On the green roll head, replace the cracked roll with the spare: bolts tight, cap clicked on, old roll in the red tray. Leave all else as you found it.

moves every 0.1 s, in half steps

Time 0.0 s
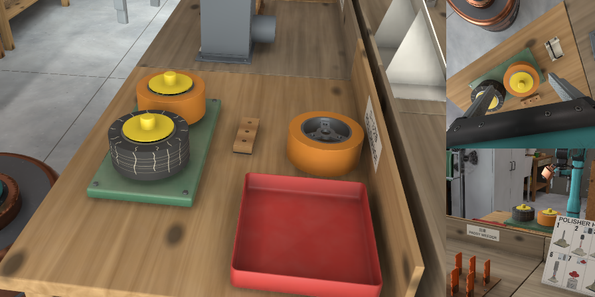C534 R457582497500600500543500590110

R498498500500500500460
R499502485500500500460
R503510464500500500460
R509522430500500500468
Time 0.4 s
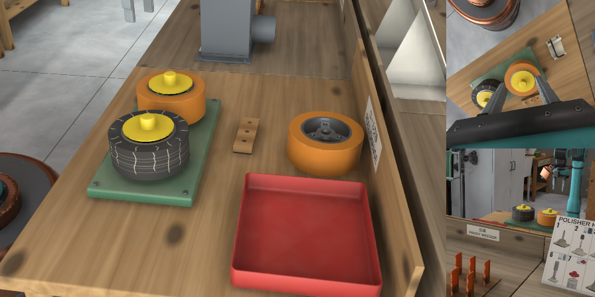C534 R458583494500600500543500590049

R516534397
R519542371
R522548357
R521548353
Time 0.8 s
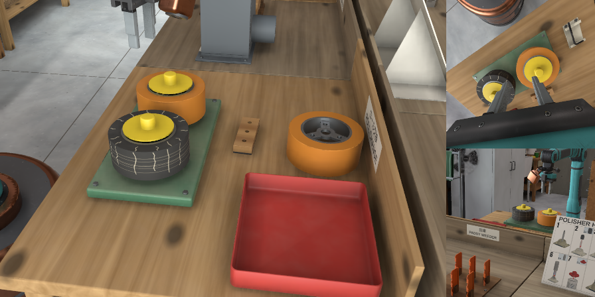C534 R461591473499600500543500590046

R521550349
R521550353
R522554357
R516554385
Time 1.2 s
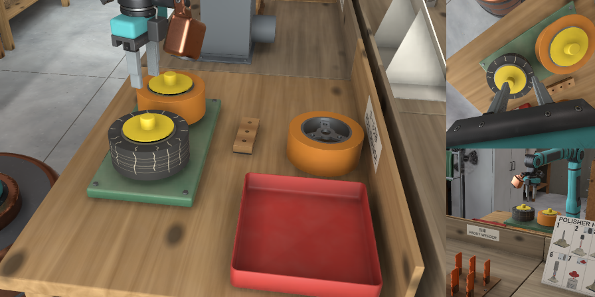C534 R465600449499600501543500590046

R511554420
R505542458
R501524484
hold
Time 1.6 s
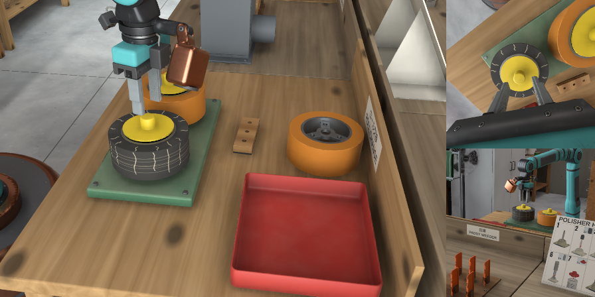C534 R467607441500600500543500590046

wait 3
R498498502
R498496502
hold
R498496502
hold
hold
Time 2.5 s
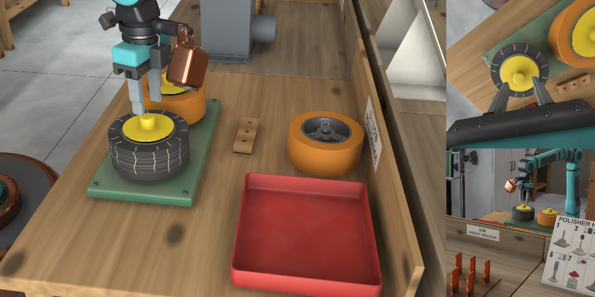C534 R466607441500600500543500590046

R494520499500500498500
R493542496
R493554496
R496550497
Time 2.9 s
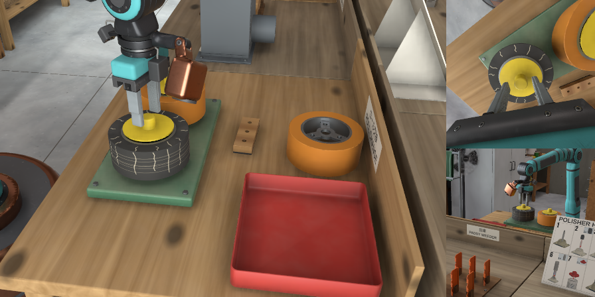C534 R466613441500600500543500590046

R498532500
hold
hold
hold
R500498500500500500460
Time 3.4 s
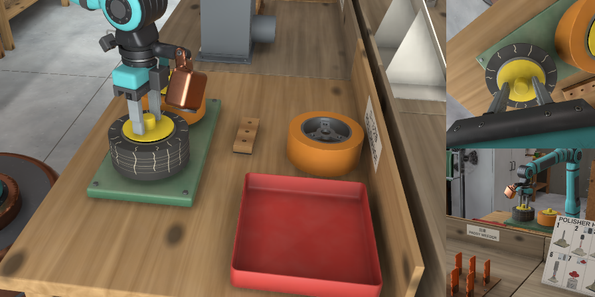C534 R466616440500600500543500590046

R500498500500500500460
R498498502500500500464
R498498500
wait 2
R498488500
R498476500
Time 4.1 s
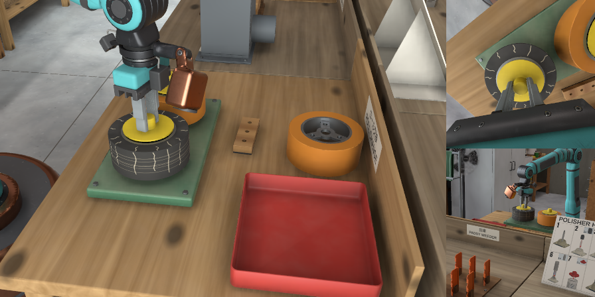C534 R466616441500600500543500590026

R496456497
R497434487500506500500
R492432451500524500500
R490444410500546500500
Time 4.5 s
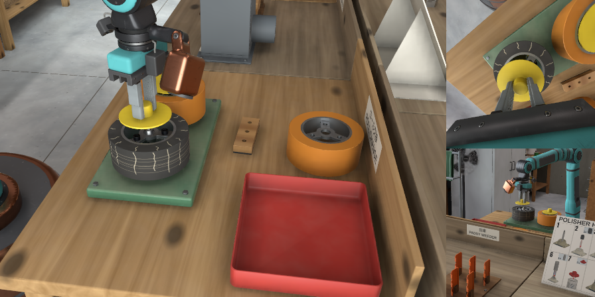C534 R465607437500600500550500587028

R486464370500566500500
R483480349500578500500
R483496339500584500500
R482514343500586502500
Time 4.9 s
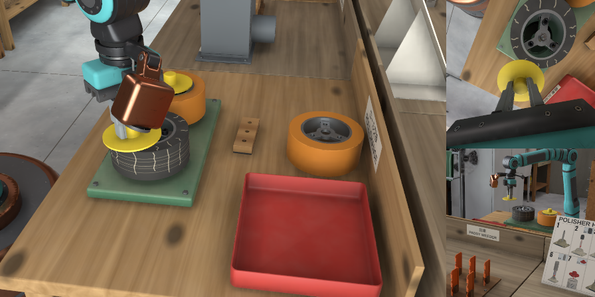C534 R463604412501600501582499557026

R486556372500586502500
R488600412498584502500
R493634454498582502500
R497642483498578500500
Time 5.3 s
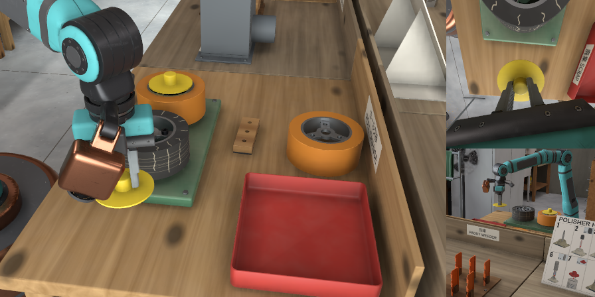C534 R461621397500600501599500511026

R498626498500558500500
R499596504500534500500
R497554504500514500500
R499524504
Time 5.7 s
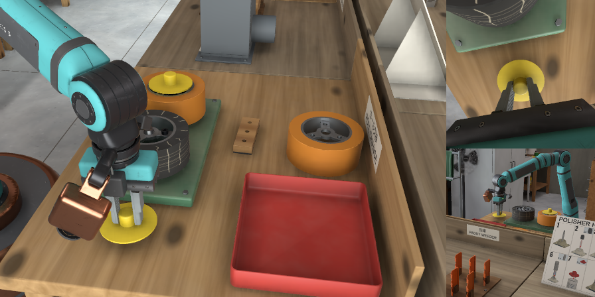C534 R461636397500600501600500490026

R500504502498502500500
hold
hold
hold
R498512502
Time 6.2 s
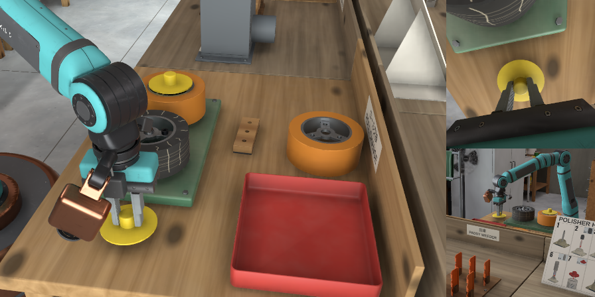C534 R462637397500600500599500490026

R498524502
R500530502
R500524502
hold
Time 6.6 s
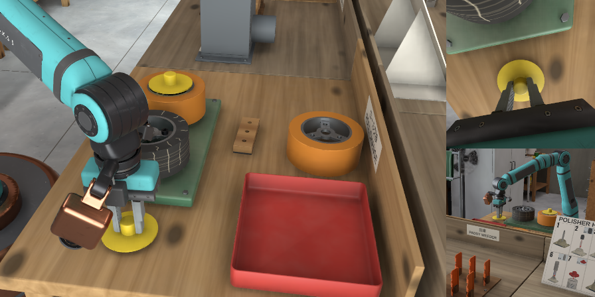C534 R462641397500600500599500490026

R498504502500500500514
hold
hold
hold
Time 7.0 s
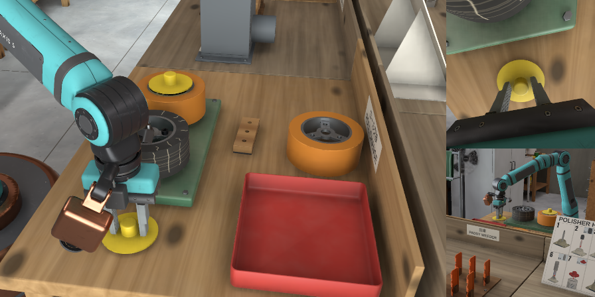C534 R461642397500600500599500490040

hold
hold
R500474502
R500446502500504500500
R500406502500520500500
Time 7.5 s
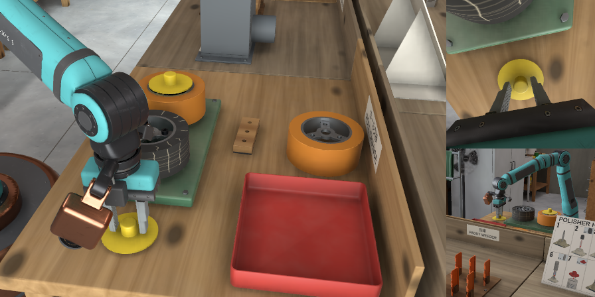C534 R461639397500600500599500490040

R499376504500542500478
R498356508500572500500
R498350520500596500500
R498372557500610500500
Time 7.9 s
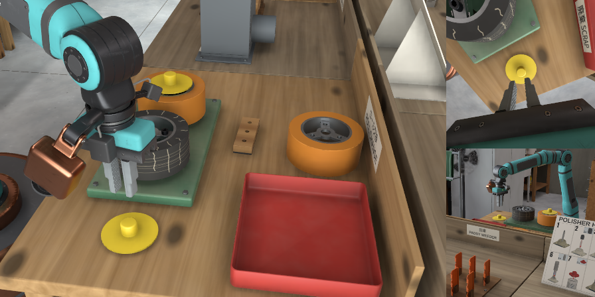C534 R461617398501600500590499456018

R498404598502616500500
R498444635502618500500
R497476651502620500500
R497508649502618500500
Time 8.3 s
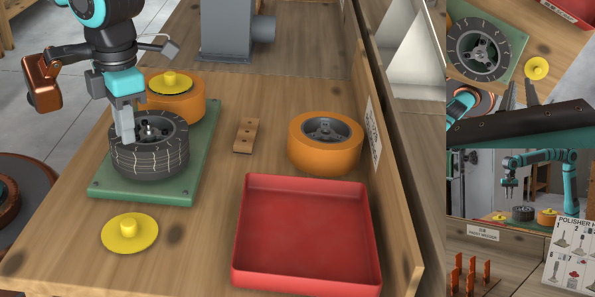C534 R461605416501600500542499409018

R496532634502612500500
R497550593502584500500
R497556553502554500500
R498544520
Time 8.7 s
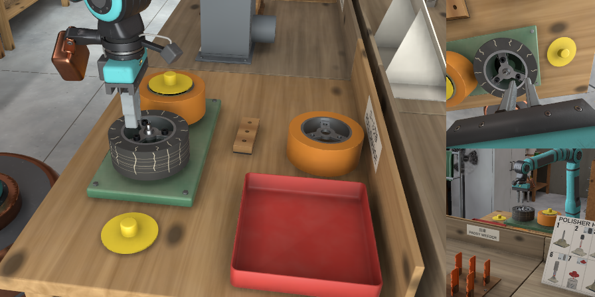C534 R461611434500600499489499401018

R499524506
hold
hold
hold
R498500500
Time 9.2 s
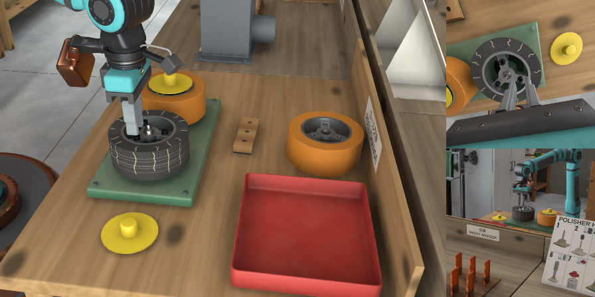C534 R461615434500600500486500401018

R500502502
R500504502
R499504504
R500506502
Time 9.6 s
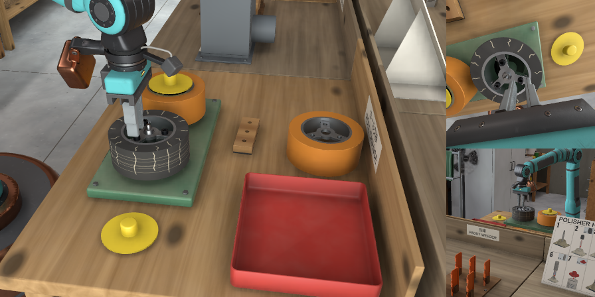C534 R461616435500600500486500401018

R498508502
R498508502
R498508502
R500508502
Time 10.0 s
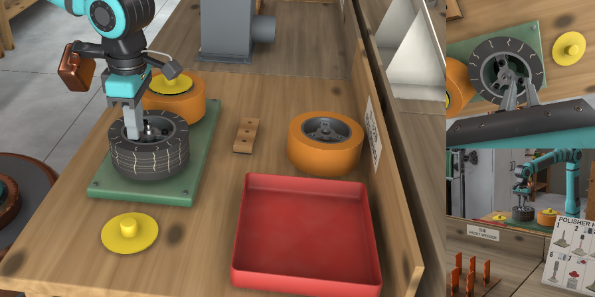C534 R461617435500600500486500401018

R500510500
R500510500
R498508500
R498498502
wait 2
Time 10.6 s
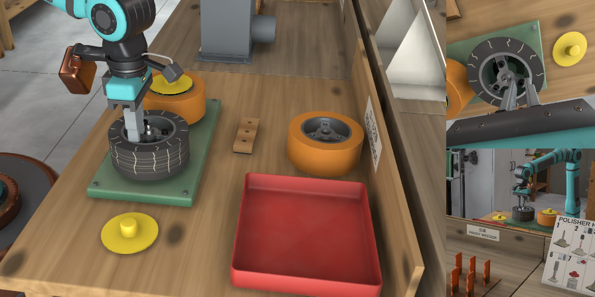C534 R461618435500600500486500401018

hold
hold
hold
R498498502500500500482
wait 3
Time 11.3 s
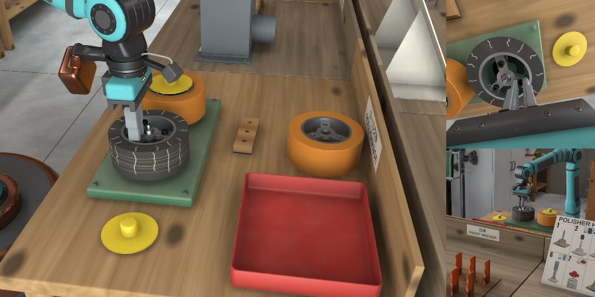C534 R461618435500600500486500401010

R498498502500494500500
R498498502500456500500
R498498502500414500500
R498498502500380500500
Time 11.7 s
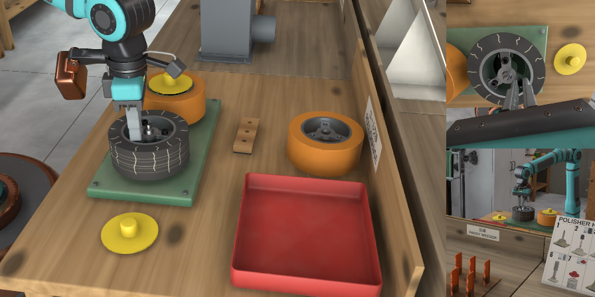C534 R461618435500600500515500401010

R500498502500366500500
R500498502500362500500
R500498502500360500500
R500498502500360500500
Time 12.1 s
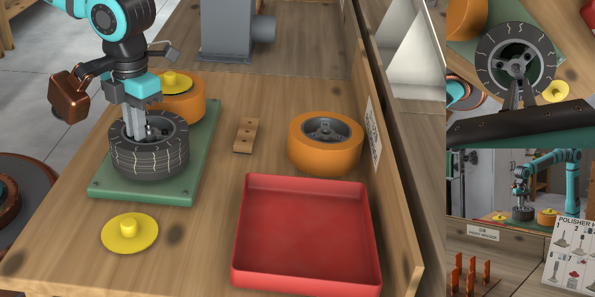C534 R461618435500600500581500442010

R498498502498362500500
R498498502498362498500
R498498502500362498500
R498498502500362498500
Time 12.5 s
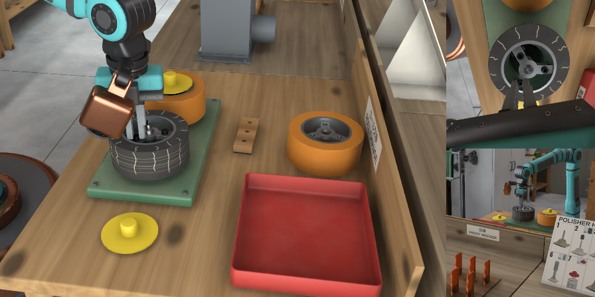C534 R461618435500600500598500518010

R498498502500362500500
R498498502500362498500
R498498502500362498500
R498498502500362498500
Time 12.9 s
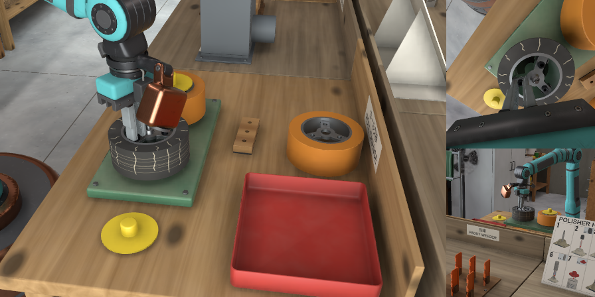C534 R461618435500600500555500583010

R498498502500362500500
R498498502500362500500
R498498502500362500500
R498498502500362500500
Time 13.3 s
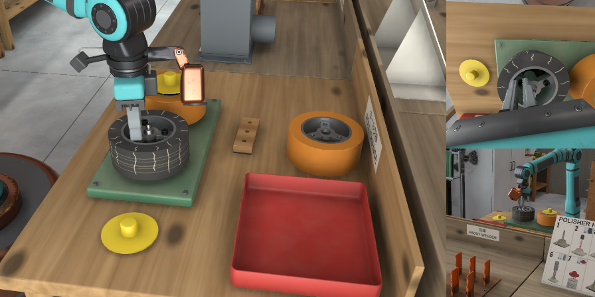C534 R461618435500600500488500599010

R498498502500362500500
R498498502500362500500
R498498502500362500500
R498498502500362500500
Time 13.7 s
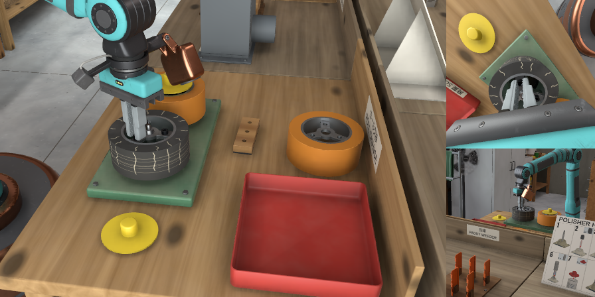C534 R461618435500600500414500552010

R498498502500362500500
R498498502500362500500
R498498502500362500500
R498498502500362500500
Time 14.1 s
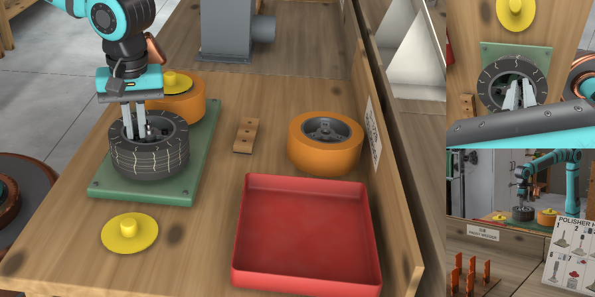C534 R461618435500600500403500474010

R498498502500362500500
R498498502500384500500
R498498502500426500500
R498498502500466500500
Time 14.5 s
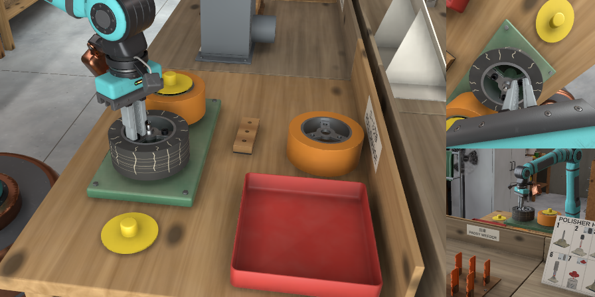C534 R461618435500600500436500424010

hold
hold
hold
R498498502500546500510
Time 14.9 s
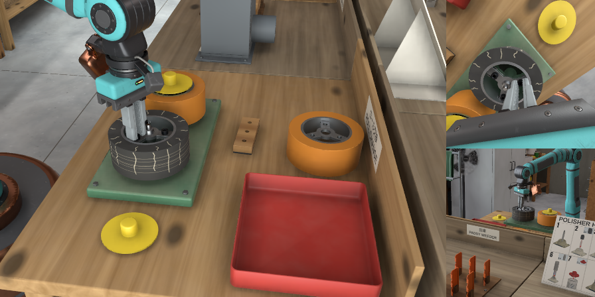C534 R461618435500600500438500422010

R498498502500592500507
R500496502500628500500
R500496500500638500500
R500498500500640500500
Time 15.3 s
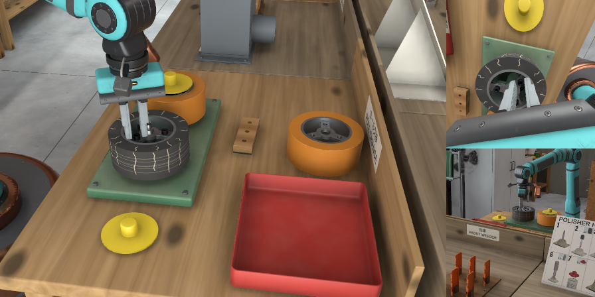C534 R461618435500600500402500481017

R498498500500640500500
R498498502500640500500
R498498502500640498500
R498498502500640498500
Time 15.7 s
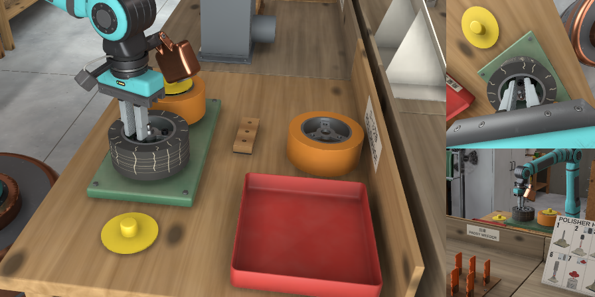C534 R461618435500600500419500559017

R498498502500640498500
R498496502500640500500
R500496500500640500500
R500498500500640500500
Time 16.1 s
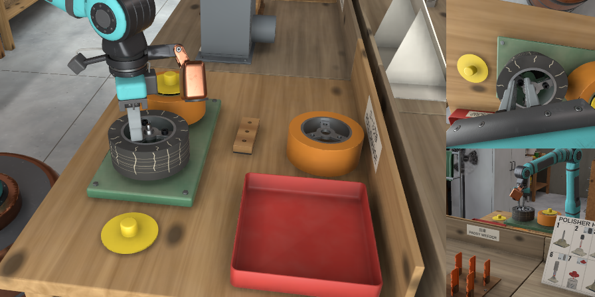C534 R461618435500600500488500599017

R500498500500640500500
R498498502500640500500
R498498502500640500500
R498498502500640500500
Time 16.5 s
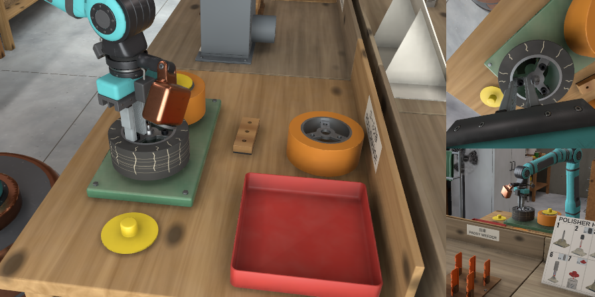C534 R461618435500600500556499583017

R498498502500640500500
R498496502500640500500
R498496502500640502500
R500496502500640502500
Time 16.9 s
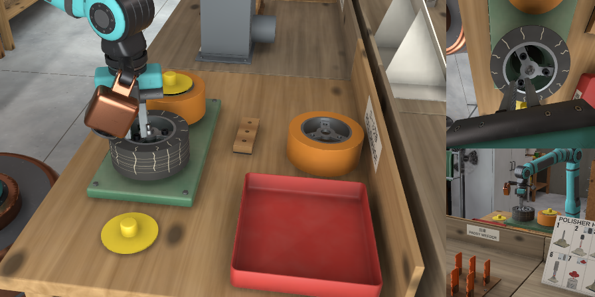C534 R461618435500600500600500506017

R500498500500640502500
R500498500500640500500
R498498500500638500500
R498498502502628500500
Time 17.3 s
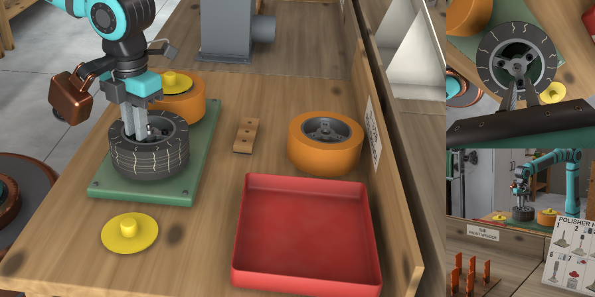C534 R461618435500600500573500432017

R498498502502612500500
R500498502500554500500
R500498502500486500483
R500498502500422500500
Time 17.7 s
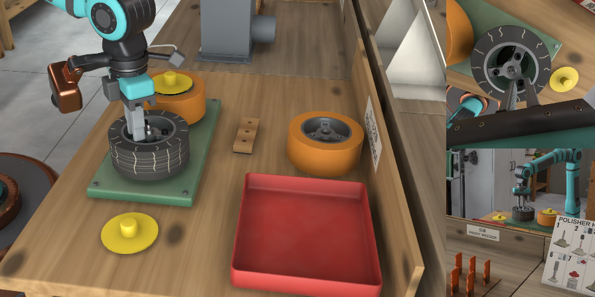C534 R461618435500600500554500416017

R498498500500384500500
R498496500500366500500
R498496500498362500500
R498496502498360498500
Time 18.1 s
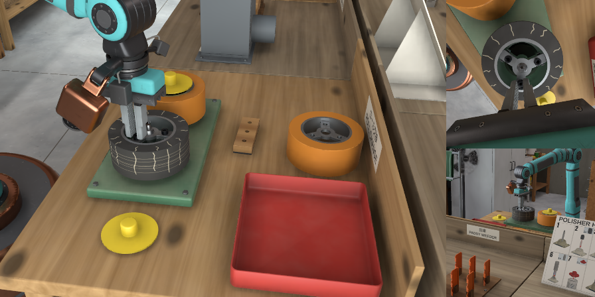C534 R461618435500600501594501466012

R498496502498360498500
R498496500500360498500
R498496498500360500500
R500496498498360500500
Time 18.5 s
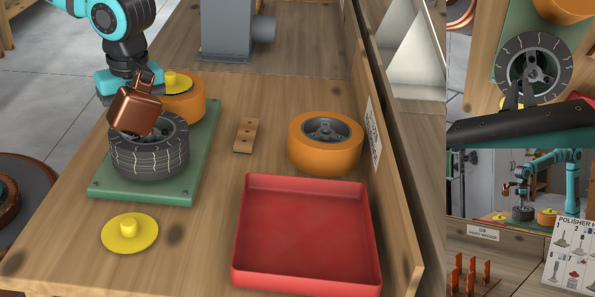C534 R461618435499600501584500554010

R500496498498360498500
R500496498498360498500
R500496500500360498500
R502496500500360498500
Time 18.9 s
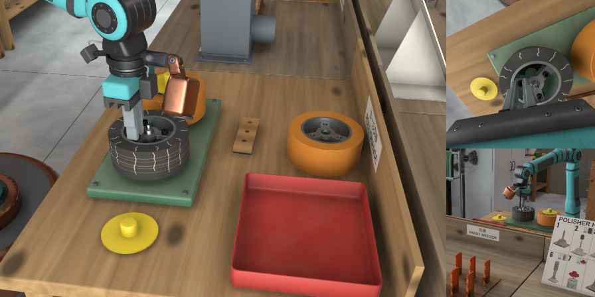C534 R461618435499600500528500596010

R502496500500360498500
R502496500501360496500
R502496502500360498500
R502496502500360498500
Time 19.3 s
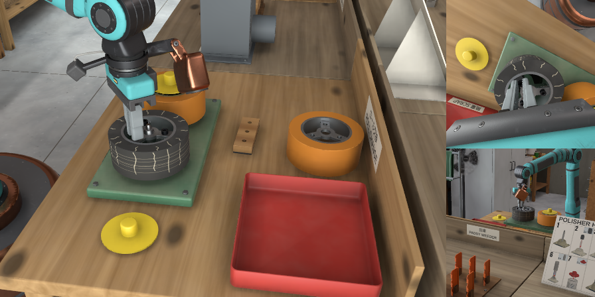C534 R461618434500600500441500580010

R502496502500360498500
R501496504502360498500
R499496504502360498500
R499496504502360500500
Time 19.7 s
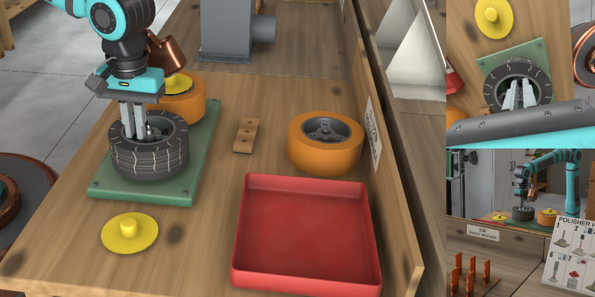C534 R461618434500600500401500512010

R499496504500360500500
R499496504500360500500
R497496504500362500500
R497496505500388500500
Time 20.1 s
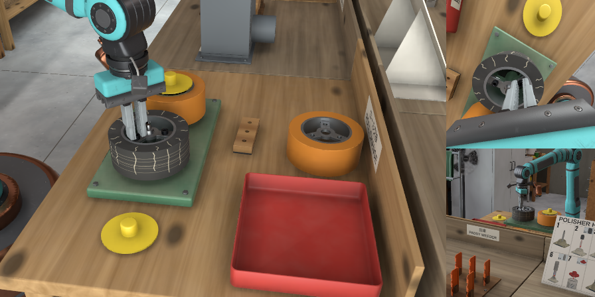C534 R461618434501600500423500436010

R497496504500432500500
hold
hold
hold
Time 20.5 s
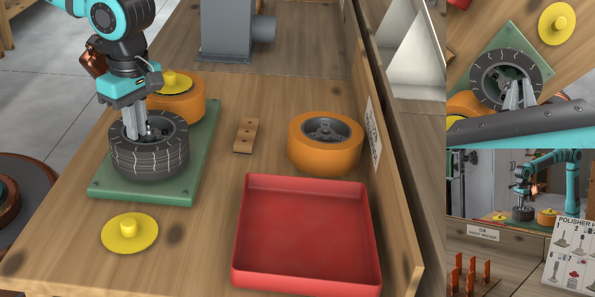C534 R462618434501600500438500422010

hold
R498498502500500500500
hold
hold
hold
R498498502500500500500
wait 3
R498498502502542502510
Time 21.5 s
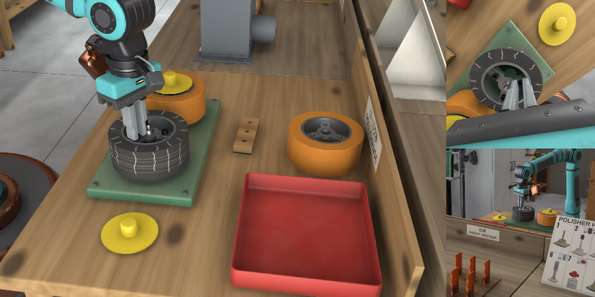C534 R462618434501600500438500422010

R495498503502580502507
R495496503502612500500
R497496504500626500500
R498496502500634500500
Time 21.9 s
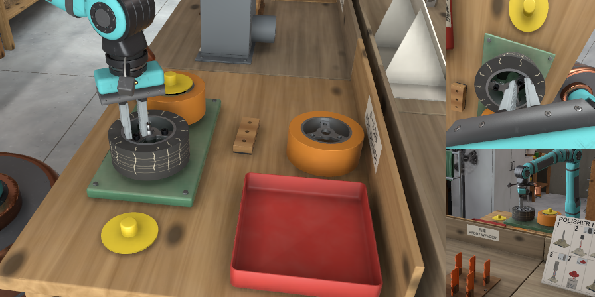C534 R461618435500600500407500464017

R500498502500638500500
R498498500500640500500
R498498500500640500500
R498498500500640500500
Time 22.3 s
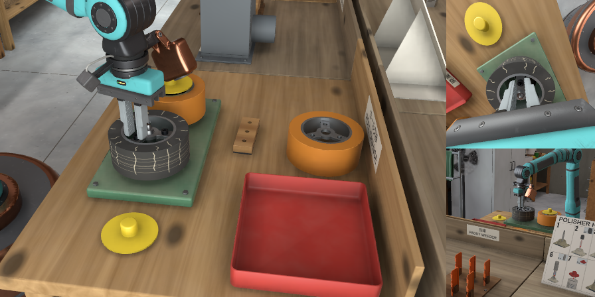C534 R461618435500600500415499552017

R500498502500640500500
R500498502500640500500
R498498502500640500500
R498498502500640500500
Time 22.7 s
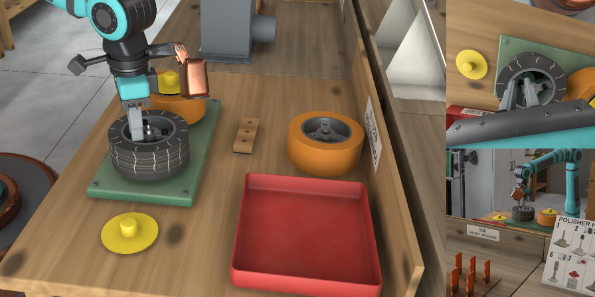C534 R461618435500600501479499598017

R498498502498640500500
R498498502498640500500
R498498502498640500500
R500498500500640500500
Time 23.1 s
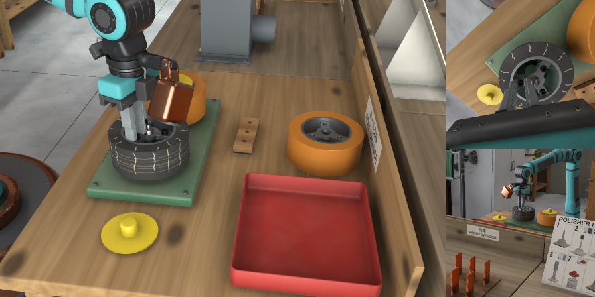C534 R461618435500600500549500587017

R500498500500640500500
R500498500500640500500
R498498502500640500500
R498498502500640500500
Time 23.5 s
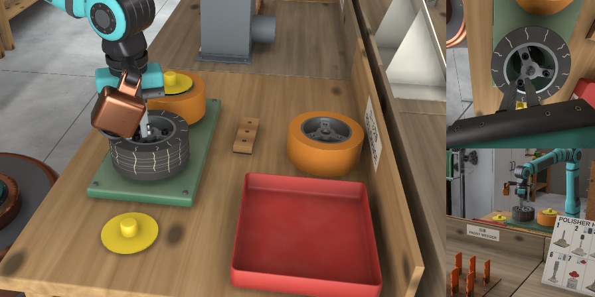C534 R461618435500600500597500524017

R498498502500640500500
R498498502502640502500
R500498502502640500500
R500498502502634500500
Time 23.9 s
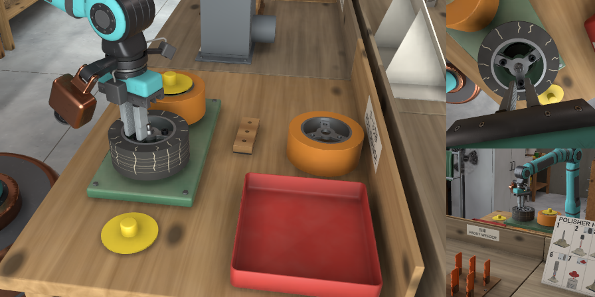C534 R461618435501600500578500438017

R500498500500622500500
R498496500500580502500
R498496500500512502500
R498498502500444500483
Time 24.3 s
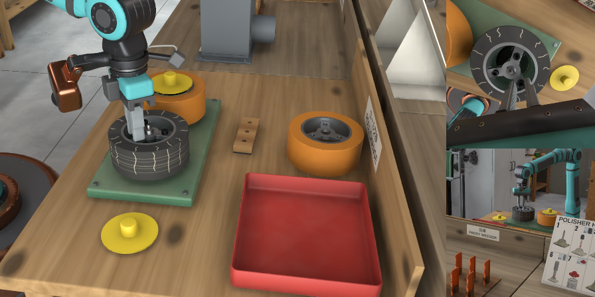C534 R461618435500600500546500411017

R498498502500396500500
R498498502500372500500
R498498502500364500500
R498498502500360500500
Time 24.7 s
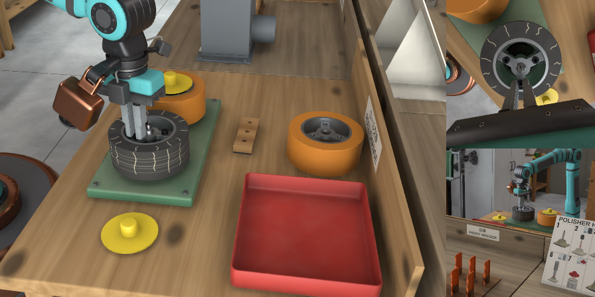C534 R461618435500600500595500468011

R500498500500360498500
R500498500500360498500
R500498500500360498500
R500498500498360498500
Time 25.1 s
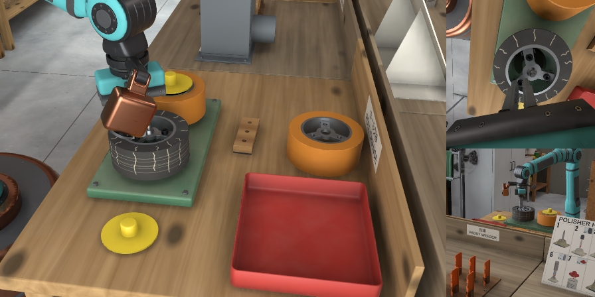C534 R461618435499600501593500538011

R500498500498360498500
R500498500498360498500
R500498500500360498500
R500498500500360498500
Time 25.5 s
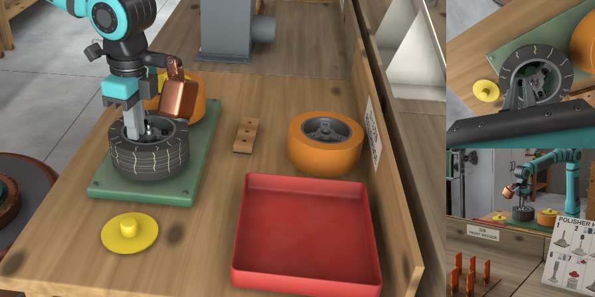C534 R461618435499600500526500597010

R500498500500360498500
R500498500500360498500
R500498500500360498500
R500498500500360498500
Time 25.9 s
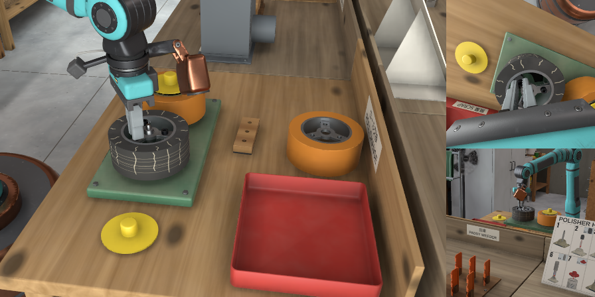C534 R461618435500600500456500590010

R500498500500360498500
R500498500500360498500
R500498500500360498500
R500498500500360500500
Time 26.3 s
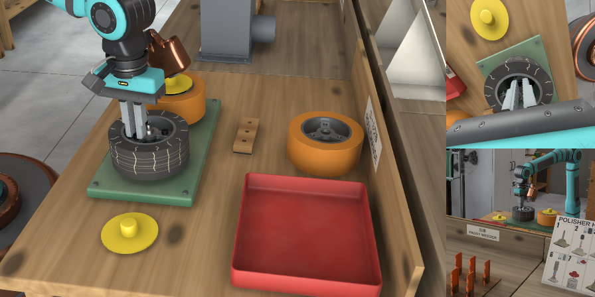C534 R461618435500600500402500520010

R500498500500360500500
R500498500498360500500
R500498500498360498500
R500498500500374498500
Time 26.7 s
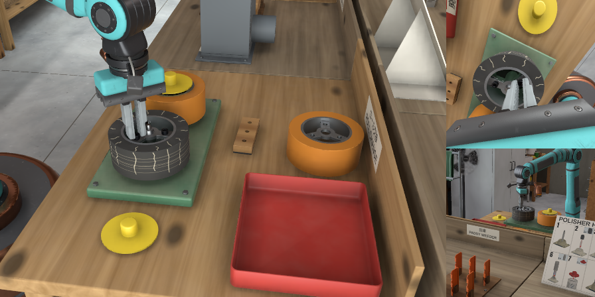C534 R461618435500600500418500442010

R500498500500414500500
hold
hold
hold
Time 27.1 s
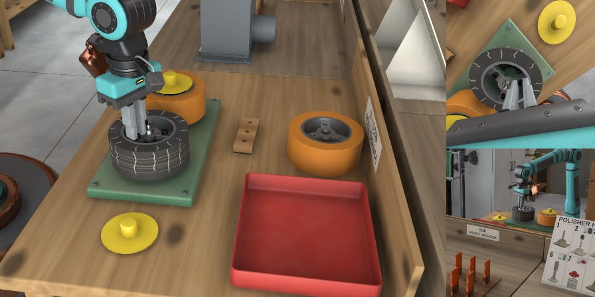C534 R461618435500600501437500422010

hold
R498498502500500500500
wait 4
R500498500500544500510
R500498500500584500507
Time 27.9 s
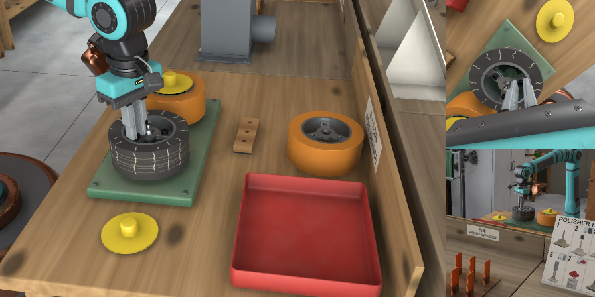C534 R461618435500600501429500429020

R500498500500620500500
R498498500500632500500
R498498500500638500500
R498498502500640500500
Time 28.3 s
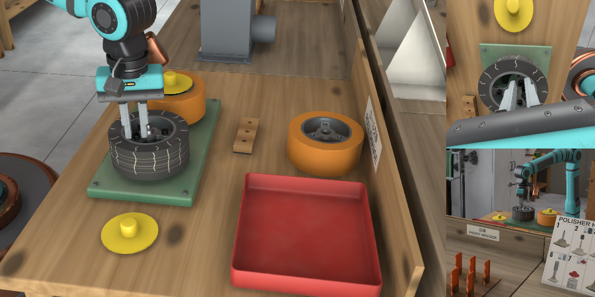C534 R461618434500600501401500487017

R498498502500640500500
R498498502500640500500
R498498502500640500500
R500498502498640500500
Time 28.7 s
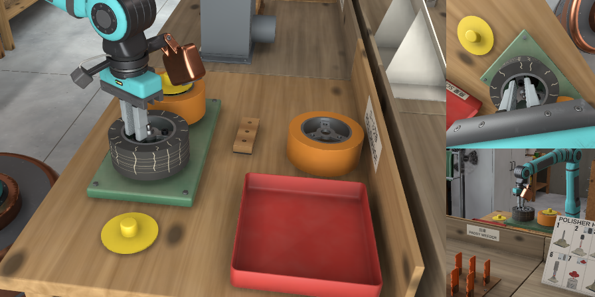C534 R461618434500600501423499564017

R500498502498640500500
R498498502498640500500
R498498502500640500500
R498496502500640500500
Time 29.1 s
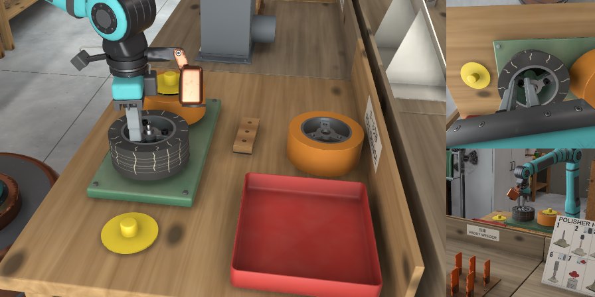C534 R461618435500600500504500600017

R498496502500640500500
R498498500500640500500
R498498502500640500500
R500498502500640500500
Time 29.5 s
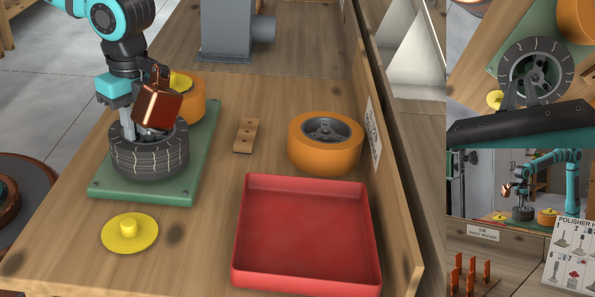C534 R461618435500600501569499573017

R500498502500638500500
R500498502500638500500
R498498500500640502500
R498498502500640502500
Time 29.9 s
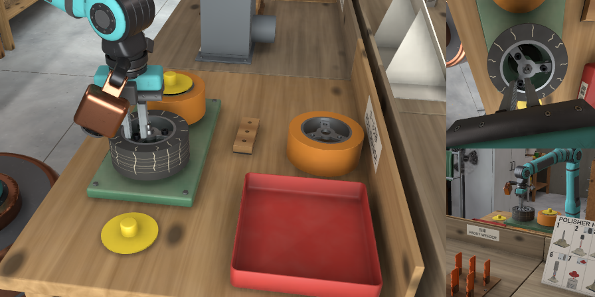C534 R461618435500600500599500490017

R498498502500640502500
R498498502500640500500
R498498502500632500500
R498498500502618500500
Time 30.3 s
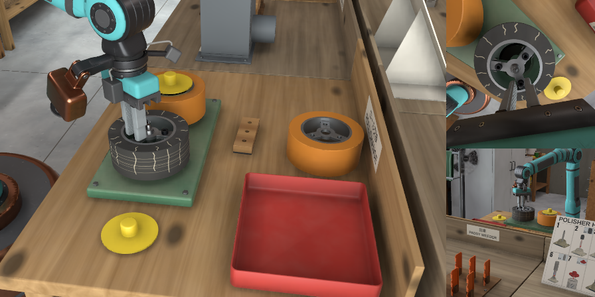C534 R461618435500600500562500422017

R500498500502568500500
R500496500500498500483
R500496502500432500500
R498496502500390500500
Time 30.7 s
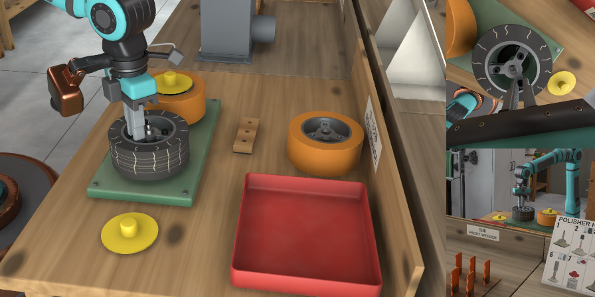C534 R461618435500600500557500418011

R498496502500370500500
R498496502498362500500
R498496502498360500500
R498496502500360498500
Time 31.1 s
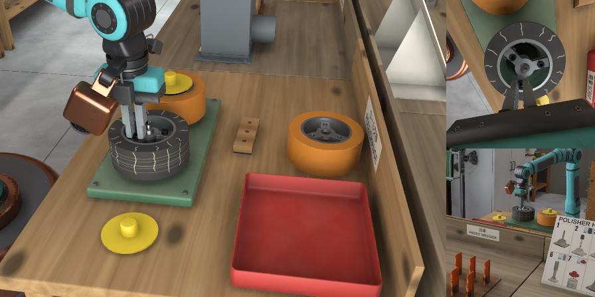C534 R461618435500600500600500492010

R498496502500360498500
R498496502500360498500
R498496502498360498500
R498496502500360498500
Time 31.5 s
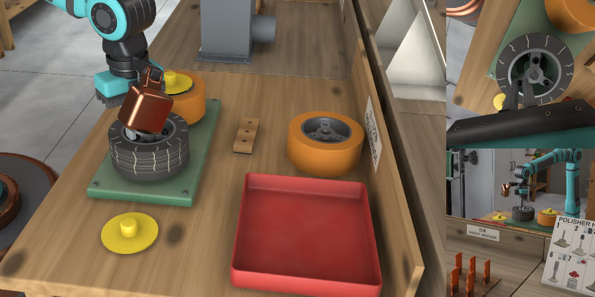C534 R461618435500600500581500559010

R498496502500360498500
R498496502500360500500
R498496502500360500500
R498496502500360500500
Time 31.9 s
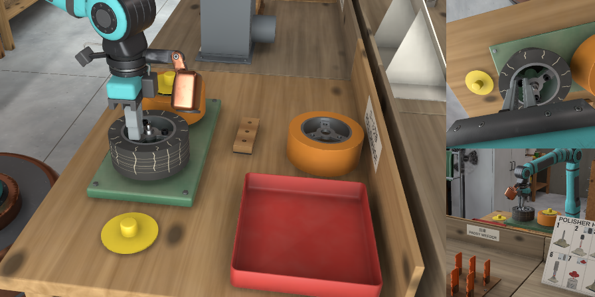C534 R461618435500600500502500600010

R498496502500360498500
R498496502500360498500
R498496502500360500500
R498496502500360500500
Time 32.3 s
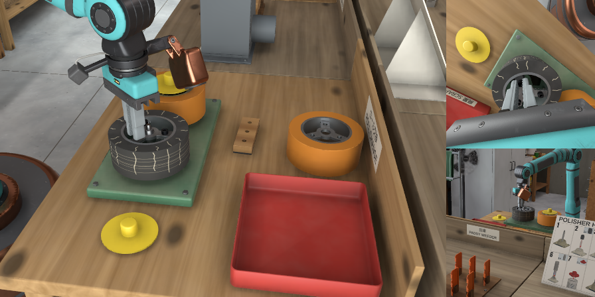C534 R461618435500600500428500570010

R498496502500360500500
R498496502500360500500
R498496502500360500500
R498496502500360500500
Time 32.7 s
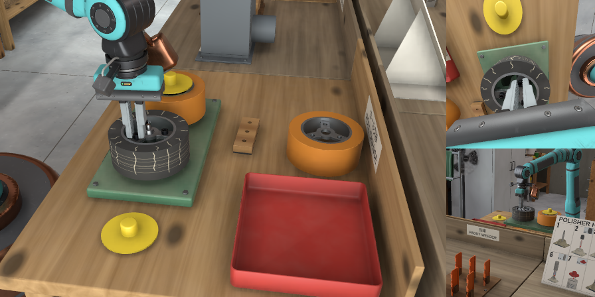C534 R461618435500600500400500495010

R498496502500360500500
R498496502500360500500
R498496502500382500500
R498496502500424500500
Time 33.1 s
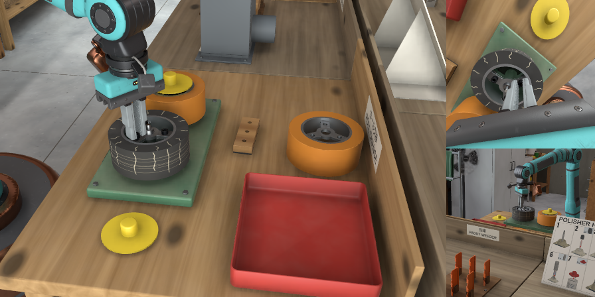C534 R461618435500600501431501428010

hold
hold
hold
hold
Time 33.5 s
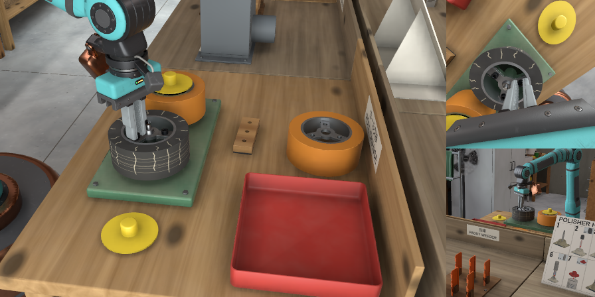C534 R461618435500600500437501422010

R498498502500546500510
R498498502500592500507
R498498502500628500500
R500498502500638500500
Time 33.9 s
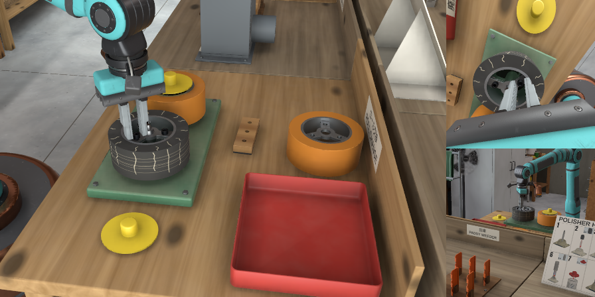C534 R461618435500600500412500453017

R500498500500640500500
R498498500500640500500
R498498500500640500500
R498498502500640500500
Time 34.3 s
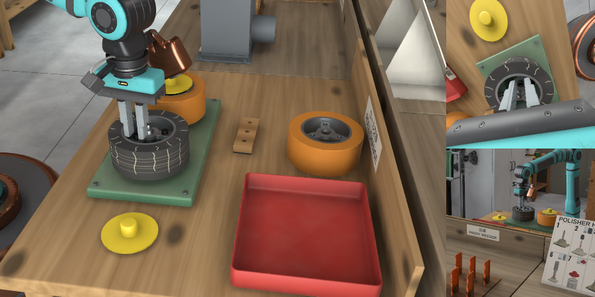C534 R461618435500600500409500541017

R498498502500640500500
R500498502500640498500
R500498502500640498500
R498498502500640500500
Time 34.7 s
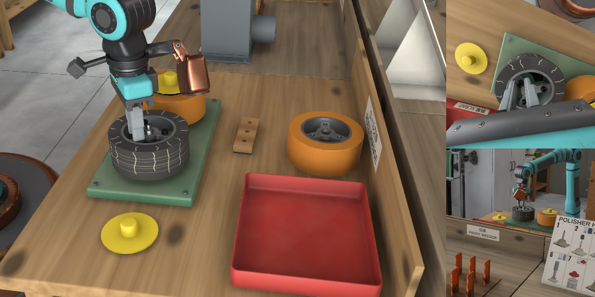C534 R461618435500600500468500595017

R498498502500640500500
R498498500500640500500
R500498500500640500500
R498498502500640500500
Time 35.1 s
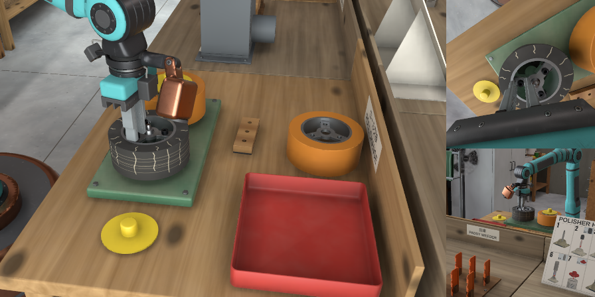C534 R461618435500600501538499593017

R498498502500640500500
R498498502500638500500
R500498502500636500500
R500498502500624502500
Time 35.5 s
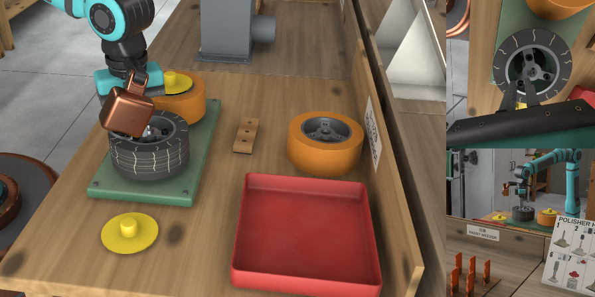C534 R461618435501600500596499527017

R498498502500604502500
R498498500500566502500
R498498500500512500500
R500498500500456500483
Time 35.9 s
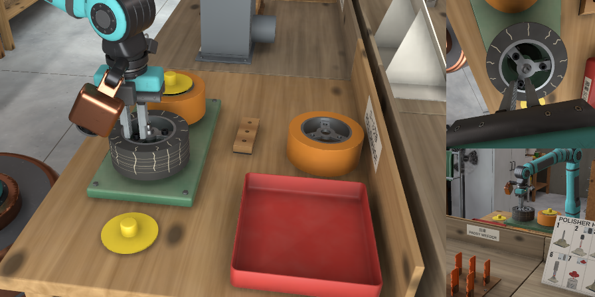C534 R461618435500600500600500495017

R500496502500410500500
R498496502500384500500
R498496502500368498500
R498496502500364498500
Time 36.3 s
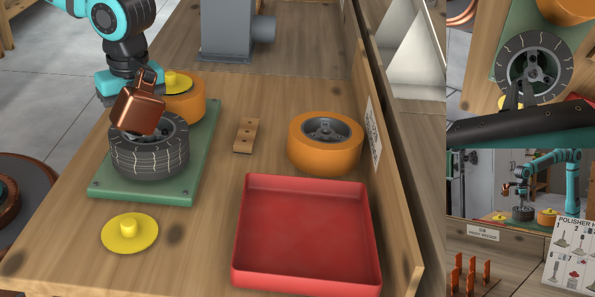C534 R461618435500600500582500557011

R498496502500360498500
R498496502500360500500
R498496502500360498500
R498494502500360498500
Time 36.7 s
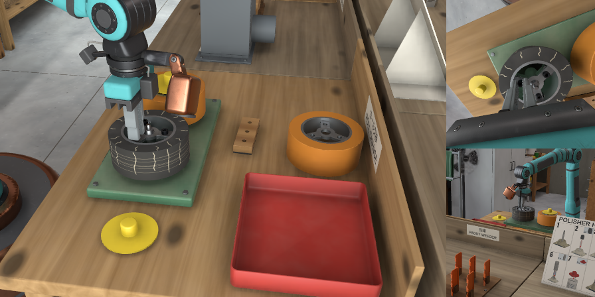C534 R461618435500600500524500597011

R498494502500360498500
R498494502500360500500
R498494502500360500500
R498494502500360500500
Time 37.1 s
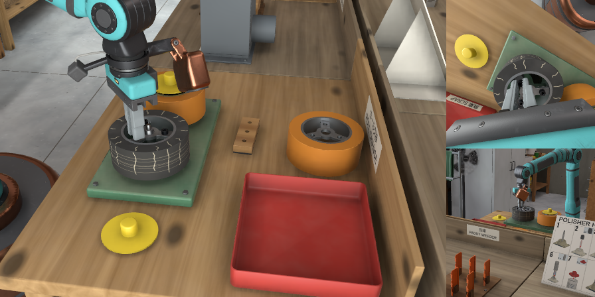C534 R461618435500600500446500584011

R498494502500360498500
R498492502500360500500
R498492502500360500500
R498492502500360500500
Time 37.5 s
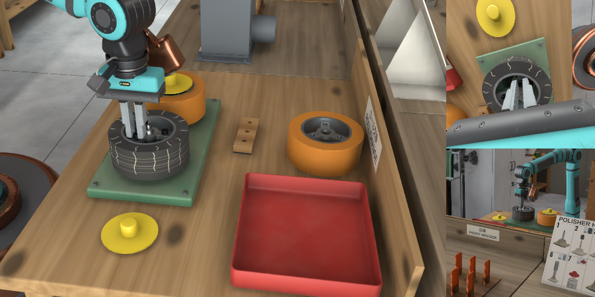C534 R461618435500600500402500518011

R498492502500360500500
R498492502500360500500
R498490502500364500500
R498490502500398500500
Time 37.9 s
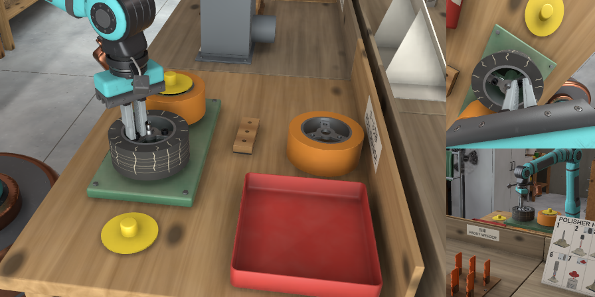C534 R461618435500600500425500434011

R498490502500442500500
hold
R498492502500494500500
hold
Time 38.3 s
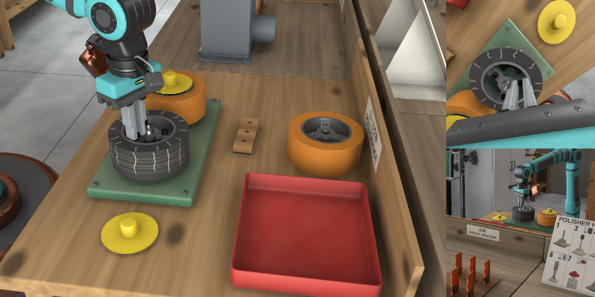C534 R461618435500600500437500422011

hold
R498498502
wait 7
R498496502500546500510
R498494502500590500507
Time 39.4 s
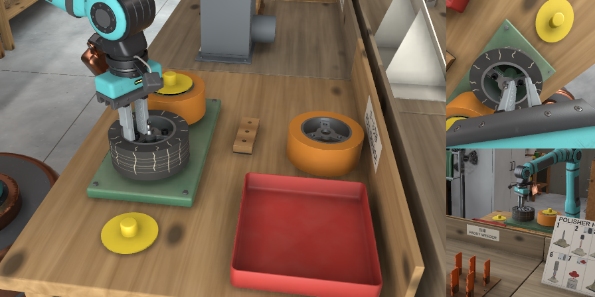C534 R461618435500600500428500430021

R500494502500626500500
R500498500500638500500
R500500500500640500500
R498500500500640500500
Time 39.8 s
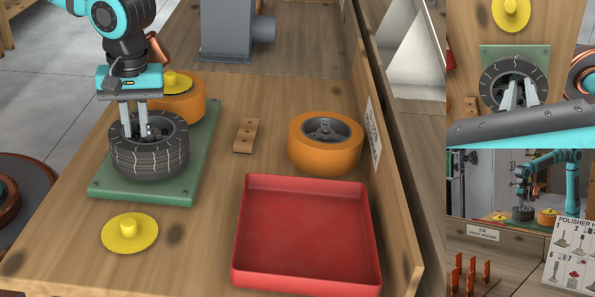C534 R461618435500600500400500502018

R498500502500640500500
R498500502500640500500
R498500502500636500500
R498500502500626498500
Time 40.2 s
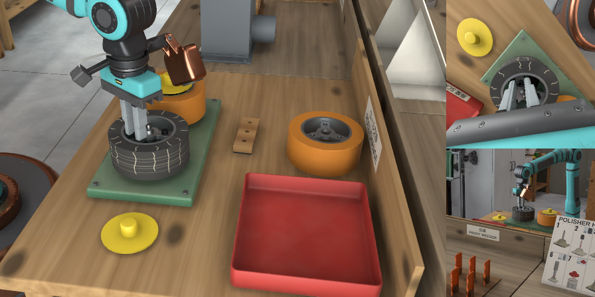C534 R461618435499600500425499566018

R498500502500594498500
R498498502500526498500
R500496500500458500483
R500496500498402500500
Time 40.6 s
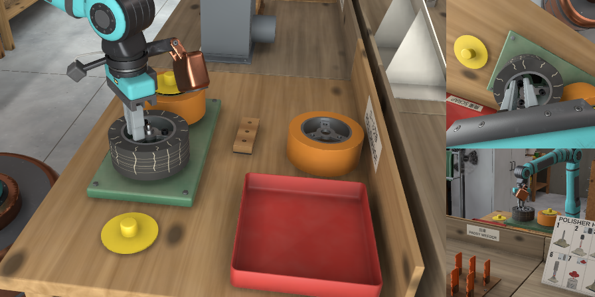C534 R461618435500600501447500585014

R500496500498376500500
R498496502498362500500
R498496502500360500500
R498494502500360500500
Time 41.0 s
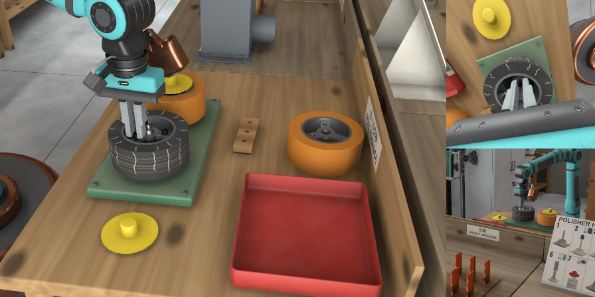C534 R461618435500600500401500516011

R498494502500360500500
R500494502500360500500
R498496502500360500500
R498496502500380500500
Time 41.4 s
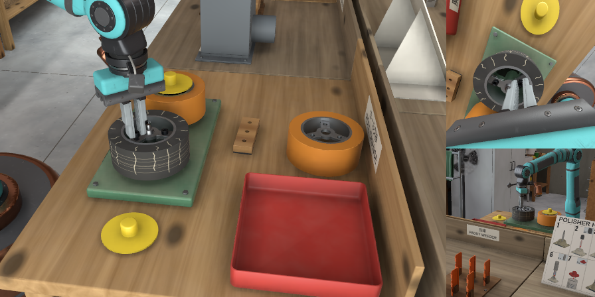C534 R461617435500600500421501439011

R498496500500424500500
hold
hold
hold
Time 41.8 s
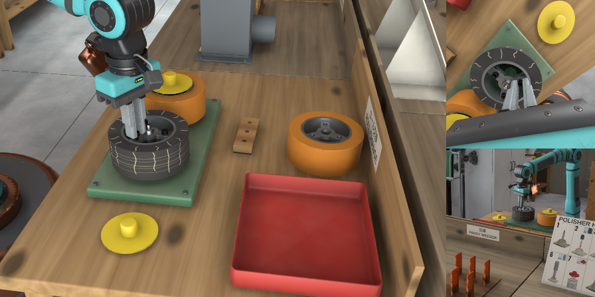C534 R461617435500600501437501422011

hold
R500488502
R500474502
R501454504500502500500
R508440510500510500500
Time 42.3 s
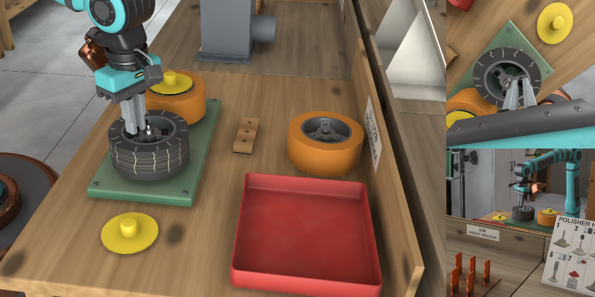C534 R461614435500600501437501423011

R531438527500534500500
R554446544500560500500
R575466561500584500500
R584482569500596500500
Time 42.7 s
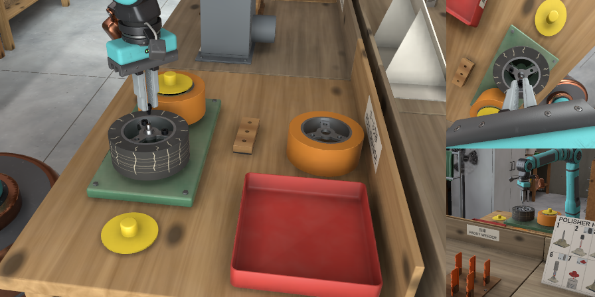C534 R467606439500600500421500438011

R587494573500604500500
R589496574500606498500
R589498574500608498500
R587498571500608498500
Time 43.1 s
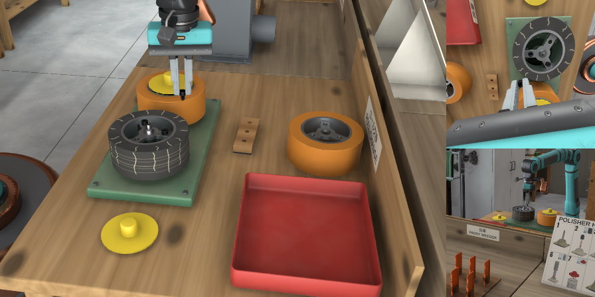C534 R482604451500600500400500494011

R587498571502608498500
R587498571502606498500
R589498574500606498500
R587498571500606500500
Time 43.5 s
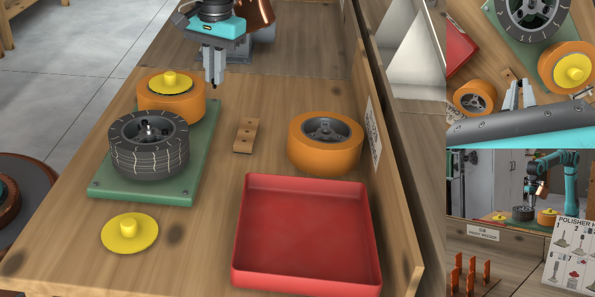C534 R499604464500600500420500560011

R587504571500608500500
R584514569500608498500
R572540558500608498500
R556564546500604498500
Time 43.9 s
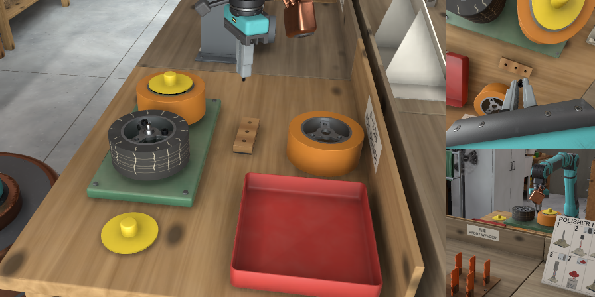C534 R512606475500600500463500593011

R531590527500588500500
R516600513500566500500
R503592505500538500500
R498574500500518498500
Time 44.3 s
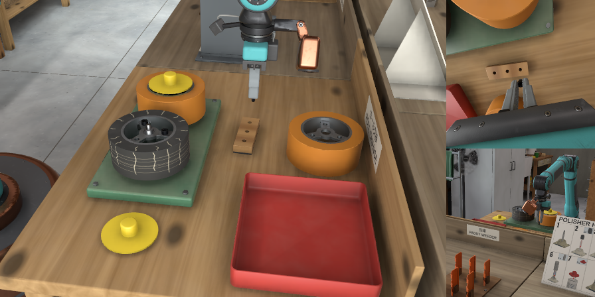C534 R518623480500600500513500599011

R496544499
R496520499
R496504499500500500500
R498498500
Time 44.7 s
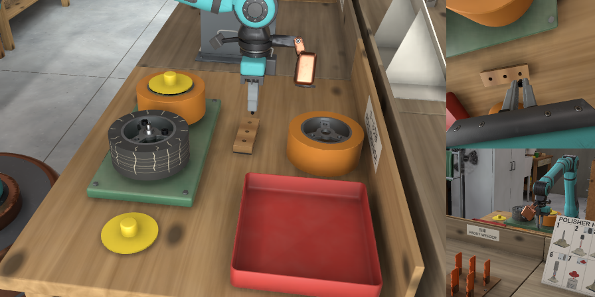C534 R518629480500600500515500599011

hold
hold
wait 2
R496496497
hold
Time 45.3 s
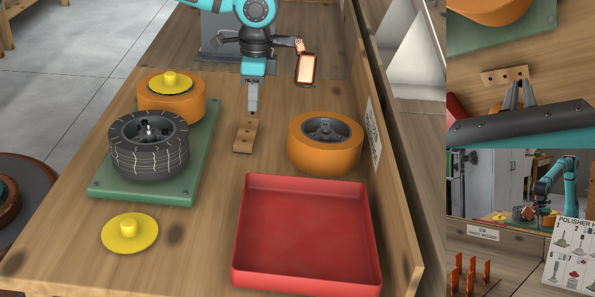C534 R518629480500600500515500599011

hold
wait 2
R496500499
R494504499
R494508501
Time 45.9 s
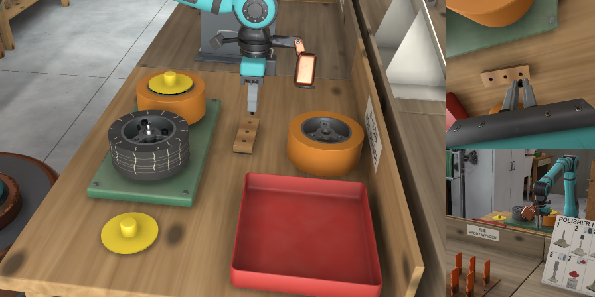C534 R518629480500600500515500599011

R494508501
R493508503
R492508500
R494510501
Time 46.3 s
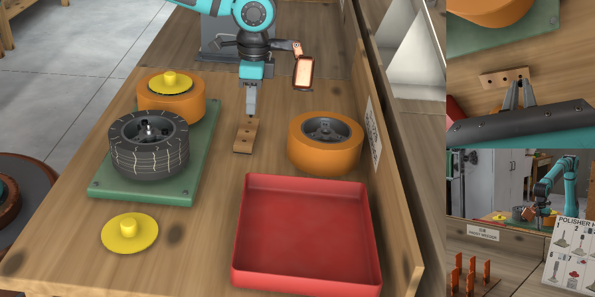C534 R517631480500600500515500599011

R494510499
R498512500
R498510500
R498510500
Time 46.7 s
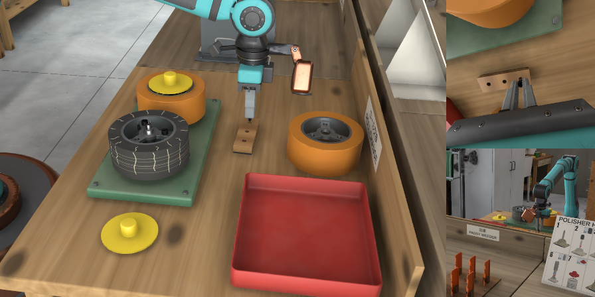C534 R517633480500600500515500599011

R498510500
R498510500
R498512500
R496512499
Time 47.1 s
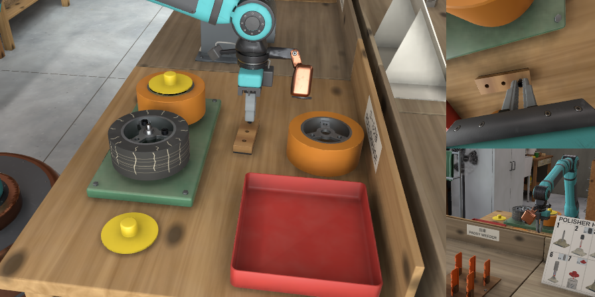C534 R517636480500600500515500599011

R496512499
R498510500
R498510500
R498498500
hold
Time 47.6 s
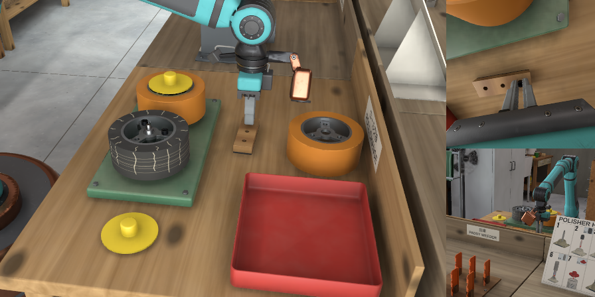C534 R516638480500600500515500599011

hold
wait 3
R498498500500500500510
R498498500500500500509
hold
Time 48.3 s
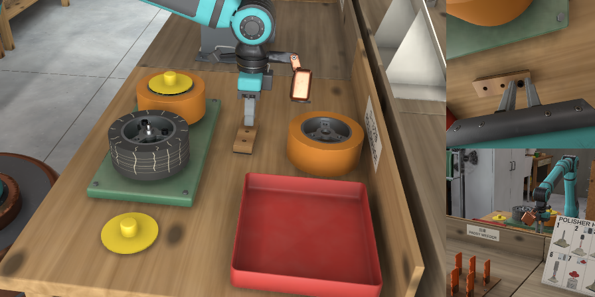C534 R516638480500600500515500599020

hold
hold
R498496498
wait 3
R498472500500502500500
R498444500500510500500
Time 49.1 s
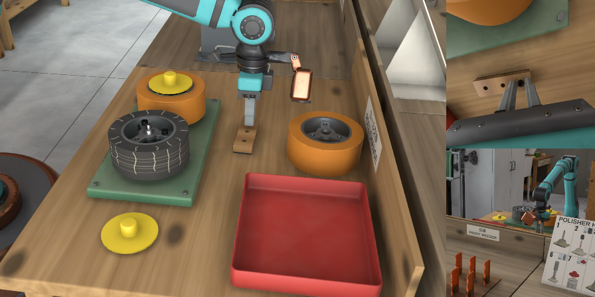C534 R517638480500600500515500599020

R498414500500532498500
R496398499500560500500
R494390499500588500500
R493390494500608500517
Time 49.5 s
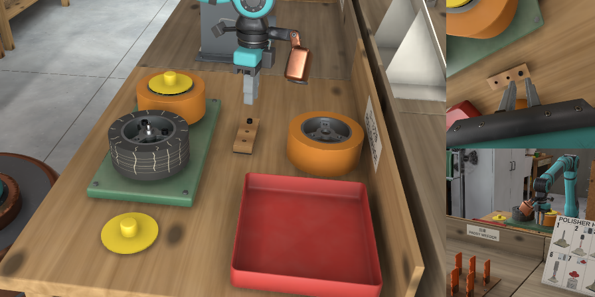C534 R516622480500600500543500590020

R481398482500620500500
R464410466500624500500
R445434450500624500500
R430458436500624500500
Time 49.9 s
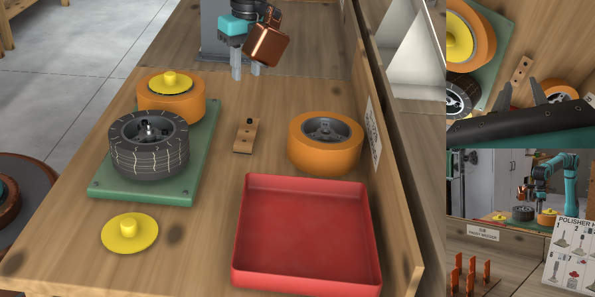C534 R512607475500600500591500541037

R423480429500624500500
R418492425502624500500
R418496425502624500500
R418496423500624502500
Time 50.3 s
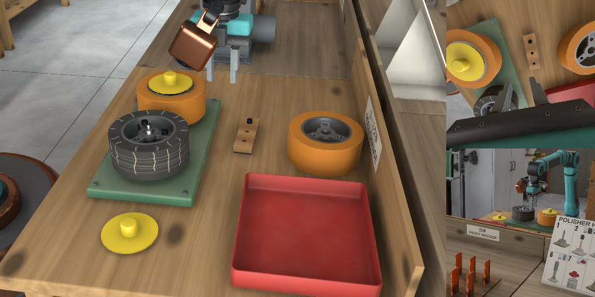C534 R499605463501600501595499470037

R418498423500624502500
R418498423500624502500
R418500425500624502500
R420504426500624502500
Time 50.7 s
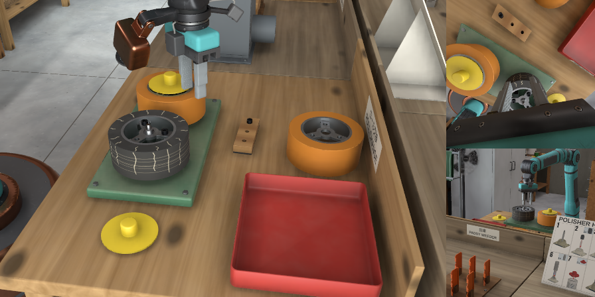C534 R487605452501600500559500419037

R427522431500616502500
R435540441500602500500
R457558460500570500500
R476562479500542500500
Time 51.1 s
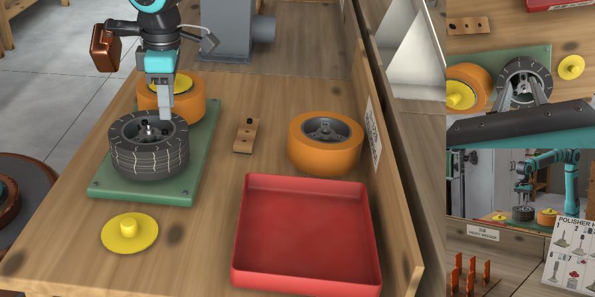C534 R475611440500600500493500400037

R491544494
R496522499
hold
hold
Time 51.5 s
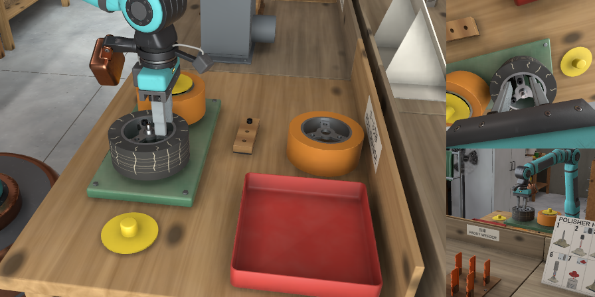C534 R474616439500600500485500401037

hold
hold
hold
R499498504
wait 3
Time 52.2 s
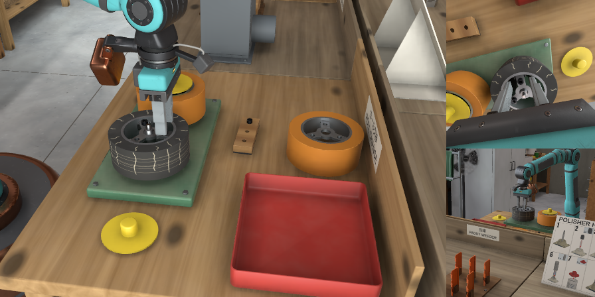C534 R474617440500600500485500401037

hold
R498500500
R498506500
R498508500
R500510502
R500508502
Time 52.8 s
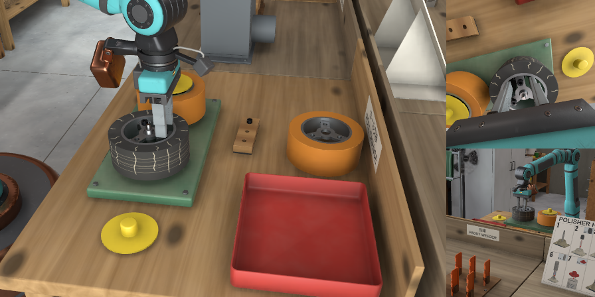C534 R474618439500600500485500401037

R500508502
R498506500
R498498500
hold
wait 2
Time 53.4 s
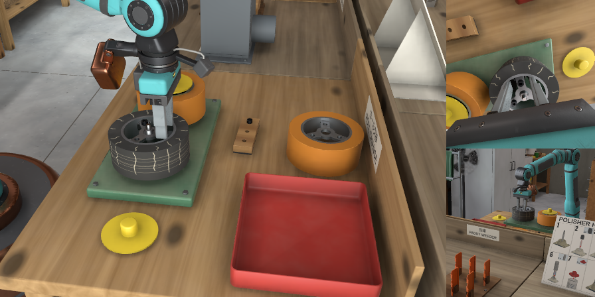C534 R474618440500600500486500401036

hold
hold
R498498500500500500464
hold
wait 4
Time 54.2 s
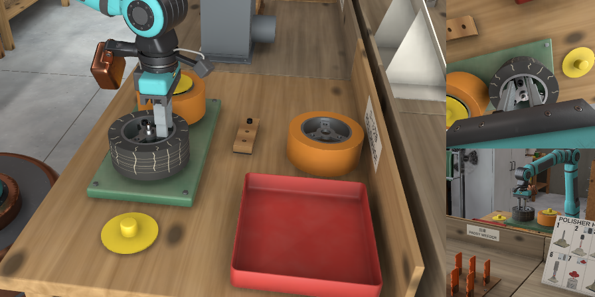C534 R474619439500600500486500401014

hold
hold
R498498500500480500500
R498496500500438500500
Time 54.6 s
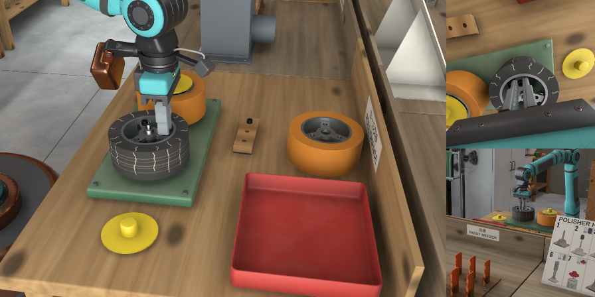C534 R474619440500600500491500400010

R498496500500396500500
R498496500500370500500
R498496500498362500500
R498496500498360500500
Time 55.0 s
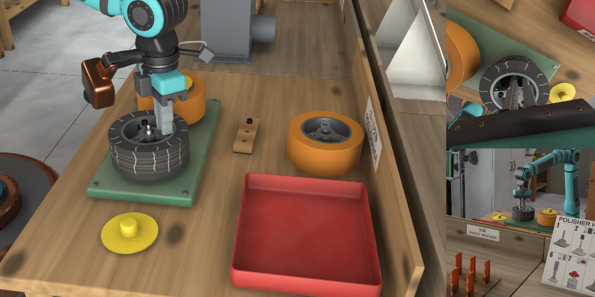C534 R474619440500600501550500414010

R498496500498360500500
R498496500500360500500
R498496500500360500500
R498496500500360498500
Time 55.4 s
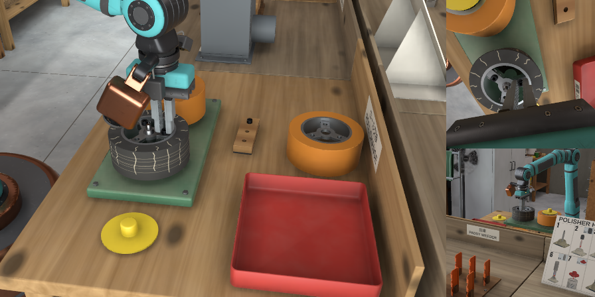C534 R474618440499600501599501488010

R498496500498362498500
R500496500498362498500
R500496500498362498500
R500496500500360498500
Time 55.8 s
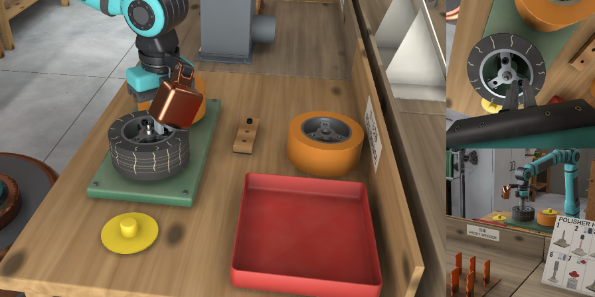C534 R474618440499600500577500563010

R500496500500360498500
R500496500500360498500
R500496500500360498500
R500496500500360498500
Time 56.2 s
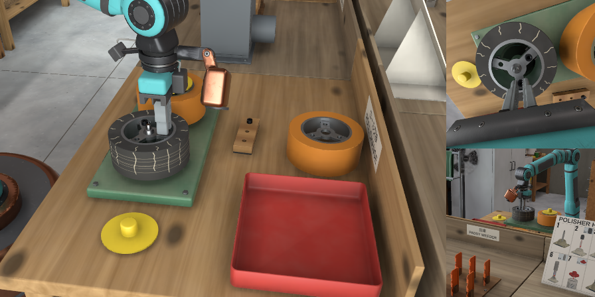C534 R474618440499600500507500600010

R500496500500362498500
R500496500500362498500
R500496500500362498500
R500496500500360498500
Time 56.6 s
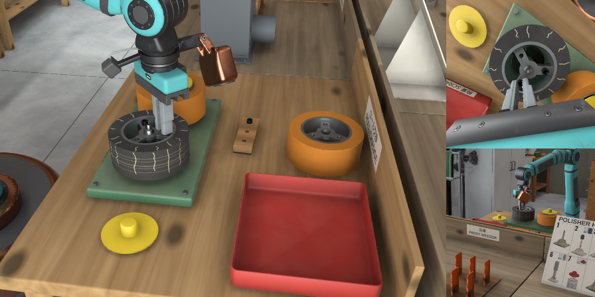C534 R474618439500600500432500574010

R500496500502360498500
R500496500500360500500
R500496502500360500500
R500496502500360500500
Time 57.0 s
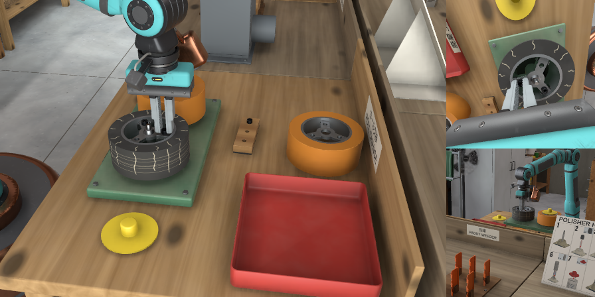C534 R474618439500600500401500511010

R500496502500362500500
R500496502500362500500
R500496502500364500500
R498496502500396500500
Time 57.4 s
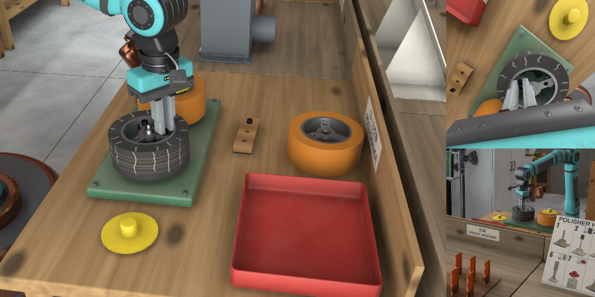C534 R474618439500600500423500436010

hold
R498496500500478500500
hold
hold
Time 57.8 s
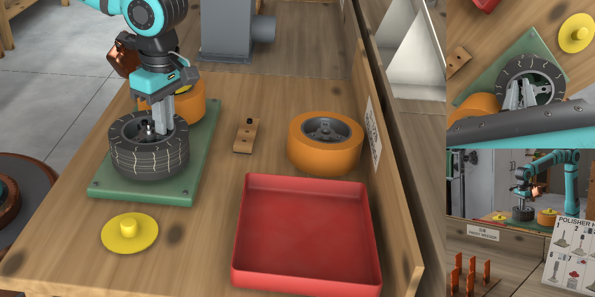C534 R474618440500600500442500418010

hold
R498496502500546500510
R498496502500592500507
R498498502500626500500
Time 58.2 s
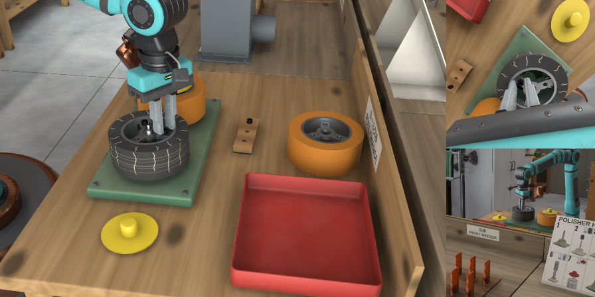C534 R474618440500600500420500439017

R500498500500636500500
R500498500500640500500
R498498500500640498500
R498498502500640498500
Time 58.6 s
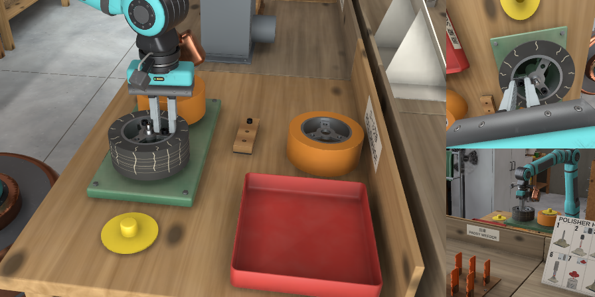C534 R474618439500600500400500506017

R498498502500640498500
R498498502500640500500
R498498500500640500500
R498498500500640500500
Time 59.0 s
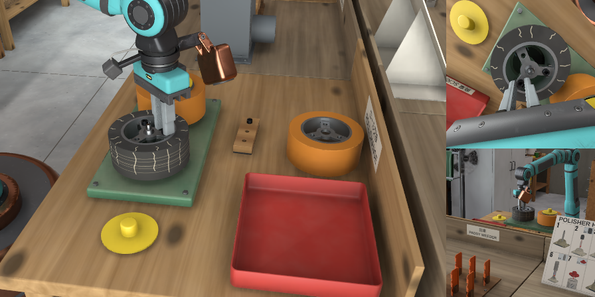C534 R474618439500600500444500583017

R498498502500640500500
R498498502500640500500
R498498502500640500500
R500496500500640500500
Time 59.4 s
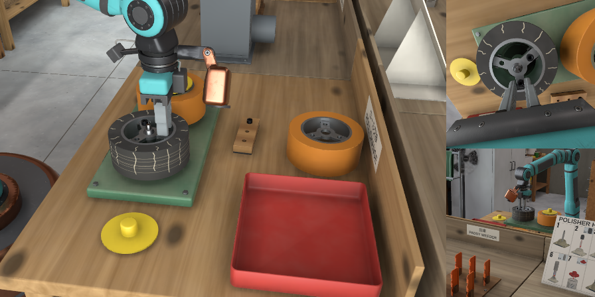C534 R474618439500600501522499598017

R500496500500640500500
R500496502500640500500
R498498502500640500500
R498498502500640502500
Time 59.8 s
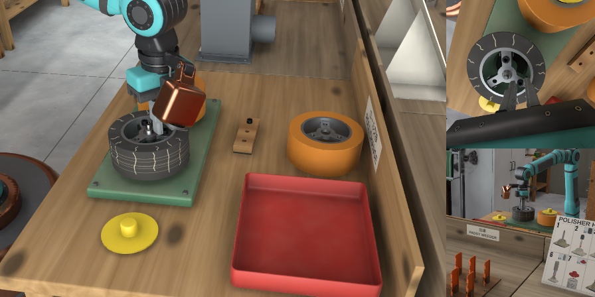C534 R474618440500600501586499551017

R498498500500640502500
R498498500500640502500
R498498502500640500500
R498498502500640500500
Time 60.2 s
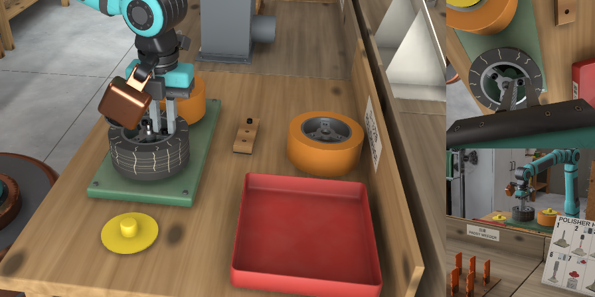C534 R474618440500600500596500472017

R500498502500638500500
R500498500500628502500
R500496500500612502500
R498496500500554500500
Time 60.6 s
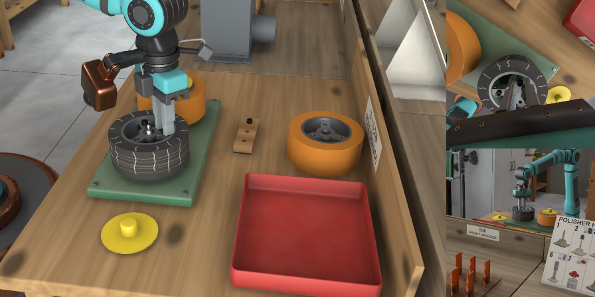C534 R474618439500600500553500415017

R498496502500486500483
R498498502500422500500
R498498500500384500500
R498498500500366500500
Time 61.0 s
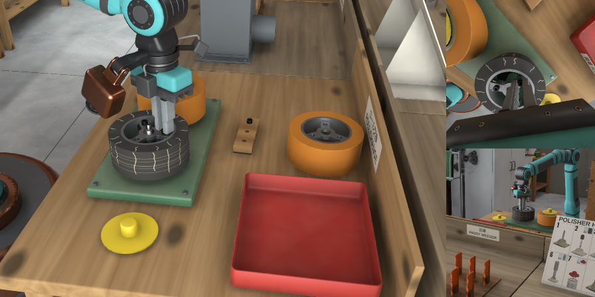C534 R474618440500600500577500436010

R498498500500362500500
R498498500500360500500
R500498500498360498500
R500498500498360498500
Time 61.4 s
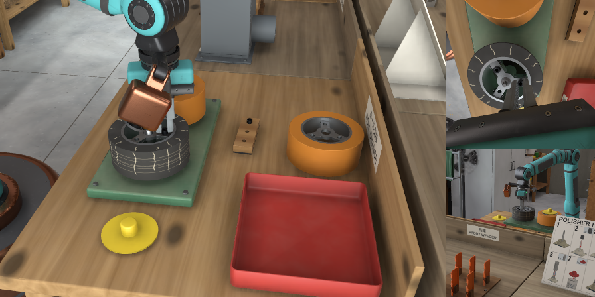C534 R474618440499600500598501522010

R500498500500360498500
R500498500500360498500
R500498500500360498500
R500498500500360498500
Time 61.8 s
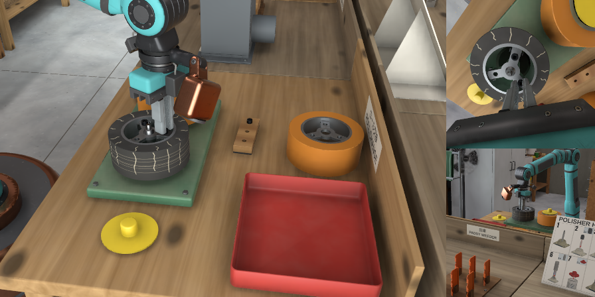C534 R474618440499600500551500586010

R500498500500360498500
R500498500500360498500
R500498500500360498500
R500498500500360498500
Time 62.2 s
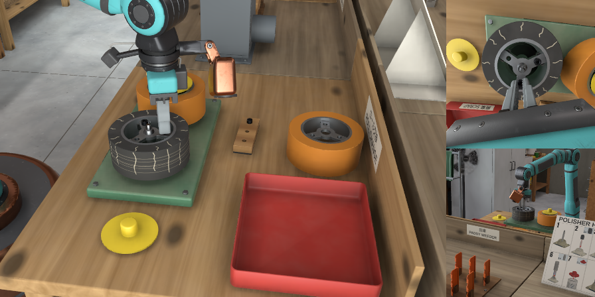C534 R474618440499600500472500596010

R500498500500360498500
R500498500500360498500
R500498500500360498500
R500498500500360498500
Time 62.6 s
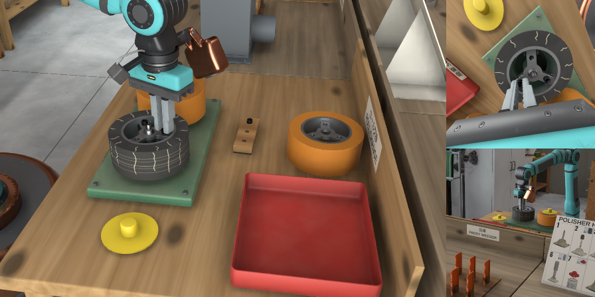C534 R474618440500600500411500545010

R500498500500360500500
R500498500500360500500
R500498500500360500500
R500498500500360500500
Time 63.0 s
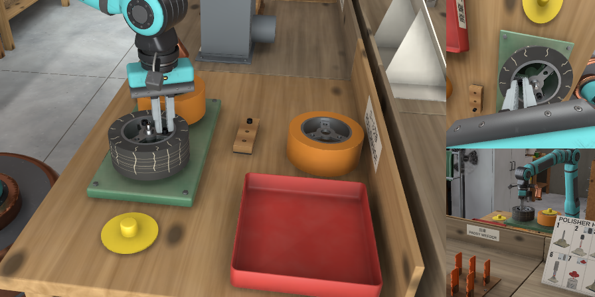C534 R474618440500600500406500466010

R500498500500360500500
R500498500500388500500
R500498500500432500500
hold
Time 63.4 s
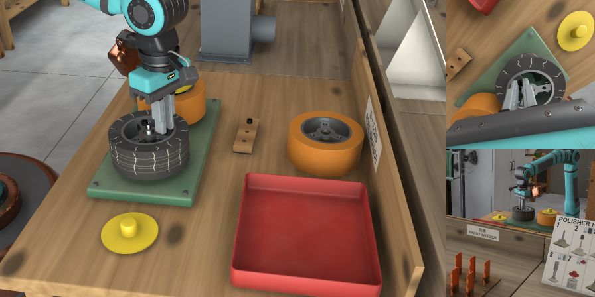C534 R474618440499600501441500419010

hold
hold
hold
R498498500500500500500
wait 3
R498498500500500500500
hold
hold
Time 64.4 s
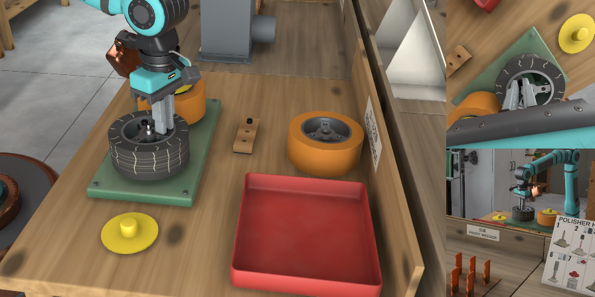C534 R474618440499600501443500418010

hold
R498498500498542498510
R498498500498580498507
R498498500498614500500
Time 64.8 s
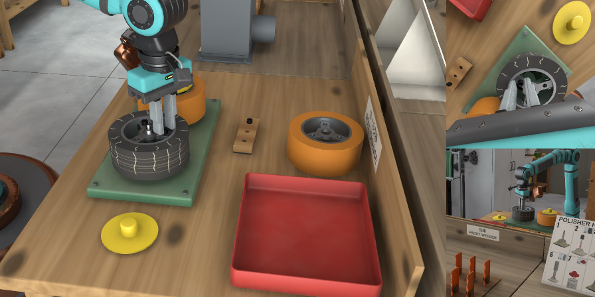C534 R474618439500600500424500435017

R500498502500628500500
R500498502500634500500
R498498502500638500500
R498498502500640500500
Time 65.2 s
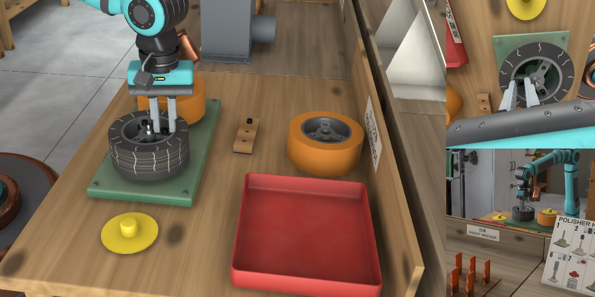C534 R474618439500600500400500508017

R498498502500640500500
R498498500500640498500
R498498500500640498500
R498496500500640500500
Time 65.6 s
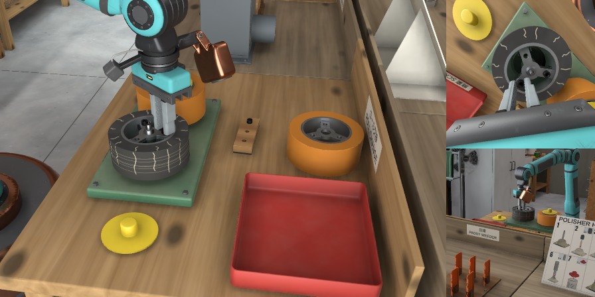C534 R474618439500600501437500578017

R498496502500640500500
R500498502500640500500
R498498502500640500500
R498498502500640500500
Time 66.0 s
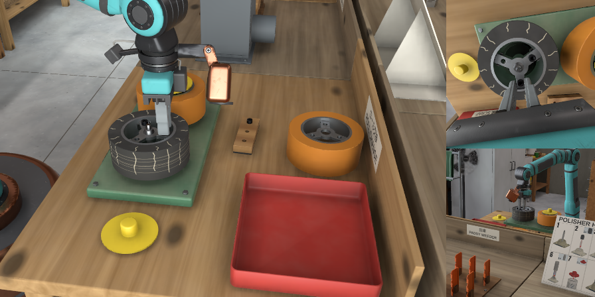C534 R474618440500600501514499599017

R498498500500640500500
R498498500500640502500
R500498500500640502500
R500498502500640502500
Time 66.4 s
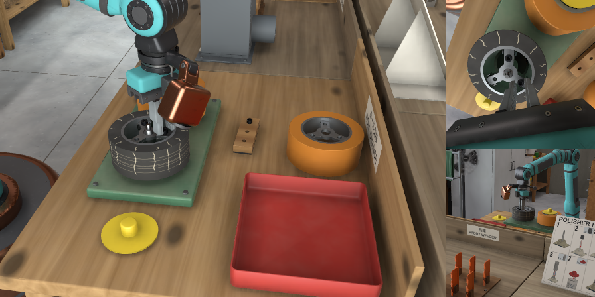C534 R474618439500600501582500557017

R500498502498640500500
R498498502500640500500
R498498502500640500500
R498498500500640500500
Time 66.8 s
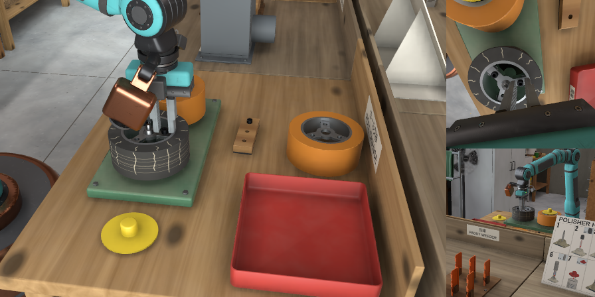C534 R474618440501600500598500480017

R498498500500640502500
R498496500500634502500
R500496502502622500500
R500498502500580500500
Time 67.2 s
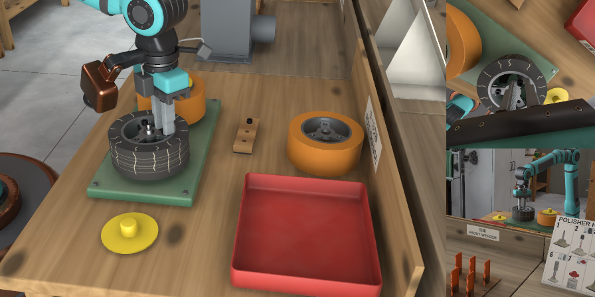C534 R474618439500600500557500418017

R498498502500512500500
R498498500500444500483
R498498500500396500500
R498496500500372500500
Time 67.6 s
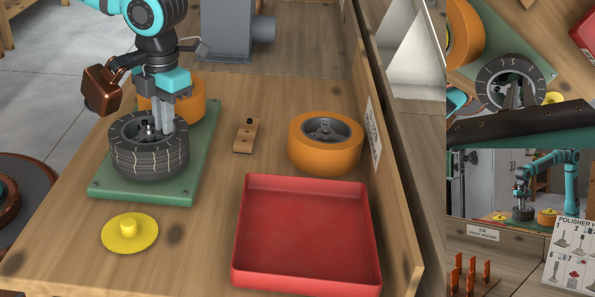C534 R474618440500600500578500438011

R500496500500364500500
R500496500500360500500
R500496500500360498500
R500496500498360498500
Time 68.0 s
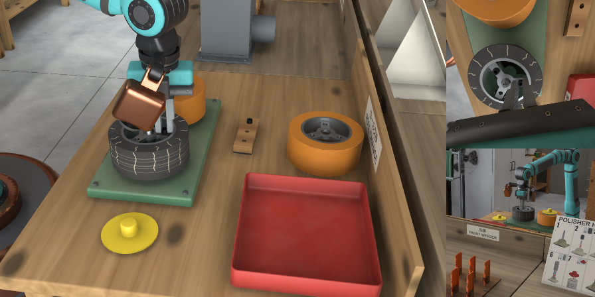C534 R474618440499600501599501514010

R500496500498360498500
R500496500498360498500
R500496500500360498500
R500496500500360498500
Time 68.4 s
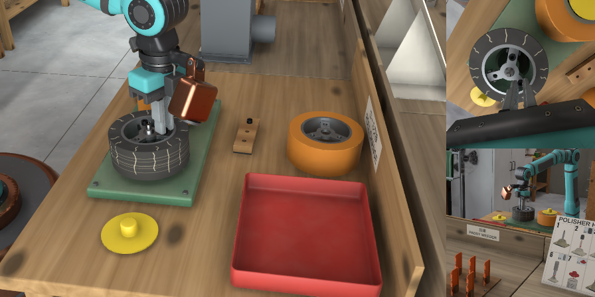C534 R474618440499600500558500582010

R500496500500360498500
R500496500500360498500
R500496500500360498500
R500496500500360498500
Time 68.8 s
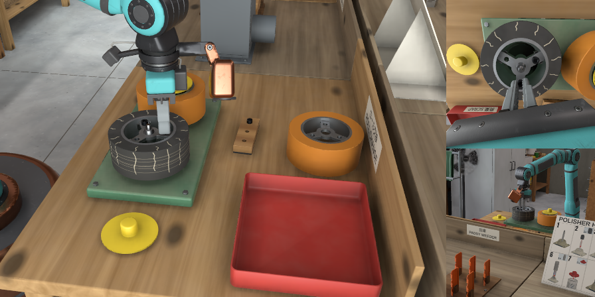C534 R474618440499600500480500598010

R500496500500360498500
R500496500500360498500
R500496500500360498500
R500496500500360500500
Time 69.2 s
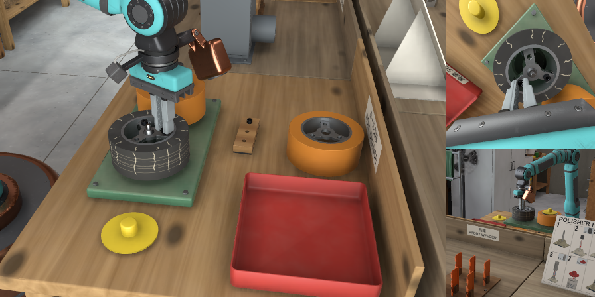C534 R474618440500600500415500552010

R500496500500360500500
R500496500500360500500
R500496500500360498500
R500496500500360500500
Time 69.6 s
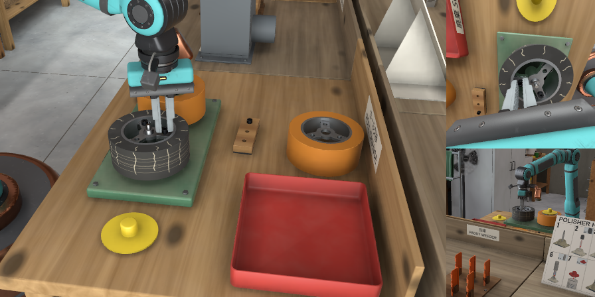C534 R474618440500600500404500473010

R500496500500360500500
R500496500500374500500
R500496500500414500500
hold
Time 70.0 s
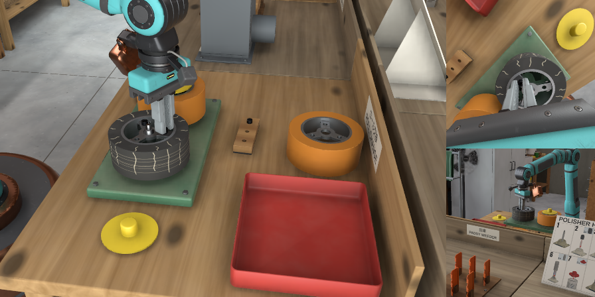C534 R474618440500600500437500422010

hold
hold
hold
R498498502500500500500
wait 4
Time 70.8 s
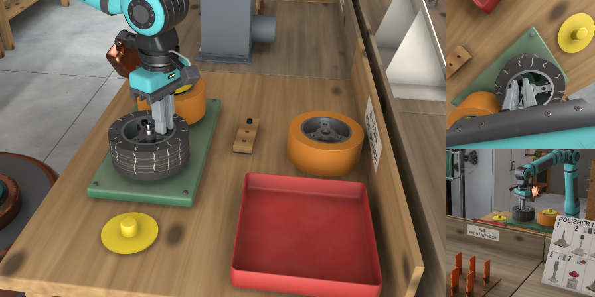C534 R474618440499600500443500418010

R500498500500544498510
R500498500500588498507
R500498500500624498500
R498498500500636500500
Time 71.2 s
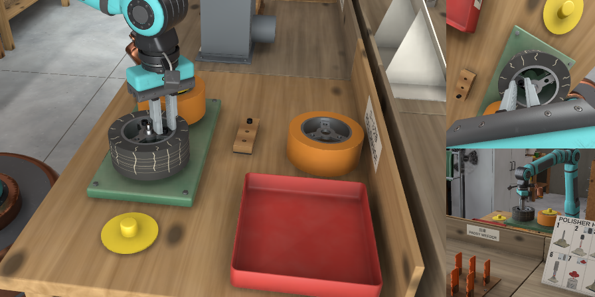C534 R474618440500600500411500455017

R498496500500638500500
R498496502500640500500
R498498502500640500500
R498498502500640500500
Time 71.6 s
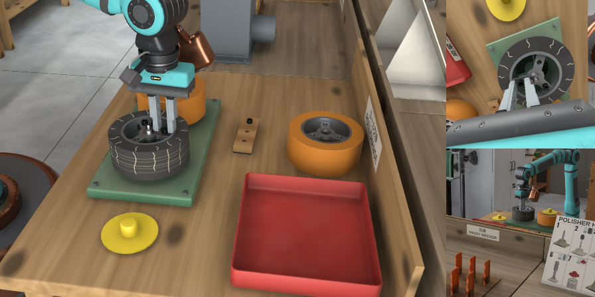C534 R474618440500600500406500534017

R498498500500640500500
R498498500500640500500
R498498502500640500500
R498498502500640500500
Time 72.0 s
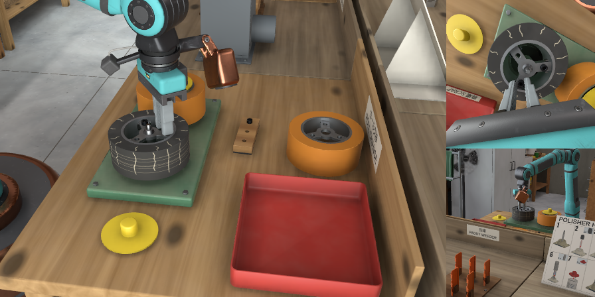C534 R474618439500600501460499592017

R498498502500640500500
R498498500498640500500
R500498500498640500500
R500498502498640500500
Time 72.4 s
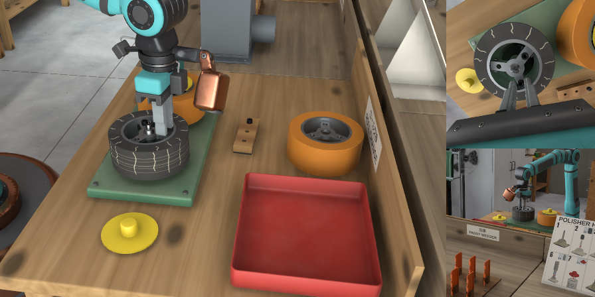C534 R474618439500600500540500592017

R500498502500640500500
R498498502500640500500
R498496500500640500500
R498496500500640500500
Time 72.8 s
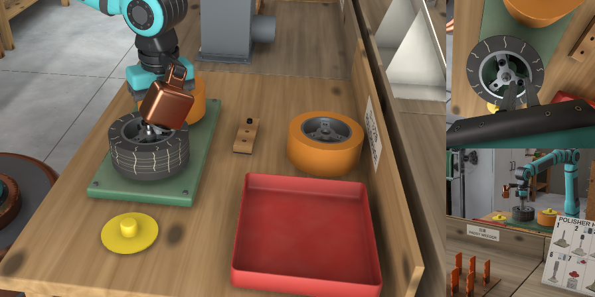C534 R474618440500600500590500543017

R498496502500640500500
R498498502500640500500
R500498502500640500500
R500498500500638500500
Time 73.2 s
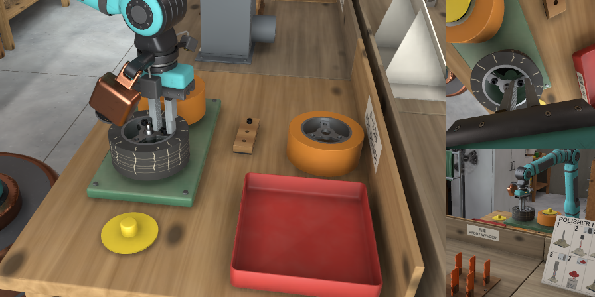C534 R474618440501600500593499464017

R500498500502630500500
R498498500502616500500
R498498502502562502500
R498498502500492502483
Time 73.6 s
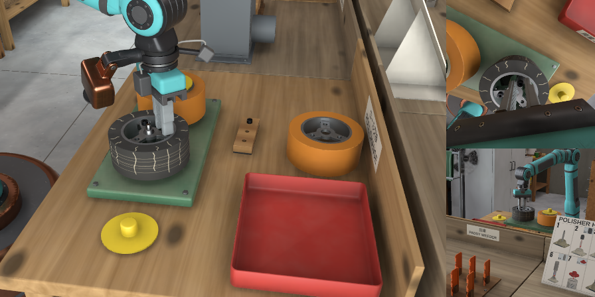C534 R474618439500600500551500414017

R498498502500426500500
R498498500500386500500
R498498500500368500500
R498498500498362500500
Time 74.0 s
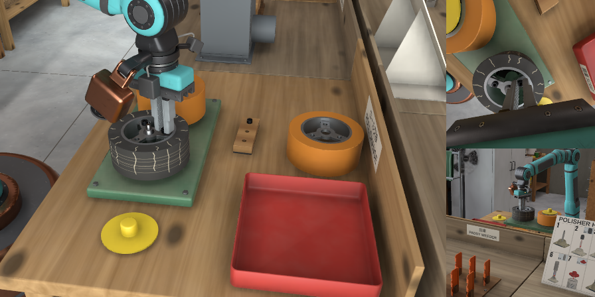C534 R474618440500600500592501460010

R500498500500360498500
R500498500500360498500
R500498500500360498500
R500498500498360498500
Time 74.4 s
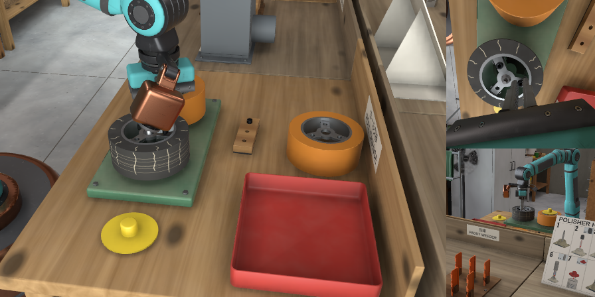C534 R474618440499600501592500539010

R500498500498360498500
R500498500500360498500
R500498500500360498500
R500498500500360498500
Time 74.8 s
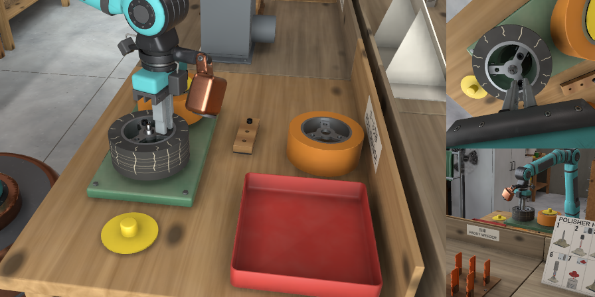C534 R474618440499600500534500594010

R500498500500360498500
R500498500500360498500
R500498500500360498500
R500498500500360498500
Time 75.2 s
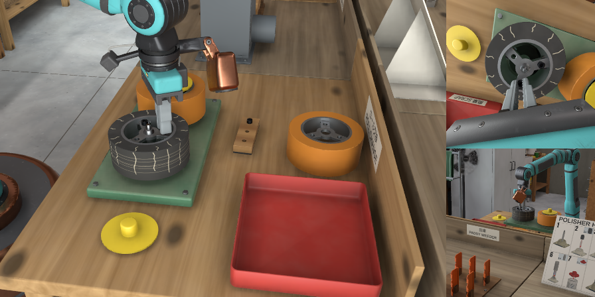C534 R474618440499600500455500589010

R500498500500360498500
R500498500500360498500
R500498500500360498500
R500498500500360500500
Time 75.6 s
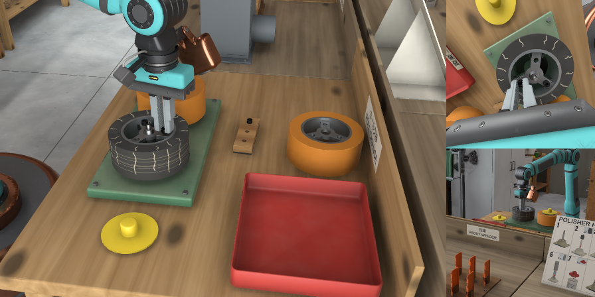C534 R474618440500600500404500528010

R500498500500360500500
R500498500500360500500
R500498500500360500500
R500498500500360500500
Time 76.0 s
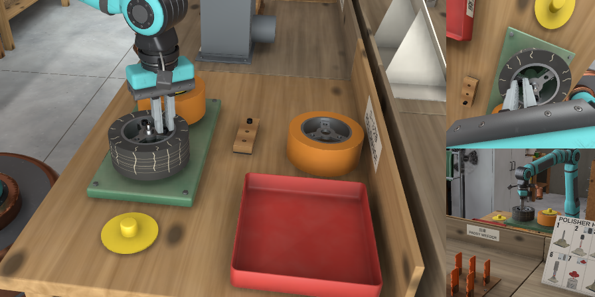C534 R474618440500600500414500449010

R500498500500384500500
R500498500500428500500
hold
hold
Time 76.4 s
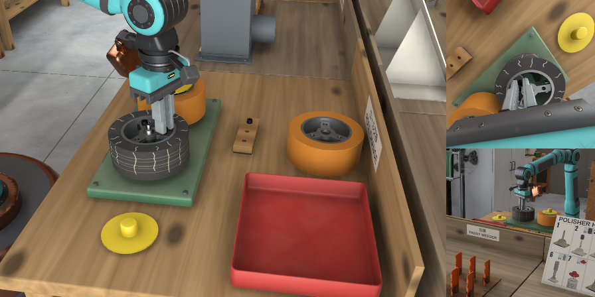C534 R474618440500600500442500418010

hold
hold
R498498500500500500500
hold
hold
hold
R498498500500500500500
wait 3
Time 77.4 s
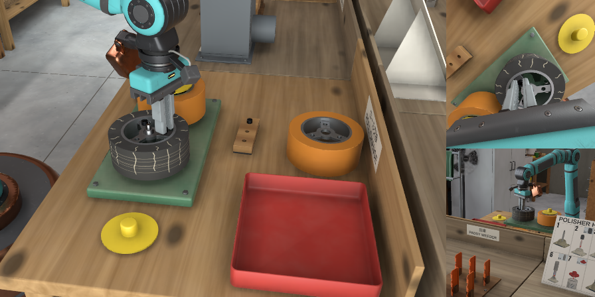C534 R474618440499600500443500418010

R498498500500508500510
R498498500500542498507
R498498500500582498500
R498498502500612500500
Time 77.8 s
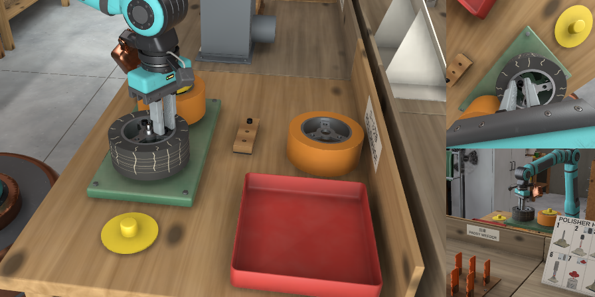C534 R474618439500600500428500430017

R500498502500628500500
R500498502500636500500
R498498502500640500500
R498498502500640500500
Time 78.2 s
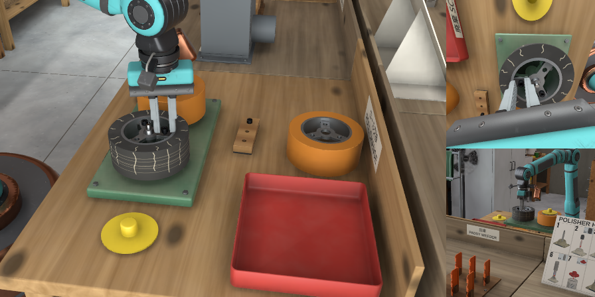C534 R474618439500600500400500500017

R498498500500640500500
R498498500500640500500
R498498500500640500500
R498498502500640500500
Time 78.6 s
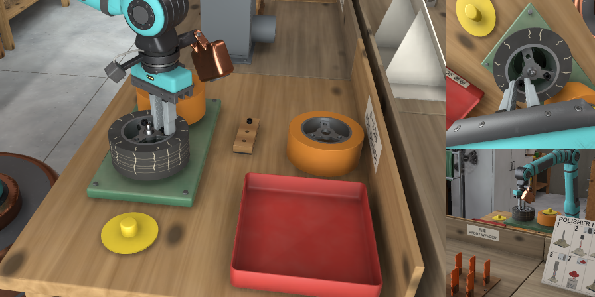C534 R474618439500600500431499573017

R498498502500640500500
R498498502500640500500
R498498502498640500500
R500498502498640500500
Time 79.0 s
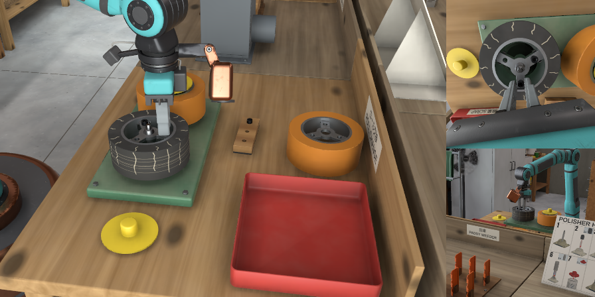C534 R474618439500600501506499600017

R500498502498640500500
R500498500500640500500
R498498500500638500500
R498498500500636500500
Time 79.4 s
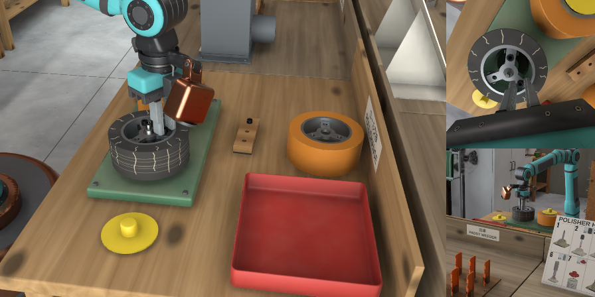C534 R474618439500600500577500564017

R498498502500630500500
R498498502500612500500
R500498502500582500500
R500496500500526500500
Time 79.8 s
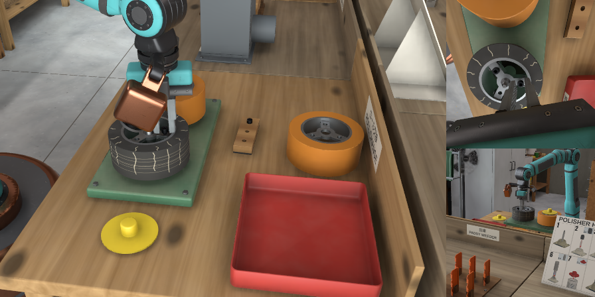C534 R474618440500600500600500502017

R500496500500472500483
R498496500500422500500
R498496502500392500500
R500498500500372500500
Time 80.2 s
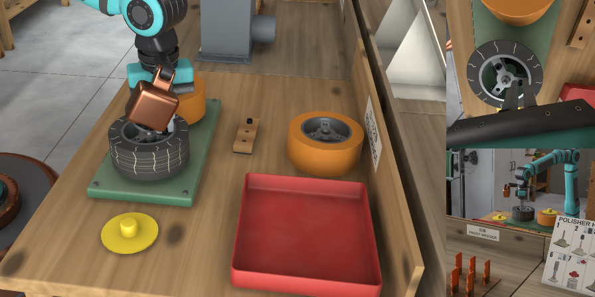C534 R474618439500600500597500523011

R500496502498364500500
R498496500498360500500
R498496500500360498500
R498496500500360498500
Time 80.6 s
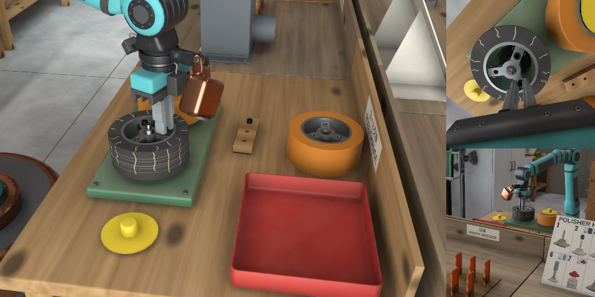C534 R474618440500600500543500590011

R498496500500360498500
R498496500500360498500
R498494500500360500500
R498494500500360500500
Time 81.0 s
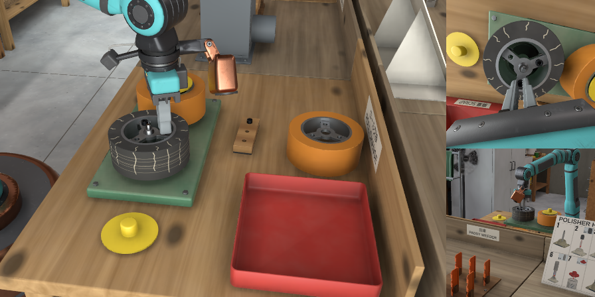C534 R474618440500600500464500593011

R498494500500360500500
R498494500500360500500
R498494500500360500500
R498492500500360500500
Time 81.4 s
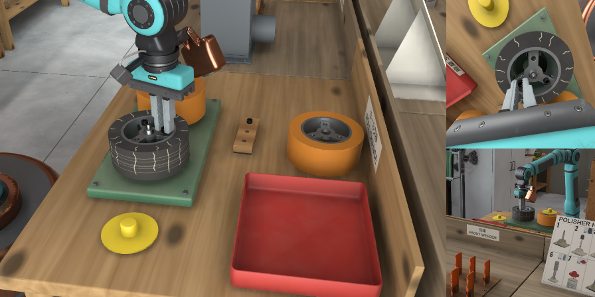C534 R474618440500600500407500537011

R498492500500360500500
R498492500500360500500
R500492500500360500500
R500492500500360500500
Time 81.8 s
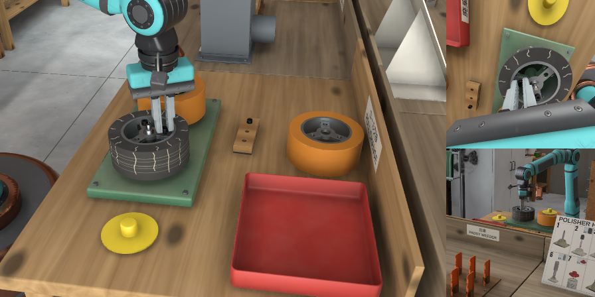C534 R474618440500600500405500467011

R498492500500386500500
R498496500500428500500
hold
hold
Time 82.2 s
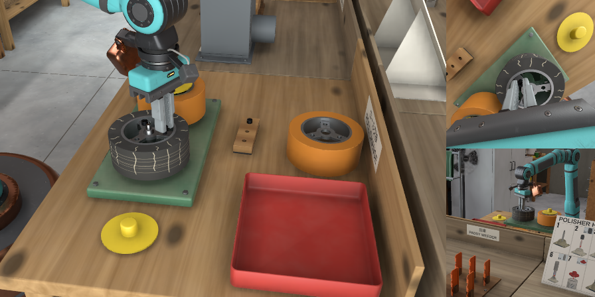C534 R474617439500600500442500419011

hold
hold
R498486502
R500472502
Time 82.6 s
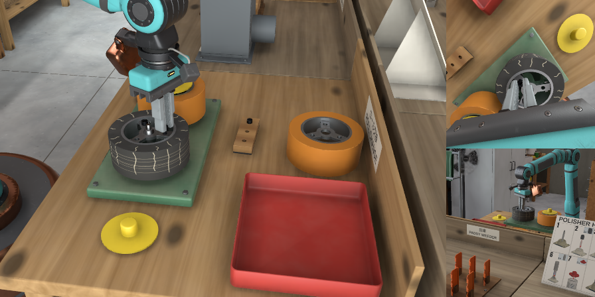C534 R474616440500600500442500418011

R503452505500506500500
R511438508500518500500
R530440523500546500500
R547450537500576500500
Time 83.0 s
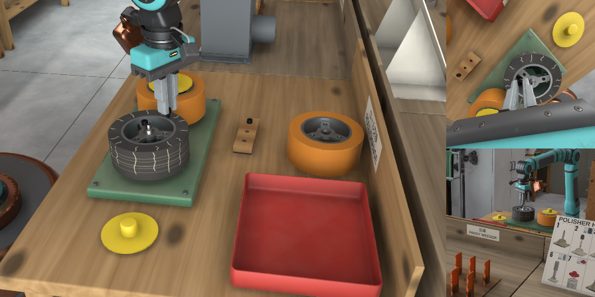C534 R476608441500600500434500425011

R565468550500600500500
R572482556500612500500
R576492559500618498500
R576496559500622498500
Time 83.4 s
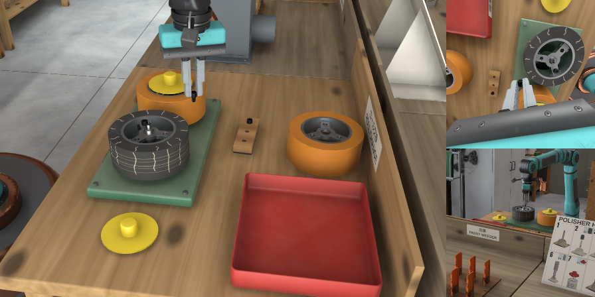C534 R489604451499600500401499485011

R576498559500624498500
R576498559500624498500
R576498559500622498500
R576500559500622498500
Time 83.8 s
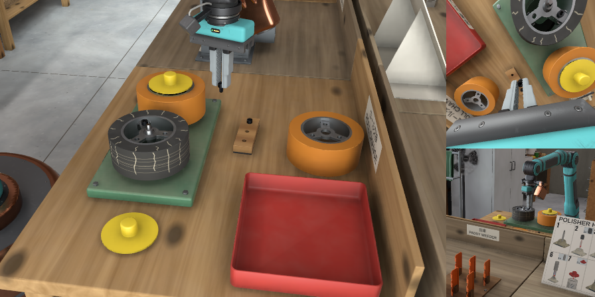C534 R502604460500600500416500554011

R572508556500622500500
R569522553500622500500
R556546543500622500500
R542566533500620498500
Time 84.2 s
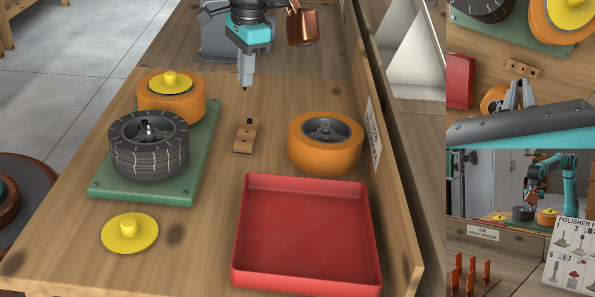C534 R512608468499600500463500593011

R523582519500604498500
R509586508500582498500
R502582502500550500500
R498570500500526500500
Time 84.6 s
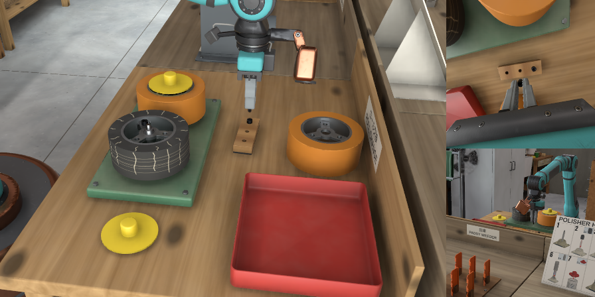C534 R516624471500600500516500599011

R498546500
hold
hold
hold
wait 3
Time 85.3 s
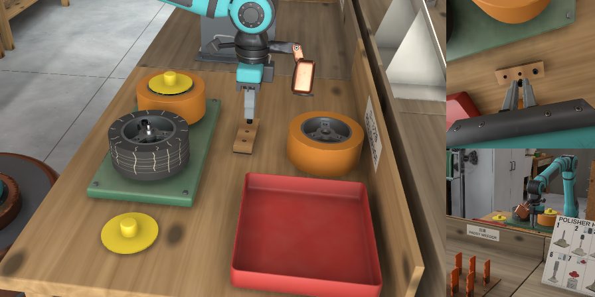C534 R516628471500600500518500598011

hold
R496496499
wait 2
R496500499
R496504499
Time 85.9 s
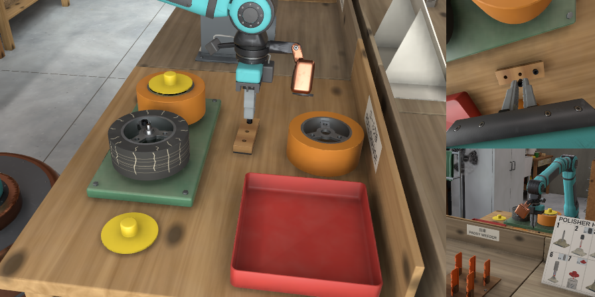C534 R515629471500600500518500598011

R494506499
R494508499
R494508499
R494508499
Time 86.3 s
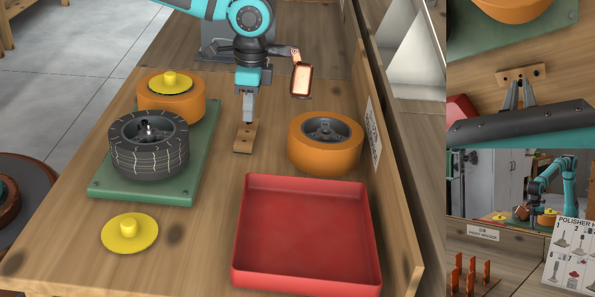C534 R515630470500600500518500598011

R494510499
R494510499
R496512499
R498512500
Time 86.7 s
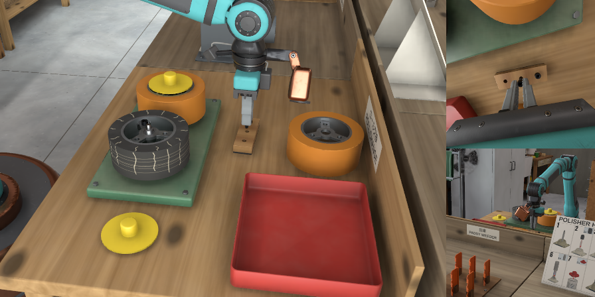C534 R514633470500600500518500598011

R498512500
R498510500
R498510500
R498510500
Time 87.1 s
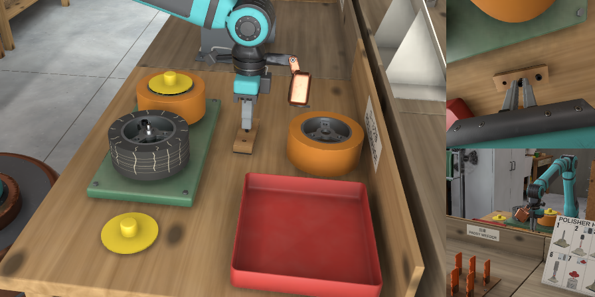C534 R515635470500600500518500598011

R498512500
R498512500
R498512500
R498512500
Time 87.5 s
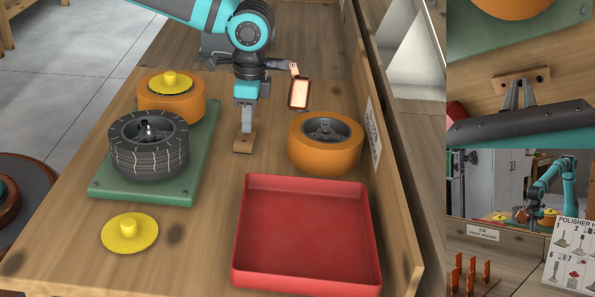C534 R515637470500600500518500598011

R498508500
R498496500
hold
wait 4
R498498500500500500510
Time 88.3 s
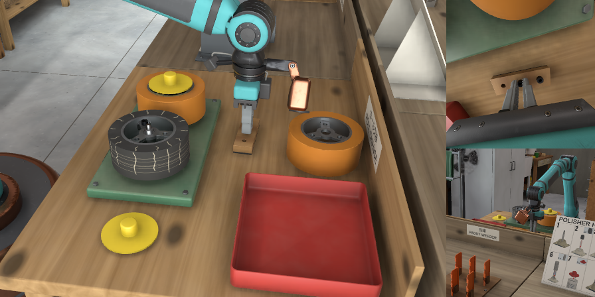C534 R515638470500600500518500598011

R498498500500500500509
hold
hold
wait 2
R498474500500502500500
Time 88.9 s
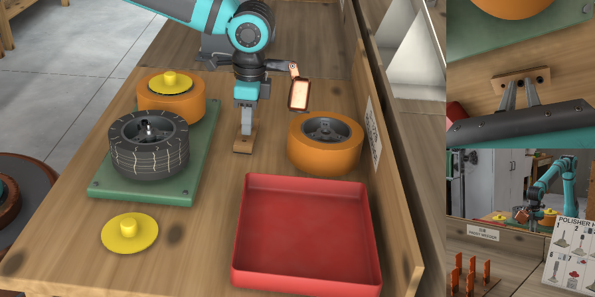C534 R515638470500600500518500598020

R498448500500506500500
R496422499500526500500
R496410499500548500500
R496402499500576500500
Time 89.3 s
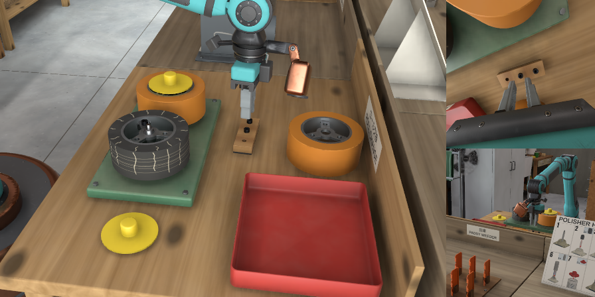C534 R514628470500600500530500595020

R496402499500596500500
R487404495500606500500
R476410489500610500500
R455424480500612500500
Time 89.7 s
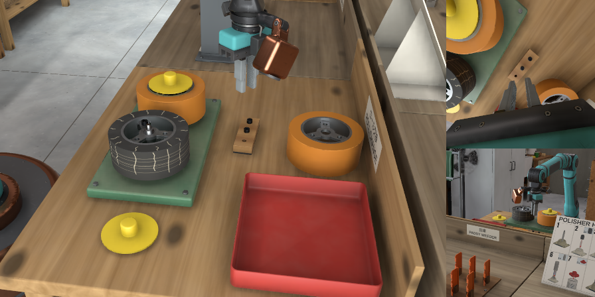C534 R513612470500600500577500563020

R436442472500612500500
R421464465500612500500
R412482461500612500500
R410492461500612502500
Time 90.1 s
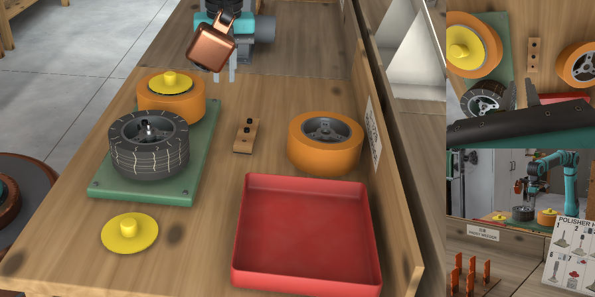C534 R500605464501600500600499495020

R408496460500612502500
R410498461500612502500
R410498461500612500500
R410498461500612500500
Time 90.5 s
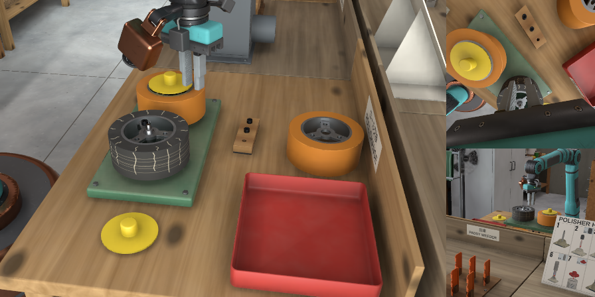C534 R485605457501600500576500435020

R410498461502612500500
R410502461502612502500
R412506461500610502500
R420524465500602502500
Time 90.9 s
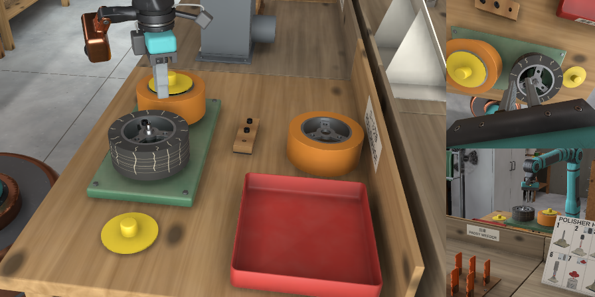C534 R470606451500600500521500402020

R432542471500588500500
R455556482500560500500
R477560491500534500500
R491542496
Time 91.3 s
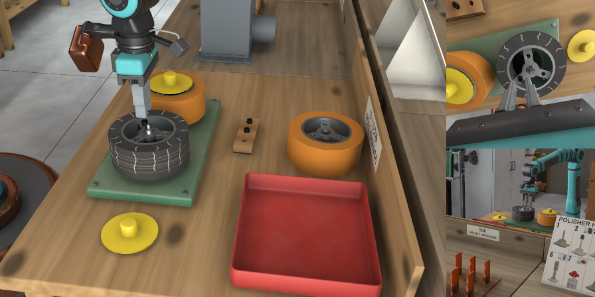C534 R463615448500600500487500401020

R496522499
R498504502
R498498502500500500500
R500498502
hold
R500500502
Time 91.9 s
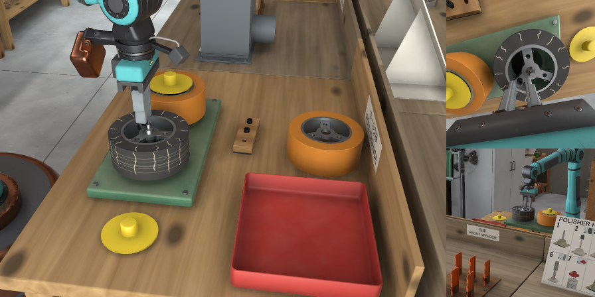C534 R463617448500600500486500401020

R500504502
R500508502
R498510502
R498510502
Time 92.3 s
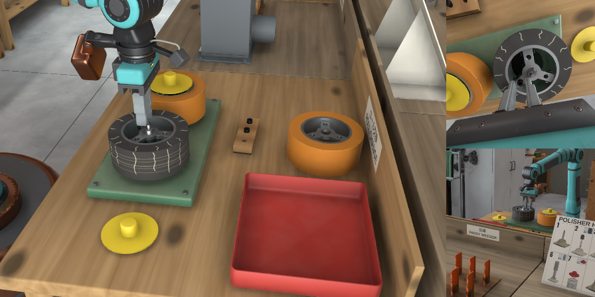C534 R463618448500600500486500401020

R498508502
R498506500
R498498500
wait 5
R500498502500500500480
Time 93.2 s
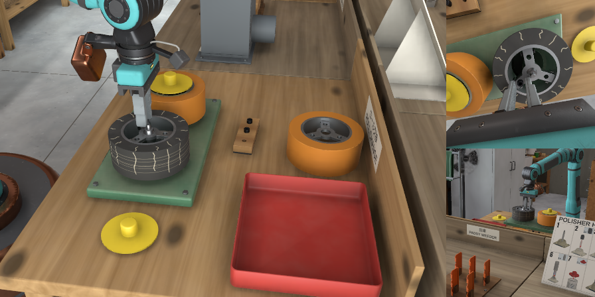C534 R463619448500600500486500401020

hold
hold
R498498500
R498498500500480500500
R498498500500438500500
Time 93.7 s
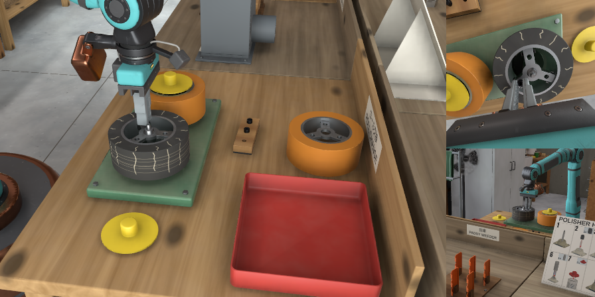C534 R463619448500600500488500401010

R498498500500396500500
R498498500498370500500
R498498500498362500500
R498498500498360500500
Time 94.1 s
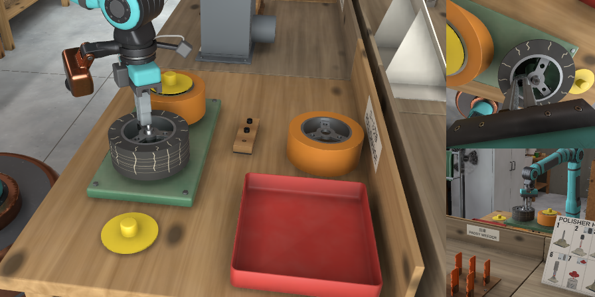C534 R463618448500600501542501409010

R498498500498360498500
R498498500498362498500
R498498500500362498500
R498498500498360500500
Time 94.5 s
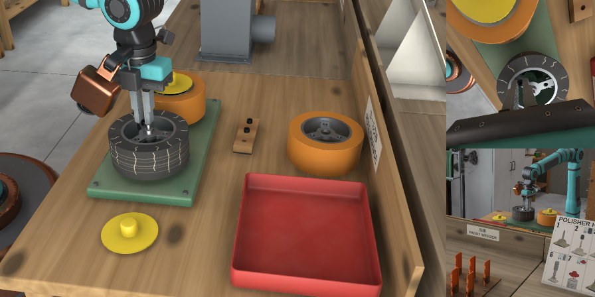C534 R463618448500600501595500468010

R498498500498360498500
R500498500498360498500
R500498500500360498500
R500498500500360500500
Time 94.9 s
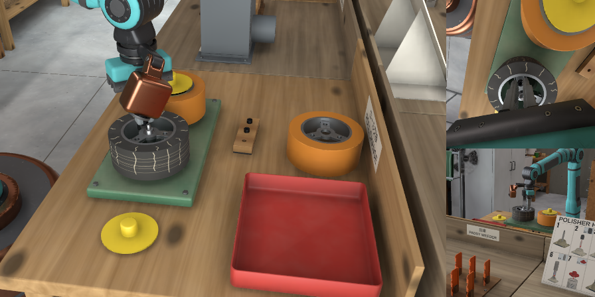C534 R463618448500600500583500556010

R500498500500360498500
R498498500500362498500
R498498500500362498500
R498498500500360498500
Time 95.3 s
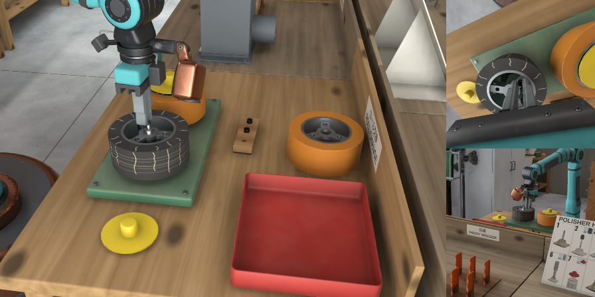C534 R463618448500600500516500599010

R500498500500360498500
R500498500500360500500
R500498500500360500500
R500498500500360500500
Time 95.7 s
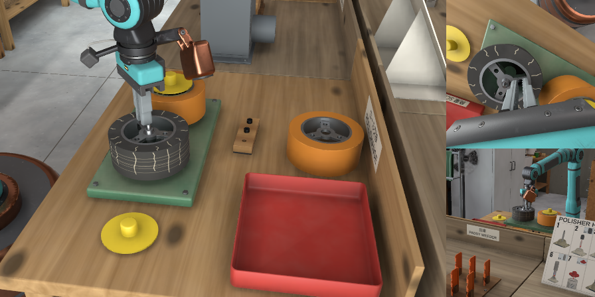C534 R463618448500600500439500579010

R498498500500360500500
R498498500500360500500
R498498500500360500500
R498498500500362500500
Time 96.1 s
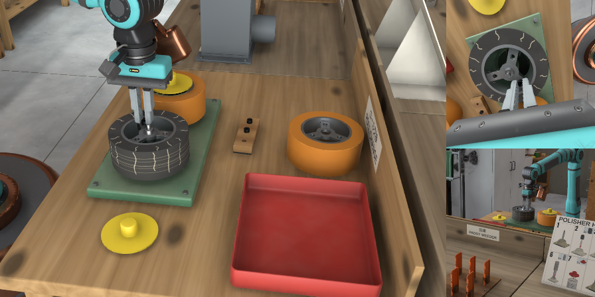C534 R463618448500600500400500510010

R498498500500362500500
R498498500500360500500
R498498500500362500500
R498498500500396500500
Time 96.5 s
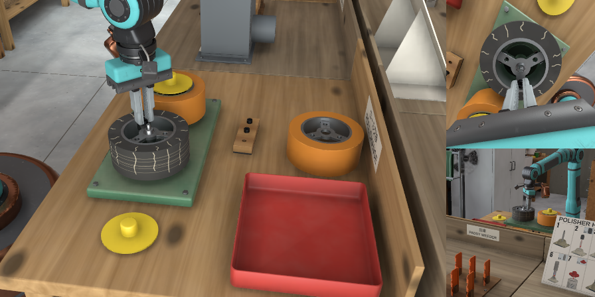C534 R463618448500600500424500434010

R498498500500442500500
hold
hold
hold
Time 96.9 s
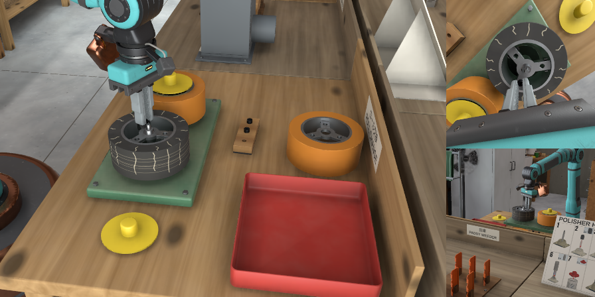C534 R463618448500600500444500417010

hold
R498498500500546500510
R498498500500592500507
R500498500500628500500
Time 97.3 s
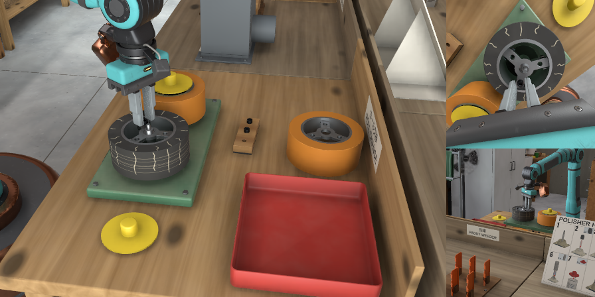C534 R463618448500600500428500431017

R500496502500638500500
R498496502500638500500
R498496502500640500500
R498498500500640500500
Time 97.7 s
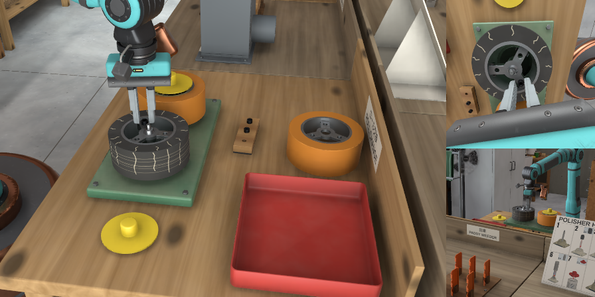C534 R463618448500600500400500494017

R498498500500640500500
R498498500500640498500
R498498502500640498500
R498498502500640498500
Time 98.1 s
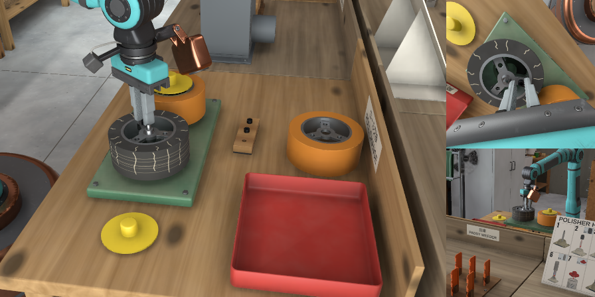C534 R463618448500600500435500576017

R498498502500640500500
R498498502500640500500
R500498502500640500500
R500498502500640500500
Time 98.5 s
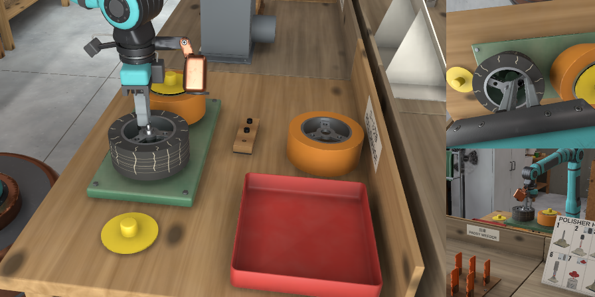C534 R463618448500600501510499599017

R500496500500640500500
R498496500500640502500
R498498500500640502500
R498498502500640502500
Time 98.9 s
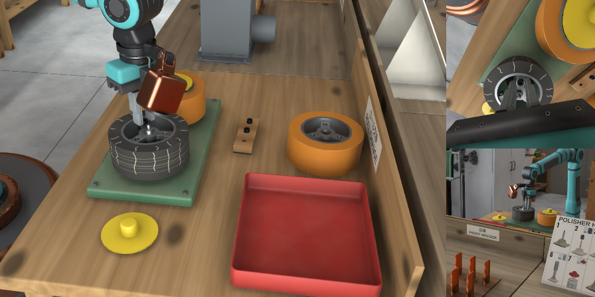C534 R463618448500600501580500560017

R498498502500640500500
R498498502500640500500
R498498500500640500500
R500498500500640502500
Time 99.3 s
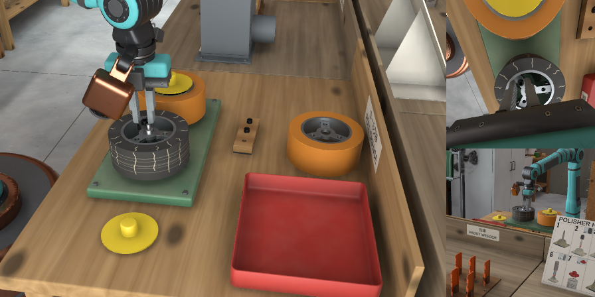C534 R463618448500600501600500493017

R500498500500638502500
R500498502500628502500
R498498502500612500500
R498496502500554500500
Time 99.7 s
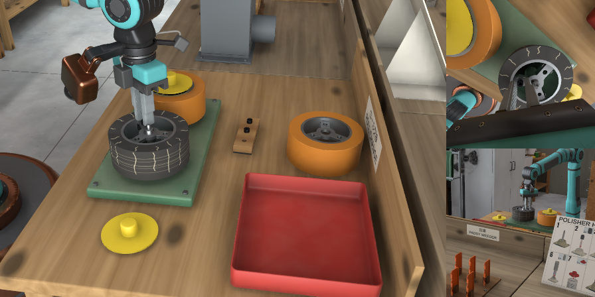C534 R463618448500600500566500425017

R498496500500486500483
R498496500500422500500
R498498500500384500500
R498498500500366500500
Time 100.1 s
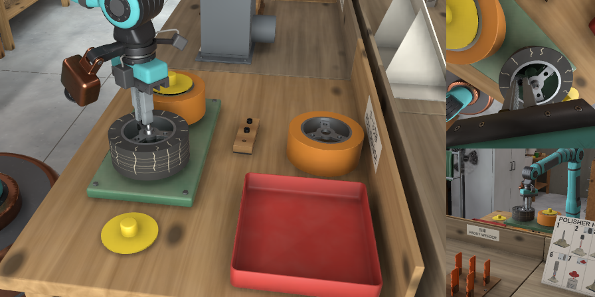C534 R463618448500600500578500437010

R498498500500360500500
R498498500500360500500
R498498500500360498500
R498498500500360498500
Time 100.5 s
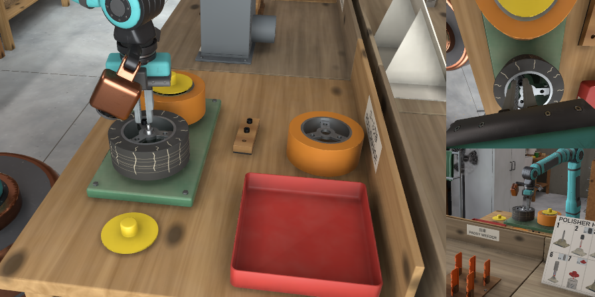C534 R463618448499600500599501514010

R500498500500360498500
R500498500498360498500
R500498500498360498500
R500498500500360498500
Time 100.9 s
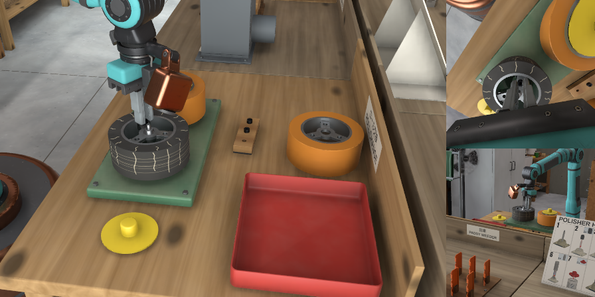C534 R463618448499600500558500582010

R500498500500360498500
R498498500500360498500
R498498500500360498500
R498498500500360498500
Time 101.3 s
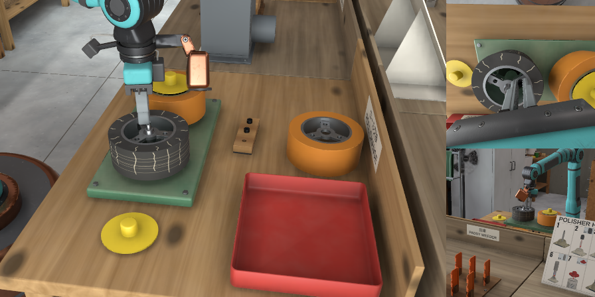C534 R463618448500600500490500599010

R498498500500360500500
R500498500500360500500
R500498500500360500500
R500498500500360500500
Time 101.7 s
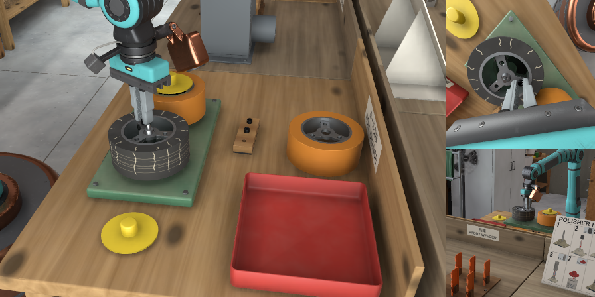C534 R463618448500600500415500552010

R498498500500360500500
R498498500500360500500
R498498500500360500500
R498498500500360500500
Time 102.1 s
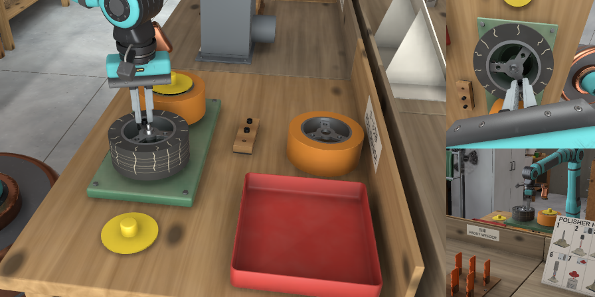C534 R463618448500600500404500473010

R498498500500362500500
R498498500500390500500
R498498500500432500500
hold
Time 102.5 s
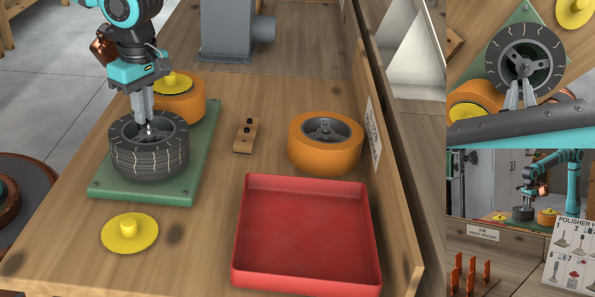C534 R463618448500600501441500420010

hold
hold
hold
R498498500498546500510
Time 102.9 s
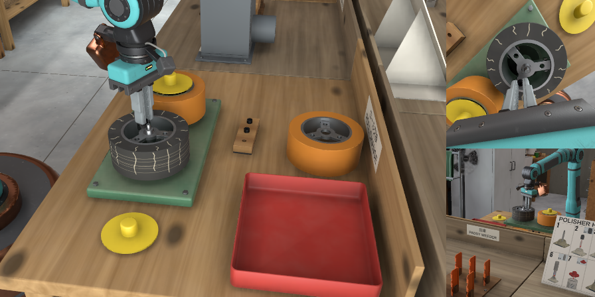C534 R463618448500600501444500417010

R498498500500592500507
R500498500500628500500
R500498502500638500500
R498498502500640500500
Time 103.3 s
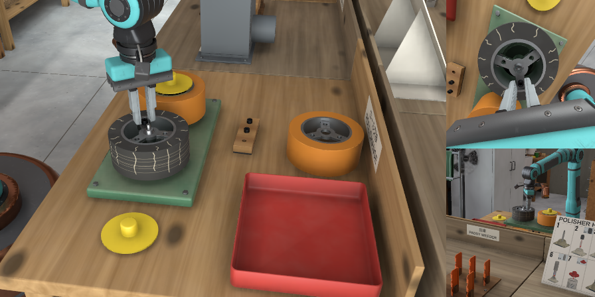C534 R463618448500600500407500464017

R498498502500640500500
R498498500500640500500
R498498500500640500500
R498498500500640500500
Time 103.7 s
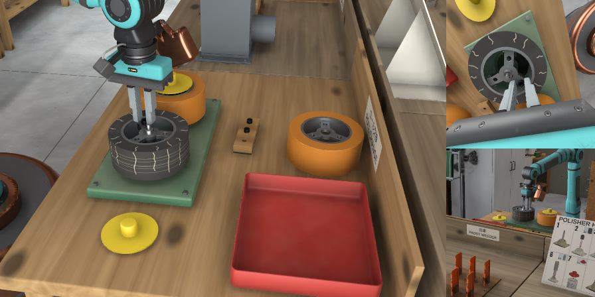C534 R463618448499600500406499534017

R498498502500640498500
R498498502500640498500
R498498502498640500500
R498498502500640500500
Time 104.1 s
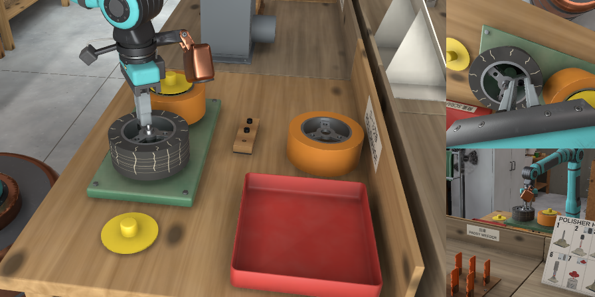C534 R463618448500600501470500595017

R500498502500640500500
R500498500500640500500
R498496500500638500500
R498498500500638502500
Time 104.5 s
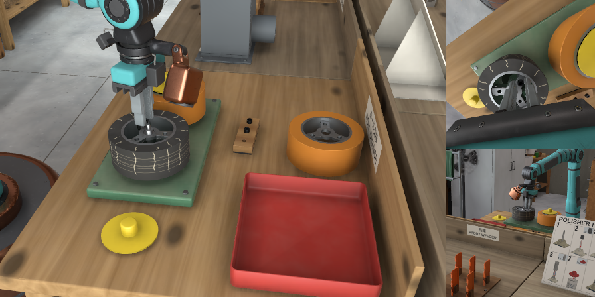C534 R463618448500600501549499587017

R498498502500640500500
R500498502500640502500
R500498502500640500500
R498498502500640502500
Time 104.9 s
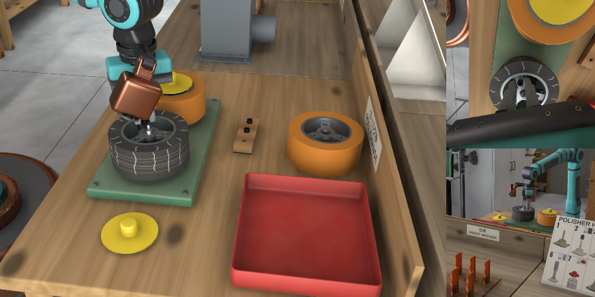C534 R463618448500600501597500524017

R498498500500640500500
R498498500500640502500
R498498500500640500500
R498498502500630500500
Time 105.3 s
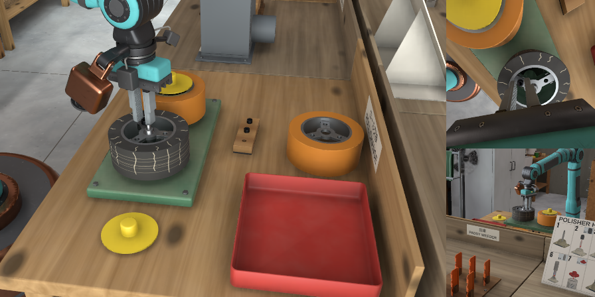C534 R463618448500600500589500454017

R498498502500612500500
R500496502500554500500
R500496500500484500483
R500496500500422500500
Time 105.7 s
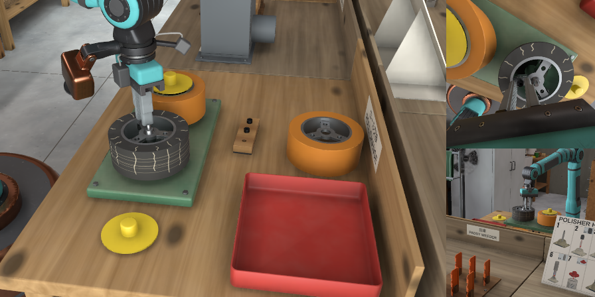C534 R463618448500600500556500417014

R498498500500384500500
R498498500500366500500
R498498500500360500500
R498498500498358500500
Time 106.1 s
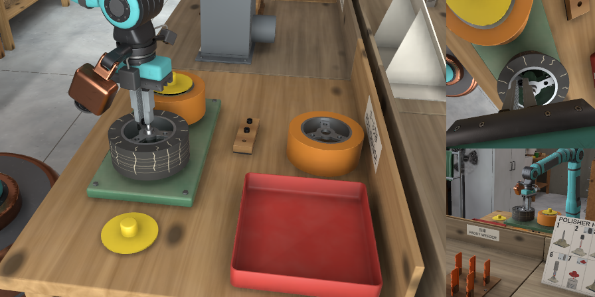C534 R463618448500600501596500473010

R498498500498360500500
R498498500498360498500
R498498500500360498500
R500498500500360498500
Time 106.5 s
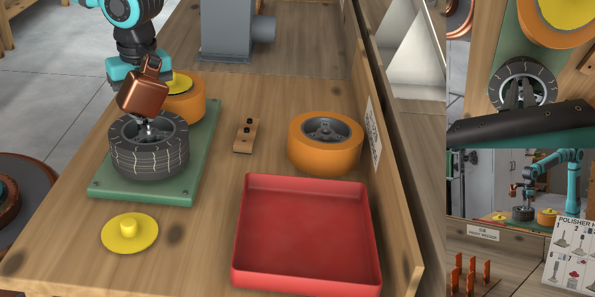C534 R463618448500600500585500552010

R500498500500360500500
R500498500500360498500
R500498500500360498500
R500498500500360498500
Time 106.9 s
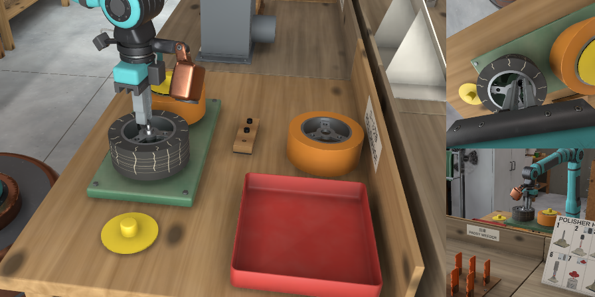C534 R463618448499600500530500595010

R500498500500360498500
R500498500500360498500
R500498500500360498500
R500498500500360498500
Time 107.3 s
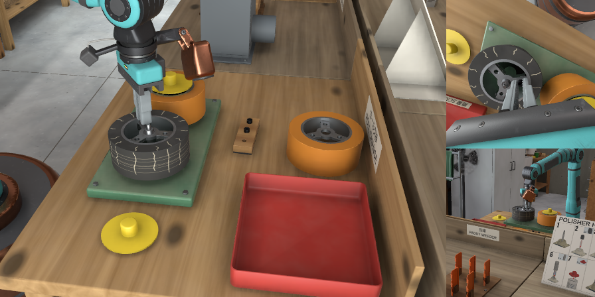C534 R463618448500600500451500587010

R500498500500360498500
R500498500500360500500
R500498500500360500500
R500498500500360500500
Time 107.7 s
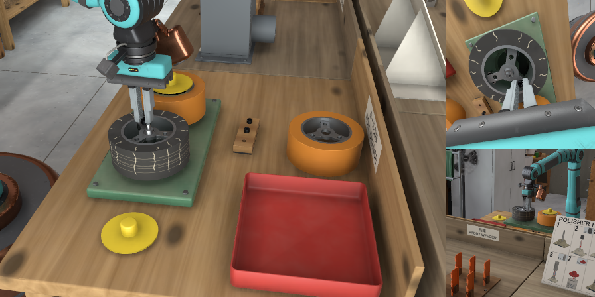C534 R463618448500600500403500524010

R498498500500360500500
R498498500500360500500
R498498500500362500500
R498498500500390500500
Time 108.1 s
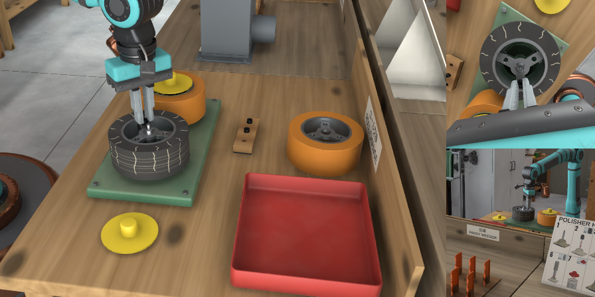C534 R463618448500600500416500446010

R498498500500432500500
hold
hold
hold
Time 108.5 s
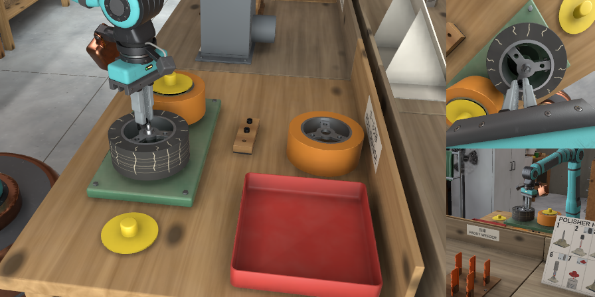C534 R463618448500600500444500417010

hold
R498498500500546500510
R498498500500592500507
R498498500500628500500
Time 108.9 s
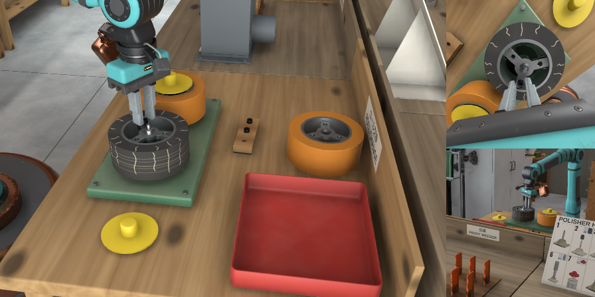C534 R463618448500600500435500424020

R498498502500638500500
R498498502500640500500
R500498502500640500500
R500498500500640500500
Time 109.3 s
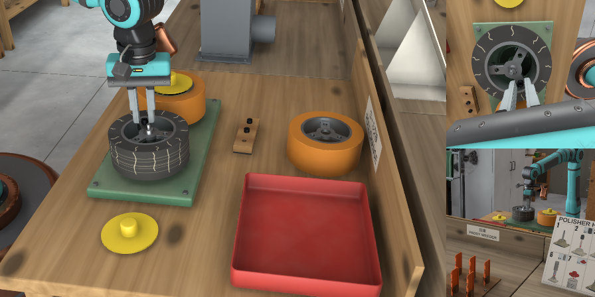C534 R463618448499600500400499493017

R498498500500640498500
R498498500500640498500
R498498502500640500500
R498498502500640500500
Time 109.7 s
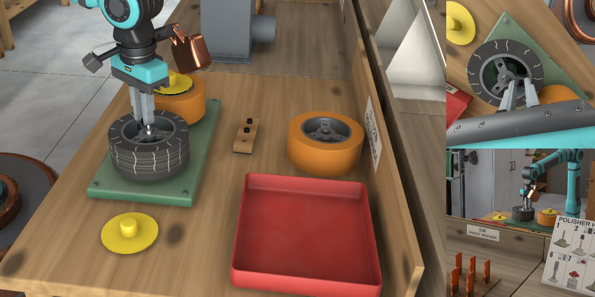C534 R463618448500600501434500575017

R498498502500640500500
R498498502498640500500
R498496502498640500500
R500498502500640500500
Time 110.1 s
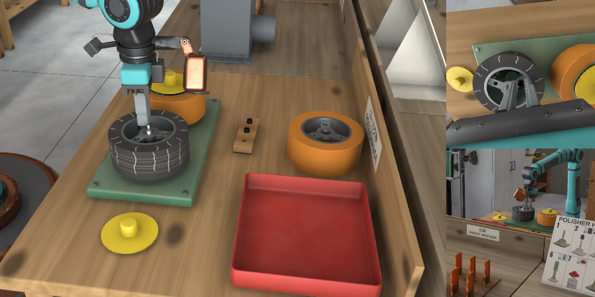C534 R463618448500600500510500599017

R500498500500640500500
R498498500500640500500
R498498500500640500500
R498498502500640500500
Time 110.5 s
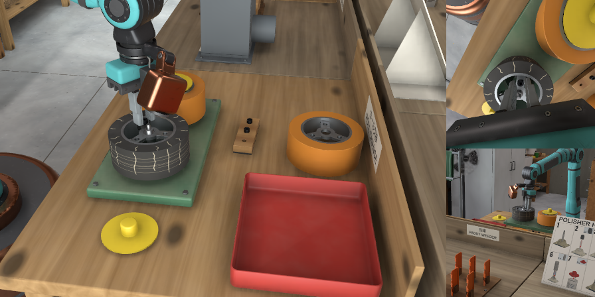C534 R463618448500600500579500561017

R498498502500640500500
R500498502500640502500
R498498500500640502500
R500498500500640502500
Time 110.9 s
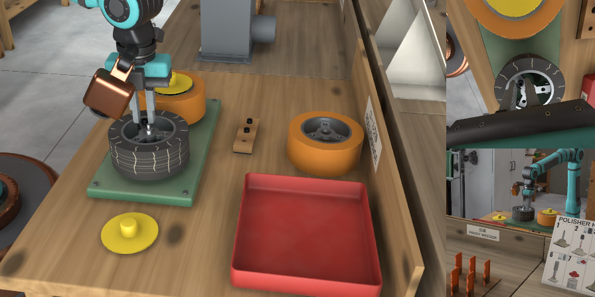C534 R463618448500600500599500483017

R498498500500640500500
R498498502500630500500
R498498502500612500500
R498496502500554500500
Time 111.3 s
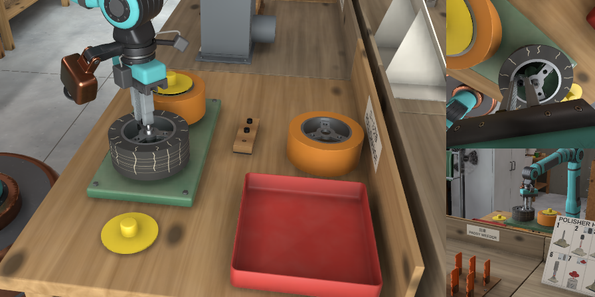C534 R463618448500600500560500420017

R500496500500484500483
R498496500500422500500
R498498500500384500500
R500498500500368500500
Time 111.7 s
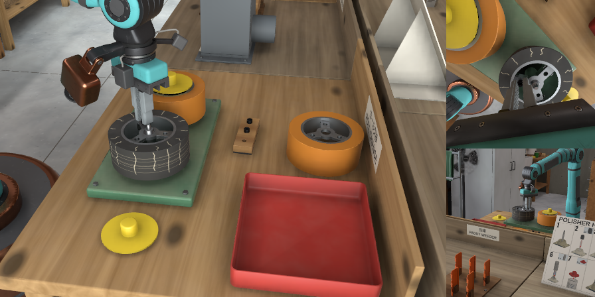C534 R463618448500600500578500438011

R500498500500362500500
R500498500500360500500
R500498500500360498500
R498498500500360498500
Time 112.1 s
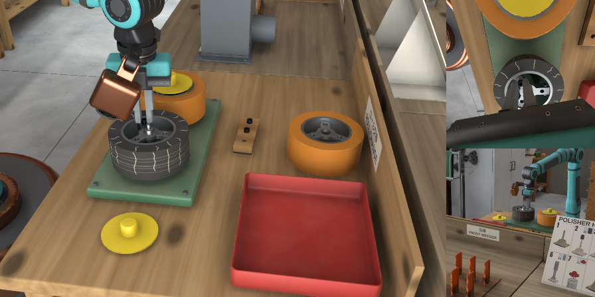C534 R463618448499600500599501514011

R498498500500360498500
R498498500498360498500
R498498500500360498500
R498498500500360498500
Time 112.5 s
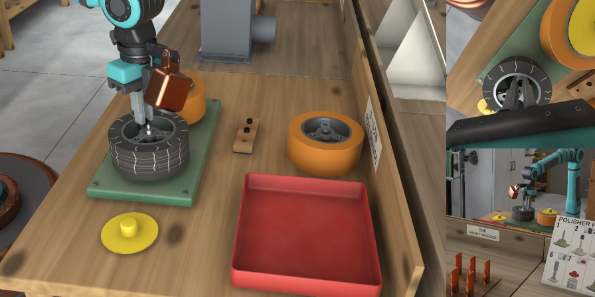C534 R463618448499600500566500575011

R498498500500360498500
R498498500500360498500
R498498500500360498500
R498498500500360500500
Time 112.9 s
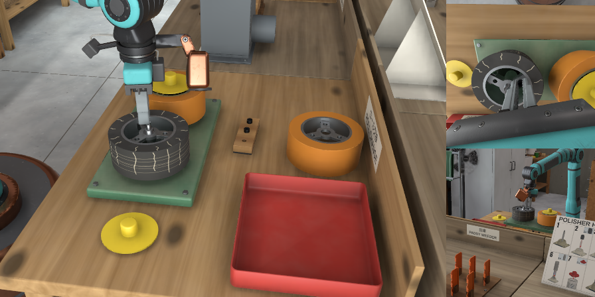C534 R463618448500600500480500598010

R498498500500360500500
R498498500500360500500
R498498500500360500500
R498498500500360500500
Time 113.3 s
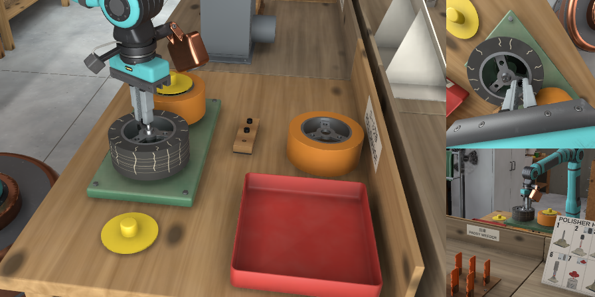C534 R463618448500600500415500553010

R498498500500360500500
R498498500500360500500
R498498500500360500500
R498498500500360500500
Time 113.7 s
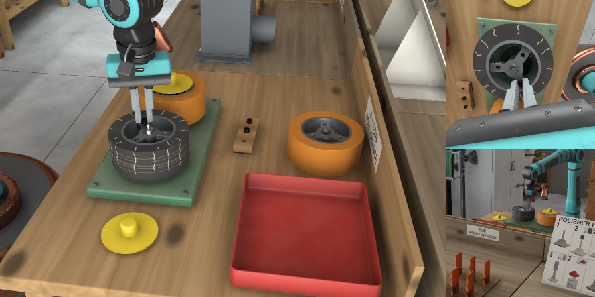C534 R463618448500600500403500474010

R498498500500360500500
R498498500500388500500
R498498500500432500500
hold
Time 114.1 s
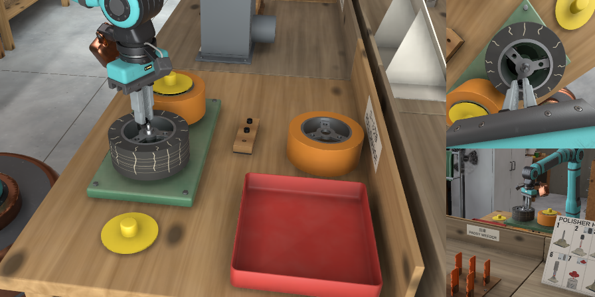C534 R463618448500600500441500419010

hold
hold
hold
R500498500500546500510
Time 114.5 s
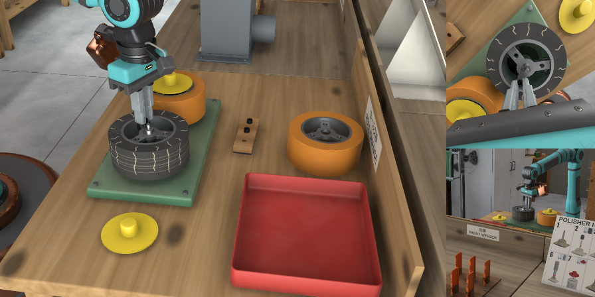C534 R463618448500600500444500417010

R500498500500590500507
R498498500500626500500
R498498500500636500500
R498498502500640500500
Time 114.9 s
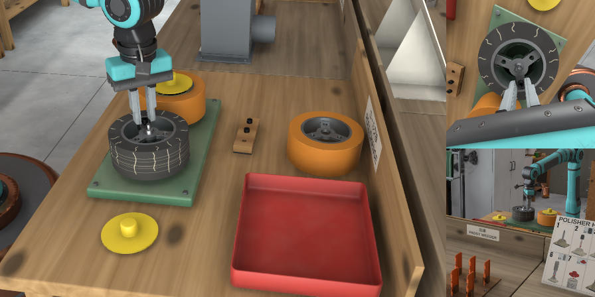C534 R463618448500600500411500454017

R498498502500640500500
R498498502500640500500
R498498500500640498500
R498498500500640498500
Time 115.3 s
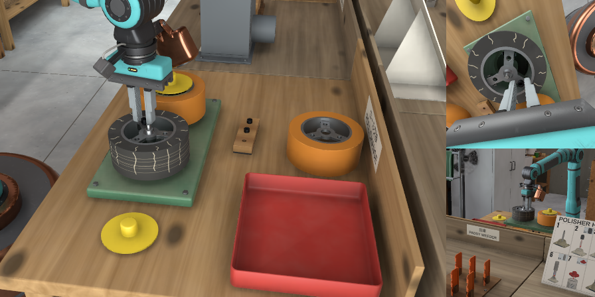C534 R463618448499600500410499543017

R498498500498640500500
R498498502500640500500
R500498502500640500500
R500498502500640500500
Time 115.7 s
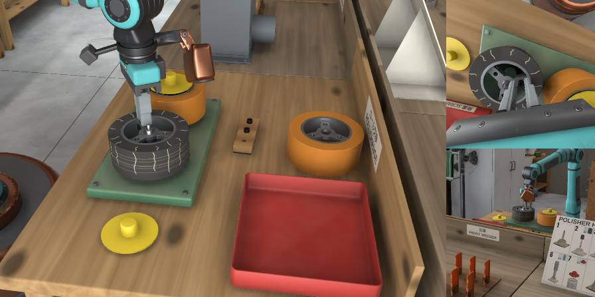C534 R463618448500600500460500592017

R498498502500640500500
R498498502500640500500
R498498500498640500500
R498498500500640500500
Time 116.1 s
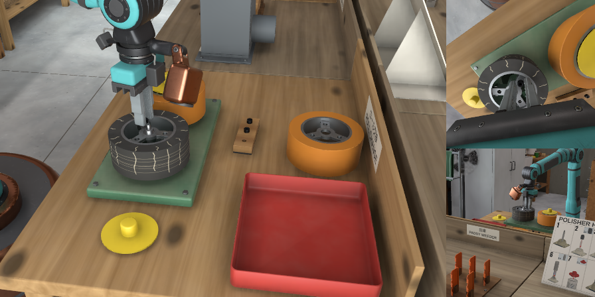C534 R463618448500600501540499592017

R498498500500638502500
R498498502500636500500
R500498502500626502500
R500498502500606500500
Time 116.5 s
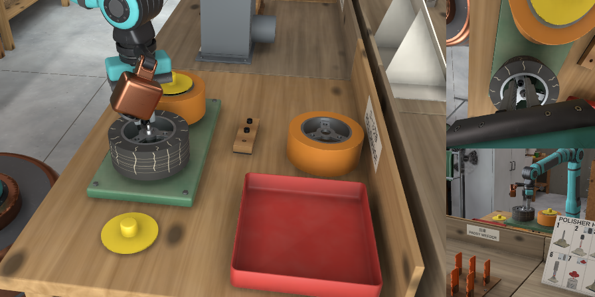C534 R463618448500600500596500526017

R500498500500566500500
R498498500500510500500
R498498502500456500483
R498498502500412500500
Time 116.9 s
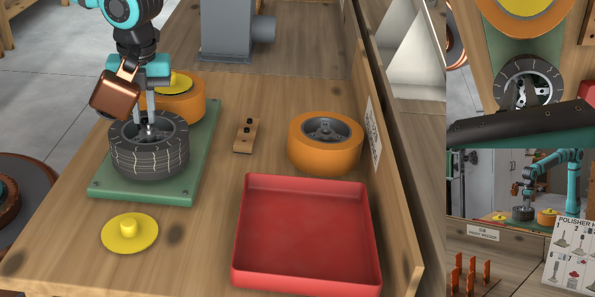C534 R463618448500600500600500508012

R498496502500384500500
R498498502500368500500
R498496502500362500500
R498496502500360500500
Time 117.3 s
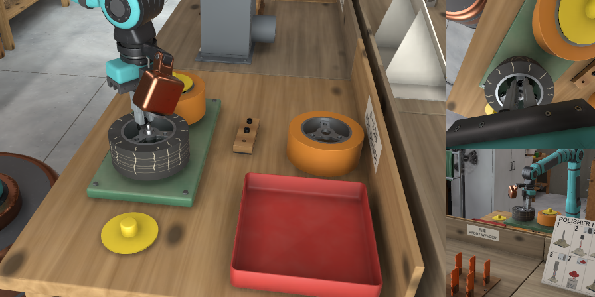C534 R463618448500600500570500571011

R498496500500360498500
R498496500500360498500
R498496500500360498500
R498496500500360500500
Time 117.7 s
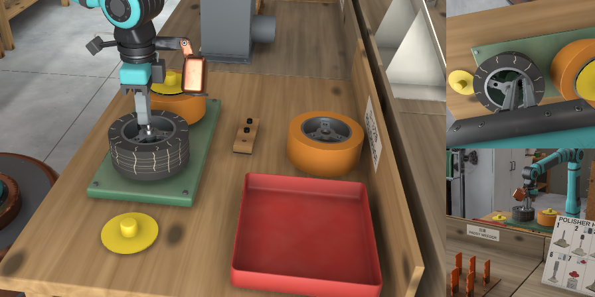C534 R463618448500600500506500600011

R498494500500360500500
R498494500500360500500
R498494500500360498500
R498494500500360498500
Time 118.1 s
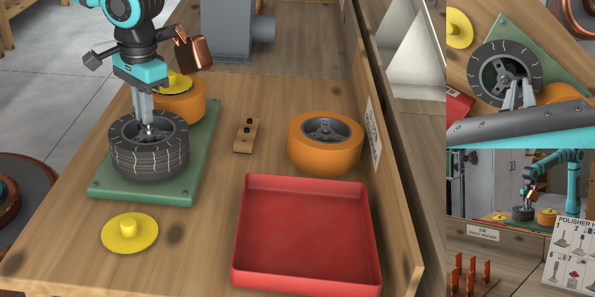C534 R463618448500600500424500565011

R498494500500360500500
R498492498500360500500
R498492498500360500500
R498492498500362500500
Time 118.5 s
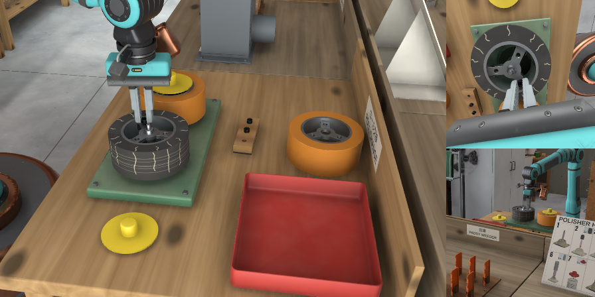C534 R463618448500600500401500489011

R498492498500362500500
R498492498500364500500
R500494500500396500500
R500498500500440500500
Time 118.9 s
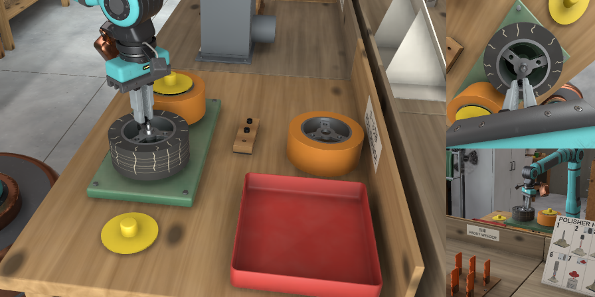C534 R463617448500600500430500428011

hold
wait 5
R498498502
hold
hold
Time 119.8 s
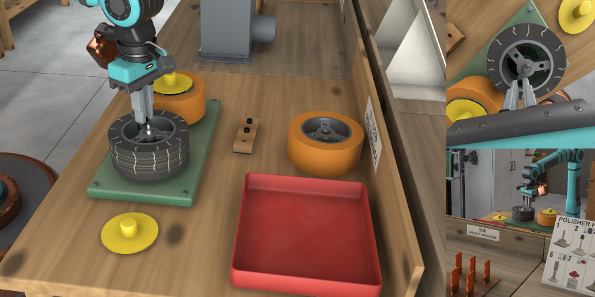C534 R463617448500600500444500417011

R498486502
R500472502
R504452503500506500500
R513440505500518500500
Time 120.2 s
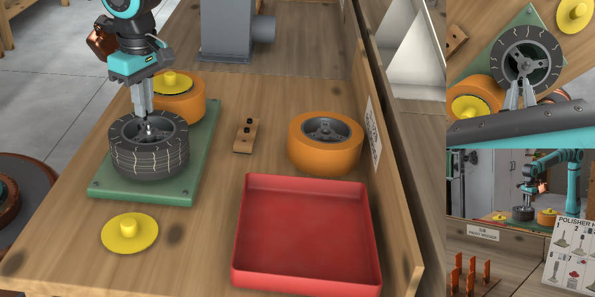C534 R464613448500600500442500418011

R535440509500546500500
R558450516500576500500
R579468521500600500500
R589482525500614500500
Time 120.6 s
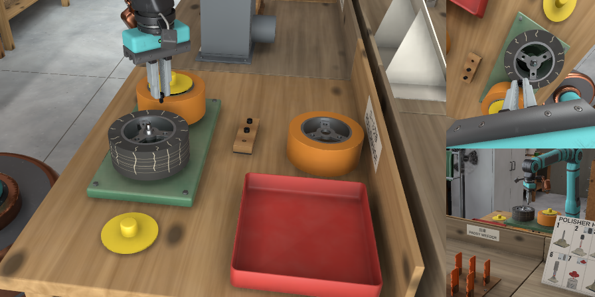C534 R474605451499600500413499451011

R591492525498618498500
R591496525498622498500
R590496527500622498500
R593498526500622498500
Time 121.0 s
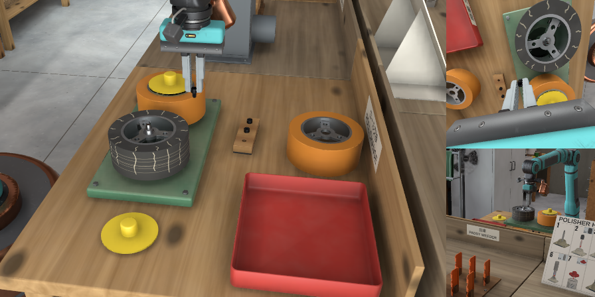C534 R487605454499600500401499511011

R593498526500622498500
R591500523500622498500
R589510525500622498500
R583522524500622500500
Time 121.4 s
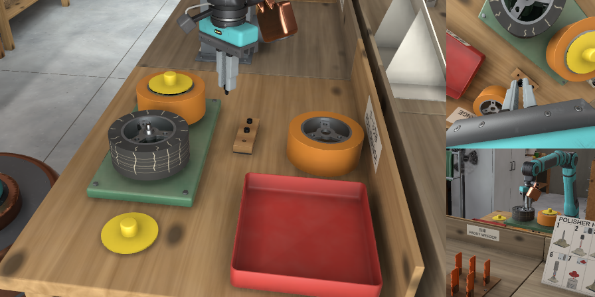C534 R503605458500600500432500573011

R568544518500624500500
R550564513500620500500
R529582508498604500500
R513588505498582500500
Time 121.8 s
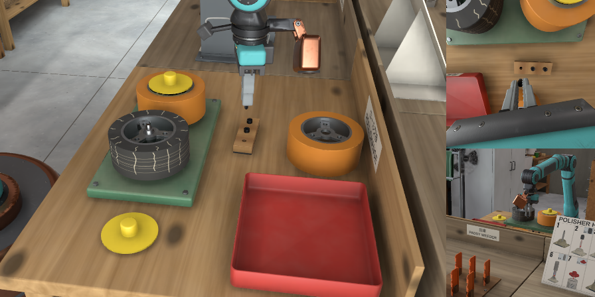C534 R514617461499600500500500600011

R502584502500550500500
R498572500500526498500
R496546499
hold
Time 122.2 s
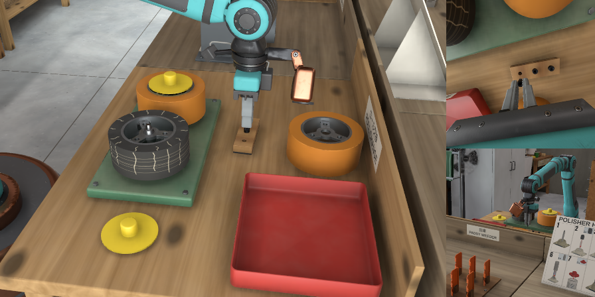C534 R514629461500600500517500599011

hold
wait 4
R498496498
hold
hold
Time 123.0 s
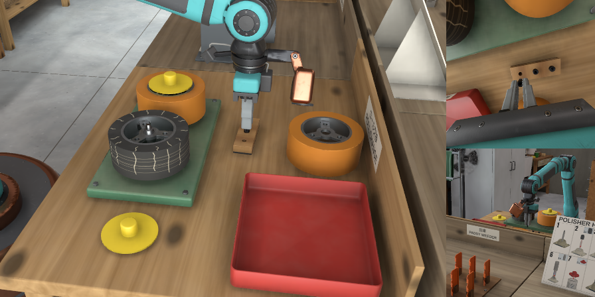C534 R514629461500600500517500599011

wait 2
R496500499
R496504501
R494508501
R494508501
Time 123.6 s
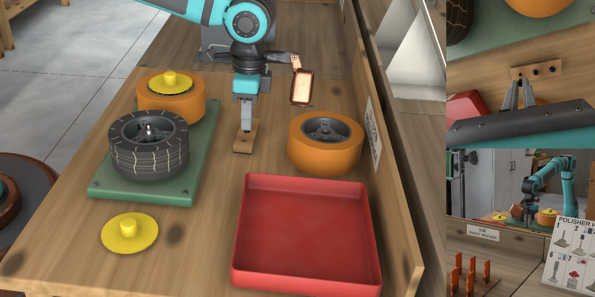C534 R514630461500600500517500599011

R494508501
R494508501
R494510501
R496512501
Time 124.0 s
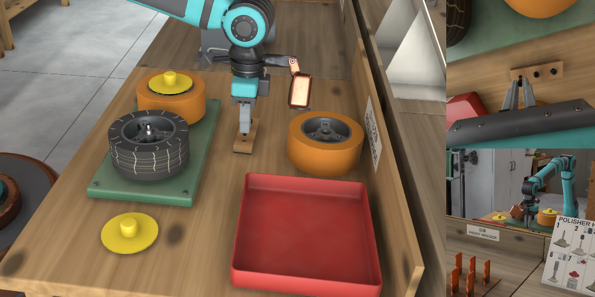C534 R513632461500600500517500599011

R498512500
R498512500
R498510500
R498510500
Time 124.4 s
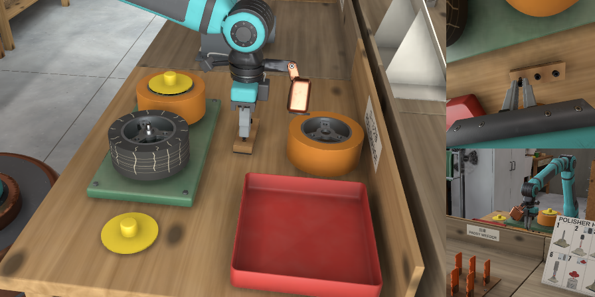C534 R513634461500600500517500599011

R498510500
R498512500
R498512500
R498512500
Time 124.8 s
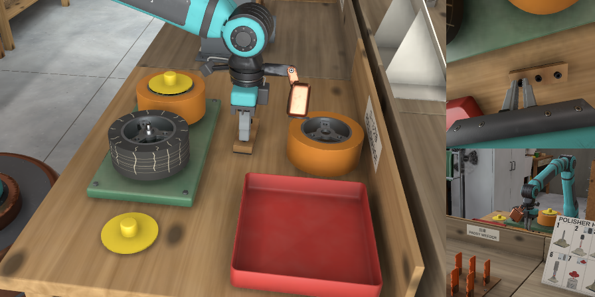C534 R513636461500600500517500599011

R498512500
R498510500
R498506500
R498498500
hold
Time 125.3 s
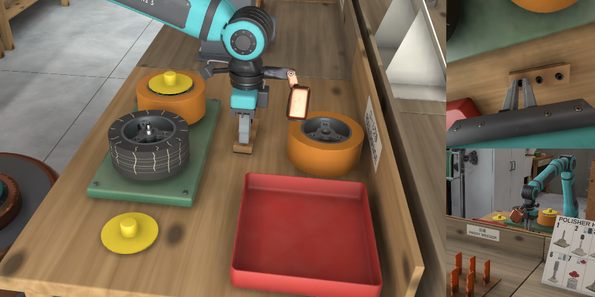C534 R513638461500600500517500599011

hold
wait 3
R498498500500500500510
R498498500500500500509
hold
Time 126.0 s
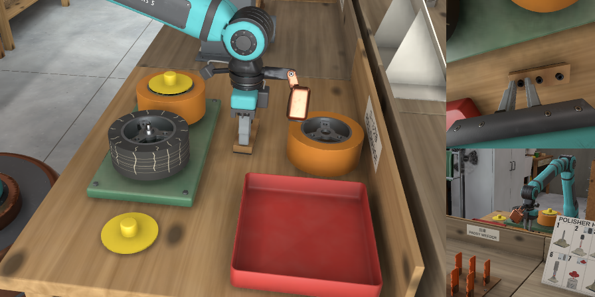C534 R513638461500600500517500599020

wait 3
R498472500
R498446500500506500525
R498406500500522500500
R496378499500542500500
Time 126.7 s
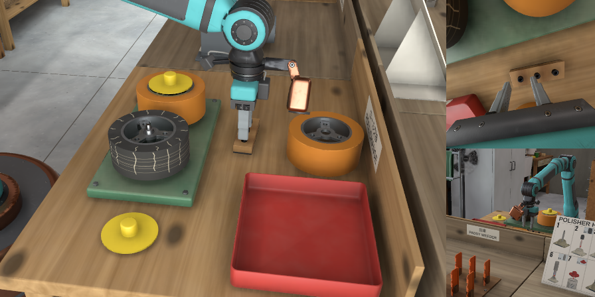C534 R513631461500600500520500598045

R492356498500560500500
R480352496500572500500
R446378485500576500500
R406412472500578500500
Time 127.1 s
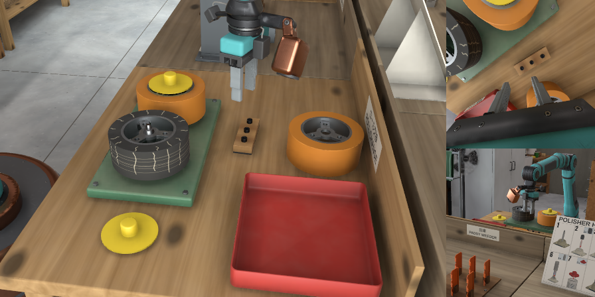C534 R510608461500600500555500583045

R371450461500578500500
R354476457500578500500
R348492454500578500500
R348498456500578502500
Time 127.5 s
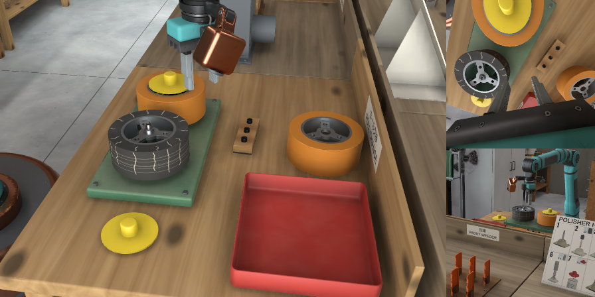C534 R488602454501600500587499550045

R346498455500578502500
R348502456500576502500
R354520457500572502500
R371546463500566502500
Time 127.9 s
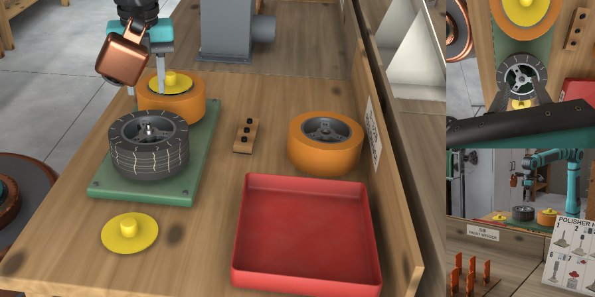C534 R463603446501600500600499507045

R410586473500548502500
R450614485500528502500
R481616494
R494600499
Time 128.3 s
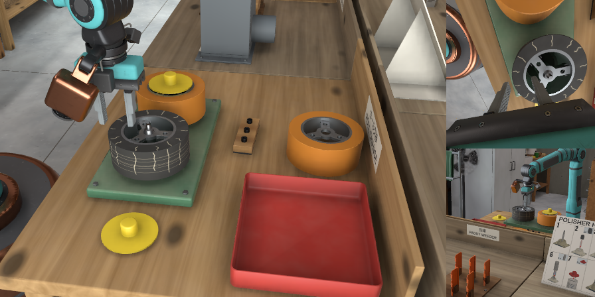C534 R451619443500600501599500485045

R496570501
R496546501
R498524502
R498510502498500500460
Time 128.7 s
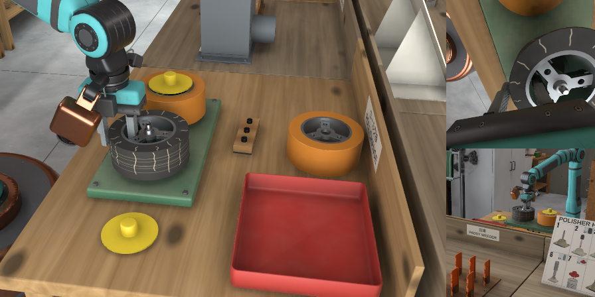C534 R451629443500600500599501485045

R500500502498500500460
R500496502500500500468
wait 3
R500486500
R498472500
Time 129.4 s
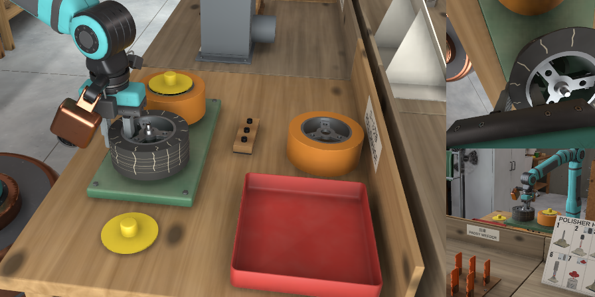C534 R451629443499600500599501485030

R500452500
R500428500
R502394500
R509364494
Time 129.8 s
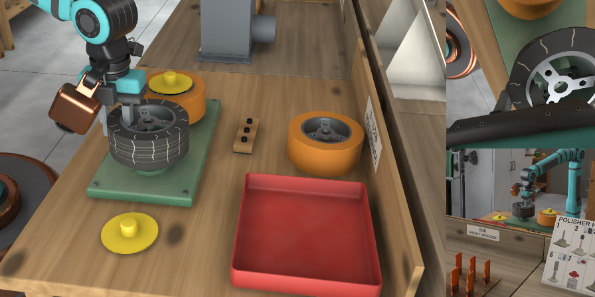C534 R451621443497600501599503485030

R540368474499500494500
R577394447
R610436423
R629468411
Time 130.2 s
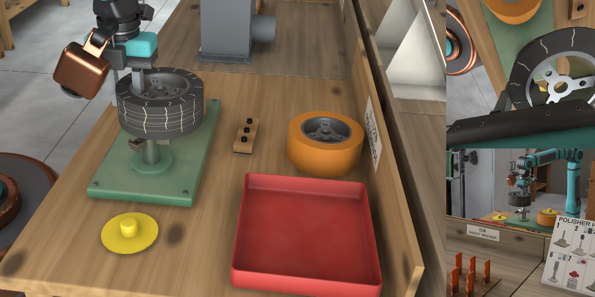C534 R461603436498600501599502485030

R636486408
R636490406
R636492406
R636492406
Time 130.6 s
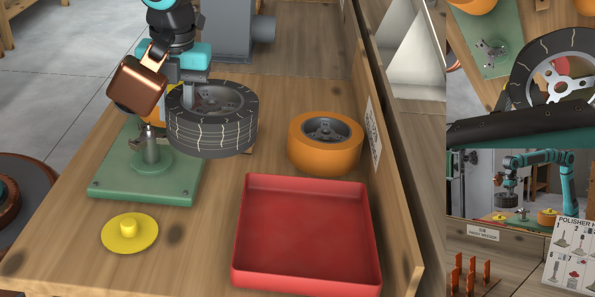C534 R484602420498600501599502485030

R636494406
R636496406
R633508410
R624528418
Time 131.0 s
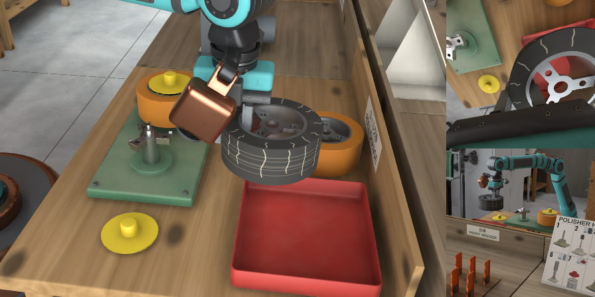C534 R507602404498600501599502485030

R590570441
R552604466
R519606488
R502584498
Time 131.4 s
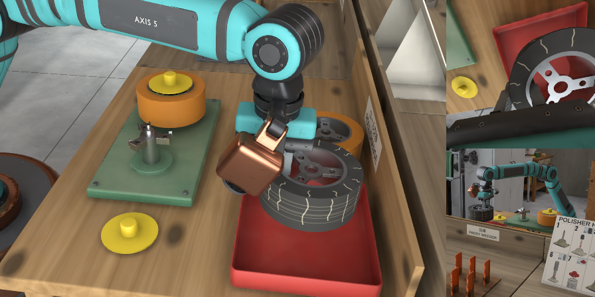C534 R519618396498600501599502485030

R498548502
hold
hold
hold
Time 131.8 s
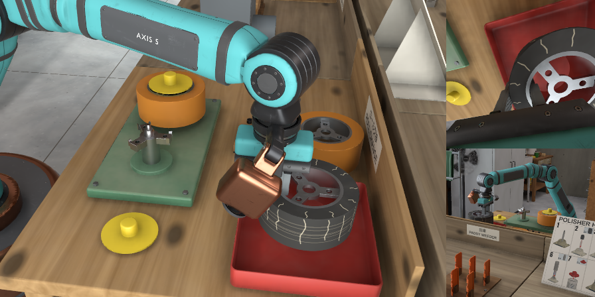C534 R519625396498600501599502485030

hold
hold
R500490502499500494500
R499490504
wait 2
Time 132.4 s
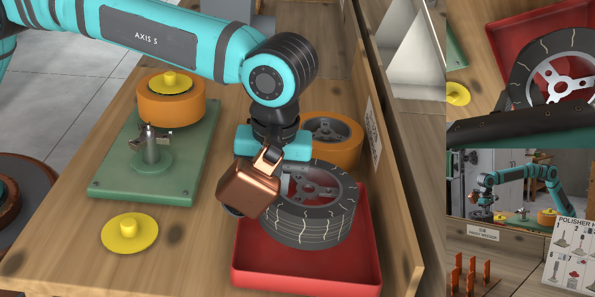C534 R519625396499600501599501485030

R502490502497500493500
hold
hold
hold
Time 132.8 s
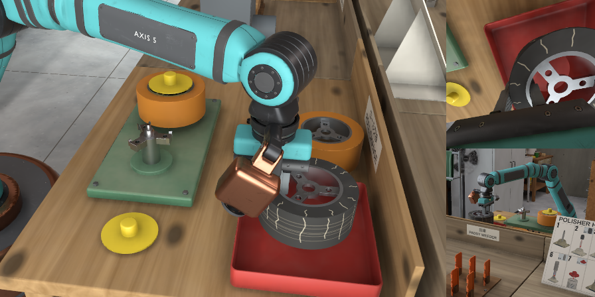C534 R519625396500600500599500485030

R500512502
R500534502
R500552502
R500552500
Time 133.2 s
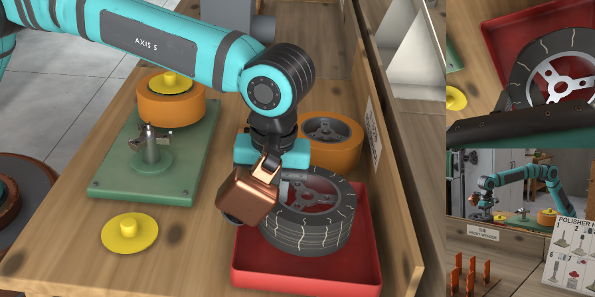C534 R519629396500600500599500485030

R500540500
R498528502
R498512502
R500506502500500500514
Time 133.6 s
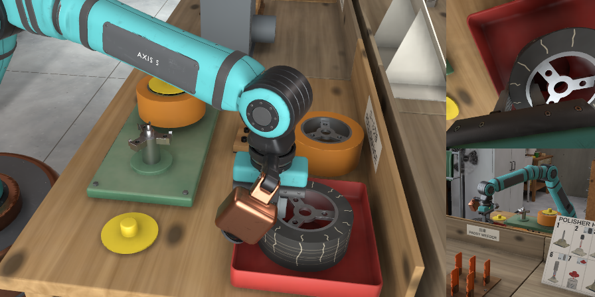C534 R519638396500600500599500485030

hold
R502502500
hold
hold
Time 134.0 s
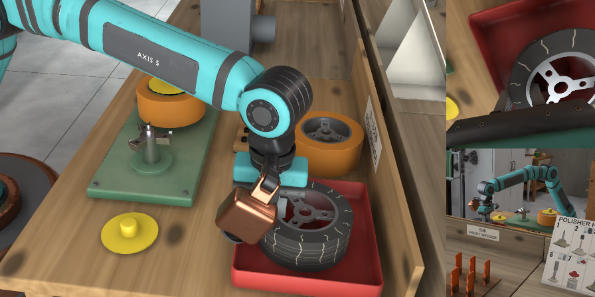C534 R519638396500600500599500486030

hold
hold
hold
R498472502
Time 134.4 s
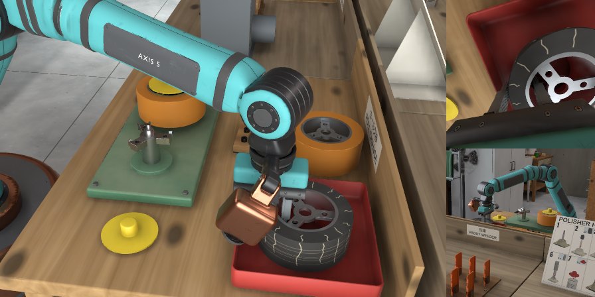C534 R519638396500600500599500485044

R498444502
R498402502
R501374506500502500500
R508362528500508500500
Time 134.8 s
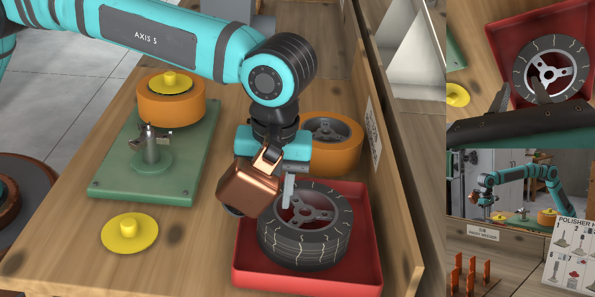C534 R519622396500600500599500485044

R518372559500514500500
R532410601500522500500
R542450631500526500500
R548482649500528500500
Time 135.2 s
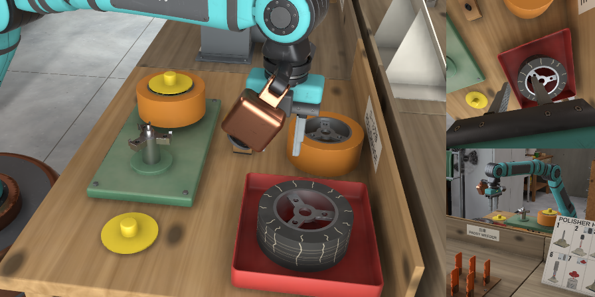C534 R525608413500600500596500473044

R551494656500528500500
R551498658502526500500
R551498658502526498500
R549498655502528498500
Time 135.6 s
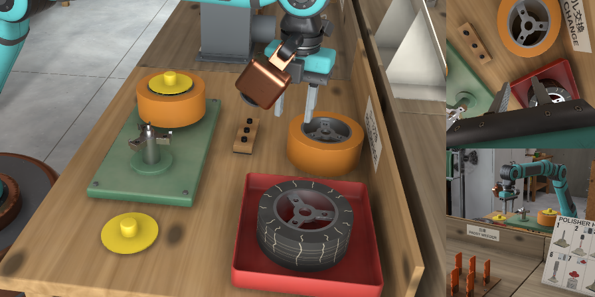C534 R534608439500600500591500458044

R549500653500528498500
R544520640500528500500
R538544620500526500500
R524562579502522500500
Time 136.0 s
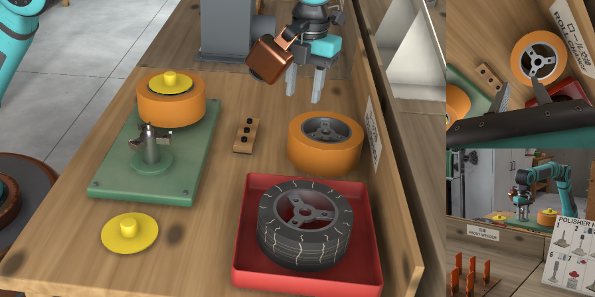C534 R541611459500600499583500445044

R512564541502518500500
R502544511
R498522502
R496504499500502498500
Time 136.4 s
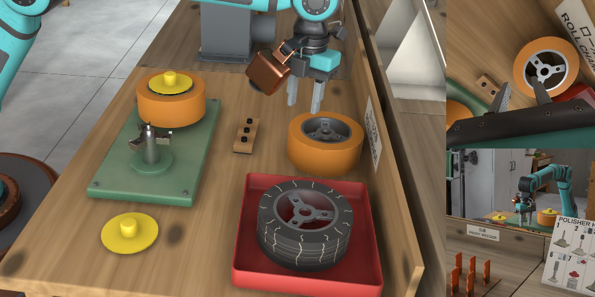C534 R543620465500600500579500438044

hold
hold
hold
R498514500
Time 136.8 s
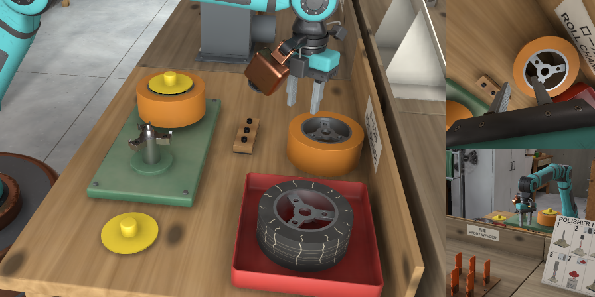C534 R542621465500600500579500438044

R496534501
R496556501
R496568501
R496566499
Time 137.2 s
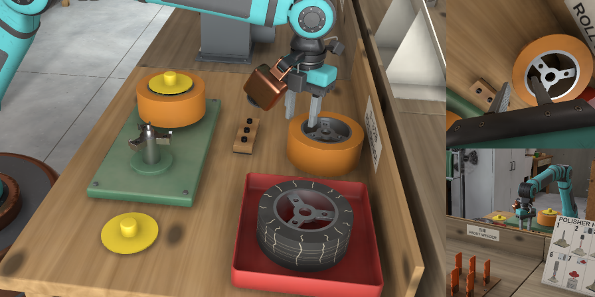C534 R542630465500600500579500438044

R496556499
R498542500
R498530500
R498518500
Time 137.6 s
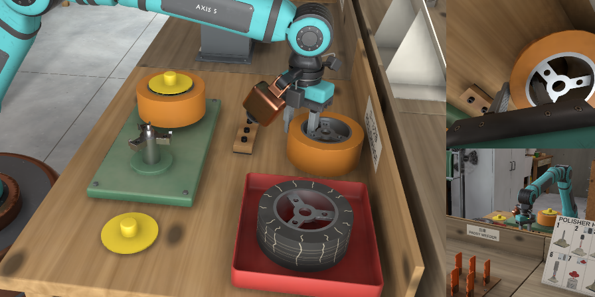C534 R542637465500600500579500438044

hold
hold
hold
R498496500500500500460
R498496500500500500460
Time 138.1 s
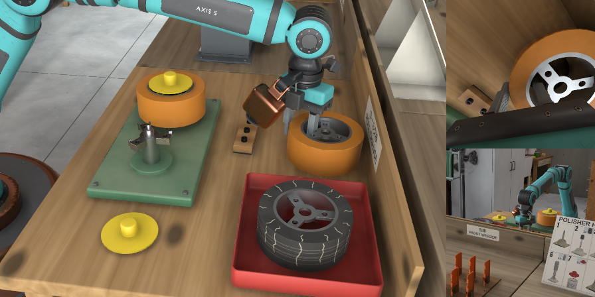C534 R542638465500600500579500438034

R498498500500500500460
R498498500500500500490
R498498500500500500490
R498498500500500500490
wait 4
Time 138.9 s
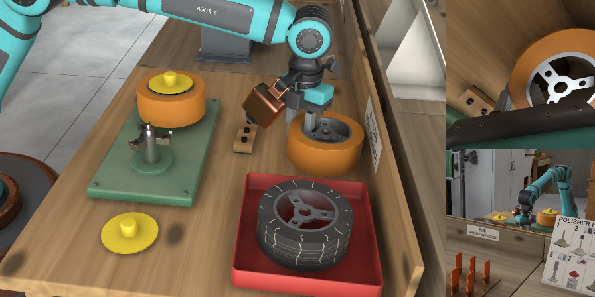C534 R542638465500600500578500437030

R498484498
R498466498
R498434500
R498398498
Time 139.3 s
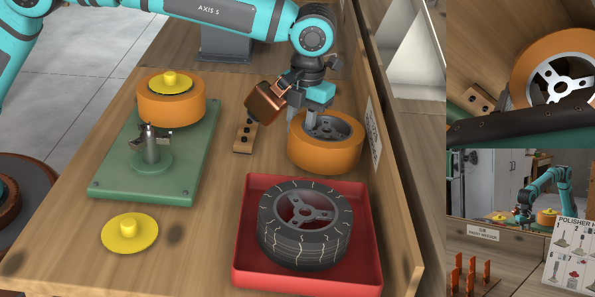C534 R542636465498600501579502438030

R496356499497496495500
R495336497497492495500
R483334494499486496500
R461346490499482496500
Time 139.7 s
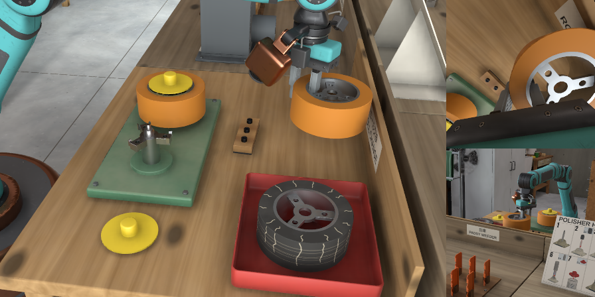C534 R542616465498600501580502440030

R419386479499480496500
R380426469497480495500
R352462463497480495500
R343480461497480495500
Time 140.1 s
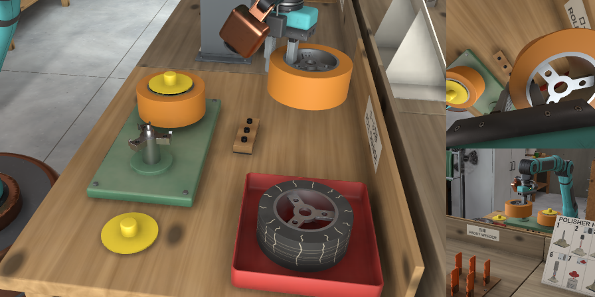C534 R525599461498600502587502451030

R342490463497480495500
R343492461497480495500
R342490463497480495500
R343490461497478495500
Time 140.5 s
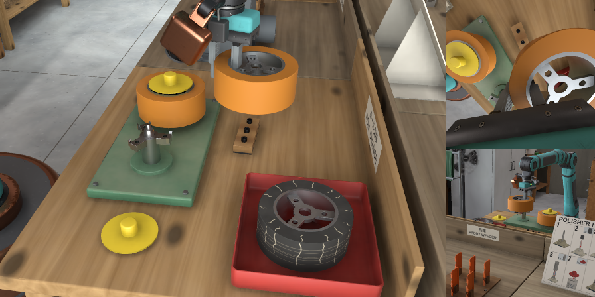C534 R499599454499600501593502462030

R342488463497478495500
R343490461497480495500
R342490463497480495500
R346496464497480495500
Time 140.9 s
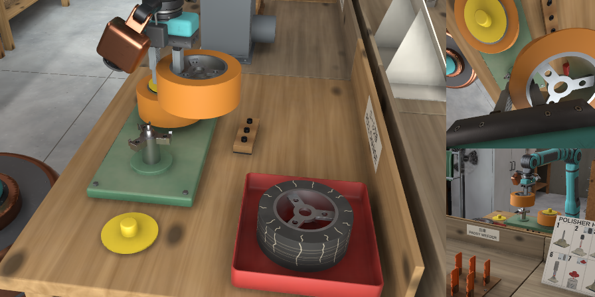C534 R475599449499600501596501473030

R364522467497482495500
R389548473499484496500
R430566483498490498500
R467562493498494498500
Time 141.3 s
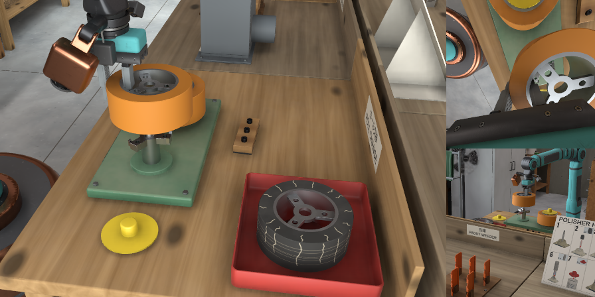C534 R452606443499600501599501484030

R490540498
hold
hold
hold
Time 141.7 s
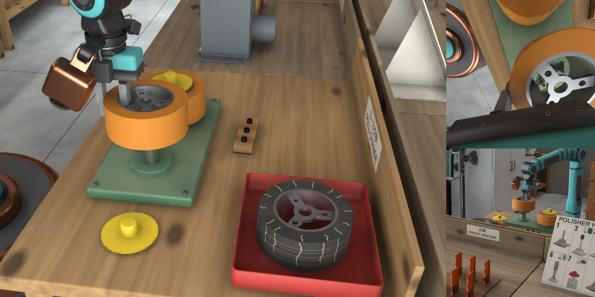C534 R451612443498600500599502485030

hold
R500492502499500494500
hold
hold
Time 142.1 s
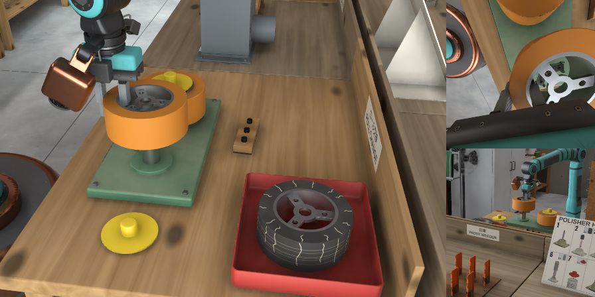C534 R451612443499600500599501485030

R500490500499500494500
hold
R500498500
R502512502499502494500
R502526502
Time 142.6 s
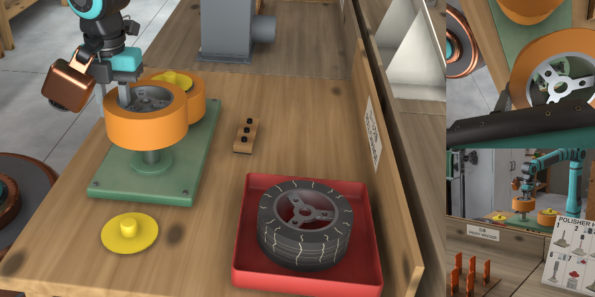C534 R451613443500600500599500485030

R502536502
R500538500
R500536500
R500526500
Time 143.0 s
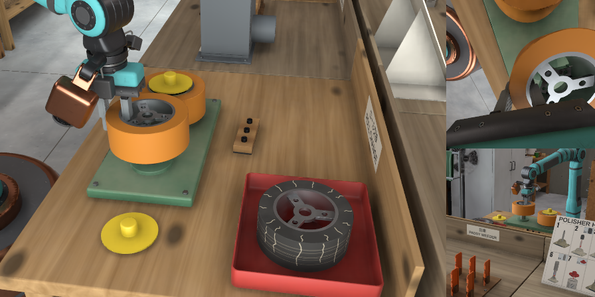C534 R451621443500600500599500484030

hold
R498500502
hold
hold
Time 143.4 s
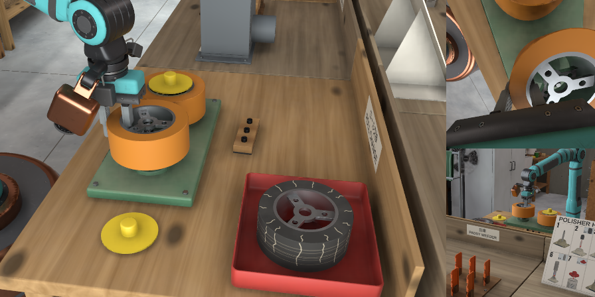C534 R451624443500600500599500484030

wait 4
R502490500
hold
hold
R500492500
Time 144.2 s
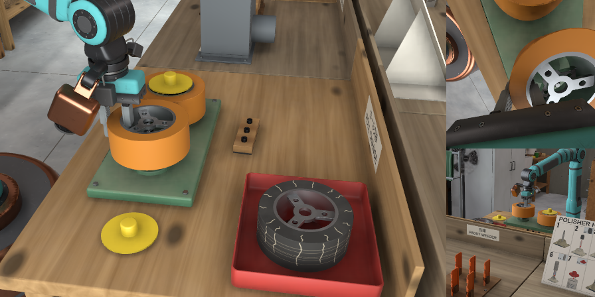C534 R451624443500600500599500484030

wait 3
R498494502
R498496502
R498498502499502496500
R498500502
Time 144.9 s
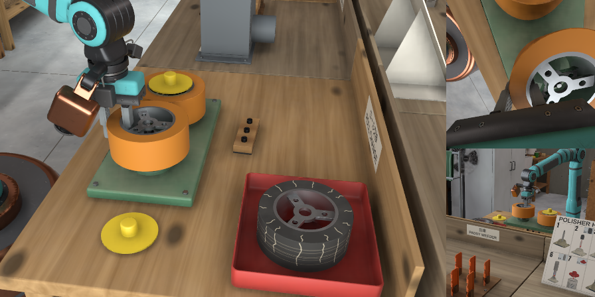C534 R451624443500600500599500484030

R500502502
R500504502
R500504500
R498504500
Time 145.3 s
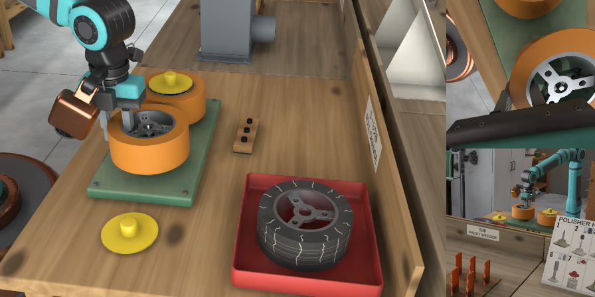C534 R451626443500600500599500483030

R498504500
R500504502
R500506502
R500508500
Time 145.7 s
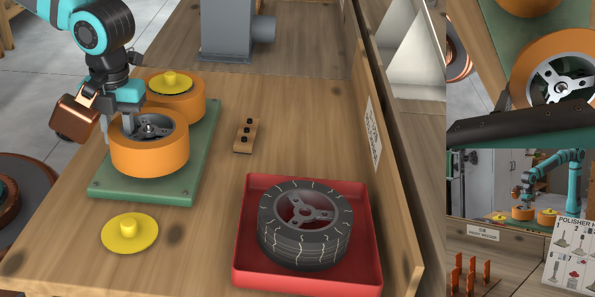C534 R451628443500600500599500483030

R500506500
R498502500
hold
hold
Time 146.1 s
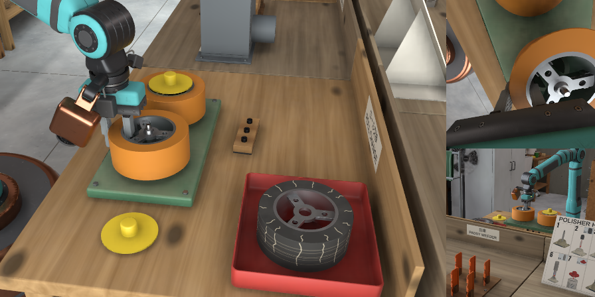C534 R451629443501600500599499484030

R498492500499500496500
hold
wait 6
R498492502499500496514
R498498502500500500500
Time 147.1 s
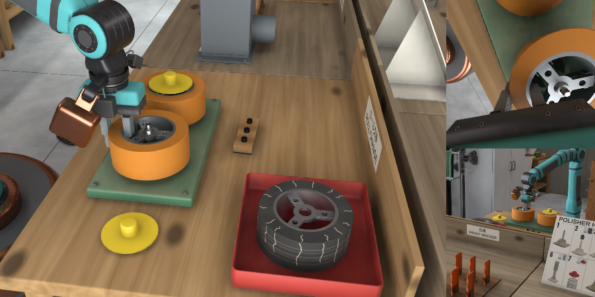C534 R451629443501600500599499484031

hold
R500502500
hold
hold
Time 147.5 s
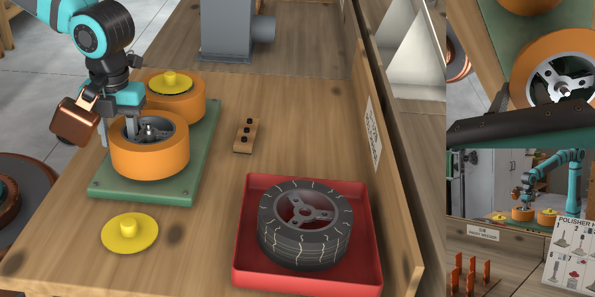C534 R451629443501600500599499484044

hold
hold
hold
R496500501500502502500
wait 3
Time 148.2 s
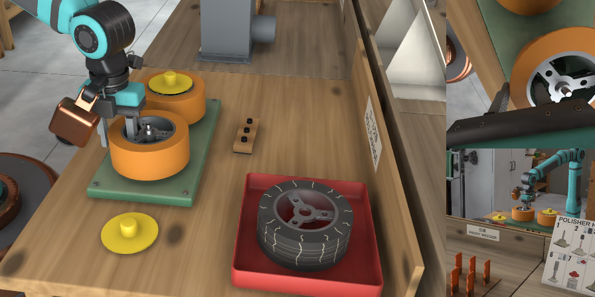C534 R451630443500600500599500483044

R500494502
R500476502
R500452502
R504410503500498500500
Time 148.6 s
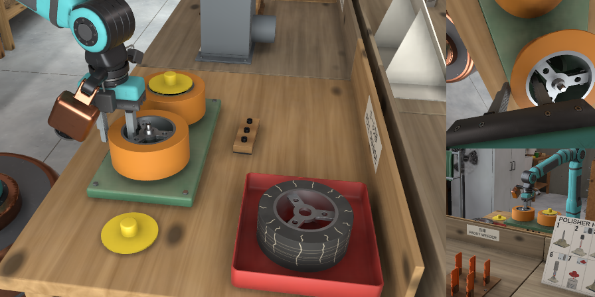C534 R451625443500600500599500483044

R513380505500492500500
R548380514500472500500
R586400526500448500500
R625440537502428500500
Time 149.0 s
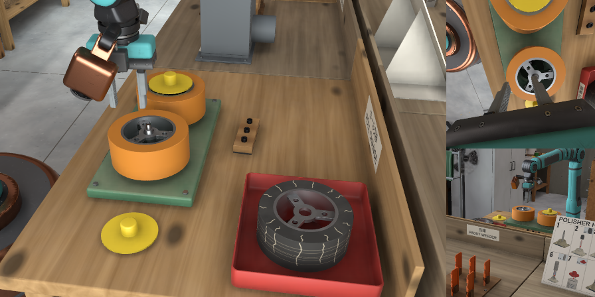C534 R460607446500600500600500501044

R646470545502416500478
R656492547502410500500
R658498547500408498500
R659500550500408498500
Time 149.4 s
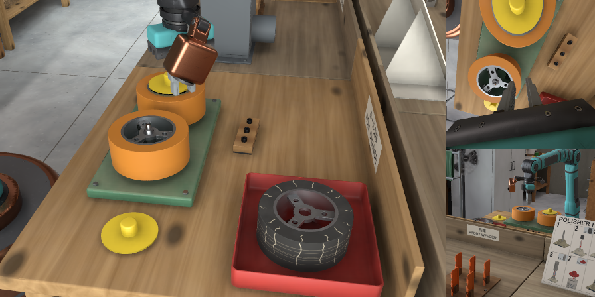C534 R485604453499600500586501550022

R657506549500408498500
R646532545500408498500
R625566538500408498500
R583604526500410498500
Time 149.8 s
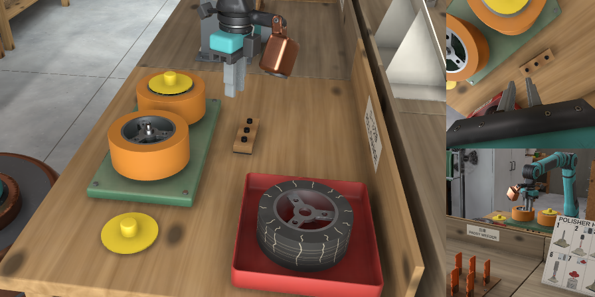C534 R509611460499600500549501587022

R544626513502418498500
R513620505502440498500
R502596500500466498500
R498556500500486498500
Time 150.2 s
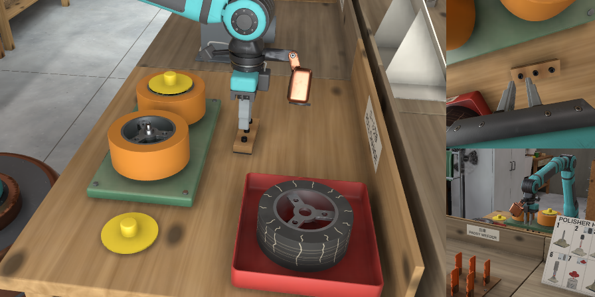C534 R513630461500600500518500598022

R498526500
hold
R498500500500500500500
hold
hold
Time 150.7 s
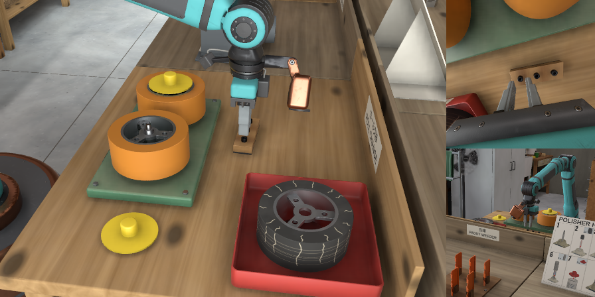C534 R513632461500600500517500599022

hold
R498496500
R498496498
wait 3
R496510499
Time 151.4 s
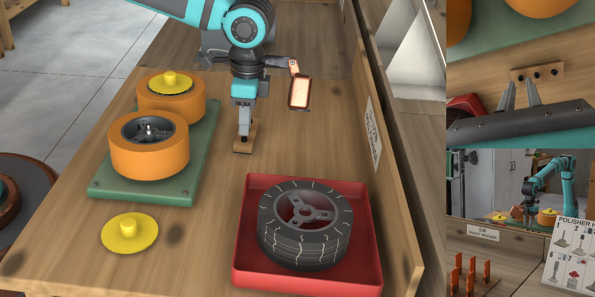C534 R513632461500600500517500599022

R496522501
R496530501
R498528500
R498518500
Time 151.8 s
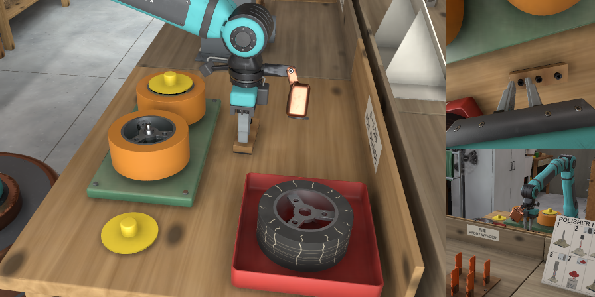C534 R513636461500600500517500599022

hold
hold
hold
R498498500500500500478
hold
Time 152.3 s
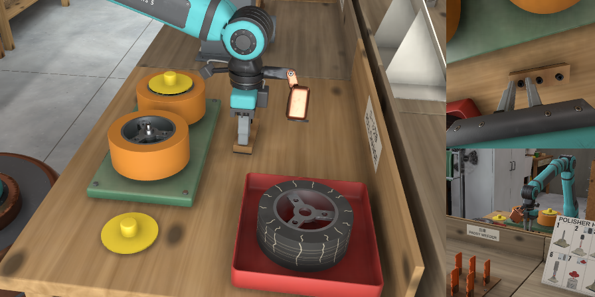C534 R513638461500600500517500599012

hold
R498496500
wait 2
R498486500
R498472500
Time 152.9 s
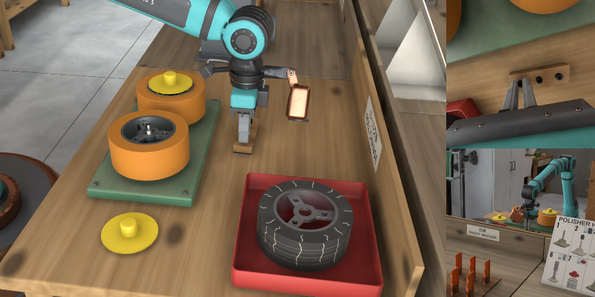C534 R513637461500600500517500599011

R498450500500494500500
R498432500500486500500
R498410500500458500500
R496394499500432498500
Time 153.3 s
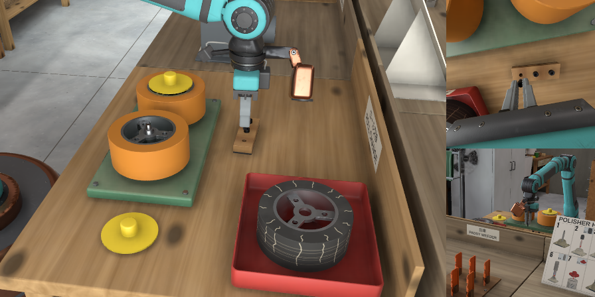C534 R513628461500600500508500600011

R489386496500406498500
R478388489500394500500
R454406476500386500500
R432428465500384500500
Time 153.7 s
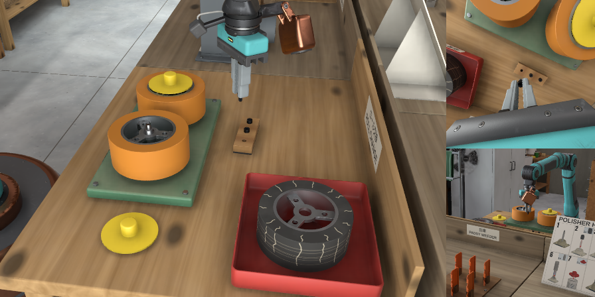C534 R510610460500600500452500588011

R409456454500384500500
R400478448500384500500
R397492446500384502500
R395498445500384502500
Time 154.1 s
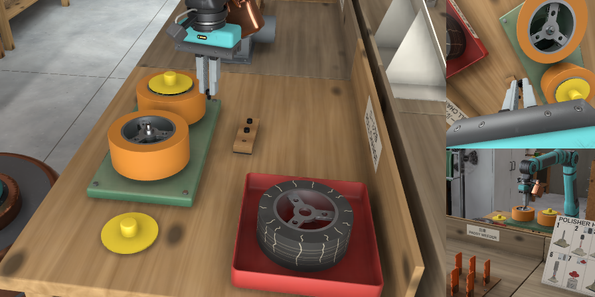C534 R492605451500600500405500530011

R395498447500384502500
R393498447500384500500
R395498447500384500500
R395502447500386500500
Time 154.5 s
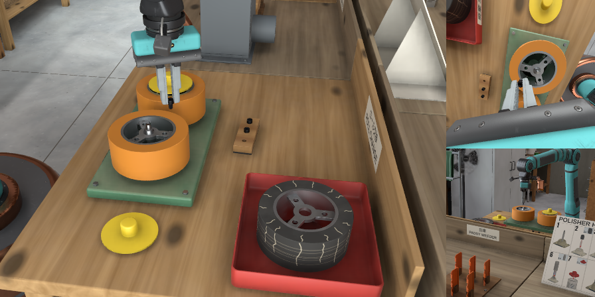C534 R475605442501600501407501464011

R402516449498394502500
R413532455498410502500
R441544471498440502500
R468548485500468502500
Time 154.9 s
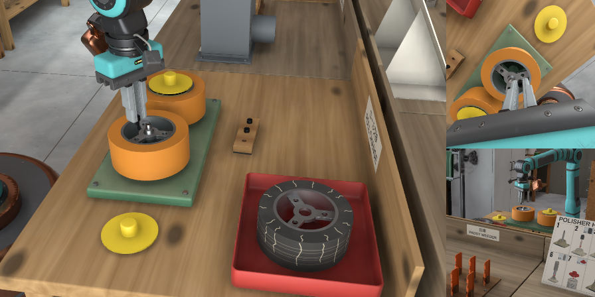C534 R462610435500600500434500425011

R491534496
R498516500500496500500
R498502502
hold
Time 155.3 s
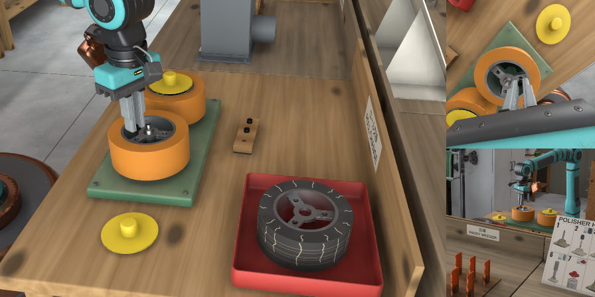C534 R461614434500600500437500422011

R498498502
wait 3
R500498502
hold
hold
R500500502
R500504502
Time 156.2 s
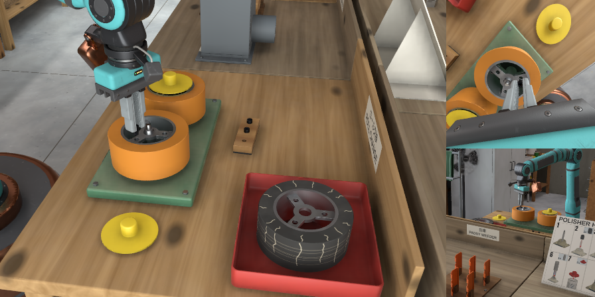C534 R461614435500600500437500422011

R500508502
R500510502
R498510502
R498510502
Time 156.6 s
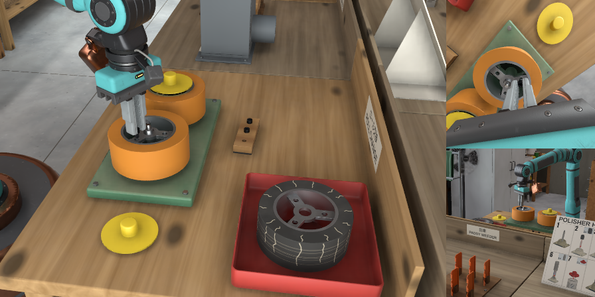C534 R461616435500600500437500423011

R498510500
R498510500
R500512500
R500510502
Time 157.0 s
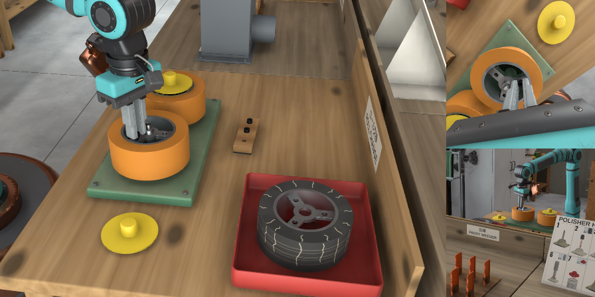C534 R461618435500600500437500422011

R500508502
R500498502
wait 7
R500500502500506500500
R500500502500544500500
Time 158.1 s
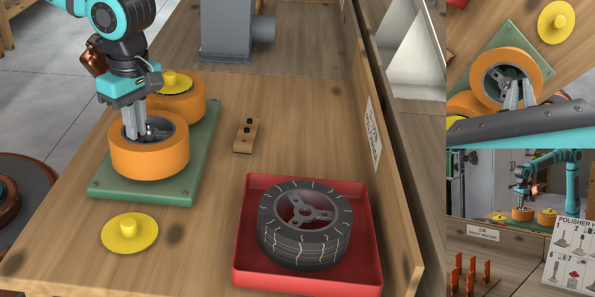C534 R461618435500600500436500423011

R500500502500588500500
R500500502500620500500
R500500502500634500500
R500500502500638500500
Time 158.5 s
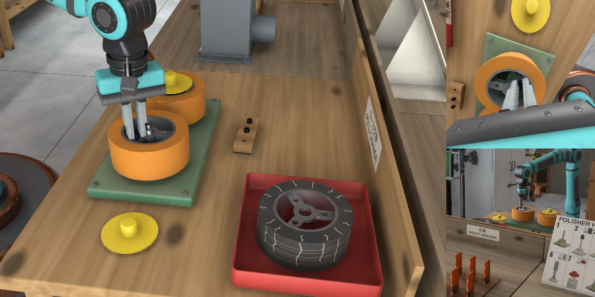C534 R461618434500600500408500461011

R500500502500640500500
R500500502500640500500
R500500502500638498500
R500500502500638498500
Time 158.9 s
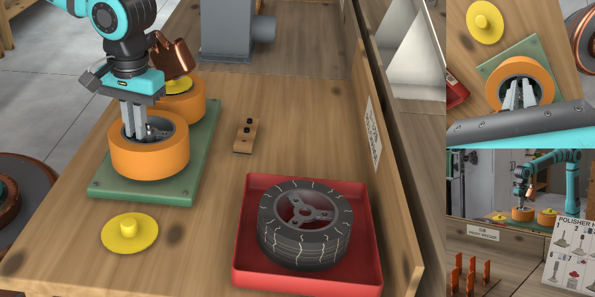C534 R461618434499600500408499539011

R500500502500638498500
R500500502500640500500
R500500502500640500500
R500500502500640500500
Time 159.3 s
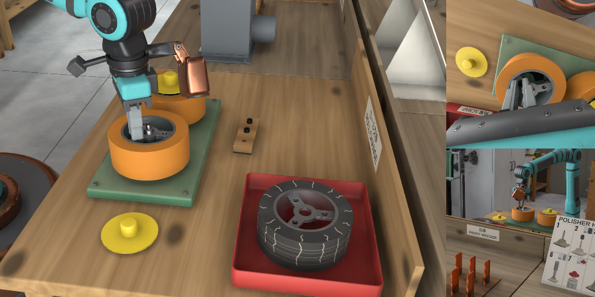C534 R461618435499600501474499597011

R500500502498640500500
R500500502498638500500
R500500502500638500500
R500500502500638500500
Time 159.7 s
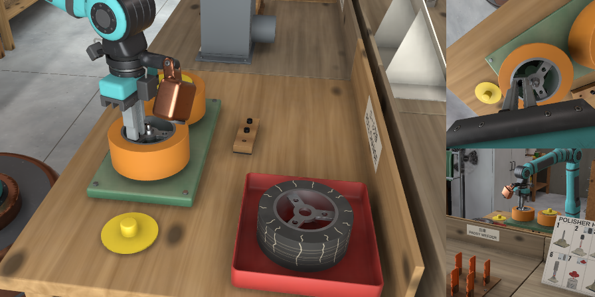C534 R461618435500600500551500586011

R500500502500640500500
R500500502500640500500
R500500502500640500500
R500500502500640502500
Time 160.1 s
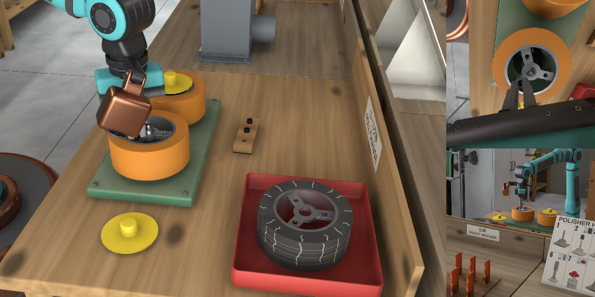C534 R461618435500600500595500532011

R500500502500638502500
R500500502500638500500
R500500502500638500500
R500500502500640500500
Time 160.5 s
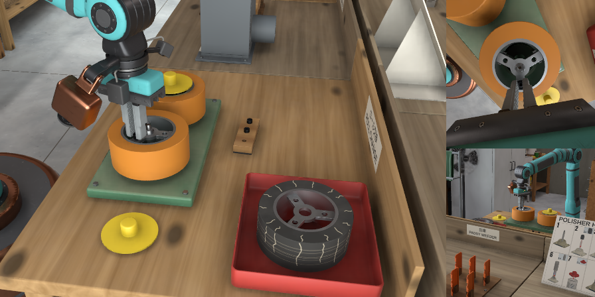C534 R461618435500600500584500445011

R500500502502640500500
R500500502502640500500
R500500502502640500500
R500500502500638500500
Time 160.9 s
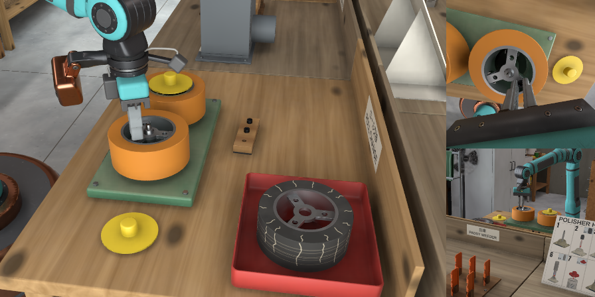C534 R461618435500600500518500402011

R500500502500610500500
R500500502502568500500
hold
hold
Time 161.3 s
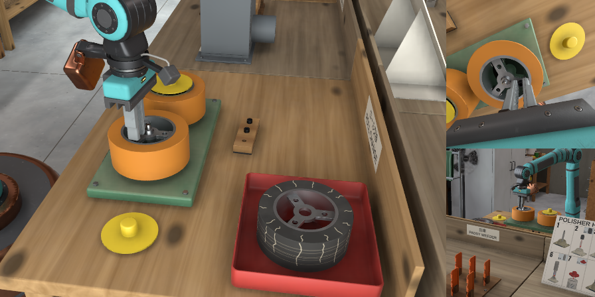C534 R461618435500600500471500404011

hold
hold
R500500502500454498510
R500500502500410498507
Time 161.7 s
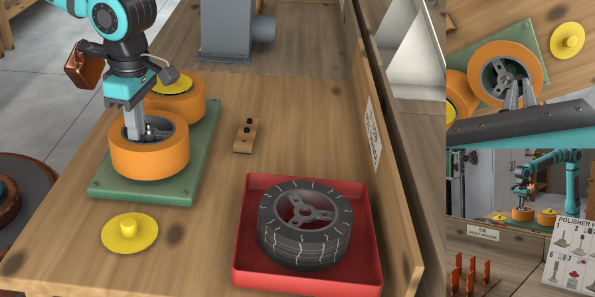C534 R461618435500600500470500405011

R500498502500374500500
R498496502500364500500
R498496502500360500500
R498498502500360500500
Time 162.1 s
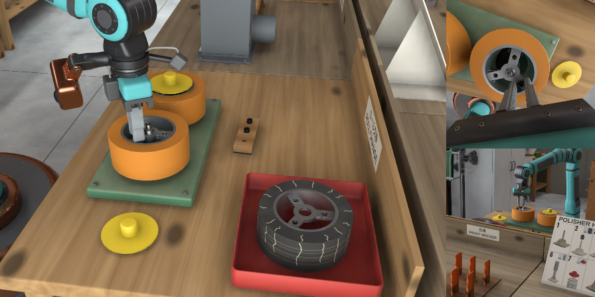C534 R461618435500600500547500412018

R498496502500360500500
R498498500498360500500
R498496500498360498500
R498498502500360498500
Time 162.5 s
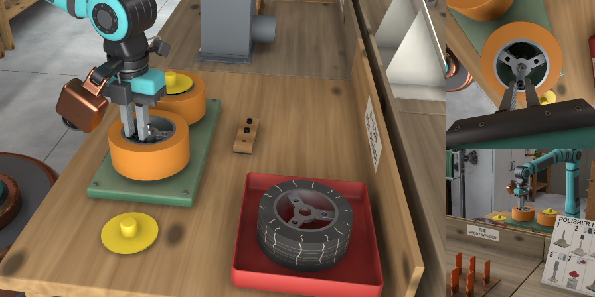C534 R461618435499600500593501464018

R500496502500360500500
R500498502500360500500
R500496500500360498500
R498496502500360498500
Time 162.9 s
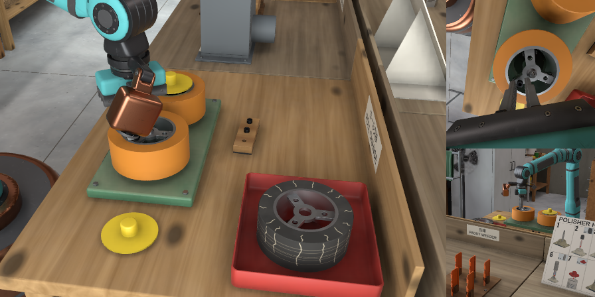C534 R462618435499600500585500553018

R498496502500360498500
R498498502500360500500
R498498500500360500500
R498498500500360498500
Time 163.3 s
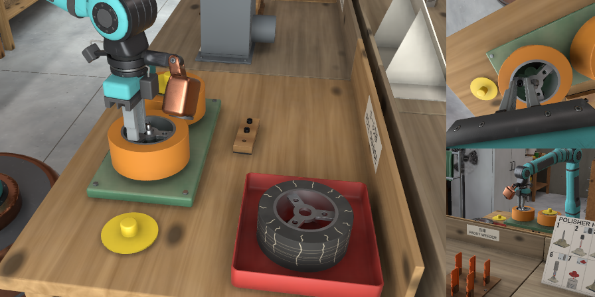C534 R461618435499600500520500598018

R498496500500360498500
R498496502500360498500
R498496502500360500500
R500498502500360500500
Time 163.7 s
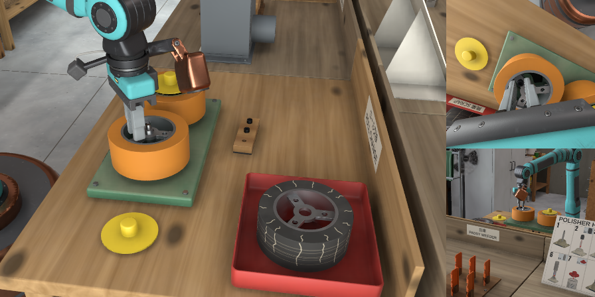C534 R461618435500600500442500581018

R500498500500360500500
R500498500500360500500
R498498500500370500500
R498498502500388500500
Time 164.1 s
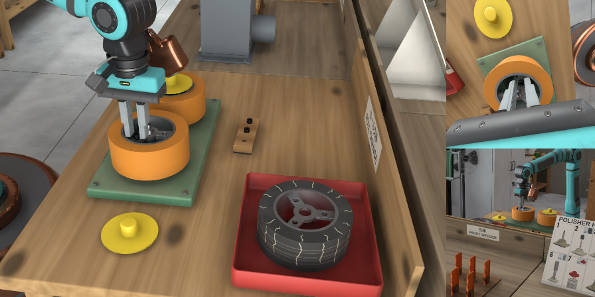C534 R461618435500600500401500514018

R498498502500446500500
R498496502500516500483
R498496502500578500500
R500498500500616500500
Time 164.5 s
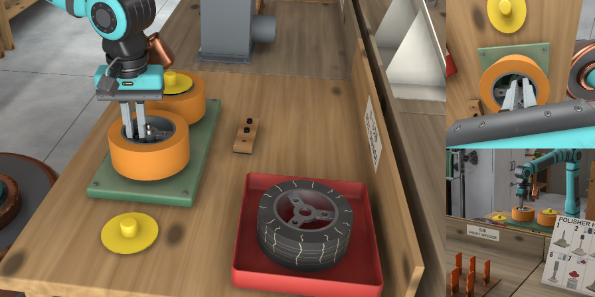C534 R461618435500600500400500506011

R500498500500634500500
R500498502500640500500
R500498502500640500500
R500498502500640500500
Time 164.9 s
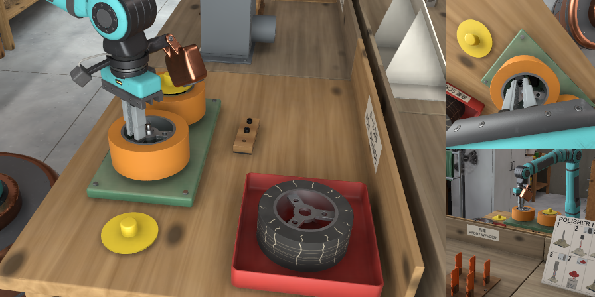C534 R461618435500600500427500568010

R500498502500640500500
R500498502500640500500
R500498502500640500500
R500498502500640500500
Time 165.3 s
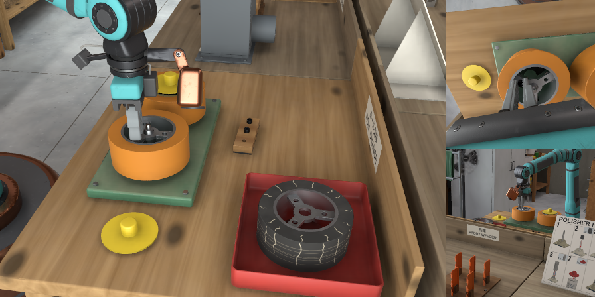C534 R461618435499600500510500600010

R500498502498640500500
R500498502498640500500
R500498502500640500500
R500498502500640500500
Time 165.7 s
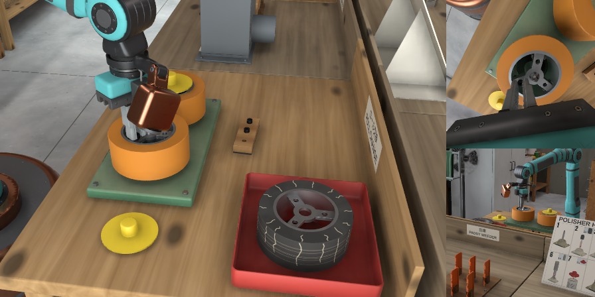C534 R461618435500600500573500569010

R500498502500640500500
R500498502500638500500
R500498502500640500500
R500498502500640500500
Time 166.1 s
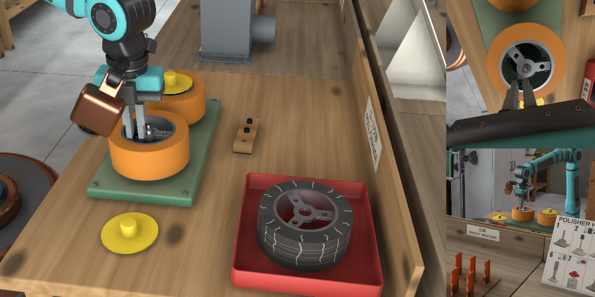C534 R461618435500600500599500484010

R500498502500640500500
R500498502500640500500
R500498502500640500500
R500498502500640500500
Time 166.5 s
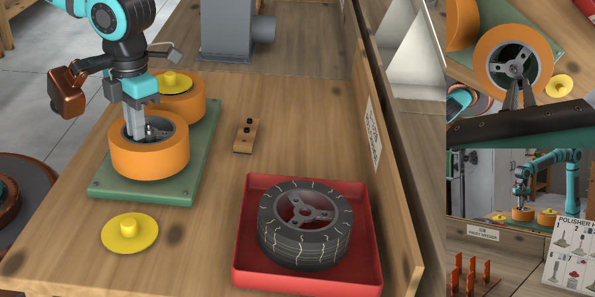C534 R461618435500600500556500417010

R500498502500640500500
R500498502500638500500
R500498502500612500500
R500498502500568500500
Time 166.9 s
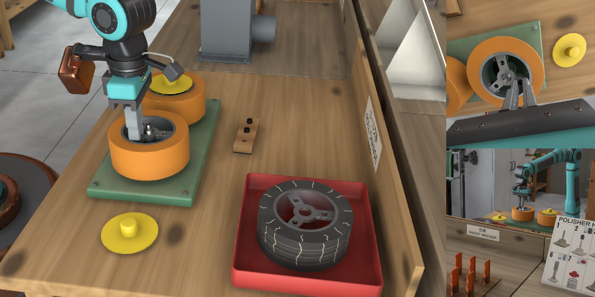C534 R461618435500600500489500401010

hold
hold
hold
hold
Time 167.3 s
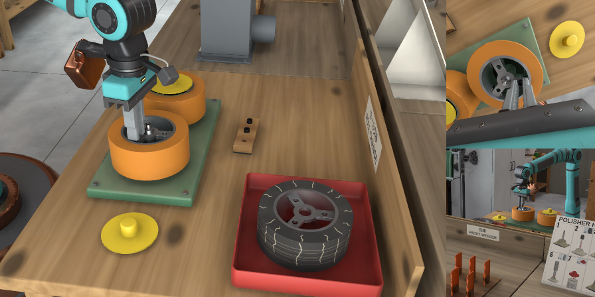C534 R461618435500600500469500405010

R500496502500454498510
R500496502500408498507
R500496502500372500500
R500498500500362500500
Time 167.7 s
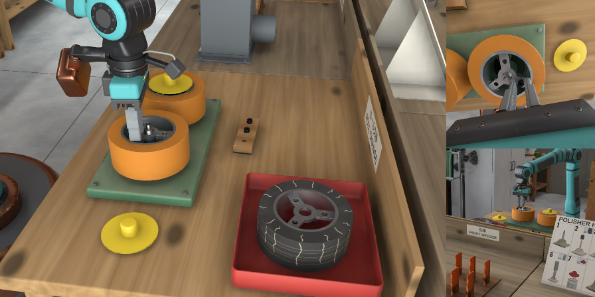C534 R461618435500600500508500400017

R500498500500360500500
R498498500500360500500
R498498502498360500500
R498498502498360500500
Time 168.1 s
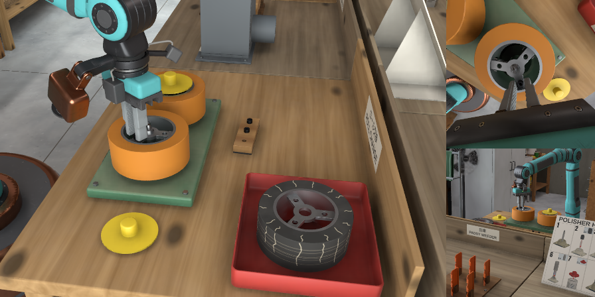C534 R461618435500600500578501438017

R500498502500360500500
R498496502500360500500
R498496502500360498500
R498496502500360498500
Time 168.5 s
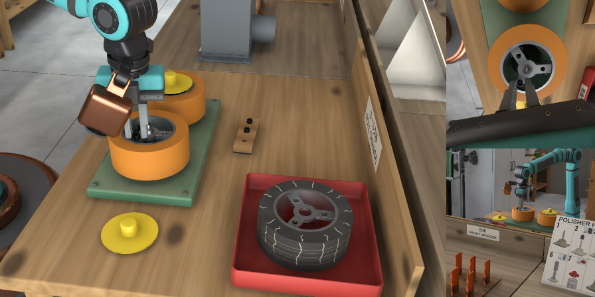C534 R461618435499600500599501514017

R498498502500360498500
R500498500500360500500
R498498500500360500500
R498498500500360498500
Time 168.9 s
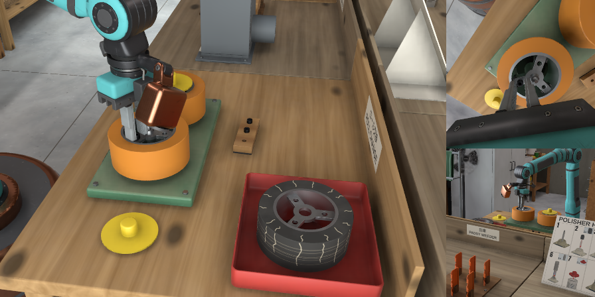C534 R461618435499600500557500582017

R498498502500360498500
R498496502500360498500
R500496502500360500500
R500498502500360500500
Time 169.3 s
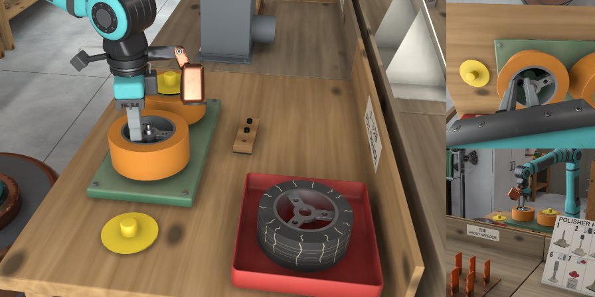C534 R461618435500600500479500598017

R500498500500360500500
R498498500500360500500
R498496500500360500500
R498498502500362500500
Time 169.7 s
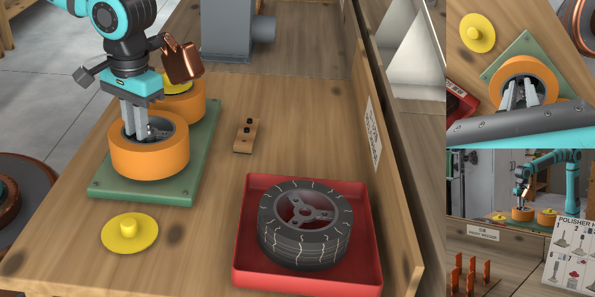C534 R461618435500600500414500552017

R498498502502370500500
R498498502502388500500
R498498500500446500500
R500498500500514500483
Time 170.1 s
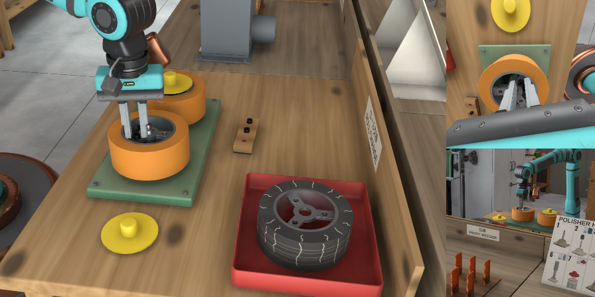C534 R461618435500600500400500492017

R500498502500578500500
R500498502500616500500
R500498502500634500500
R500498502500640500500
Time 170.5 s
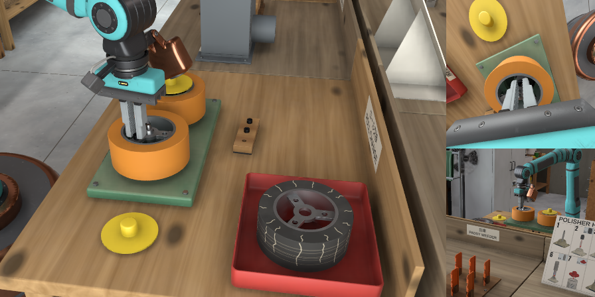C534 R461618435500600500405500533011

R500498502500642500500
R500498502500642500500
R500498502500640500500
R500498502498640500500
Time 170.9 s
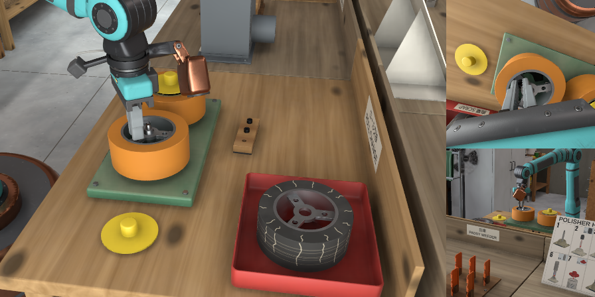C534 R461618435499600501469499595010

R500498502498640500500
R500498502498640500500
R500498502500640500500
R500498502500640500500
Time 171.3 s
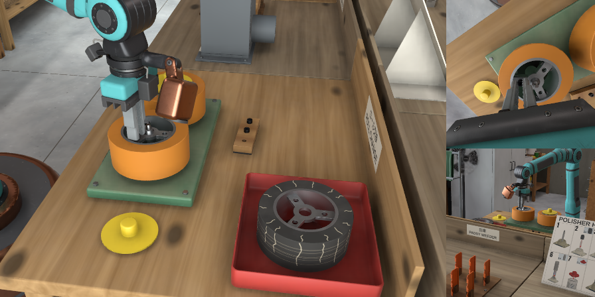C534 R461618435500600500548500588010

R500498502500640500500
R500498502498640500500
R500498502500640500500
R500498502500640500500
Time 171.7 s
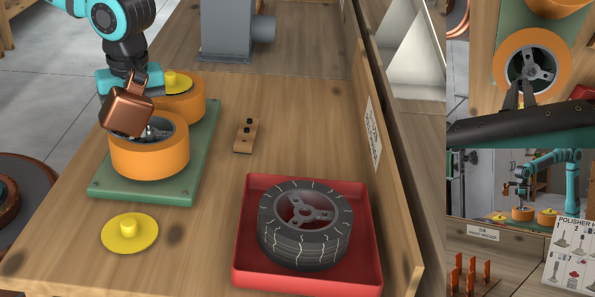C534 R461618435500600500597500525010

R500498502500640500500
R500498502500640500500
R500498502500640500500
R500498502500640500500
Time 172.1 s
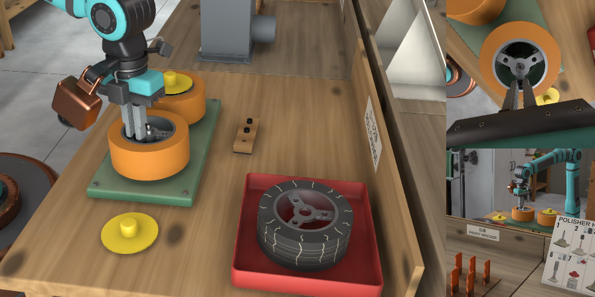C534 R461618435500600500584500446010

R500498502500640500500
R500498502500640500500
R500498502500640500500
R500498502500640500500
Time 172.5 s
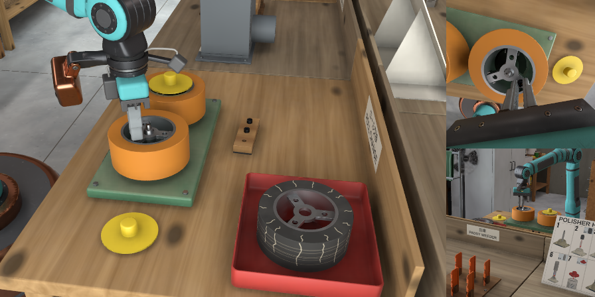C534 R461618435500600500519500402010

R500498502500612500500
R500498502500568500500
hold
hold
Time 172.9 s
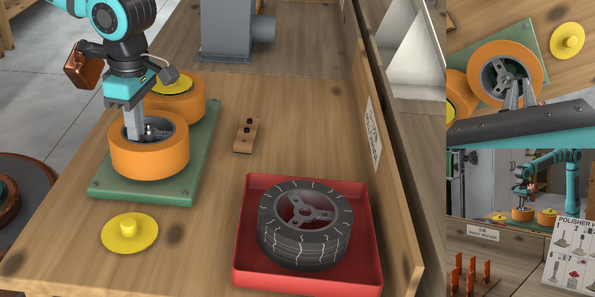C534 R461618435500600500470500405010

hold
hold
R500498502500454498510
R500498502500408498507
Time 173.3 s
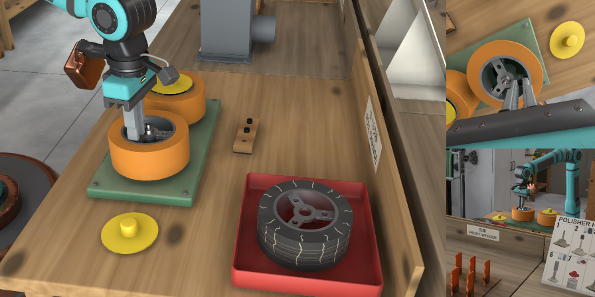C534 R461618435500600500473500404014

R500498502500372500500
R498496502500362500500
R498496500500360500500
R498496500500360500500
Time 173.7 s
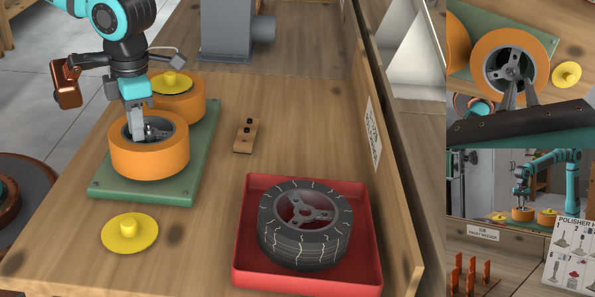C534 R461618435500600500538500408017

R500498500500360500500
R500498502498360500500
R500498502498360498500
R498498502500360498500
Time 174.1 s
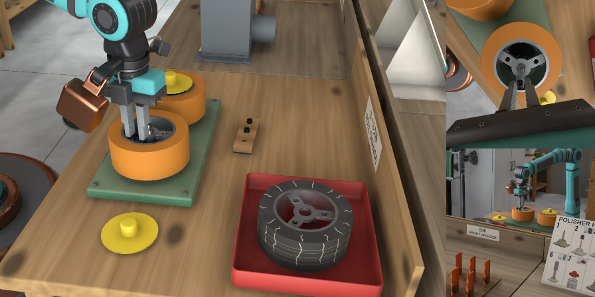C534 R462618435500600500597500474017

R498496502500360500500
R498498502500360500500
R498498502498360500500
R498498502500360498500
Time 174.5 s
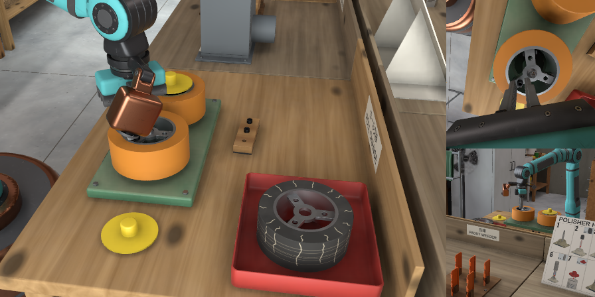C534 R461618435499600500585500553017

R498496500500360498500
R498496500500360498500
R500498500500360500500
R500498502500360500500
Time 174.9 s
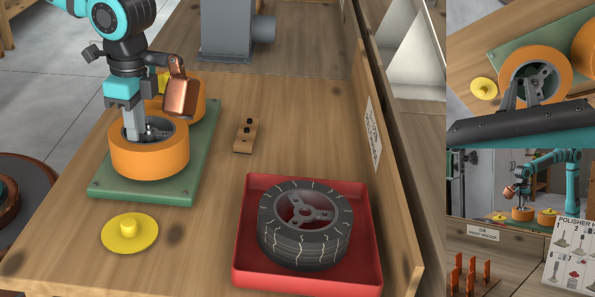C534 R461618435500600500529500596017

R500498502500360500500
R498498502500360498500
R498496502500360498500
R498498500500360500500
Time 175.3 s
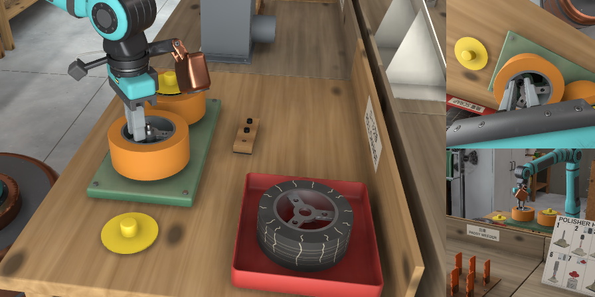C534 R461618435500600500450500587017

R498498500500360500500
R498498500500362500500
R498496502500372500500
R498496502500388500500
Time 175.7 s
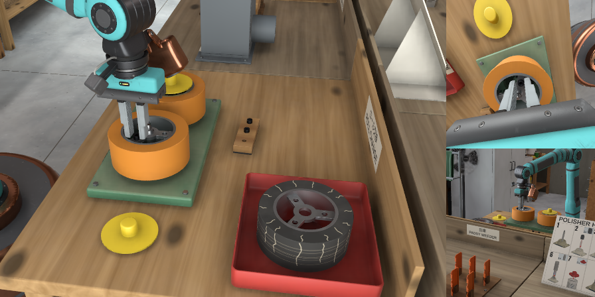C534 R461618435500600500401500515017

R500498502500446500500
R500498500500514500483
R500498500500578502500
R498498500500616500500
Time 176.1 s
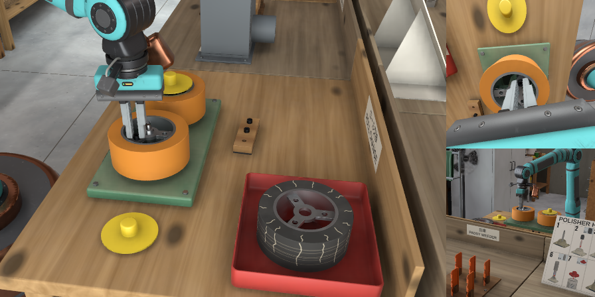C534 R461618435500600500400500498011

R500498502500634500500
R500498502500640500500
R500498502500640500500
R500498502500640500500
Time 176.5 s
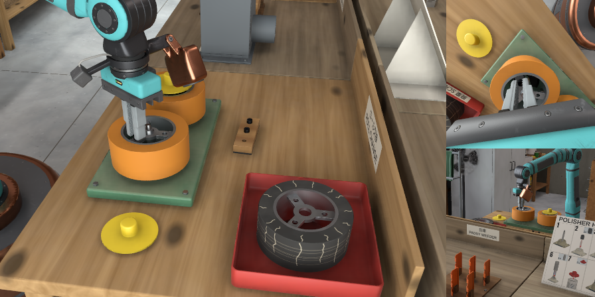C534 R461618435499600500434499575010

R500498502500640498500
R500498502500640500500
R500498502498640500500
R500498502498640500500
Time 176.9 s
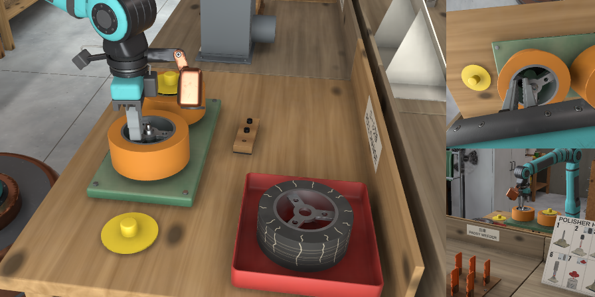C534 R461618435500600501499499600010

R500498502498640500500
R500498502500640500500
R500498502500640500500
R500498502500640500500
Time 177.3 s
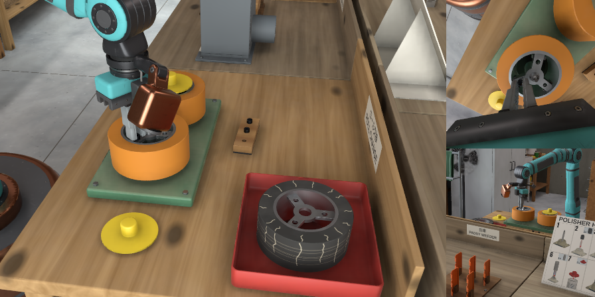C534 R461618435500600500579500561010

R500498502500640500500
R500498502500640500500
R500498502500640500500
R500498502500640500500
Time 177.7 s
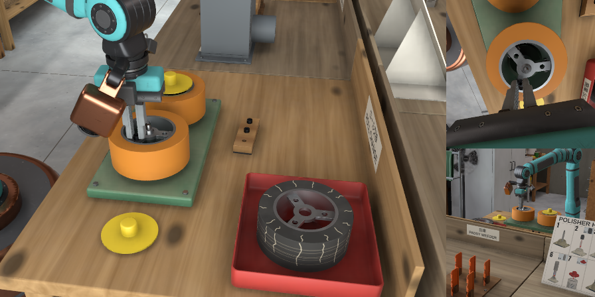C534 R461618435500600500599500484010

R500498502500640500500
R500498502500640500500
R500498502500640500500
R500498502500640500500
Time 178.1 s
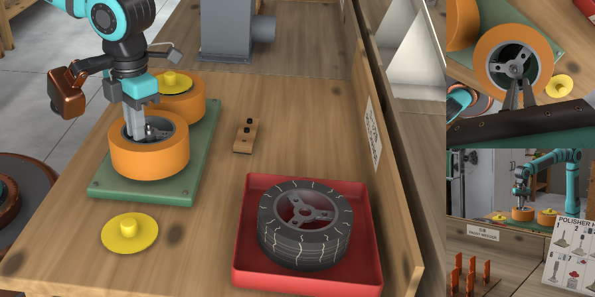C534 R461618435500600500556500417010

R500498502500640500500
R500498502500640500500
R500498502500612500500
R500498502500568500500
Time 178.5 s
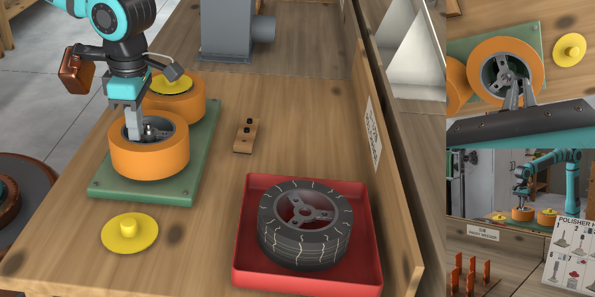C534 R461618435500600500481500402010

hold
hold
hold
hold
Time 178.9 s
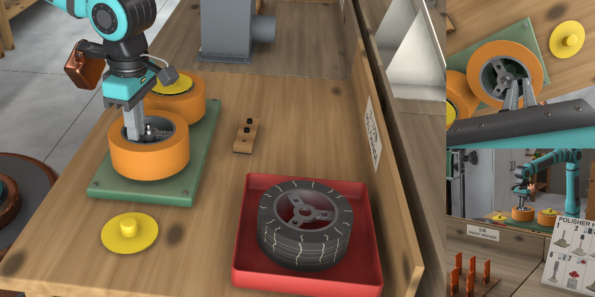C534 R461618435499600500469500405010

R500498502500454498510
R500498502500408498507
R500498502500372500500
R498496502500362500500
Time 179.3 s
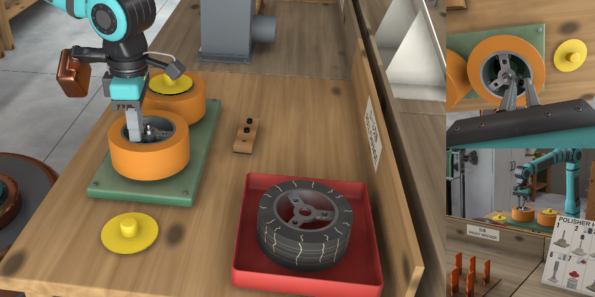C534 R461618435500600500508500400017

R500496500500360500500
R498496500500360500500
R498498500500360500500
R498498502498360500500
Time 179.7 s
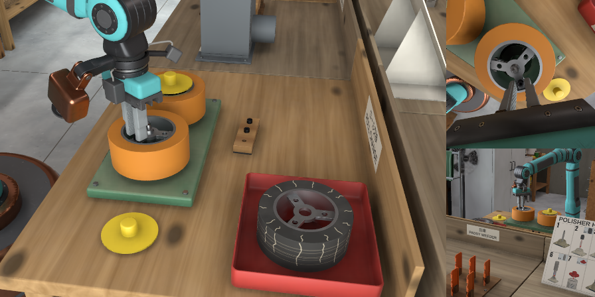C534 R461618435500600501578501438017

R500498502498360498500
R500498502498360498500
R498496502500360500500
R498496502500360500500
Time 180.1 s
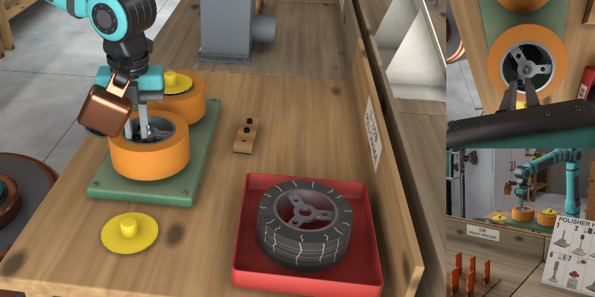C534 R461618435500600500599500514017

R498498502500360500500
R498498500500360498500
R498498500500360498500
R498498500500360498500
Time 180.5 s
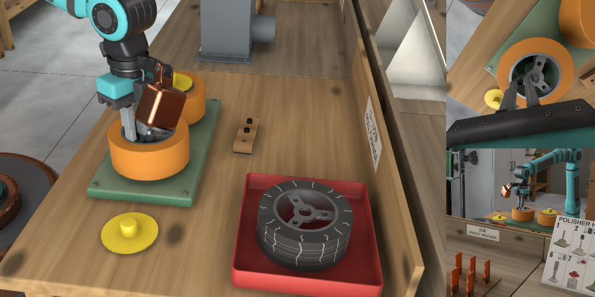C534 R461618435500600500557500582017

R498498502500360500500
R500498502500362500500
R500498502500364500500
R500498502500374498500
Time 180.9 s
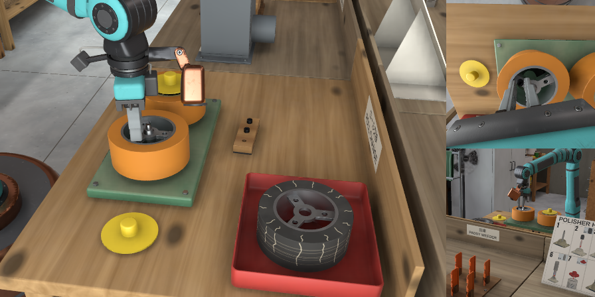C534 R461618435499600500480500598017

R498498500500394498500
R498496500500436500500
R498496500500494500500
R498498502500552500483
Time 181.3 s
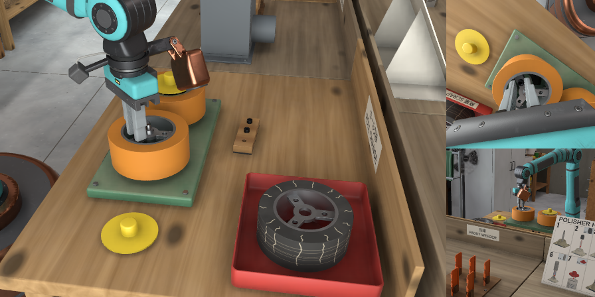C534 R461618435500600500440500580017

R498498502500600500500
R498498502500628500500
R500498502500640500500
R500498502500642500500
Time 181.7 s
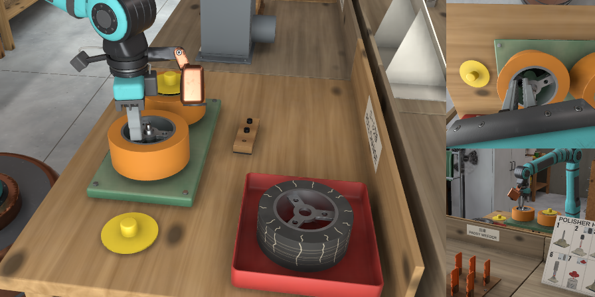C534 R461618435500600500500500600010

R500498502500642500500
R500498502500644500500
R500498502500644500500
R500498502500644500500
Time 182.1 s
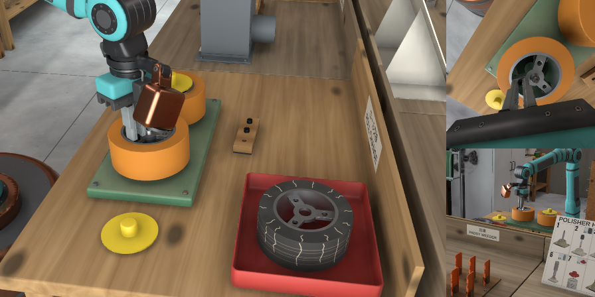C534 R461618435500600500574500567010

R500498502500642500500
R500498502500642500500
R500498502500642500500
R500498502500644500500
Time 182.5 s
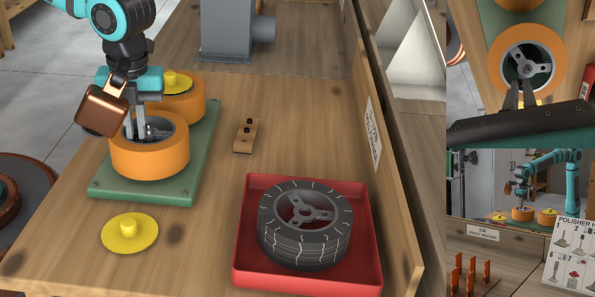C534 R461618435500600500600500490010

R500498502500644500500
R500498502500642500500
R500498502500628500500
R500498502500610500500
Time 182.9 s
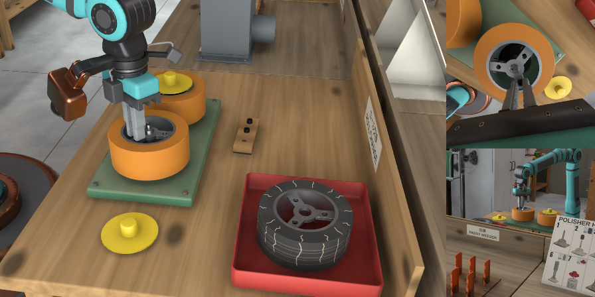C534 R461618435500600500561500420010

R500498502500586500500
R500498502500564500500
R500498502500540500500
hold
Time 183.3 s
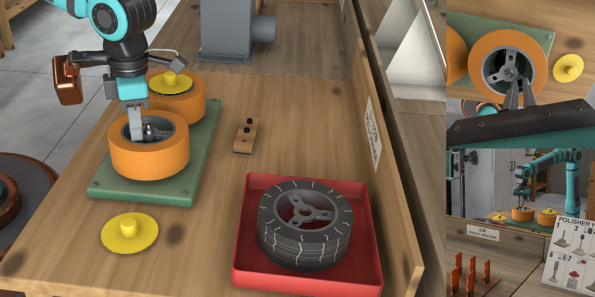C534 R461618435500600500523500403011

hold
R500498502500504498500
hold
hold
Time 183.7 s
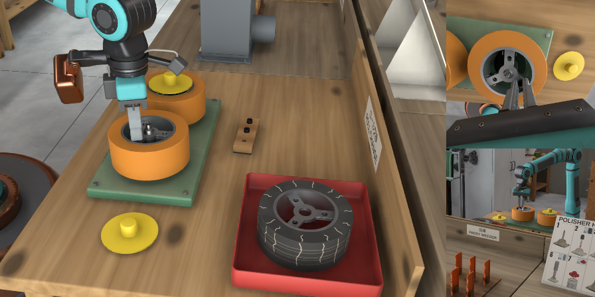C534 R461618435500600500520500402011

R500498502502502500510
R500498502502502500504
hold
hold
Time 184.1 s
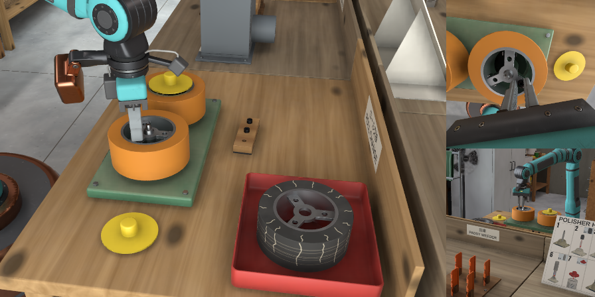C534 R461618435500600500519501402015

hold
hold
R498476500498498500500
R502452502498492500507
R516428513500472500500
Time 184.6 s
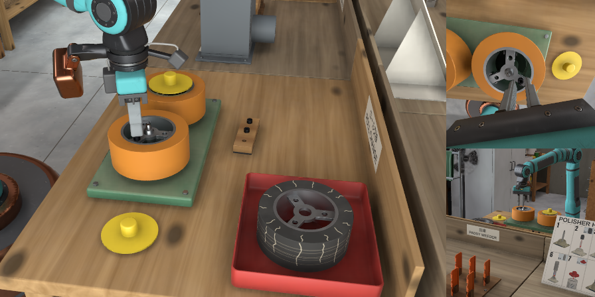C534 R462616435500600500520500402018

R535424526500448500500
R559440541500422500500
R577462553500404500500
R587482561500394500500
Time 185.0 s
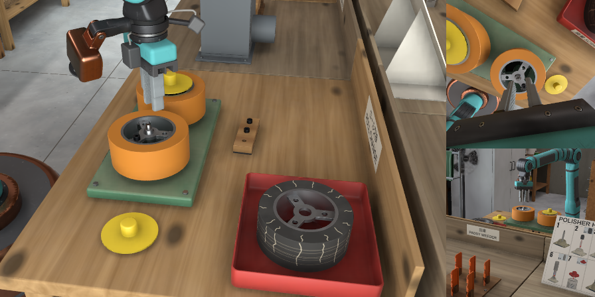C534 R472605441499600500562500421022

R593492564500390498500
R592498566500388498500
R590498566500388498500
R591498564500388498500
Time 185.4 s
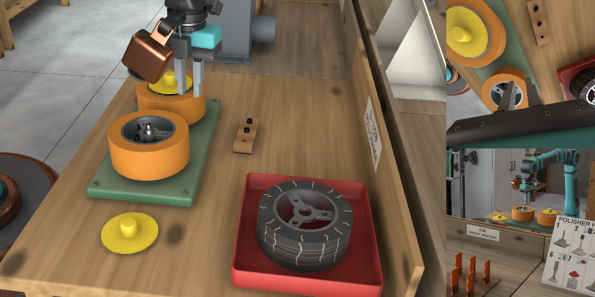C534 R487605452500600500597500475022

R591498564500388498500
R593498564500388500500
R591500564500390500500
R589510562500390498500
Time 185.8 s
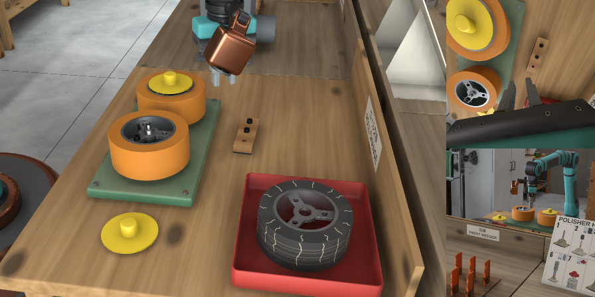C534 R501605462499600499595501532022

R582528558502388498500
R564554544502388498500
R544580532502390498500
R523598515500400498500
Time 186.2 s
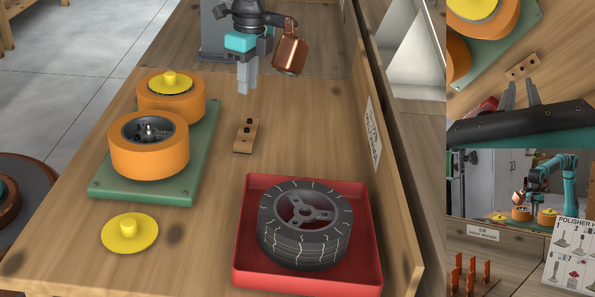C534 R514615470499600500550500587022

R507602506500414498500
R500592502500442498500
R498574500500468500500
R498546500
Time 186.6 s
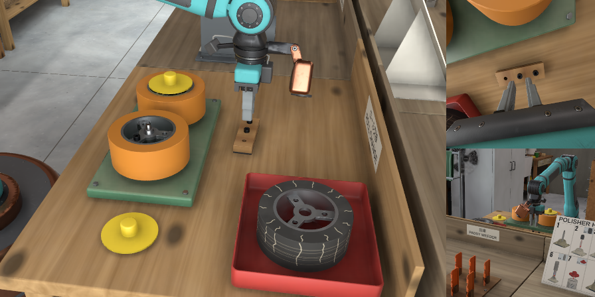C534 R515630471500600500518500598022

hold
R496504499
hold
hold
hold
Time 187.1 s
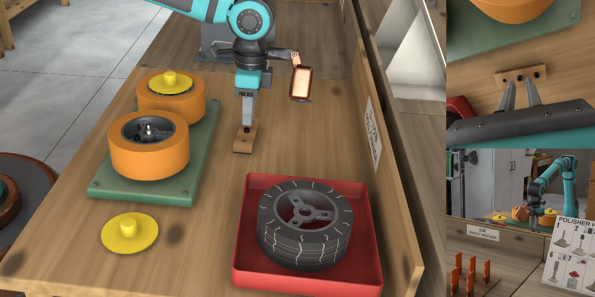C534 R515632471500600500518500598022

hold
hold
R496496497
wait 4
R496510499
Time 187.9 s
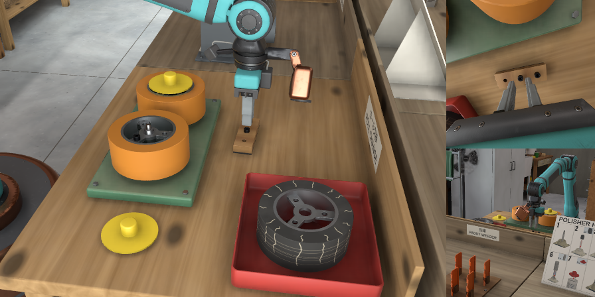C534 R515632470500600500518500598022

R496524499
R496532499
R498528500
R496516499
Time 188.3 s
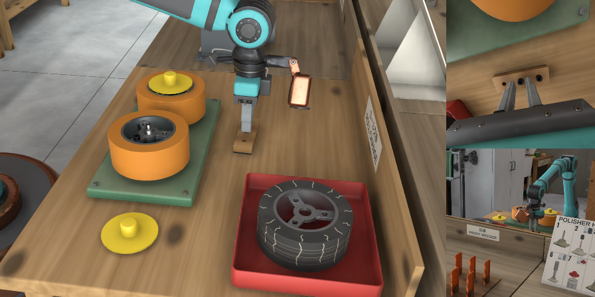C534 R515636470500600500518500598022

hold
R498500500
hold
R498498500500500498478
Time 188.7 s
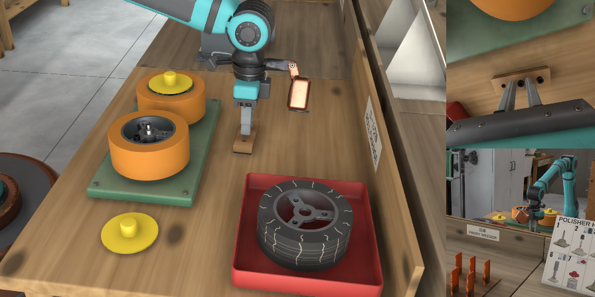C534 R514638470499600500518500598022

hold
hold
hold
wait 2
R498486500
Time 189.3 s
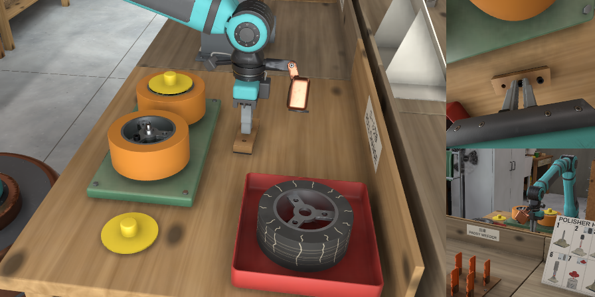C534 R514638470500600500518500598011

R498472500
R498450500500494500500
R498430500500484500500
R498412500500456500500
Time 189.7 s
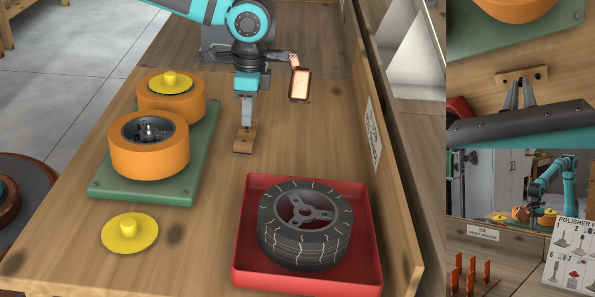C534 R514631470500600500515500599011

R498400500500428500500
R495396497500404500500
R488396491500390500500
R468408477500384500500
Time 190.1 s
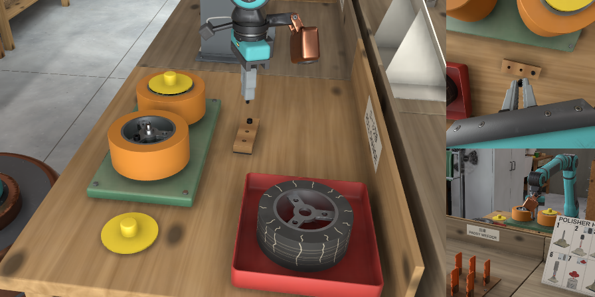C534 R514617470500600500475500597011

R451424463500382500500
R431448449500380500500
R421470440500380500500
R416488435500380502500
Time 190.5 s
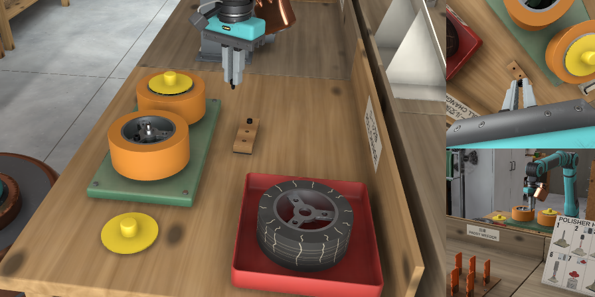C534 R504605463501600500414501551011

R414494435500380502500
R414498435500380502500
R414498435500380500500
R414498435500382500500
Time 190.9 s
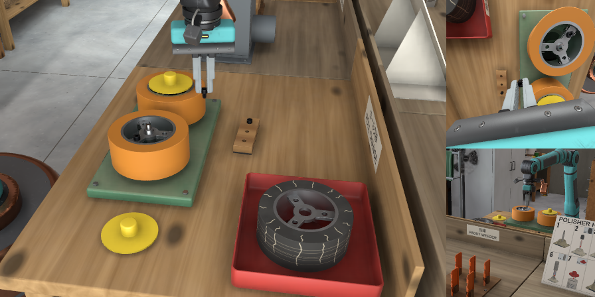C534 R490605452500600500401500484011

R416502435500382500500
R419516440498392502500
R430532446498408502500
R450544465498438502500
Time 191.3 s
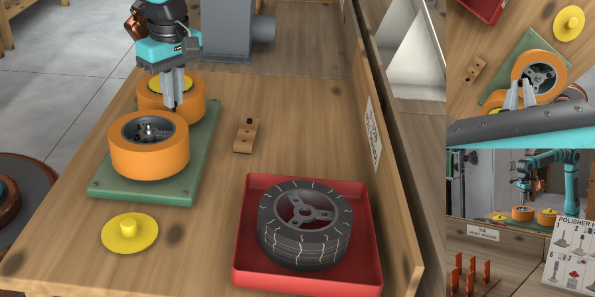C534 R477607442501600500430501428011

R473548482500466502500
R491534494
R498516500500496500500
hold
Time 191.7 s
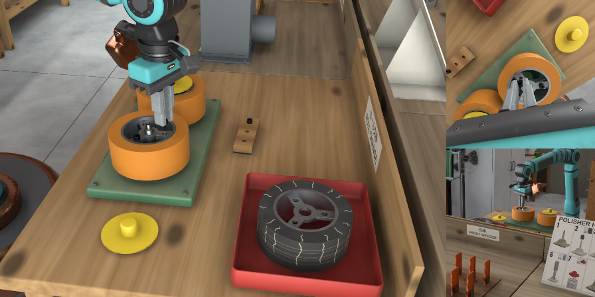C534 R474614439500600500442500418011

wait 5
R500498502
hold
hold
R498500502
R498504502
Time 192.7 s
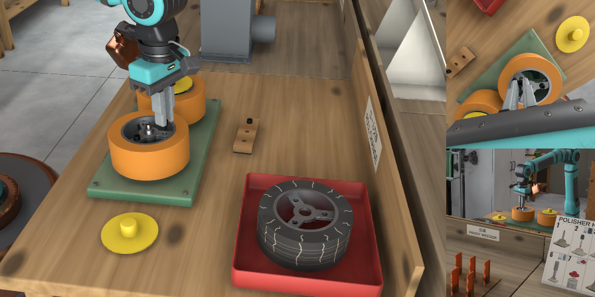C534 R474614439500600500442500418011

R498508502
R498510502
R498510502
R498510502
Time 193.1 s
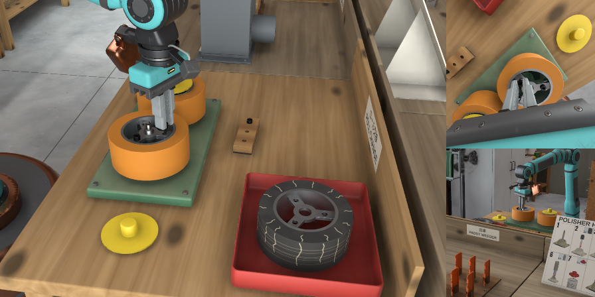C534 R474616440500600500442500418011

R498510502
R498510500
R498510500
R498510500
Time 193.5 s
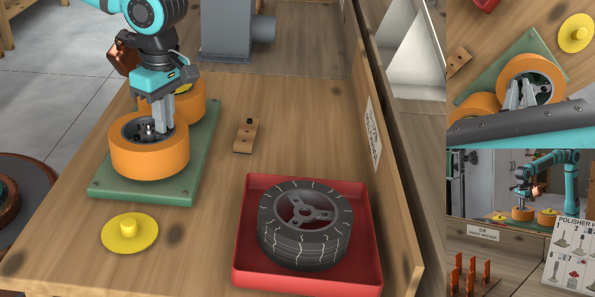C534 R474618440500600500442500418011

R498508502
R500508502
R498498502
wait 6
R500500502500508500500
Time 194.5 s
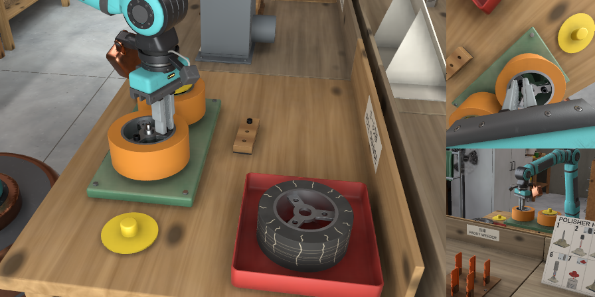C534 R474618439500600500442500419011

R500500502500544500500
R498500502500588500500
R498500502500620500500
R498500502500634500500
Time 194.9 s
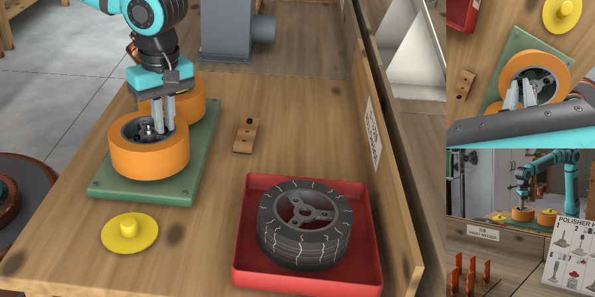C534 R474618439500600500411500455011

R498500502500638500500
R498500502500638500500
R498500502500638500500
R500500502500638500500
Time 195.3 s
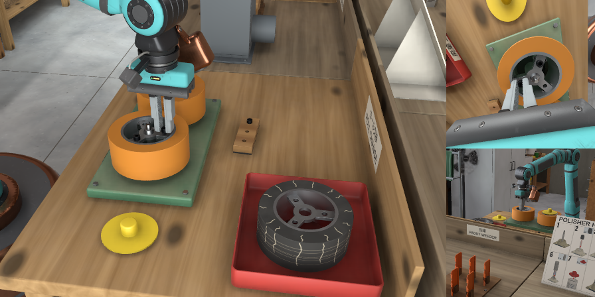C534 R474618439500600500406500533011

R500500502500640500500
R500500502500640500500
R500500502500640500500
R500500502500638500500
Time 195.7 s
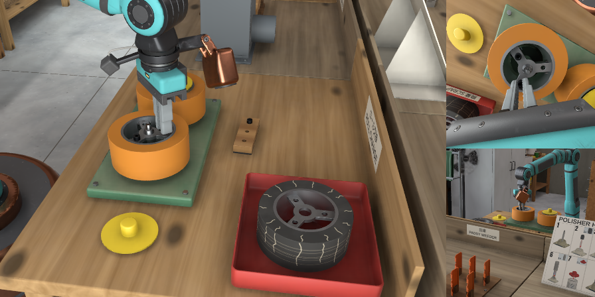C534 R474618440500600500450500586011

R500500502500638500500
R500500502500640500500
R500500502500640500500
R500500502500640500500
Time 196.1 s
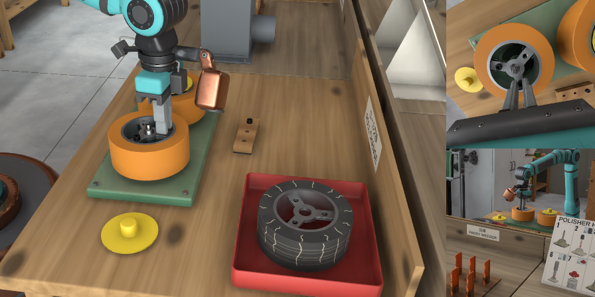C534 R474618440500600501537500593011

R500500502498638500500
R500500502500638500500
R500500502500638500500
R500500500500640500500
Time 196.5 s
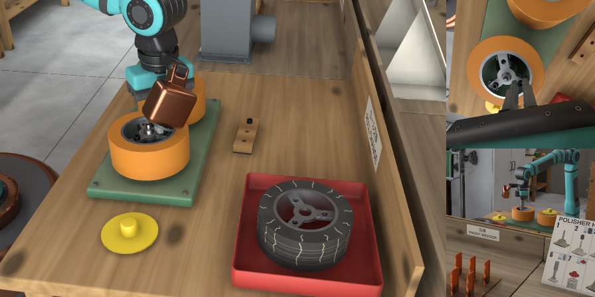C534 R474618440500600500588500547011

R500500500500640500500
R500500500500640500500
R500500500500638500500
R500500500500638500500
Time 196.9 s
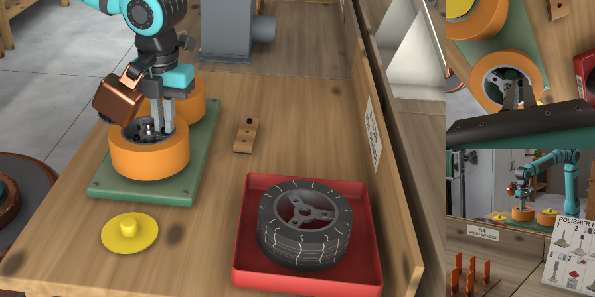C534 R474618440500600500592500460011

R500500500500638500500
R500500500500640500500
R500500500502640500500
R500500500502640500500
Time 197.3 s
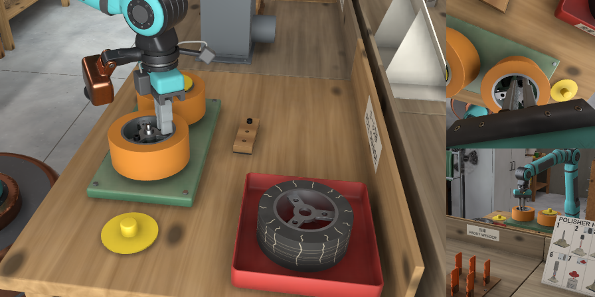C534 R474618440500600500534500406011

R500500500502638500500
R500500500500610500500
R500500502500568500500
hold
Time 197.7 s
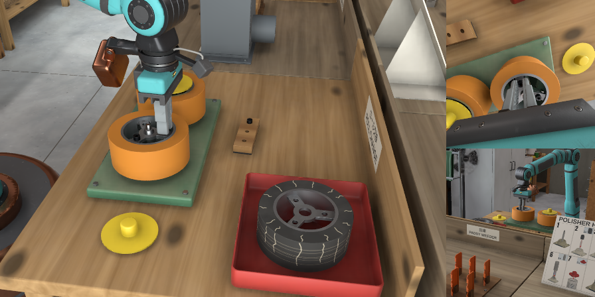C534 R474618440500600500479500402011

hold
hold
hold
R498498502
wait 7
R498498502500456500510
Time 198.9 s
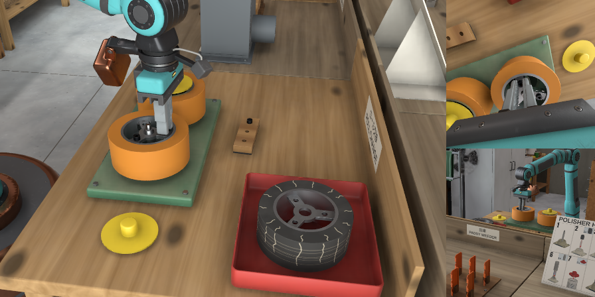C534 R474618440500600500475500403011

R500498502500414500507
R500498500500378500500
R500498500500366500500
R498498500500362500500
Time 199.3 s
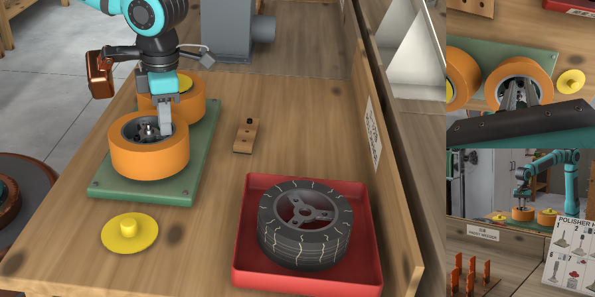C534 R474618440500600500533500405018

R498498502500360500500
R498498502500360500500
R498498502500360500500
R498496502500360500500
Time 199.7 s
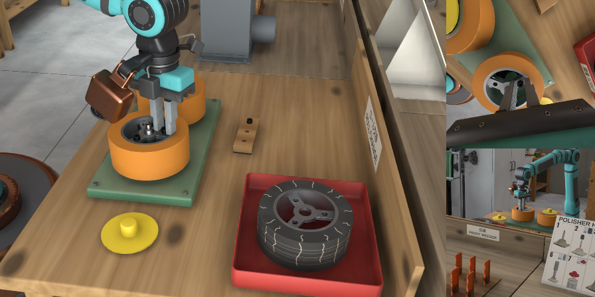C534 R474618440500600500587500450018

R498496500500360498500
R498496500500360498500
R498498500498360498500
R498498502498360498500
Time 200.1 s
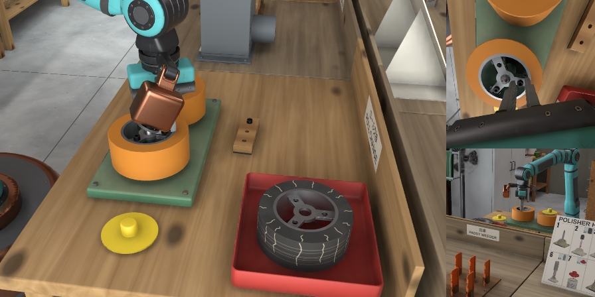C534 R474618440500600501596500529018

R498496502498360500500
R498496502500360500500
R500496500500360500500
R498498500500360500500
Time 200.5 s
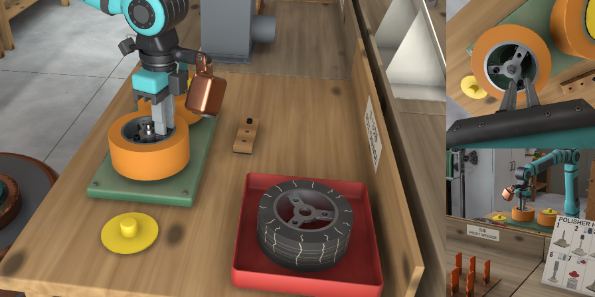C534 R474618440500600500535500594018

R498498500500360498500
R498498502500360498500
R498496502500360500500
R498496502500360500500
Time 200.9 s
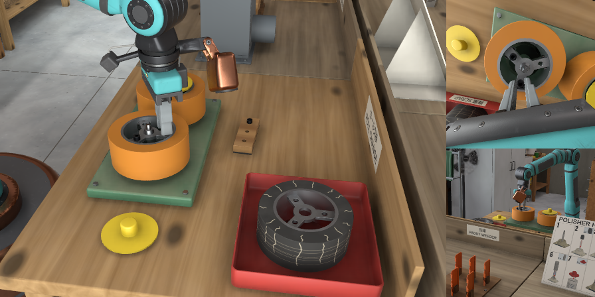C534 R474618440500600500456500590018

R498496500500360500500
R498498500500360500500
R498498500500360500500
R500498502500370500500
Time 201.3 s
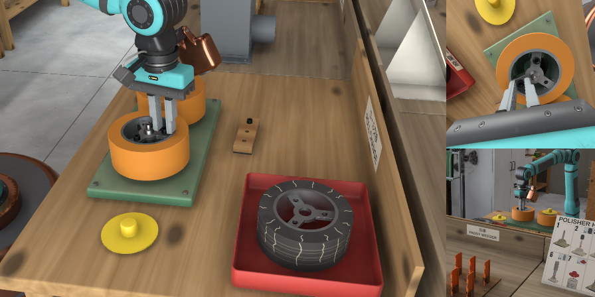C534 R474618440500600500404500529018

R500496502500384500500
R500496502500440500500
R498498500500508500483
R498498500502574500500
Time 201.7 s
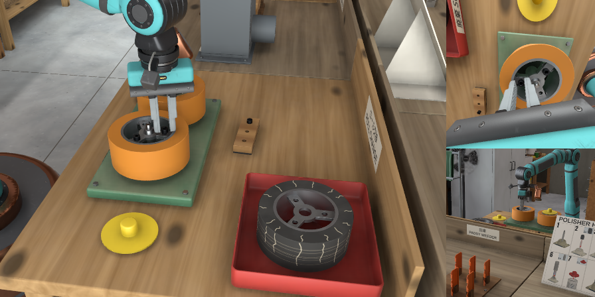C534 R474618440501600500401500486018

R498498500502614500500
R500498500500632500500
R500498500500638500500
R500498500500640500500
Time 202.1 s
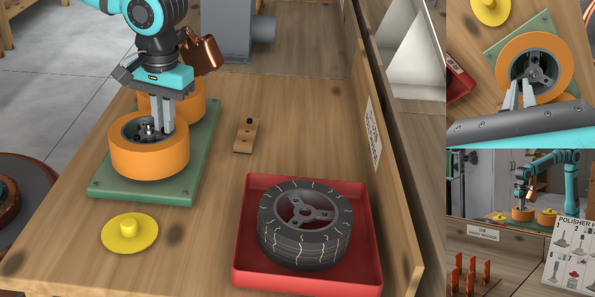C534 R474618440500600500415500553010

R500498502500640500500
R500498500500640500500
R500498502500640500500
R500498500500642500500
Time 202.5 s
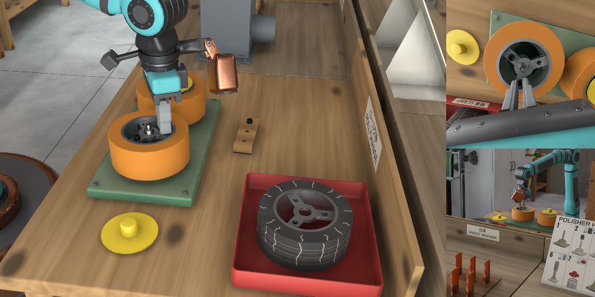C534 R474618440500600500480500598010

R500498502500642500500
R500498502500642500500
R500498502498640500500
R500498502500640500500
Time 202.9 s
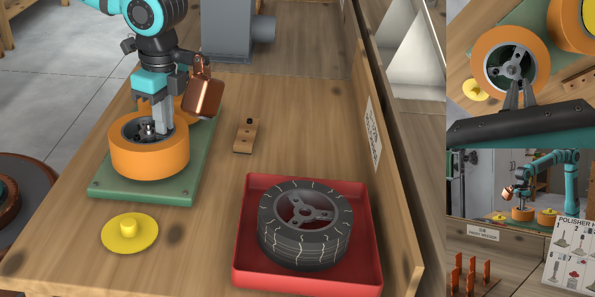C534 R474618440500600500558500581010

R500498502500640500500
R500498502500640500500
R500498502500640500500
R500498502500640500500
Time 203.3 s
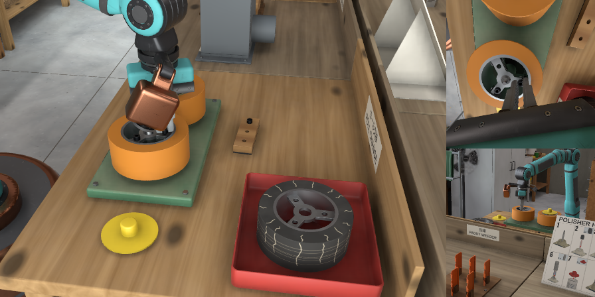C534 R474618440500600500599500514010

R500498502500640500500
R500498502500640500500
R500498502500642500500
R500498502502642500500
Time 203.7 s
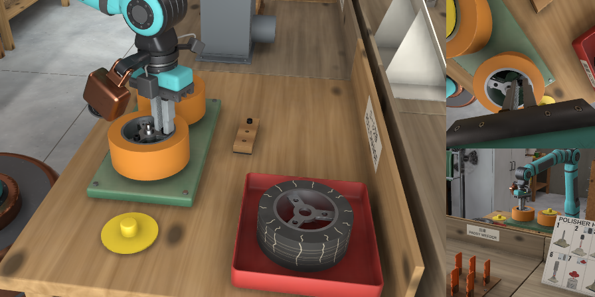C534 R474618440500600500578500437010

R500498502502642500500
R500498502502640500500
R500498502500640500500
R500498502500616500500
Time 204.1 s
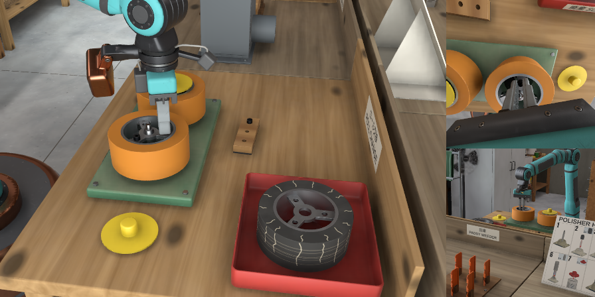C534 R474618440500600500507500400010

R500498502500572500500
hold
hold
hold
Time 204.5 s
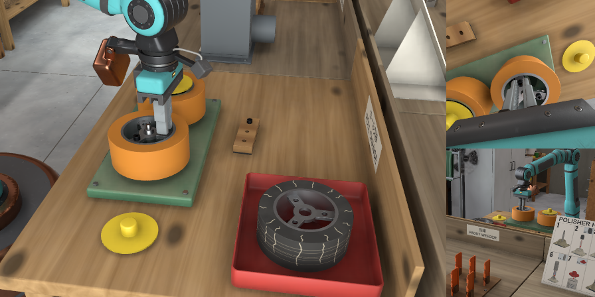C534 R474618440500600500476500403010

hold
R500498502500456498510
R500498502500410500507
R500498500500374500500
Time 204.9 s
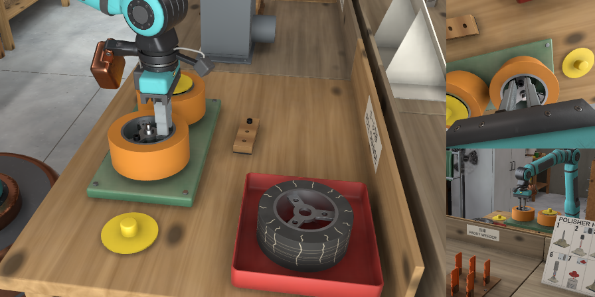C534 R474618440500600500495500400017

R498498500500362500500
R498498500500360500500
R498496502500360500500
R498496502500360500500
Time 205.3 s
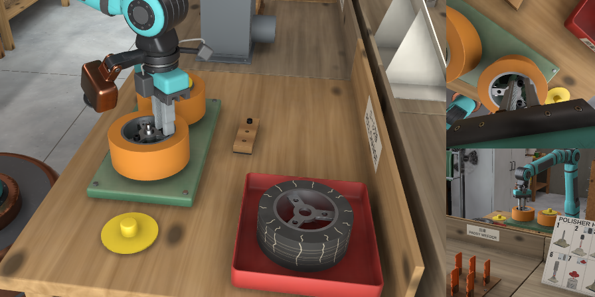C534 R474618440500600500569500428017

R498496502500360500500
R498498502500360498500
R498498502500360498500
R498498500498360498500
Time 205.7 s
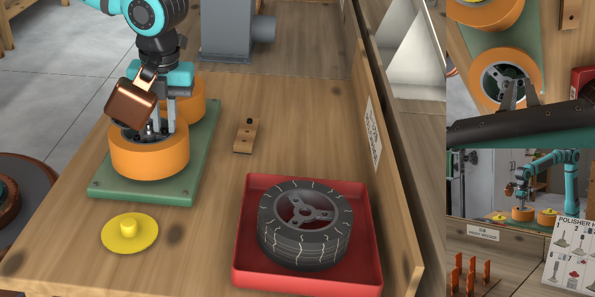C534 R474618440500600501600500501017

R498498500498360498500
R498498500498360500500
R498496502500360500500
R500496502500360500500
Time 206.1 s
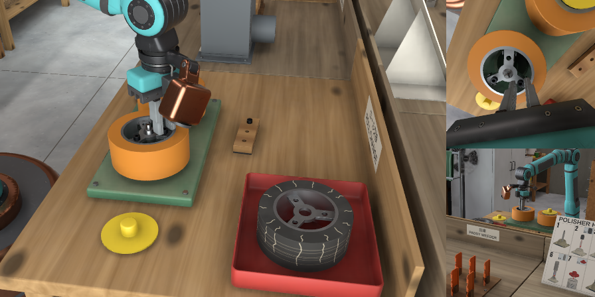C534 R474618440500600500568500573017

R500496502500360498500
R498498500500360498500
R498498500500360500500
R498498500500360500500
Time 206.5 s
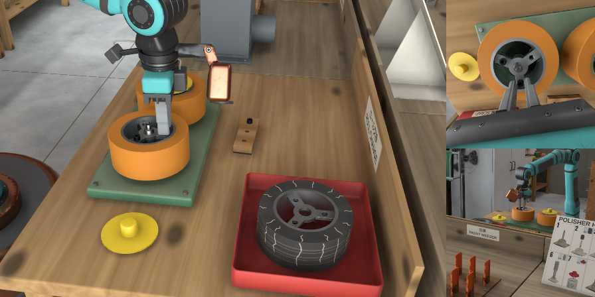C534 R474618440500600500493500600017

R498498502500360500500
R498498502500360500500
R498496502500360500500
R500496500500360500500
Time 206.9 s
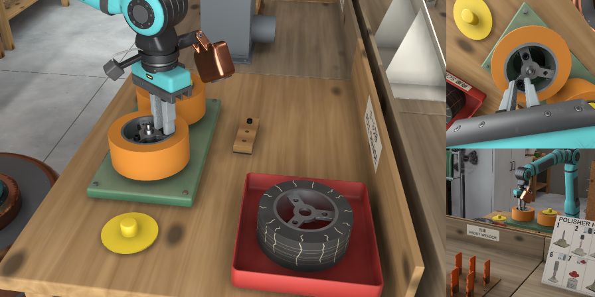C534 R474618440500600500422500563017

R500496500500362500500
R498498500502372500500
R498498500502388500500
R498498500500446500500
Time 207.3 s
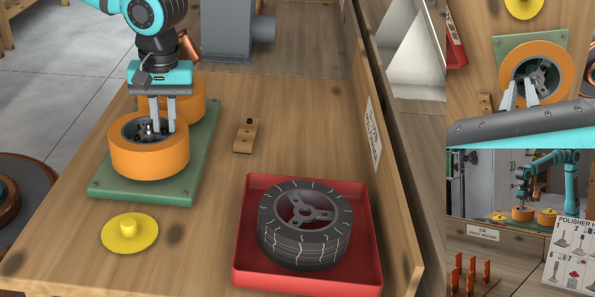C534 R474618440500600500400500492017

R498498502500514500483
R498498502500578500500
R500498502500616500500
R500498502500634500500
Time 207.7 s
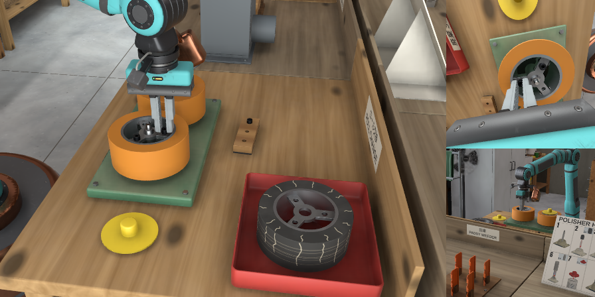C534 R474618440500600500402500517011

R500498502500638500500
R500498502500640500500
R500498502500640500500
R500498502500640500500
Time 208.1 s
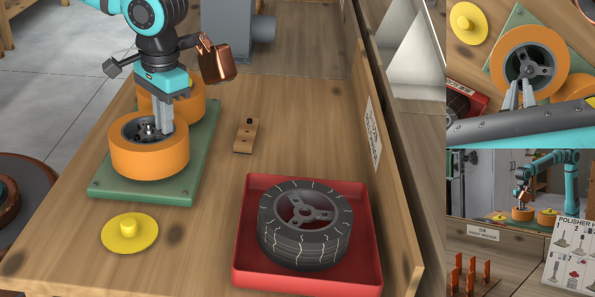C534 R474618440499600500445500584010

R500498502500640498500
R500498500500640498500
R500498500500640500500
R500498500500640500500
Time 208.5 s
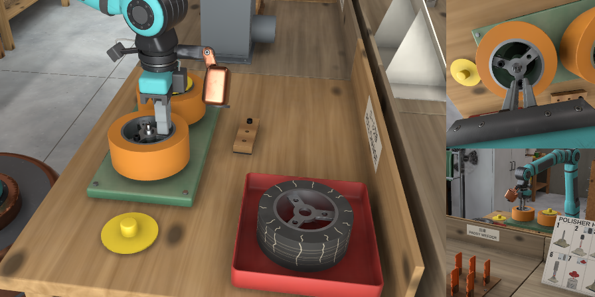C534 R474618440500600501523500597010

R500498502500640500500
R500498502498640500500
R500498502498640500500
R500498502500640500500
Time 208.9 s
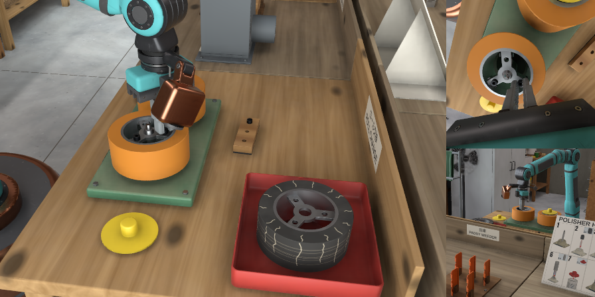C534 R474618440500600500587500550010

R500498500500640500500
R500498500500640500500
R500498500500640500500
R500498502500640500500
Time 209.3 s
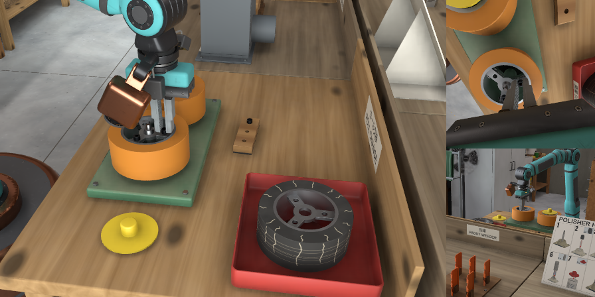C534 R474618440500600500596500471010

R500498502500640500500
R500498502500640500500
R500498502500640500500
R500498502502640500500
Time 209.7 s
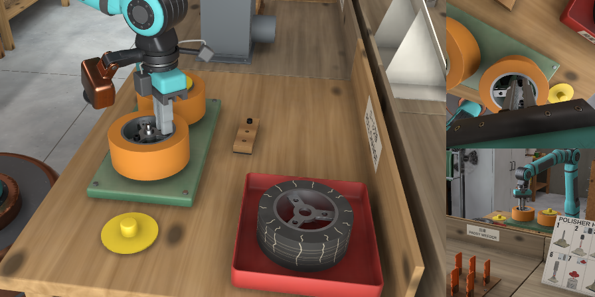C534 R474618440500600500544500410010

R500498502502640500500
R500498502500612500500
R500498502500568500500
hold
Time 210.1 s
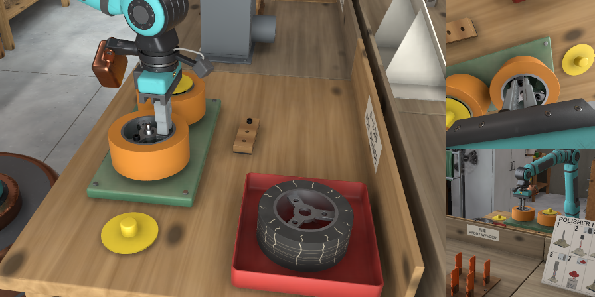C534 R474618440500600500482500402010

hold
hold
hold
R500498502500454498510
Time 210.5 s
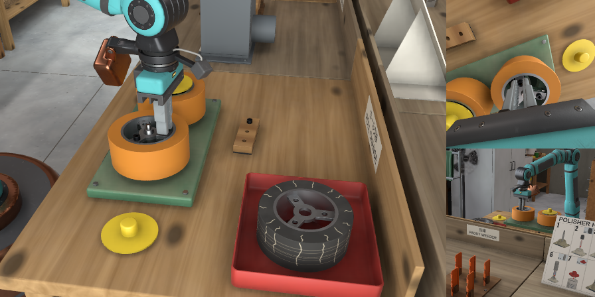C534 R474618440500600500475500403010

R500498502500408498507
R498498500500372500500
R498496500500362500500
R498496500500360500500
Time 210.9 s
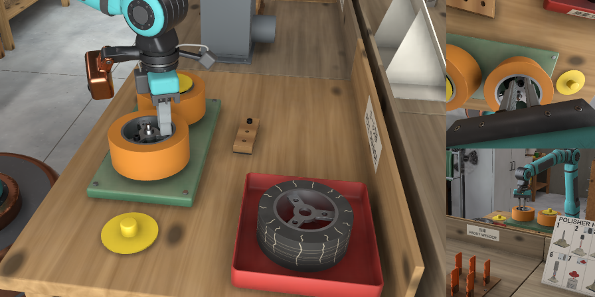C534 R474618440500600500534500406017

R498498502500360500500
R498498502500360500500
R498498502498360500500
R498498500498360498500
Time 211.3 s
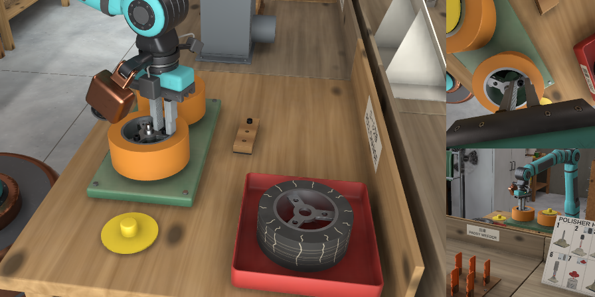C534 R474618440500600500592501461017

R498498502500360498500
R498496502500360500500
R500496502500360500500
R498496500498360500500
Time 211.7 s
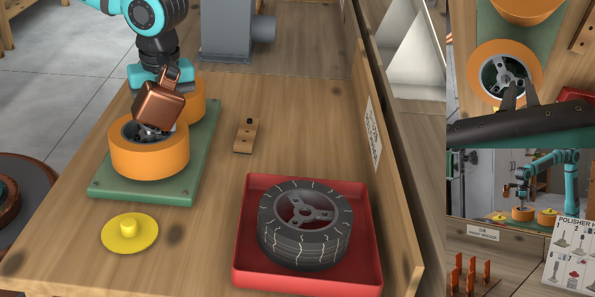C534 R474618440499600500592500540017

R498498500500360498500
R498498500500360498500
R498498502500360498500
R498498502500360500500
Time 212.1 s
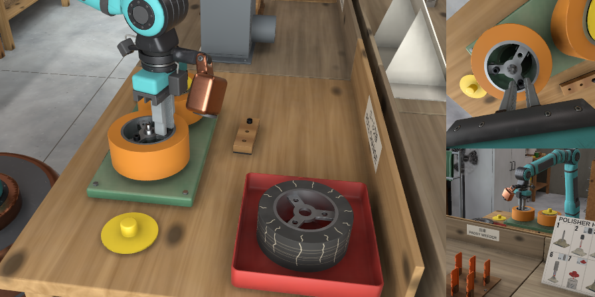C534 R474618440500600500533500594017

R498496502500360500500
R500496500500360500500
R500498500500360498500
R498498500500360498500
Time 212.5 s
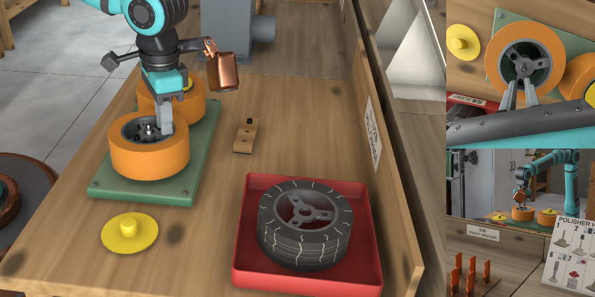C534 R474618440500600500454500589017

R498498500500360500500
R498496500500360500500
R498498502500362500500
R498498502500370500500
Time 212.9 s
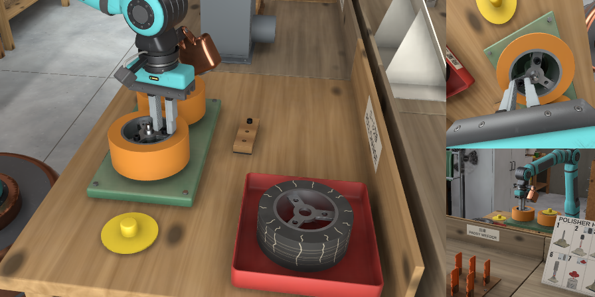C534 R474618440500600500407500537017

R498498502500388500500
R500498500500446500500
R500498500500516500483
R498498500500578500500
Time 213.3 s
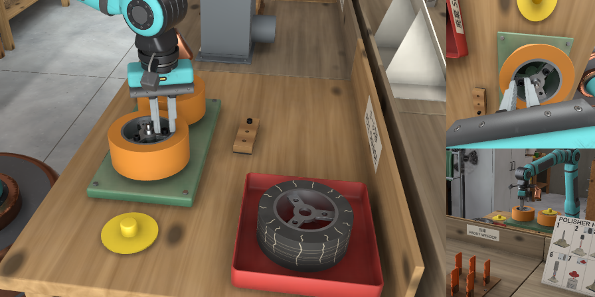C534 R474618440500600500401500483017

R500498502500616500500
R500498502500632500500
R500498502500638500500
R500498502500640500500
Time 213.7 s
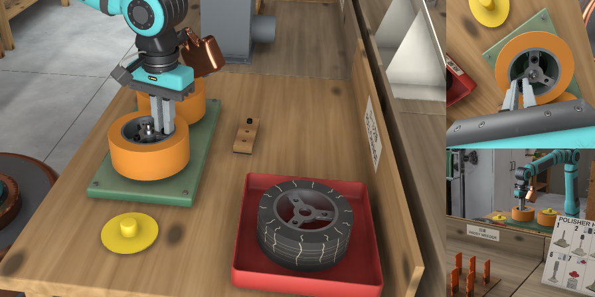C534 R474618440500600500416500555010

R500498502500640500500
R500498502500640498500
R500498500500640498500
R500498500500640498500
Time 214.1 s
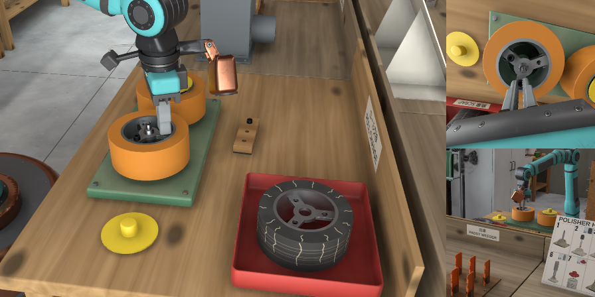C534 R474618440500600500482500598010

R500498500500640500500
R500498502500640500500
R500498502500640500500
R500498502498640500500
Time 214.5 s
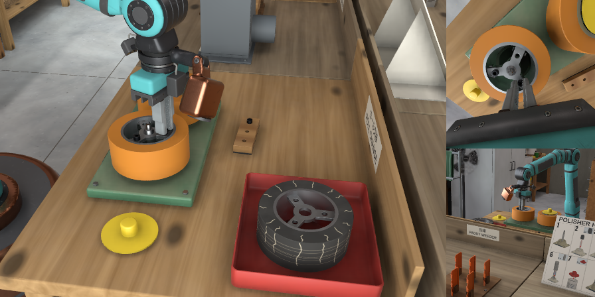C534 R474618440500600501551500586010

R500498502500640500500
R500498500500640500500
R500498500500640500500
R500498500500640500500
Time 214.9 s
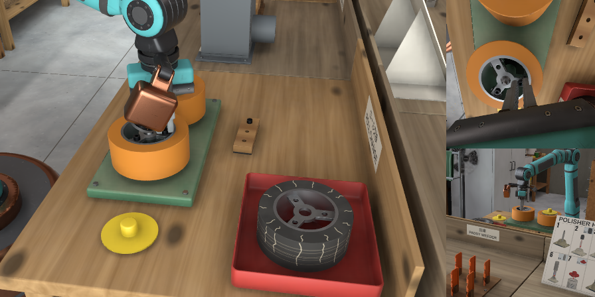C534 R474618440500600500599500511010

R500498502500640500500
R500498502500640500500
R500498502500640500500
R500498502500640500500
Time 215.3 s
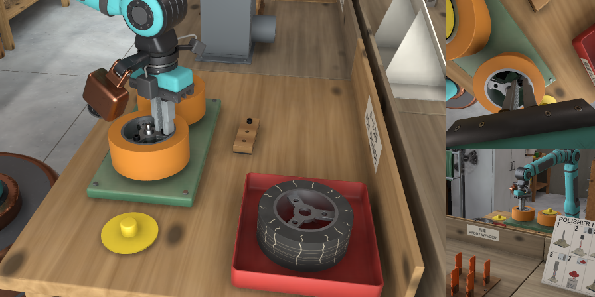C534 R474618440500600500576500435010

R500498502500640500500
R500498502502640500500
R500498502502640500500
R500498502502612500500
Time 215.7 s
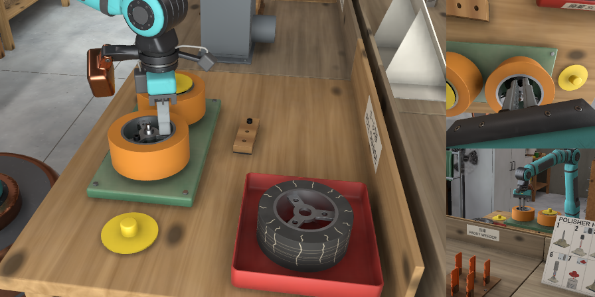C534 R474618440500600500515500401010

R500498502500568500500
hold
hold
hold
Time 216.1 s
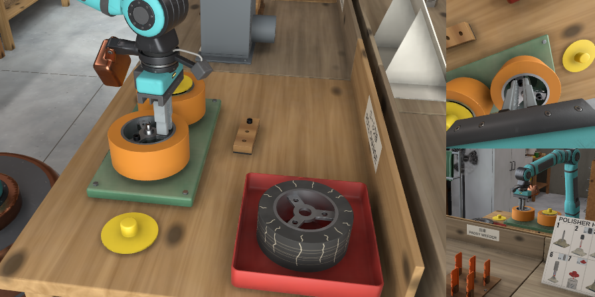C534 R474618440500600500475500403010

hold
R500498502500498498510
R500498502500498498503
hold
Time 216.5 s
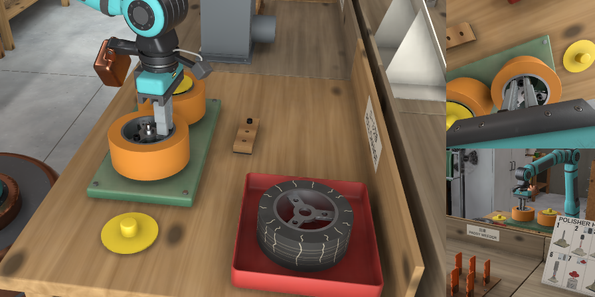C534 R474619440500600500475500403013

R498496500500500500500
hold
hold
R498496502500490500504
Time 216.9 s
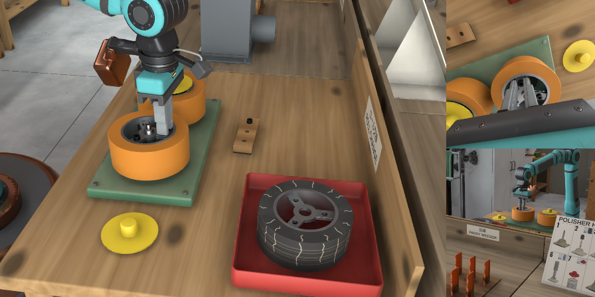C534 R474618440500600500475500403013

R498496502500450500500
R498496502500406500500
R498498500500376500500
R498498500500364500500
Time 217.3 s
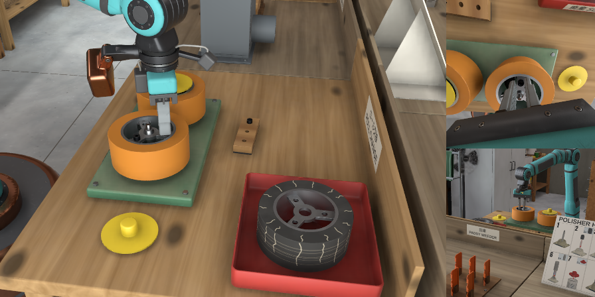C534 R474618440500600500517500401017

R498498500500360500500
R500498502500360500500
R500498502498360498500
R498498502498360498500
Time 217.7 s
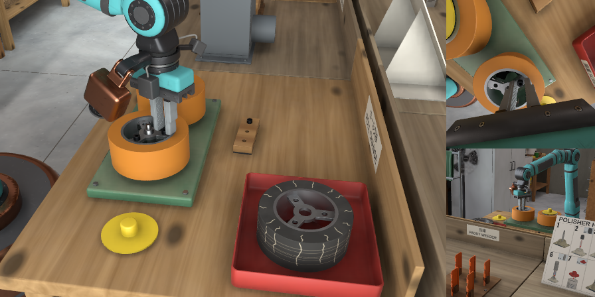C534 R474618440500600500583501445017

R498496502498360498500
R498496500500360500500
R498498500500360500500
R498498500500360500500
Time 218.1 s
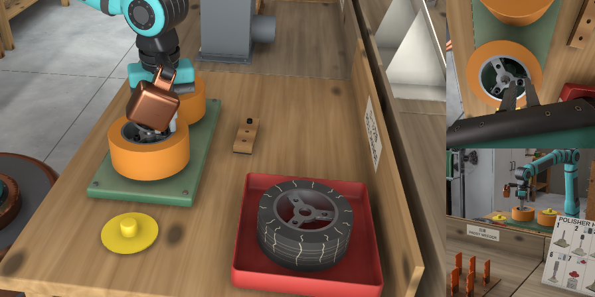C534 R474618440500600500597500523017

R498498502500360498500
R498498502500360498500
R498498502500360498500
R498498500498360500500
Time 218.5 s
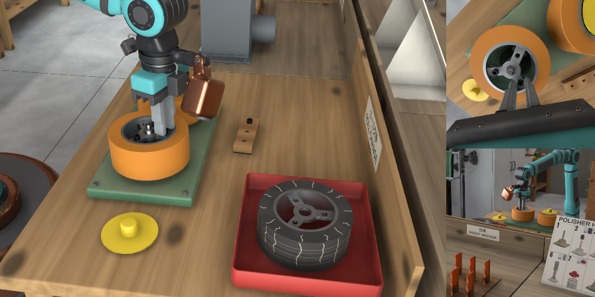C534 R474618440500600500550500587017

R498498500498360500500
R500498502500362500500
R500498502500364500500
R498498502502378498500
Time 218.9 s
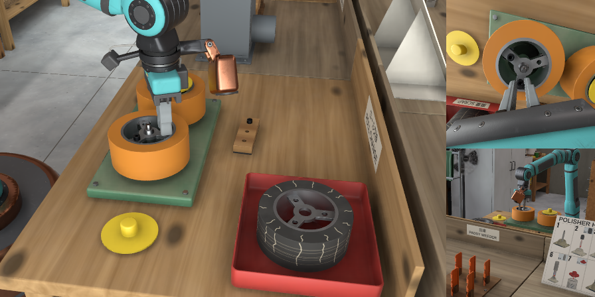C534 R474618440500600500463500593017

R498498500500396498500
R498498500500442500500
R498496500500500500500
R498498502500558500483
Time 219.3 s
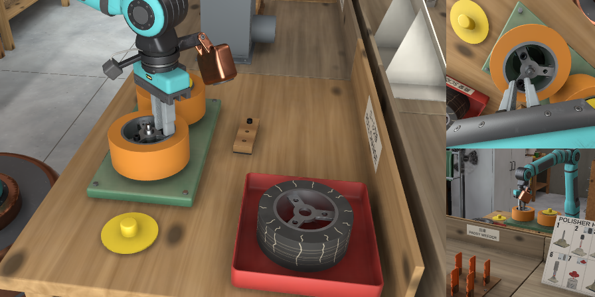C534 R474618440500600500438500579016

R498498502500604500500
R498498502500628500500
R500498502500640500500
R500498502500642500500
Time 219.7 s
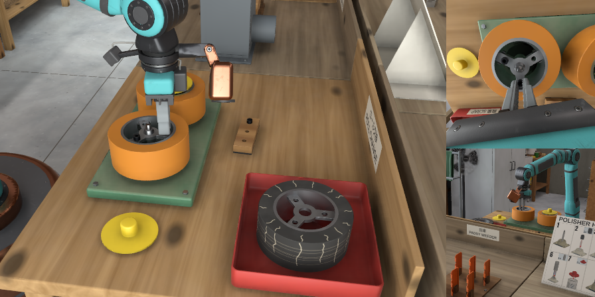C534 R474618440500600500496500600010

R500498502500644500500
R498498502500644500500
R498498502500644500500
R498498502500642500500
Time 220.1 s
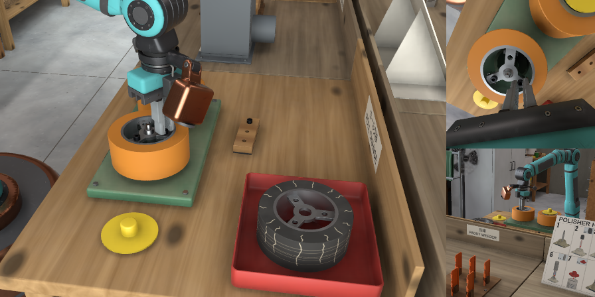C534 R474618440500600500571500570010

R500498502500642500500
R500498502500642500500
R500498502500644500500
R500498502500644500500
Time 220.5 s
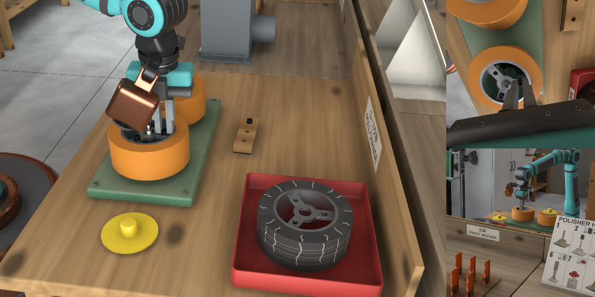C534 R474619440500600500599500484010

R500498502500644500500
R500498502500642500500
R500498502502628500500
R500498502502608500500
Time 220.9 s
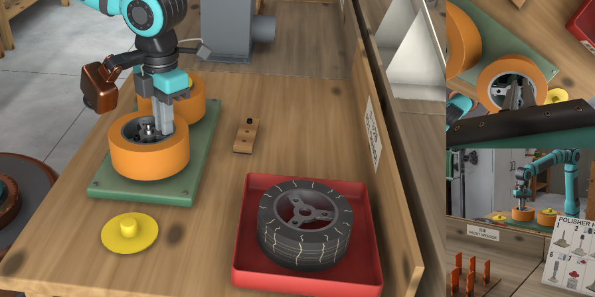C534 R474619440500600500558500418010

R500498502502582500500
R500498502502562500500
R500498502502538500500
R500498502500520500500
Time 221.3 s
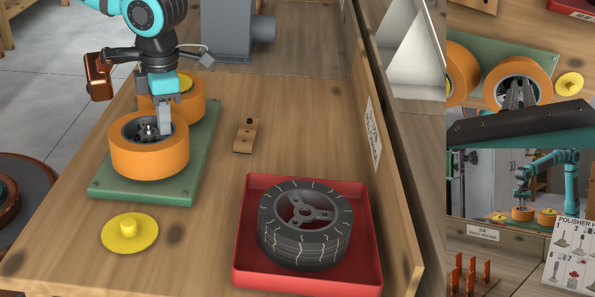C534 R474619440500600500529500404011

R500498502500508500500
hold
hold
R500498502500502500510
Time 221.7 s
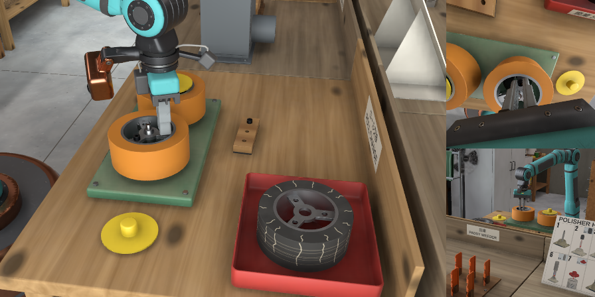C534 R474619440500600500526500403011

R500498502500502500504
hold
R498498500
hold
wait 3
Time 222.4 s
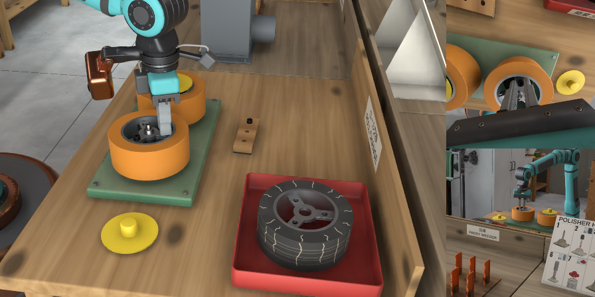C534 R474618440500600500525500403015

R498474502500498500500
R502450502500492500507
R513428515500472498500
R527426528500448500500
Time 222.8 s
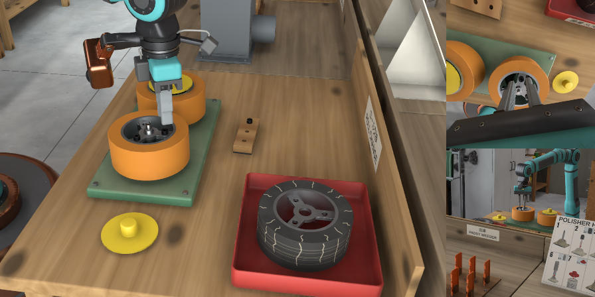C534 R475611441500600500533500406022

R547442547500422500500
R563462560500404500500
R571482570500394500500
R575492573500390498500
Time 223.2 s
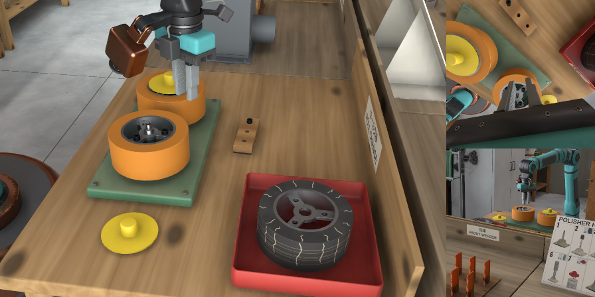C534 R485605450499600500578500437022

R572496574500390498500
R573498572500390498500
R574498575500390500500
R575498573500390500500
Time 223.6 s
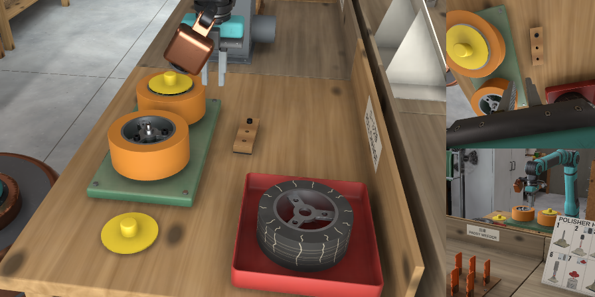C534 R498605463499600500600501496022

R575498573500392498500
R573502572500392498500
R569514570500392498500
R565532563500390498500
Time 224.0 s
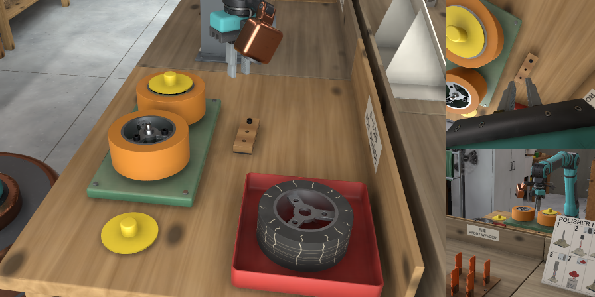C534 R509605473500600499587501550022

R549558549502390500500
R532578531502392500500
R515592515502402498500
R503596505500416498500
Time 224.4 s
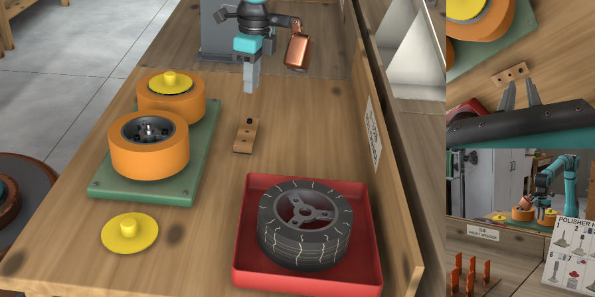C534 R517620480499600500535500594022

R498588502500442498500
R498574500500466498500
R498546500
hold
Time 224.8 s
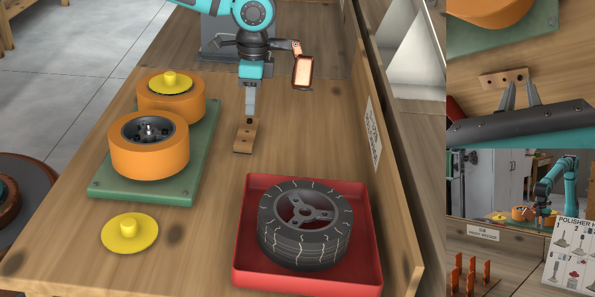C534 R517632480500600500515500599022

R496504499
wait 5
R498496498
hold
R496496497
hold
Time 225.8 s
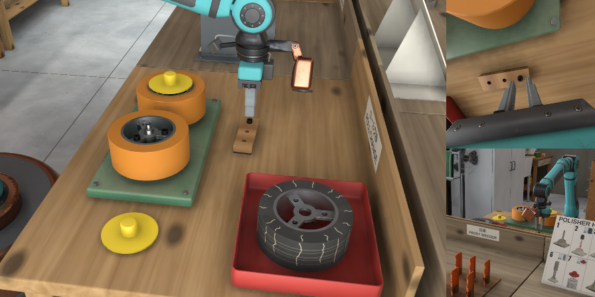C534 R517632480500600500515500599022

hold
R498510500
R498522500
R498530500
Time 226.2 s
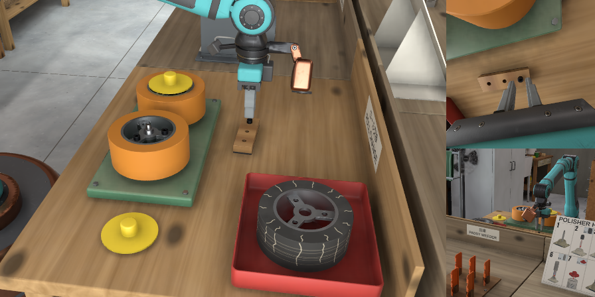C534 R516633480500600500515500599022

R496528499
R496518499
hold
hold
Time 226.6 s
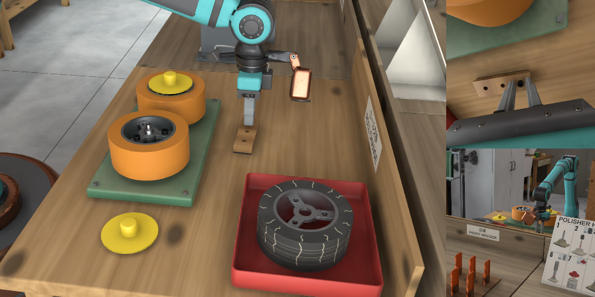C534 R516638480500600500515500599022

hold
R498496498500500500478
hold
hold
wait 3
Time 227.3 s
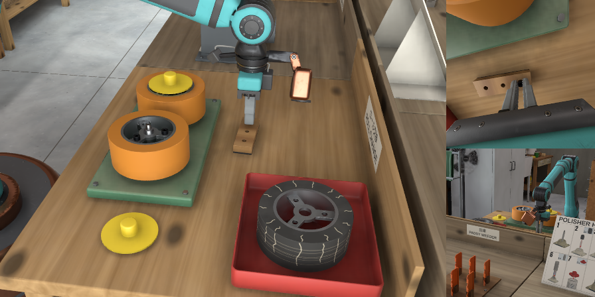C534 R516638480500600500515500599011

hold
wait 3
R498486500
R498472500
R498446500500494500500
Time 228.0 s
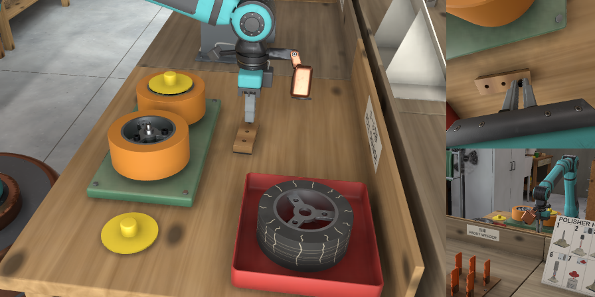C534 R517635480500600500515500599011

R496426499500484500500
R496402499500456500500
R496388499500428500500
R487382493500402500500
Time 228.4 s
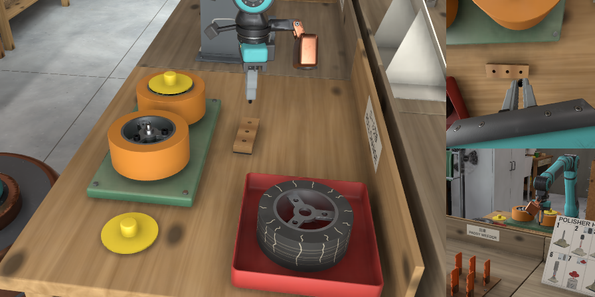C534 R516622480500600500494500600011

R473388484500390500500
R447410468500384500500
R424436453500382500500
R406464443500382500500
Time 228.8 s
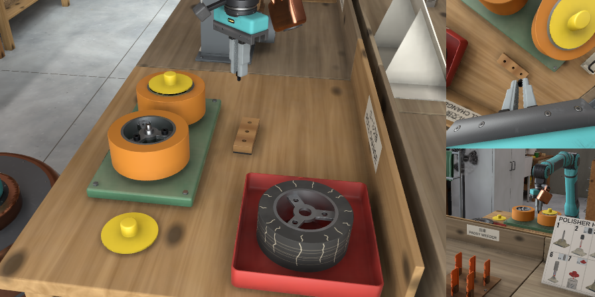C534 R508606475500600500428500569011

R398484440500382500500
R395494437500382500500
R395496437500382502500
R393496437500382502500
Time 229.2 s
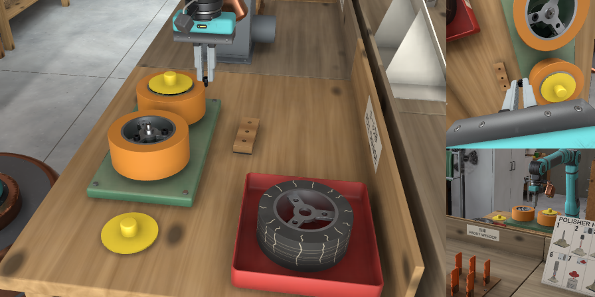C534 R490604464501600500400501508011

R393498437500382502500
R395498437500380500500
R397502437500382500500
R400514440498392500500
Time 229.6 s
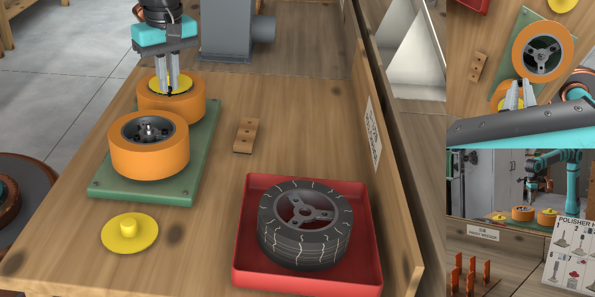C534 R473605454501600501418501443011

R409530446498408502500
R436544464498438502500
R467548481498466502500
R489536494
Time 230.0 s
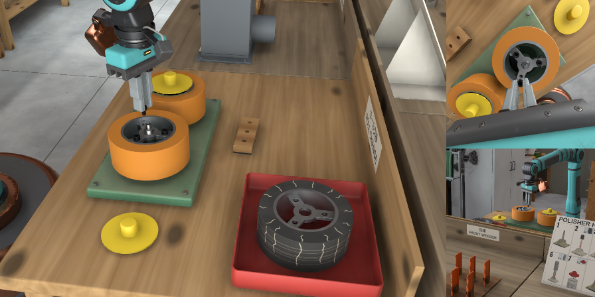C534 R463612448500600500443500418011

hold
R498504502500498500500
R498498502
hold
hold
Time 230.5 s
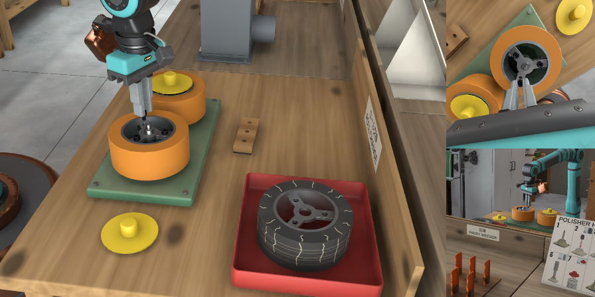C534 R463613448500600500444500417011

hold
hold
R500498502
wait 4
R498502502
R498508502
R498510502
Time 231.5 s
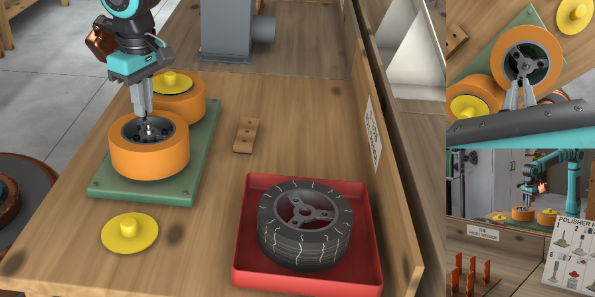C534 R463614448500600500444500417011

R498512500
R498510500
R498510500
R498510502
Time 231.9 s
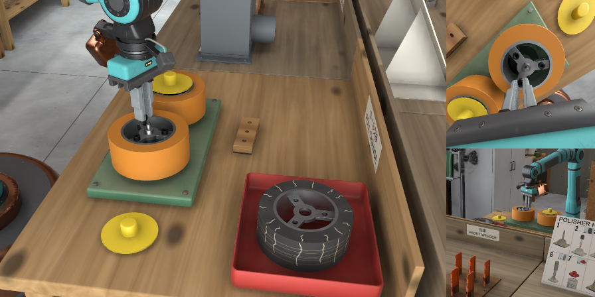C534 R463616448500600500444500417011

R498510502
R498512502
R500510500
hold
R498498500
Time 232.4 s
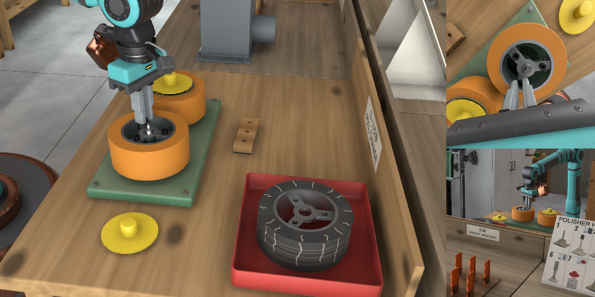C534 R463618448500600500444500417010

hold
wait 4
R498498502500546500500
R498498502500590500500
R500498502500624500500
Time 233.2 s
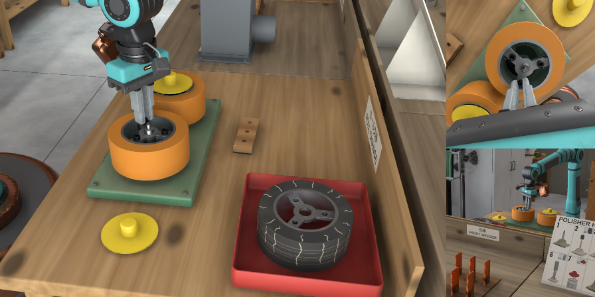C534 R463618448500600500428500431010

R500498502500634500500
R500498502500636500500
R498498500500638500500
R498498500500638498500
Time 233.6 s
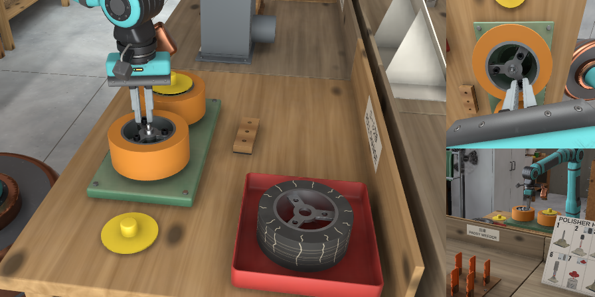C534 R463618448499600500400499502010

R498498500500638498500
R500498502500638498500
R500498502500638500500
R500498502500636498500
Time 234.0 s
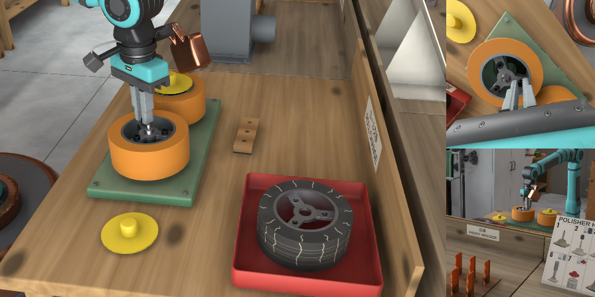C534 R463618448500600500432500574010

R500498502500636498500
R500498502500638498500
R500498500500638500500
R500498500500638500500
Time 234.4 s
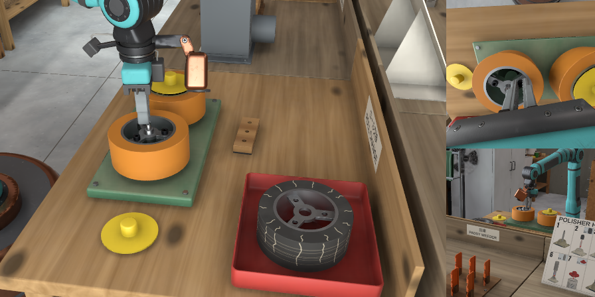C534 R463618448500600500506500600010

R500498500500638500500
R500498502500638500500
R500498502500638500500
R500498502500638500500
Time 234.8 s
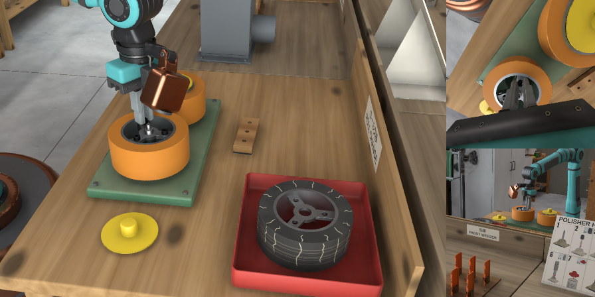C534 R463618448500600500576500565010

R500498502500638500500
R500498502500638500500
R498498500500638500500
R498498500500638500500
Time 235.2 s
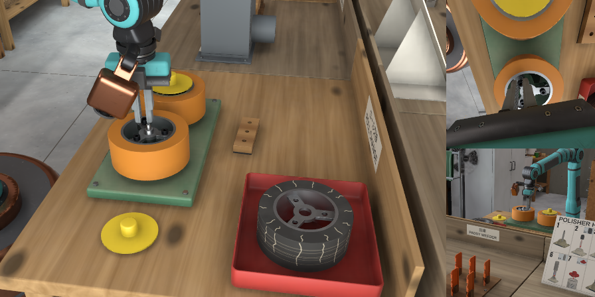C534 R463618448500600500600500490010

R498498502500638500500
R500498502502636500500
R500498502502636500500
R500498502502638500500
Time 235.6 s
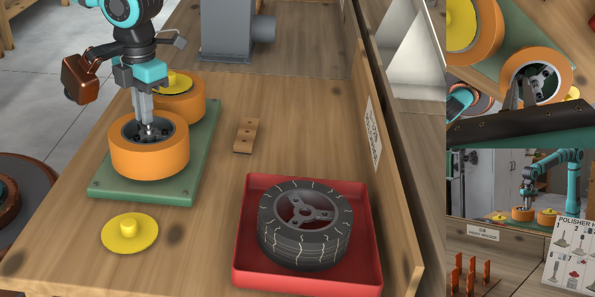C534 R463618448500600500562500422010

R500498502500638500500
R498498502500638500500
R498498502502610498500
R498498502502566498500
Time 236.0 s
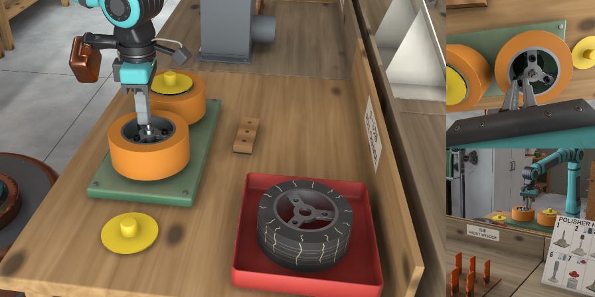C534 R463618448500600500490500401010

hold
R498498502500508500500
hold
hold
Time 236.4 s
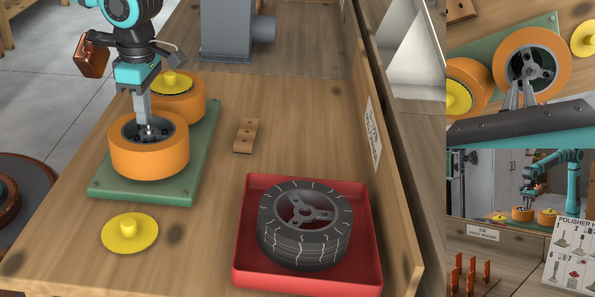C534 R463618448500600500477500403010

hold
R500498502500454500510
R500498502500410500507
R498498502500374500500
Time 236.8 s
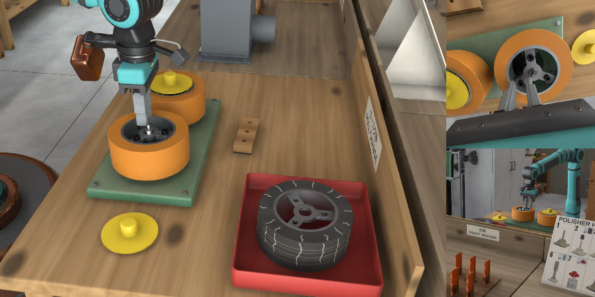C534 R463618448500600500498500400018

R498498500500364500500
R498498500500360500500
R498496500500360500500
R498496502498360500500
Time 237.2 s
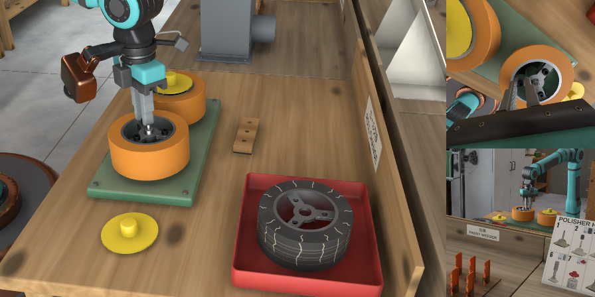C534 R463618448500600501570501429017

R498496502498360500500
R500498502498360500500
R500498500500360500500
R498498500500360498500
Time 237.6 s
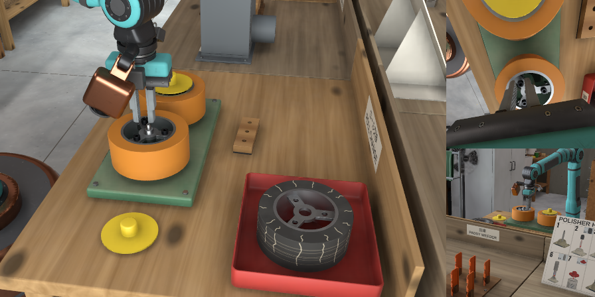C534 R463618448499600500600501503017

R498498500500360498500
R498498502500360498500
R498498502500360500500
R498498502500360500500
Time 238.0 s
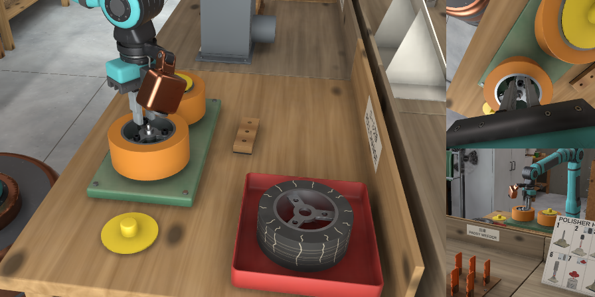C534 R463618448500600500566500575017

R498496500500360498500
R498496500500360498500
R498496500500360498500
R498498502500360500500
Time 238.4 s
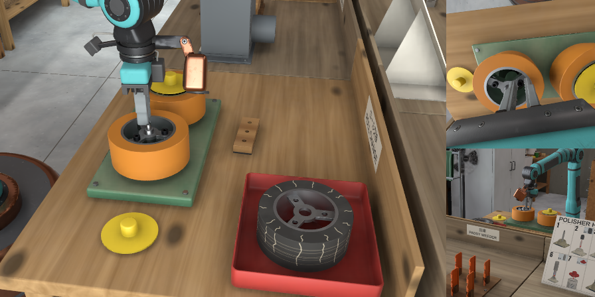C534 R463618448500600500491500600017

R498498502500360500500
R500498502500360500500
R500498500500360500500
R498498500500360500500
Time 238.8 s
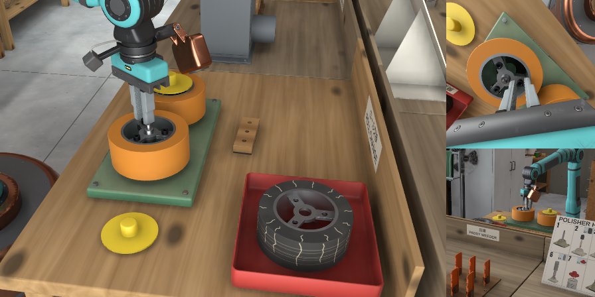C534 R463618448500600500421500561017

R498498500500362500500
R498498500500370500500
R498498500500388500500
R498498502502446500500
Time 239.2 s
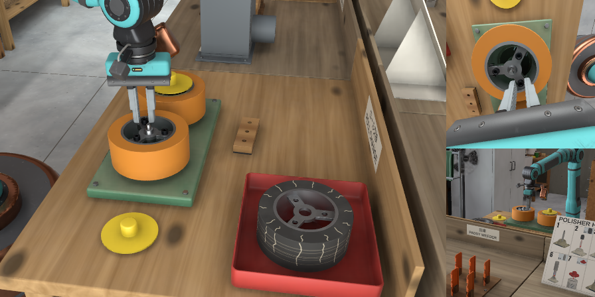C534 R463618448500600500401500490017

R498498502502516500483
R500498502500578500500
R500498500500616500500
R498498500500632500500
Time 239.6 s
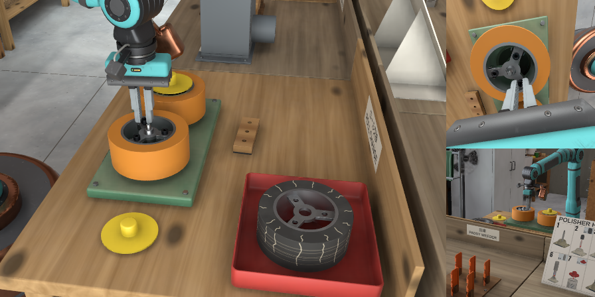C534 R463618448500600500400500506011

R498498500500638500500
R498498500500640500500
R498498500500640500500
R498498502500640500500
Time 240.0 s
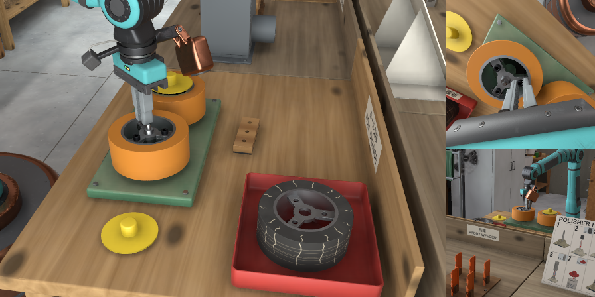C534 R463618448500600500443500582010

R498498502500640500500
R498498502500640500500
R498498502500640500500
R498498502500640500500
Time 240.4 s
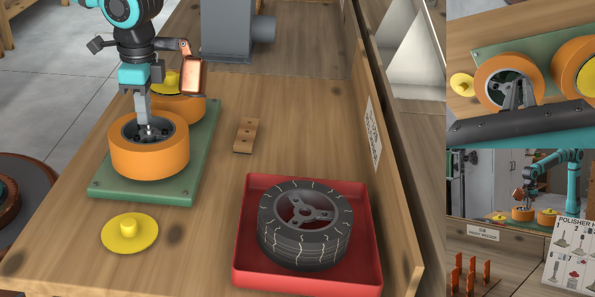C534 R463618448500600500511500599010

R498498502500640500500
R498498502500640500500
R498498502500640500500
R498498502500640500500
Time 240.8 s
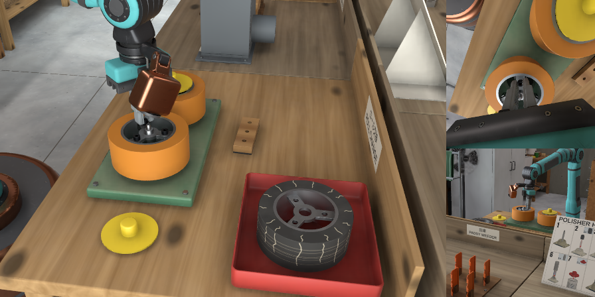C534 R463618448500600500586500551010

R498498502502640500500
R498498502502640500500
R500498502502640500500
R500498502502640500500
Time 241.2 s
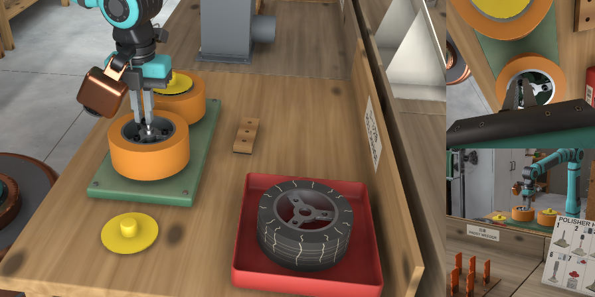C534 R463618448500600500596500473010

R500498502502640500500
R500498502502640500500
R500498502502640500500
R500498502502640500500
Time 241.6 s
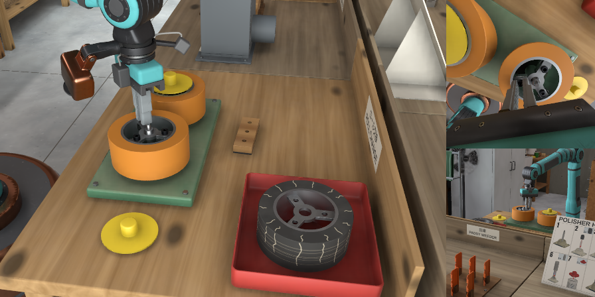C534 R463618448500600500546500411010

R500498502502640500500
R500498502502612500500
R500498502502568500500
hold
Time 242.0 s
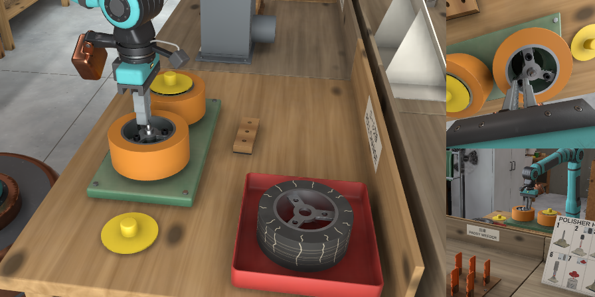C534 R463618448500600500480500402010

hold
hold
hold
R500498502500454500510
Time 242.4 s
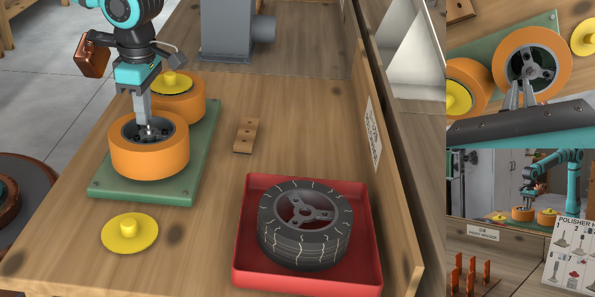C534 R463618448500600500477500403010

R500498502500408498507
R500498502500372498500
R498496500500362500500
R498496500498360500500
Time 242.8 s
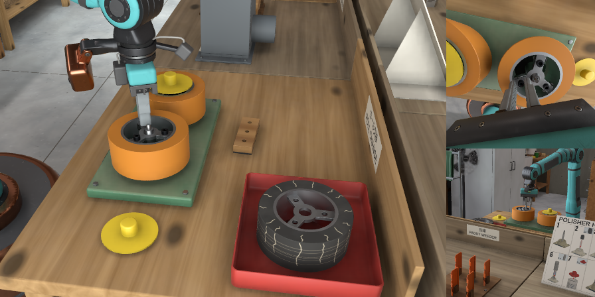C534 R463618448500600500527500404017

R498496500498360500500
R498498502500360500500
R498498502500360500500
R500498502500360500500
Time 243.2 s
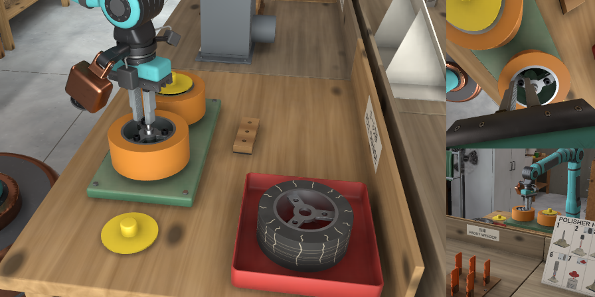C534 R463618448499600500593501463017

R500498500500360498500
R498496500500360498500
R498496500500360498500
R498496502498360498500
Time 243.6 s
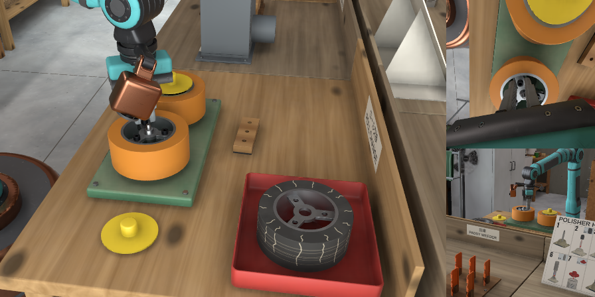C534 R463618448500600501595500533017

R498498502498360498500
R498498502500360500500
R498498500500360500500
R498498500500360500500
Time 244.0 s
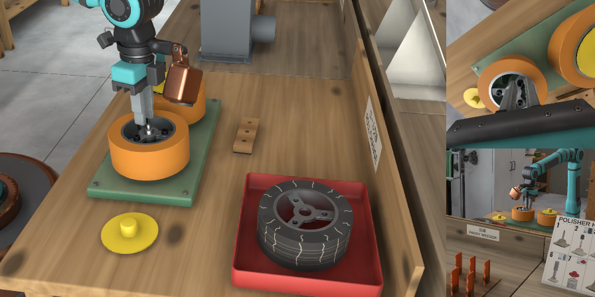C534 R463618448500600500531500595017

R498498500500360498500
R498496502500360498500
R498498502500360500500
R498498500500360500500
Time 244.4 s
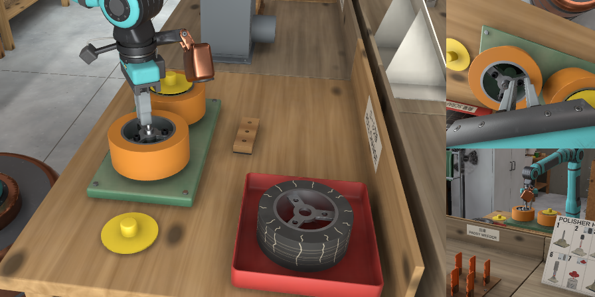C534 R463618448500600500452500588017

R498498500500360500500
R500498500500360500500
R500496502500360500500
R498498502500370500500
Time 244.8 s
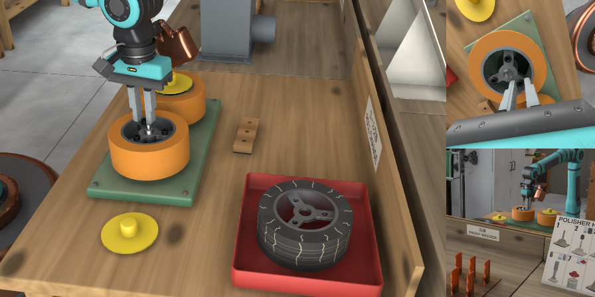C534 R463618448500600500403500525017

R498498500500388500500
R498498500500446500500
R498498500500516500483
R498498502500578500500
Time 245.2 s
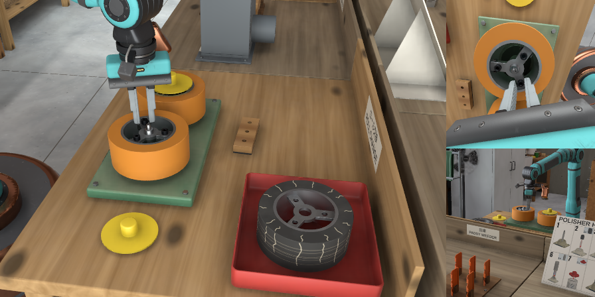C534 R463618448500600500401500485017

R498498502500616500500
R498498502502632500500
R498498502500640500500
R498498502500640500500
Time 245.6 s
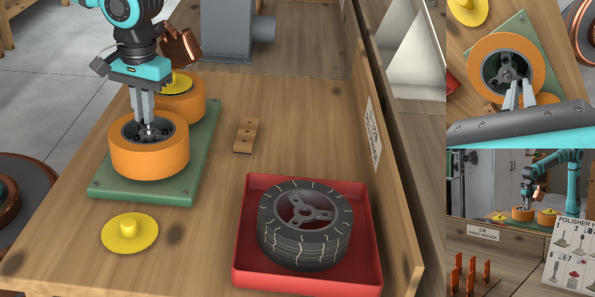C534 R463618448500600500415500553011

R498498502500640500500
R498498502500640500500
R498498502500640500500
R498498502500640500500
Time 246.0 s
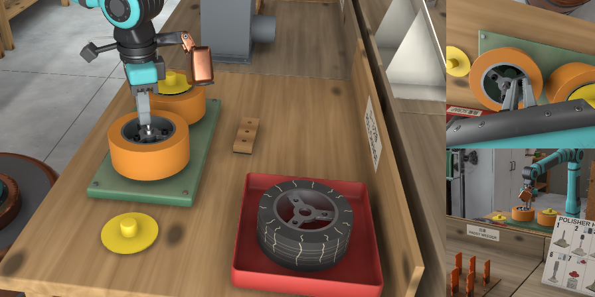C534 R463618448500600500471500596011

R498498502500640500500
R498498502500640500500
R498498502500640500500
R498498502500640500500
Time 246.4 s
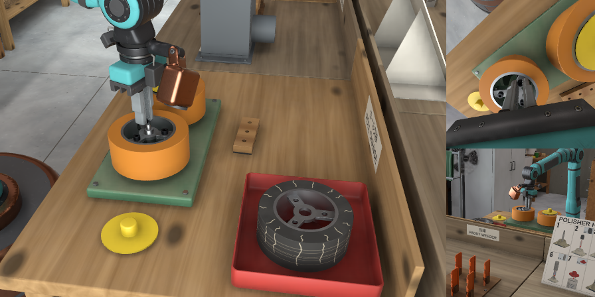C534 R463618448500600500550500587011

R498498502500640500500
R498498502500640500500
R498498502500640500500
R498498502500640500500
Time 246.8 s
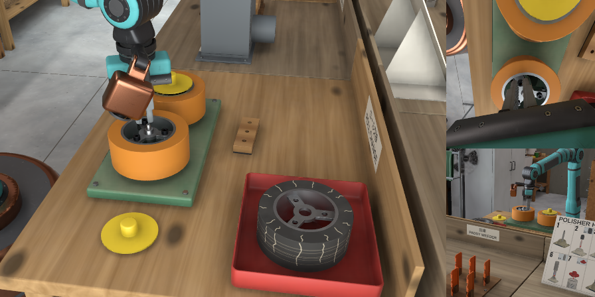C534 R463618448500600500597500523011

R498498502502640500500
R498498502502640500500
R498498502502640500500
R498498502502640502500
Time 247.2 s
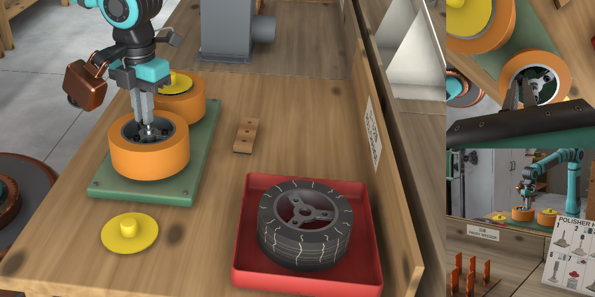C534 R463618448501600500577499437010

R498498502502640502500
R498498502502640500500
R500498502502640500500
R500498502500612500500
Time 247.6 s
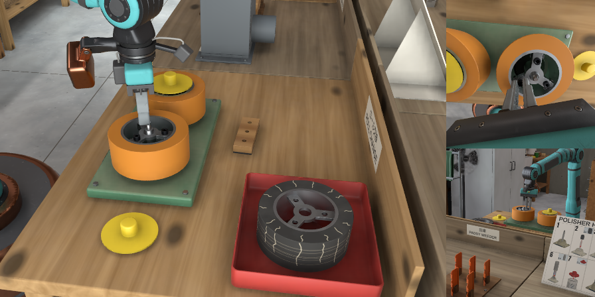C534 R463618448500600500507500400010

R500498502500568500500
hold
hold
hold
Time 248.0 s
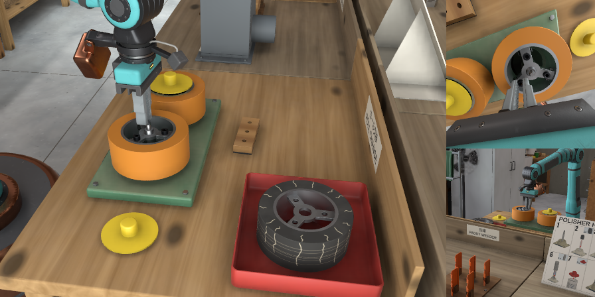C534 R463618448500600500477500403010

hold
R498498502500454500510
R498498502500408500507
R498498502500372500500
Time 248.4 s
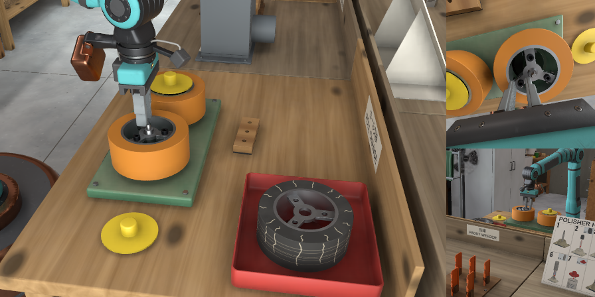C534 R463618448500600500497500400019

R498496500500362500500
R500496500500360500500
R500496500500360500500
R500498502500360500500
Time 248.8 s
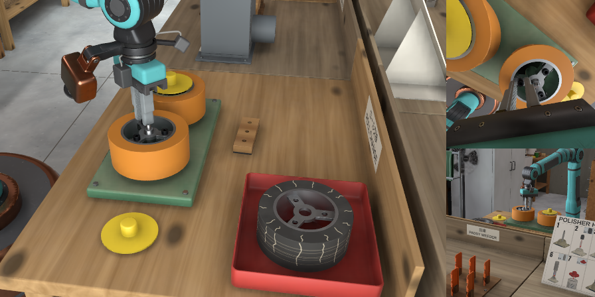C534 R463618448500600500570500429017

R498498502500360500500
R498498502500360498500
R498498500500360498500
R498498500500360498500
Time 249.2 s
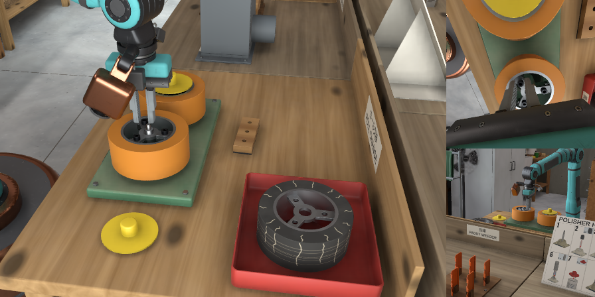C534 R463618448500600501600500503017

R498498500498360500500
R498496502498360500500
R498496502500360498500
R498496502500360498500
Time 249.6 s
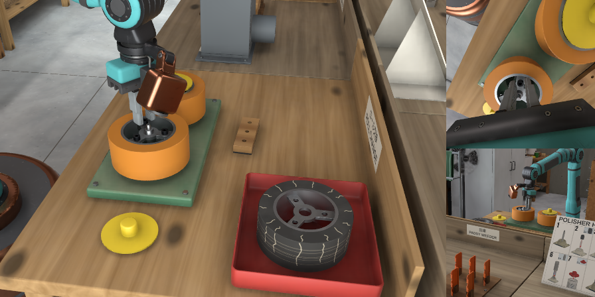C534 R463618448500600500566500575017

R498498500500360498500
R498498500500360500500
R498498500500360500500
R500498500500360500500
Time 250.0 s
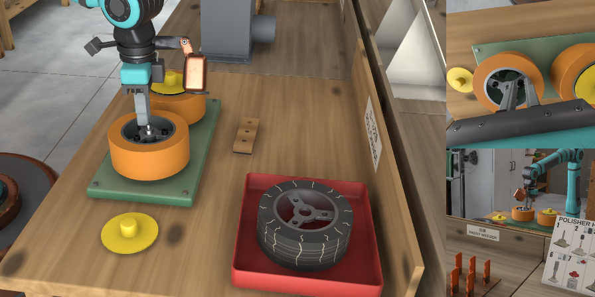C534 R463618448500600500491500600017

R500498502500360500500
R498498502500360500500
R498498502500360500500
R498498500500360500500
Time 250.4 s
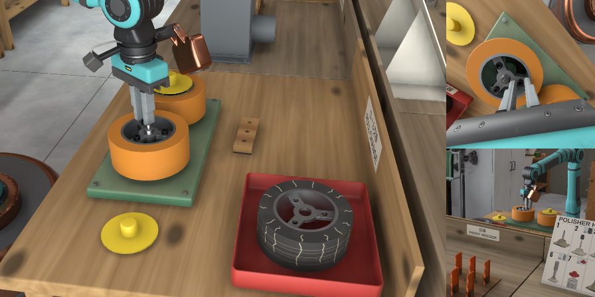C534 R463618448500600500421500561017

R498496500502362500500
R498498500502370500500
R498498500500388500500
R500498502500446500500
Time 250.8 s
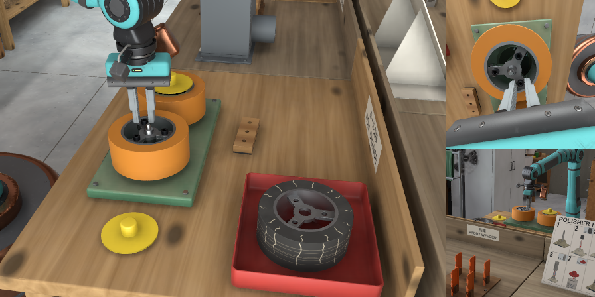C534 R463618448500600500401500490017

R500498502500516500483
R500498502500578500500
R498498500500616500500
R498498500500632500500
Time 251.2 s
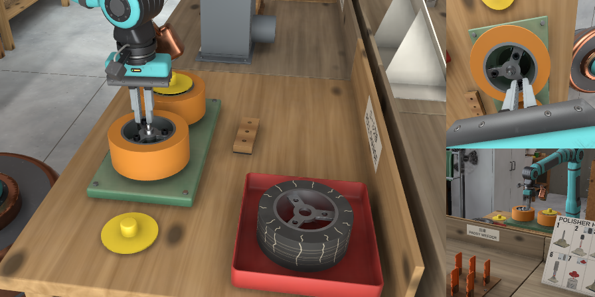C534 R463618448500600500401500515011

R498498500500638500500
R498498500500640500500
R498498500500640500500
R498498500500640500500
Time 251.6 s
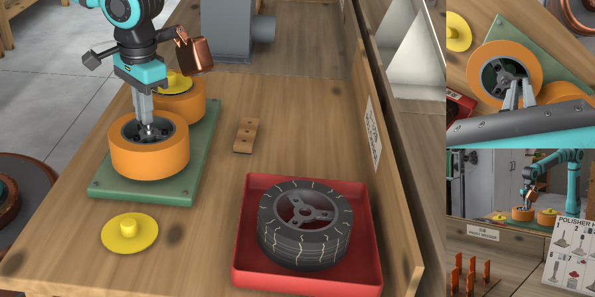C534 R463618448500600500443500582010

R498498502500640500500
R498498502500640500500
R498498502500640500500
R498498502500640500500
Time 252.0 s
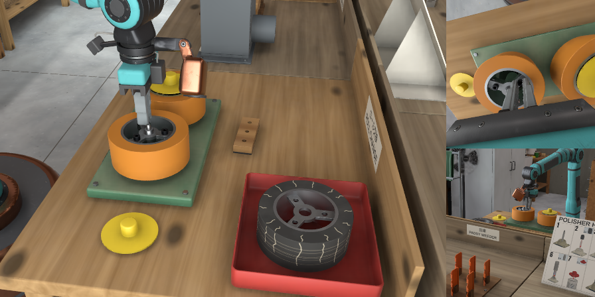C534 R463618448500600500521500598010

R498498502500640500500
R498498502500640500500
R498498502500640500500
R498498502500640500500
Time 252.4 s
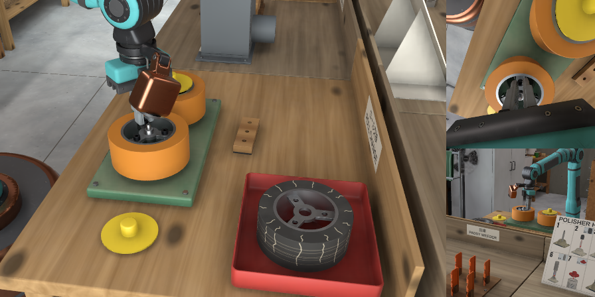C534 R463618448500600500586500551010

R498498502500640500500
R498498502500640500500
R500498502502640500500
R500498502502640500500
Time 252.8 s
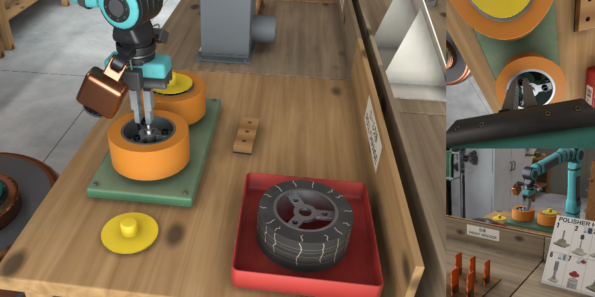C534 R463618448500600500596499473010

R500498502502640500500
R500498502502640500500
R500498502502640500500
R500498502502640500500
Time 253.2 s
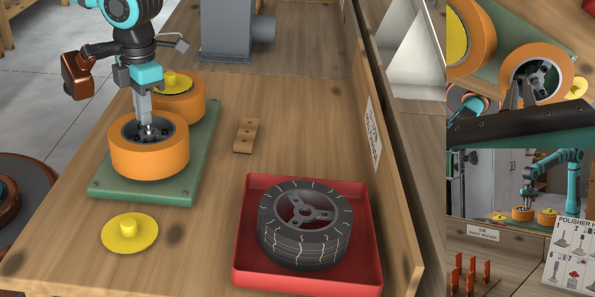C534 R463618448500600500546500411010

R500498502502640500500
R500498502502612500500
R500498502500568500500
hold
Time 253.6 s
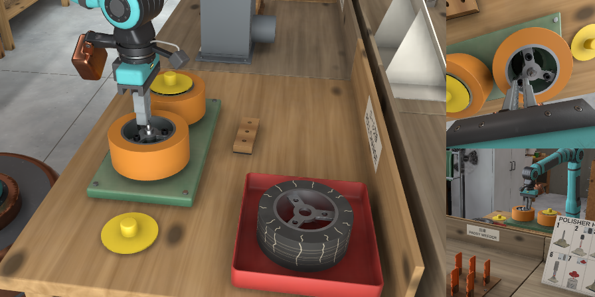C534 R463618448500600500480500402010

hold
hold
hold
R500498500500454498510
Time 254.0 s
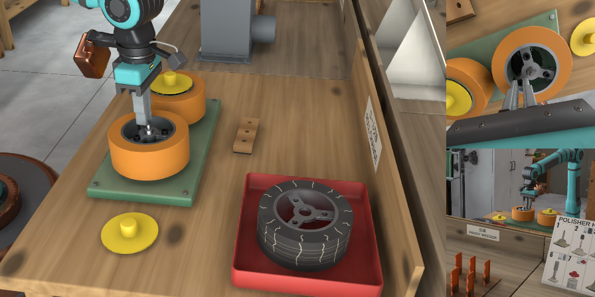C534 R463618448500600500477500403010

R500498500500408498507
R500498500500372500500
R500496502500362500500
R498496502500360500500
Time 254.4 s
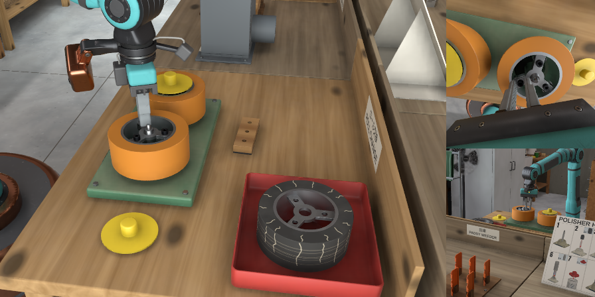C534 R463618448500600500526500404017

R498496502500360500500
R498498500498360500500
R500498500498360500500
R500498502500360500500
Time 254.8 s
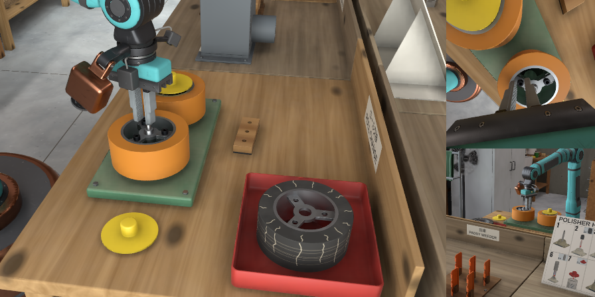C534 R463618448500600500593500463017

R498498502500360500500
R498498502500360498500
R498496500500360498500
R498496500500360498500
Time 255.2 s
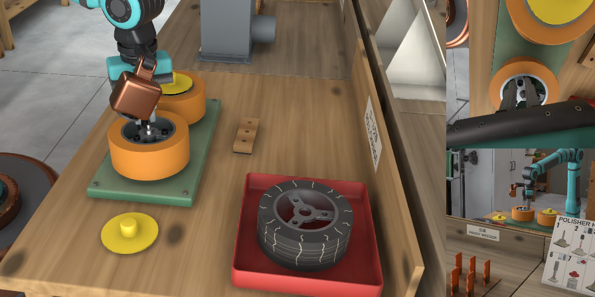C534 R463618448500600500595500533017

R498498500500360500500
R498498502500360500500
R498498502500360498500
R498498502500360498500
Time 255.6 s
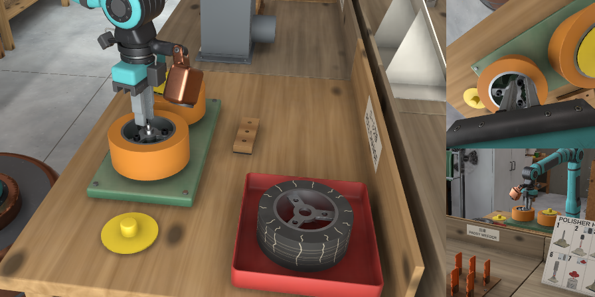C534 R463618448499600500541500591017

R498498500500362498500
R498498500500364500500
R500498500500374500500
R500498500500394500500
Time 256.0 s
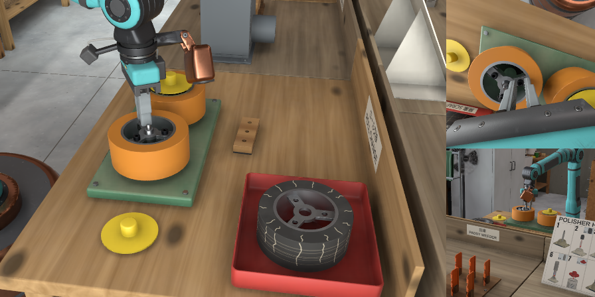C534 R463618448500600500454500589017

hold
R498498502500494500500
R498498502500552500483
R498498502500600500500
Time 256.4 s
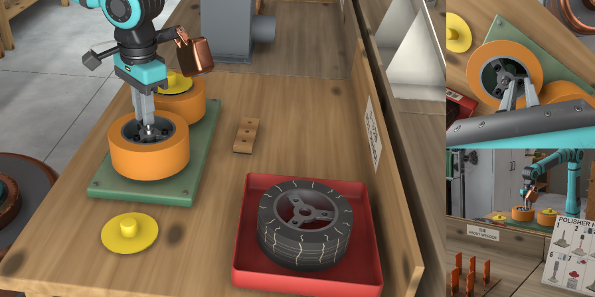C534 R463618448500600500440500580016

R498498500500626500500
R498498500500640500500
R498498500500642500500
R498498502500644500500
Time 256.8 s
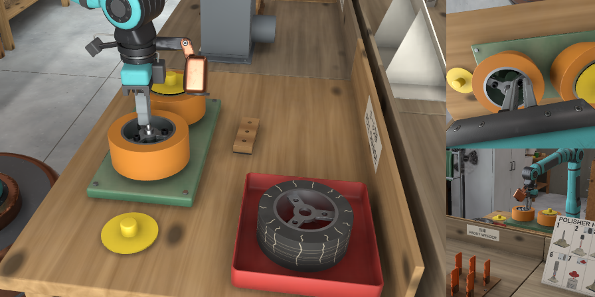C534 R463618448500600500502500600011

R498498502500644500500
R498498502500644500500
R498498502500642500500
R498498502500642500500
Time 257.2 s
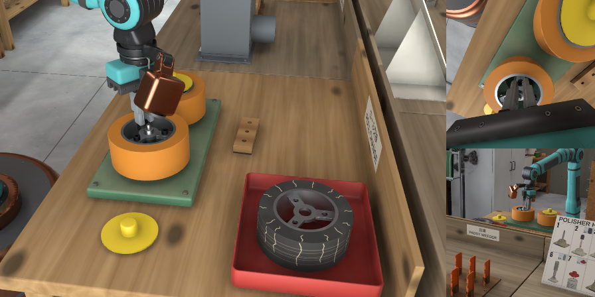C534 R463618448500600501582500557011

R498498502500642500500
R498498502500644502500
R498498502500644502500
R498498502500644502500
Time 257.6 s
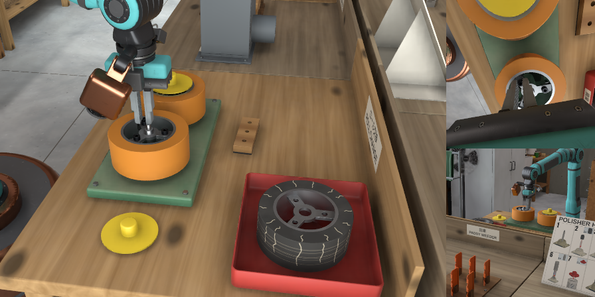C534 R463619448500600500597500478011

R498498502500642500500
R500498502500630500500
R500498502500610500500
R500498502500584500500
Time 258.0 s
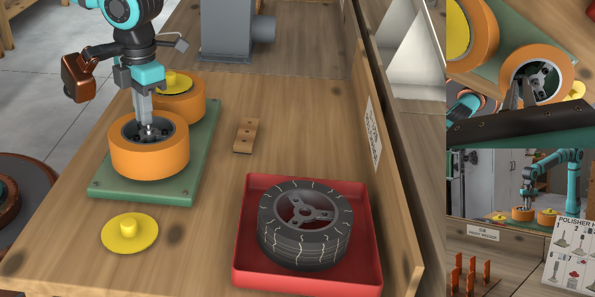C534 R463619448500600500555500416010

R500498502500564500500
R500498502500542500500
hold
hold
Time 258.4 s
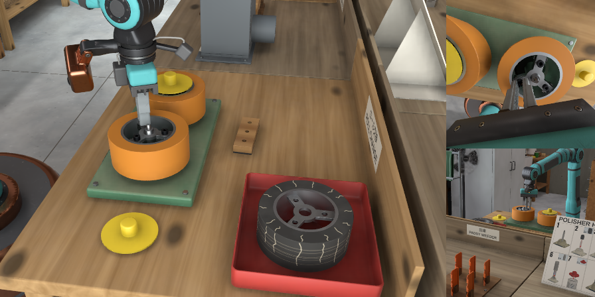C534 R463619448500600500529500404011

hold
hold
R500498502500500500510
R500498502500500498504
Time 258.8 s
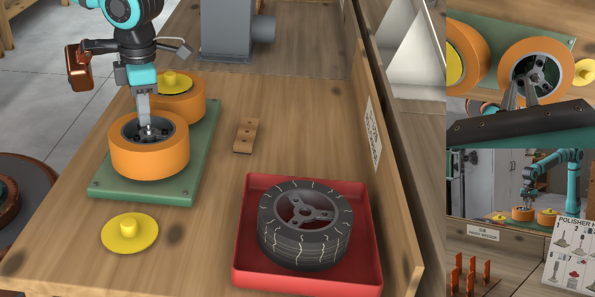C534 R463618448500600500527500404017

hold
hold
R498498500500500500500
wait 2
R498474500
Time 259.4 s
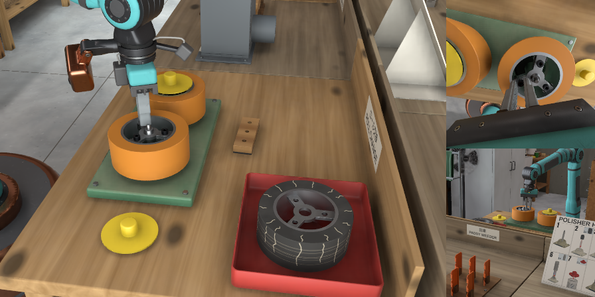C534 R463618448500600500527500404015

R498452491500500500531
R495438454
R494446411
R494464372
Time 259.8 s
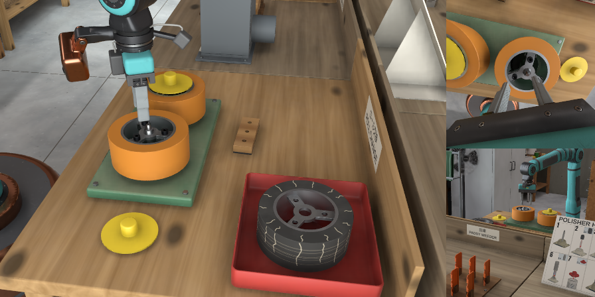C534 R463610442500600500527500404046

R494482352
R494492345
R494500343
R493518349
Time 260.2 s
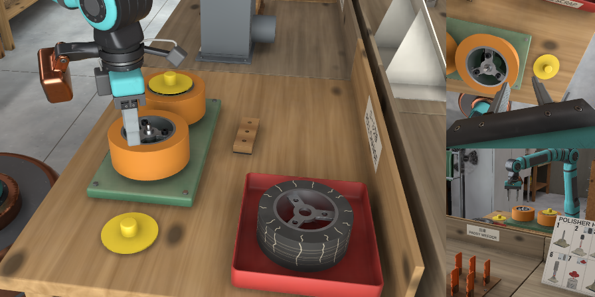C534 R462608420500600501527501404046

R492544361
R495580399
R496608440
R497606477
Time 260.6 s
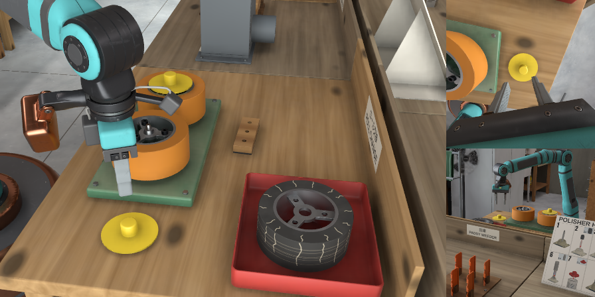C534 R462617398500600501528501404046

R497588495
R498550502
R500522502
hold
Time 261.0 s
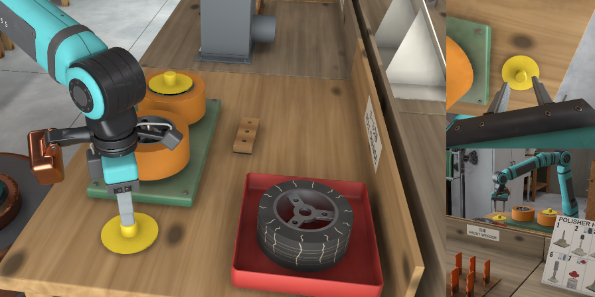C534 R461631397500600501527501404046

hold
hold
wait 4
R501522504
R501544504
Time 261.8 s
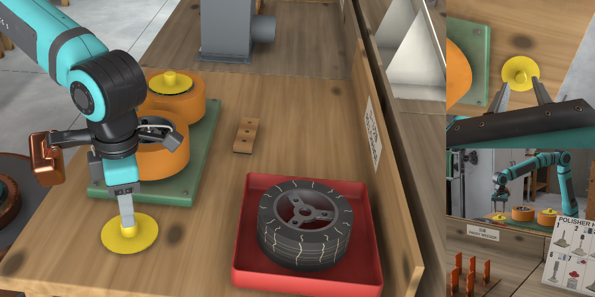C534 R461633397500600500527500404046

R501558504
R500550502
R500532502
hold
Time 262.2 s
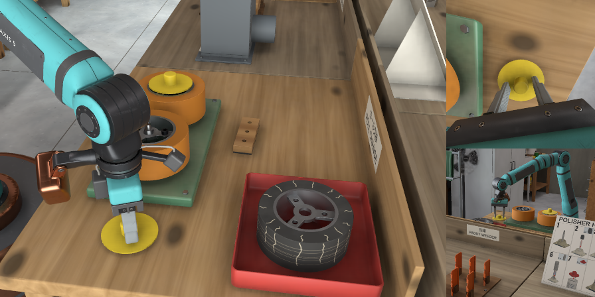C534 R462641397500600500527500404046

hold
hold
R498498502500500500460
R498498502500500500460
R498498502500500500465
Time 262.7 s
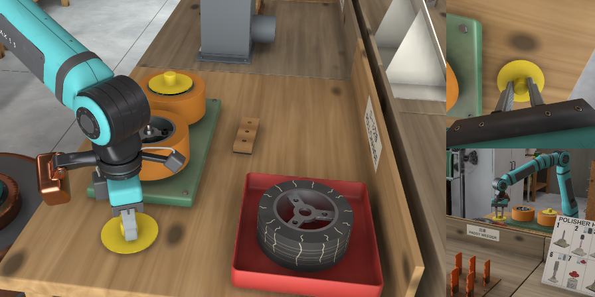C534 R462642397500600500527500404027

hold
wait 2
R500482502
R500464502
R500430502
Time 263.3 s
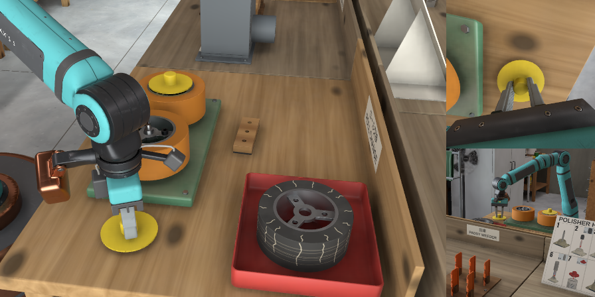C534 R462640397500600501527501404027

R500402502
R500374502
R499360506
R502360529
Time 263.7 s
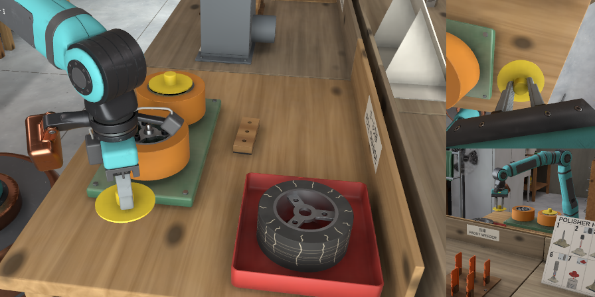C534 R462622397500600500527500404027

R504376560
R510416600
R511456631
R514482648
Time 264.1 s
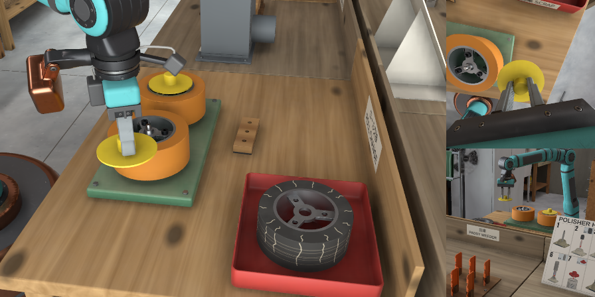C534 R463605410500600500527500404027

R513496654
R512506646
R511518631
R507534591
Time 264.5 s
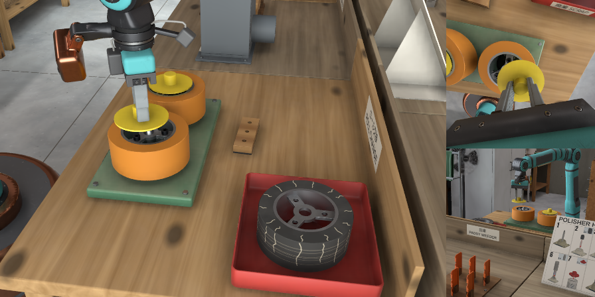C534 R466606434500600500527500404027

R503542552
R500534518
hold
hold
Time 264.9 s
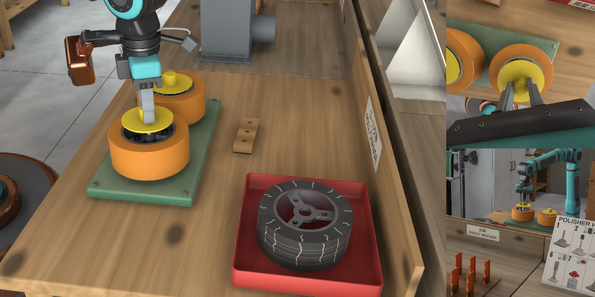C534 R466612441500600500527500404027

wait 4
R498498500
hold
hold
R498500502
R500506502
R500510500
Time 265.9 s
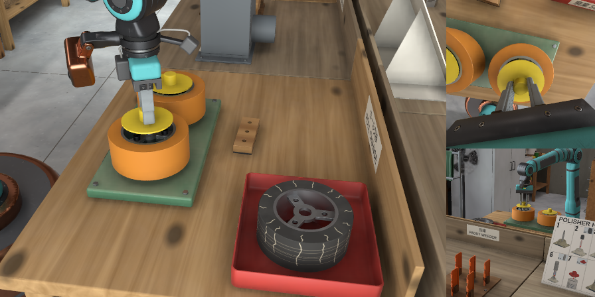C534 R466612441500600500527500404027

R500512500
R498512500
R498512502
R498512502
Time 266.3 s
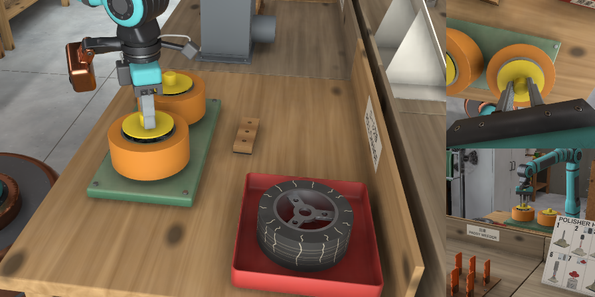C534 R466615441500600500527500404027

R498512502
R500512500
R500512500
R500518500
R500522500
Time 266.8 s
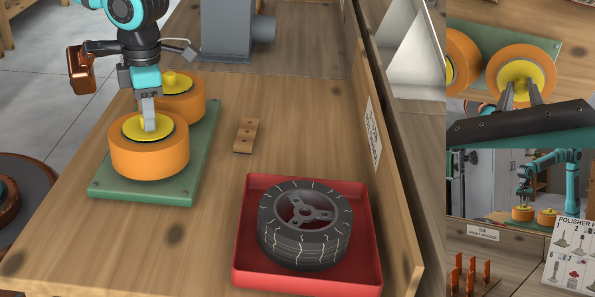C534 R466616441500600500527500404027

R500526500
R500532500
R498534500
R498540500
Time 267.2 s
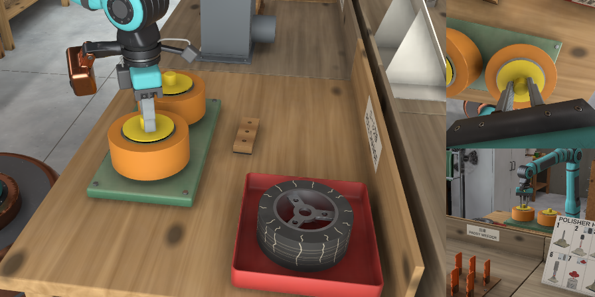C534 R466617441500600500528500404027

R498538500
R500498500
hold
R498498500500500500500
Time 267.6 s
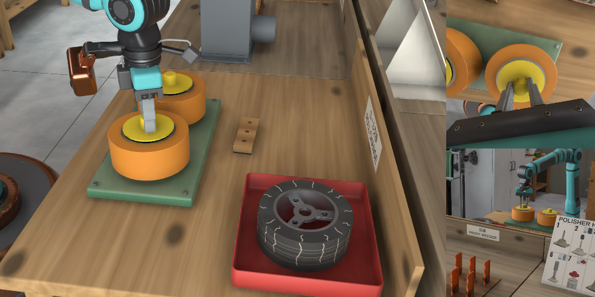C534 R466617441500600500528500404027

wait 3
R498496500
R498494500
hold
hold
R498494500500500500523
R498496500
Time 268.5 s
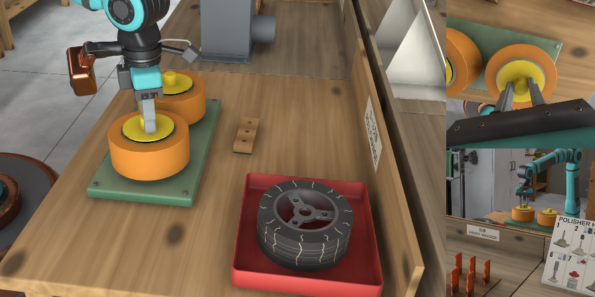C534 R466616441500600500528500404041

hold
R500496502
R500478502
R498454502500500500520
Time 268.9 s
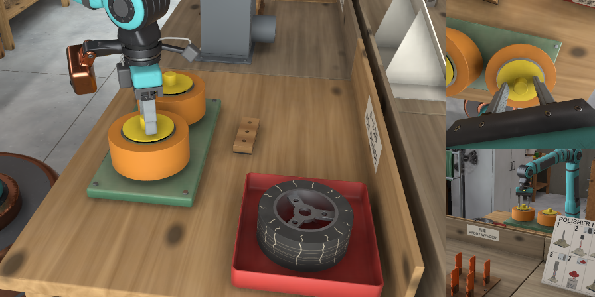C534 R466615441500600500528500404060

R494418501
R485392503
R472378504
R462378506
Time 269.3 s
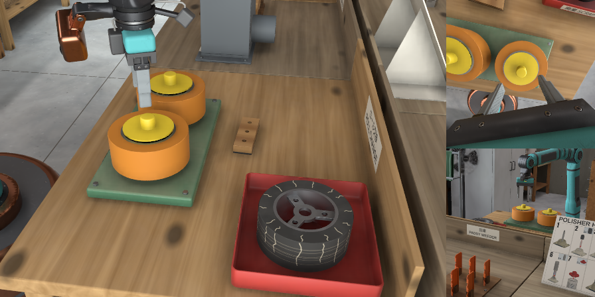C534 R464598441500600500528500404070

R460398506
R466424505
R479456502
R487480501
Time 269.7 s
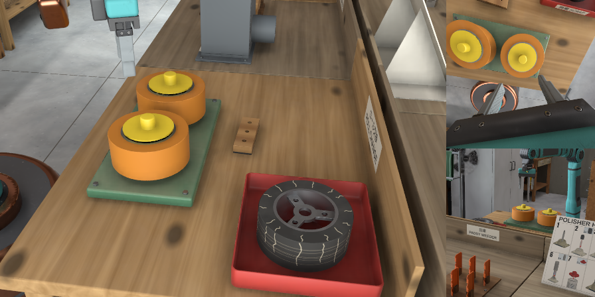C534 R459586442500600500528500404070

hold
hold
hold
hold
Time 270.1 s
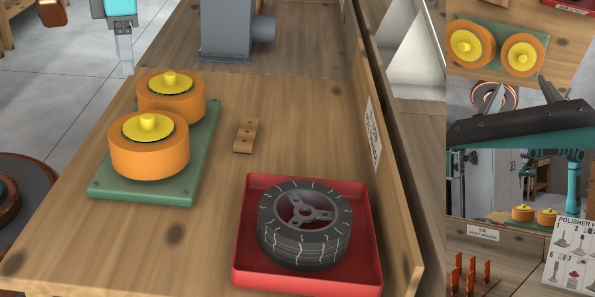C534 R458586442500600500528500404070

hold
hold
hold
hold
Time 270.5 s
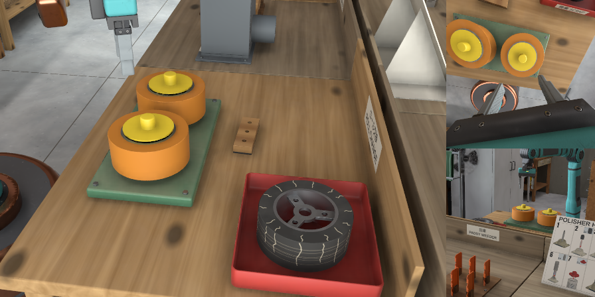C534 R458586442500600500528500404070

done
